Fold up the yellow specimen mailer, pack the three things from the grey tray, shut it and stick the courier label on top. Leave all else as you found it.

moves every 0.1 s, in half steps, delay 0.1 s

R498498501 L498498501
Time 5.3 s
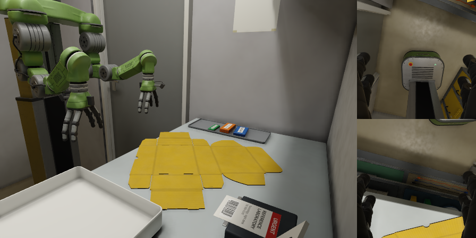C518 R413572435500600500527500596126t518426647i518574647m482574647r482426647e356537479 L461572527500600500472500404126t518574647i518426647m482426647r482574647e398530567

B503499498
B511498492
B522495483
B532493474
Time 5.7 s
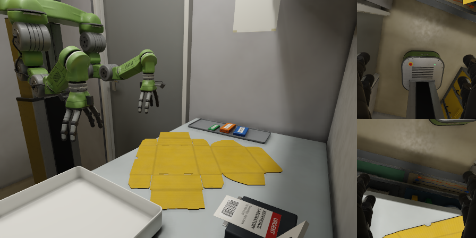C518 R413572433500600500528500596126t518426647i518574647m482574647r482426647e357537478 L462571525500600500471500404126t518574647i518426647m482426647r482574647e400530566

B541490468
B549488463
B554487459
B555486457
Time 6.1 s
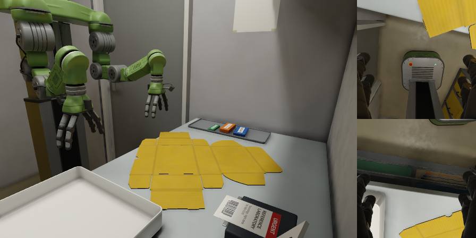C518 R419572414500600500539500592126t518426647i518574647m482574647r482426647e369537465 L478572500500600500461500408126t518574647i518426647m482426647r482574647e421530547

B555486457
B552487459
B547489463
B539490469
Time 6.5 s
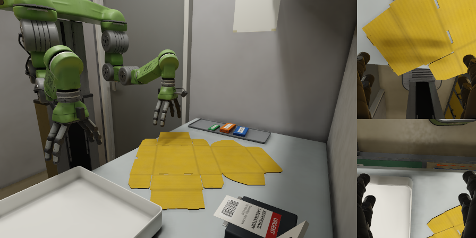C518 R423572393500600500550500587126t518426647i518574647m482574647r482426647e378537450 L492572471500600500450500413126t518574647i518426647m482426647r482574647e440530526

B531493476
B521495483
B510498491
hold
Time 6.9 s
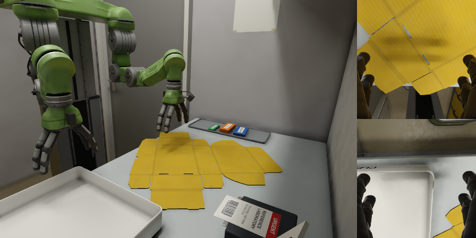C518 R423572384500600501554500584126t518426647i518574647m482574647r482426647e382537444 L496572458500600500446500416126t518574647i518426647m482426647r482574647e447530516

hold
hold
hold
hold
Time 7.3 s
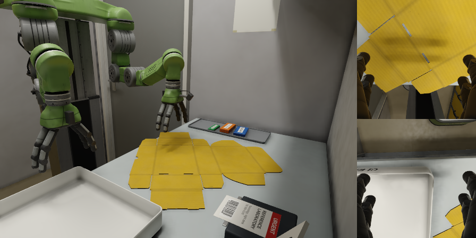C518 R422572385500600500554500584126t518426647i518574647m482574647r482426647e382537443 L495572460500600500445500416126t518574647i518426647m482426647r482574647e447530515

hold
hold
hold
hold
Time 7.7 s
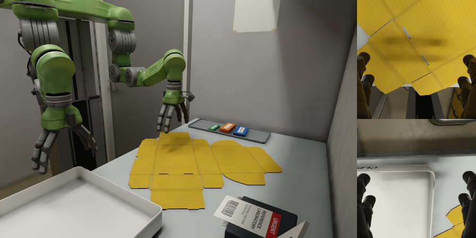C518 R423572384500600500554500584126t518426647i518574647m482574647r482426647e382537443 L496572459500600500446500416126t518574647i518426647m482426647r482574647e447530515

L500498503
L503502500500500497500
L506504501502500496500
L507506502502500493500
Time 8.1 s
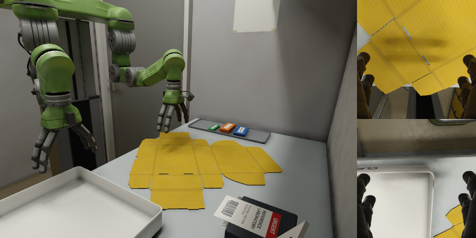C518 R423572384500600500554500584126t518426647i518574647m482574647r482426647e382537443 L496572459501600501446501416126t518574647i518426647m482426647r482574647e447530515

L510506502501500492500
L513508503501500489500e496504501
L516508500501498486500e493502501
L520510496500498482500e493506501
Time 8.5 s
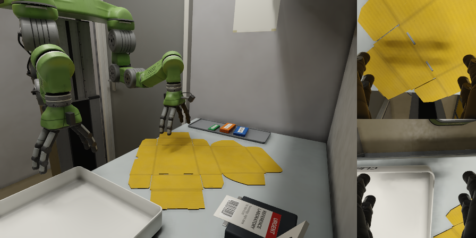C518 R423572384500600500554500584126t518426647i518574647m482574647r482426647e382537443 L499574459509600502446507416126t518574647i518426647m482426647r482574647e446531515

L523510494501500479500e491508502
L526510491499500477500e490508503
L528510490497500474500e490510503
L529508484494500471500e488512505
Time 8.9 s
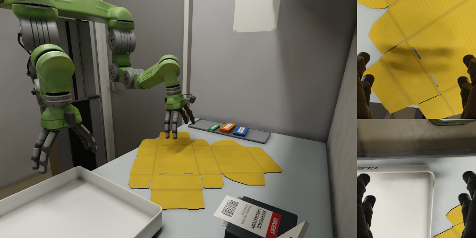C518 R423572384500600500554500584126t518426647i518574647m482574647r482426647e382537443 L506577457525597502448515416126t518574647i518426647m482426647r482574647e445533516

L529504476491500471500e487512503
L530502470489500468500e487512503
L528500464485502466500e485514507
L526496456480504467500e484516508
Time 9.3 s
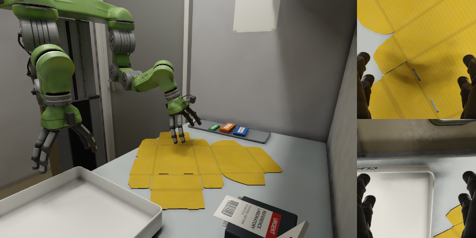C518 R423572384500600500554500584126t518426647i518574647m482574647r482426647e382537443 L512577451543590497452520415126t518574647i518426647m482426647r482574647e443535516

L521492449475506466500e484516508
Re502498499 L517486442472506466500e482518510
Re500496500 L510482437468508467500e483518511
Re500496500 L505480434463510468500e483518514
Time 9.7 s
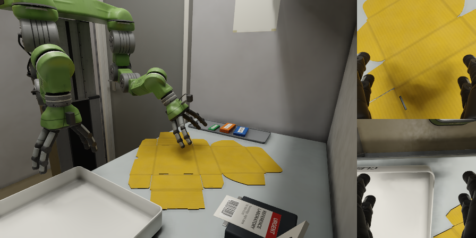C518 R423572384500600500554500584126t518426647i518574647m482574647r482426647e382537443 L517574438564574478453515413126t518574647i518426647m482426647r482574647e439538518

Re500496500 L498480434459510469500e483518517
L495480437459512472500
L491480442457514473500e486518517
L489484449458518475500e488514520
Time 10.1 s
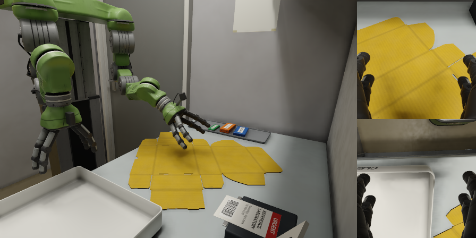C518 R423572384500600500554500584126t518426647i518574647m482574647r482426647e382536444 L517570423574550455448500415126t518574647i518426647m482426647r482574647e436542521

L486490457462522472500e489516522
L485494469471526467500e491522523
L479492481483532457500e490522526
Re502498499 L474490493501538442500e489524530
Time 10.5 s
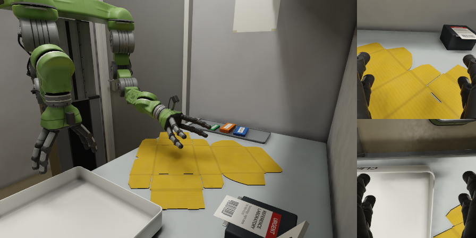C518 R423572384500600500554500584126t518426647i518574647m482574647r482426647e382536444 L514567416573526436435495424126t518574647i518426647m482426647r482574647e434544524

L470486499521538431500
L470478501533532424500e492520525
L468470495534530425500
L459474479532534435500
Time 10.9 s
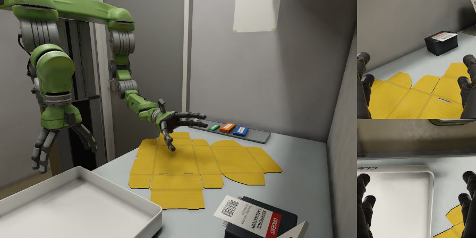C518 R423572384500600500554500584126t518426647i518574647m482574647r482426647e382536444 L507562414559503420428547449126t518574647i518426647m482426647r482574647e432549530

Re502508496 L452488457527542460500
L450510443522546495500e520480473
L457530445517540527500
L468544454517532549500
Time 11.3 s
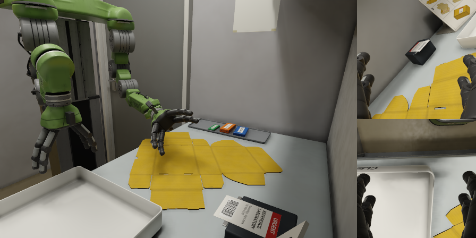C518 R423572384500600500554500584126t518426647i518574647m482574647r482426647e382537443 L497565403534512407423560479126t518574647i518426647m482426647r482574647e435546526

L471538464519524557500
L474536475524516561500
L480536485527510561500
L485536494531502560500
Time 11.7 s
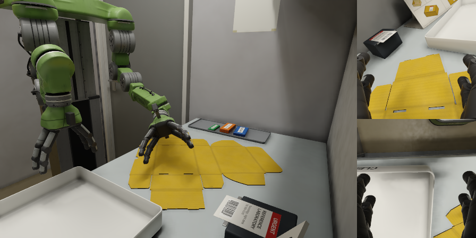C518 R423572384500600500554500584126t518426647i518574647m482574647r482426647e382537443 L491573397512535407403524497126t518574647i518426647m482426647r482574647e441534517

L493536504536496556500
L497534513539492554500
L502532522541486549500
L506528529542480545500
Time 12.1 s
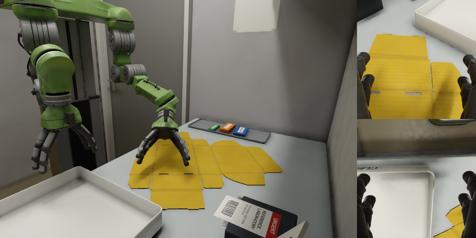C518 R423572384500600500554500584126t518426647i518574647m482574647r482426647e382537443 L490581398499557418401491495126t518574647i518426647m482426647r482574647e446527512

L511522535541476541500
L515516540542474535500
L517512543543470530500
L519518549544468528500
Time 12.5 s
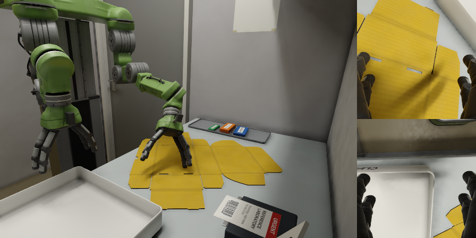C518 R423572384500600500554500584126t518426647i518574647m482574647r482426647e382537443 L493584406493579439410469469126t518574647i518426647m482429647r482574647e452523505

L522522555542466525500m500497499
L524520558539464522500m500494498
L524516558538464518500m500491497
L524510555533466515500m500489496
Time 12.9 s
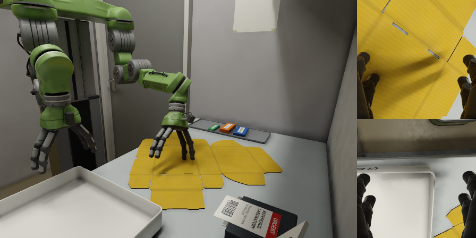C518 R423572384500600500554500584126t518426647i518574647m482574647r482426647e382537443 L498586417494592462426471440126t518574647i518426647m482432649r482574647e455520502

L525500552530466511500m500489496
L524488548526468507500
L523482543525470502500m500501500
L520484540524474501500m500504501
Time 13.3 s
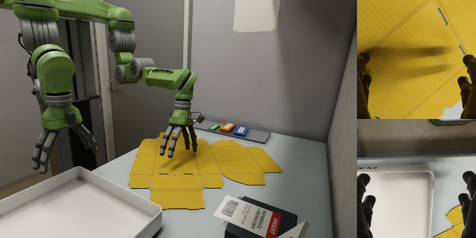C518 R423572384500600500554500584126t518426647i518574647m482574647r482426647e382537443 L504585427496598480443481420126t518574647i518426647m482422645r482574647e458518500

L521484535521476501500
L521482532519478498500m500502501
L517484530516482497500
L513486525513484497500
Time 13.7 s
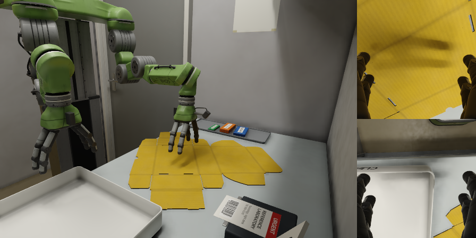C518 R423572384500600500554500584126t518426647i518574647m482574647r482426647e382537443 L508582433498600492456492411126t518574647i518426647m482426646r482574647e460517498

L509490521512488498500
L507490515509490498500
L503492510
L501496507502498499500
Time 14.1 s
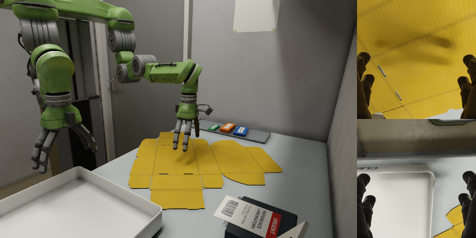C518 R423572384500600500554500584126t518426647i518574647m482574647r482426647e382537443 L510580437500600499464499407126t518574647i518426647m482426647r482574647e461515498

Le505552496
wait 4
L498498504
hold
Le505552496
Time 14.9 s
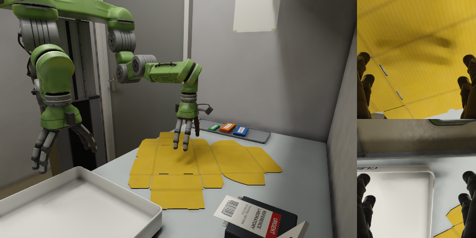C518 R423572384500600500554500584126t518426647i518574647m482574647r482426647e382537443 L510580438500600500464500407126t518574647i518426647m482426647r482574647e461515498

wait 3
R497500500498500501500
R493506498497498505500
R486510496493496511500
R478514492491496518500
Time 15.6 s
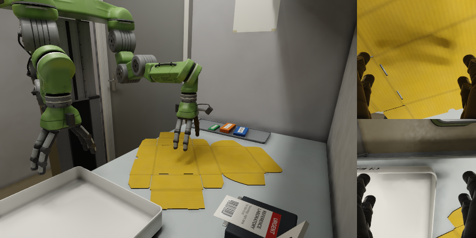C518 R421573383496600498553504585126t518426647i518574647m482574647r482426647e382538444 L510580438500600500464500407126t518574647i518426647m482426647r482574647e461515498

R471518490488494523500
R465520485484492528500
R459518482480490532500
R455514477476488537500
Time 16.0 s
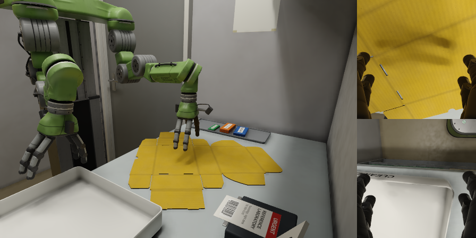C518 R415577380480597489547519586126t518426647i518574647m482574647r482426647e382539445 L510580438500600500464500407126t518574647i518426647m482426647r482574647e461515498

R451508475474486544500e500526510 Le500500500
R446510472472482551500m500492504e499530514
R452490467468478555500m500493503e499530514 Le502500499
R456474466464476560500m500493503e497526515
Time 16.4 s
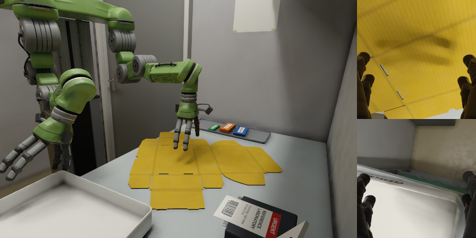C518 R404577373451580465522551583126t518426647i518574647m482577645r482426647e381545448 L510580438500600500464500407126t518574647i518426647m482426647r482574647e461515498

R465458470462474565500m500493503e494530518 Le502498499
R480442475459470570500m500497501e492528519
R500422482457466574500m500501500e488530520 Le502498499
R524408491454462579500m500503499e484530521
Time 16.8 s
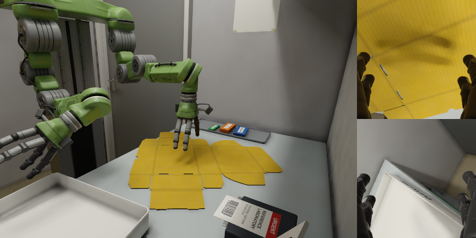C518 R399565366433536435475572565126t518426647i518574647m482571648r482426647e379551452 L510580438500600500464500407126t518574647i518426647m482426647r482574647e461515498

R549396506451460582500e481532521 Le502500499
R578392529446458586500e475534520 Le500500500
R608392556443456588500e472528520
R636404590440454594500e466530518 Le502500499
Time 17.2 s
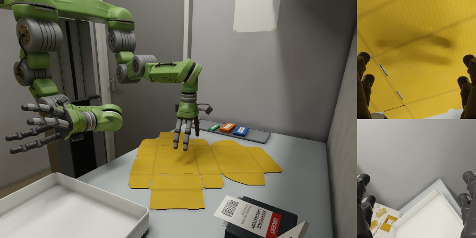C518 R415541370454472416421557524126t518426647i518574647m482574647r482426647e374557457 L510580438500600500464500407126t518574647i518426647m482426647r482574647e461515498

R658424626434452596500e461528516
R670450666428452595500e456526513 Le502498499
R672488706422452598500e454522510
R667524741414454600500e450520505 Le502498499
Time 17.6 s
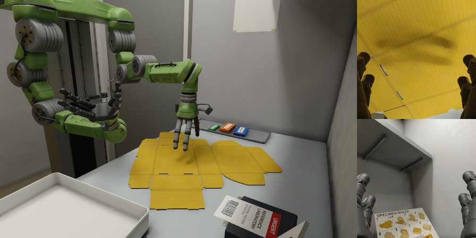C518 R451528403517423438402494480126t518426647i518574647m482574647r482426647e366562459 L510580438500600500464500407126t518574647i518426647m482426647r482574647e461515498

R650560752409460598500e456514500
R626574725412470588500e467510498 Le500498500
R602576675419484577500e479504497
R586568626425498567500e490500498
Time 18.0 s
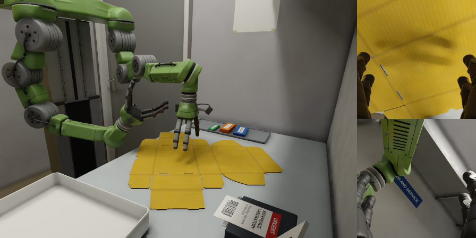C518 R479542450573432493432428487126t518426647i518574647m482574647r482426647e359564459 L510580438500600500464500407126t518574647i518426647m482426647r482574647e461515498

R572562588430508557500e496496498
R561556561434514552500e499496496
R550550545436518548500e499496496
R539546535436518545500e501496494
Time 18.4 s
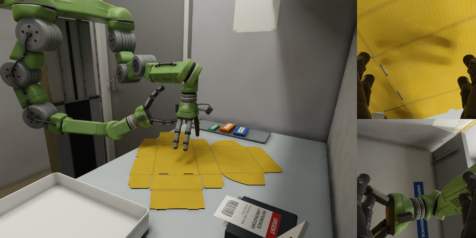C518 R492554464592461510460412526126t518426647i518574647m482574647r482426647e359564458 L510580438500600500464500407126t518574647i518426647m482426647r482574647e461515498

R530544530436516545500
R520544528436512542500
R509546529436508542500e503498495 Le500500500
R497548528436504542500e503500495
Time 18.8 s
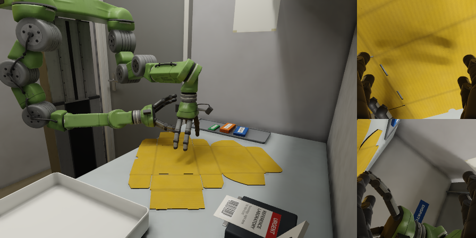C518 R498566470600499509493430571126t518426647i518574647m482574647r482426647e359563457 L510580438500600500464500407126t518574647i518426647m482426647r482574647e461515498

R488546526436498542500e503498495
R478542521436494542500e505494496
R470538517438490541500e505496496
R465534514439488540500e506496495
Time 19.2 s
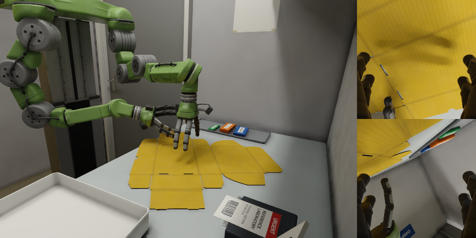C518 R494576474595531505505469595126t518426647i518574647m482574647r482426647e360563455 L510580438500600500464500407126t518574647i518426647m482426647r482574647e461515498

R461530509441486538500e507498496
R455524506444484536500e507498496
R452520501447480536500e506498498
R449516498447478536500e506496498
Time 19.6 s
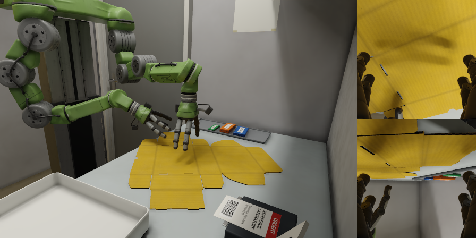C518 R486581475585552499498506600126t518426647i518574647m482574647r482426647e360562454 L510580438500600500464500407126t518574647i518426647m482426647r482574647e461515498

R448510494450478533500e507496499
R448506491453478531500e506498498
R450502489454478530500e507498499
R451498488457478530500e507498499
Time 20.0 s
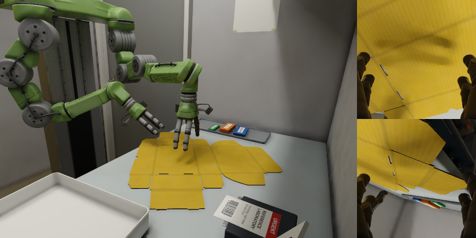C518 R475584473573568490477538590126t518426647i518574647m482574647r482426647e360562454 L510580438500600500464500407126t518574647i518426647m482426647r482574647e461515498

R454496488460478527500e507498499
R457494486463480525500e507498499
R460490486467482522500e506498501
R465488485470482520500e506498501
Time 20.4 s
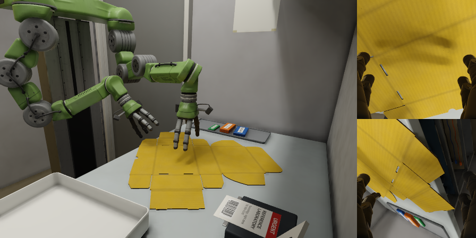C518 R466583470562576480455554571126t518426647i518574647m482574647r482426647e361561453 L510580438500600500464500407126t518574647i518426647m482426647r482574647e461515498

R467488485472484520500e506498501
R471488487476486518500e507498502
R475488489479488515500e506500501
R480490491482488512500
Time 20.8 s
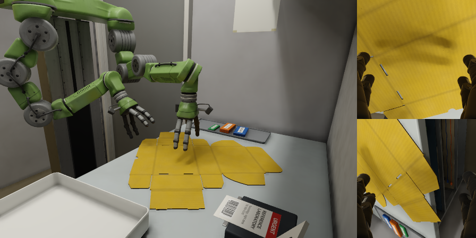C518 R459581467554579472441560554126t518426647i518574647m482574647r482426647e362561453 L510580438500600500464500407126t518574647i518426647m482426647r482574647e461515498

R484492493485490510500
R488492495488494507500
R491494495494496505500
R493496498497498503500
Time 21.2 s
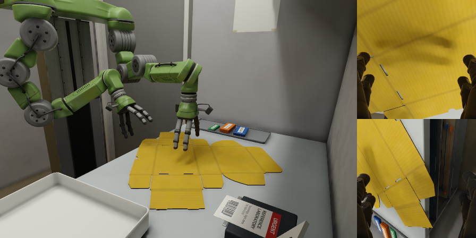C518 R456579465551580468433560544126t518426647i518574647m482574647r482426647e362560453 L510580438500600500464500407126t518574647i518426647m482426647r482574647e461515498

hold
hold
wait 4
R498498504
hold
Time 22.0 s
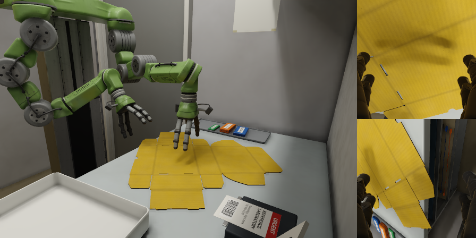C518 R456579465551580468433560543126t518426647i518574647m482574647r482426647e362560453 L510580438500600500464500407126t518574647i518426647m482426647r482574647e461515498

hold
R498500501
R498494501 L498492501
R498480501e503486503 L498480501e503486497
R498466501e504472502 L498466501e503472497
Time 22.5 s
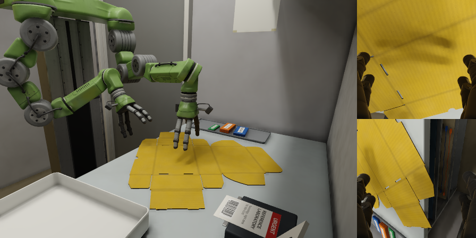C518 R456578465551580468433560543126t518426647i518574647m482574647r482426647e362560453 L510579438500600500464500407126t518574647i518426647m482426647r482574647e461515498

R498462501e501464502 L498460501e502464499
R498470501e500466500 L497468503e502468499
Re500480500 Le503482497
hold
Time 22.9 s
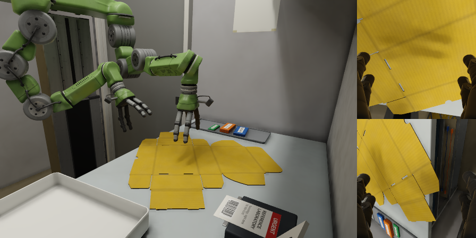C518 R456571465551580468433560543126t518426647i518574647m482574647r482426647e362554453 L510572438500600500464500407126t518574647i518426647m482426647r482574647e461509498

hold
hold
hold
R497504503t500504500i500497500m500497500r500503500e500498500 L498520504e502520499
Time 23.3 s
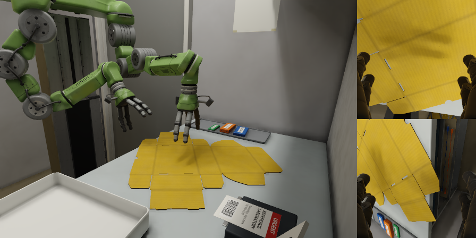C518 R456571465551580468433560543126t518426647i518574647m482574647r482426647e362553453 L510573438500600500464500407126t518574647i518426647m482426647r482574647e461508498

R497512503t500509500i500491500m500491500r500509500 L495544504
R497516503t500512500i500488500m500489500r500512500 L495558504
R498516501t500510500i500489500m500490500r500511500 L497552503500498500500
R498518501t500508500i500489500m500490500r500511500 L497554503
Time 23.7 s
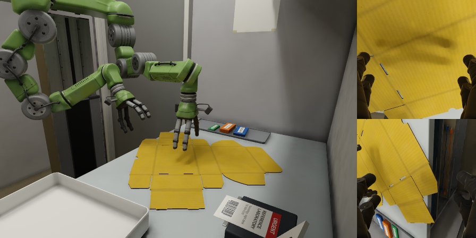C518 R455574465551580468433560543111t518437647i518563647m482564647r482437647e361553452 L509581438500600500464500407126t518574647i518426647m482426647r482574647e461513498

R498518501t500506500i500489500m500490500r500511500 L497554503
R497516503t500505500i500489500m500490500r500511500 L497546503
R497516503t500505500i500489500m500490500r500511500 L497534503
R497516503t500506500i500489500m500490500r500511500 L497526503
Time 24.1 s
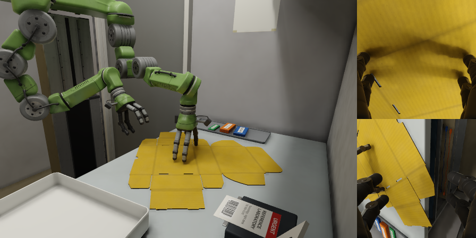C518 R455578465551580468433560543088t518445647i518549647m482551647r482451647e360554451 L509593438500600500465500407126t518574647i518426647m482426647r482574647e461518497

R498516501t500508500i500489500m500490500r500511500 L497524503
R498516501t500509500i500489500m500489500r500511500 L497522505500506500500
R500518500t500509500i500488500m500489500r500512500 L495522507503512500500
R502518499t500508500i500488500m500489500r500512500 L492522509503518500500i500502501
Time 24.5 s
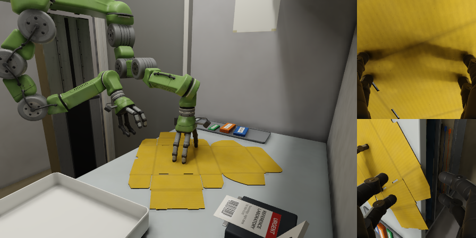C518 R455582465551580467433560543065t518455647i518536647m482539647r482464647e359554451 L509593438501600500462500408126t519574646i518425646m482425646r482575646e461519497

R503518500t500508500i500487500m500488500r500512500 L489522512501524502500m500502501
R503516500t500511500i500494500m500487500r500506500 L487522516501530502500i500503501r500498501
R502516499t500512499i500494499m500494499r500506499 L487522519501534502500t499498501r500497502
R503516500t500512499m500494499 L487520519501534502500i500504502m500503502r500496502
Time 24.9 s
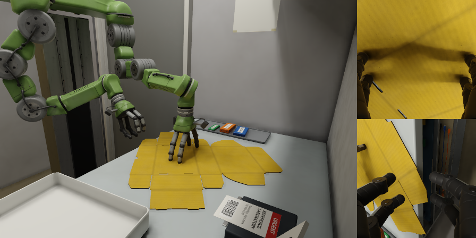C518 R455585465551580468433560543042t518468647i518526647m482526647r482474647e358555450 L507593439501600500447500415126t519576646i518424646m482425646r482577645e459520499

R503516500498498501500t500503499i500492498m500493498r500508498 L487520519503534503500t498497501i500504502r500494502
R503516500t500512496i500478492m500477492r500522492 L488522517503536503500t498496501i500505502m500503501
R504518499t500503500i500500501m500499500r500500501 L490522519501536502500t498496502r500493503
R504518499i500506502m500505502 L487522519501534502500m500503501
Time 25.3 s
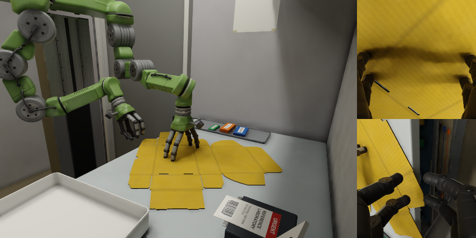C518 R455589465551580468432560542017t518479644i518511643m482512643r482488643e357555450 L505593441501600500431501428126t519576646i518425646m482426646r482576645e457522501

R504516499t500498502 L488522517501530502500t499495502r500493503
R506516498t500500501r500495501 L490522516501528502500
R506516498 L491522515503524503500r500493502
R505516496 L493522514503520503500r500493502
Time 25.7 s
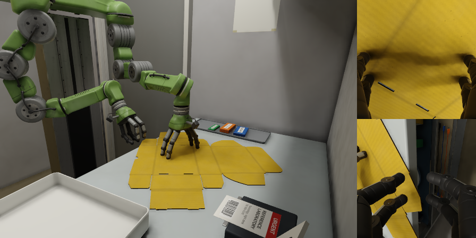C518 R456592464551580468432560542030t518477646i518523646m482522647r482478647e357556450 L504593443501600499421500439126t518574646i518426646m482426646r482575646e456523503

R506516498 L495522512503516500500i500504501r500493502
R504510499
hold
Li500504502
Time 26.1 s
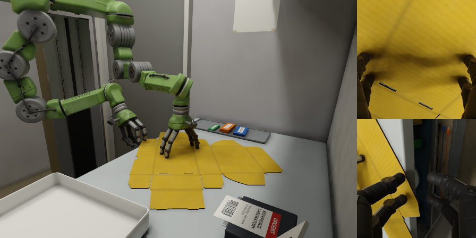C518 R457595464551580468432560542030t518477646i518523646m482523647r482477647e357556451 L503593443501600499418500443126t519574647i518427646m482426647r482574646e455523504

Li500503502r500493503
hold
hold
R503500500 Lt498497501
hold
R503500500 Li500503501
Lr500493503
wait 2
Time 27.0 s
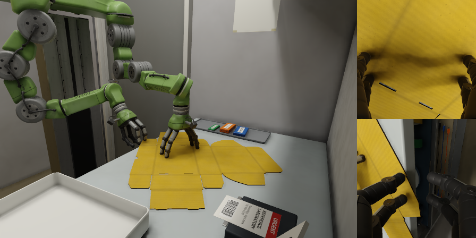C518 R457594464551580468432560542030t518477646i518523646m482523647r482477647e357556451 L503593443501600499417500444126t517573647i518427647m482426647r482574647e455523504

Lt501502499i500498499m500498499r500501499
Lt501509495i500490495m500491495r500509495
Lt501519488i500480489m500481489r500519489
Lt500522485i500475484m500475484r500524485
L497516505501502502500t500519486i500479485m500478486r500521486
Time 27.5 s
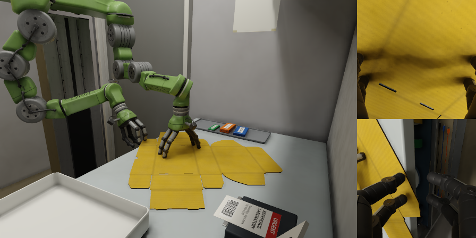C518 R457595464551580468432560542030t518477646i518523646m482523647r482477647e357556451 L503594444501600500417500445126t518586639i518414641m482415641r482586640e455523504

Lt500511490
Lt500505495i500494495r500506495
Lm500499499r500502498
hold
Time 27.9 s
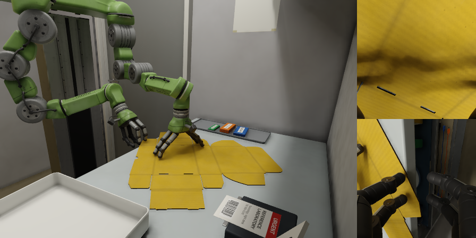C518 R457595464551580468432560543030t518477646i518523646m482523647r482477647e357556451 L503596444500600500416500445126t518601627i518399629m482397629r482602629e455524504

L501494502500490500500
Re500498500 L507486499500470500500e506504498
R499500498 L516482497500448500500e511502494
Re498498501 L522488498500428500500e514504491
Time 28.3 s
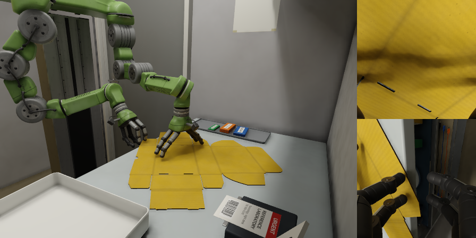C518 R457595464551580468432560542030t518477646i518523646m482523647r482477647e357556451 L504594444500600500425500434126t518601627i518398629m482397629r482602629e455524504

R497500500 L522496498500422500500e515496490
L517506499500428500500e515494490
R497500500 L512516498500450500500
L506524501499476498500
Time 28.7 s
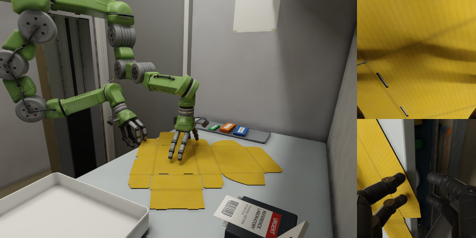C518 R457595463551580468432560543030t518477646i518523646m482523647r482477647e357555451 L509595443499600500470500405126t518601627i518398629m482397629r482602629e459524501

R497500500 L501526502
R497500500 L497524503
L497522503500504500500m500501500
R499500498 L495522504501508502500
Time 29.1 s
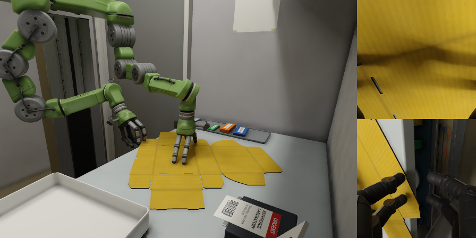C518 R456595463551580468432560542030t518477646i518523646m482523647r482477647e356555450 L509598443501600500473500404126t518601627i518397628m482396627r482602628e459525501

L494520505501516502500i500501501m500503502
L491520508501524502500
R502500499 L489520509501530502500
R500500497 L488520510501534502500i500502502
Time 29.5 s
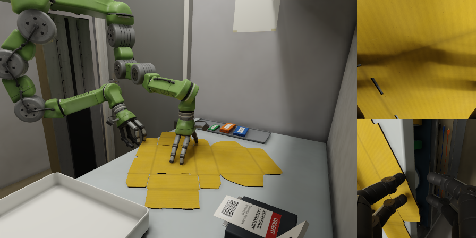C518 R456595463551580468432560542030t518477646i518523646m482523647r482477647e356555450 L508598443500600500463500407126t519601627i518396627m482397628r482604627e459525501

L488520510501536502500i500503502m500503502r500498502
L488520510501538502500
R500498500 L488520510501538502500t499500500r500497502
R499500498 L486520509500538500500i500503502r500496503
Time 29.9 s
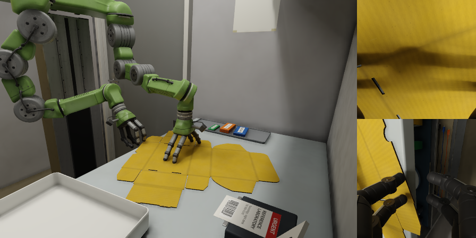C518 R456595462551580468432560542030t518477646i518523646m482523647r482477647e356555450 L507598444501600500444501417126t519601627i518397628m482398628r482605626e458526502

L486520509500536503500
R500500497 L488520510500534503500r500496503
L489520509501532502500r500495503
L489520509501530502500r500495503
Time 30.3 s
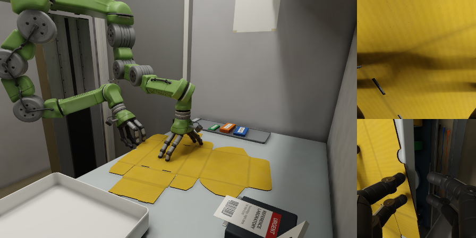C518 R456595462551580468432560542030t518477646i518523646m482523647r482477647e355555450 L505598445501600500429501429126t518601627i518398629m482398629r482604628e456528504

R500500500 L491520508501524502500
R499500498 L491522508501518502500r500496503
L492522506501514502500r500496503
hold
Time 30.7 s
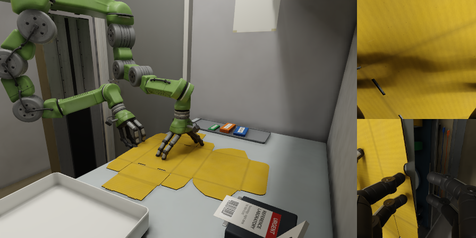C518 R456594462551580468432560542030t518477646i518523646m482523647r482477647e355555450 L505598445501600500423500436126t518601627i518398629m482398629r482603628e456528504

Li500501501
Lt500499500
hold
R502500499 L495512504
R500500497 L498496504
R497500497500498500500 L509488498t500501500m500501501
R495500497 L525490490
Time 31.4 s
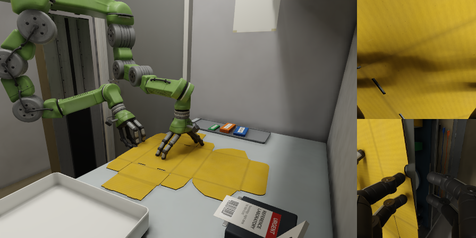C518 R456595461551580468432560543030t518477646i518523646m482523647r482477647e355555450 L504597445500600500423500437126t518600627i518398629m482399629r482602629e456528504

R495500497500496500500 L528498487i500500499m500499499r500499501
R495500497 L516510492i500499499m500499499r500502498
R495498497500496500500 L506518498r500503498
R495498497 L500522503r500502498
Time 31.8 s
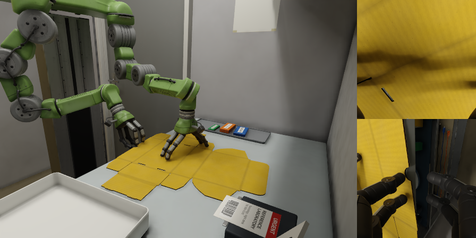C518 R455595460551580469431560541030t518477646i518523646m482523647r482477647e352554450 L509597443500600500421500439126t518601627i518399630m482399629r482600630e460526501

R496500495499498498500 L495524504500502500500m500499499r500502499
R499502496500498500500 L493522504501504502500i500499499m500499499r500501499
R499502496500496500500 L488522505501508502500m500499499r500501499
R499500496 L485520507501510502500
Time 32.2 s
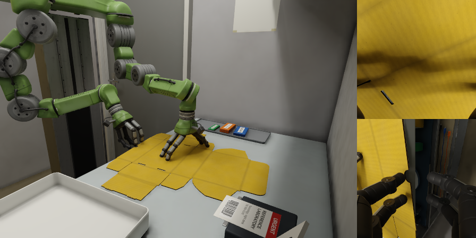C518 R454594460552580470431560539030t518477646i518523646m482523647r482477647e351554449 L509598443501600500420501440126t518601627i518397628m482398628r482604627e459526501

R496500495500498500500 L482520507501512502500
R496498495500498500500 L482520507501512502500r500499501
R497498497500498500500 L485520507t500499500
R499500498
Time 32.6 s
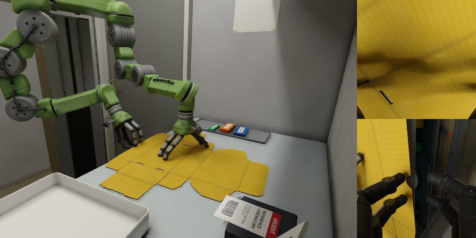C518 R453594458553580471430560538030t518477646i518523646m482523647r482477647e349554449 L508598443500600500417500444126t519602627i518396628m482397628r482604627e458527502

Li500501501m500501501r500498502
Lr500497502
Li500502502
Lm500503502r500496503
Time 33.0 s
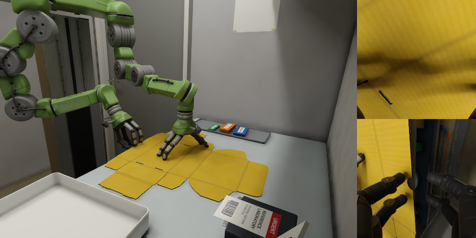C518 R453595458553580471430560538030t518477646i518523646m482523647r482477647e349554449 L507598443500600499417500444126t519600627i518395626m482395627r482603628e458527502

R503498497 Li500504503
R521498485500498500500 Lt499501500i500505504m500504503
R540498473500496500500 Li500505504
R533492478 Lm500504503
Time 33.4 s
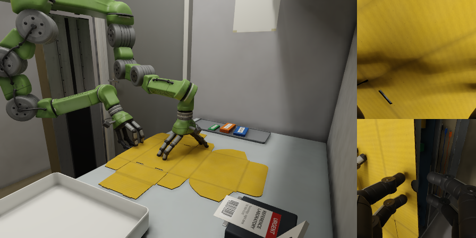C518 R457594455553580472429560537030t518477646i518523646m482523647r482477647e351555452 L507598443500600500417500444126t519601627i518396627m482396627r482603628e458527502

R515486490 Li500505504r500496503
R507476496 Lm500504503
R509470495 Lm500504503
R509468492i500498500 Li500505504
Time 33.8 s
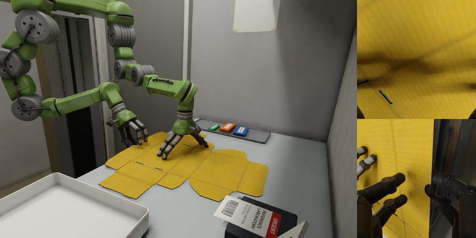C518 R460590454553580472429560537032t518477646i518525647m482525647r482477647e353555453 L507598443500600500417500444126t518602627i518396628m482397628r482604628e458527502

R511468488 Li500506504m500505503r500495503
R511464478503500503500m500496499
R513460466504500507500i500494498m500494498 Lm500505503r500495504
R515460446511498514500i500493498e545500523 Lr500494504
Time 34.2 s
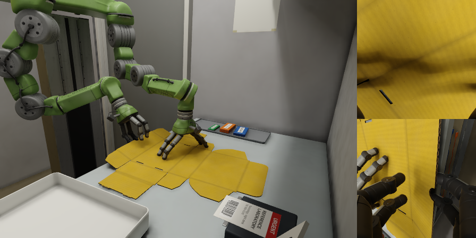C518 R462584450551582473427558537034t518477646i518527648m482527648r482477647e357554456 L507597443500600499417500444126t518602627i518399629m482399629r482603628e458527502

R517464429520494518500m500493498e565498522 Lt500499500m500502502
R523472414529492523500i500492498m500493498e543500511 Li500503502e494518505
R530480408533492527500m500492498
R538490411531494529500i500492498m500492498 Li500503502m500503502r500494504
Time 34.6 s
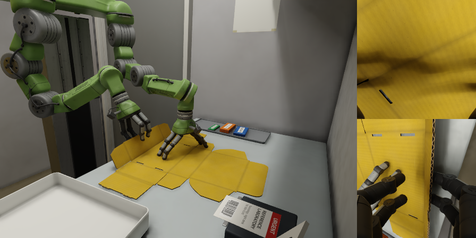C518 R466579435539592492418539543032t518477646i518525647m482525647r482477647e373552458 L507598443501600500417500444126t518600627i518399629m482397628r482602629e458528502

R546500423526496522500i500492498m500492498 Li500503502
R545514445518498519500
R542518463511498517500m500496499 Li500502502
R531518477506500511500m500501501 Lt500501500
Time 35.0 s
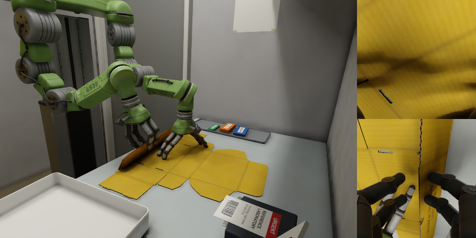C518 R474581424525597507413519545031t518477646i518524647m482518645r482477647e392546449 L507598443501600500417500444126t518600627i518398629m482398629r482602629e458528502

R517514489500500503500i500492498m500504501 Li500502502r500495503
R494498505495500497500m500505501 Li500503502
R475486520492500494500i500490498m500504501 Lr500496503
R459482539488502492500i500491499m500502501
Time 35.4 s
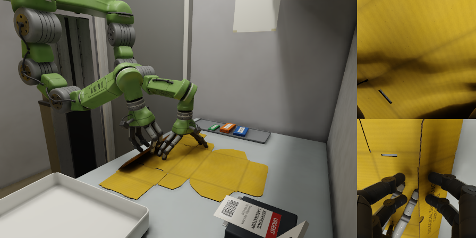C518 R474581423524597506413519545030t518477646i518523646m482522646r482477647e394545448 L507598443500600500417500444126t518601627i518398629m482398629r482602629e458528502

R451488553485502491500
R442508565483502488500i500496500e406530543 Lm500502502
R444522564484502487500i500499500 Le495510504
R462520542490502490500i500503501
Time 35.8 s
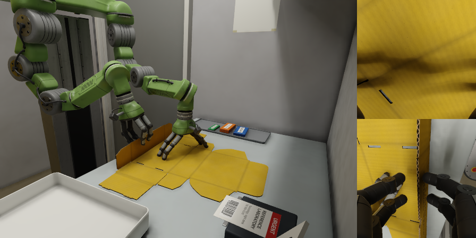C518 R463581435533594493416532544023t518477646i518516645m482523647r482477647e374551457 L507598443501600500417500444126t518602627i518398629m482397628r482603628e458529502

Ri500506501 Li500502501
Ri500506501
Li500501501
R500502503
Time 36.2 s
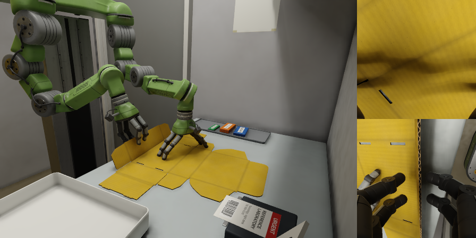C518 R461582437534594491417534543028t518477646i518522646m482523647r482477647e370552458 L507598443500600500417500444126t518602627i518398629m482397628r482602628e458528502

Lm500503502
R497502503497498497500t500505500i500495500m500495500r500505500 L494508508t501499500
R493504501495498491500 L494484508
R493502501494498489500i500495500m500495500r500505500 L501460507t500499500m500503502
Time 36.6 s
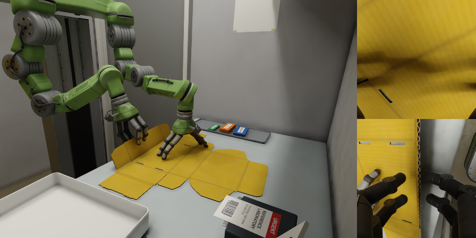C518 R461583437537593490417537542023t518481646i518519647m482520647r482480647e368553459 L507597443500600501417500445126t519601627i518398629m482399630r482600630e458528502

Rt500505500i500495500m500495500r500505500 L514438507m500501501
R495498504i500495500m500495500r500505500 L516446507t499501499i500499499m500498498r500503498
Rt500504500i500495500m500495500r500505500 L511472504t500501500
Rt500505500i500495500m500494500r500505500
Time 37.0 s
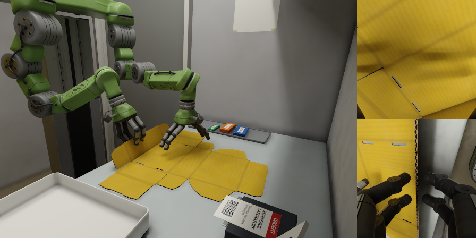C518 R460582437539591489418540541012t518486646i518514647m482515647r482486647e365553459 L509587444500600500416500445126t518600627i518398629m482400630r482601630e459523502

Ri500495500m500494500r500505500 Lm500497498
Rt500505500i500495500m500494500r500505500 Lm500497498r500501499
Rt500505500i500495500m500494500r500505500
Ri500495500m500494500r500505500
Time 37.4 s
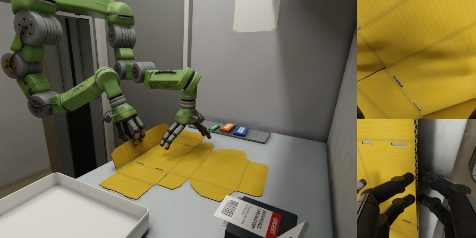C518 R460583437539591489418540541003t518490646i518509647m482509647r482491647e365553459 L510587444500600500416500445126t519601627i518398629m482398629r482602629e459523502

R497498503t500501500i500499499m500498499r500501499
Rt500508496i500487494m500487493r500513494
Rt500516491i500476486m500476485r500524486
Rt500522487i500469480m500469479r500531480
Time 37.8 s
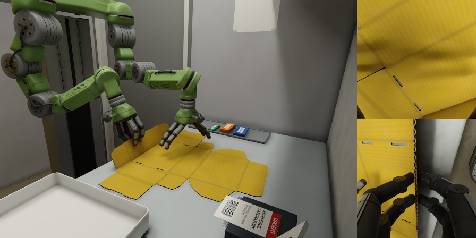C518 R460582437539591489418540541000t518493646i518506646m482506646r482493646e365553459 L510587444500600500416500445126t519601627i518398629m482398628r482602629e459523502

Rt500520488i500470481m500470481
Rr500530481
Ri500471482r500529482 Lt500496503i500503503m500504503r500496503
Lt500488511i500512510m500513510r500487510
Lt500479516i500522515m500522515r500478515
Lt500477516i500525515m500524515r500476515
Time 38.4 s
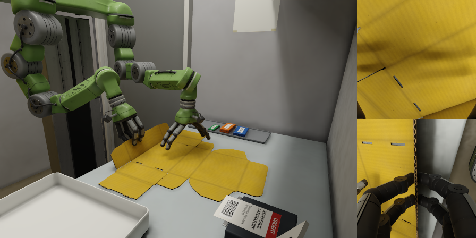C518 R460582437539591489418540541000t518493645i518506646m482506646r482493646e365553459 L509587444500600500416500445126t519594634i518404634m482404634r482595634e459523502

Lm500518510r500482510
hold
hold
hold
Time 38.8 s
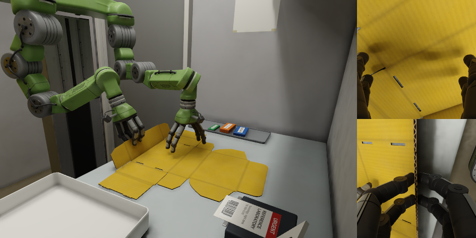C518 R460582437539591489418540541000t518493645i518506646m482506646r482493646e365553459 L509587444500600500416500445126t519574647i518425646m482425646r482575646e459523502

Re494488502 L500476503t500497499i500504500m500504500r500497500
L501456504499498498500t500492499i500509500m500509500r500491500
L516456507492490499500t500489500i500512500m500512500r500488500
R497500503 L531476516486480501500t500490500i500512500m500512500r500489500
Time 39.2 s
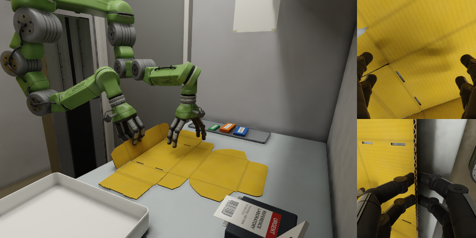C518 R460583437539591489418540541000t518493645i518506646m482506646r482493646e365551459 L511581445500600498418499443116t519566646i518434647m482434647r482566647e459520503

L544480518483474501500t500492500i500511500m500512500r500489500
L544482518481474502500t500494500i500511500m500512500r500489500
L544484518481474502500t500495500i500512500m500512500r500489500
L544484516481474502500t500494500i500511500m500512500r500489500
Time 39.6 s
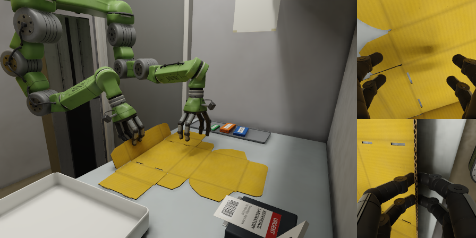C518 R460582437539591489418540541000t518494645i518506646m482506646r482493646e364551460 L519578447500599487428491431096t519558647i518446647m482447647r482554647e461520507

L544488513481474502500t500493500i500512500m500512500r500489500
L543490511480476504500t500492500i500512500m500512500r500489500
L543496508481476505500t500491500i500512500m500512500r500488500
L545498504481474505500t500491500i500512500m500511500r500488500
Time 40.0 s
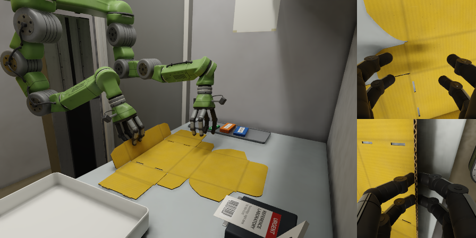C518 R460582437539591489418540541000t518494645i518506646m482506646r482493646e364551460 L528576449501596474442479421073t519549647i518460647m482461647r482542647e465520511

L547504503482474507500t500491500i500505500m500505500r500494500
L547504500481476508500t500491500i500505500m500504500r500495500
L546506499481476508500t500488500r500496500
L546506499481476508500t500498500i500506499m500506499r500494499
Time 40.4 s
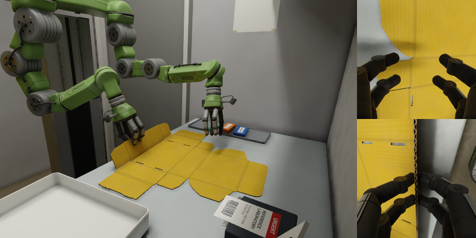C518 R460582437539591489418540541000t518494645i518506646m482506646r482493646e364551459 L540577449501592460461463416051t519536647i518469647m482469647r482532647e472519513

L546506499481476508500t500491498i500517496m500517496r500482496
L547506500480476511500t500497500i500500499m500501500r500499500
L547508500480476511500t500491499i500507499m500507499r500493499
Re503498500 L547506497480478511500t500500501i500491502m500491502r500508502e536508506
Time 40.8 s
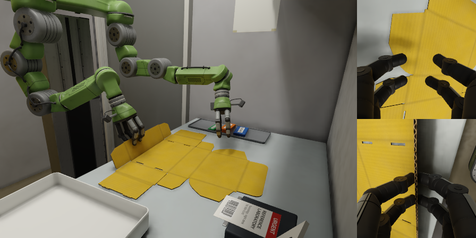C518 R460582437539591489418540541000t518494645i518506646m482506646r482493646e364551460 L550579448502585448479450416037t519529646i518476645m482476646r482524646e479519515

L546508499482478512500r500506501
L544506497480478514500m500493501
L546506499480480514500
L543506498482482512500i500499500
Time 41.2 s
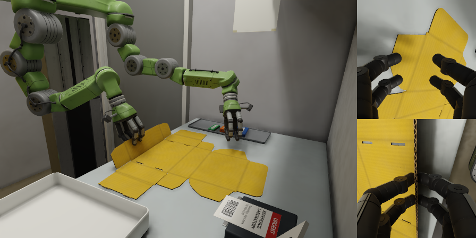C518 R460582437539591489418540541000t518494645i518506646m482506646r482493646e364551460 L560580447502578437497437422044t519530647i518470647m482471647r482529647e488518516

L528502500488488507500
hold
L496498501500498500500
hold
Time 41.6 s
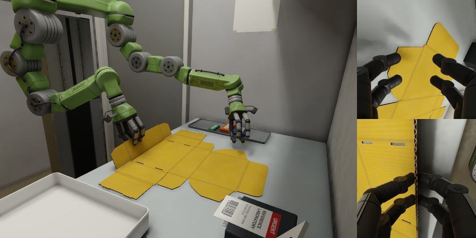C518 R460582437539591489418540541000t518494645i518506646m482506646r482493646e364551460 L564581447503574433503433426044t519530647i518470647m482470647r482530647e491516516

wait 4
L497498500
hold
L497496500
hold
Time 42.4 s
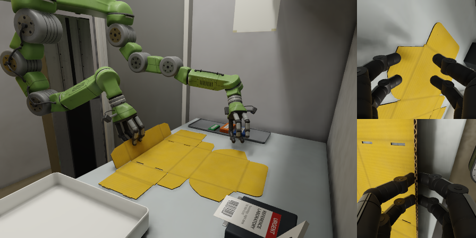C518 R460582437539591489418540541000t518494645i518506646m482506646r482493646e364551460 L563581447503575433504433426044t519530647i518470647m482470647r482530647e491516516

hold
R504458502502504499500 L499516496
R511418501502508499500 L500532490
R516398500499508498500 L501536489
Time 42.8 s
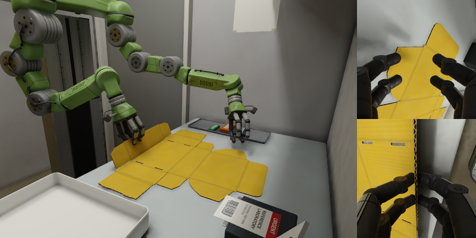C518 R460580437539591489419540542000t518493645i518506646m482506646r482493646e365551459 L564582447503575433504433426044t519530647i518470647m482470647r482530647e491516515

R516398500500508500500 L501528489e511510491
R514396501500510500500 L499516493
R513404503500510500500 L493506495
R507438502 L482502478m500495502
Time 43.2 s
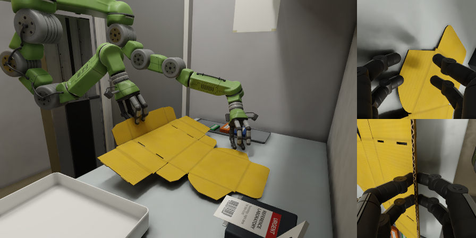C518 R464556437539591486422540547000t518493646i518505646m482506646r482493646e378541457 L565587444503575433504433426044t519530647i518470647m482475645r482530647e494517514

R500474500 L470504460m500493502
L462504448m500492502
R499504498 L461504449m500492502
R497530500 L472506466m500491502
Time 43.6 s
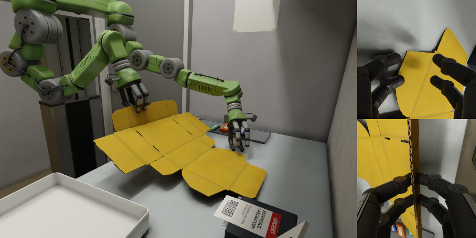C518 R465551437538591485422540549000t518493646i518505645m482506646r482493646e379539457 L560587437503575434503434425044t519530647i518470647m482474646r482530647e490519510

R494558502 Lm500490502
R493572504 L493504498m500491502
R494574505t500521488i500472483m500472483r500530481 Lm500492501
R494574505 Lm500493501
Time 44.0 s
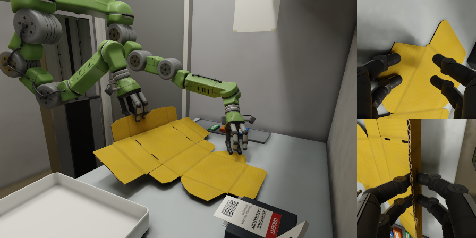C518 R464563438538591485422540549000t518493646i518505645m482506646r482493646e374545458 L558588434503575434503434425044t519530647i518470647m482470647r482530647e489519509

R493574504 Lm500494501
R493574504
R493570504 Lm500495501
R495544504 Lm500496501
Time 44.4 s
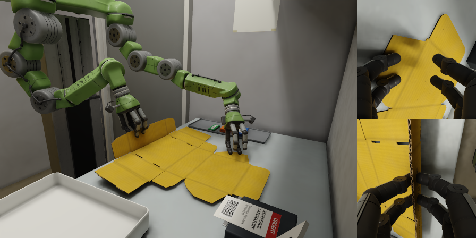C518 R462579438538591485422540549000t519493646i518506645m482506646r482493646e367550459 L558588434503575433503433425044t519530647i518470647m482468647r482530647e489519509

R498516501500500497500
hold
Lm500497500
R498500501498498501500t500516491i500478488m500478488r500524486
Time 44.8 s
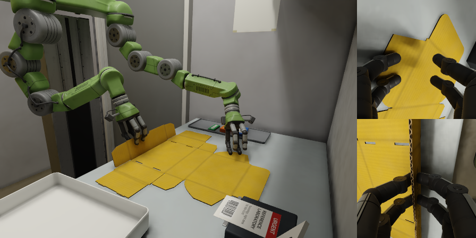C518 R462582438539591486423541549000t519493646i518506645m482505646r482493646e366551459 L558588434503575434503433425044t519530647i518470647m482469647r482530647e489519509

R498498501t500506498i500492497m500492497r500509497 Lm500497500
Rt500499500i500501500m500501500r500499500
R500496500500500500500t500499500m500501500r500499500
Rt500498499i500501499m500502499r500499499 Lm500497501
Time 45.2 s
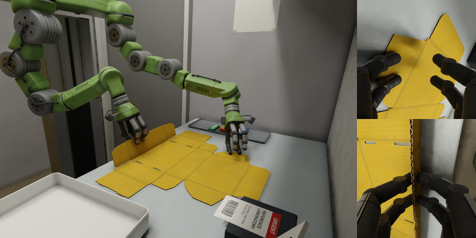C518 R462582438539591485423541549000t519491646i518507646m482507646r482491647e366551459 L558588434503575434503433425044t519530647i518470647m482469647r482530647e489519509

R500496500t500498499i500501499m500502499r500498499
R500488503t500494500i500506500m500507500r500494500
R502456506500502500500t500488501i500514501m500513501r500488500 Lm500498500
R505428506503510497500t500484501i500521500m500517501r500484500
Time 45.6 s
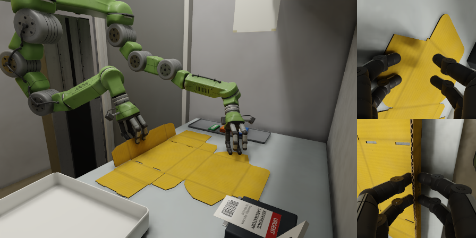C518 R462580439539591486423541549008t519487646i518511646m482511646r482487646e368550459 L558588434503575434503434425044t519530647i518470647m482469647r482530647e489519509

R508436506510534487500t500485500i500518500m500516500r500485500
R511466507516560479500t500491500i500510500m500511500
R514484504522574474500
R517490504526576471500
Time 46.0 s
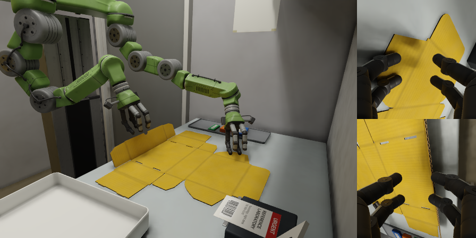C518 R465569440543588481445542572043t519471646i518530646m482528646r482472646e369548458 L558588434503575434503433425044t519530647i518470646m482470646r482530647e489519509

R519492505527576467500r500499500
R521492506529574466500
R521494503530572465500 Lm500498501
R521496503529570463500
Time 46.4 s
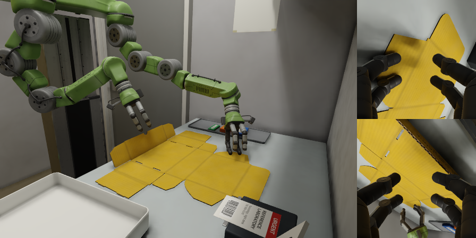C518 R469568440550582473500531595044t519470646i518530646m482530647r482470646e368548458 L558588434503575434503433425044t519530647i518470646m482470646r482530647e489519509

R520500502532570461500
R520508502532564461500
R531534493522544474500
R543562483510520487500
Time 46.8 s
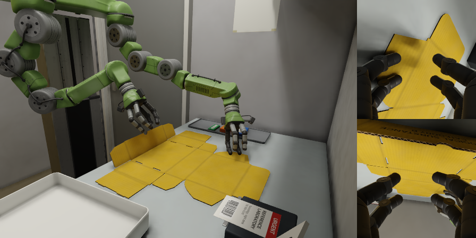C518 R474569440556575465549504587044t519470646i518530646m482530647r482470646e368550458 L558588434503575434503434425044t519530647i518470646m482470647r482530647e489519509

R546584478
R541590474
R532570476
R524546482
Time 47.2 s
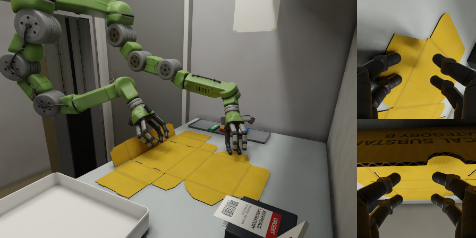C518 R483583436556574464554500584044t519470646i518530646m482530647r482470646e372553458 L557588434503575434504434425044t519530647i518470646m482470647r482530647e489519509

R514534491
R503530497500500500500
R494526499
Ri500501501
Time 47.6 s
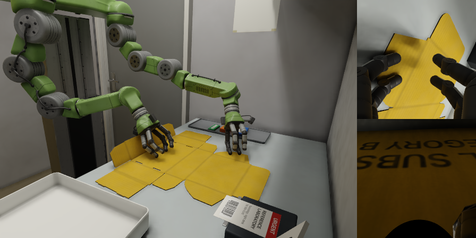C518 R487590434557573464554500584043t518470646i518529646m482530647r482470646e375554458 L557588434503575433503433425044t519530647i518470646m482470647r482530647e489519509

hold
Rt501500501i500502502 Lm500498500
L500500500494500499500
R488524502e490512500 L492498506471500496500e497510505
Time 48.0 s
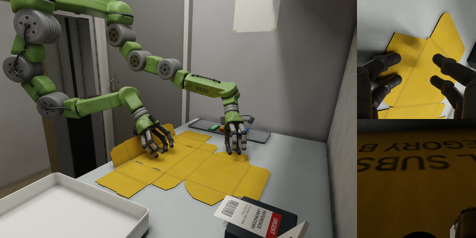C518 R487590434557573464554500584043t518470646i518529646m482530647r482470646e375554458 L557588434503574432504432426044t519530647i518470646m482469647r482530647e489520509

R483524504 L482494512446502490500
R483526504i500503502 L478476518433508485500m500499500
L476458518435516478500
L479442515442522470500m500499500
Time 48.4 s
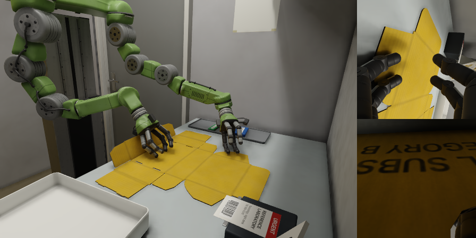C518 R486590435558573464554499584043t518470647i518529646m482530647r482470646e374555458 L554582436504541409492409459044t519530647i518470646m482469647r482530647e484529519

Rt502499500 L477436516450526464500
L470428520460530458500m500501500
Ri500504501 L459426523469532450500
L446426529477532444500
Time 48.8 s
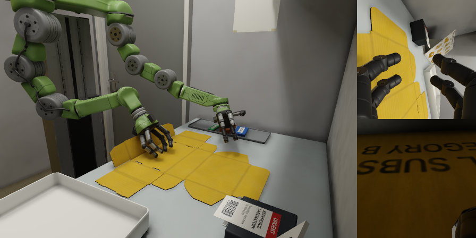C518 R486590435558573464554499584043t518470646i518529647m482530647r482470646e373555458 L549570439494517402465407486044t519530647i518470646m482469647r482530647e483533522

Rt502499501 L437428534480530441500
L423440542480524441500
Ri500504501 L414452547477518441500
L407468553475512441500
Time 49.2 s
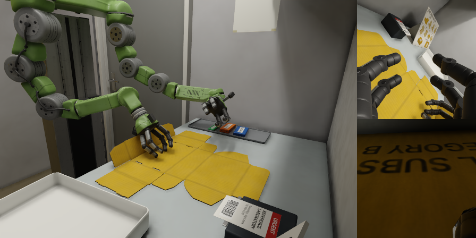C518 R486589434558573464554499584043t518471647i518530647m482530647r482470646e373555458 L533556448481508402426433509044t519530647i518470646m482470647r482530647e470541529

Ri500504501 L405482555476510442500
L408498555479508450500
R488526502500498503500t502498500 L411506552483508457500
R487526503495498497500 L416520549487508462500
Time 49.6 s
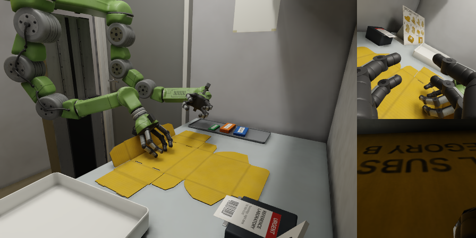C518 R486589435558572463554500584043t518471647i518530646m482530647r482470646e373555458 L514554459478502402408466520044t519530647i518470646m482470647r482530647e452549535

R484526503491500489500t502497500 L423528545488506463500
R484526503490500488500i500505502 L432534540489504468500
R486526501491500489500t502497501 L440538534489504470500
R488526502493500495500 L453538525492504475500
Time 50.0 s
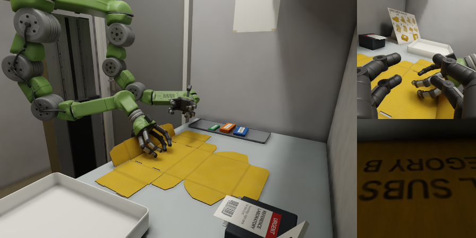C518 R485589435566563459553499585043t518471646i518530647m482530647r482470646e367556458 L500561468477500403403490523044t519530647i518470646m482470647r482530647e439553539

R492524499498500501500 L471526516494502484500
R493524498503500510500 L511494491502502506500
R495524497508500516500t502497501 L553460467507500528500
R496526495512500521500i500505501 L591444443513498544500
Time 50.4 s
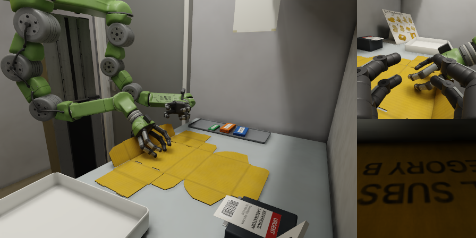C518 R485589435566563459553500585043t519471646i518530647m482530647r482470646e367556458 L499561468476499403403492524044t519530647i518470646m482470647r482530647e437554539

R496526495513500525500 L606452434516496551500
Rt502496501 L597470438518496547500
R493526498505500512500 L577490452517496540500
R492526499502500506500 L565500459515494537500
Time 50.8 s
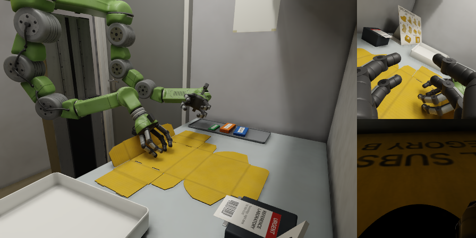C518 R486589435558573463554500584043t519470647i518530647m482530647r482470646e373555458 L520554456477502403413455520044t519530647i518470646m482470647r482530647e460546533

L565502459515492537500
L577516452521490548500
L589534450526488557500
L582556474523484551500
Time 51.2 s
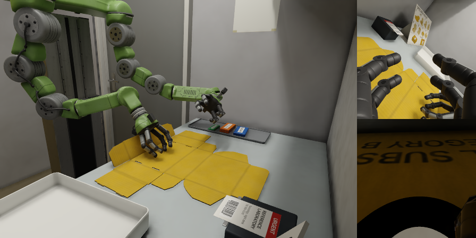C518 R486589435558573464554500584043t519470646i518530647m482530647r482470646e374555458 L533556448479506402428431511044t519530647i518470646m482470647r482530647e470541529

L562574509522480533500
Ri500506501 L514586533520486496500
L466590541521498462500
Rt501496501 L439592542522508445500
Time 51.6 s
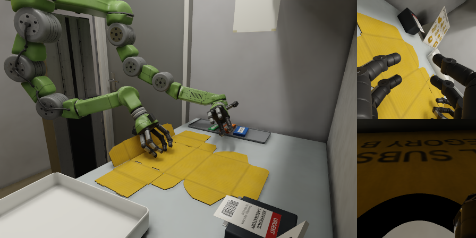C518 R486589435557573464554500584043t519470646i518529646m482530647r482470646e374555458 L542572450487518403436423494044t519530647i518470646m482470647r482530647e480536527

L441584538521510447500
R490526498 L462554523513508466500
Le475540508
L497506500
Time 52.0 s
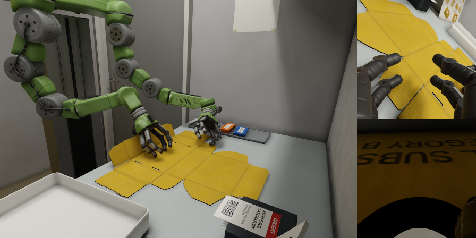C518 R485589435558573464554500584043t518471646i518530646m482530647r482470646e374555458 L532585456490533406415447490044t519530647i518470646m482471647r482530647e466546532

Le491530502
Lm500498500
Lm500497500
R490520500t501500501i500501501m500497500r500502500 L499502498
R479496507t500504500i500496500m500495500r500505500 L502490499m500496500
R467466514 L506478501501498504500
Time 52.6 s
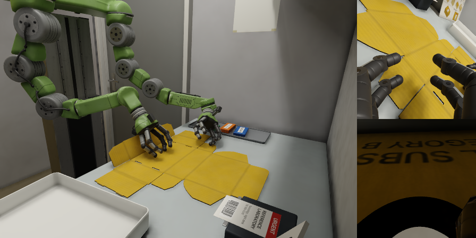C518 R485589435557574464554500584043t518471647i518530647m482529646r482471646e373555458 L533585456490534406415447490044t519530647i518470646m482472646r482530647e466546532

R461430522t500505500i500495500m500495500r500505500 L517476496510492515500
R455408527t500505500i500495500m500495500r500504500 L528484493517484527500m500500501
R449406529t500504500i500495500r500504500 L534490490522480533500m500501500
R449416526497496503500t500501500i500498500m500499500r500500501 L536494491524478535500
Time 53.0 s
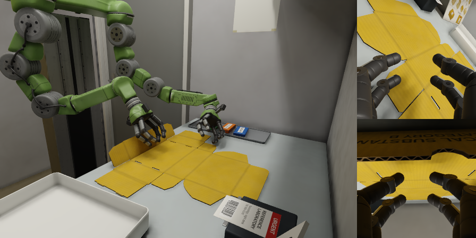C518 R477576439557574464554500584032t519477647i518525647m482523646r482477646e367552458 L537582456491540409424438480044t519530647i518470646m482469647r482530647e469542530

R456446516484474516500t500509497i500488496m500488496r500512496 L538492489522476533500m500501500
R462476508473448530500t500501500i500498500m500499500r500501500 L538494489522474533500
R464498501465434536500t500505499i500492498m500492498r500508498 L537494488523474531500
R462506501464432535500t500496502i500504502m500505502r500496502 L538494489523472531500
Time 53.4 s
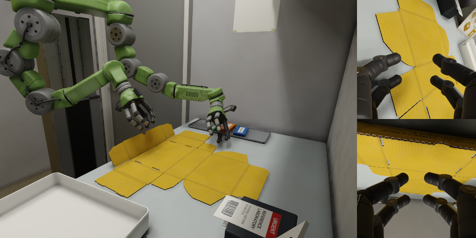C518 R469566442555577468531518594020t519482645i518518645m482517645r482483645e363549457 L546582454495552415447427458044t519530647i518470646m482470647r482530647e476535527

R462508501465432534500i500503501 L536494491521470529500
R462508501467430532500t500497501 L535492489521470529500
R462508501467428532500 L535494489522470526500
R462508501467428529500 L536494491522468526500
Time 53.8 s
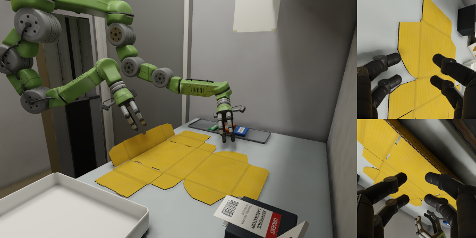C518 R461568443551582474477542588025t519479647i518521646m482520646r482480647e358548458 L554581452499564423474426438044t519530647i518470646m482470647r482530647e483528522

R466510500469426528500r500499500 L536494491519466526500
R473516499472430526500 L534494490516468523500
R488536495480450519500 L521496493511480514500
R505554491488472510500 L506498498507492505500
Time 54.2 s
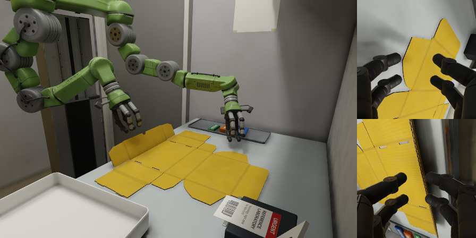C518 R455571442546587481431548554026t519479647i518521646m482521647r482479647e356548459 L561581450503573432502432427044t519530647i518470646m482470647r482530647e489520518

R517558489495488504500
R518548490
R511526494
R502508499
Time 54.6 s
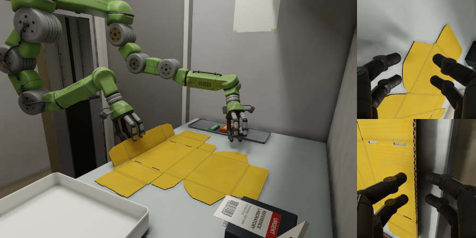C518 R458582440544588481425548547026t519479647i518521646m482521647r482479647e357551459 L562581450503575433504433426044t519530647i518470646m482470647r482530647e488519518

R498500501
hold
Rt500503500i500498500m500497500r500503500
Rt500505500i500496500m500495500r500505500
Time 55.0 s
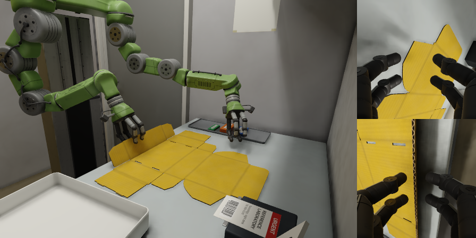C518 R458583440545588481426548547026t519479647i518521646m482521647r482479647e357551459 L562581450503575433503433426044t519530647i518470646m482470647r482530647e488519518

Rt500505500r500505500
Rt500505500i500496500m500495500r500505500
Rt500505500i500496500m500495500r500505500
Rt500505500i500496500m500495500r500505500
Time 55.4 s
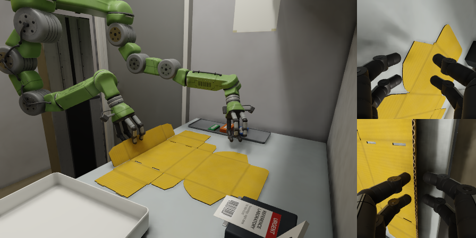C518 R458583440545588481426548547014t519486647i518516646m482515647r482485647e357551459 L562581450503575433503433426044t519530647i518470646m482470647r482530647e488519518

Rt500505500i500496500m500495500r500505500
Rt500505500i500496500m500495500r500505500
Rt500505500i500496500m500495500r500505500
Rt500505500i500496500m500495500r500506500
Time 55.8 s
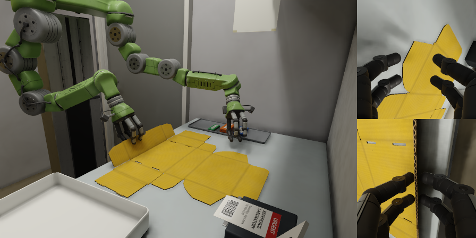C518 R458583440545587481426548547005t519491647i518512646m482510647r482490647e357551459 L562581450503575433503433426044t519530647i518470646m482470647r482530647e488519518

Rt500501500i500496501m500499500r500505500
Ri500496500r500501499
Rt500503498i500499499m500496498r500503498
Rt500512495i500488494m500484493r500515493
Rt500520490i500477487m500473486r500526486
Rt500524486i500470481m500467479r500532479
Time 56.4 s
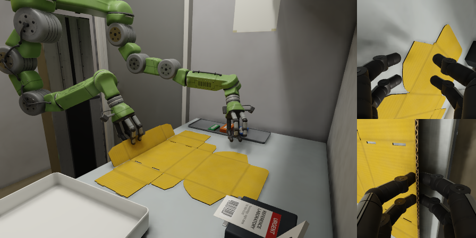C518 R458583440545588481426548547000t519494647i518509646m482508647r482494646e357551459 L562581450503575433503433426044t519530647i518470646m482470647r482530647e488519518

Rt500522487m500467479r500530480
Rr500530481
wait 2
R502458499 L499514496
R505418496 L501532489
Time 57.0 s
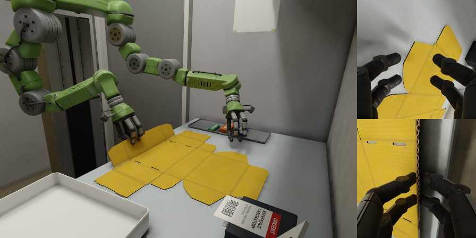C518 R458583440545588481426548547000t519496646i518508646m482508647r482495646e357551459 L562581450503575433503433426044t519530647i518470646m482470647r482530647e488519518

R508398494e549484496 L501536486e511510488
R508398494e553480495 L501528489e506516492
R509396495e556474493 L499516496
R507402496 L496502495
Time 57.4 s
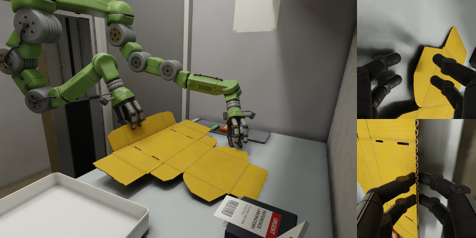C518 R460562439545587481426548547000t519496646i518508646m482508646r482495646e368546458 L562588447503575433503433426044t519530647i518470646m482470647r482530647e491521516

R502438499 L482498478e488510489
R497476500 L469498456
L460498442
R497504497 L463496445
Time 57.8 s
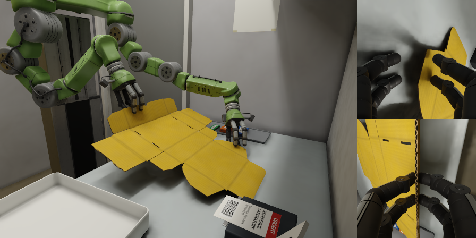C518 R461551439544588481426548547000t519496646i518508646m482508646r482495646e372543458 L560588443503575433503433426044t519530647i518470646m482470647r482530647e489523514

R496530501 L474500465
R493556504
R492572506
R492574506
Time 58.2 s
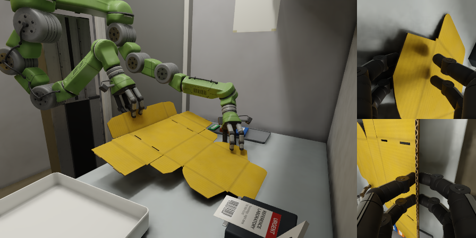C518 R461557439545588482426548547000t519496646i518508646m482508646r482495646e369545458 L555588435503575434503434425044t519530647i518470646m482470647r482530647e486524511

R492574506 L497496503
R491574505
R493574504
R493570504
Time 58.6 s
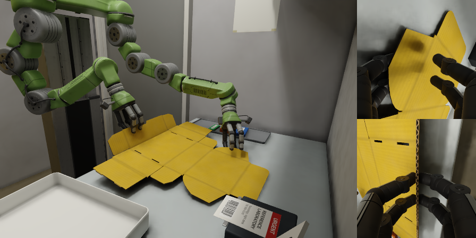C518 R460573440545588481426548547000t519496646i518508646m482507646r482495646e362550459 L555588435503575433503433426044t519530647i518470647m482470647r482530647e485524511

R494544502
R494516502
Lm500501500
hold
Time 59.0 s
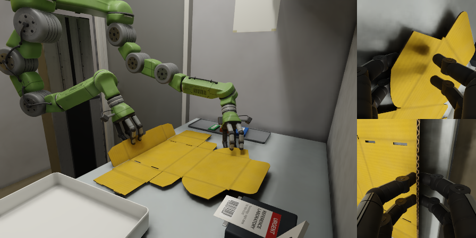C518 R459583440545587481426548547000t519496646i518508646m482507646r482495646e357552459 L555588435503574433503433426044t519530647i518470647m482469647r482530647e485524511

Rt500516491i500477487m500475486r500524486
R498498501t500506497i500491496m500491496r500509496
Rt500499500i500501500m500501500r500499500
R500496500t500499500i500501500m500501500r500499500 Lm500501499
Rt500498500i500501500m500501500r500499500
R498494501t500498500i500501500m500501500r500498500
R498488501t500493500i500505500m500505500r500494500
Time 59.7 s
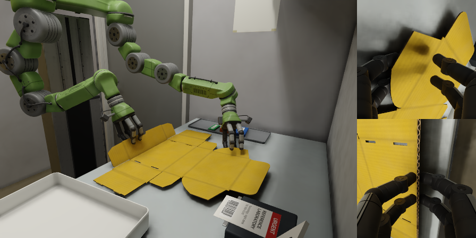C518 R459582440545588481426548547002t519493647i518511646m482510647r482492647e358552459 L555588435503574433503433426044t519530647i518470647m482470646r482530647e486524511

R503456503502502499500t500488500i500512500m500511499r500486499
R505428506503508497500t500484500i500516500m500515500r500483500 Lm500501500
R509436508511532488500t500483500i500518500m500517500r500482500
R512466505522560479500i500512500
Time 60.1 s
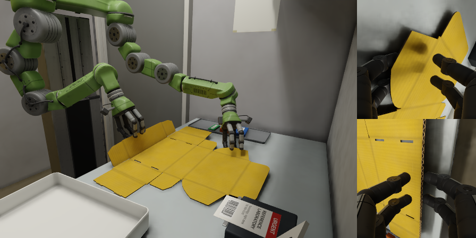C518 R460572441545587481429548551028t519479647i518523646m482521647r482479646e362550459 L555588435503575433503433426044t519530647i518470647m482470646r482530647e486524511

R515484503530574473500i500506500m500506500r500494500 Lm500500501
R520486502533576471500i500500501
R521488503533574471500i500499500
R524490504533574468500
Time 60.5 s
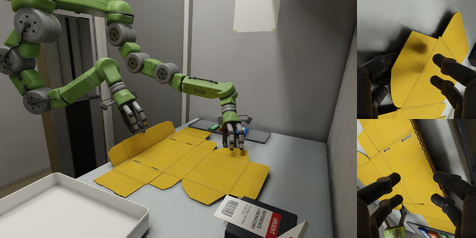C518 R464569441550583474474543587045t519470647i518531647m482530647r482470647e363549458 L555588435503575433503433426044t519530647i518470647m482470647r482530647e486524511

R524494504533572465500 Lm500501500
R523496502535572464500
R520498502535570464500
R520506499535564464500
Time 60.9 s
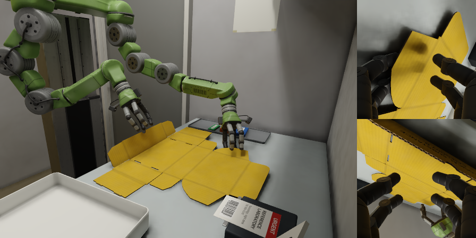C518 R468568441553578467524523594044t519470647i518530646m482530647r482470647e364549457 L555588435503575433503433426044t519530647i518470647m482470647r482530647e485524511

R532534492524542475500
R544562482511520488500 Lm500501499
R545582476
R541588474
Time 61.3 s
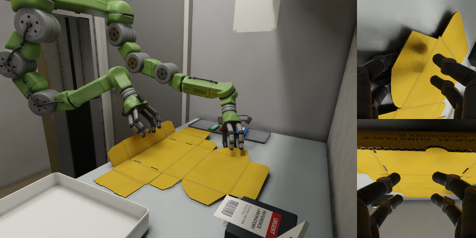C518 R477576439555575463556500583044t519470647i518530646m482530647r482470647e369552458 L555588435503575433503433426044t519530647i518470647m482470647r482530647e485524511

R531570477
R522546482
R511534491
R502530496
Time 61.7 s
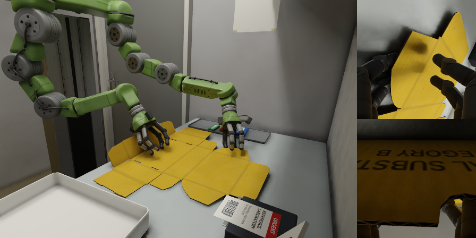C518 R483588435555575463555500583044t519470647i518530646m482530647r482470647e372554458 L555588435503575433503433426044t519530647i518470647m482470646r482530647e485524511

R496524498500500500500
R496524498
Ri500501501 Lm500501500
hold
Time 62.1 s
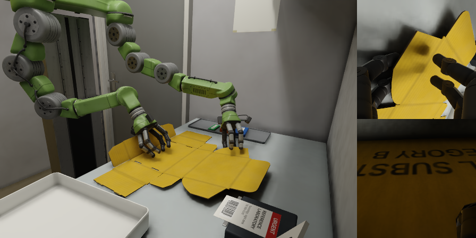C518 R484590435556574462556500583044t518470646i518529646m482530647r482470647e372554458 L555588435503574433503433426044t519530647i518470647m482470646r482530647e486524511

Ri500501502 L499500498496500501500
L496498495472502497500
R497524497t501501501 L492492494445506493500m500501500
Ri500502502 L490476500435512487500
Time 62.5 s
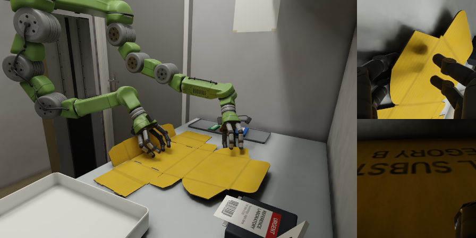C518 R484590435556574463556500583044t518469646i518529646m482530647r482470647e373554458 L554588434503565424501424435044t519530647i518470647m482469646r482530647e484529514

L488456507434516479500m500502500
L483444511440522471500m500504500
Ri500503502 L479436515451526465500m500506500
Rt501502500 L473430517463530458500
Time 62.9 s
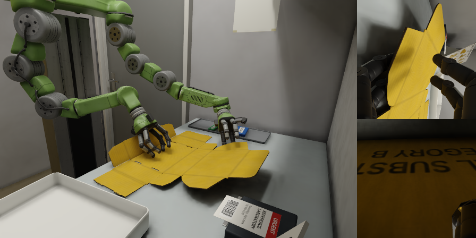C518 R484590435556574463556500583044t518469647i518529646m482530647r482470647e373554458 L551578436499527404481406474044t519530647i518470647m482465647r482530647e483535521

Ri500504502 L461426522471532452500m500509499
Rt501503500 L449426526477532447500m500510499
L439430532480530444500m500510498
L428442541480524444500m500510498
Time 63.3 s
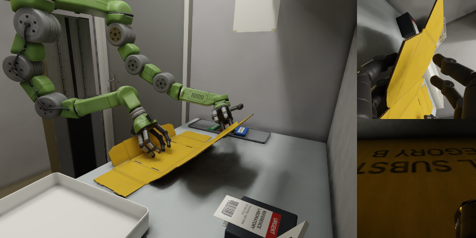C518 R484590435556574463555500583044t518469647i518529646m482530647r482470647e373554458 L543564440486512402449414497044t519530647i518470647m482467648r482530647e481538524

Ri500504503 L417456550477516444500
L411472555474512443500
Ri500505503 L409484557474510446500m500506498
Rt502503500i500505502 L411498555479508452500
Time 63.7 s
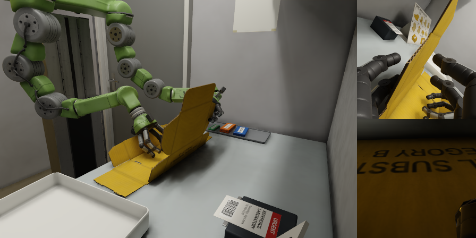C518 R484589435556574463555499583043t518469647i518529647m482530647r482470647e373554458 L525554452478504403417447517044t519530647i518470647m482472647r482530647e462550532

R497526497498500501500i500506502 L415510551484508459500
R496524498493500495500 L421522549485506463500m500503499
R493526501489500486500t501503500 L427532547488506466500
R493526501487500485500 L435538541489504470500m500502500
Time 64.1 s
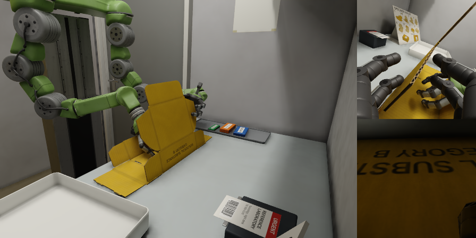C518 R484589435558572462555500583044t519470647i518530647m482530647r482470647e372555458 L509555461475501403406474524044t519530647i518470647m482473646r482530647e449555536

R494526499489500486500 L446540532491504474500m500501500
R497526500494500492500i500504501 L458538524492504478500
L474528516496502485500m500503500
R502524496504500507500 L512496490502500506500
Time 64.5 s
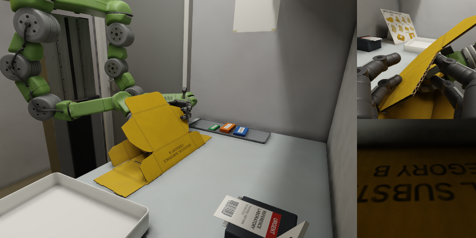C518 R483589435565562456556500583044t519470647i518530647m482530647r482470647e366556458 L496563470474499404404497526044t518530647i518470647m482469647r482530647e437558539

R502524496507500515500 L553462464509500529500
R503524495512498521500 L591448441515500547500
R503526495513498523500i500504501 L608452430518498553500
R502526496510500515500 L600470436518496547500m500501500
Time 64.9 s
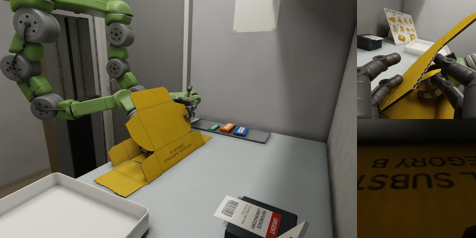C518 R484589435559570460556500583044t519471647i518531647m482530647r482470647e372555458 L508556462473500404407475526045t518530647i518470647m482473647r482530647e453554535

R499526498504500507500 L577490449517494540500
L565500457518492537500m500499500
Ri500503501 L565504457518492537500
L580518450521492548500m500498500
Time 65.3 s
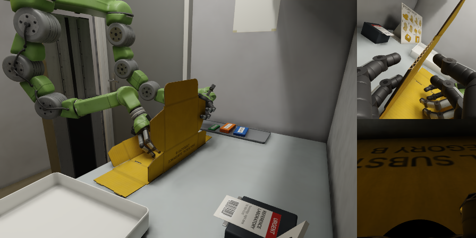C518 R484589435556573462556500583044t519470647i518530647m482530647r482470647e373554458 L524554452476504403417447519044t518530647i518470647m482472647r482530647e467547530

L590534446526488557500
Rt500502500 L586556473526482551500m500498500
L565572506522480533500m500499500
L517584533520486496500
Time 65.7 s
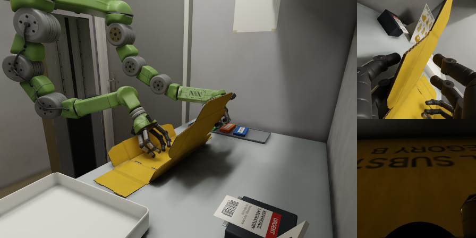C518 R484590435556573462556500583044t518470646i518530646m482530647r482470647e373554458 L541563445481511402440420503044t518530647i518470647m482471647r482530647e481538526

L472590541521498462500
L442592543521506447500
Rt501502500 L441582538519510448500
Ri500504502 L463554525513508466500
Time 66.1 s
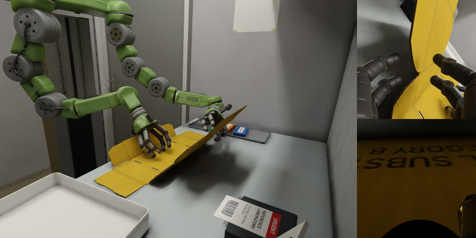C518 R484590435557573462556500583044t518470646i518530646m482530647r482470647e373554458 L535581453487528405422438492044t518530647i518470647m482470647r482530647e468548531

hold
L502502499
hold
Rt502501501 L499500498
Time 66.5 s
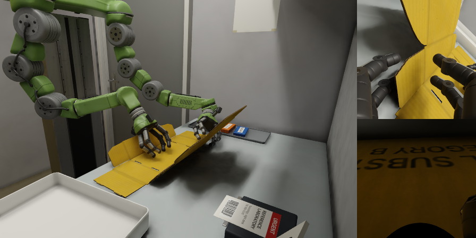C518 R484590435557573462556499583044t518471646i518530646m482530647r482470647e373554458 L532586455488534407416447492044t518530647i518470647m482470647r482530647e466549531

L496496501504500505500
L491492505506500508500
L480484511505496503500
Ri500504502 L469476515503492495500
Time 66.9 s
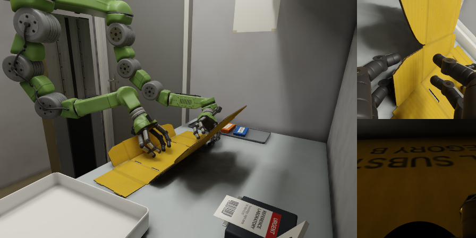C518 R484589435557573462556500583043t518471647i518530646m482530647r482470647e373554458 L531585456487535407417445491044t518530647i518470647m482470647r482530647e466549531

L455474511507486489500
Rt502500500i500504502 L447474502511482488500e405530516
L444478489512480490500e408524514
L444482476511482491500e419516512
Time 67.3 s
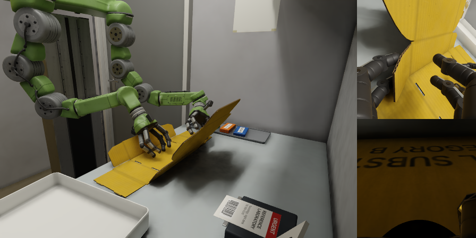C518 R484589435557573462556500583043t518470647i518530647m482530647r482470647e373555458 L521580458500542409415452478045t518530647i518470647m482468647r482530647e445555535

L451488465512484493500m500503500e435506509
L460494461511486494500e454504507
L471500459506490495500i500501500m500504499e470502504
Rt502501500 L481504461505492496500e484502500
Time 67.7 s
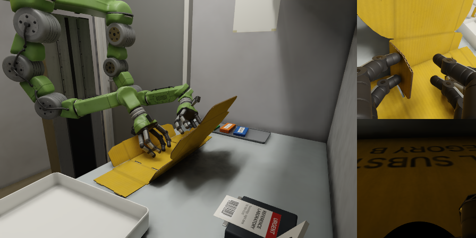C518 R484589435557573462555500583043t518470647i518530647m482530647r482470647e373554458 L513577452512549413416458465045t518530647i518469647m482469647r482530647e436556536

Ri500505502 L490508466m500501500e493502498
L495508475502498499500i500503500m500499500e500502497
L505500506498502501500e503500500
L515494534495506504500i500501500e507498502
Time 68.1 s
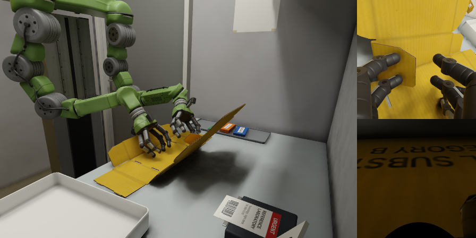C518 R484589435557573462555500583043t518470647i518530647m482530647r482470647e373555458 L510578446516550415417461461044t518530647i518470647m482471646r482530647e434557536

L537500555492512506500e530498499
Rt501500500 L553508565491520505500i500499500
R496526498501500504500 L546508578500534484500
L526506588511546463500
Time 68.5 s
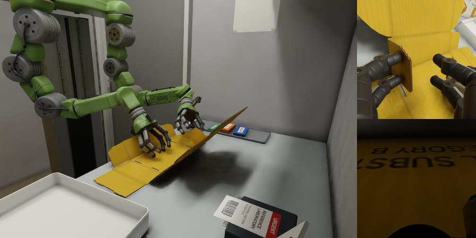C518 R484589435557573463555500583043t518470647i518530647m482530647r482470647e373555458 L517578458505546411414457473044t518530647i518470647m482470646r482530647e442556536

L498510589516554450500
L479514587515558449500
Ri500506502 L468518584513560450500
L462520583510560453500
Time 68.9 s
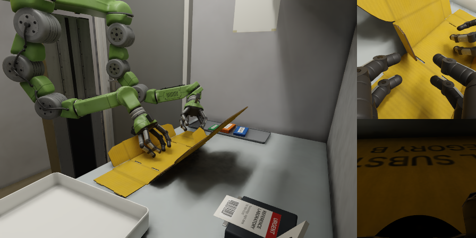C518 R484589435557573463555499584043t518470646i518529647m482530647r482470647e373555458 L517580474492553416401487501044t518530647i518470647m482470646r482530647e446555538

L461520581507562455500
L458520578504562458500
L442518553503548469500
L426518517502530483500
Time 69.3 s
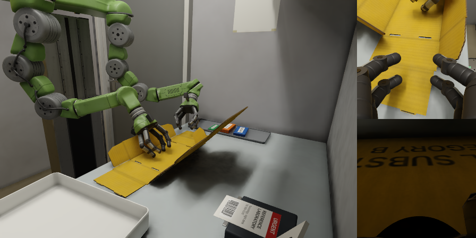C518 R484589435557573463555499584043t518470646i518530647m482530647r482470647e373555458 L507584494476563426414521546044t518530647i518470647m482470646r482530647e444554541

L425514469502514493500
L441506435503504500500
L482494437504494505500
Rt502500500i500506501 L522484461508486509500
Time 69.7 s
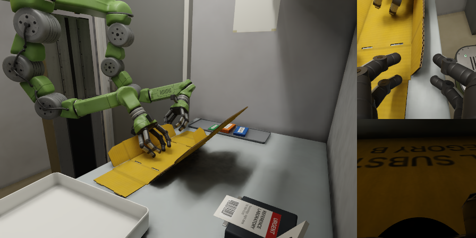C518 R484589435557573463555499583043t518470646i518530647m482530647r482470647e373555458 L493586487473565429419524553044t518530647i518470647m482470646r482530647e435556540

Ri500506501e497500500 L537482475511478514500e528500493
L535484476517470517500
L524488470518466519500
L514490460517470517500
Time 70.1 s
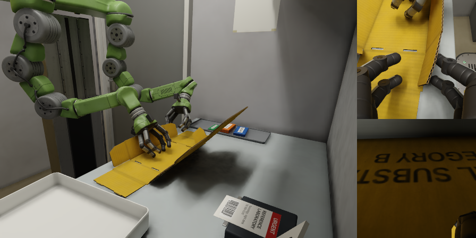C518 R484590435557573463555500583044t519470646i518530646m482530647r482470647e373554458 L500583482478570432409511540045t518531647i518470647m482470646r482530647e440555538

L500496453513482513500t500498499
L492498450508494506500
L485502450503512503500
Rt501499501 L480502454501528502500t501499500
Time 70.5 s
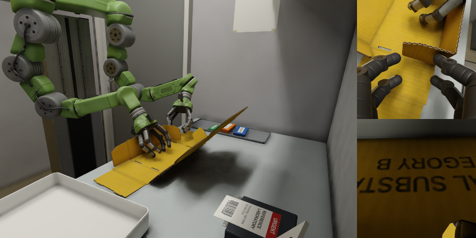C518 R484590435557573463555500584044t519470646i518530646m482530647r482470647e373554458 L500582473479573435405500531043t518529646i518470647m482470646r482530647e443554535

Ri500506502 L481504464500534500500
L487504477500524500500
L505502509500490500500t500501501
L520498540499462498500t500502501
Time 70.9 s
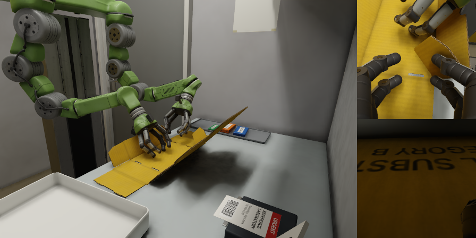C518 R484590435557574463555500583044t518471646i518530646m482530647r482470647e373554458 L496583467467573440412500548042t519528646i518470647m482470646r482530647e446553533

Ri500506503 L525498565495466497500
L524500571492492491500
L530498561495526475500
L535496546497550458500
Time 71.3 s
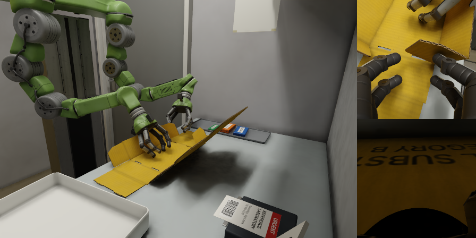C518 R484589435557573463555499583043t518470647i518530647m482530647r482470647e373554458 L501582480481572433406506534044t519530647i518470647m482470646r482530647e442554537

L540494537499564452500
Ri500507502 L541494534499568452500
L544494528497568453500
L546496524496570454500
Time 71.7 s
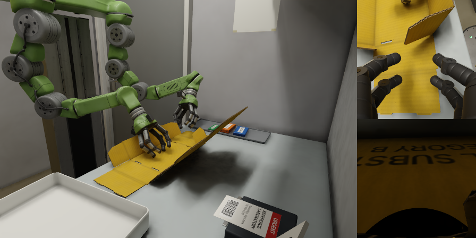C518 R484589435557573463555499584043t518470647i518530647m482530647r482470647e373554458 L508581487478577440432532566044t519530647i518470647m482470646r482530647e449552537

L550498516497570456500e554476490
Re497510500 L551498512497572458500e551464489
L546502506495572460500e548462486
Re497508500 L539508504494574461500e538468489
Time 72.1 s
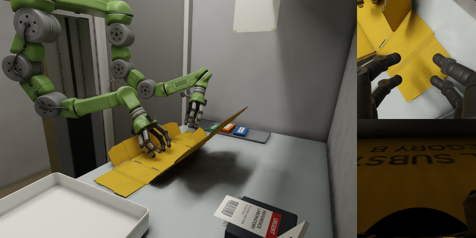C518 R484589435557573463555499583043t518470647i518530647m482530647r482470647e373555458 L519581492475583451492549587044t519530647i518470647m482470646r482530647e462545535

Ri500508501 L530522501495574463500e528482487
L520534499496570467500
L509526498498546478500
L504510499
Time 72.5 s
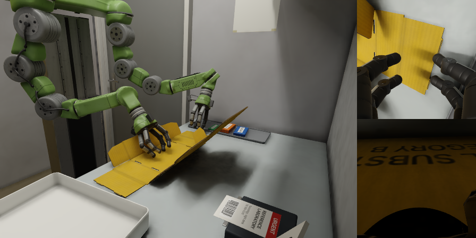C518 R484589435557573463555500583044t518470646i518530646m482530647r482470647e373555458 L525586493473588461546547575044t519530647i518470647m482470646r482530647e467543532

Rt502498501
hold
hold
hold
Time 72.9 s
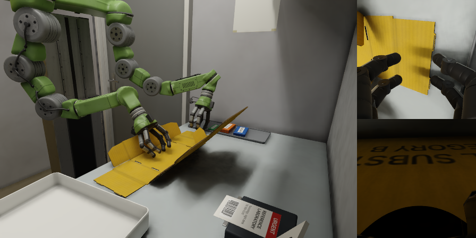C518 R484589435557573462555500583044t519470647i518530646m482530647r482470647e373555458 L525586493474589461549546574044t519530647i518470647m482470646r482530647e467544532

Ri500507502 L500500497
L502502496
hold
Rt501497501
hold
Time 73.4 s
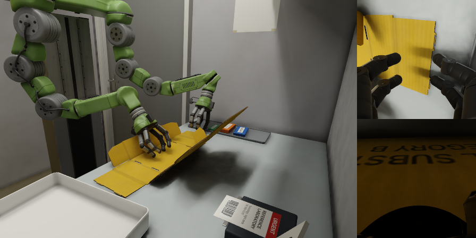C518 R484589435557573463555500583044t519470647i518530646m482530647r482470647e373555458 L525587493474589461549547574044t519530647i518470647m482470646r482530647e467544532

hold
L499514496
L497526490500502500500
L494522487
L491510486
L487504485
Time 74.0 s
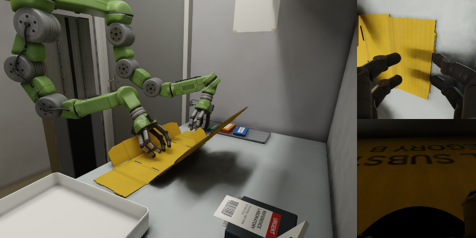C518 R484589435557573463555500583044t518470647i518530646m482530647r482470647e373555458 L525590491474589462549546573043t519529647i518470647m482470646r482530647e467545532

L489502483
L491500486498500501500
L494498489497500503500t499500500r500497500
Ri500508503 L495492491495500504500r500495500
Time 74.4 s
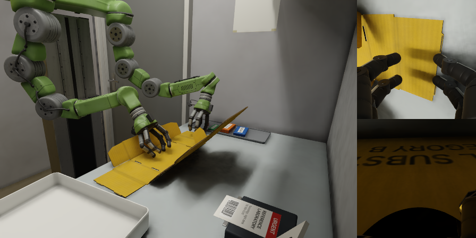C518 R484589435557573462555500583044t518470647i518529646m482530647r482470647e373555458 L523589490474589462550546574045t519531647i518470647m482470646r482534647e466545531

Ri500509503 L496484493494500505500r500494500
L496476493489500506500t500494499i500506499m500505500r500492499
L494470492488500507500t500491498i500510498m500509498r500488497
Rt501499501i500510502 L493468488488500510500
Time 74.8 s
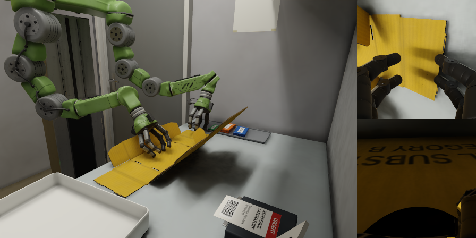C518 R484589435557573463555500583044t518469647i518529647m482530647r482470647e373555458 L523586489473587459548550572046t518533647i518471647m482471646r482536648e466544532

Re497504500 L489466483488500510500i500505499m500505499r500489498e505472503
Ri500511502 L487466477485500510500
L483468473483500511500
Ri500511502 L480474470485502513500t500494499i500502499m500502499r500488498
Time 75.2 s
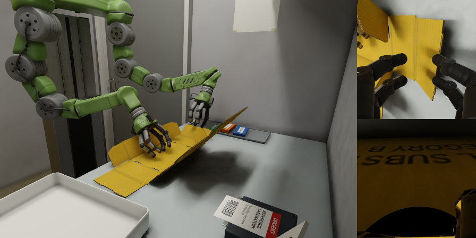C518 R484589435557573462555500583043t518469647i518529647m482530647r482470647e373555458 L522577488468581451545559567033t518528646i518479645m482479645r482532646e468538532

Rt501499500 L480480470485502513500t500497500i500499500m500499500r500492499
Ri500511502 L487492477t500501501i500497501m500497501
Lt500504501i500495501m500495501r500501501
Lt500508502i500491502m500492502r500506502
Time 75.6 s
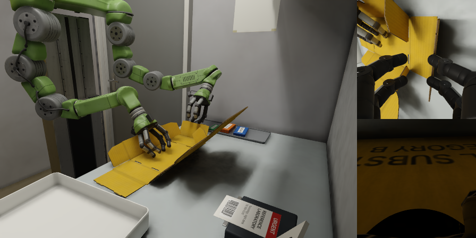C518 R484589435557573463555500583044t518470647i518530647m482530647r482470647e373555458 L519573483463575446542566563028t518523645i518479645m482478645r482524645e468536532

Lt500510502i500493501m500493501
Lt500510503r500505501
Lt500508503r500504501
Lt500507502
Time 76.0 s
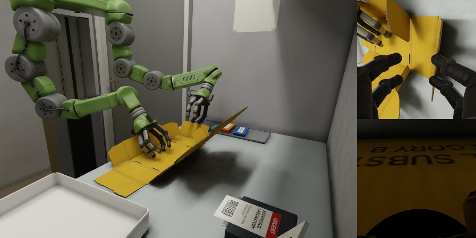C518 R484589435557573463555499583044t518470647i518530647m482530647r482470647e373555458 L519573483463575445542566562041t518528645i518471646m482471646r482529646e468536532

Lt500506502r500501500
hold
hold
Ri500511502 L501498502498498501500t500502501
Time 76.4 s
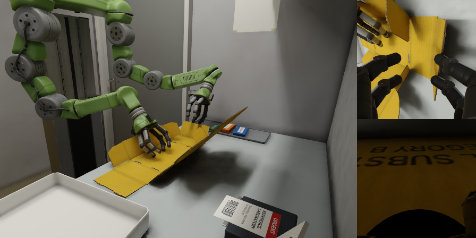C518 R484589435557573463555500583044t518470647i518530647m482530647r482470647e373555458 L520572484463576446542565563046t519533647i518470646m482470646r482530647e468536532

L509492514502498499500t500501501
L520516530509500492500t500498500
Ri500511501 L529548541515500490500t500496499
L524578535507500496500t500496499
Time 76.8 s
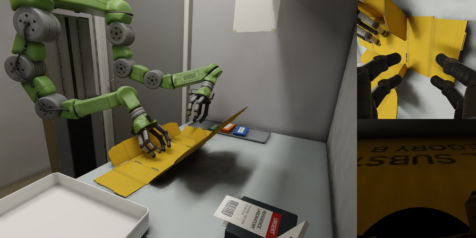C518 R484589435557573463555499583044t518471646i518530647m482530647r482470647e373555458 L522573487465578448544563565048t518534648i518470646m482470646r482530647e469535533

L513584515495500504500
Rt502497501 L494560489489500506500
Ri500510502 L480518470
L475470463
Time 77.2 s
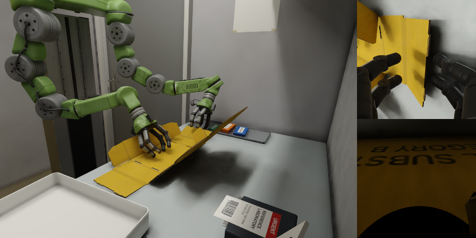C518 R484590435556574462555500583044t518470646i518530646m482530647r482470647e373555458 L524588490464577447543564564044t518530647i518470646m482470646r482530647e469542534

L478434467
L475414463505500496500
L469410453512500493500r500499500
Rt501497501i500510503 L460418439518500488500
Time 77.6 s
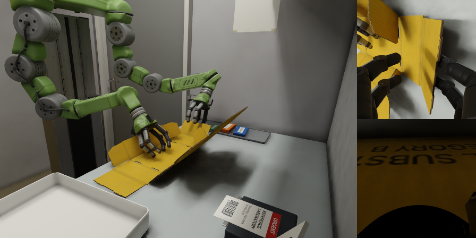C518 R484590435556574462555500583044t519471646i518531646m482530647r482470647e373555458 L519577484466578448544562565044t518531647i518470646m482470646r482531647e467539532

L454430429523500487500t500499499
L447446417526500484500
Rt501497501 L443462412527500483500t500498499r500498500
L439480407527500483500
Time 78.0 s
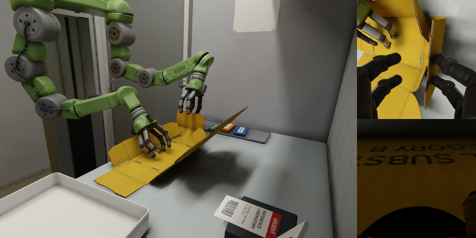C518 R484589435557573463555500583044t518470646i518530646m482530647r482470647e373555458 L510562470475589461549546574045t518531646i518470646m482470646r482531647e460532525

L441496409526500484500
L446510415524502485500
L454518429520502486500r500498500
L465520448515500490500
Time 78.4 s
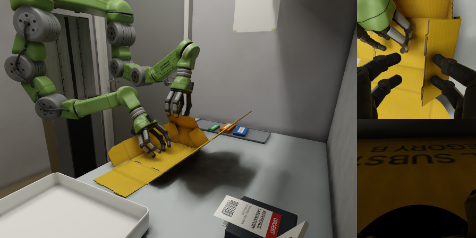C518 R484589435557573463555500583044t518470646i518530647m482530647r482470647e373555458 L497561451487597481554523581043t518530646i518470646m482470646r482531647e454529511

L483514473
L521492529489500506500t500501500
L559474584473500517500
L581482620468500521500
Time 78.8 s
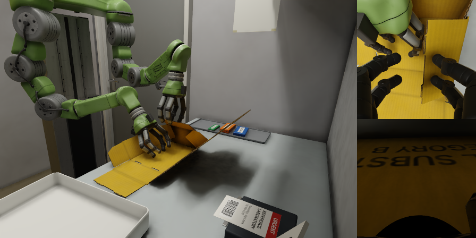C518 R484589434557574463555499583044t518471646i518531647m482530647r482470647e373555458 L495562448489598484555519582043t518529646i518470646m482470646r482530647e454529510

Rt502495502 L584508625472500520500
L577530613479500515500
L564540590483500511500
L538528552t500500501r500501500
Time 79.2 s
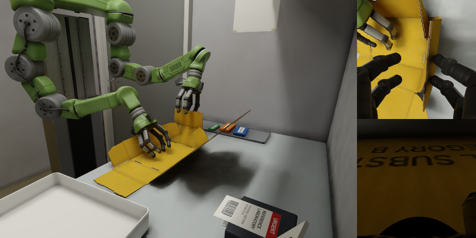C518 R484589435557573463555500583044t518470647i518530647m482530647r482470647e373555458 L513563474476590463550544575044t518530646i518470646m482470646r482529647e461530526

L514512517498500501500
Rt501496501
L500500497
R493522498t501494500i500513501m500502500r500498500 L503498500500502500500t500502500i500497500m500497500r500503500
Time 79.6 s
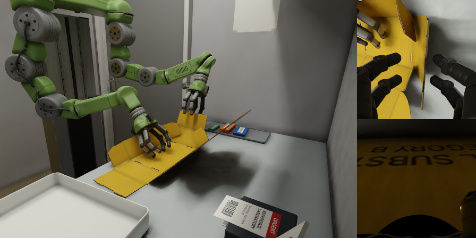C518 R484589435557573463555500583044t518470647i518530647m482530647r482470647e373555458 L515565478474588461549547573044t518530647i518470646m482470646r482530647e462530527

R487502503t501487500i500519500m500507500r500492500 L509492508496512498500t500508500i500492500m500492500r500509500
R481480508t502479499i500527499m500513500r500487500e492500499 L517486517492522494500t500513500i500486500m500487500r500514500e512478505
R484462508504500507500t501475498i500531497m500517500r500483500e503492500 L519484523490528490500t500517500i500483500m500483500r500517500
R487452506506500511500t500483499i500517498m500519500r500482500 L520484525487530490500t500518500i500481500m500481500r500518500
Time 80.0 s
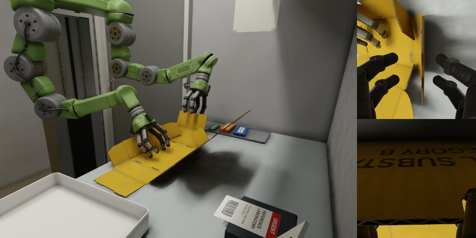C518 R482587435555575463555500583079t520455647i518549647m482538647r482462647e372555458 L518564480473588460558548566063t518540647i518461647m482461647r482539647e465527528

R487452503509500514500t499488500i500508500m500519500r500481500 L521490522487530490500t500518500i500481500m500481500r500519500
R488458502510500515500t499492501i500503501m500516500r500483500 L521498516487528490500t500518500i500481500m500481500r500519500
R488458502510500515500 L522502511487528490500t500515500i500482500m500481500r500519500
R485460504510500515500t499498500m500505499 L522506508488528489500t500514499i500485499m500485499r500515499
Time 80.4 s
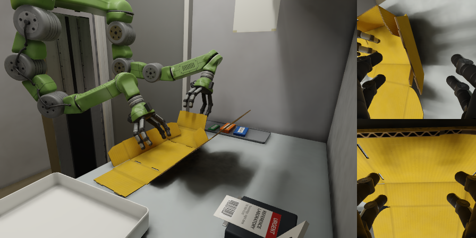C518 R480579436549581467555500583107t519439646i518562646m482558647r482442647e376552458 L522562484470586458572549550103t518560647i518441647m482441647r482559647e468525529

R479464507510500515500 L521508506488528489500
R474470509511500517500 L519510505487528490500m500497500
R468476511511500517500 L519512505485528489500i500499500
R465480514511500517500 L521514503485526489500
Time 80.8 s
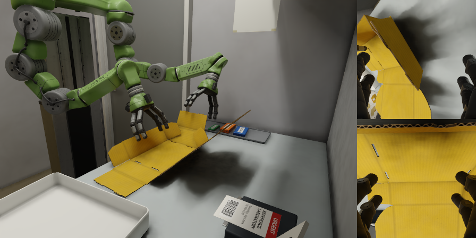C518 R475571438538589474555500583110t518437646i518563646m482563647r482437647e381548457 L528564485467584457584547526126t518574646i518426646m482426646r482574646e475526530

R463486515510502515500 L520514502485526489500
R464490516510502515500 L520516502485526489500
R461494516510500515500 L517518502487526487500
R461492516510500515500 L516520500487526487500
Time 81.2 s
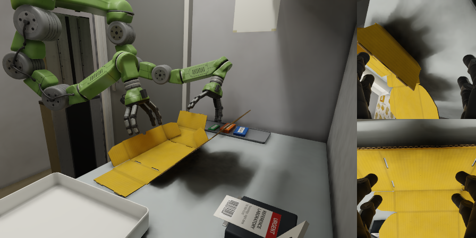C518 R468569441528594481556500583110t518437646i518563646m482563646r482437647e381544457 L533568486464582455591542504126t518574646i518426646m482426647r482574646e481528530

R464494516511500517500 L514524499485526489500
R467496514511500517500 L515530496485524489500
R470508511 L511536491487522490500
R475524510504500505500 L508538491488520489500
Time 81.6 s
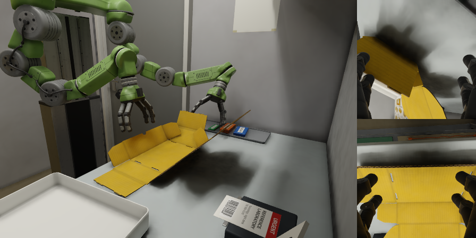C518 R461568445518598487555501583110t518437646i518563646m482563646r482437647e379540457 L536574485462580453592534483126t518574646i518426646m482426647r482574646e485531529

R485548507504500505500 L505538491488520489500
R497566500506500508500 L501534489487520490500
R512566490511500517500 L492522481489514496500
R526554481518500524500 L481510474491506502500
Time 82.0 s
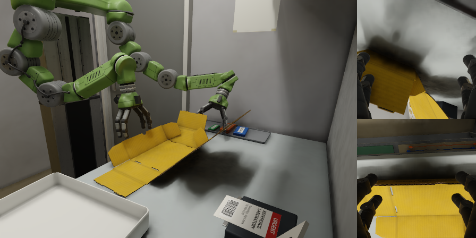C518 R459579446513599491555500583110t518437646i518563646m482563646r482437647e380542457 L537581483460578452591526467126t518574646i518426646m482426647r482574646e487533528

R531544477520500530500 L476504471492500506500
R528540480521500532500 L473502470492500509500
R519534485521500529500 L473500470492500509500
R510530490519500526500i500499500 L474500472491500508500
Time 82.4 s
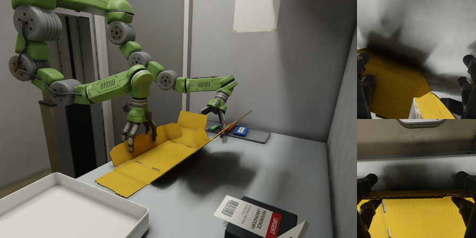C518 R464587442494600503555501583110t518437646i518563646m482563646r482437647e393539454 L533582477456574449589528465126t518574646i518426646m482426647r482574646e486534527

R501532494512500518500r500501500 L483498483
R494532499506502511500r500502500 L492498494
R491522502
Rm500499501
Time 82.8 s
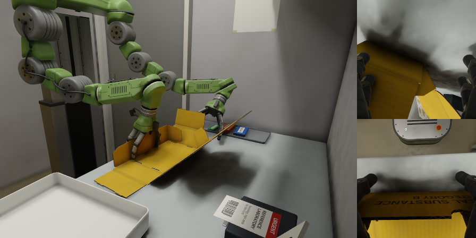C518 R466592441481597512555500583110t518437646i518563646m482564646r482435646e403535451 L530582473454570446588530463126t518574646i518426646m482426647r482574646e484535526

Rr500503501
L499498498
Rt501500501
hold
Rm500498502
Rr500504501
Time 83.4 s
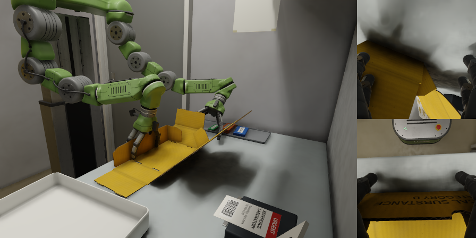C518 R466592441482598512555500583110t519437647i518563646m482564646r482436646e403536451 L530582473454570446588530463126t518574646i518426646m482426647r482574646e484535526

Ri500500501 L497498500
R493516504501500504500t499500500r500504502
Rm500497501 L497498500
Rr500505502
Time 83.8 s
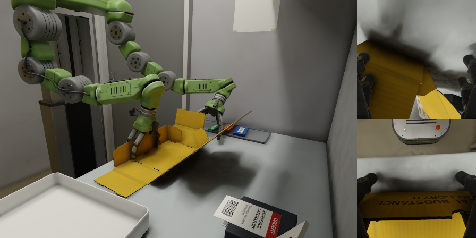C518 R466592441482597513555499583110t519437647i518563647m482564647r482436646e402536451 L530582473454570446588530463126t518574646i518426646m482426647r482574646e484535526

R491518502t500501500
Rt500506500i500492501m500491501r500512502
Rt500511501i500484502m500484502r500519502 L493500488498502501500
Rt500512501i500481502m500480503r500522503 L482502468495502504500
Rt500506501i500490501m500483503r500517503 L472502453494502505500
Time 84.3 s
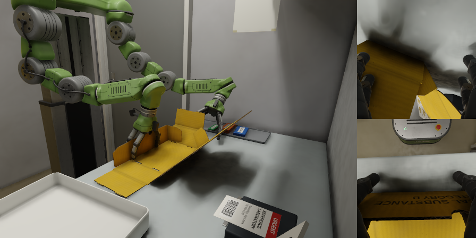C518 R466592441482598512555500583093t518445648i518554649m482564646r482436646e403536451 L529582472453569445588530462126t518574646i518426646m482426647r482574646e484535525

Rt500499500i500500499m500487502r500513502 L468502449492504506500
Rt500495500i500507499m500491502r500510502 L468500451494506508500
Rt500494499i500509499m500493502r500508502 L470500454495510507500
Rt500495499i500508499m500494501r500507501 L474500459497512505500
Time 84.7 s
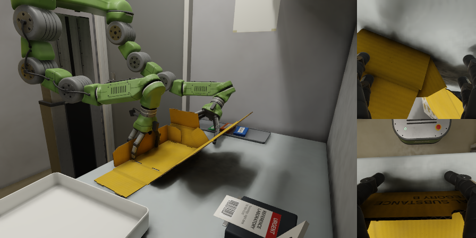C518 R466592441482598512555500583090t518445648i518551648m482563646r482436646e403536451 L523582462447564444584533458126t518574646i518426646m482425646r482574646e483535521

Rt500496499i500507499m500495501r500505501 L476500465497514505500
Rt500497499i500505499m500496501 L478498474495512504500
Ri500504499m500497501r500504501 L479496484492506499500m500502501
Rt500498500 L476494493487502497500m500503501
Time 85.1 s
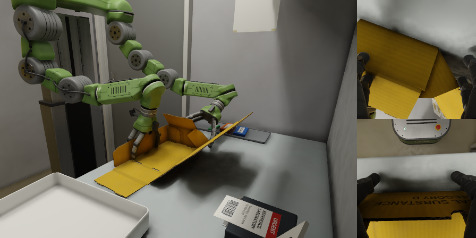C518 R466592441482597513555500583102t518440647i518558647m482563646r482435646e402536451 L519582457440560447579534448126t518574646i518426646m482424646r482575646e485532517

R491516502i500502500m500498501 L470490501485500497500m500504501r500498501
Ri500502500r500504502 L467490507483500496500
Rt500499500m500499501 L466492512483500496500m500502501r500496502
L467496514488500495500r500495502
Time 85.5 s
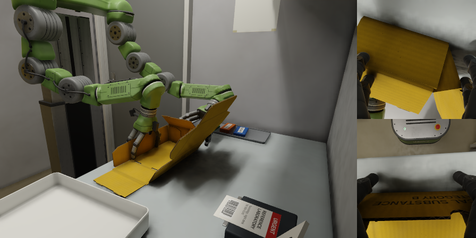C518 R466592441482598513556500583106t518439647i518561647m482563646r482435646e402536451 L514580458440555441579528445126t518574646i518426646m482427646r482577645e479539522

L469502513496500493500m500501501
L472506510508500488500m500501501r500493503
L475512505519500482500r500493503
L478516502525500477500m500501501r500492503
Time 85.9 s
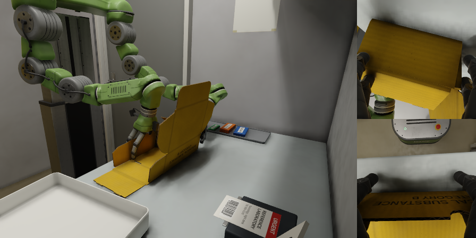C518 R466592441482598512556500583107t518438647i518561647m482563646r482435646e403536450 L510580461444558441581524446126t518574646i518426646m482426646r482577645e472543523

L482520500530502473500
L486520499525502477500r500491504
Rr500503501 Lm500502501r500490504
Lr500489505
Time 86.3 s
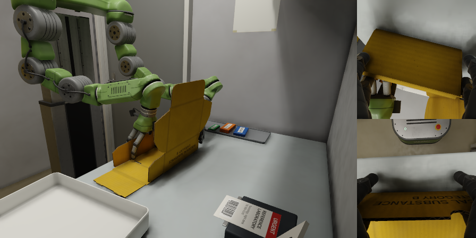C518 R466592441482598512556500583107t518438647i518561647m482563646r482435646e403536451 L509582461452573451584522450126t518574646i518426646m482426647r482578645e468544522

Lr500488505
Lr500487505
Li500501501r500487505
Lr500486505
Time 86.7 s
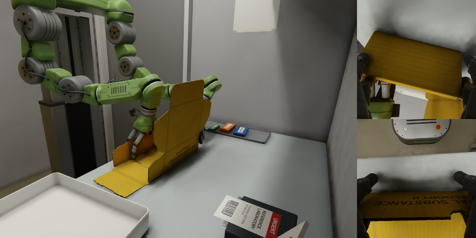C518 R466592441482597512556500583107t518438647i518561647m482563646r482435646e403536450 L509582461454575452585521451126t518574646i518425646m482426647r482577646e468545522

Lr500486505
Lr500486505
Lm500503501r500485505
R493514501
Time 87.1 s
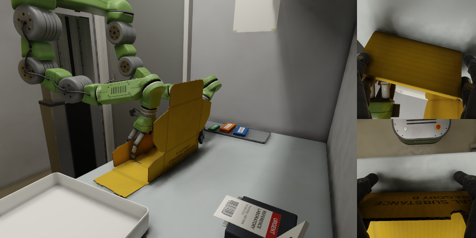C518 R466592441482597512556500583107t518438647i518561647m482563646r482435646e403536451 L509582461454575452585521451126t518574646i518425647m482426647r482576646e468545522

R496500498501500504500 Lr500485505
R498486494506502501500
R501474492524508485500e484482484 Li500502500r500485504e496506501
R501468492542512473500 Lr500486504
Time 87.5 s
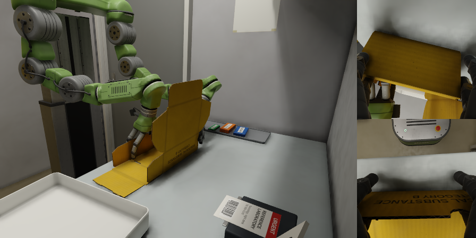C518 R466590440482597516557497582107t518438647i518561647m482562647r482437647e402534449 L509582460454575452584521451126t518574646i518425646m482425646r482574647e468545522

R504468499544512472500 Li500503501
R510474510533510478500 Lm500505502
R519486526518506488500 Lr500488504
R526498538505502496500t500499500i500502500m500501500r500499500 Lm500506503
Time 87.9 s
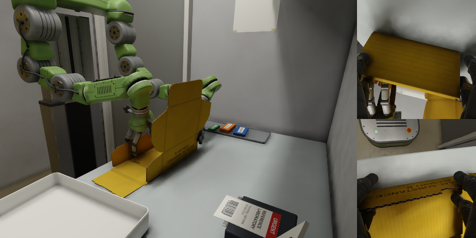C518 R468584442502591542560465572107t518438647i518561647m482562647r482438647e397533447 L508582460454575453584521450126t518574646i518426646m482424646r482573647e467545522

R525508539493496504500 Lm500507503
R514508527488496507500 Lr500489504
R503506513m500501500 Li500502501m500508503
R498502504
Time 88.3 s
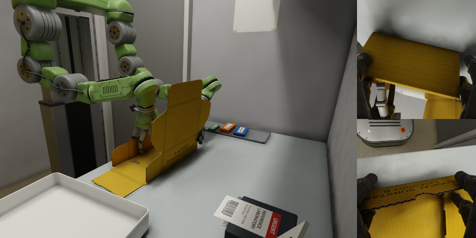C518 R473585448499592538560470574110t518437647i518563647m482562647r482437647e400533448 L508583460454575453584520450126t518574646i518426647m482425647r482573647e467545522

Rt500500499i500500499 Lr500490503
R497498500 L497498500500500500500
Rm500502499 Lm500506502
Lr500491503
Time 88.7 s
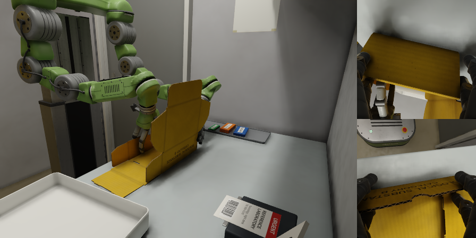C518 R473585448499593538560470574109t518437646i518562647m482562647r482437647e400533448 L508583460454575453584520450126t518574646i518426647m482426647r482572647e467545522

hold
Lm500504501r500492502
hold
R500504503t500500501m500501500 L497502503r500493502
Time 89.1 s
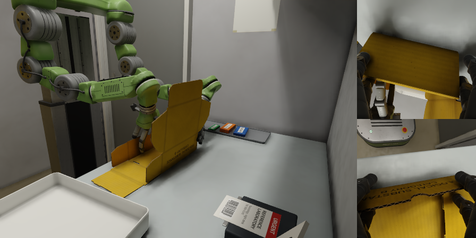C518 R473585448499592538560470574109t518437646i518562646m482563646r482437647e400533448 L508583460454575452584520450126t518574646i518426647m482427647r482572647e467545522

R501508504497498503500 L497504505500502497500i500502500m500503501
R506510513492498506500 L495502504497502503500r500493502
R511512522489496509500 L498498501489502509500i500500499r500493502
R514512527488496510500 L498492501480500517500
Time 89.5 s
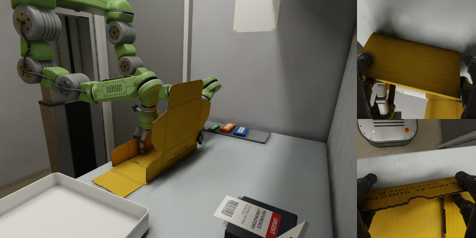C518 R474587450495594534560476576110t518437647i518563646m482563646r482437647e403533449 L508583461452572450583521449126t518574646i518428647m482429648r482573647e468545522

R516510529488496510500m500502500 L498486501471498521500i500498500m500499500r500493503
R514506527489496506500i500501500 L497486503465500521500m500497499
R514502527493498504500i500501501 L498486501464500519500r500496502
R513502525m500503500 L497492500469498515500m500497499
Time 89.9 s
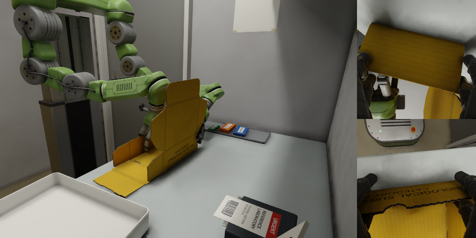C518 R477588455490596527559483579109t518437647i518562646m482560647r482437647e406532451 L508581461444555438581521445126t519574646i518425646m482428647r482571648e470545525

R513502523t501501500 L495496497477496513500r500497501
R511504522500500503500i500502500m500511499 L493500495486496509500t500499501r500498501
R509508521t500500499i500503499m500517498 Li500503501
Rt499499500m500523497 L492502494494494499500i500504502r500499500
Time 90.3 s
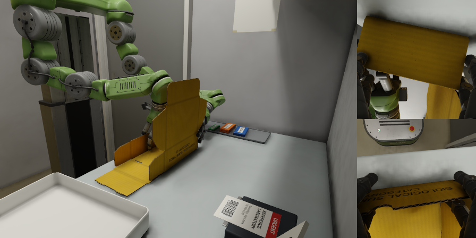C518 R479588458491596527559484579108t519438647i518562648m482546649r482437647e408531452 L509580461440542432579519442126t519575646i518423645m482426647r482571648e473544526

R505508512m500528495 L491506495492494496500t500498501i500505502r500499500
Ri500504498m500532493 L489512496493494495500i500507503r500501500
Rm500535492 L491516495494496492500t500499500i500509504r500501500
Rm500538490 L492520496492496491500i500511505
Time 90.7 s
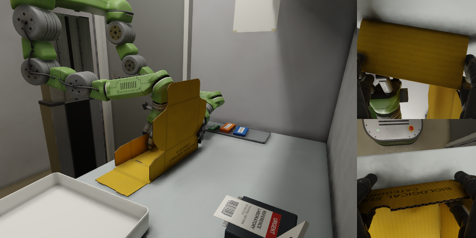C518 R479588458491596527559484579110t518437647i518563647m482547649r482437647e409531453 L509581461441541430579514441126t519574647i518418643m482426647r482574647e472545527

Rm500540489 L492522496492496491500i500514506r500499500
Rm500541487 L492522496494496492500i500517506
Rm500542486 L489524496494496489500i500520507
Ri500499500m500543485 L489524496i500523508m500503501
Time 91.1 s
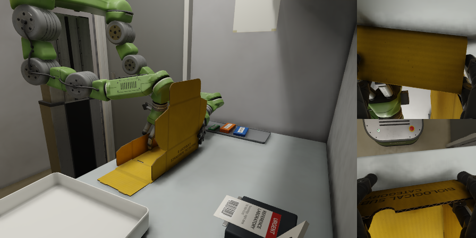C518 R479588458490596526560485579114t518437647i518566646m482552648r482437647e409531453 L509582461442540429580510441126t519574647i518414641m482423645r482574647e473545527

Rm500544484 Li500526510
Ri500497501m500545483 Li500529511m500505502
Ri500497501m500546481r500500499 Li500531511m500506502
Ri500496501m500546480 Li500534512m500507503
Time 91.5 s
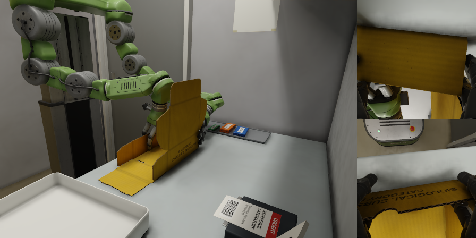C518 R479588458490596526560485579113t518437647i518566645m482554649r482438647e409531452 L509583461442541430579511440126t519574647i518414641m482422645r482573647e473545527

Ri500496501m500547479r500499499 Li500536512m500508503
Rm500547478 Li500539513m500508504
Ri500497501r500497499 Li500541513m500509504
L488520495492494491500i500543513
Ri500497502 L486510493496494495500i500545512m500509504
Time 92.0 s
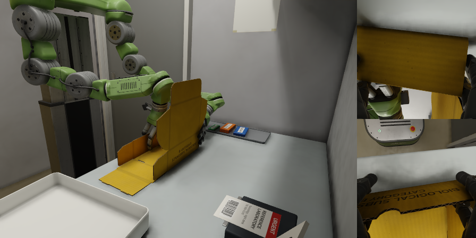C518 R479589458490596526560485579111t518436647i518563646m482557647r482439647e409531452 L509583462441541431579511440126t519574647i518415642m482423646r482574646e474544527

Ri500497501r500496500 L486498493500492500500i500547512m500509504
Rr500496500 L488486489502488506500i500547511m500508503r500499501
R506502513r500496500 L489478486505486509500i500547510
R503504516 L487480485505486506500i500546509r500496502
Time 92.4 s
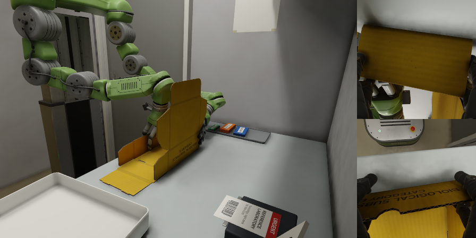C518 R479588458490596526559485579109t518436647i518561647m482558647r482437647e409531453 L509582462438542433578517439126t518577645i518423646m482430649r482577645e474544526

R501506517i500501500 Lt500495502i500544507m500501500r500495502
R501506517m500535482 Lm500499499r500494502
Lt500493503m500498499
Ri500502500m500534483r500501500 L490500485496486501500t500492503m500496499r500493503
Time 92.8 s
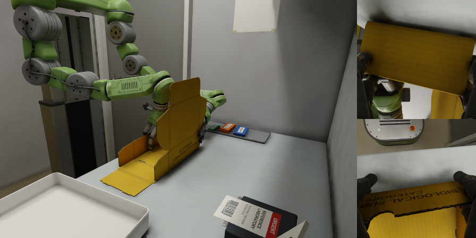C518 R480588458490596526559485580109t518437647i518561647m482566645r482435646e409532453 L509580462438543434577518439126t518578645i518426647m482432649r482576645e474543526

L490504485490486498500t500491504m500496499
Rm500533484 L489510486491488495500t500491504m500496499
Rm500532485r500502501 L487516487492488494500t500491503m500497498r500494502
Ri500502499m500532485r500503501 L487518487492488494500i500543507m500497499r500495502
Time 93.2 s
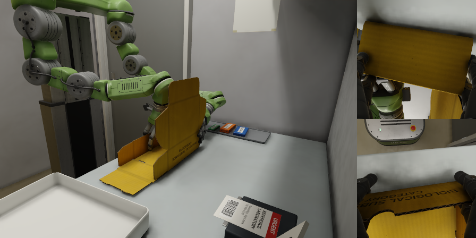C518 R479589458489596525559486580109t518437647i518562647m482566646r482434646e409532453 L509581462439541432578514438126t519575646i518425646m482428648r482574647e474544526

Rm500531486 L485524489492490491500m500498499
Rr500504502 L485528491490490488500t499494502m500498499
Ri500502499m500530486 L484532493489490486500r500498501
Ri500502499r500504502 L482532494489490486500t499497501r500499500
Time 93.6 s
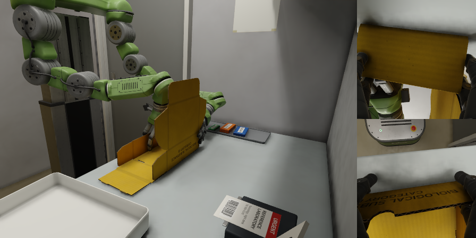C518 R479589458489596524560487579110t518437647i518562647m482566646r482435646e410531453 L510582462440541431578511438126t519571647i518423645m482425646r482571648e475544526

Rm500529487r500505501 Lt499498501i500546508m500501500r500501500
Ri500502499m500528487 Lt500499501i500547508
Lt500500501m500501501
Rm500527488r500506502 Lt500501500i500548508m500502501r500501500
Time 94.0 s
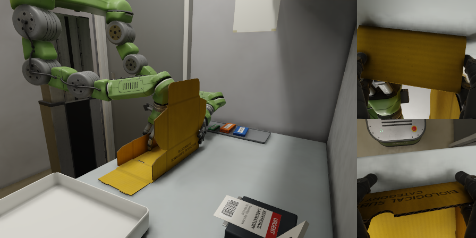C518 R479589459489596524560487579110t518437647i518563646m482566646r482435646e410531453 L510582462440542431578511439126t518571648i518422645m482424646r482572648e475544526

Lt500501499r500501499
Rm500526489r500507502 L482528494
R506500513i500502500m500526489 L483522496t501501499m500503501
R508500516m500525489r500508501 L484518500t501502499
R512500524m500525489 L489516506
R515500531m500525489r500508501 L496516511m500501501r500501500
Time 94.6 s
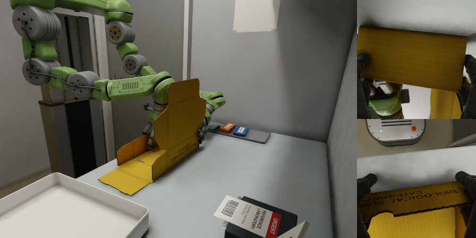C518 R479589459489596524560487579111t518437647i518563647m482564647r482436646e411531453 L510582462441542431578510439126t519573647i518425646m482427647r482574647e474544527

R519500536 L500518516
R519500536r500509502 L501518514
R517500530 L498518510m500499500
Lm500499499
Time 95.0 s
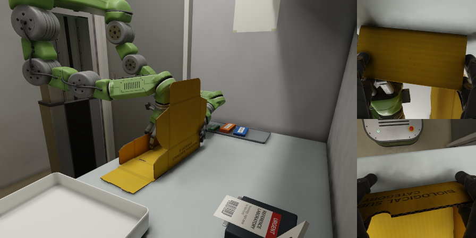C518 R481589461489596525560486579110t518436647i518563647m482562647r482436646e412531454 L511582465442542430579510439126t519574647i518425646m482428648r482575646e475544528

Rr500509502 Lr500498501
Rm500528488 Lm500498499
R504500515502496499500t500503499i500498499m500511495r500509501 L492520499
R498498504494492489500t500509500i500492500m500496499r500511501 L497524505495492491500m500497499r500497501
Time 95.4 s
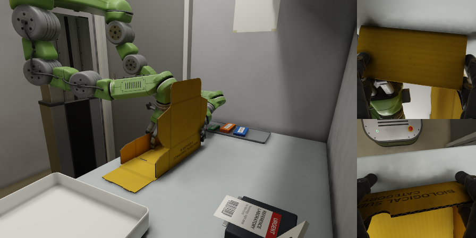C518 R482589462490596525560486579110t518437647i518563647m482562647r482436646e412531454 L512582465442541430579509439126t519574647i518425646m482428647r482575646e475544528

R491494492483488480500t500512500i500489500m500490500r500513501 L500528510498490494500
R490484488475490476500t500510500i500488500m500488500r500513500 L499526508496492493500m500498499r500499500
R494472487473496480500i500488500m500488500r500512500 L498522504495496491500m500498499
R498444488478498492500t500504500i500488500m500489500r500511500 L496518498494498492500i500543506r500501500
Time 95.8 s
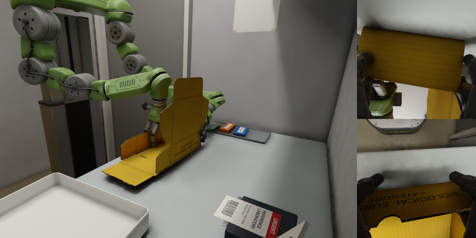C518 R480588461500599514555488583089t518448647i518553647m482554647r482448647e405534456 L513582467443542429581513443126t519574646i518427647m482426647r482573647e475544529

R497422487484498503500t500504500i500488500m500488500r500512500 L493512495495498494500i500541505r500501500
R493412485487500503500t500506500i500488500m500488500r500512500 L493506495495496494500i500539505
R488422479490504498500t500508500i500488500m500488500r500512500 L493500495497496497500
R480446457501516489500t500509500i500495500m500490500r500505500 L494494499505494512500i500534504
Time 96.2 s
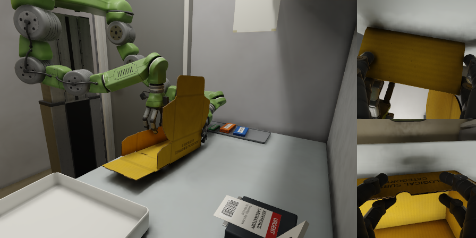C518 R480571458503600500554498584067t518454647i518537647m482539647r482464647e403527458 L513582467442542430581516443124t519575646i518435650m482428647r482574647e475544529

R472470435512528480500t500509500i500495500m500495500r500505500e452514480 L499488508513492523500i500524502m500496498r500499500
R468482423518536478500t500511500i500497500m500496500e444528476 L519486536514494514500i500487499m500499499
R466484424521536478500t500505499i500489498m500491498r500511498e448522481 L531486560513500500500i500467495m500501500e519482510
R473490432520534481500t500501500i500498500m500498500r500501500 L521480563514502489500i500466494
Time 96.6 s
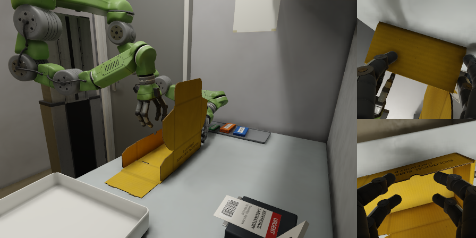C518 R475565444517598507569483571048t518467647i518531647m482531647r482469647e392531453 L515581471440542432580530448101t519574647i518456653m482425646r482574647e479540530

R480496438519532485500t500502500i500498500m500498500r500502500 L504472551514504483500i500477494m500501501
R485500437522534489500i500504501m500503501r500496501 L482464535518504480500
R487508431529540494500t500503500 L464456522521506478500i500495498
R490512425533544496500 L451452509524506475500
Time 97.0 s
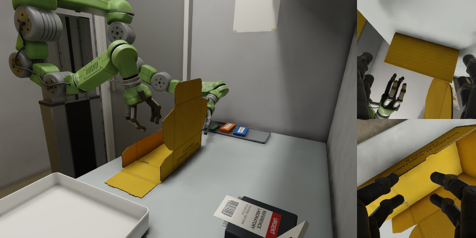C518 R472564432530594517581466548044t518469646i518528647m482529647r482472647e387532450 L516575482444556439582526450126t519574647i518428647m482426647r482574647e473533533

R493516423536544499500 L444450502522508474500
R493518425537544501500 L441454494524508475500
R496516426538544502500e506498479 L440460487524508475500e433464491
R497516427538542505500e519492454 L440474474524508475500
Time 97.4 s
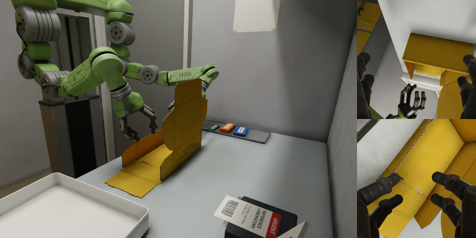C518 R471567416537588530590458510044t518470646i518530647m482530647r482470647e390530443 L505566482455575452585519450126t519574647i518426646m482426647r482574647e457526532

R497516427539540507500 L441488463522508477500
R498522429540540508500 L442502455523508478500
R504526432540540511500 L447504451522508479500
R510534440541538513500 L448510452523508478500
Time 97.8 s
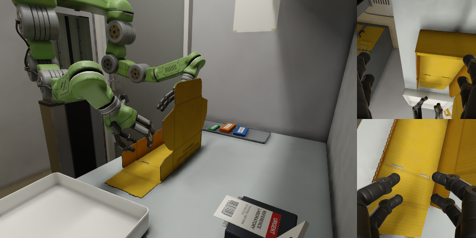C518 R471571402543579543590467472044t518470646i518530647m482530647r482470647e395527431 L493565475467589468585513449126t519574647i518426646m482426647r482574647e447528529

R518540446541536513500 L452520454525508480500
R523546453543534514500 L459532456528506480500
R527548454541534515500 L468544461528504480500e490510469
R520538465531526513500 L475554466526504481500e488502473
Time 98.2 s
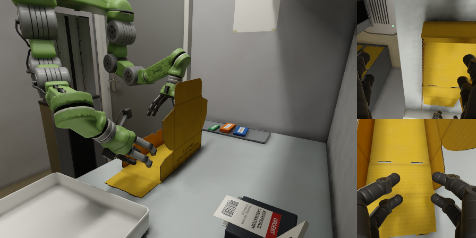C518 R475578392547570554583486446044t518470646i518530647m482530647r482470647e400525419 L486569466478596484584511447126t519574647i518426646m482426647r482574647e444530525

R510520484516514507500e514496473 L480558472523504484500e494510471
Re505506493 L485560481520502486500e499508483
L490564490514500491500
L493558495508502494500
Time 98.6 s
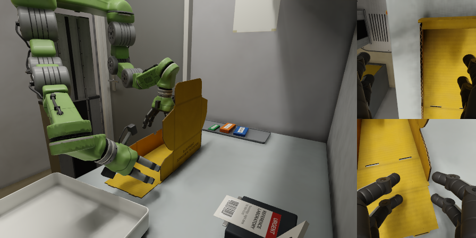C518 R478583387550564559576501435044t518470646i518530647m482530647r482470647e404524412 L482581460489599503584511447126t519574647i518426646m482426647r482574647e442532520

L497548500
L498538501
L500534503
L498532504
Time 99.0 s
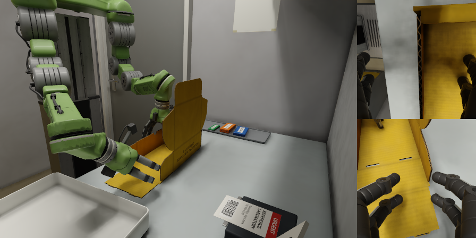C518 R478583387550564558576500435044t518470646i518530647m482530647r482470647e404525412 L481591459493600505584509446126t519574647i518426646m482426647r482573647e441536519

Lr500501500
Lt499500500
hold
hold
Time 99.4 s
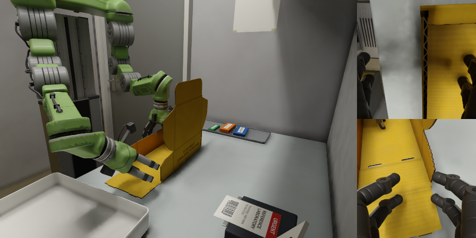C518 R477583388550564558576500435044t518470646i518530647m482530647r482470647e404525412 L481592459496600502584504446126t519574646i518426646m482426647r482574646e440538520

L499524506
L499524506509500511500
R506500498
Lt499499501
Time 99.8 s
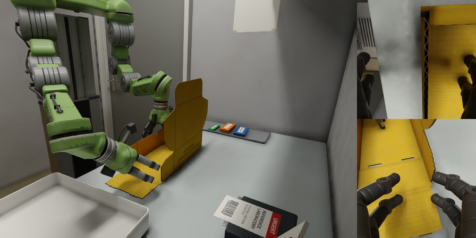C518 R478583387550564558576500435044t518470646i518530647m482530647r482470647e404525412 L481592459497600502584504446126t518575646i518426646m482426647r482574646e440538520

R506502498
hold
hold
R504500499 L501502507t499498501
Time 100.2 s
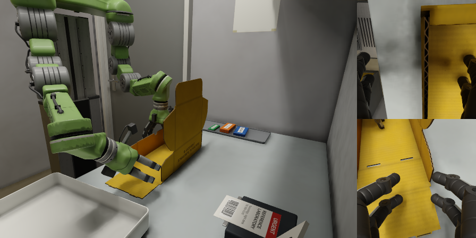C518 R478583387550564558576500435044t518470646i518530647m482530647r482470647e404524411 L481592459497600502584504446126t518574647i518426646m482426647r482574646e440538520

R509500498 L505486512
R512500498500498500500 L518482522506492511500
R509498498 L527484532504486507500t501499500
R504496502 L525490539503488503500t501501499
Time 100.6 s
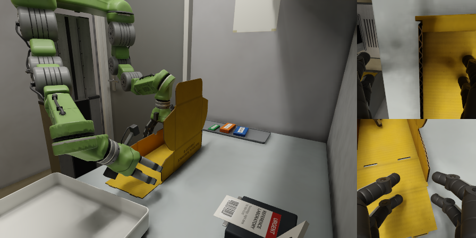C518 R480584386549564559576500436044t518470646i518530647m482530647r482470647e406524410 L484590461492600505586509450126t518573647i518426646m482426647r482574646e442535520

R504494502 L519496542
R505496503500498500500 L516498539
R507500502 L515500531
R510500502 L509500514
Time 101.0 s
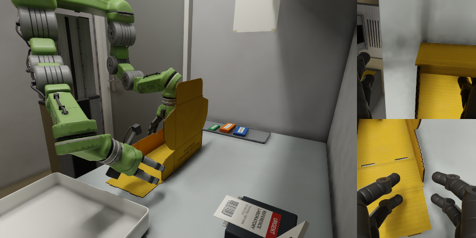C518 R481583386549564560577500436044t518470646i518530647m482530647r482470647e407523409 L488589469491599505588510453126t518574646i518426646m482426647r482574647e442535523

R510500502498498501500 L499500496
R508498504 L488500473500504500500
R505498506 L484500459500506500500
R505500506 L482502456500506500500
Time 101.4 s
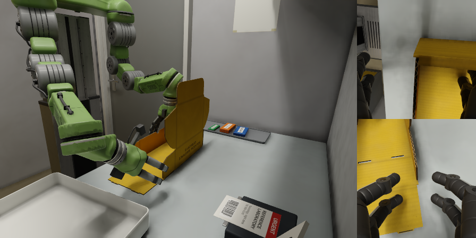C518 R483583386548565560578501437044t518470646i518530647m482530647r482470647e409522408 L488590466491599506587510451126t518574646i518426646m482426647r482574647e443535520

R505498506499498498500 L480504462
L485512479
L494516492
R500498503 L498522501
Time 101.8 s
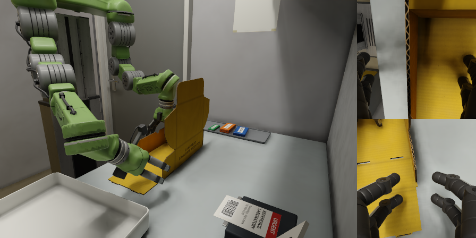C518 R484583386548564560578500438044t518470646i518530647m482530647r482470647e409522408 L485591460492599506586510450126t519574646i518426646m482426647r482574646e443535517

L498530504
L498530504
Re500514500 Le506526495
Le508520494
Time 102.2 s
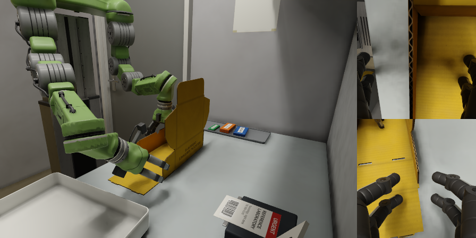C518 R484583387548564560578499438044t518470646i518530647m482530647r482470647e409523408 L485592459495600503586505450126t519575646i518426646m482426647r482575646e442538519

Lt500499501
Lr500499501
R504502505
R511506520
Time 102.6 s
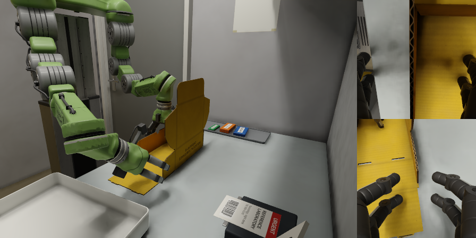C518 R484583387548564560578499438044t518470646i518530647m482530647r482470647e409524409 L485592459497600503586504450126t519574647i518426646m482426647r482574647e442539519

R520510538
R527512548
R524510548500498500500
R499506537498496501500 Lt499500500
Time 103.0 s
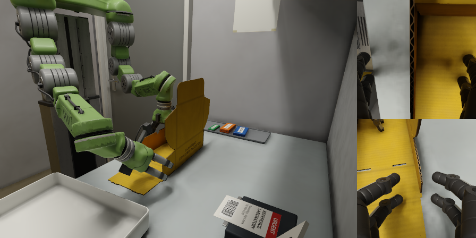C518 R488585395548565560578499438044t518470646i518530647m482530647r482470647e410527414 L485592459497600503586504450126t519574647i518426646m482426647r482574647e442539519

R474504529497492503500
R463502528495488504500
R466500531494484505500 Lt499501500
R478502536491480508500
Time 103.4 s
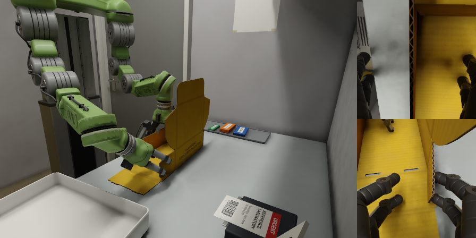C518 R483585400544567560581499442046t518470646i518531647m482530647r482470647e406529419 L485592459497600503586504450126t519574647i518426646m482426647r482574647e442539519

R487504541491476508500i500497499 Lr500500499
R500506544492478506500i500496499
R512506542495482504500i500495499
R519504542500494503500
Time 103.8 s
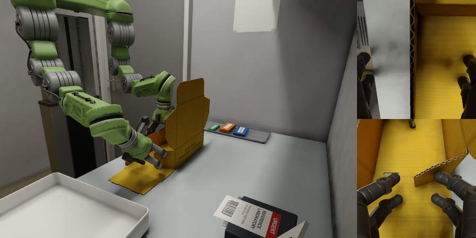C518 R480586408532572561589499454047t518470646i518532647m482530647r482470647e406529423 L485592459497600503586504450126t518574647i518426646m482426647r482574646e442539519

R523502538501508502500i500497500 Lr500500501
R523502528500514500500 Lt500500499
R517502517500510500500
R498500491500496500500 Lr500499501
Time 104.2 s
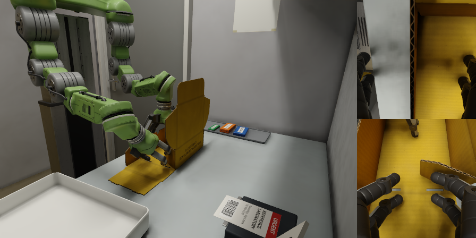C518 R483586416532573560588500453042t518470646i518528646m482530647r482470647e406530428 L485592459497600503586504450126t518575647i518426646m482426647r482575646e442539519

R482500466500484500500i500501501 Lt500499500
R477498441502492499500i500502501 Lt500498501
R474498431506508498500i500503501 Lr500498501
R453500433506512498500e473504473 Le513494487
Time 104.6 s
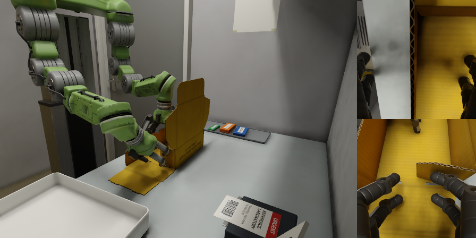C518 R481586410530573562590500457042t518470646i518528647m482530647r482470647e407528424 L485592459496600502586505449126t518575646i518426646m482426647r482575646e442539519

R427500443506508498500
R411494462507504496500 Lt500499501
R409486481507502496500
R424490518
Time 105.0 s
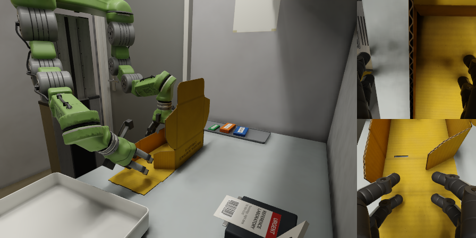C518 R465585398537568563587500450044t518470646i518530647m482530647r482470647e397528420 L485592459496600502586504450126t518574646i518426646m482426647r482574646e442539519

R449498555503500500500 Lr500498501
R495504579
R535506580
R553504542498502501500
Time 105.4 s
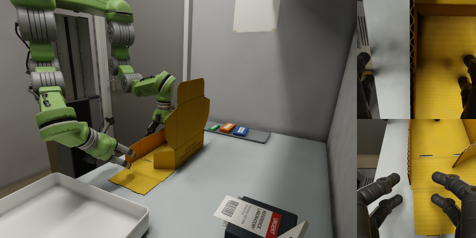C518 R458584409537567564586500450044t518470646i518530647m482530647r482470647e391531432 L485592459496600503586505450126t518575646i518426646m482426647r482575646e442539519

R550504498497506503500
R547504475495508504500 Lt500498501
R545506479494512505500
R545506492493514504500t500502500
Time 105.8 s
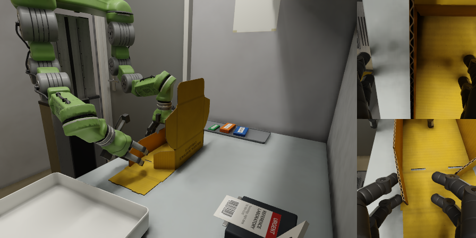C518 R467585410538570561584500447046t518468647i518530647m482530647r482470647e395531430 L485592459496600503586505450126t518575646i518426646m482426647r482575646e442539519

R546508506493512504500 Lr500496501
R546508519495508504500t500503500 Lt500497501r500496502
R543508530
R535506536498496501500t501501500i500507501 Lt499494503r500492503
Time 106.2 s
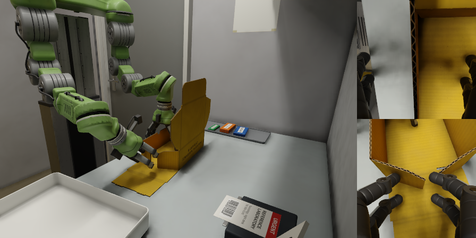C518 R476586411540573555581500441037t518471646i518524646m482530647r482470647e398532431 L485593459496600503587505450126t519578645i518426646m482426647r482579645e442538518

R527504540499488498500i500509501 Lt499492503r500490504
R518502534500486500500t501499500i500510501 Lt499491504r500489504
R509500521500492500500t500498501i500512502 Lt499491504r500488505
R496500495500504500500t500496501i500512502 Lt499490504r500488505
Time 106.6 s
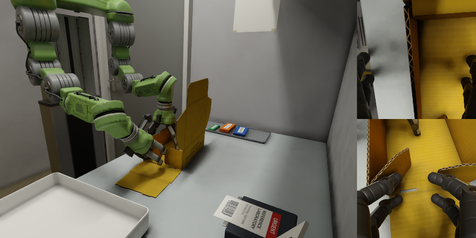C518 R480587417537573558584500446035t519473646i518524646m482530647r482470647e401531432 L486593459496600503587505450126t519578645i518426646m482426647r482579645e442538518

R483500473500516500500i500512502 Lt499490504r500487505
R463496455500516500500t500496501i500513502e473510496 L492522509t499489503e509496492
R448492447497502497500t500497500i500514502 Lr500486505
R454490444482472484500i500512501 Lt499488504
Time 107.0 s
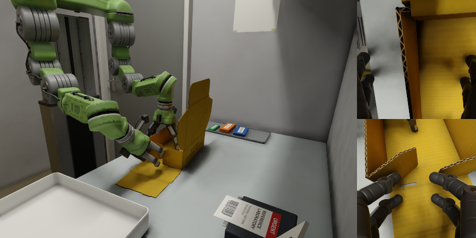C518 R477586413540573555581500441042t519470647i518529647m482530647r482470647e398532432 L486592459496600503586505450126t519577646i518426646m482426647r482577645e442538518

R467490444465446470500t500500499i500500499 Lt499488504r500485505
R476490445457430463500t500501500i500494499 Lt499488504r500485505
R478490448455426464500i500492499 Lt499487504r500484505
R480488447455426464500 Lr500484505
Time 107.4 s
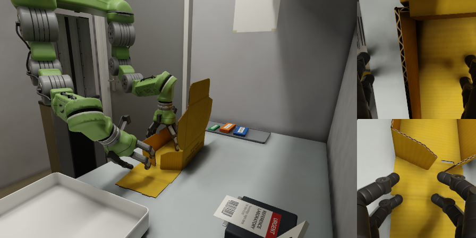C518 R469584399536577552593471479049t519469647i518534647m482530647r482470647e398532425 L486592459496600503587504450126t518576646i518426646m482426647r482577646e442538518

R480488447458424465500 Lt499487504r500484505
R481488448459422466500 Lt499487504r500483505
R483494457462422469500i500499500
R489514470463420471500 Lt499486504
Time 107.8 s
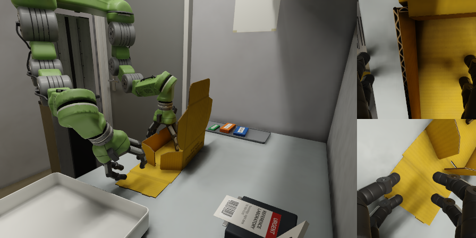C518 R465583388529584546578451540045t519470647i518531646m482530647r482470647e400532420 L486592459497600503587504450126t518575646i518426646m482426647r482576646e442538518

R494530484466424474500 Lr500483505
R498524494478450482500 Lt499487504
R500508500 Lr500483505
Lt499487504
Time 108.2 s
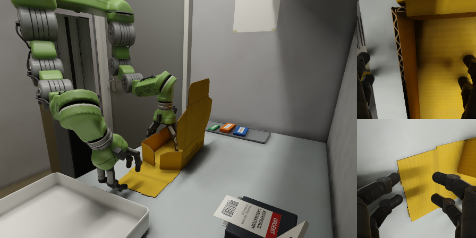C518 R464587384524588541544453576045t519470647i518530647m482530647r482470647e401535419 L486592458497600503587504450126t518574646i518426646m482426647r482574646e442538518

hold
Lt499487505r500483506
hold
R497498503
R495498504
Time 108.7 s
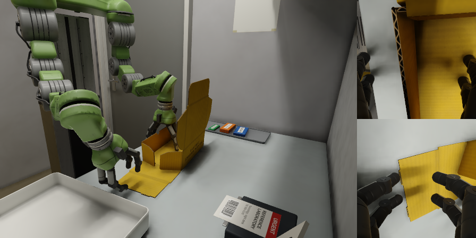C518 R464587384524588541544453576045t519470647i518530647m482530647r482470647e401535420 L486592459497600503586504450126t518574647i518426646m482426647r482574647e442538518

hold
R500500503
Lt499487503r500483505
hold
R516506497500494500500
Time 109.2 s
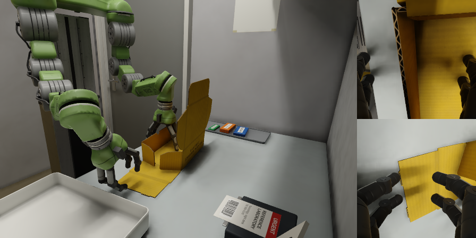C518 R463587385524588541544453576045t519470647i518530647m482530647r482470647e401536420 L486592458497600503586504450126t518573647i518426646m482426647r482574647e442538518

R544520487500486500500
R551522487500484500500 Lt500488503
R536514499 Lt500489503
R516504513 Lr500484504
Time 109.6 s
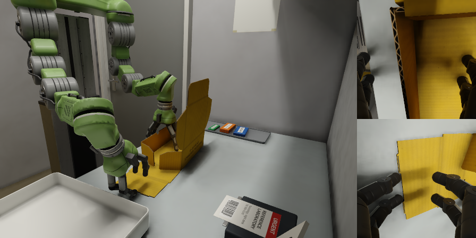C518 R471590383520588543538452579043t519472646i518530647m482530647r482471647e408533415 L486592458497600502586504450126t518572647i518426646m482426647r482573647e442538518

R507502521 Lr500485504
R504500517 Lt500491503
R503498513t500499500
R503494510 Lt500491503r500485504
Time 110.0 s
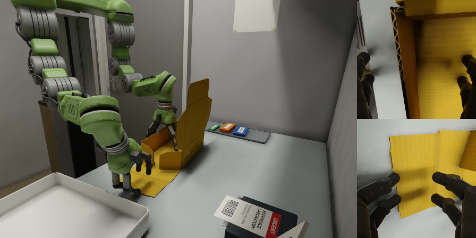C518 R472590385520588542538453580045t519469647i518530647m482530647r482467647e409533416 L486592458497600503587504450126t518573647i518426646m482426647r482573647e442538518

R502488509506500498500r500504500
R501478507509500495500r500506499
R502470506511500494500t500505499i500494499m500493499r500509498 Lt500492503
R503468510513500494500t500508498i500491498m500490498r500512497
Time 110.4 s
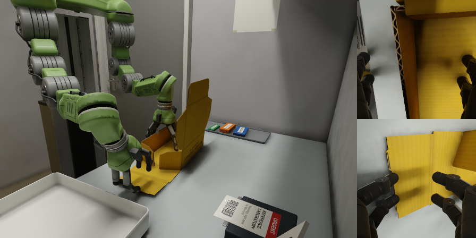C518 R472586385522587545537450578047t519468647i518530646m482530647r482465647e408532416 L486592458497600503587504450126t518573647i518426646m482426647r482573647e442538519

R506466513515500493500 Lr500486505
R508464519515500493500 Lt500493503
R510466525516498492500r500509499
R514470530518500493500t500505500i500498500r500511499
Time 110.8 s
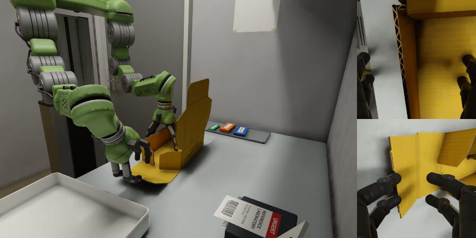C518 R473578387526581553534441573033t519473645i518522645m482521645r482469645e408527413 L485592459497600503587504450126t519573647i518426646m482426647r482574647e442538519

R515474534518500493500t500505500i500498500m500499500r500511499 Lt500493502r500486504
R514484530515500493500t500501500i500501500m500501500r500507499
R508494519t500498501i500503501m500503501r500502501
Rt500491502i500509502m500510502r500493502 Lt500494502
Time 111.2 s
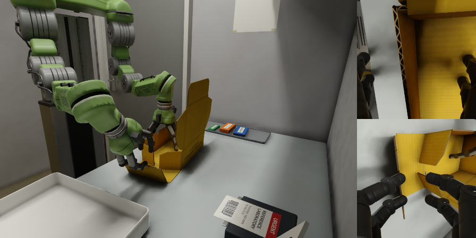C518 R475573391528575559532434568027t519478644i518521645m482521645r482478645e408525413 L485592459497600503586504450126t519573647i518426646m482426647r482574647e442538519

Rt500490503
Rt500490503i500506501r500494501
Rt499492502
Rt499493502 Lt500494502r500486505
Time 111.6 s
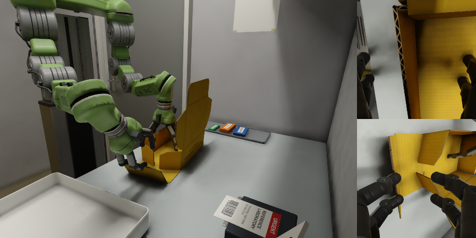C518 R475573391528575560532434568043t519470646i518529646m482530647r482471647e408524413 L485592459497600503586504450126t519574647i518426646m482426647r482574647e442538518

Ri500501500
Lt500495502
Rt500497501i500502500m500502500r500498500
R500502503502500499500t500492500i500508500m500507500r500493500 Lt499495502
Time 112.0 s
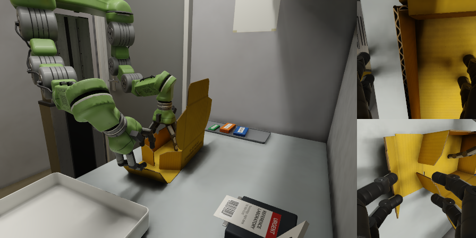C518 R475572391528575559532434568048t518466647i518530646m482530647r482470647e409524413 L485592459497600503586504450126t519574647i518426646m482426647r482574647e442538518

R495490491500500500500t500485499i500513500m500513500r500487500
R488500476494500502500t500481498i500516500m500516500r500484500 Lr500486504
R480526460482500507500t500491499i500512500
R482560466t500499500
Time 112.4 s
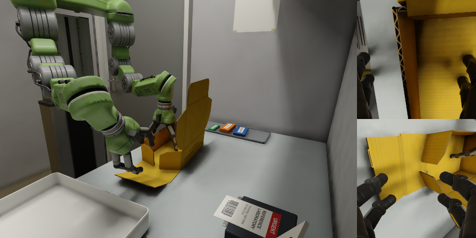C518 R472574386526579555533439572081t518448646i518545647m482545647r482455647e408524412 L485592459497600502586504450126t518574647i518426646m482426647r482574647e442538519

R490582482498500501500t500504501r500497500
R506568511500500500500e501518492 Lt500496501e512508490
R518534537490502503500t500502500
R527508555478502511500 Lr500487504
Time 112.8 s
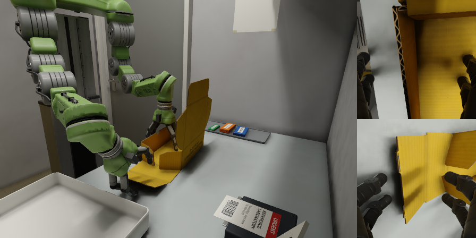C518 R473586386525581553534442574079t518452647i518547647m482547647r482453647e409529413 L486592458497600503587504450126t518573647i518426646m482426647r482573647e442540519

R526504564472500513500
R528502560470500514500 Lt499497501
R526504554470500514500
R523498543469500515500
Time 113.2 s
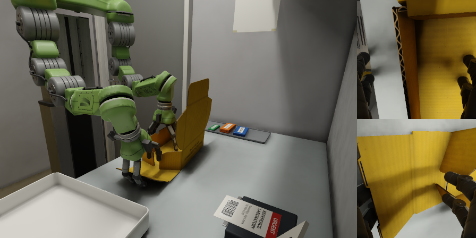C518 R478588398516593534539462584080t518452647i518547647m482547647r482452647e409533426 L485592459496600502586504450126t518574646i518426646m482426647r482574646e442540518

R515490531467500517500
R512480524467500517500m500501500
R511474522469500515500i500501500
R513466525476500512500
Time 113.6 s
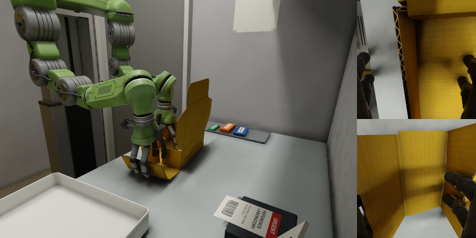C518 R480584402506599511542487590079t518452647i518547647m482547647r482452647e411533434 L485592459496600502586504450126t518574646i518426646m482426647r482574646e442540518

R513458528485500507500
R515450531500500500500
R515446534513500494500 Lt500496502
R516448536521500491500m500502499
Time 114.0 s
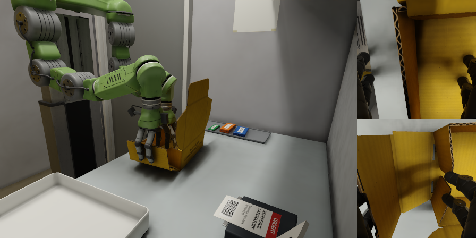C518 R483576407504600507543492590080t518452647i518548647m482548647r482452647e413531437 L485592459496600502586504450126t518574646i518426646m482426647r482574646e442540518

R518454537525500490500m500501500
R519462539527498488500
R520468540527498488500m500499500 Lr500487505
R520478540525500490500m500499500
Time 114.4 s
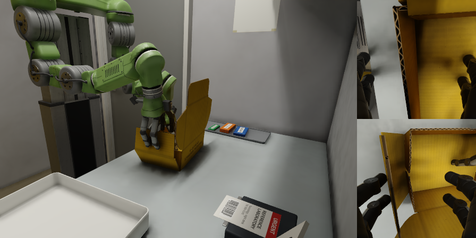C518 R487566417513596527540471587081t518451647i518548647m482549647r482451647e413524436 L485592459497600503586504450126t518574647i518426646m482426647r482574647e442540518

R520486540522500489500
R518494537516500492500t500502500
R515500531513500494500r500502500
R505502509506500498500
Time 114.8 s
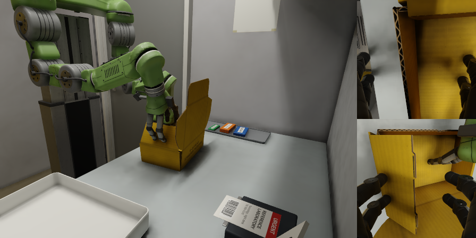C518 R491564425518591538539458582080t518452647i518548647m482548647r482452647e413523436 L485592459496600502586504450126t518574647i518426646m482426647r482574647e442540518

R491500479498500501500 Lr500487504
R478500454493500504500t501500500
R473504442493500504500 Lt499497501
R470504439
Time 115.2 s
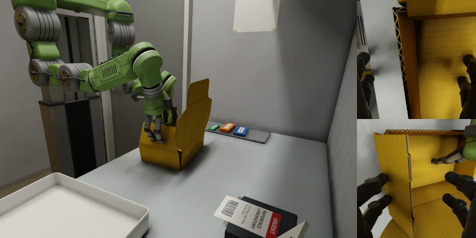C518 R488564419517592536539460583079t519453647i518548647m482548647r482453647e413523434 L485592459496600502586504450126t518574647i518426646m482426647r482574647e442540518

R469498437505500496500r500499500
R467486431515500493500t499499500
R465476426521500491500 Lr500488503
R462478422527516498500
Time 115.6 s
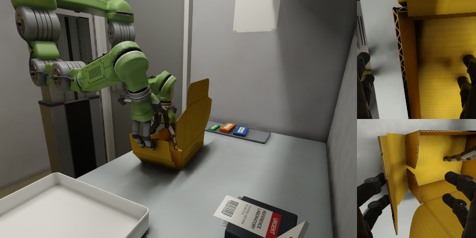C518 R481563405519589541538454580080t519452647i518548647m482548647r482452647e411521428 L485592459496600502586504450126t518574647i518426646m482426647r482574647e442540518

R461488421531540513500
R462498422536558525500
R465502426538566534500
R473504445536568540500 Lt500497501r500488504
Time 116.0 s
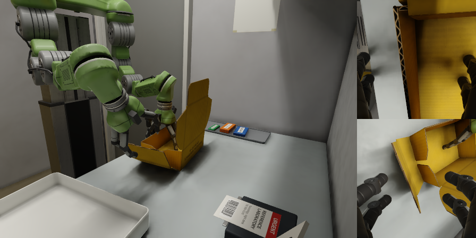C518 R474560389526580555564443552080t518452647i518548647m482548647r482452647e409513415 L485592459497600503586504450126t518574647i518426646m482426647r482574646e442540518

R483502470531570547500
R494500489528570552500
R497500497528570552500
R497500497529570554500
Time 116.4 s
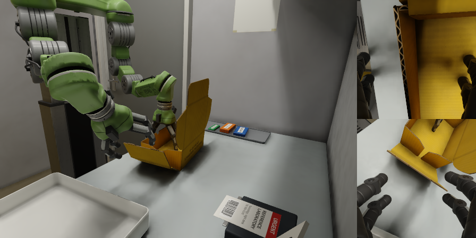C518 R471561383528576559595469494080t518452647i518548647m482548647r482452647e408506408 L485592459496600503586504450126t518574646i518426646m482426647r482574646e442540518

R497502497530568553500 Lr500488505
R499500498523550541500
R500500500511526520500 Lt500496502
hold
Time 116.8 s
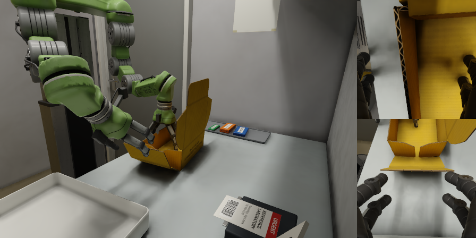C518 R470561382529574561590500457080t518452647i518548647m482548647r482452647e408506406 L485592459496600502586504450126t518574646i518426646m482426647r482574647e442540519

hold
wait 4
R503500500 Lr500488503
hold
R501500502 Lt500497501
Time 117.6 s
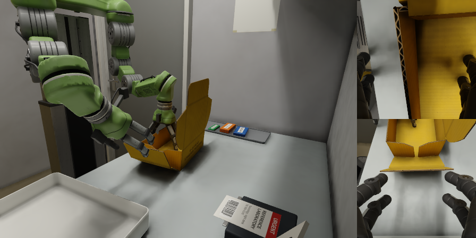C518 R470561382529574561590500457080t518452647i518548647m482548647r482452647e408507406 L485592459496600502586504450126t518574647i518426646m482426647r482574647e442540518

hold
R500504503t500503500i500497500m500497500r500503500
R501518504503500500500t500509500i500491500m500491500r500509500e502522499 Le511496488
R501532504504500499500t500512500i500488500m500488500r500512500 Lr500488504
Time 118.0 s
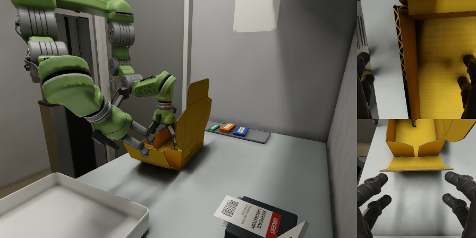C518 R470561382529574561590500457078t518453647i518547647m482547647r482453647e408508406 L485592459497600503586504450126t518574647i518426646m482426647r482574646e442539518

R500540503504500499500t500510500i500488500m500488500r500512500
R500538503503500497500t500511500i500489500m500489500r500511500
R500540503503500497500t500506499i500491499m500491499r500509499
R500540503505500496500t500501500i500498500m500498500r500502500
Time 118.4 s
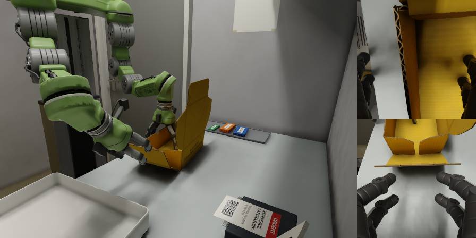C518 R470569383530572563590500457050t518467647i518533647m482533647r482467647e408514405 L485592459497600503586504450126t518574647i518426646m482426647r482574646e442539518

R504538505506500498500t500502500i500496500m500496500r500504500 Lt499497501
R506536511506500498500t500511498i500485497m500485497r500515497 Lr500488505
R511532520505500496500t500502500i500499500m500499500r500501500
R513528528506502495500
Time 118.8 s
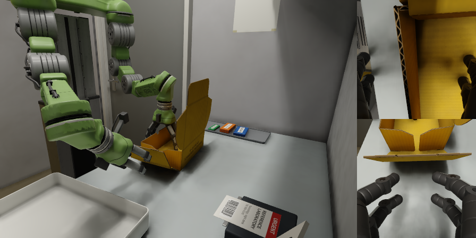C518 R471577384531568566591500458034t518474645i518524645m482524645r482476645e409518404 L485592459496600503586504450126t518574646i518426646m482426647r482574647e442539519

R517524540512502495500
R524520548518500493500 Lt500497501r500487504
R526506554516500492500
R526490551511500494500
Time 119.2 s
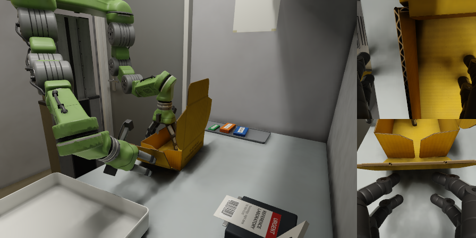C518 R474581391533562571590500457043t518470646i518529646m482529646r482471646e410520406 L485592459496600502586504450126t518575646i518426646m482426647r482574647e442539519

R523478551
R523476551
R522480549
R522482546
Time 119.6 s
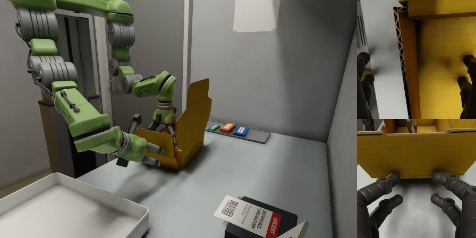C518 R479577403535558574590500457044t518470646i518530646m482530646r482470646e409521414 L485592459496600502586504450126t518574646i518426646m482426647r482574647e442539519

R521486542
R518492537
R516496536496500501500
R514500530487500506500
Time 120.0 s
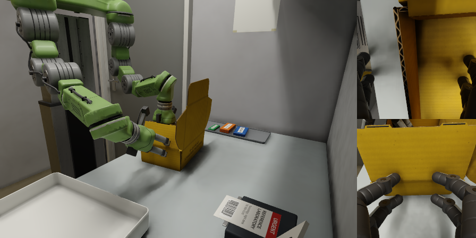C518 R483575410535558574590500457044t518470646i518530646m482530646r482470646e409522418 L485592459496600502586504450126t518574646i518426646m482426647r482574647e442539519

R512502524473500514500i500501501
R509508521460500520500 Lr500487504
R508514519452500524500 Lt500496502
R508520516452500524500
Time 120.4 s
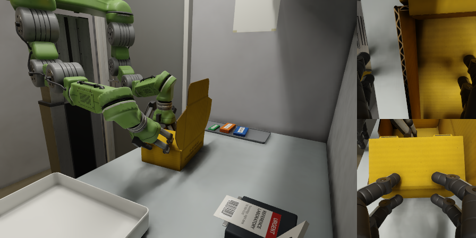C518 R485575414529576559590499457043t518470646i518529646m482530646r482470646e409522428 L485592459496600502587504450126t518575646i518426646m482426647r482574647e442539518

R506522513455500524500t500499501
R505520509461500522500
R503514503476500512500
Ri500502501
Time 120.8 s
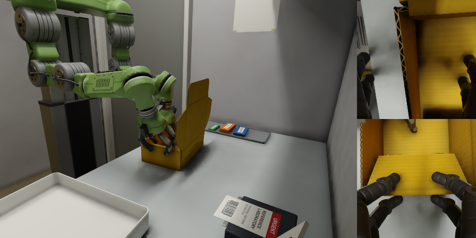C518 R486578416517591536590500457044t518470647i518529647m482530646r482470646e410522434 L485592459496600502586504450126t518574647i518426646m482426647r482574647e442539518

hold
hold
Rt500501500
L495518507507498512500
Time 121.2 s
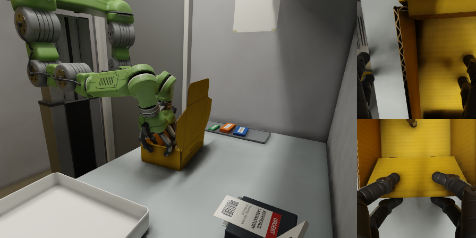C518 R486579416516593533590499457044t518470647i518530647m482530646r482470646e410523435 L485592459496600503586504450126t518574647i518426646m482426647r482574647e442539518

L495500497507490512500
R500504500i500502500 L494480484503484513500
R498504501r500499500 L489466470488486517500
L480460460472490520500t500501500r500498501
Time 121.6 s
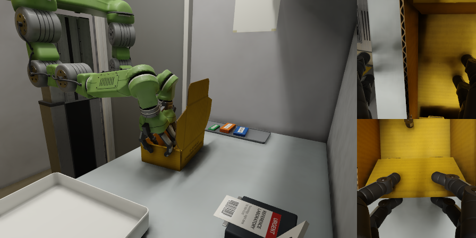C518 R486579416516593533591499458043t519470647i518529647m482530646r482470646e410523435 L484589455490600500590509457126t518571648i518426646m482426647r482563650e444536516

L472466450462494520500t500503499r500508497
Rr500500501 L469476443461496519500r500511497
L471490446467498517500t500502499r500509497
R498502501503500500500r500499501 L474502449476498512500r500505498
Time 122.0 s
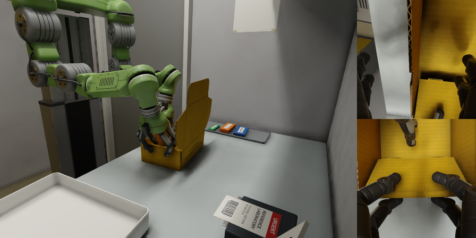C518 R486579416516593533591499457043t519471647i518530647m482530646r482471647e410523435 L478583443478594475590510458126t518574647i518426646m482426647r482572648e444537518

R497498497515500496500 L477512457485498507500
R495494494530500486500t500499499i500502500 L481516464491498505500
R494490492546500478500t500499500i500501500 L483516470
R492488491555502473500i500499500r500499500e496508449 L484512474e501502492
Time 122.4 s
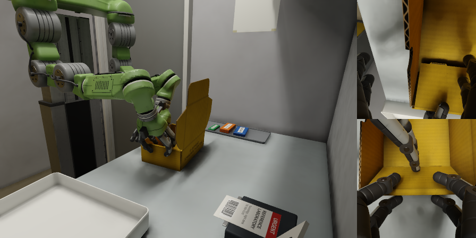C518 R486578415523583550591500458046t518470646i518532647m482530646r482470647e409522430 L474586435474591468590511458126t518574647i518426646m482426647r482574646e444539516

R494490489555502473500e499506467 L487506477e503502485
R495496494549500475500 L488504479
R500498500540500480500r500498500 L485502479r500498501
R502500506530500486500 L485504479r500496502
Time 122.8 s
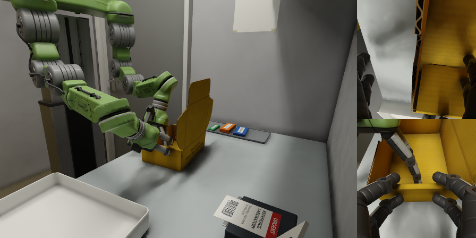C518 R485576413536557574590500457045t518470647i518531647m482532646r482472646e409523420 L473587431476591467591510461126t518574647i518426646m482426647r482579644e444539515

R503500513516498492500m500497501 L486504480r500494503
Rm500496501r500496501 L489502486r500492504
R503502516m500496501r500495501 Lr500490505
R503504513r500496501 L495500497r500490505
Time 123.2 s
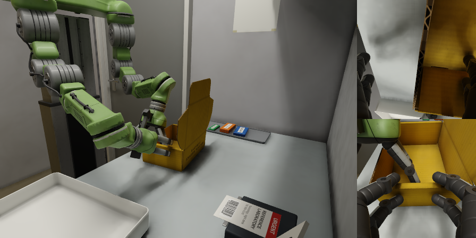C518 R485576413538550578590500457045t518470647i518530647m482530646r482471646e410523418 L471587428476591467592510461126t518574647i518426646m482426647r482578645e444539513

R502510512 L495500497r500490504
R500516510 Lr500490504
R499522508r500498501 Lr500490503
R499526508 Lr500490503
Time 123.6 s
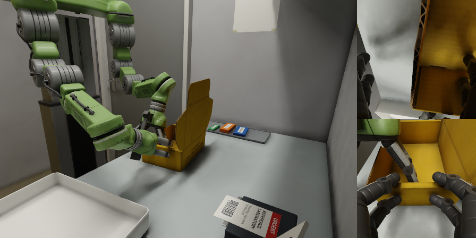C518 R485578412538550578590499457045t518470647i518530647m482527646r482468646e410524417 L472588429476591467592510461126t518574647i518426646m482426647r482576646e444539513

R500526510m500503502r500500501
R499526511m500504502 Lr500490503
Rt499501500m500505502r500501501 Lr500489504
Rm500506502r500502501
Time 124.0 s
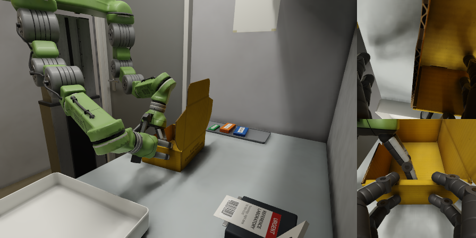C518 R485579412538549578590498457044t520469647i518530646m482526646r482468647e411524416 L471588429475591468591511461126t518574647i518426646m482426647r482576646e444539513

Rm500507502r500502501 Lr500488504
Rt498501500m500508502r500503501 Lr500488504
R499520511t498502500m500509502 L497496497r500487504
R498510510r500503500e496512508 L501496507
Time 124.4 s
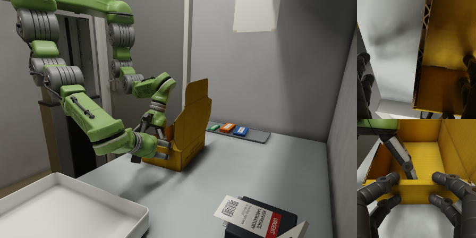C518 R485579412538549578590498457044t519470647i518530647m482526646r482468647e411524416 L471588429475591467591511461126t518574647i518426646m482426647r482575646e444539513

R497498505m500510502r500504500e493514511 L507492518r500487504
R496486501t498501500e492512506 L512490527
R489474493498500501500m500509501r500501500e490508503 L515476531r500499501
R479452481489502493500m500501500e476500509 L518444534r500508498e502494506
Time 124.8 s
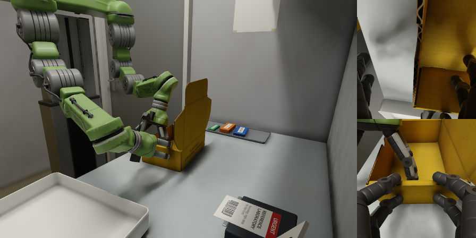C518 R484577411537550578590500457044t517471647i518531647m482535648r482471647e409527417 L474585433474591467590510458126t518574647i518426646m482426647r482564650e444539515

R467434470481504487500t501499500m500496499r500499500 L524414535502500499500r500510497
R462424466477504485500m500494499 L539406532509490498500
R462422466477504485500 L554412531516478497500
R465424467477502485500r500499499 L561424543519468492500
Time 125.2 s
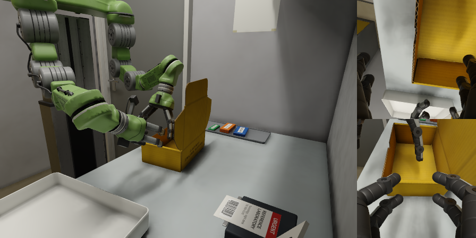C518 R477562404545557569588484455044t518470647i518531647m482531647r482471647e401524421 L481568439478593470593511466126t518574647i518426646m482426647r482573647e448532515

R468424467477502485500e487488503 L561440561517464486500e501454514
R467422470476502486500 L555452579512462480500e485480533
R468428474477502488500e478480508 L547458591508462475500e481510536
R480456488486500493500e488480505 L542460595507462474500e478524536
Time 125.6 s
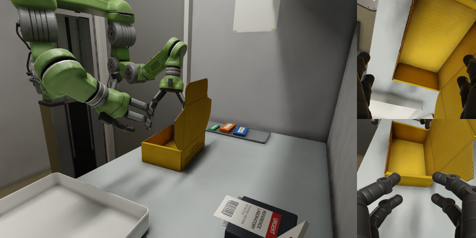C518 R471547396553562558585468458044t518470647i518531647m482530647r482470646e395521423 L494557454497597475600501492126t518574647i518426646m482426647r482573647e446527520

R492482496495500497500 L542460595505462475500
L544462591502462475500
L545464590501462473500
L545464592500462472500
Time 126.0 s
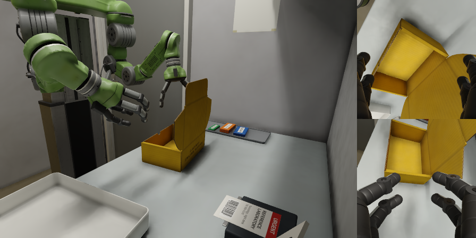C518 R470545396554563556584465458044t518470647i518531647m482530647r482470646e395520424 L502550471518596478598485516126t518574647i518426646m482426647r482573647e442530526

L539466585498466476500
L522478555499478486500e492516512
L508492522e501510502
L501500504502498499500e503504497
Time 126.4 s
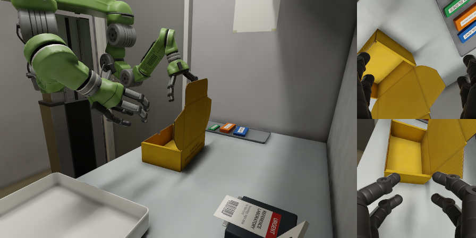C518 R470545396553563556584466459044t518470647i518531647m482530647r482470646e395520423 L509544484535592482590473535126t518574647i518426646m482426647r482573647e438534531

Le502500499
hold
hold
hold
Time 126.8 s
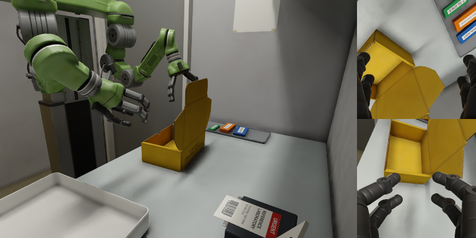C518 R470545396553563556584466459044t518470647i518531647m482530647r482470646e395520423 L509544484535592483589472535126t518574647i518426646m482426647r482573647e438534531

R495498504
R495496504 L498500504
hold
hold
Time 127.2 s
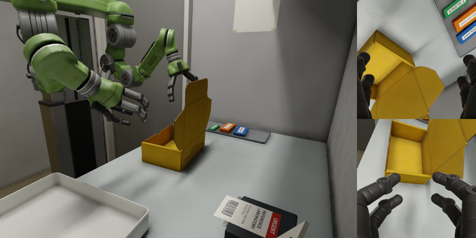C518 R470545396553563556584466458044t518470647i518531647m482530647r482470646e394520424 L509544485535592483589472535126t518574647i518426646m482426647r482573647e438534531

hold
R500504503 L498504501
R500516503e502512499 L498516501e502518499
R498532501e502530499 L498532501e502536499
R498548501e502546499 L500546503e502550499
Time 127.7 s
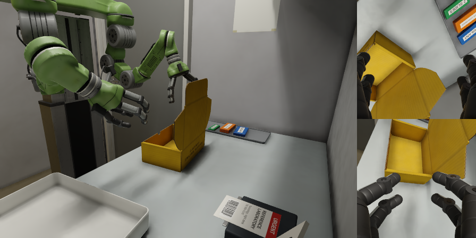C518 R470548396553563556584466459044t518470647i518531647m482530647r482470646e394523424 L509548485535592483589472535126t518574647i518426646m482426647r482573647e438537531

R498554501e502552499 L500554503e500554500
R498556501e500554500 L498558501e498556501
R497550503e502550499 L498552501e500552500
R497542503e502544499 L498542501e502544499
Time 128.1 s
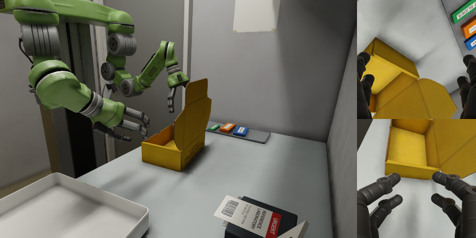C518 R470560396553563556584466459044t518470647i518531647m482530647r482470646e394534424 L509560485535592483589472535126t518574647i518426646m482426647r482573647e438549532

R500528503e503536497 L498526504e503534497
L497512503
hold
hold
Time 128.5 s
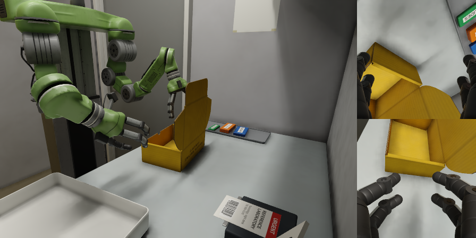C518 R470564396553563556584466459044t518470647i518531647m482530647r482470646e394538424 L509563485535592483589472535126t518574647i518426646m482426647r482573647e438553531

R497500503 L500500503
hold
L508502509500498500500
L536506535496488501500
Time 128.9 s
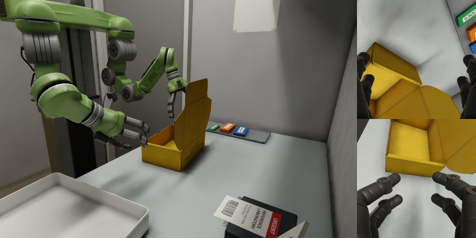C518 R470564396553563556584466459044t518470647i518531647m482530647r482470646e394538424 L510563485535592483589472535126t518574647i518426646m482426647r482573647e438553531

L566512565490478503500
L582516580487472503500
L586516582487472503500
L588516578488470502500
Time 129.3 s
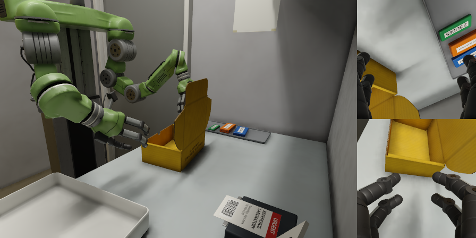C518 R470564396554563556584466458044t518470647i518531647m482530647r482470646e394538424 L523566497536592482584477550126t518574647i518426646m482426647r482573647e442554533

L588518570490470503500
L597524542495470512500
L604530513499470524500
L600530490507472531500
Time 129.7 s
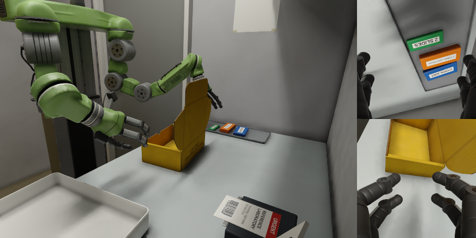C518 R470564396554563556584465458044t518470647i518531647m482530647r482470646e394538424 L545571509530594485571489569126t518574647i518426646m482426647r482573647e461549533

L592528479512474534500
L586526476513474531500
L583524475509474524500
L582524477506476516500
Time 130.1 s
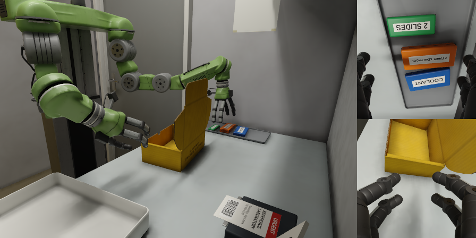C518 R470564396553563556584466458044t518470647i518531647m482530647r482470646e394538424 L561577505510599495561498580126t518574647i518426646m482426647r482573647e480538527

L579524476502478509500
L575524477500478500500
L564520481499480496500
L537510488499488496500
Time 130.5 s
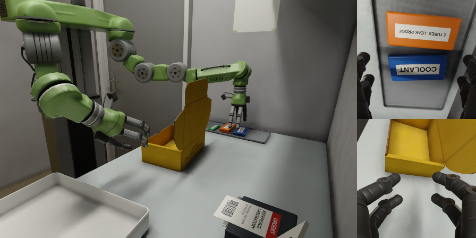C518 R470564396554563556584466458044t518470647i518531647m482530647r482470646e394538424 L578583501504600498547500588126t518574647i518426646m482426647r482573647e498524522

hold
hold
hold
hold
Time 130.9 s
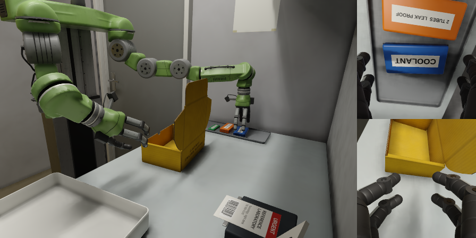C518 R470564396553563556584466459044t518470647i518531647m482530647r482470646e394538424 L581584500505600497544500590126t518574647i518426646m482426647r482573647e502519521

hold
L496500498
L496498498
hold
hold
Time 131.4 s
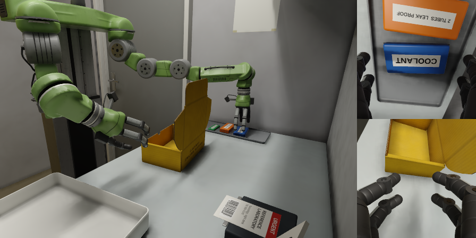C518 R470564396553563556584466459044t518470647i518531647m482530647r482470646e394538424 L581584500506600497544500590126t518574647i518426646m482426647r482573647e502519521

hold
L496522501t500496500i500504500m500504500r500497500
L494542502t500490500i500510500m500510500r500491500
L494542502t500489500i500512500m500511500r500489500
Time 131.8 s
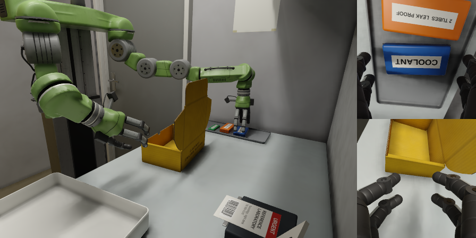C518 R470564396553563556584466459044t518470647i518531647m482530647r482470646e394538424 L581588500505600498544500590123t518570647i518431647m482431647r482570647e502521521

L497524503t500490500i500511500m500511500r500489500
L497510503t500493500i500504500m500504500r500496500
Lt500494500i500499500m500500499r500501500
Lt500500502i500511502m500510502r500491502
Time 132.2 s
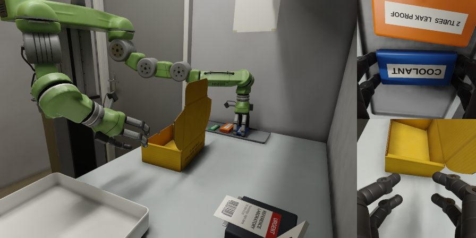C518 R470564396553563556584466459044t518470647i518531647m482530647r482470646e394538424 L581592500506600497544500590107t518561647i518437646m482437647r482562647e502522521

Lt500493502i500523502m500522502r500479502
Lt500486503i500533501m500531502r500471501
Li500529501m500527501
Lt500485502i500527501r500471501
hold
L496498501
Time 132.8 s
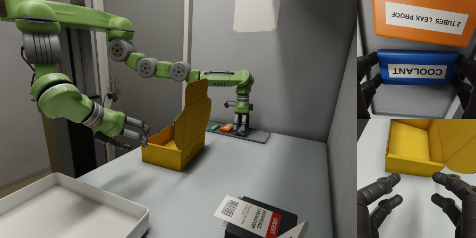C518 R470564396553563556584466459044t518470647i518531647m482530647r482470646e394538424 L581592500505600497544500590104t518562648i518441647m482441647r482561647e502522521

L496490501
L494478502
L478444505
L458420512499500498500
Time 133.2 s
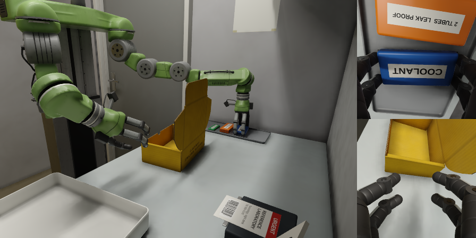C518 R470564396553563556584466459044t518470647i518531647m482530647r482470646e394538424 L579587500505600497544500590104t518562648i518441647m482441647r482561647e501523521

L440428515496500493500e443546516
L433456519493500485500
L430474519492500484500
L428474520489500480500
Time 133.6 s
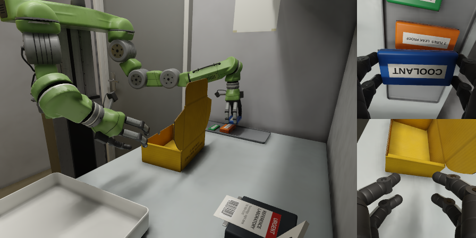C518 R470564396553563556584466459044t518470647i518531647m482530647r482470646e394539424 L567576503515599493544499590104t518562648i518441647m482441647r482561647e485535526

L421476521486500473500
L414474524485500469500
L401468524484500471500
L391462522488500479500
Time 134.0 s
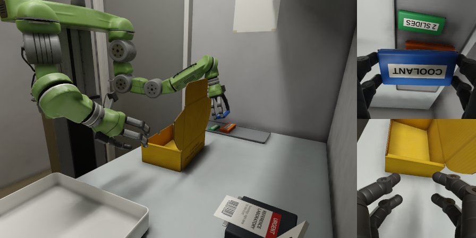C518 R470564396553563556584466459044t518470647i518531647m482530647r482470646e394539424 L550570507535592484543499590104t518562648i518441647m482441647r482561647e462549533

L391468494493502488500e405528516
L401476455e428514500
L414486421e451506488
L424490404
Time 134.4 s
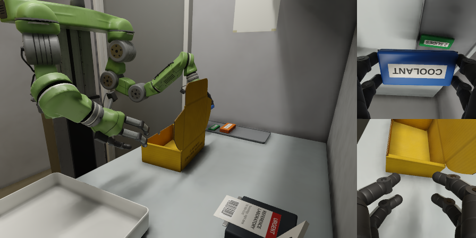C518 R470564396553563556584466459044t518470647i518531647m482530647r482470646e394539424 L530565500541589481544499590104t518562648i518441647m482441647r482561647e445553534

L429494401
L429494398
L433494397
L438496393498500501500
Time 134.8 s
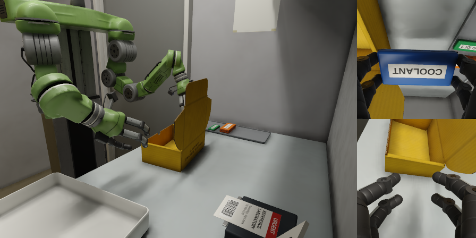C518 R470564396553563556584466459044t518470647i518531647m482530647r482470646e394539424 L516564479540589481544499590104t518562648i518441647m482441647r482561647e440552529

L444498391
L447500388
L448500390
L449500391
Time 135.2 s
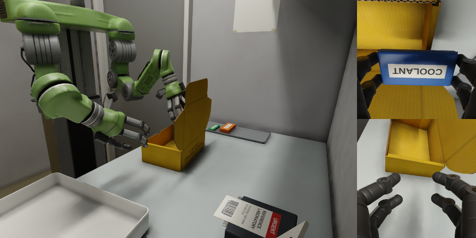C518 R470564396553563556584466458044t518470647i518531647m482530647r482470646e394539424 L505564456540590481543499590104t518562648i518441647m482441647r482561647e441549520

L456518409501500504500
L468544433504500515500e513492453
Re502502499 L488564460515502537500e538476445
L503574482528502560500
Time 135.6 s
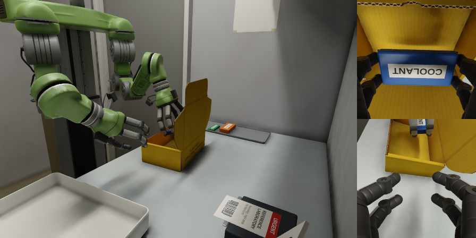C518 R470564396554563556584466458044t518470647i518531647m482530647r482470646e394539424 L498573440529595487543499590104t518562648i518441647m482441647r482561647e444545509

L509576498525500552500
L505576503512500527500
L499562506r500470501
L498538507
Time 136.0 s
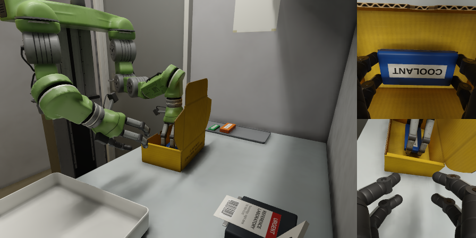C518 R470564396553563556584466458044t518470647i518531647m482530647r482470646e394539424 L499587439505600499544499590104t518562648i518441647m482441647r482561647e452540503

L498522504
L500516503
L501508502
hold
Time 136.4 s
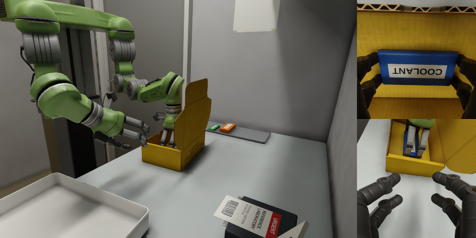C518 R470564396553563556584466458044t518470647i518531647m482530647r482470646e394539424 L499592440506600498544499590104t518562648i518441647m482441647r482561647e452544503

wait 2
Lt500491502i500518502m500517502r500480502
Lt500498501i500504501m500504501r500495501
Lt500501500i500499500m500499500r500501500
Lt500501500i500499500m500499500r500501500
Lt500502500i500498500m500498500r500502500
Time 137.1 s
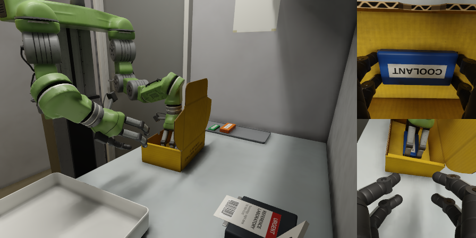C518 R470564396553563556584466458044t518470647i518531647m482530647r482470646e394539424 L499592440506600498544500590110t518565648i518438647m482438647r482564647e452544504

Lt500502500i500498500m500498500r500502500
Lt500505499i500494500m500495500r500506500
Lt500504499m500495500r500504500
Li500496500m500496500
Li500498500m500498500
hold
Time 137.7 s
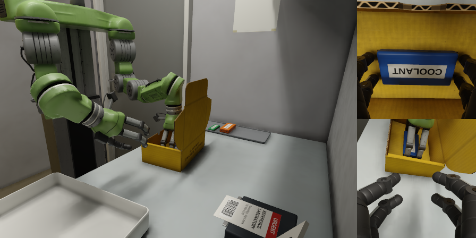C518 R470564396553563556584466458044t518470647i518531647m482530647r482470646e394539424 L499592440506600498544499590121t518569647i518432647m482432647r482568647e452544504

L500496503
hold
L498494501
L497478503
L497432503497500497500
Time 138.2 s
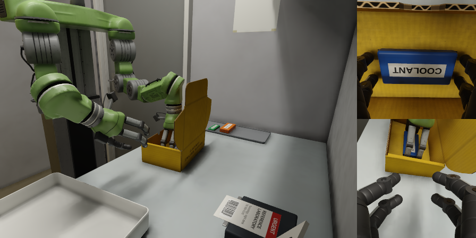C518 R470564396553563556584466458044t518470647i518531647m482530647r482470646e394539424 L499590440506600498544499590121t518569647i518431647m482432647r482568647e452543503

L496396508491498486500
L499394521480494462500
R498498504500500500500 L502412537467490441500
L502440534472492450500
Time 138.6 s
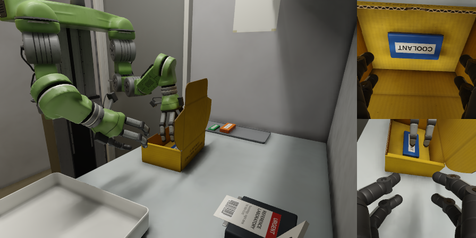C518 R470564396553563557584466458044t518470647i518531647m482530647r482470646e394539424 L500570443530594485541502591121t518569647i518431647m482432647r482568647e444544512

L502470519487496475500
L503494503
hold
hold
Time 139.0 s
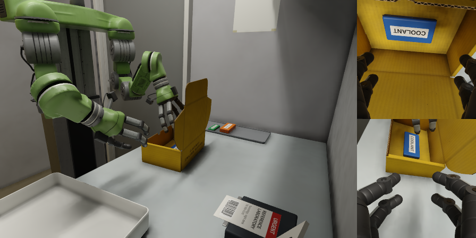C518 R470564396553563556584466458044t518470647i518531647m482530647r482470646e395539424 L500566445540590480539503592121t518569647i518431647m482432647r482568647e441547515

hold
L498498507
L499498508
L499498506
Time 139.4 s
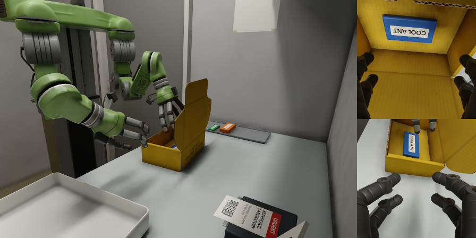C518 R470564396553563556584466458044t518470647i518531647m482530647r482470646e394539424 L500566445540589480539503592121t518569647i518431647m482432647r482568647e441547515

hold
hold
hold
L521496550493482504500t500497500i500502500m500502500r500498500e501512523
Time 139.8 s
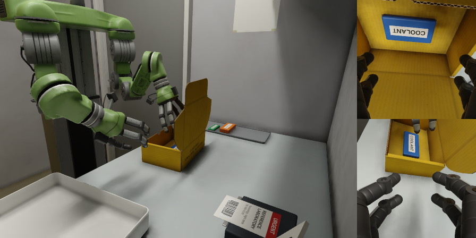C518 R470564396553563556584466458044t518470647i518531647m482530647r482470646e394539424 L500566445540590481539502592121t518569647i518431647m482432647r482568647e441547515

L542496598485464510500t500491500i500508500m500508500r500492500e501518546
Re502492499 L553496622482456512500t500488499i500511499m500511499r500489499e502522550
Re500486500 L553496622482456512500i500511499m500510499r500490499e503520544
L554500619483456511500t500494499i500511499m500510499r500490499
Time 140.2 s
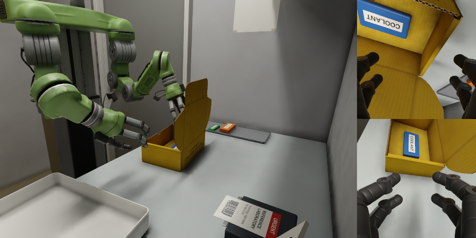C518 R470564396553563557584466459044t518470647i518531647m482530647r482470646e394539424 L509566463539590481516514598102t518559647i518441647m482441647r482559647e441550523

L557502616485456510500t500496500i500512500m500512500r500488500
L561502613485456510500t500495500i500506500m500506500r500494500
L566504609485456510500t500493500i500506500m500506500r500494500
L570506608484456508500t500492500
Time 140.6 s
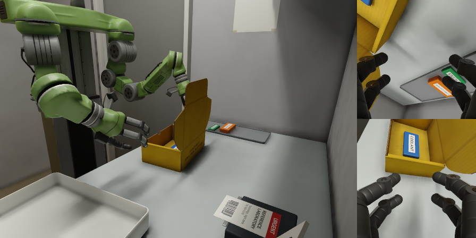C518 R470564396553563557584466458044t518470647i518531647m482530647r482470646e394538424 L521566487538591481484526595085t518553646i518452646m482451646r482549646e441552531

L574506605484456508500t500499501i500509500m500509500r500491500
L580510597483454511500t500502500i500501500m500501500r500498500
R498498501 L586514582486454514500t500498500
L589522546495458522500
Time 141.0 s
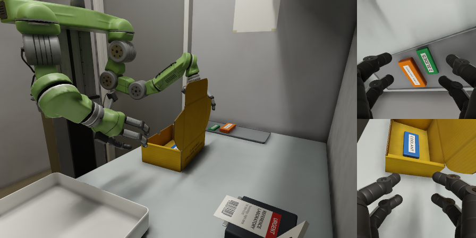C518 R470564396553563556584466458044t518470647i518531647m482530647r482470646e394538424 L537569508536592482453534581077t518550647i518457646m482457646r482543646e447549535

L590526512505464532500m500499500
L589526492511466538500
L578522488512470534500
L569518487512474527500
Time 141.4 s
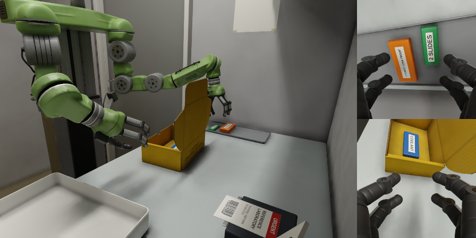C518 R470564396553563556584466458044t518470647i518531647m482530647r482470646e394538424 L557575511513599493425515564075t518546647i518455646m482455646r482545646e475535531

L564518486510476525500
L548512489508480519500
L523504494
L505500496503498500500
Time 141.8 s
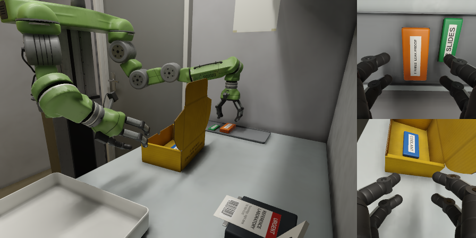C518 R470564396553563556584466458044t518470647i518531647m482530647r482470646e394538424 L566578510499600499416500554075t518546647i518455646m482455646r482545646e490524527

hold
L495496497
L496498498
hold
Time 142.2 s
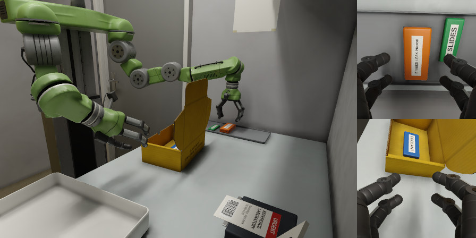C518 R470564396553563556584466458044t518470647i518531647m482530647r482470646e394538424 L566578509500600500416500554075t518546647i518455646m482455646r482545646e491524526

hold
hold
L499498498
L497498497
hold
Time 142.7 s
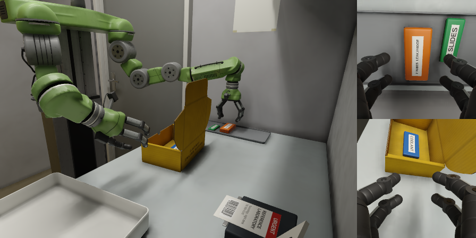C518 R470564396553563556584466458044t518470647i518531647m482530647r482470646e394538424 L567578509500600500416500554075t518546647i518455646m482455646r482545646e491523526

hold
hold
L497528503t500495500i500506500m500506500r500494500
L495556504t500489500i500512500m500512500r500488500
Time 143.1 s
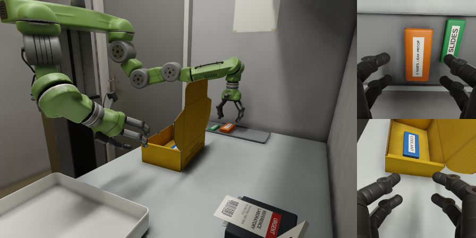C518 R470564396553563556584466458044t518470647i518531647m482530647r482470646e394538424 L567578509500600500416500554075t518546647i518455646m482455646r482545646e491524526

L494564505t500488500i500513500m500512500r500488500
L497548503t500488500i500512500m500512500r500488500
L497534500t500498500i500503500m500504500r500496500
L497522500t500492498i500512498m500512498r500488498
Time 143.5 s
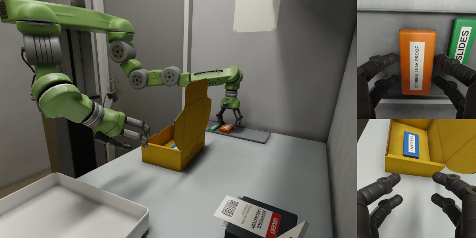C518 R470564396553563556584466458044t518470647i518531647m482530647r482470646e394538424 L566591509500600500416500554048t518532647i518468646m482468646r482532646e491530526

Lt500486496i500520495m500520495r500480495
Lt500482495i500525492m500526492r500474492
Li500524493
hold
Lm500524493
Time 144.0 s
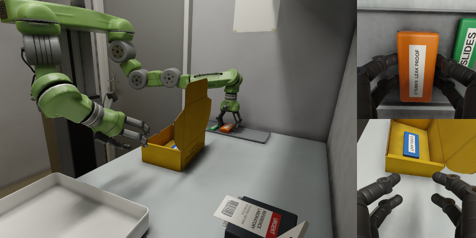C518 R470564396553563556584466458044t518470647i518531647m482530647r482470646e394538424 L566592509500600500416500554044t518530646i518470646m482470646r482530646e491531526

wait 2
L497492500
L494476502
L483440504
L465414505497498497500
L448420506493498485500
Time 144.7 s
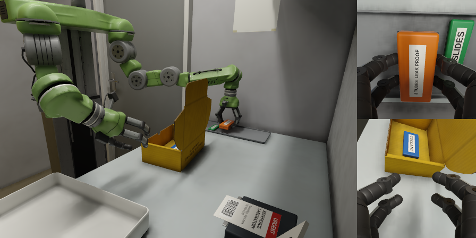C518 R470564396553563556584466458044t518470647i518531647m482530647r482470646e394538424 L563582510501600500416501553044t518530646i518470646m482470646r482530646e487528527

L438446510487498475500
L432460512485498469500
L425458510482498466500
L410456507481498464500
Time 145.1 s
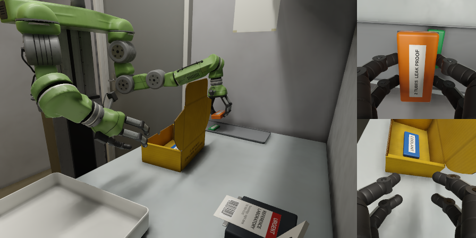C518 R470564396553563557584466459044t518470647i518531647m482530647r482470646e394538424 L550572511523597490418525551044t518530646i518470646m482470646r482530646e464537533

L402458488483496473500
L403466455491496486500
L417478424496496498500
L427490408
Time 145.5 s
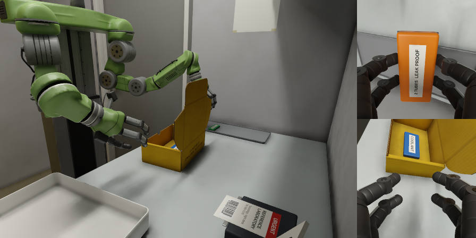C518 R470564396553563556584466458044t518470647i518531647m482530647r482470646e394538424 L532565503536592483421540546044t518530646i518470646m482470646r482530646e445545534

L431494404498498504500
L432494401
L433492400498498501500
L437494399498496501500
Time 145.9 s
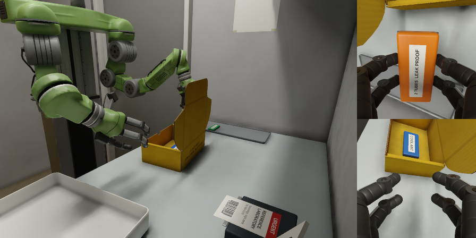C518 R470564396553563556584466458044t518470647i518531647m482530647r482470646e394538424 L519564482536592484420539545044t518530646i518470646m482470646r482530646e441546530

L443496396
L448498393496498501500
L448500393496498501500
L449500394
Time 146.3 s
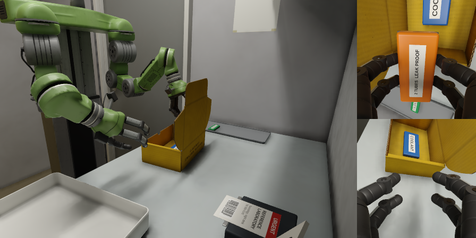C518 R470564396553563556584466458044t518470647i518531647m482530647r482470646e394538424 L509564463536592483418539542044t518530646i518470646m482470646r482530646e441545524

L453508402498498501500
L459524412497498500500
L472542435506498516500
L491558464520498546500
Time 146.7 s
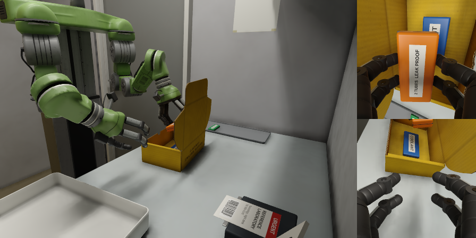C518 R470564396553563556584466458044t518470647i518531647m482530647r482470646e394538424 L499569441532594486416535541044t518530646i518470646m482470646r482530646e443541511

L505564488525500559500
L510570500520500546500
L505566503510500525500
L499548506
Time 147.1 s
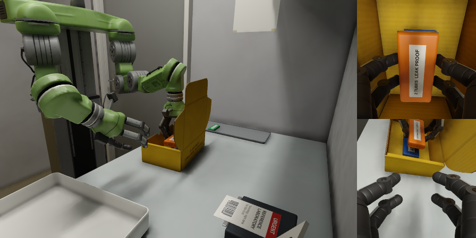C518 R470564396553563556584466458044t518470647i518531647m482530647r482470646e394538424 L499584439501600501410501543044t518530646i518470646m482470646r482530646e454534501

L497528505
L497518505
L500510503
L501504502
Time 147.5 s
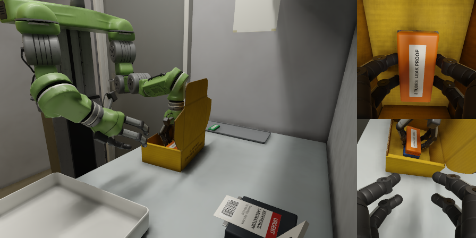C518 R470564396554563556584466458044t518470647i518531647m482530647r482470646e394538424 L499588440500600500410500544044t518530646i518470646m482470646r482530646e454536502

hold
hold
hold
hold
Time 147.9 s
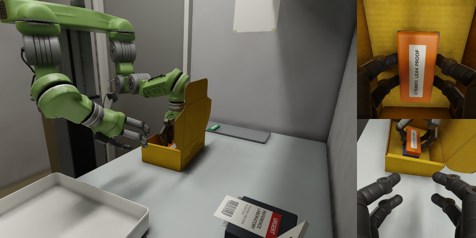C518 R470564396553563557584466458044t518470647i518531647m482530647r482470646e394538424 L499589440500600500410500544044t518530646i518470646m482470646r482530646e454536502

hold
hold
L499500506
hold
L498498504
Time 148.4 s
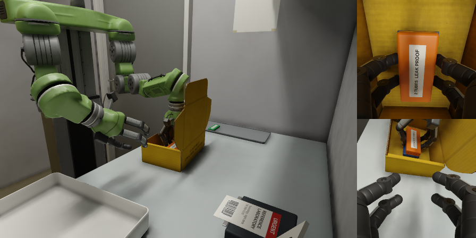C518 R470564396553563556584466458044t518470647i518531647m482530647r482470646e394538424 L499589440501600500410500544044t518530646i518470646m482470646r482530646e454537502

hold
Lt500486496i500520494m500521494r500479494
Lt500494499i500509498m500509498r500491498
L500496503t500501500i500499500m500499500r500501500
Lt500501500
L500494503t500502500i500499500m500498500r500501500
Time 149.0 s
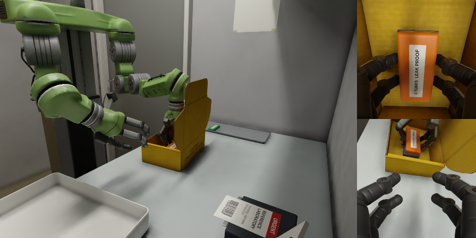C518 R470564396553563556584466458044t518470647i518531647m482530647r482470646e394538424 L499588440501600500410500544046t518531646i518469646m482469646r482531646e454536502

L500494503t500502500i500498500m500498500r500502500
L498490501t500504500i500495500m500495500r500504500
L495452504493500485500t500506500i500493500m500494500r500507500
L494406508482500466500
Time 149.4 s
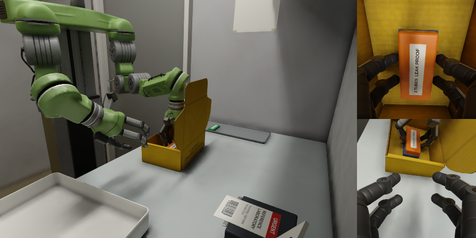C518 R470564396553563556584466458044t518470647i518531647m482530647r482470646e394538424 L499587440501600500410501544053t518535646i518466646m482465646r482534646e452536503

L501392533476502452500m500496500
L514410564477504449500
L533446594485504466500i500499501
L549478613496504485500
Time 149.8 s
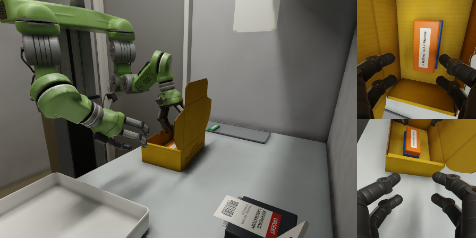C518 R470564396553563557584466459044t518470647i518531647m482530647r482470646e394538424 L501567448533593484417537542062t518539646i518461646m482461646r482539646e441541518

L558498621502504496500
L558504621504504499500
L561508618504504499500
L566512614504506499500
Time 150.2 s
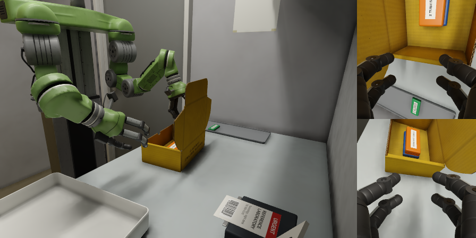C518 R470564396553563557584466458044t518470647i518531647m482530647r482470646e394538424 L513566472535592482420540545063t518539646i518460647m482461646r482539646e440546529

L575520607507506505500
L584528596510504512500
L591534588515504524500
L595536585521504535500
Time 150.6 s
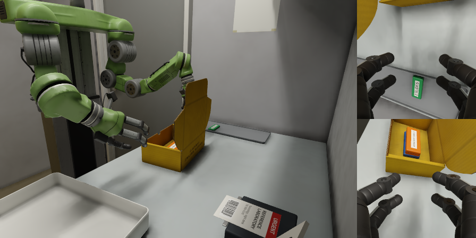C518 R470564396554563556584466458044t518470647i518531647m482530647r482470646e394538424 L529571493529595486419532550063t518539646i518460647m482461646r482539646e451544530

L597534586522504539500
L591530586520504538500
L561518561513504525500
L523506528
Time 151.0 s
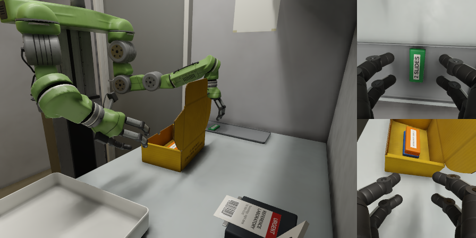C518 R470564396553563556584466458044t518470647i518531647m482530647r482470646e394538424 L547578510502600498417502555063t518539646i518460647m482461646r482539646e474533529

hold
hold
L497496497
hold
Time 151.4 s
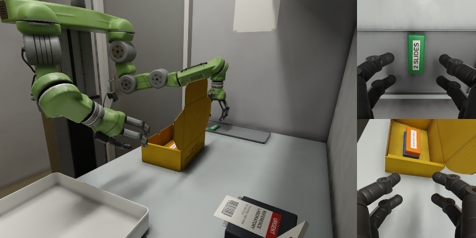C518 R470564396553563556584466458044t518470647i518531647m482530647r482470646e394538424 L548578512500600499417500556063t518539646i518460647m482461646r482539646e475533530

L500512500t500496501i500505500m500504501r500496501
L498538501t500490501i500510500m500510501r500490501
L497558503t500488500i500512499m500512500r500488500
L497558503t500488500i500512500m500512500r500488500
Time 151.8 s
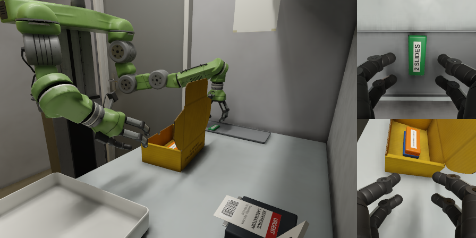C518 R470564396553563556584466458044t518470647i518531647m482530647r482470646e394538424 L549583512500600500417500556051t518533647i518466647m482466647r482534647e474537529

L497544503i500512500m500512500r500488500
L498528501t500495499i500506499m500506499r500494499
L497518500t500498500i500501500m500501500r500499500
L497510500t500495498i500506498m500506498r500494498
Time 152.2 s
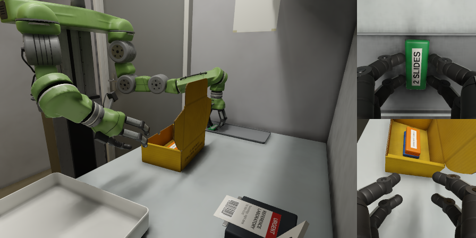C518 R470564396553563556584466458044t518470647i518531647m482530647r482470646e394538424 L549592512500600500417500556031t518524647i518476646m482476647r482524647e474540530

Lt500489497i500516495m500516495r500484495
Lt500483494i500525491m500525491r500475491
Lt500482493i500526490m500525490r500475490
Lt500483494
hold
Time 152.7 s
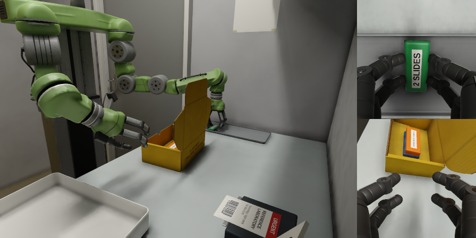C518 R470564396553563556584466458044t518470647i518531647m482530647r482470646e394538424 L549592512500600500417500556028t518522646i518478646m482478646r482522646e474541530

L497502503m500524491
L497498503r500476491
L497488503
L496464498
L492426494
L479408484496500493500
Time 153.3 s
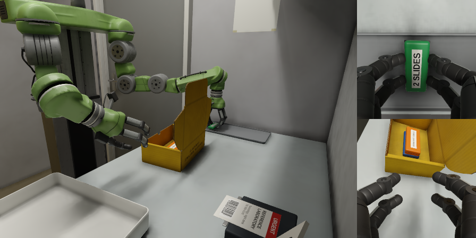C518 R470564396553563556584466458044t518470647i518531647m482530647r482470646e394538424 L548588512500600500417500556028t518522646i518478646m482478646r482522646e474539530

L458424465488498476500
L437448448482496463500
L424460436479496458500
L416464429478496461500
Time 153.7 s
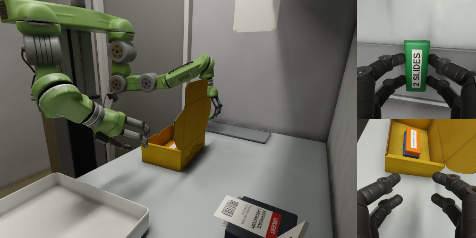C518 R470564396553563557584466459044t518470647i518531647m482530647r482470646e394538424 L538572501523597489419525552028t518522646i518478646m482478646r482522646e455541531

L415466425484496474500
L418468422491496489500
L424472417495496497500
L428478412496494501500
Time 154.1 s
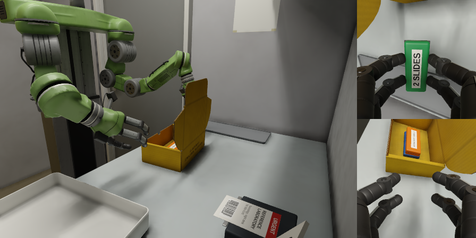C518 R470564396553563556584466458044t518470647i518531647m482530647r482470646e394538424 L523566487536592483421539548028t518522646i518478646m482478646r482522646e443546531

L435486406
L440492399497496503500
L446498397497496503500
L449500397497496503500
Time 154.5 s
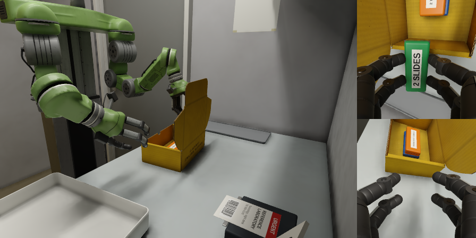C518 R470564396553563556584466458044t518470647i518531647m482530647r482470646e394538424 L509564464536592483419539544028t518522646i518478646m482478646r482522646e441544524

L450500396498496501500
L453504399498496501500
L464526418499496508500
L478550445505498519500
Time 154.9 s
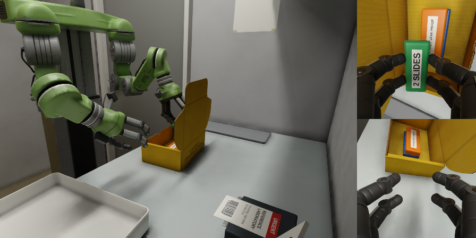C518 R470564396553563556584466458044t518470647i518531647m482530647r482470646e394538424 L500566444534593485417537541028t518522646i518478646m482478646r482522646e442541513

Re502498499 L496568473519500542500e553494436
Re502500499 L507570489528500560500e578468425
L512552498521500548500
L504532502508500522500
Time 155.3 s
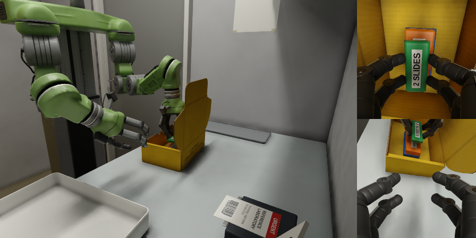C518 R470564396553563556584466458044t518470647i518531647m482530647r482470646e394538424 L500580440502600500410502544028t518522646i518478646m482478646r482522646e454535501

L497522505
L495510507
L497506505
hold
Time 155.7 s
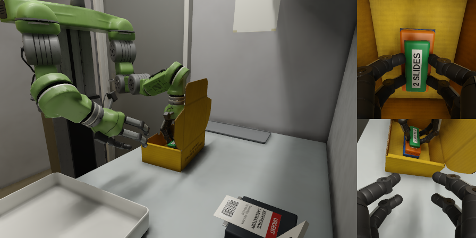C518 R470564396554563556584466458044t518470647i518531647m482530647r482470646e394538424 L499583440500600500410500544028t518522646i518478646m482478646r482522646e454537501

hold
hold
hold
hold
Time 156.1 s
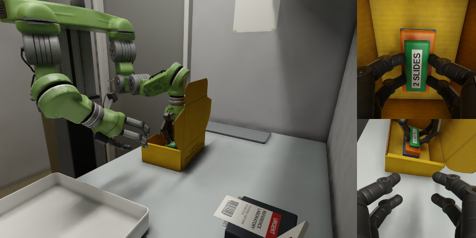C518 R470564396553563557584466458044t518470647i518531647m482530647r482470646e394538424 L499583440500600500410500544028t518522646i518478646m482478646r482522646e454537501

Lt500490497i500514496m500514496r500486496
L500496503t500499500i500501500m500501500r500499500
Lt500501500i500499500m500499500r500501500
L500494503t500501500i500499500m500499500r500501500
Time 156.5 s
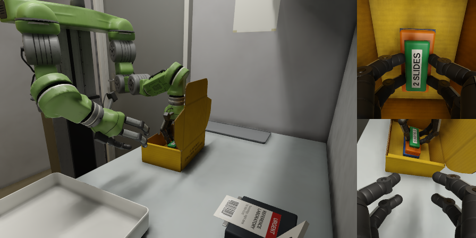C518 R470564396553563556584466458044t518470647i518531647m482530647r482470646e394538424 L499583440500600500410500544031t518523647i518476647m482476647r482524646e454537501

L500494503t500502500i500499500m500499500r500502500
L497492503t500502500i500498500m500498500r500502500
L495486504t500509500i500492500m500491500r500508500
L492480506t500511500i500489500m500489500r500510500
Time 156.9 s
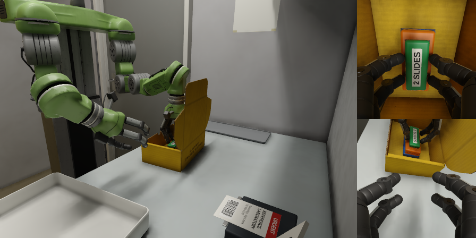C518 R470564396553563556584466458044t518470647i518531647m482530647r482470646e394538424 L499581440500600500410500544038t518527647i518473647m482473647r482527646e454536501

L494484505r500509500
Lt500504500
hold
L500498503
hold
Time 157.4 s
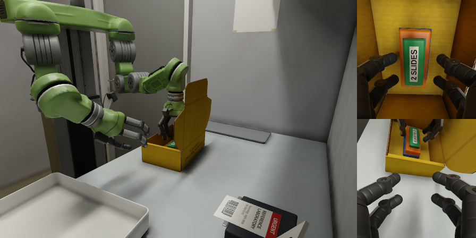C518 R470564396553563556584466458044t518470647i518531647m482530647r482470646e394538424 L498580440500600500410500544055t518536647i518465646m482465647r482535646e454535501

R500490503 L500488503
R498474504e503476497 L500474503e503480497
R498456504e503460497 L500458503e503462497
R500444503e503450497 L498446504e502450499
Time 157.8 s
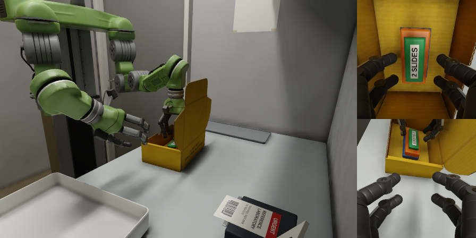C518 R470559396553563556584466459044t518470647i518531647m482530647r482470646e394533424 L498575440500600500410500544055t518536647i518465646m482465647r482535646e454531501

R500448503e503450497 L498448504e502450499
R500450503e503452497 L500450503e502452499
R498452504e502454499 L500454503e503454497
R500454503e502456499 L500454503e502456499
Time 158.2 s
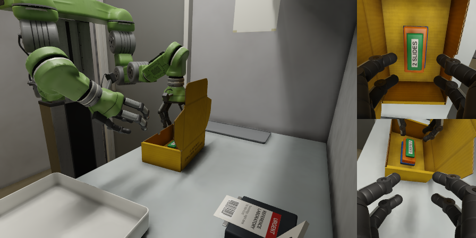C518 R470549396553563556584466458044t518470647i518531647m482530647r482470646e394523424 L498564440500600500410500544055t518536647i518465646m482465647r482535646e454520501

R500458503e502458499 L500460503e502460499
R498470504e502466499 L500470503e501466502
R497484503
Re502494499 L497496503e500496500
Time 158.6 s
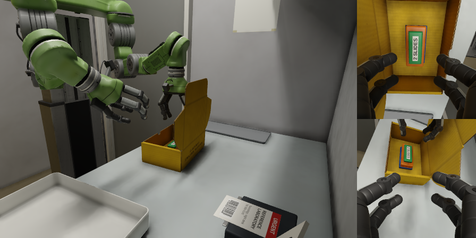C518 R470542396553563556584466458044t518470647i518531647m482530647r482470646e394516424 L498558441500600500410500544055t518536647i518465646m482465647r482535646e454514501

hold
hold
R500498503 L500498503
R502496509497502500500t500497500i500503500m500503500r500497501 L503494510497508500500
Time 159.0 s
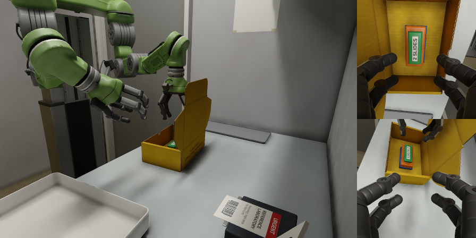C518 R470543396553563556584466458044t518470647i518531647m482530647r482470646e394516424 L498558440500600500410500544055t518536647i518465646m482465647r482535646e454514501

R515492524489506496500t500491500i500508500m500508500r500491501 L518476532488536502500
R527486542480512491500t500486500i500514500m500514500r500486500 L534460555480564501500
R533480553474514490500t500483500i500517500m500517500r500483500 L544450570476578499500
R533480556471514490500t500482500i500518500m500519500r500482500 L544450573476580496500
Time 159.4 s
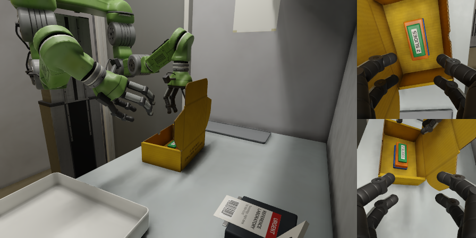C518 R474541400559566547580459457064t518459647i518540647m482540647r482460647e393519429 L503553447499600491427505569055t518536647i518464646m482465647r482535646e455515507

R533482553471514490500t500483500i500518500m500518500r500482500 L543452568475580492500
R535484549472514492500m500512499 L544454563474580490500
R534484547474514493500i500507499 L544452563473580486500
R534484547474514493500 L545454561472578482500
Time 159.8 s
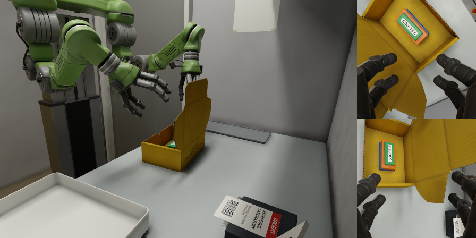C518 R482537412567570524573444460103t518440647i518559647m482559647r482441647e388527443 L513542462494596472484527595055t518536647i518464646m482465647r482535646e459515518

R532484549472514492500 L547456554471576477500
R532484549472514492500 L551458541471576474500
R534486547472514494500 L557462523472574472500
R533488543472514494500 L563468505470572470500e556480508
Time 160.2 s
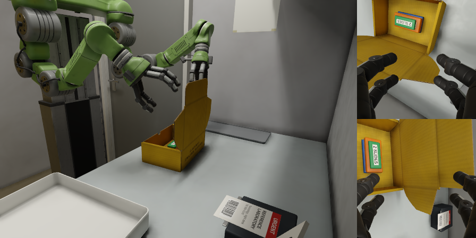C518 R490534421572569503566433465104t518440647i518560646m482560647r482440647e386531450 L524533470491589456540544580055t518536647i518464646m482465647r482535646e468514523

R533490537474514490500e499506514 L568472491469570466500e558472504
R529492533476514486500e495502512 L565474485471562464500e555480501
R528494531479514481500e492502512 L538482489481538477500e538494499
R526496528479514478500 L510492497
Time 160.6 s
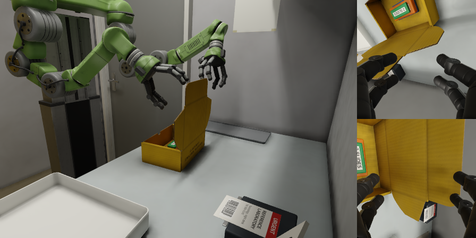C518 R496533427576564486558424471104t518440647i518560646m482560647r482440647e385532454 L536528468487583445575544549055t518536647i518464646m482465647r482535646e476510524

R526496525481514477500
R525498524481512477500
R528498521482512478500
R528500518481514480500 L499500498
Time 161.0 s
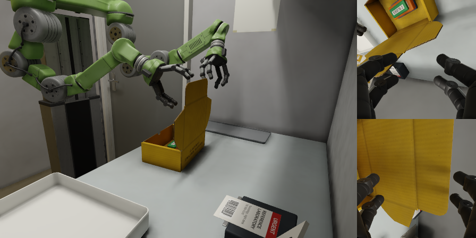C518 R502532432583548471543413477104t518440647i518560646m482560647r482440647e382536457 L537528468488582444577543547055t518536647i518464646m482465647r482535646e478510524

R529500520479514478500
R527500520481512480500
R514498514
R501498504496502495500
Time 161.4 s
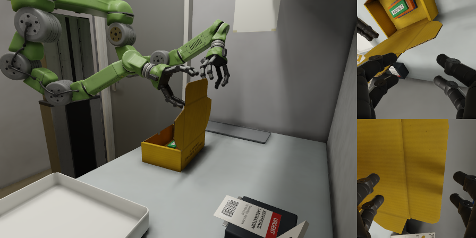C518 R509532436585532459529405486104t518440647i518560646m482560647r482440647e384541458 L537528468488582444577543547055t518536647i518464646m482465647r482535646e478510524

hold
hold
hold
R499498498
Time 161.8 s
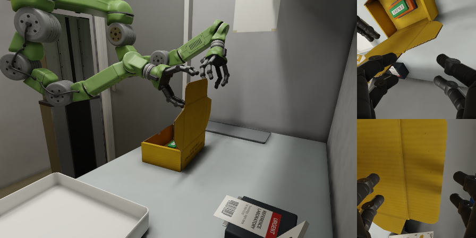C518 R509531436585531458528405486104t518440647i518560646m482560647r482440647e384541458 L537528468488582444577543547055t518536647i518464646m482465647r482535646e478510524

R497498497 L496500498
R497500497 L497500497
hold
hold
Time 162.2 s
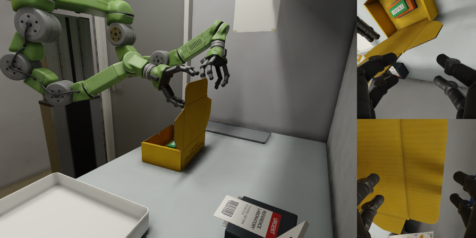C518 R509532435585531458528405486104t518440647i518560646m482560647r482440647e384541458 L537528467488582444577543547055t518536647i518464646m482465647r482535646e478510524

hold
R512498493
R529500484
R536500481499500498500 L497498500
R532504482499500496500
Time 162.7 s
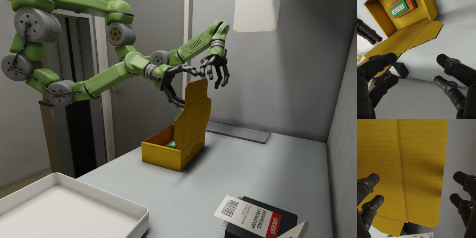C518 R512532434585531458528405486104t518440647i518560646m482560647r482440647e387541458 L537528467488582444577543547055t518536647i518464646m482465647r482535646e478510524

R515516490494500487500
R497528500489500478500
R488530505489500480500
R490520503493500485500
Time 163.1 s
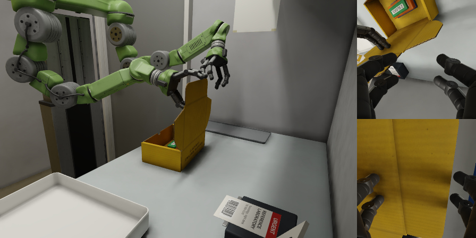C518 R517535432587522457520403490104t518440647i518560646m482560647r482440647e388544458 L537528467488582444577543547055t518536647i518464646m482465647r482535646e478510524

R491512502490500482500
R488512505488500476500
R485512507487500472500
R484514506486500470500i500498501
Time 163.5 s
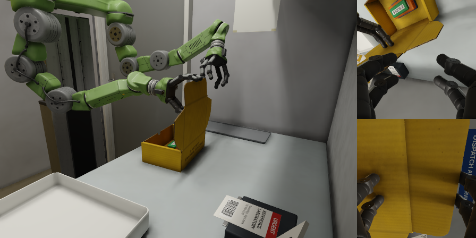C518 R514537433590505456504400498106t518440647i518562646m482562646r482440647e382551458 L537528468488582444577543547055t518536647i518464646m482465647r482535646e478510524

R483520504483500467500i500497501m500497501
R482524507482500466500i500496501m500496501r500500499
R479530512487500475500i500495501m500494501
R476534512493500485500t500504500i500491502m500491502r500505501
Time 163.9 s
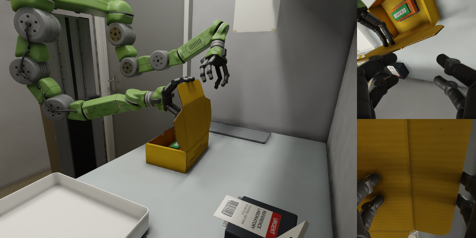C518 R511540434588481457483402508108t518440647i518565646m482565646r482440647e378559458 L537528467488582444577543547055t518536647i518464646m482465647r482535646e478510524

R479540509t500509501i500482503m500482503r500513502
R485548507501500504500t500515501i500472504m500472504r500521502
R490558503507500518500t500515500i500466503m500466503r500523500
R493562501512500527500t500491499i500495501m500494501r500489499
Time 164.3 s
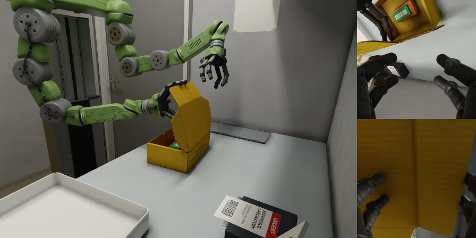C518 R507546437588479457481402509091t518451648i518558647m482559647r482455648e375560458 L536528468488582444577543547055t518536647i518464646m482465647r482535646e478510524

R496548501514500530500t500486499m500508499
R494544502514500530500i500514498m500514498 L496498498
R496536501513500528500i500506498m500506498 L493502485
R497534500513500525500r500497499 L491508471501500502500
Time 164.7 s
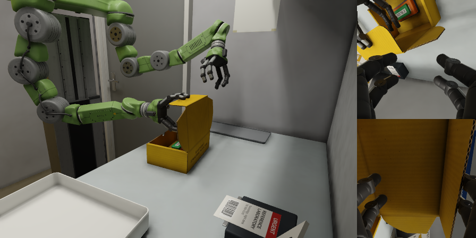C518 R506555437590498456498400501106t518441647i518563646m482563646r482443648e373558458 L537528467488582444577543547055t518536647i518464646m482465647r482535646e478510524

R500532497511500522500i500497501m500497501 L494510461503500503500
R502526499508500516500i500494502m500494502 L495512460502500506500
R493510501501500504500i500492502m500491503 L494512458
R485492507495500491500i500490502m500490503 L495512463503500503500
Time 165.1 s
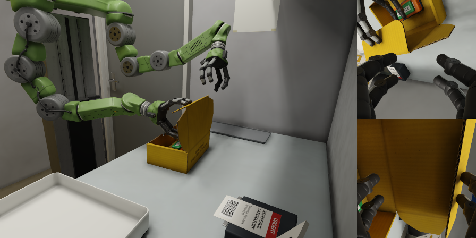C518 R506562437589514457513401494112t518440647i518568645m482568645r482440647e373556458 L536531459485582446576545547055t518536647i518464646m482465647r482535646e480510519

R485488507494500489500i500489502m500489502 L494504477
Ri500490502m500490502
hold
Ri500493501m500493501
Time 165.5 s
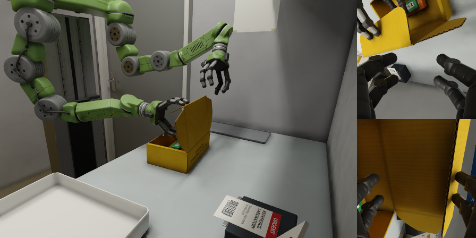C518 R504560438590508457507400497105t518440647i518561646m482561646r482440647e371557458 L535532455484583446575545548055t518536647i518464646m482465647r482535646e480510517

Rm500493501
Ri500494501 L500500500
hold
hold
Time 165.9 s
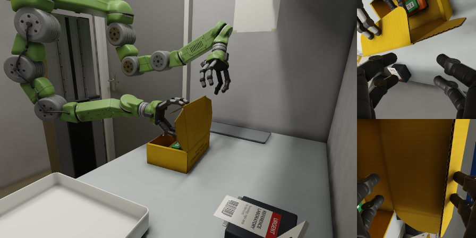C518 R504560438590508457507400497103t518440647i518559646m482559647r482440647e371557458 L535532455484583446575545548055t518536647i518464646m482465647r482535646e480510517

hold
Rt500502500i500497501m500497500r500502500 L481518508488498479500
Rt500508500i500499500m500499500r500508500 L466538515480498460500
R497500500t500512500i500499500m500501500r500512500 L470542514483500467500
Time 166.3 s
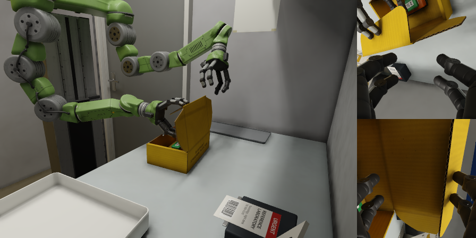C518 R505560438590508457507400497102t518441647i518559647m482559647r482441647e371557458 L534535456492581442579540546055t518536647i518464646m482465647r482535646e472522521

R496498501i500499500r500512500 L487530506
R493498501t500507500i500499500r500512500 L502524499499500498500
R490494503t500504500m500499500r500512500 L505518496
R481482508t500503500m500499500r500511500 L502508499
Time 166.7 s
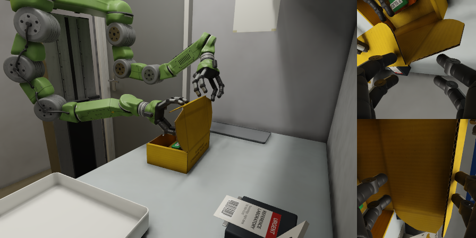C518 R504559438590508457507400497093t518452647i518562646m482562646r482453647e371557458 L531540457501578438583534544055t518536647i518464646m482465647r482535646e469527522

R470466511501500502500t500503500r500505500
R470450501504498520500t500503500r500504500
R477436491506496539500t500504500 Li500503501
R484426487509492549500t500504500
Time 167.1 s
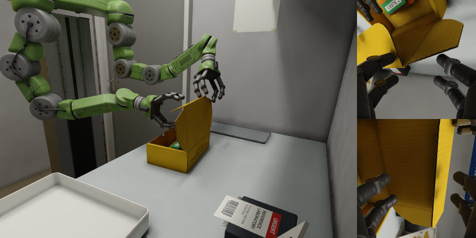C518 R499554439589514457513401495088t518456647i518560646m482561646r482462647e367554457 L532541457500578438583535544058t518536647i518462646m482465647r482535646e469528522

R488428489509488552500t500504500 Li500504501
R491432489509484552500t500504500
R490434485511484551500
R491440479508480550500t500499500i500498500m500499500
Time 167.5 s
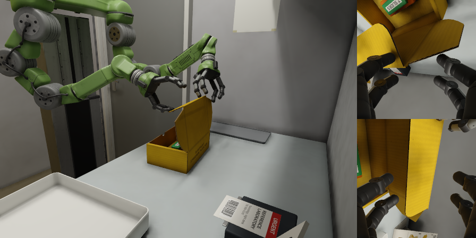C518 R496540437581546465547412493083t518461647i518560646m482561646r482464647e375543458 L532540457500578438583535544057t518536647i518462647m482465647r482535646e469527522

R491448471503472547500t500505499i500488501m500489501r500509498e584442480 Li500505500
R495462463489456537500t500501500i500497500m500497500r500499500e572464472
R500472456480440527500t500502500i500494500m500494500r500498500e559476465 Li500506500
R503482451477432522500i500492500m500492500e551480455
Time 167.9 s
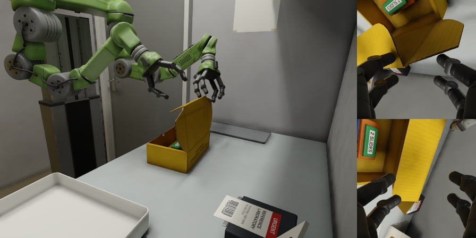C518 R495530430568572482574433512073t518464646i518553647m482555647r482467646e394531452 L532541457500578437583535544057t518536647i518462647m482465647r482535646e469527522

R505486447476430518500i500488500m500489500
R507492445476428512500i500488500m500488500
R508492447478426508500i500489500m500488500
R511496450478426505500i500495500m500495500 Li500506499
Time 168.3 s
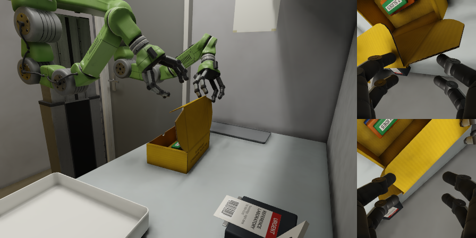C518 R496527420563578503562447558062t518464647i518542647m482544647r482464646e403525442 L532540457500578438583535544056t518536647i518463647m482465647r482535646e469527522

R515500452480426501500i500496500m500495500
R520508452481426495500t500506499i500493499m500493499r500508499
R527514454481426492500t500513498i500482497m500482497r500519497
R531520459481426490500t500501500i500498500m500498500r500501500 Li500506500
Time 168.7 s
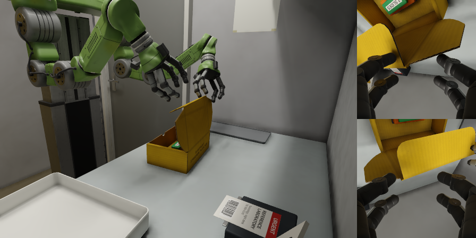C518 R499528411557579522528457586056t518465646i518536647m482538647r482465646e410520433 L532540456500578438583535544056t518536647i518464646m482465647r482535646e469527522

R532520466484432487500t500495501i500504501r500493501
R520514481491456489500
hold
R498500501i500502500
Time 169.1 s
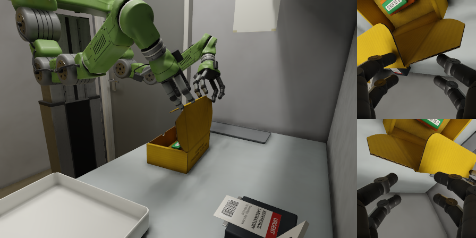C518 R505532404549578538484465592052t518465647i518534647m482534647r482466646e418515423 L532540456500578438583535544056t518536647i518464646m482465647r482535646e469527523

Rm500501500
hold
hold
R504520499500500503500
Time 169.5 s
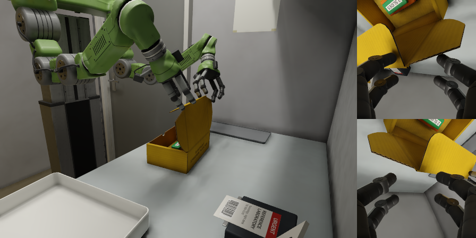C518 R505532404549578538483466592055t518464647i518536647m482536647r482464646e418515423 L532540457501578438583535544056t518536647i518464646m482465647r482535646e469528523

R509536498 L501504502503500500500
R507540499
R504530499
R500520500
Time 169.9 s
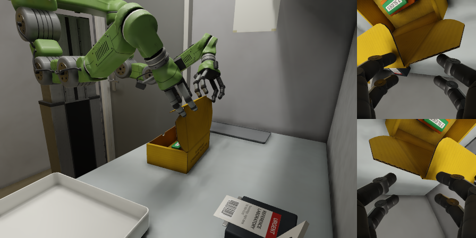C518 R507539404548579538483465592055t518464647i518536647m482536647r482464646e419518423 L532540456500579438583535544056t518536647i518464647m482465647r482535646e469527522

R497512500503504500500 L500504503498496501500
R489510499516526497500 L496508511488474510500
R479514497531550493500 L492514519478448521500
R473516499541564493500 L485520523472436528500
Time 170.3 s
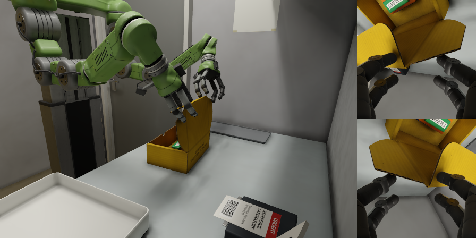C518 R506542403553576538494459591056t518464647i518537647m482536647r482464646e414523424 L532541457503575434575542551055t518536647i518465647m482465647r482535646e464531526

R473516504544568497500 L480518519471432534500
R476516509545566502500e445550540 L477520513474434537500
R483518514549558506500e459538531 L478520505477442542500
R494526518565532516500 L482528494474468560500
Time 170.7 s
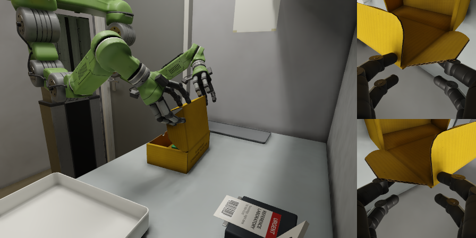C518 R501544404570564530531434569057t518464647i518537647m482536647r482464646e402533432 L528543461519564426534567566054t518536647i518465646m482465647r482535646e451539531

R504530520580502522500i500498500 L487534485470498577500t501501500
R508532519575472516500 L491538479468526568500i500503500
R508530519554456502500t501500500 L489534480470542543500
R492526519521466485500 L479530494476534509500
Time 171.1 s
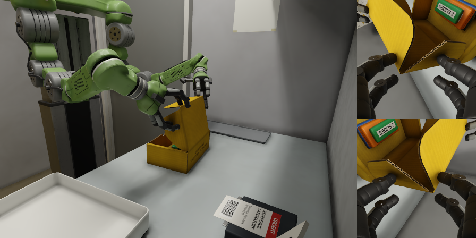C518 R501547408563553556540415535058t518464647i518538646m482536647r482464646e407528425 L525547459496553415502585552057t518536646i518463646m482465647r482535646e457537532

R475522520498486473500i500495501 L469524507480514482500i500507501
R462522523486498467500i500492501 L457524514485502469500i500510501
R462522523482500466500i500490500 L457524514485500466500
R468526521482500466500t500502500i500496500m500498500r500502500 L463528512485500466500t500496500i500507500m500505500r500495500
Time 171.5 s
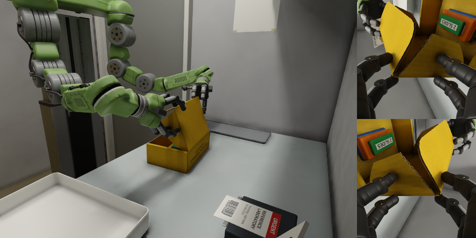C518 R496552412562539568518408536061t519463647i518540647m482536647r482464646e402534426 L519551460486539409517592536061t519537647i518461647m482465647r482535646e452542535

R474530516483500467500t500508499i500492499m500491499r500509499 L472532510486500467500t500492499i500508499m500509499r500491499
R477532513483500467500 L474534509486500467500
R479530515485500469500t500508499i500491499m500492499r500508499 L475532508485500469500
R483520511491500479500 L482520507491500479500
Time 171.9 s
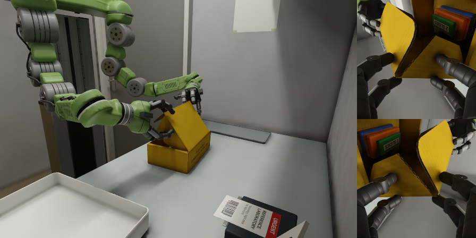C518 R491557415571531564496412547056t519467646i518539646m482528646r482471646e394542433 L513557462494531405539588526056t519533646i518462647m482472646r482528646e441548538

R492508506t500507499i500490499m500495499r500505499 Li500507499
R500500503499500498500i500491499 Lt500499500i500504499m500498500r500501500
Rt500504500i500493500m500499500r500501500 L499502498t499500500i500502499m500497500r500503500
Rt500502500i500495500m500502501r500499501 Lt500501500i500501500m500496501r500504501
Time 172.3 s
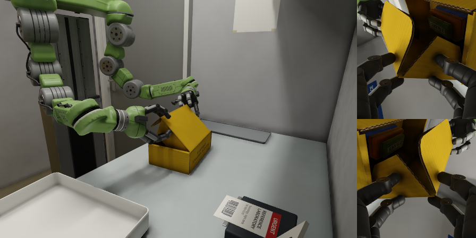C518 R489558415572528563491414549050t519471646i518537646m482524645r482475645e393543434 L512558463496529404544586524054t519533646i518463646m482472646r482527645e439549538

Rt500501500i500496500m500503501r500498501 Li500500501m500496500r500505500
Rt500501500i500497500m500503501r500498501 Lt500502501m500496501r500504501
Rm500503501r500498501
Rt500501500i500497500r500498500 Li500500499
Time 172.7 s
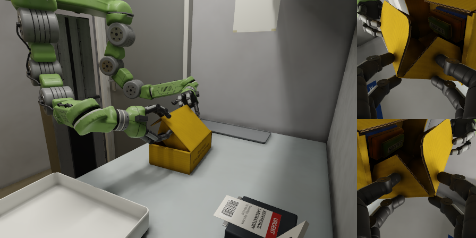C518 R489558415572528563491414549051t519470646i518537647m482526646r482473646e393543434 L512558463496529404544586524057t518534646i518461647m482468646r482532646e439549538

Rt500501500i500498500m500502500 Lt500501500m500499500r500501500
Lm500499500
Rt499500500r500499500 Lr500501500
Li500500501
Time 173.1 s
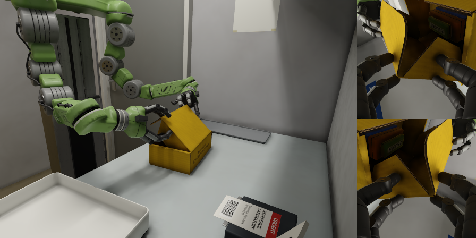C518 R489558415572528563491414549052t519470646i518538646m482528646r482472646e393543434 L512558463496529404544586524058t518535646i518460646m482467647r482533646e439549538

Lm500499500
R495500504506500516500 L495500504509500514500
R488500505512500537500t501500500m500501500 L489498506521500532500t500499500i500502500m500501500r500499500
R484498506516500551500r500499500 L486496509530500546500t500499500m500499500r500501500
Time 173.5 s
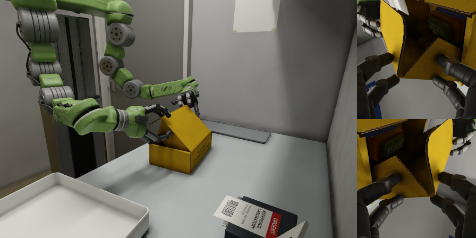C518 R489559416570532564498412547053t518469647i518538647m482529646r482471646e394541433 L511559463494533406538588528060t518536646i518460647m482466647r482534646e441547538

R482496507516500557500 L484496508534498547500t500499500
R482496507514504558500t500501500 L482496510535496546500
R481496505510506556500 L483496511537494545500
R485496504507504541500 L499486521527496532500t500501500i500503500m500498500r500502500
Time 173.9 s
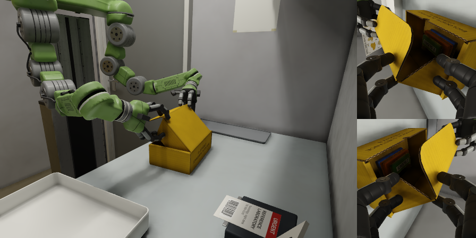C518 R486559417557548567529412538052t519469647i518537647m482530646r482471646e397536431 L508559465483548414512588547058t518535646i518461647m482466647r482534646e445543536

Rt500495500m500504500r500494500 L522474536514498514500
R498500501501500504500t500494500i500501500m500506500 L540484539506496501500m500499500
L547502529506492492500
L549516509508488488500
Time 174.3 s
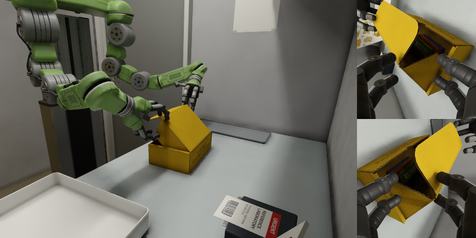C518 R484559417548556568546418534055t518465647i518536647m482535647r482466646e400532429 L513556472480557420498581558056t518536646i518463647m482464647r482536646e452537536

Ri500499500m500501500 L549516491510488487500
Rm500499500 L547516475510488490500
L543514464508488491500
L534514456508490491500
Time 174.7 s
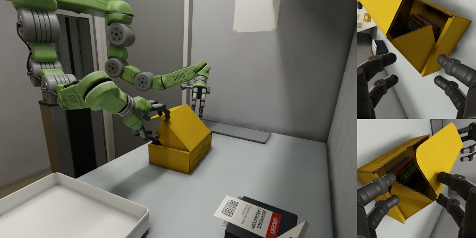C518 R484559417548556568546418535057t518464647i518537647m482537647r482465646e400532429 L523560470489563423499578563056t518536646i518464647m482464647r482536646e456538534

L522516451507490489500
L502518449506490492500
Ri500498500 L484518449505492493500
L480518462503496495500
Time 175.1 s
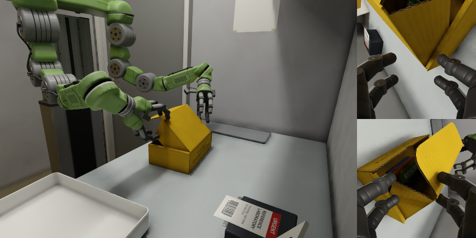C518 R484559417548555568546418535057t518464647i518537647m482536647r482465646e400532429 L528564459498567426499574568056t518536646i518464647m482464647r482536646e457539530

L487520485
R509490498 L496522498
R524476491i500498500 L498524501
R520462483496508511500 L500516500
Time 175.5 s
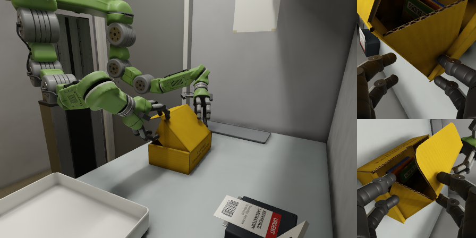C518 R484558417548555568546418535056t518464647i518536647m482536647r482465646e400531429 L526568456500568427500573568056t518536646i518464647m482464647r482536646e455541529

R508452481493520526500
R502438493489532540500i500500501
R507428515487542550500i500501500 Lt500506502
R514430535485548551500 L497508500t501507502
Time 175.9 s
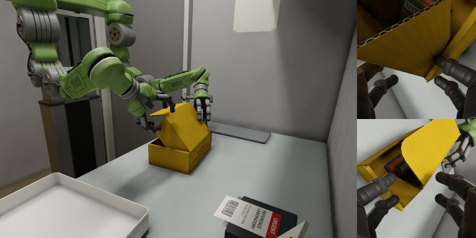C518 R487549413546566559562428531055t518464647i518535647m482536647r482465646e403524428 L526569456500568427499573568052t518531645i518463647m482464647r482536646e455541529

R518442547483552548500e523458541 Lt501508502i500502500
R519464557482554544500e525474547 Lt501509502
R522482567482556541500e529486551 Lt500511502
R525500575481558536500e531490557 L496508498
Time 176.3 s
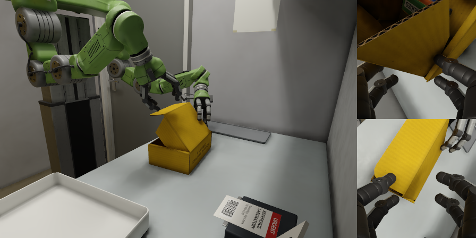C518 R491537423535588531592461506056t518464647i518536647m482536647r482465646e409515439 L526569456500568427500573568052t519531646i518463647m482464647r482536646e455541529

R529510580477560532500e537490558 Lt500512502
R535518583474562529500 Lt500513502
R536528584473562524500 Lt500513502
R527522561479546515500 Lt500514501
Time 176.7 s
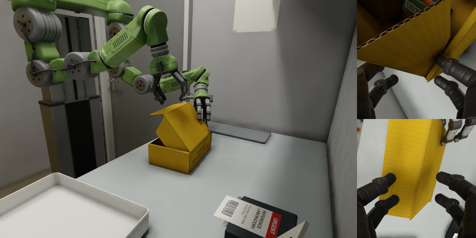C518 R497540439521598502593481470056t518464647i518536647m482536647r482465646e417512452 L526568456500568427500573568052t519532646i518464647m482464647r482536646e455541529

R510510525
Lt500515501
Lt500516501
R497500497500500500500
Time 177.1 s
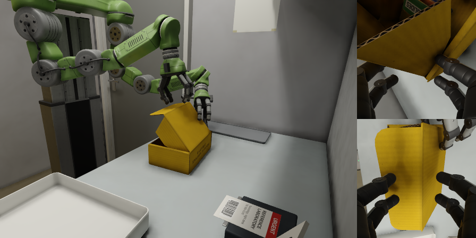C518 R499543445516598492589482458056t518464647i518536647m482536647r482465646e418511454 L526568456500568427499573568053t518533646i518464647m482464647r482536646e455541529

Lt500516501
R500502500501500502500
R502508499504500505500 Lt500516501
R503512495504502507500 Lt500517501i500501499
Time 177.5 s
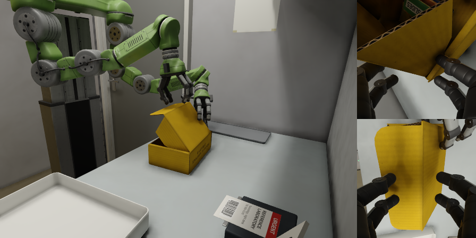C518 R499543445515599493589483458056t518464647i518536647m482536647r482465646e419511454 L526568456500568427499573568053t518534646i518465647m482464647r482536646e455541529

R505514493504502507500
R502522496504502507500
R496538501
R493552504500500497500 Li500499500
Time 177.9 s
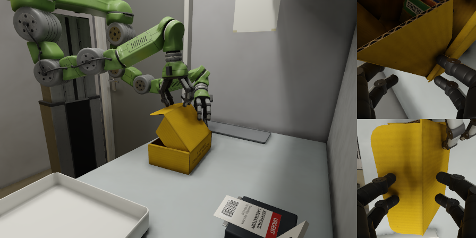C518 R500546444510599495589489456056t518464647i518536647m482536647r482465646e421510453 L526568456500568427499573568053t518534646i518465646m482464647r482536646e455541529

R493558504495500488500r500499501 Lt500517502i500499501
R497554500490500482500
R505548496489500480500r500499501
R508542494492498484500
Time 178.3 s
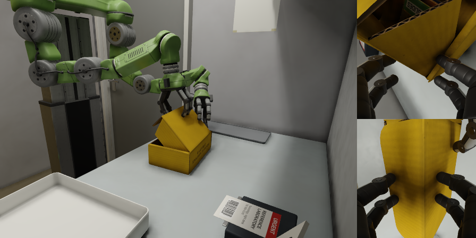C518 R499558444518598491588480457057t518463647i518536647m482536647r482463647e415522455 L526568456500568427500573568055t518535647i518464647m482464647r482536646e456541529

R506526495t500501500
Rr500501500 Lt501516501
hold
Rt500502500
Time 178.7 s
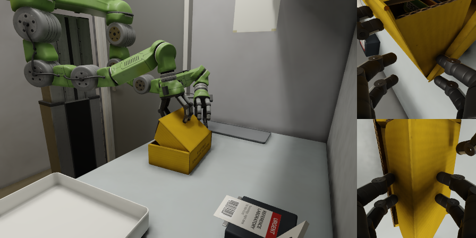C518 R500562444523597489587474458057t518463646i518536647m482536647r482463647e413525455 L526568456501568427500573568054t518535647i518464647m482464647r482536646e456541529

R500506500499500496500r500502500
R498514501495502491500e483528504 Lt501516500e496502501
R494520502494502487500
R493524504492500484500m500499500e480522504 Le496514501
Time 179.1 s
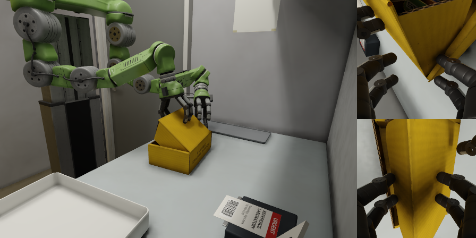C518 R500564444527595487586470458057t518464647i518536647m482536647r482463647e410530456 L526568456500568427500573568054t519534646i518464647m482464647r482536646e456540529

R491524505492500484500i500499500r500502500
R488524505493500485500 Lt500516501
R487522506495500488500t500502500
R475518510495500491500
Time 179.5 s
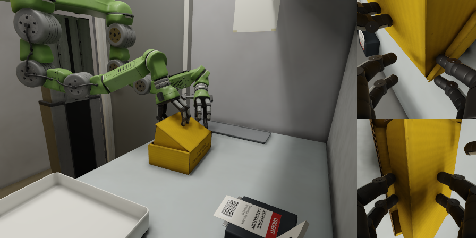C518 R499568445537591482582459460058t518464647i518537647m482538647r482464647e402535457 L526568456500568427500573568054t519534646i518464647m482464647r482536646e456542529

R467514517497500497500i500497500m500497500r500502499 L497510500
R470512514508500516500m500495500 L496500498
R479512509518500534500i500494500m500494500r500501500e545476494 L498488501502496506500
R488510505519500539500t500499500m500493499r500499500e564468489 L504474515512478524500e504490499
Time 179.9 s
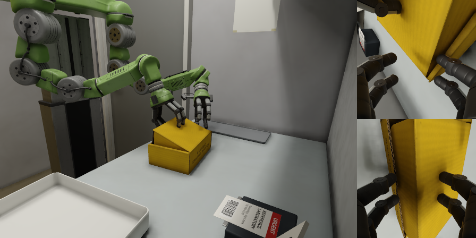C518 R494570447536592483582460460058t518465647i518539647m482540647r482465646e398536458 L526568455500568427499573568056t518537646i518464647m482464647r482536646e456541529

R491514505518500537500i500494499 L507464528520458543500t500509501
R491514505517500533500i500494499m500494499r500499500 L501458536525446549500t500497501
R490512503514500527500m500496500 L491462539527442548500t500489500
R491510502509500521500 L483464540526440544500t500488499
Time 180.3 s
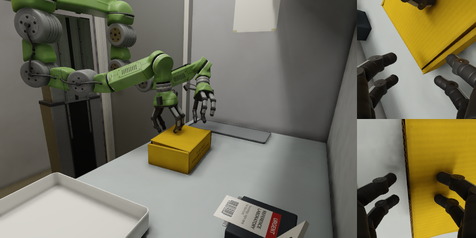C518 R492574448508600496589491456054t518464647i518535646m482534646r482464646e411527455 L527561461500578437458557571067t519547648i518464647m482464647r482536646e458534528

R493508501506500513500i500498500 L483466540524440542500
R497508500504500507500m500499501 L483468540526438541500
Ri500500501m500500501 L485474535524444535500
R497506500i500501501m500502501 L491484520514466520500t500499500
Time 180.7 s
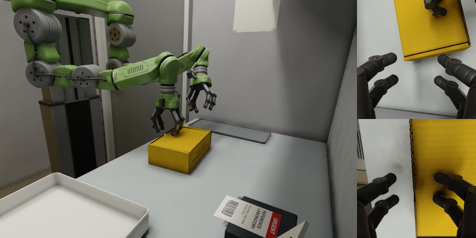C518 R491575448500600500590500456052t518464647i518533646m482532646r482464646e415525455 L524555469499587450422531554057t519537646i518464647m482464647r482536646e457527528

Ri500502501m500503501 L496494508
Ri500503500m500504500 L498500501
Ri500504500 L499500498500500500500
R497500500500500497500t500504500i500496500m500496500r500504500 Lt500496500i500504500m500504500r500496500
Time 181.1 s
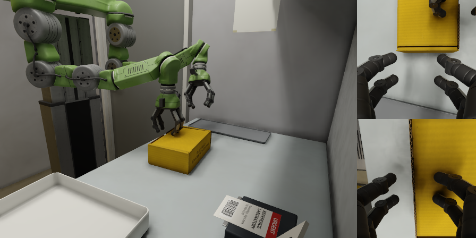C518 R491575449500600500590500456052t518464647i518533646m482532646r482464646e415525455 L523553472499589455412521543056t519536646i518464647m482464647r482536646e457524528

R496478498496500493500t500509500i500491501m500490501r500509500 Lt500491500i500510500m500510500r500491500
R495452491493500485500t500512500i500489501m500489501r500512500 Lt500488500i500512500m500512500r500488500
R493432479487500475500t500512500i500488500m500488500r500512500 Lt500488500i500512500m500512500r500488500
R494430458485500469500t500507500i500495500m500494500r500511500 L495498497503498497500t500488500i500513500m500512500r500488500
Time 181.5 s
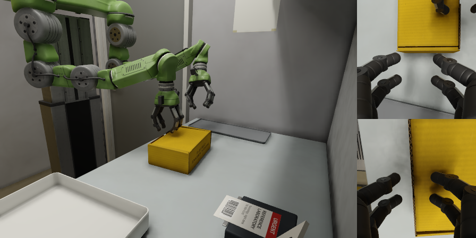C518 R491571448506600497590494456038t518472647i518526647m482526647r482471646e412525455 L524554472499589455412520543041t519528647i518472647m482472647r482529647e457524528

R505446421483502467500t500505500i500495500m500495500r500505500 L493498485513496494500t500498500i500502500m500502500r500498500
R518468389482504468500t500501500i500498500m500498500r500501500 L494502474521496491500t500494498i500510497m500509497r500491497
R525480373480504470500t500507498i500489497m500489497r500509497 L493504467525496490500t500497500i500504500m500503500r500497500
R528480371479504468500t500501500i500499500m500498500r500501500 L495506465528494490500i500504500m500504500r500496500
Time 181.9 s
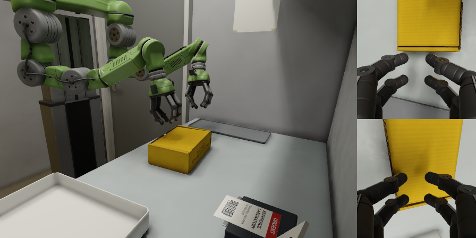C518 R492559433528595486585469457023t518480647i518519647m482519647r482480646e405529453 L523554470503593462412520543023t519520646i518481646m482480646r482520646e457523525

R528482371479504468500t500507498i500490497m500490497r500511497e494516484 L495506468528494490500t500498501m500502501r500498501e504498461
R528486373479504465500t500499501i500504501m500505501r500498501 L491504471527494488500t500495499i500508498m500507498r500493498
R529494375477504462500 L491502471527494488500t500500501i500501500m500500501r500501500
R532504378476504458500t500497501r500495502 L492502475522494489500t500500501i500499501m500499501r500500501
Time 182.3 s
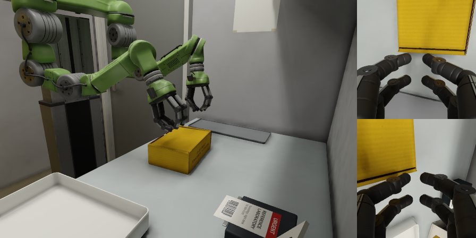C518 R501556403550582471572443462013t518484646i518514645m482513645r482486645e402535445 L522556463512598484412518543010t519514646i518488646m482487646r482514645e458522515

R534520384473504455500 L494502484513496494500i500497501m500498501
R536530390472506453500
R534536400471506452500 Lt500500499i500499500
R531542405473504452500 L500498503
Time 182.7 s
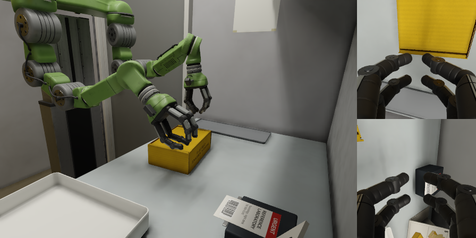C518 R509559378570557457550418472020t518482646i518518646m482518646r482482647e399544442 L522556460515599493411517543013t519515647i518486647m482485647r482515647e458521513

R525550407476502458500
R519554409479502465500
R509560420487502475500
R501560432490502482500
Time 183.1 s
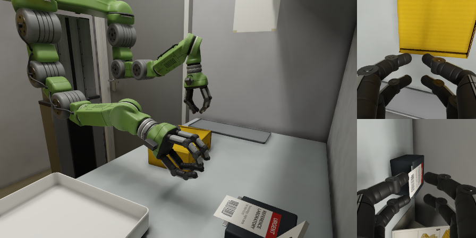C518 R514569359581529449525404485020t518482646i518518646m482518646r482482647e402549436 L522556460515599492411517543014t519515646i518485647m482485647r482515647e458521513

R496554441491502486500
R494532464
R497510487
R498500501
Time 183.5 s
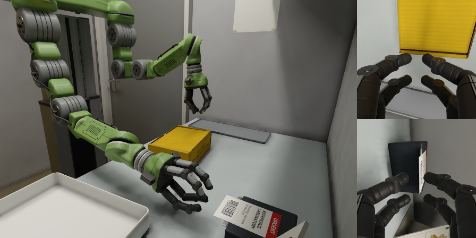C518 R514578349582521447518402489020t518482646i518518646m482518646r482482647e404551431 L522556460515599493411517543014t519515646i518485647m482485647r482515647e458521513

hold
hold
hold
R501498504 L500500503
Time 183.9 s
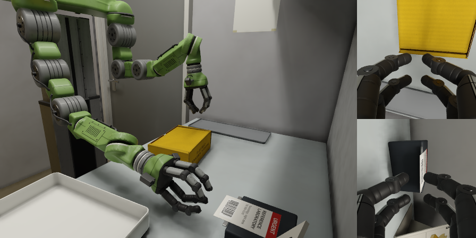C518 R514578349582521447518402489020t518482646i518518646m482518646r482482647e404551431 L522556460515599493411517543014t519515646i518485647m482485647r482515647e458521513

hold
hold
hold
R520498489e526478481
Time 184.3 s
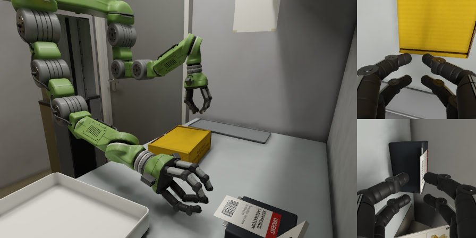C518 R514578349582521447518402489020t518482646i518518646m482518646r482482647e404551431 L522556460515599493411517543014t519515646i518485647m482485647r482515647e458521513

R541498477
R547498472
R542502476
R532498482e541460469
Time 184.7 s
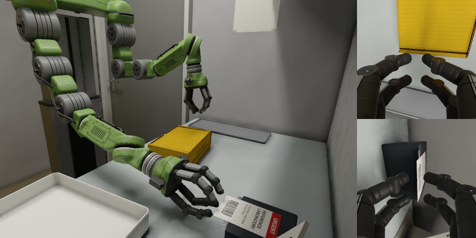C518 R522578345582521447518402489020t518482646i518518646m482518646r482482647e413545424 L522556460515599493411517543014t519515646i518485647m482485647r482515647e458521513

R515496490e526468481
hold
hold
hold
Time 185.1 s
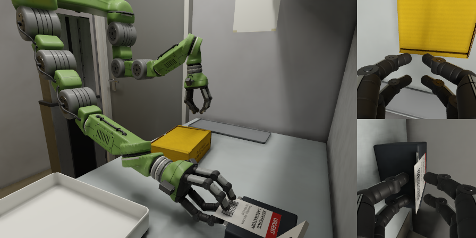C518 R525578343582521447518402489020t518482646i518518646m482518646r482482647e416542422 L522556460515599493411517543014t519515646i518485647m482485647r482515647e457520513

hold
hold
R497494503
hold
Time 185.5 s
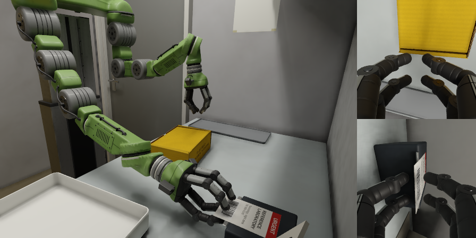C518 R526578343582521447518402489020t518482646i518518646m482518646r482482647e416542422 L522556460515599493411517543014t519515646i518485647m482485647r482515647e458520513

hold
hold
hold
Rt500501500i500499500m500499500r500502500
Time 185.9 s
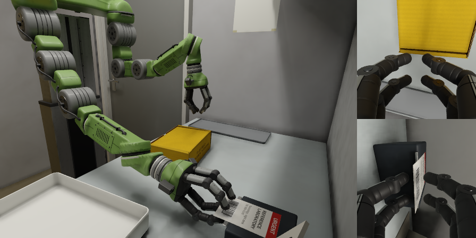C518 R525578343582521447518402489020t518482646i518518646m482518646r482482647e416542422 L522556460515599493411517543014t519515646i518485647m482485647r482515647e457520513

Rt500504500i500496500m500496500r500505500
hold
Rt500504500i500496500m500495500r500505500
Rt500504500i500496500m500495500r500505500
Rt500504500i500496500m500495500r500505500
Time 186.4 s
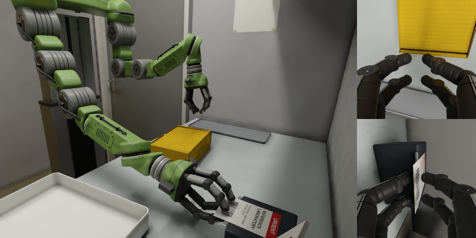C518 R525578343582521447518402489010t518487646i518514646m482513646r482488647e416542422 L522556460515599493411517543014t519515646i518485647m482485647r482515647e457520513

Rt500504500i500496500m500495500r500505500
Rt500504500i500496500m500495500r500505500
Rt500504500i500496500m500495500r500505500
Rt500504500i500495500m500495500
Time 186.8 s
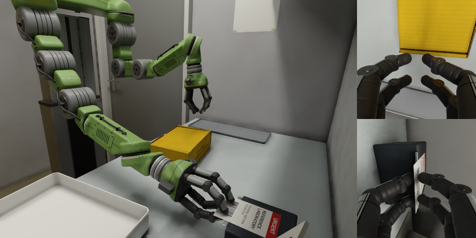C518 R525578343582521447518402489001t518492646i518509646m482508647r482493647e416542422 L522556460515599493411517543014t519515646i518485647m482485647r482515647e457520513

Rt500504500i500495500m500500499
Rt500502499i500496499m500495498r500505498
Rt500508496i500487494m500486493r500515493
Rt500514492i500479488m500477488r500523487
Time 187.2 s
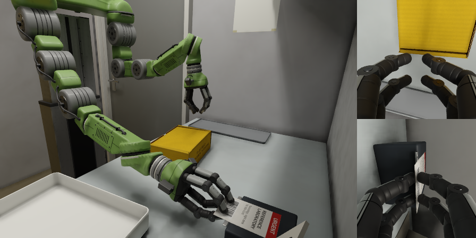C518 R525578343582521447518402489000t518494647i518508647m482508647r482494647e416542422 L522556460515599493411517543014t519515646i518485647m482485647r482515647e457520513

Rt500516491i500477486m500475486r500525485
hold
hold
R498490504t500514492 L499496498
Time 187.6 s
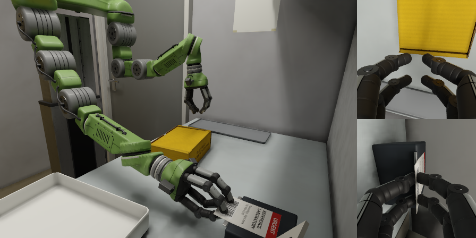C518 R526578343582521447518402489000t518495646i518506646m482506646r482495646e416542422 L522556460515599493411517543014t519515646i518485647m482485647r482515647e458520513

R497478505 L499494496
R497466505i500479488 L499494493501500502500
R495454504 L498496491
R497438503 L498494491500500503500
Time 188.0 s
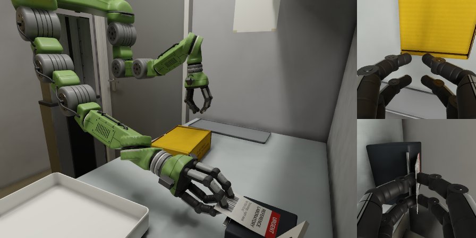C518 R525572343582521447518402489000t518495645i518506646m482506646r482496646e415538423 L522555458514599493411516543014t519515646i518485647m482485647r482515647e459519511

R499428508 L499496493501500504500
R502428534 L501496494
R504432564501500502500 L499496493
R503442576504498505500 L499494496500500500500
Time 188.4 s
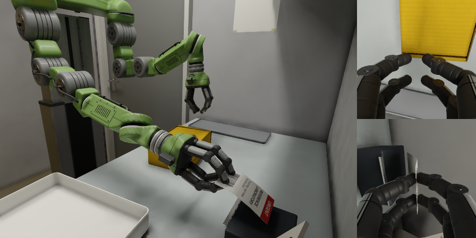C518 R526560349582522448519403488000t518495645i518506646m482506646r482496646e414524426 L523555456512599494411514543014t519515646i518485647m482485647r482515647e460517510

R498454561506498511500 L499494498
R492472543507500515500 L497498500501500502500
R490476535508500516500 L497498497
R490478535510500518500e488488517
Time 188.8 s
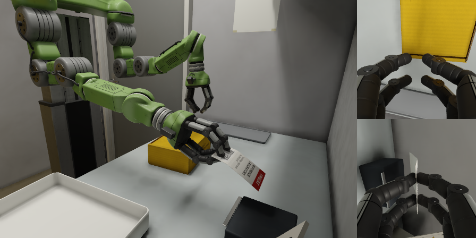C518 R525554359581530449526405485000t518495645i518506646m482506646r482496646e411518431 L522554456511599495411513543014t519515646i518485647m482485647r482515647e461516509

R489478540511498520500e491492518 L500496497
R481470568514496527500e484494528 L499496496500500503500
R469460601519494536500e481496536 L498496494e508490494
R460460621520494540500 L498496494501500502500
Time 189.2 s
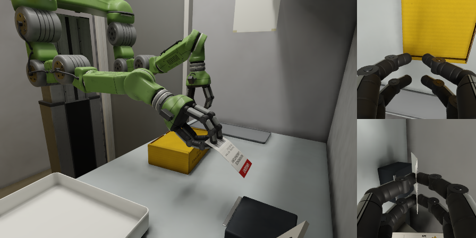C518 R520549373573552456546414476000t518495645i518506646m482506646r482496646e406516439 L523554454510599495410511543014t519515646i518485647m482485647r482515647e462515508

R456472626520494538500 L499494493501500502500
R456492619510494515500
R453508613497496490500
R448524613488496473500
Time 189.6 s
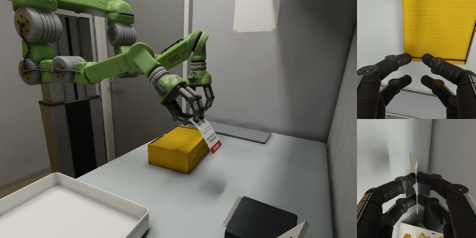C518 R511546397568562461556422472000t518495645i518506646m482506646r482496646e397521449 L523554453509599496410510543014t519515646i518485647m482485647r482515647e463513506

R443530617485496466500 L496496501
R439538618484496464500
R439542620484494464500
R440544619485494463500
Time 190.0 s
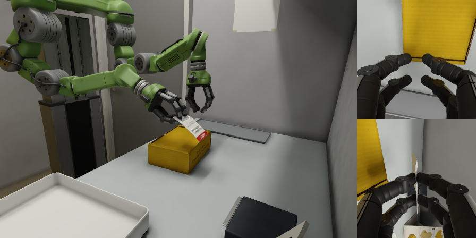C518 R500551418580543457539410481000t518495645i518506646m482506646r482496646e378530457 L522553453509599495410510543014t519515646i518485647m482485647r482515647e463513506

R442546618486494465500
R457534590488494473500
R480516548493496485500
R496504517
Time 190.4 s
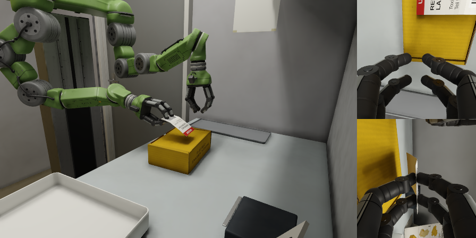C518 R490558438588521457519402491000t518495645i518506646m482506646r482496646e359542456 L523553453509599495410510543014t519515646i518485647m482485647r482515647e463513506

hold
hold
R503510500501500502500 L490508488501500502500
R506528498502500506500 L477522462501502504500
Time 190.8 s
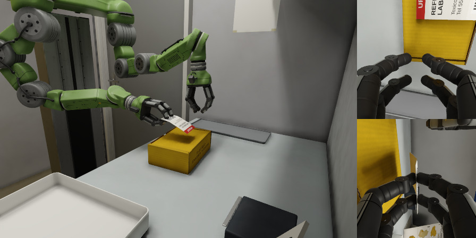C518 R490559438588521457519402491000t518495645i518506646m482506646r482496646e359542456 L523553453509599495410510543014t519515646i518485647m482485647r482515647e463513506

R510538497505500509500 L467534444502502506500
R509536495506500511500 L466538440502500506500
R507528496506500511500 L465536441502500506500
R504520499504500507500 L466536443502500506500
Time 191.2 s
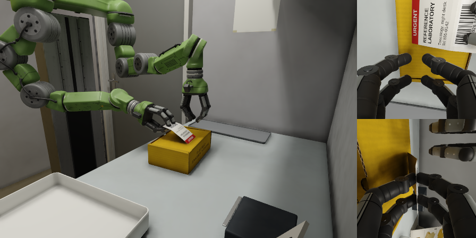C518 R493567437586529458526404487000t518495645i518506646m482506646r482496646e362542457 L516562440504600498410505544014t519515646i518485647m482485647r482515647e463513499

R501512502501500504500 L469544450502500506500
L476554458502500506500
L483550473
L491534489
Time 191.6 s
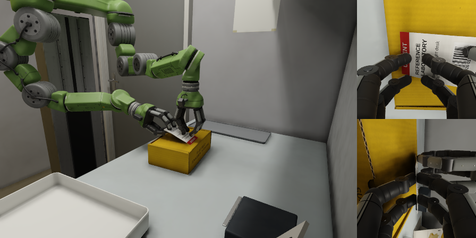C518 R493569437585531458528405487000t518495645i518506646m482506646r482496646e363543457 L511571432500600500410500544014t519515646i518485647m482485647r482515647e463513493

L497522500
L498518504498500501500
L498518504
hold
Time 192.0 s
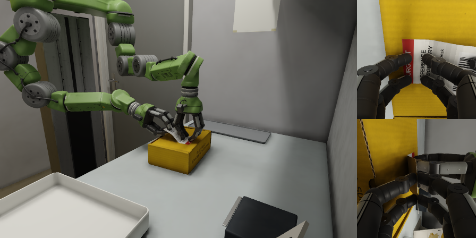C518 R493569437585531458528405487000t518495645i518506646m482506646r482496646e363542457 L511574431500600499410501544013t519515646i518486646m482486646r482515646e463515492

Lm500499501
hold
Rt500513493m500478488r500522487 Li500498501m500498501
R501498502t500506497i500490495m500489495r500511495
Rt500499500i500500501m500499500r500500501
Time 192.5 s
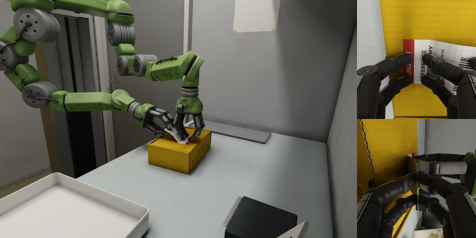C518 R493569437585531458528405487000t518495645i518506646m482506646r482496646e363543457 L511574430501600499410501544013t519515646i518486646m482486646r482515646e463515492

R503498500i500501500m500501500r500499500 Lm500497502
R503498500t500498500i500502500m500502500r500498500 Li500497502
R503498500500500497500i500502499m500502499r500498499
R500496500499500496500t500497500i500503500m500503500r500496500 Lm500497502
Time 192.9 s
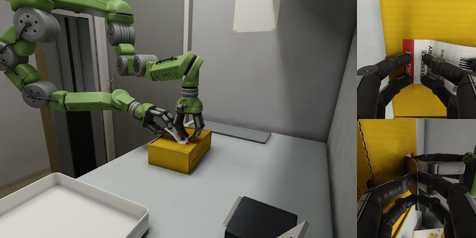C518 R493568437585530458527405487000t518493645i518508646m482508647r482494646e364542457 L511574430501600499410501544013t519515646i518486646m482486646r482515646e463515492

R500496500498500494500t500489501i500509500m500509500r500487500 Lm500496502r500500501
R498494501496500495500t500480501i500514501m500514501r500480500 Li500496502
R498494501496500495500t500479500i500513500r500479499
R498496501497500497500t500482500m500508500r500483499 Lm500495502
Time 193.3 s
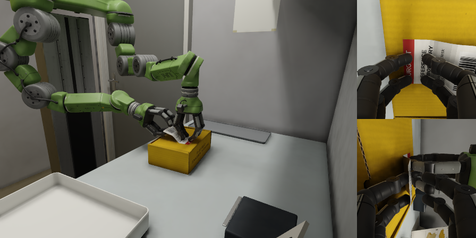C518 R493567437587526458523403489028t518476646i518520647m482520647r482478646e363544457 L511574430501600499410501544013t519515646i518486646m482486646r482515647e463515492

R498496501499500496500t500489500i500504500m500505500r500488499
R497498503499500496500t500497500i500496500m500495499r500497500 Li500496502
R497500503498500494500t500511498i500486496m500484495r500512497 Li500495502
R498500501t500520496i500477492m500476491r500524494 Lm500495502
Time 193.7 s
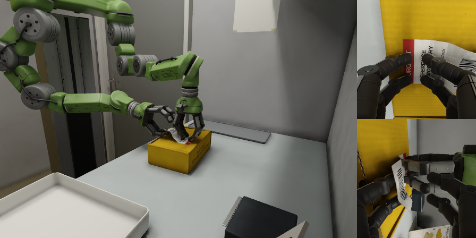C518 R493566437588523458520403490033t518470645i518519646m482518646r482474645e362545457 L511574430501600499410501544013t519515646i518486646m482486646r482515647e463515492

R496496501497500497500t500520495i500478490m500477490r500526492
R491494505t500516495i500484493r500522492 Lm500494502
R485492507t500509498i500496500m500497501r500513496 Li500494502
R484492508t500504500i500505505m500502504r500508498 Lm500493503
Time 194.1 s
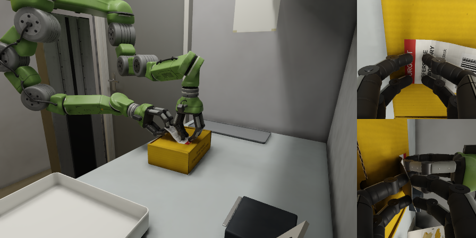C518 R492566437588521457519402491001t518482644i518499638m482501640r482486644e361545457 L511574430500600500410500544012t519515646i518487646m482487646r482517647e463515492

R484492508t500501500i500508505m500505504r500504499 L497518505i500493503m500493503
R485494507t500499500i500508504m500505503r500502499 Li500493503m500493503
R486494509t500503500i500504503m500503502r500504499 Li500492503m500492503
R486496509t500504499i500503502m500502502r500504499 Lr500498500
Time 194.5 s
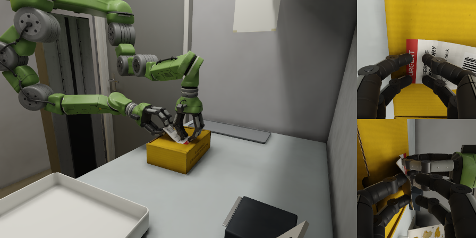C518 R490566438588521457519402491013t518478647i518507644m482506644r482482647e359545456 L510574430500600499410501544012t519515646i518487646m482487646r482517647e463515492

R486496509t501504499i500502501m500502501 Lr500497500
R487498506i500502501m500502501 Lm500491503
R491498505r500502500 Li500493502
Ri500502501r500501500
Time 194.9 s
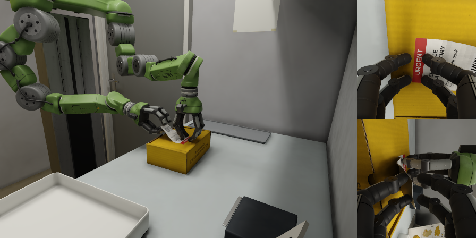C518 R488565439588521457519402491012t519481646i518509645m482508645r482485646e358545456 L510574430501600499410501544014t519515646i518485647m482485647r482515647e463515492

Rt500501500m500501501
hold
R500500500m500501501
hold
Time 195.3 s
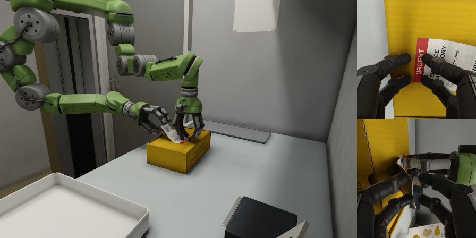C518 R488565440588521457519402491014t519481647i518511646m482509646r482485647e357545456 L510574430501600499410501544014t519515646i518484647m482485647r482514647e463515492

R497500503
R495500504 Li500494502m500493502
R494500502r500501500
Rr500501499 Lr500499500
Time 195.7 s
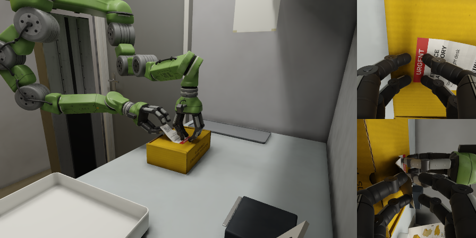C518 R487565440588521457519402491015t519480647i518511646m482510646r482483647e357545456 L510574430501600499410501544014t519515646i518485647m482485647r482515647e463515492

R497500503 Lr500500501
Ri500508501m500509500r500499499 Li500495502r500501500
Rt500495500i500513501m500514500r500493499
Rr500493499
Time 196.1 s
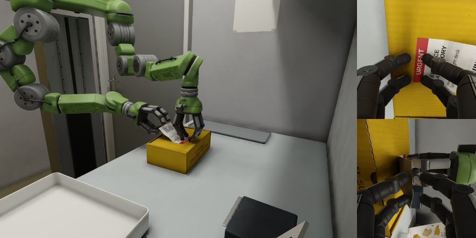C518 R487565440588521457519402491020t519481646i518516646m482516646r482480647e356545456 L510574430501600499410501544014t519515646i518485647m482485646r482515646e463515492

Rt500495500r500493499
Rr500495499 Lm500493503
hold
Rm500501500
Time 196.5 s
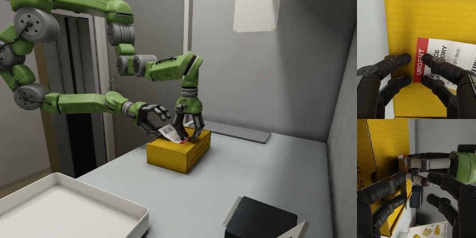C518 R487565440588521457519402491032t519476646i518523647m482523646r482473646e356545456 L510574430501600499410501544014t519515646i518485647m482485646r482515646e463515492

Rr500500501
R498500501r500501501 Lr500500501
R497500503r500502501
R497500503r500502500
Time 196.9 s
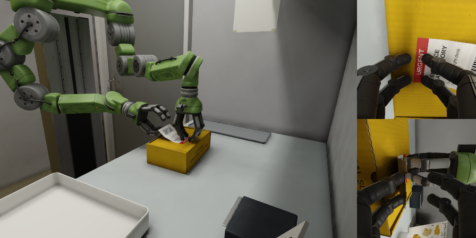C518 R486565440588521457519402491032t519476646i518524647m482524647r482473647e356544455 L510574430501600499410501544014t519515646i518485647m482485646r482515646e463515492

R497500503r500503500 Li500495502
R497500503
Rr500504499
Rr500505499
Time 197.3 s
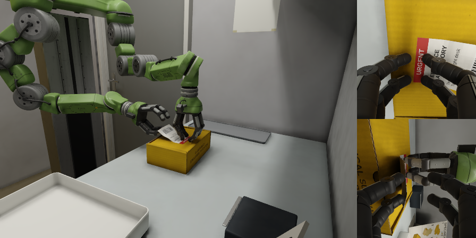C518 R486565441588521457519402491032t519476646i518524647m482524647r482473648e356544455 L510574430501600499410501544014t519515646i518485647m482485647r482515647e463515492

Rr500505498
hold
Rr500505498 Lr500501501
R498500501r500501500 Li500496502
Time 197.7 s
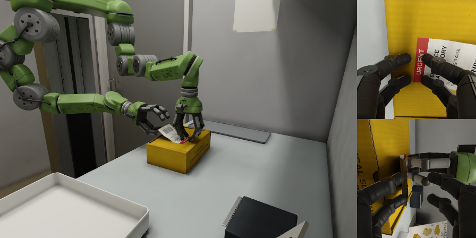C518 R486565441588521457519402491032t519476646i518524647m482524647r482478646e355544455 L510574430501600499410501544014t519515646i518485647m482485647r482515647e463515492

R497500503r500499501
R497500503r500498501
R497500503
R497502503
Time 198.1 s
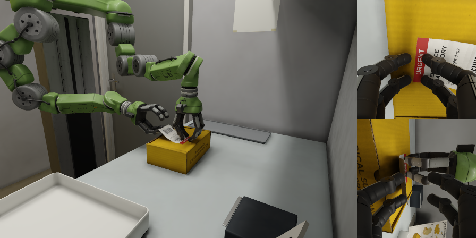C518 R485565441588521457519402491032t519476646i518524647m482524647r482477647e355544455 L510574430501600499410501544014t519515646i518485647m482485647r482515647e463515492

R498502501
hold
hold
Lm500494503
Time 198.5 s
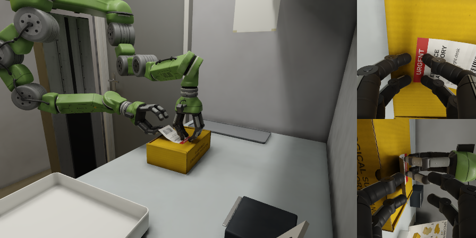C518 R485565441588521457519402491032t519476646i518524647m482524647r482477647e354544455 L510574430501600499410501544014t519515646i518485647m482485647r482515647e463515492

hold
R503502500
R504504499 Lr500502500
hold
Li500496501
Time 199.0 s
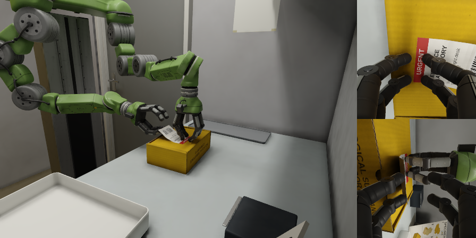C518 R485566441588521457519402491032t519476646i518524647m482524647r482477647e355544455 L510574430501600499410501544013t519515646i518485647m482486647r482516646e463515492

hold
hold
R503500500505502506500t500504500i500495500m500496500r500505500 Lm500492503
R504502499509504514500t500510500m500490500e513494503 Lr500500501
R507506499508504519500i500495500m500495500r500505500
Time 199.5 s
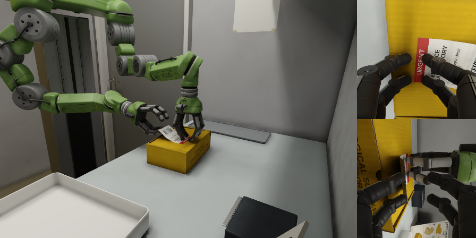C518 R485566441586526457523403488025t519480646i518521647m482521647r482479647e356544455 L510574430501600499410502544014t519515646i518485647m482486647r482516646e463515492

R507508499509502521500t500505500i500494500m500495500r500505500
R509510498509500521500t500502500i500495500m500496500r500505500
R510510497510500518500t500504499i500493498m500493498r500507498 Lm500492502
R513508497508500516500t500501500i500498500m500498500r500502500
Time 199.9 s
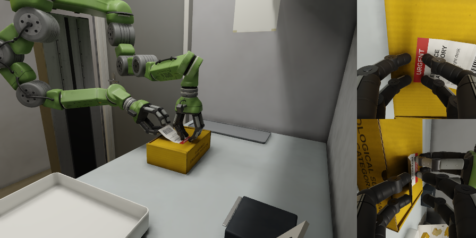C518 R487568440581540458536408482013t519486646i518515647m482514646r482485646e360541456 L510574430501600499410501544014t519515646i518484647m482485647r482515647e463515492

R512506498509500514500t500504499i500494498m500495498r500506498
R509504498t500507497i500489496m500490496r500510496
R506504498t500508497i500487495m500488495r500512495 Li500497502
R504502499t500496502i500505502m500504502r500496502
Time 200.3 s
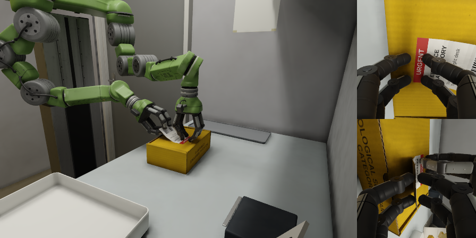C518 R488569440579547460541411478000t519491644i518507644m482508644r482492644e363540457 L510574430501600499410501544015t519515646i518484647m482485646r482515647e463515492

Rm500508504r500492504 Li500498502
Rt500493503i500510504m500510504r500491504
Rt500498500i500504501m500504501r500496501 Lm500493503
Rm500501500r500499500 L500500500500500500500i500498501
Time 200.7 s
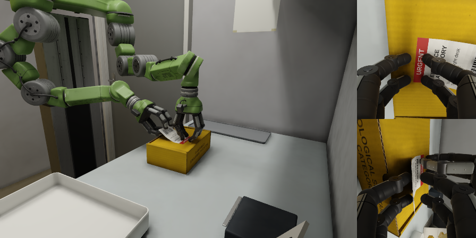C518 R489570440579547460541411478013t519486647i518514647m482515647r482485647e363540457 L510574430501600499410501544014t519515646i518485647m482484647r482515647e463515492

Rr500501499
Rm500499500 Lm500495502
Li500501499r500500499
L498502504m500496501r500499499
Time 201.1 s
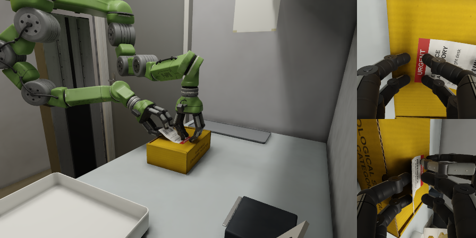C518 R489570440579547460541412478012t519486646i518514647m482514647r482486646e363540457 L511573430501600499410501543015t519515646i518483648m482483648r482516647e463515492

Li500502499
R497500503 L499510506501500502500m500497501
R494498502 L496520508503500503500m500498501
R494498502 L495522509m500498501
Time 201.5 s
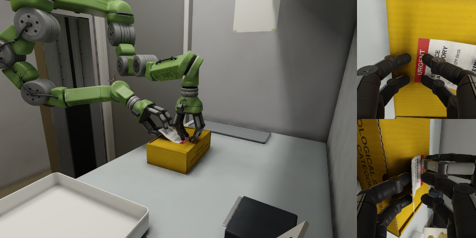C518 R488570440579547460541412478012t519486646i518514647m482514647r482486646e362540457 L511574430501600499410501544014t519515646i518485647m482483647r482515646e463515492

L495522509m500499501
R500500503498500501500
hold
R501500502 Lm500501501
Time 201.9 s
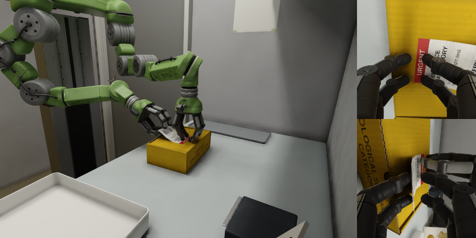C518 R488569440579547460542412479012t519486646i518514647m482514647r482486646e362540457 L510574430502600499410502544014t519515646i518485646m482482646r482515646e463515492

Ri500499500m500498500 Lm500499501
Rt500504500i500495500m500494500r500504500 Lt500496499i500506498m500506498r500494498
Lt500492497i500512496m500513496r500488496
Rt500504500i500495500m500494500r500504500 Lt500489495i500517493m500518493r500483493
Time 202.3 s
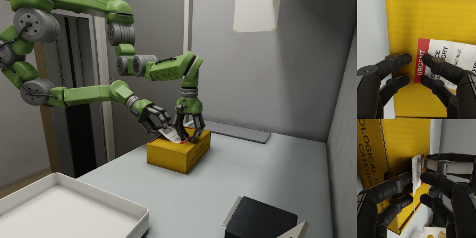C518 R488569440579547460542412479008t519488646i518512647m482511647r482487646e362540457 L510574430501600499410501544010t519514646i518487646m482484646r482513645e463515492

Rt500504500i500495500m500494500r500505500 L499518508t500492497i500512495m500513495r500488495
Rt500504500i500495500 Lt500498500i500505498m500505499r500496499
Rt500504500i500495499r500505500 Lt500501502i500501500m500501501r500501501
Rt500501500i500497499m500496498r500502499 Lt500503503i500498502m500498502r500503502
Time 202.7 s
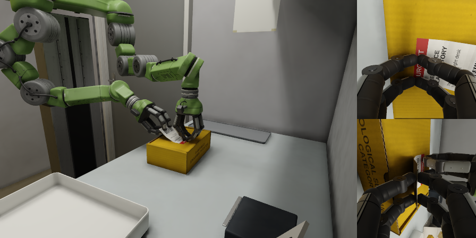C518 R488569440579547460542412479000t519492647i518507647m482506648r482491647e362540457 L510575430500600499410500544000t519507643i518494643m482492643r482504643e463515492

Rt500507496i500488494m500487493r500512494 Li500497502m500497502r500505502
Rt500513493i500480489m500478488r500520489 Lt500505503i500495502r500506502
Rt500516491i500477486m500475485r500525486 Lt500506502r500506502
Rt500514492i500478487 Li500494502m500496502
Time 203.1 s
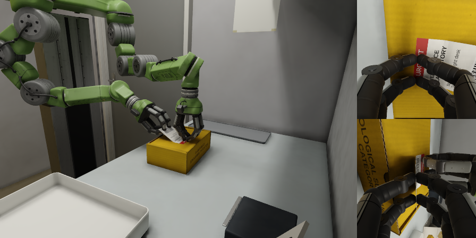C518 R488570440579547460542412479000t519494646i518505646m482504646r482493646e362540457 L510575430500600499410500544000t519507644i518493644m482492644r482507644e463515492

Rm500477486r500523487 Lr500505502
Lm500495502
Lt500506503r500506503
hold
L498508507i500494503
L496496508
L505486522501502502500i500495502m500496502
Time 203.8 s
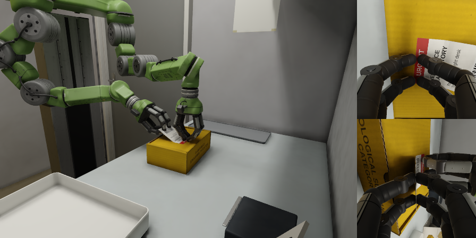C518 R488570440579547460542412479000t519494645i518505646m482504646r482493646e362540457 L510574430500600500410500544003t519510645i518491645m482490645r482509645e463515492

L519476539
L529476554t500502500i500497500m500497501r500502500
L531488560500502500500t500501500r500502500
L532496561
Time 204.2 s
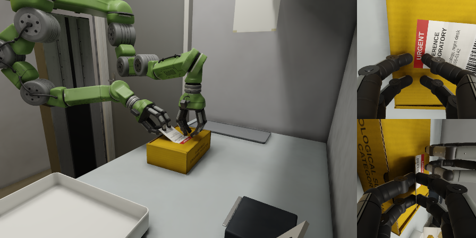C518 R488570440579547460542412479000t519494645i518505646m482504646r482493646e362540457 L515571438499600500410500544012t519515646i518486646m482486646r482514646e464515498

L533500559
L523510543
L509522521
L501524504
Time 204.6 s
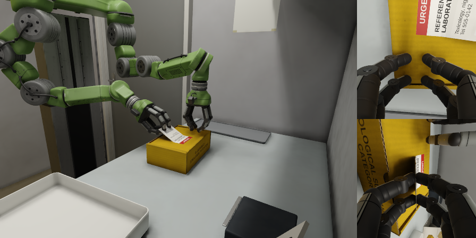C518 R488569440579547460542412479000t519494645i518505646m482504646r482493646e362540457 L520572448499600500411499545014t519515646i518485646m482485646r482515646e465517502

L497518500
L497512500m500499501
L496512501i500499501
Li500498502
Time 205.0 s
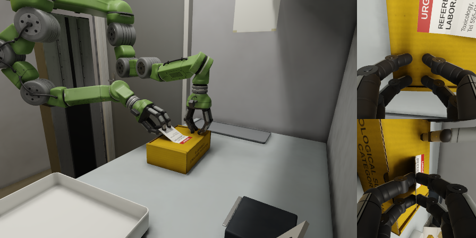C518 R488570440579547460542412479000t519494645i518505646m482504646r482493646e362540457 L521574448500600500411500545013t519515646i518486646m482487645r482515646e466518502

Lm500498502r500500501
Lm500497502
R502494499503500503500 Li500497502
R507484496504500505500 Lm500496502
R511476494505498509500 Li500496502m500496502
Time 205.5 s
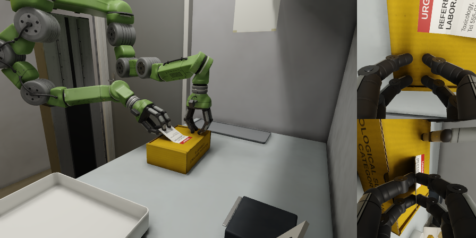C518 R488569440578548460542412478000t519494645i518505646m482504646r482493646e363540457 L521574448500600500411500545012t519515646i518487646m482487646r482515647e466518502

R515470493505498512500
R516470492506500513500e534496503 Lm500495502
R518470490506500511500e535500502 Li500495502
R516474492505500509500
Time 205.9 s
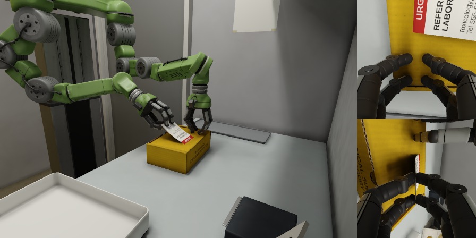C518 R491563438574555462550417475000t519494645i518505646m482504646r482493646e370538458 L521574448500600499411501545012t519515646i518486646m482487646r482515647e466518502

R516474492505500509500 Lm500494502
R512478493504502507500
R511478494504500505500 Li500494502
R507488496503500503500
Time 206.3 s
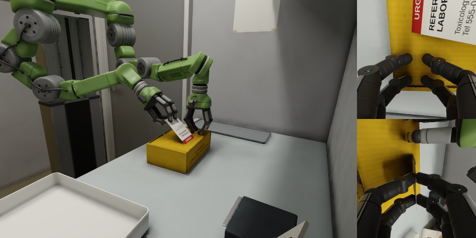C518 R494559437571560464554420473000t519494645i518505646m482504646r482493646e375536458 L521574448500600500411500545013t519515646i518486646m482486646r482515647e466518502

Lm500493502
R500500500
Li500494502
Lm500493503
Li500493502r500501500
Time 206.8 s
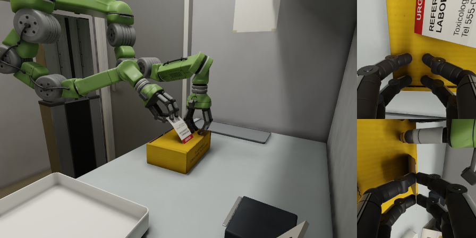C518 R495557436570561464555421472000t519494645i518505646m482504646r482493646e376535458 L521574448500600500411500545013t519515646i518486646m482486646r482514647e466518502

R498500501497500497500 L497508500i500493503m500492503
R496496501491498486500 L497494500
R490496503487498475500 L497478500
R485502504482496466500 L497464497
R483510504481496461500 L492458494i500503499m500503499
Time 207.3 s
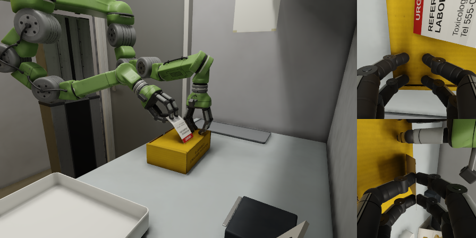C518 R495557437577550462545414478000t519494645i518505646m482504646r482493646e368539458 L521571448499600500411499545019t519515646i518480649m482479649r482515647e466516502

R483518504482496463500 L485468481503500503500i500505498m500506498
R487524506485496469500 L481482471505502509500i500505498
R495530504492498481500e483518498 L479492465506500511500e516476463
R503534500496498493500e497502500 L481496464506500511500e515484465
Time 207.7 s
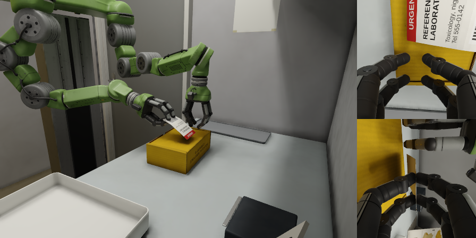C518 R492560437587527460524404489000t519494645i518505646m482504646r482493646e360545457 L518566444495600502411495546015t519515646i518484647m482484647r482515647e468510497

R504532499500500503500e503494500 L481500464505500512500e515490465
R504528499505500509500t500516492i500478487m500476486 L478502464503500510500e515490465
R504522499507500515500m500477487 L477506469503500510500e513492466
R502514499507500515500i500479488 L477508469503500510500e513488466
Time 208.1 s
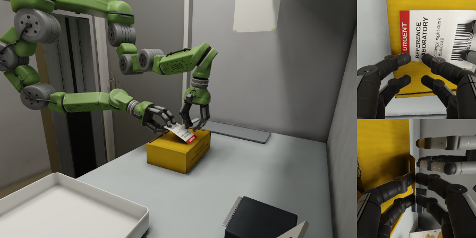C518 R493566437587528460526404488000t519493646i518504645m482504646r482493646e362544457 L514566437489599506412487545014t519515646i518484647m482484647r482515647e470509491

R498508501 L479514468505500509500e515484465
Re503500500 L481514471504500507500e512488467
Re503528500 Le508494481
L496498495
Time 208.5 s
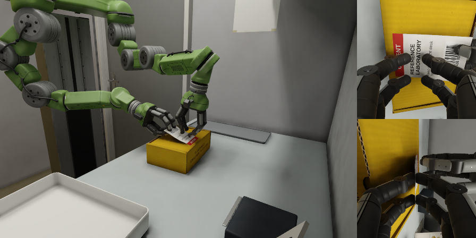C518 R493569436585535461532406485000t519493646i518504645m482503646r482493646e363544457 L510569430481598510413479545014t519515646i518484647m482484647r482515647e472506484

R500498503 L497498503500500500500
hold
hold
hold
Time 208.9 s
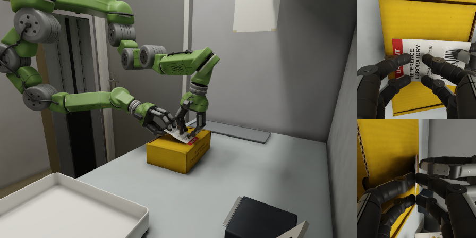C518 R493569436585535461532406485000t519493646i518504645m482503646r482493646e363545457 L510569430481598510413479545014t519515646i518484647m482484647r482515647e472505484

R498500501501500502500
R497498503
hold
hold
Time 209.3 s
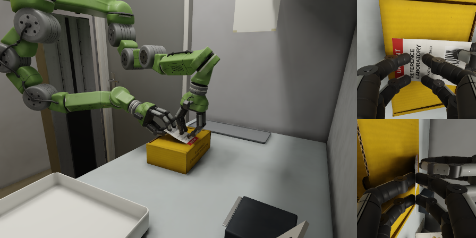C518 R493568436585536461533407485000t519493646i518504645m482503646r482493646e363545457 L510569430481598510413479545014t519515646i518484647m482484647r482515647e472505484

hold
Re501490502 L498514504
L497528503
L497530503
L497524503
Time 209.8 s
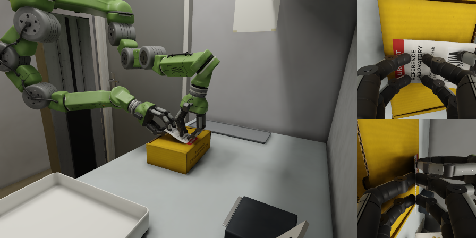C518 R493568436585536461533407485000t519493646i518504645m482503646r482493646e363544457 L509573430481598510413479544014t519515646i518485647m482485647r482515647e472507484

L498524504
L497528505
L492526506i500496502m500495502
L491524508i500493503m500493503
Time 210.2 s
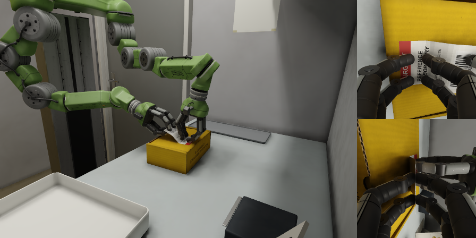C518 R493568437585536461533407485000t519493646i518504645m482503646r482493646e363544457 L510574429482598509413481545008t519515646i518490644m482490644r482515647e473508483

L491524508i500492504m500491504
Li500491505m500490505
Li500489506m500489506
Rt500511494i500484492m500483491r500518490 Li500488506m500488506
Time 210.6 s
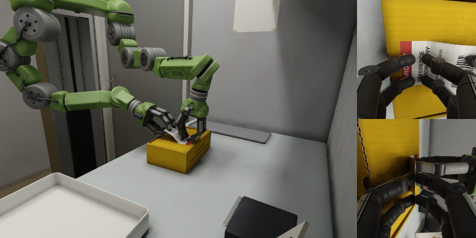C518 R493568437585536461533407485000t519493646i518504645m482503646r482493646e363544457 L510574429483598508413481545008t519515646i518490644m482491644r482515647e473508483

Rt500504498i500494497m500494497r500507497 L491526508i500487506m500486506
Rt500499500i500501500m500501500r500499500 L491530508i500486506m500485506
R500498500499500498500t500499500m500501500r500499500 Li500485507m500484507
R502496499t500498500i500502500m500502500r500498500 Li500484507m500483507
R502496499497500497500t500498500i500502500m500502500r500498500 Li500482507m500482507
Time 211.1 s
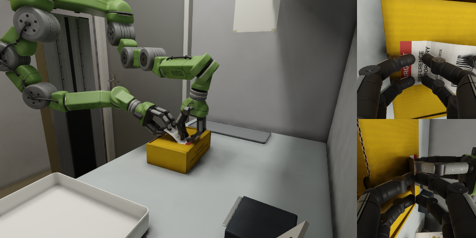C518 R493568437585536461532407485000t519491646i518505645m482505646r482491646e363544458 L510574429483598508413481545008t519515646i518490644m482490644r482515647e473508483

R503496500499500496500t500494500i500507500m500507500r500494500 Li500481507m500480507
R500496500499500496500t500487500i500513501m500514501r500488500 Li500480507m500479507
R500494500498500494500t500482499i500516501m500516500r500483499 Li500479507m500478507
R500496500t500484499m500513500r500484499 Li500479507m500478507
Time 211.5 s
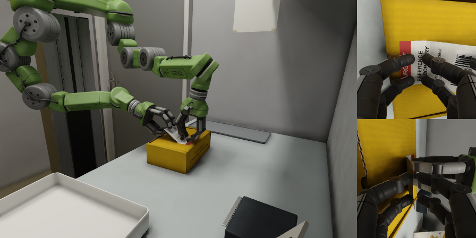C518 R493567437586533460530406486011t519485646i518511645m482511646r482485647e363544457 L510574429483598508413481545009t519515646i518490645m482490645r482515647e473508483

R500498500497500497500t500489499r500488498 Li500478507m500477507
R500496500498498494500t500495500r500494499 Li500477506m500476506
R498498501t500504500i500492498m500492499r500506499 Li500476506m500475506
R497498500499500496500t500514498i500482494m500482495r500519496 Li500475506m500474506
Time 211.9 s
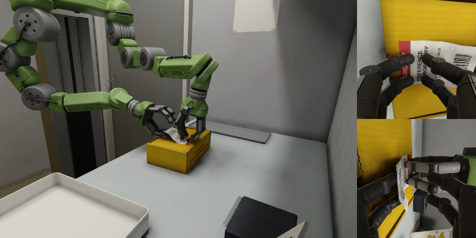C518 R493566437587528460526404488040t519467646i518523646m482523646r482469646e362545457 L510574429483598508413481545010t519515646i518489645m482489645r482515647e473508483

R498498501499502496500t500521495i500474490m500474490r500528492 Lm500473506
R496496501i500481492m500481492 Li500474506
R491496505499500498500t500513496i500489497m500489496r500519493 Li500473507m500471507
R487494506t500507499i500500503m500500503r500511497 Li500471507m500470507
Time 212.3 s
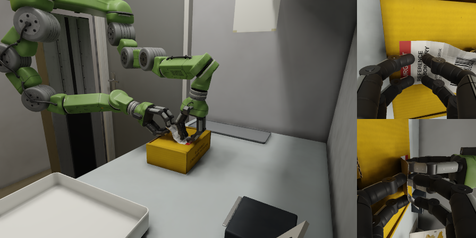C518 R493566437588526460523403489004t519481645i518501638m482502639r482483645e362546457 L510574429483598508413481545009t519515646i518490645m482490645r482515647e473508483

R485494507t500504500i500505505m500504504r500507498 Li500470507m500468507
R487492506t500503500m500505504r500505499 Li500469507m500467507
R489494506i500505503 Li500468507m500466507
Rt500504499i500504503m500503502r500505498 Li500467507m500466507
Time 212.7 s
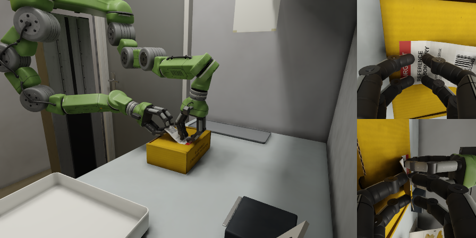C518 R492566437588525460523403489007t518480647i518503642m482504643r482482647e360546457 L510574429483598508413481545010t519515646i518489645m482489645r482515647e473508483

Rt500504499i500504502m500503502r500505498 Li500467507m500466507
Ri500503502 Li500467507m500466507
Rt500503499r500505498 Li500467507m500466507
R497498503i500502501m500502501r500504499 Li500467506m500466506
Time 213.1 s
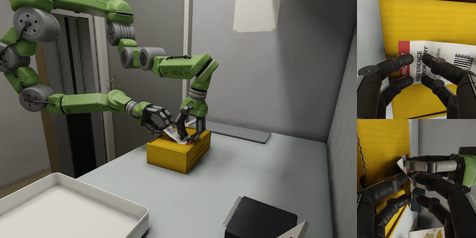C518 R491565438588525459523403490011t518480647i518507645m482507645r482481647e360546457 L510574429483598508413481545011t519515646i518488645m482488645r482515647e473508483

R495498504 Li500466506m500465506
R494498502
R494498502
R493500504 Li500466506m500465506
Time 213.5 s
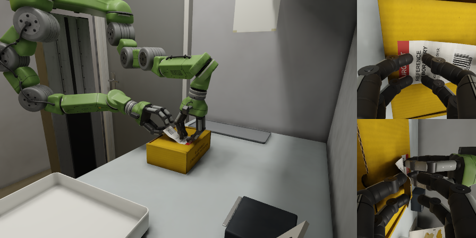C518 R491565438588525459523403490013t518479648i518508646m482509646r482480648e359546457 L510573430483598508413481545011t519515646i518487646m482487646r482515647e472508483

R493502504i500509501m500509501r500504498
R493502501t500494501i500515501m500514501r500499497
R494502499i500514501m500514501r500498496 Li500466506
R494502499t500494500i500509500m500509500 Lm500465506
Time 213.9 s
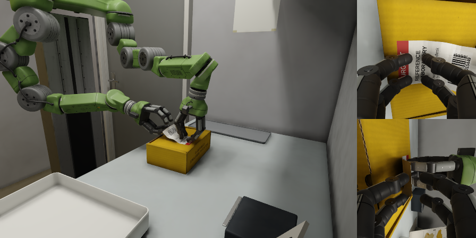C518 R489565439588525460522403489022t518480647i518518647m482518647r482474649e358546457 L510573430483598508413481545012t519515646i518486646m482486646r482515647e472508483

R493502501r500504496
R492504499r500506496 Lm500465505
R494504499r500502500
Li500467505
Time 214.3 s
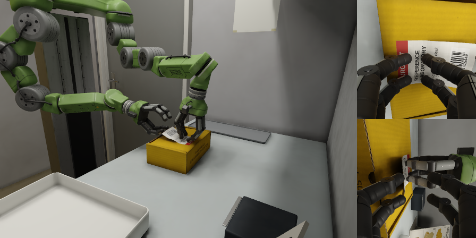C518 R487565440588525460522403490032t518476646i518524647m482524647r482476645e357546456 L509573430483598508413481545014t519515646i518485647m482485646r482515647e472508483

hold
Rr500500501 Li500469505m500468505
Lm500468505
Lm500469505
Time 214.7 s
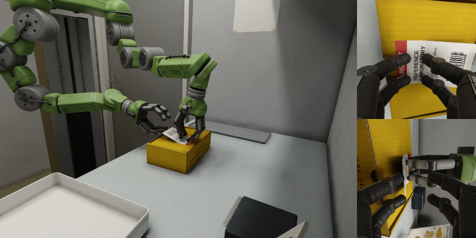C518 R487565440588525460523403490032t518476646i518524646m482524647r482476646e356546456 L509573430483598508413481545015t519515646i518484647m482484646r482515647e472508483

hold
Li500469505
Lm500470505
R511506494 Li500470505
R514508491
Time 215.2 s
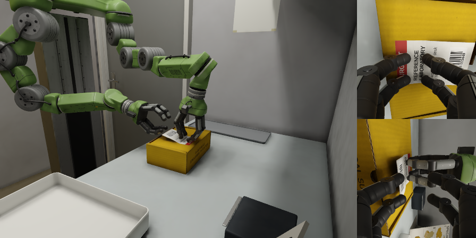C518 R487565440588525460523403490032t518476646i518524646m482524647r482476647e357546456 L509573430483598508413481545015t519515646i518484647m482484646r482515647e472508483

R512508493
Lm500471505
R506506495
hold
Li500471505m500472505
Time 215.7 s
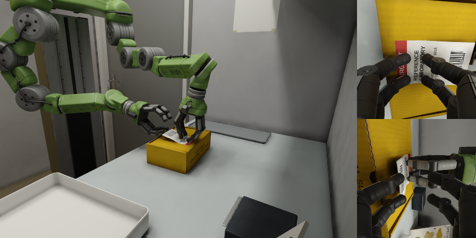C518 R488565439588525460523403490032t518476646i518524646m482524647r482476647e357546456 L509573430483598508413481545015t519515646i518484647m482484646r482515647e472508483

R496504501500504500500 L499534506499500498500
R481502508499510498500 L498528507494500487500
R459504516496516495500 L495526512491500479500m500473506
R441504520495520494500 L490524516489500478500i500472505
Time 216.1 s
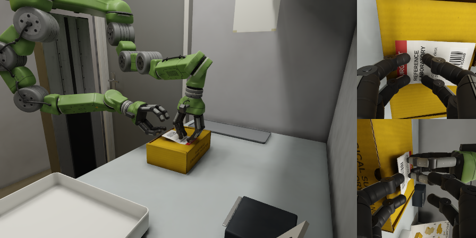C518 R483566441586523454520403489032t518476646i518524646m482524647r482476647e354547454 L509573430493600503411493546019t519515646i518480648m482480648r482515647e466515488

R437506515496520493500 L484524521492500481500i500477504m500478504
R447506505496518493500 L478524523494500484500i500483503m500482503
R467506498496512495500 L482522520498500491500i500491501m500488501
Li500499500m500496500
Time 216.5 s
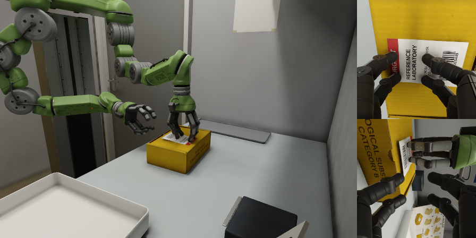C518 R471566442581518444515402490032t518476646i518524646m482524647r482476647e350548449 L505573433507600496412508546037t519515646i518461652m482465651r482515646e457525497

L500518510503498503500i500508499m500504499
L502518509i500513498m500509499
Li500517497m500512498
L498518510504500505500i500520496m500515498
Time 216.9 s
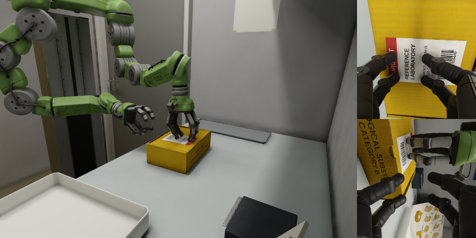C518 R471567442580518443515402490032t518476646i518524646m482524647r482476647e350548449 L505573433508600495411509546030t519515646i518468650m482467650r482515646e457526497

Li500518496m500517497
L496516508m500520496
R495498504 Li500505499m500521496
R492496506 Li500501500m500518497
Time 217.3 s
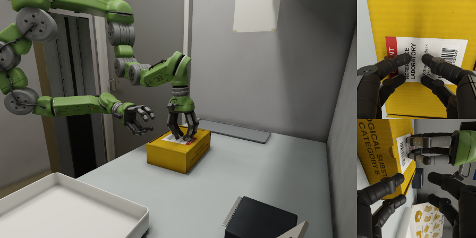C518 R471566442580518443515402490032t518476646i518524646m482524647r482476647e350547449 L505574433507600496412508546012t519513646i518485646m482483647r482514646e457525497

R494496508 Lt500502501m500511497
Lt500503502m500501500r500503502
Li500499500m500495501
Lt500504502m500493501
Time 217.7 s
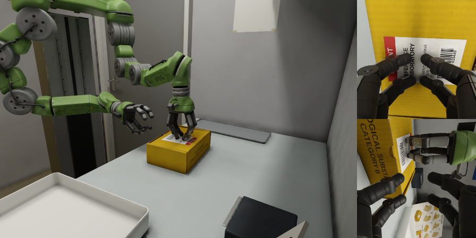C518 R470566443580518443515402490032t518476646i518524646m482524647r482476647e350547448 L505574433506600496411507546011t519513646i518485647m482491646r482513646e457525497

Lm500495501r500504502
L492512509500500500500t499505502
L477512516499500496500r500505502
L464512522498500494500t499506503m500499500r500506503
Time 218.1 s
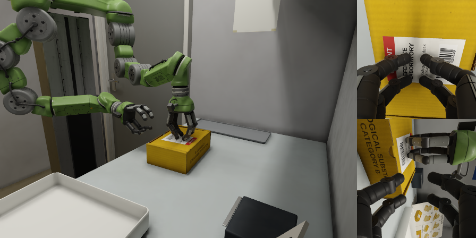C518 R470566443580518443515402490032t518476646i518524646m482524647r482476647e350547448 L504574434506600496411508546012t518512646i518485647m482486646r482512645e457525497

L456510526t500507503r500507503
L459510526t500508503r500508503
L465512521r500508503
L475508513t500508503r500508503
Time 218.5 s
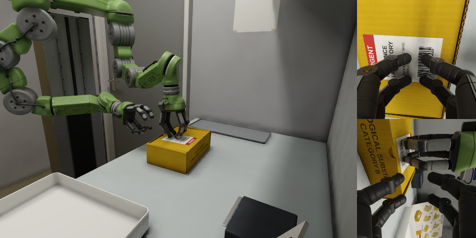C518 R470566443580518443515402490032t518476646i518524646m482524647r482476647e350547448 L496574438509599494412511545013t518513646i518485647m482485646r482513646e450530504

L485496507504500505500r500509503
L490490498506500508500t501508502
L489492483506500511500t501505501
L487500477504500507500t500497498r500497498
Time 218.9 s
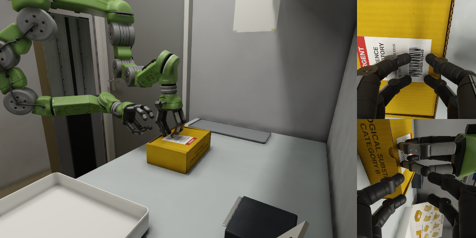C518 R471566443580518443515402490032t518476646i518524646m482524647r482476647e350547448 L494573437504600498411505546020t519521649i518485647m482485646r482521649e450527502

L490514485t500494498r500495498
L499518493501500502500r500495498
L512514495502500506500r500496499
L527512488503500510500t500497499
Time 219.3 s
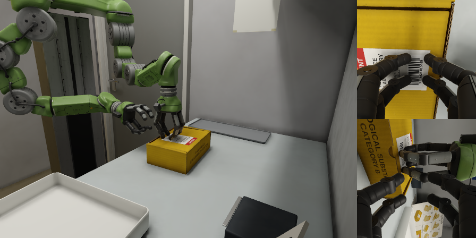C518 R470566443580517443514402490032t518476646i518524646m482524647r482476647e350547448 L493574434501600499411502546017t518518647i518485646m482485646r482517647e452525499

L543510480507500515500t500496499r500497500
R503502497e500498500 L551508477510500518500t500495499e557462450
L552508475507500512500t500497499i500497502m500496502
L549506481504500505500t499500500i500495503m500494503
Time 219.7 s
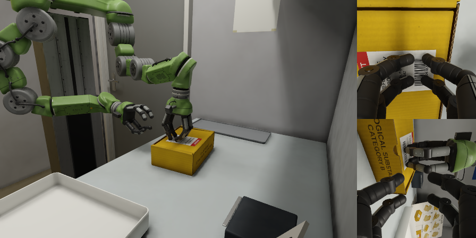C518 R470566443580518443515402490032t518476646i518524646m482524647r482476647e350547448 L502575429491599504412490546007t519514646i518490644m482490644r482515647e463517489

L540506485t500501500i500493504m500492504
L531506490i500491504m500491504
Li500489504m500490504
L507508502i500488504m500489504r500501500
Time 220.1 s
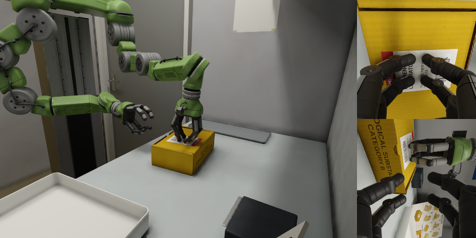C518 R470566443580518443515402490032t518476646i518524646m482524647r482476647e350547448 L508574426491599505412489546008t518515646i518491645m482490645r482514647e468513485

Li500487504m500488504
Li500487505m500487505
L498506504499498498500t500504500i500482504m500482504r500505500
L492500506496496495500t500510500i500474503m500474504r500510500
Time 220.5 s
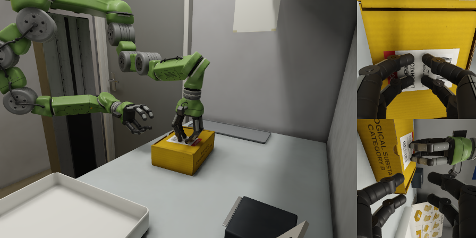C518 R470566443580518443515402490032t518476646i518524646m482524647r482476647e350547448 L508574426492600504411491545013t518515646i518487646m482487646r482516647e467513485

L488498510495494491500t500515500i500468501m500468501r500515500
L483504511495496488500t500517500i500465498m500464499r500517500
L480510511495498488500t500518500i500466495m500464495r500519500
L486516509496500493500t500518500i500469494m500466494r500519500
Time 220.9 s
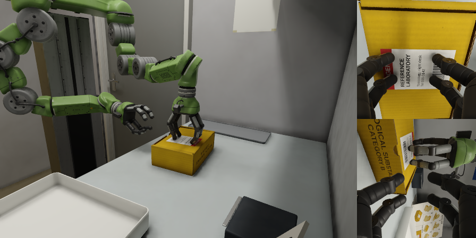C518 R470566443580518443515402490032t518476646i518524646m482524647r482476647e350547448 L505574428499600500410499543068t518535647i518450646m482453646r482533647e462519490

L494516505497500497500t500514500i500490499m500473494r500515500
L500512503499500498500i500507502m500489498r500511500
Li500515503m500512503r500513500
Li500512502m500520505r500514500
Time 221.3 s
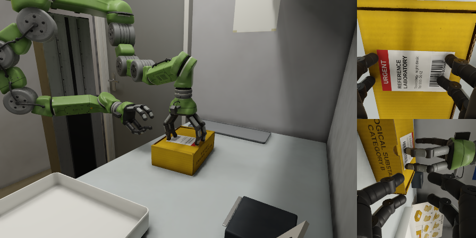C518 R470566443580518443515402490032t518476646i518524646m482524647r482476647e350547448 L505574428501600499410501543090t518548647i518442645m482430642r482541646e461521491

Li500509501m500518504r500514500
Li500510502
Li500509501m500508501r500508500
Lt500504500i500507501m500505501r500503501
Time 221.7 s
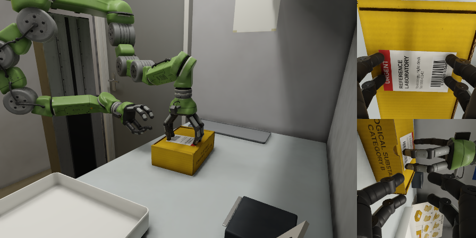C518 R470566443580518443515402490032t518476646i518524646m482524647r482476647e350547448 L505574428502600499410503543086t518548647i518447646m482446646r482554646e460521491

Lt500496500i500515501m500513501r500486501
Lt500488500i500525499m500523500r500474499
Lt500482499i500531497m500530498r500467497
Lt500504500i500499500m500500501r500502500
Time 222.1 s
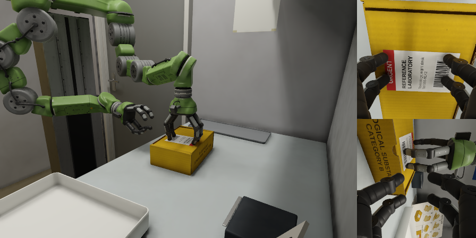C518 R470566443580518443515402490032t518476646i518524646m482524647r482476647e350547448 L505574427502600499410503543062t518539647i518461646m482460646r482535646e460521491

Lt500511500i500489500m500490500r500515501
Lt500514500i500483500m500484500
Lt500506500i500486500m500484500r500514501
Lt500501500i500489500m500487500r500512500
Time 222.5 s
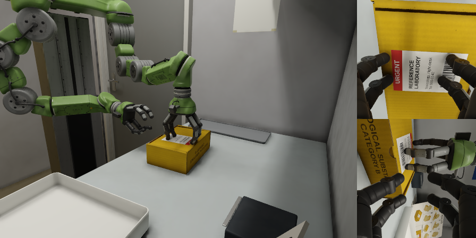C518 R470566443580518443515402490032t518476646i518524646m482524647r482476647e350547448 L505574428502600499410502543084t518551646i518451646m482452646r482543646e460521491

Lt500498500m500491500r500512500
Li500501500m500493500r500512500
Li500505500r500508500
Li500506500
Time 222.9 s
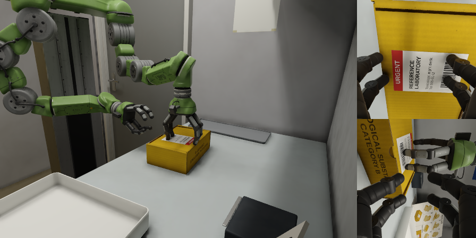C518 R470566443580518443515402490032t518476646i518524646m482524647r482476647e350547448 L505574428502600499410503543086t518549646i518447646m482450646r482552646e460521491

hold
Lr500503500
L499508506i500503501m500494501r500502501
L501498507m500495501r500501501
L504490515i500504501r500500501
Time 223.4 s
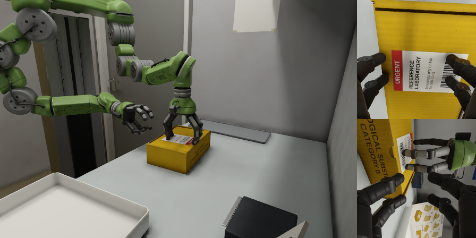C518 R470566443580518443515402490032t518476646i518524646m482524647r482476647e350547448 L505574428502600499410502543084t518549646i518449647m482446647r482555647e460521491

L512490527m500501500r500496500
L513498531i500501500m500505500r500495500
L505514522
L500520510m500504500
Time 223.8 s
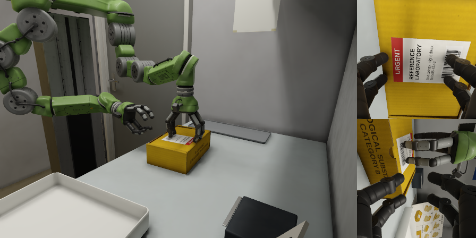C518 R471566443580518443515402490032t518476646i518524646m482524647r482476647e350547448 L507574432501600499410502543081t518549646i518452647m482448647r482551647e460521494

L499518506i500499500
Lm500503500r500499500
Li500499500m500504500r500499500
Lm500505500
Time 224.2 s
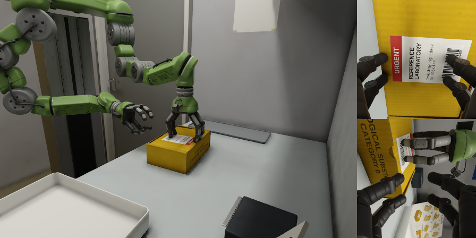C518 R470566443580518443514402490032t518476646i518524646m482524647r482476647e350547448 L507574432502600498410503543081t518549646i518452646m482448647r482550646e460522494

Lr500498500
Lm500505500
L498512504i500498500r500497501
L498498504i500497500m500506500r500496501
L494490508
L480486514500502500500m500505500
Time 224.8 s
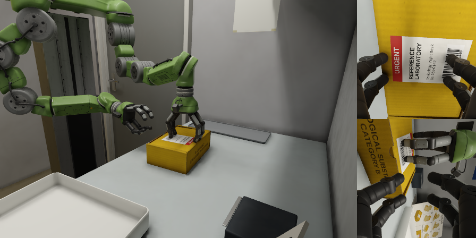C518 R470566443580518443515402490032t518476646i518524646m482524647r482476647e350547448 L507574432502600499410502543082t518549646i518451646m482452646r482548647e460522495

L471492516497504497500i500500501m500499500r500501500
L476504515i500501500m500497500
L486512509
L495518504i500501500
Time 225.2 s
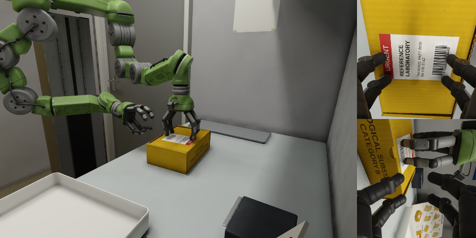C518 R470566443580518443515402490032t518476646i518524646m482524647r482476647e350547448 L503573435503600498411504545083t518549646i518450647m482453646r482548647e456524498

L500518500
hold
L498510501
L497496500
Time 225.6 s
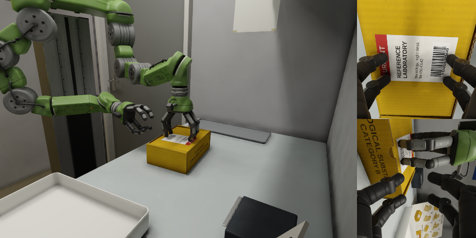C518 R470566443580518443515402490032t518476646i518524646m482524647r482476647e350547448 L503574435503600498411504545082t518549646i518451646m482452646r482550646e457524497

L494488492m500499501r500499501
L488488479
L485494476
L487504485500500500500
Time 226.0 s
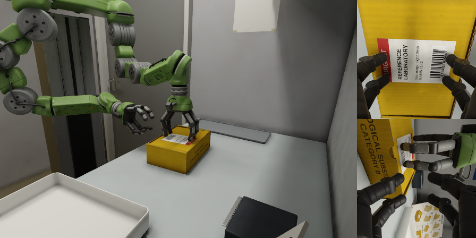C518 R471566443580518443515402490032t518476646i518524646m482524647r482476647e350547448 L501573432503600498411503545082t518549646i518451647m482451647r482549647e456523495

L493512495
L498516501
L500516503
hold
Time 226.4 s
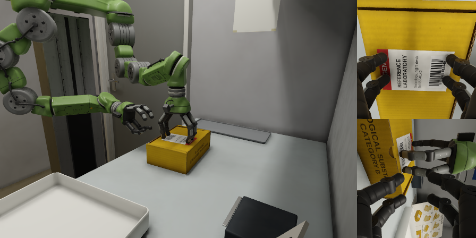C518 R470566443580518443515402490032t518476646i518524646m482524647r482476647e350547448 L500574430503600498411503545082t518549646i518451647m482451647r482549646e456523495

hold
R491500502499500498500 L500490503
R483498504 L501464507498500501500m500500499
R477496506499498498500e491494492 L509432526492500499500m500500499e499492524
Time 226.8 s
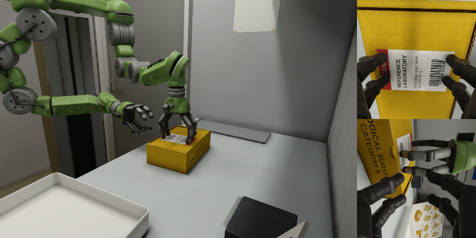C518 R470566443580517443514401490032t518476646i518524646m482524647r482476647e349547448 L500574431503600499411503545082t518549646i518451647m482451647r482549647e456523495

R474496509497498497500 L516418554485502497500e497500547
R470494511 L524424579482502497500
R473496512 L529440592480502498500m500500501
R476498509499500498500 L533462600480502498500
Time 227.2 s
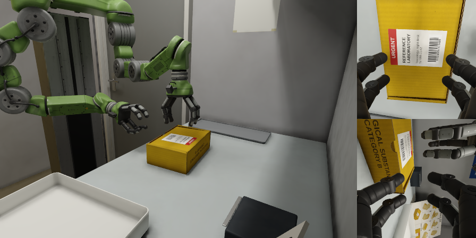C518 R464565444581515444513401492032t518476646i518524646m482524647r482476647e345545444 L504558441505599488411510545082t518549646i518451647m482451646r482549647e455522507

R479498507 L537478604482502497500
R484498503499500498500 L538488606482502497500
Re498496494 L538488606482502497500e491524564
Re502522499 L536486607483502498500e490520557
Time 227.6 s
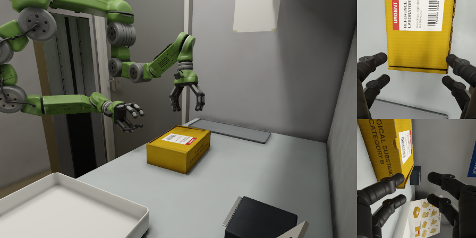C518 R460565445582514444512401492032t518476646i518524646m482524647r482476647e344544441 L512553462507596474412518544082t518549646i518451647m482451647r482549647e452527522

Re502526499 L533488600485502497500e491514549
L519492564490502498500e494506531
L508496525e499502511
Le500498500
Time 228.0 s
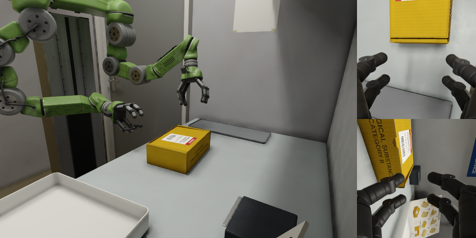C518 R460565445582514444512401492032t518476646i518524646m482524647r482476647e344546441 L517551478508593464413524544082t518549646i518451647m482451647r482549647e451529529

hold
hold
hold
hold
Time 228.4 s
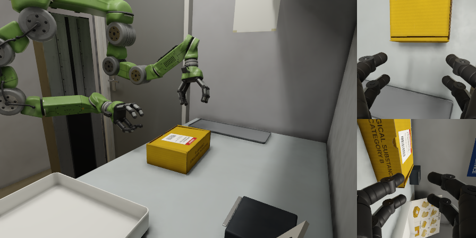C518 R460565445582514444512401492032t518476646i518524646m482524647r482476647e344546441 L518551478508593465413524544082t518549646i518451647m482451647r482549647e451529529

hold
hold
hold
hold
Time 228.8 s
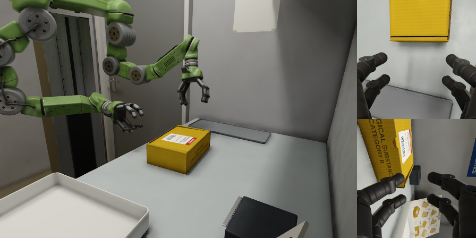C518 R460565445582514444512401492032t518476646i518524646m482524647r482476647e344546441 L518551478508593465413524544082t518549646i518451647m482451647r482549647e451529529

hold
hold
hold
hold
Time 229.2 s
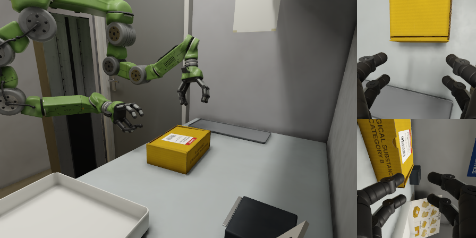C518 R460565445582514444512401492032t518476646i518524646m482524647r482476647e344546441 L518551478508593465413524544082t518549646i518451647m482451647r482549647e451529529

hold
hold
hold
hold
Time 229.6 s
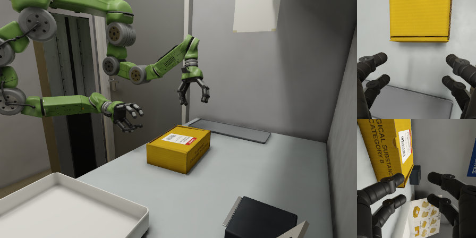C518 R460565445582514444512401492032t518476646i518524646m482524647r482476647e344546441 L518551478508593465413524544082t518549646i518451647m482451647r482549647e451529529

done
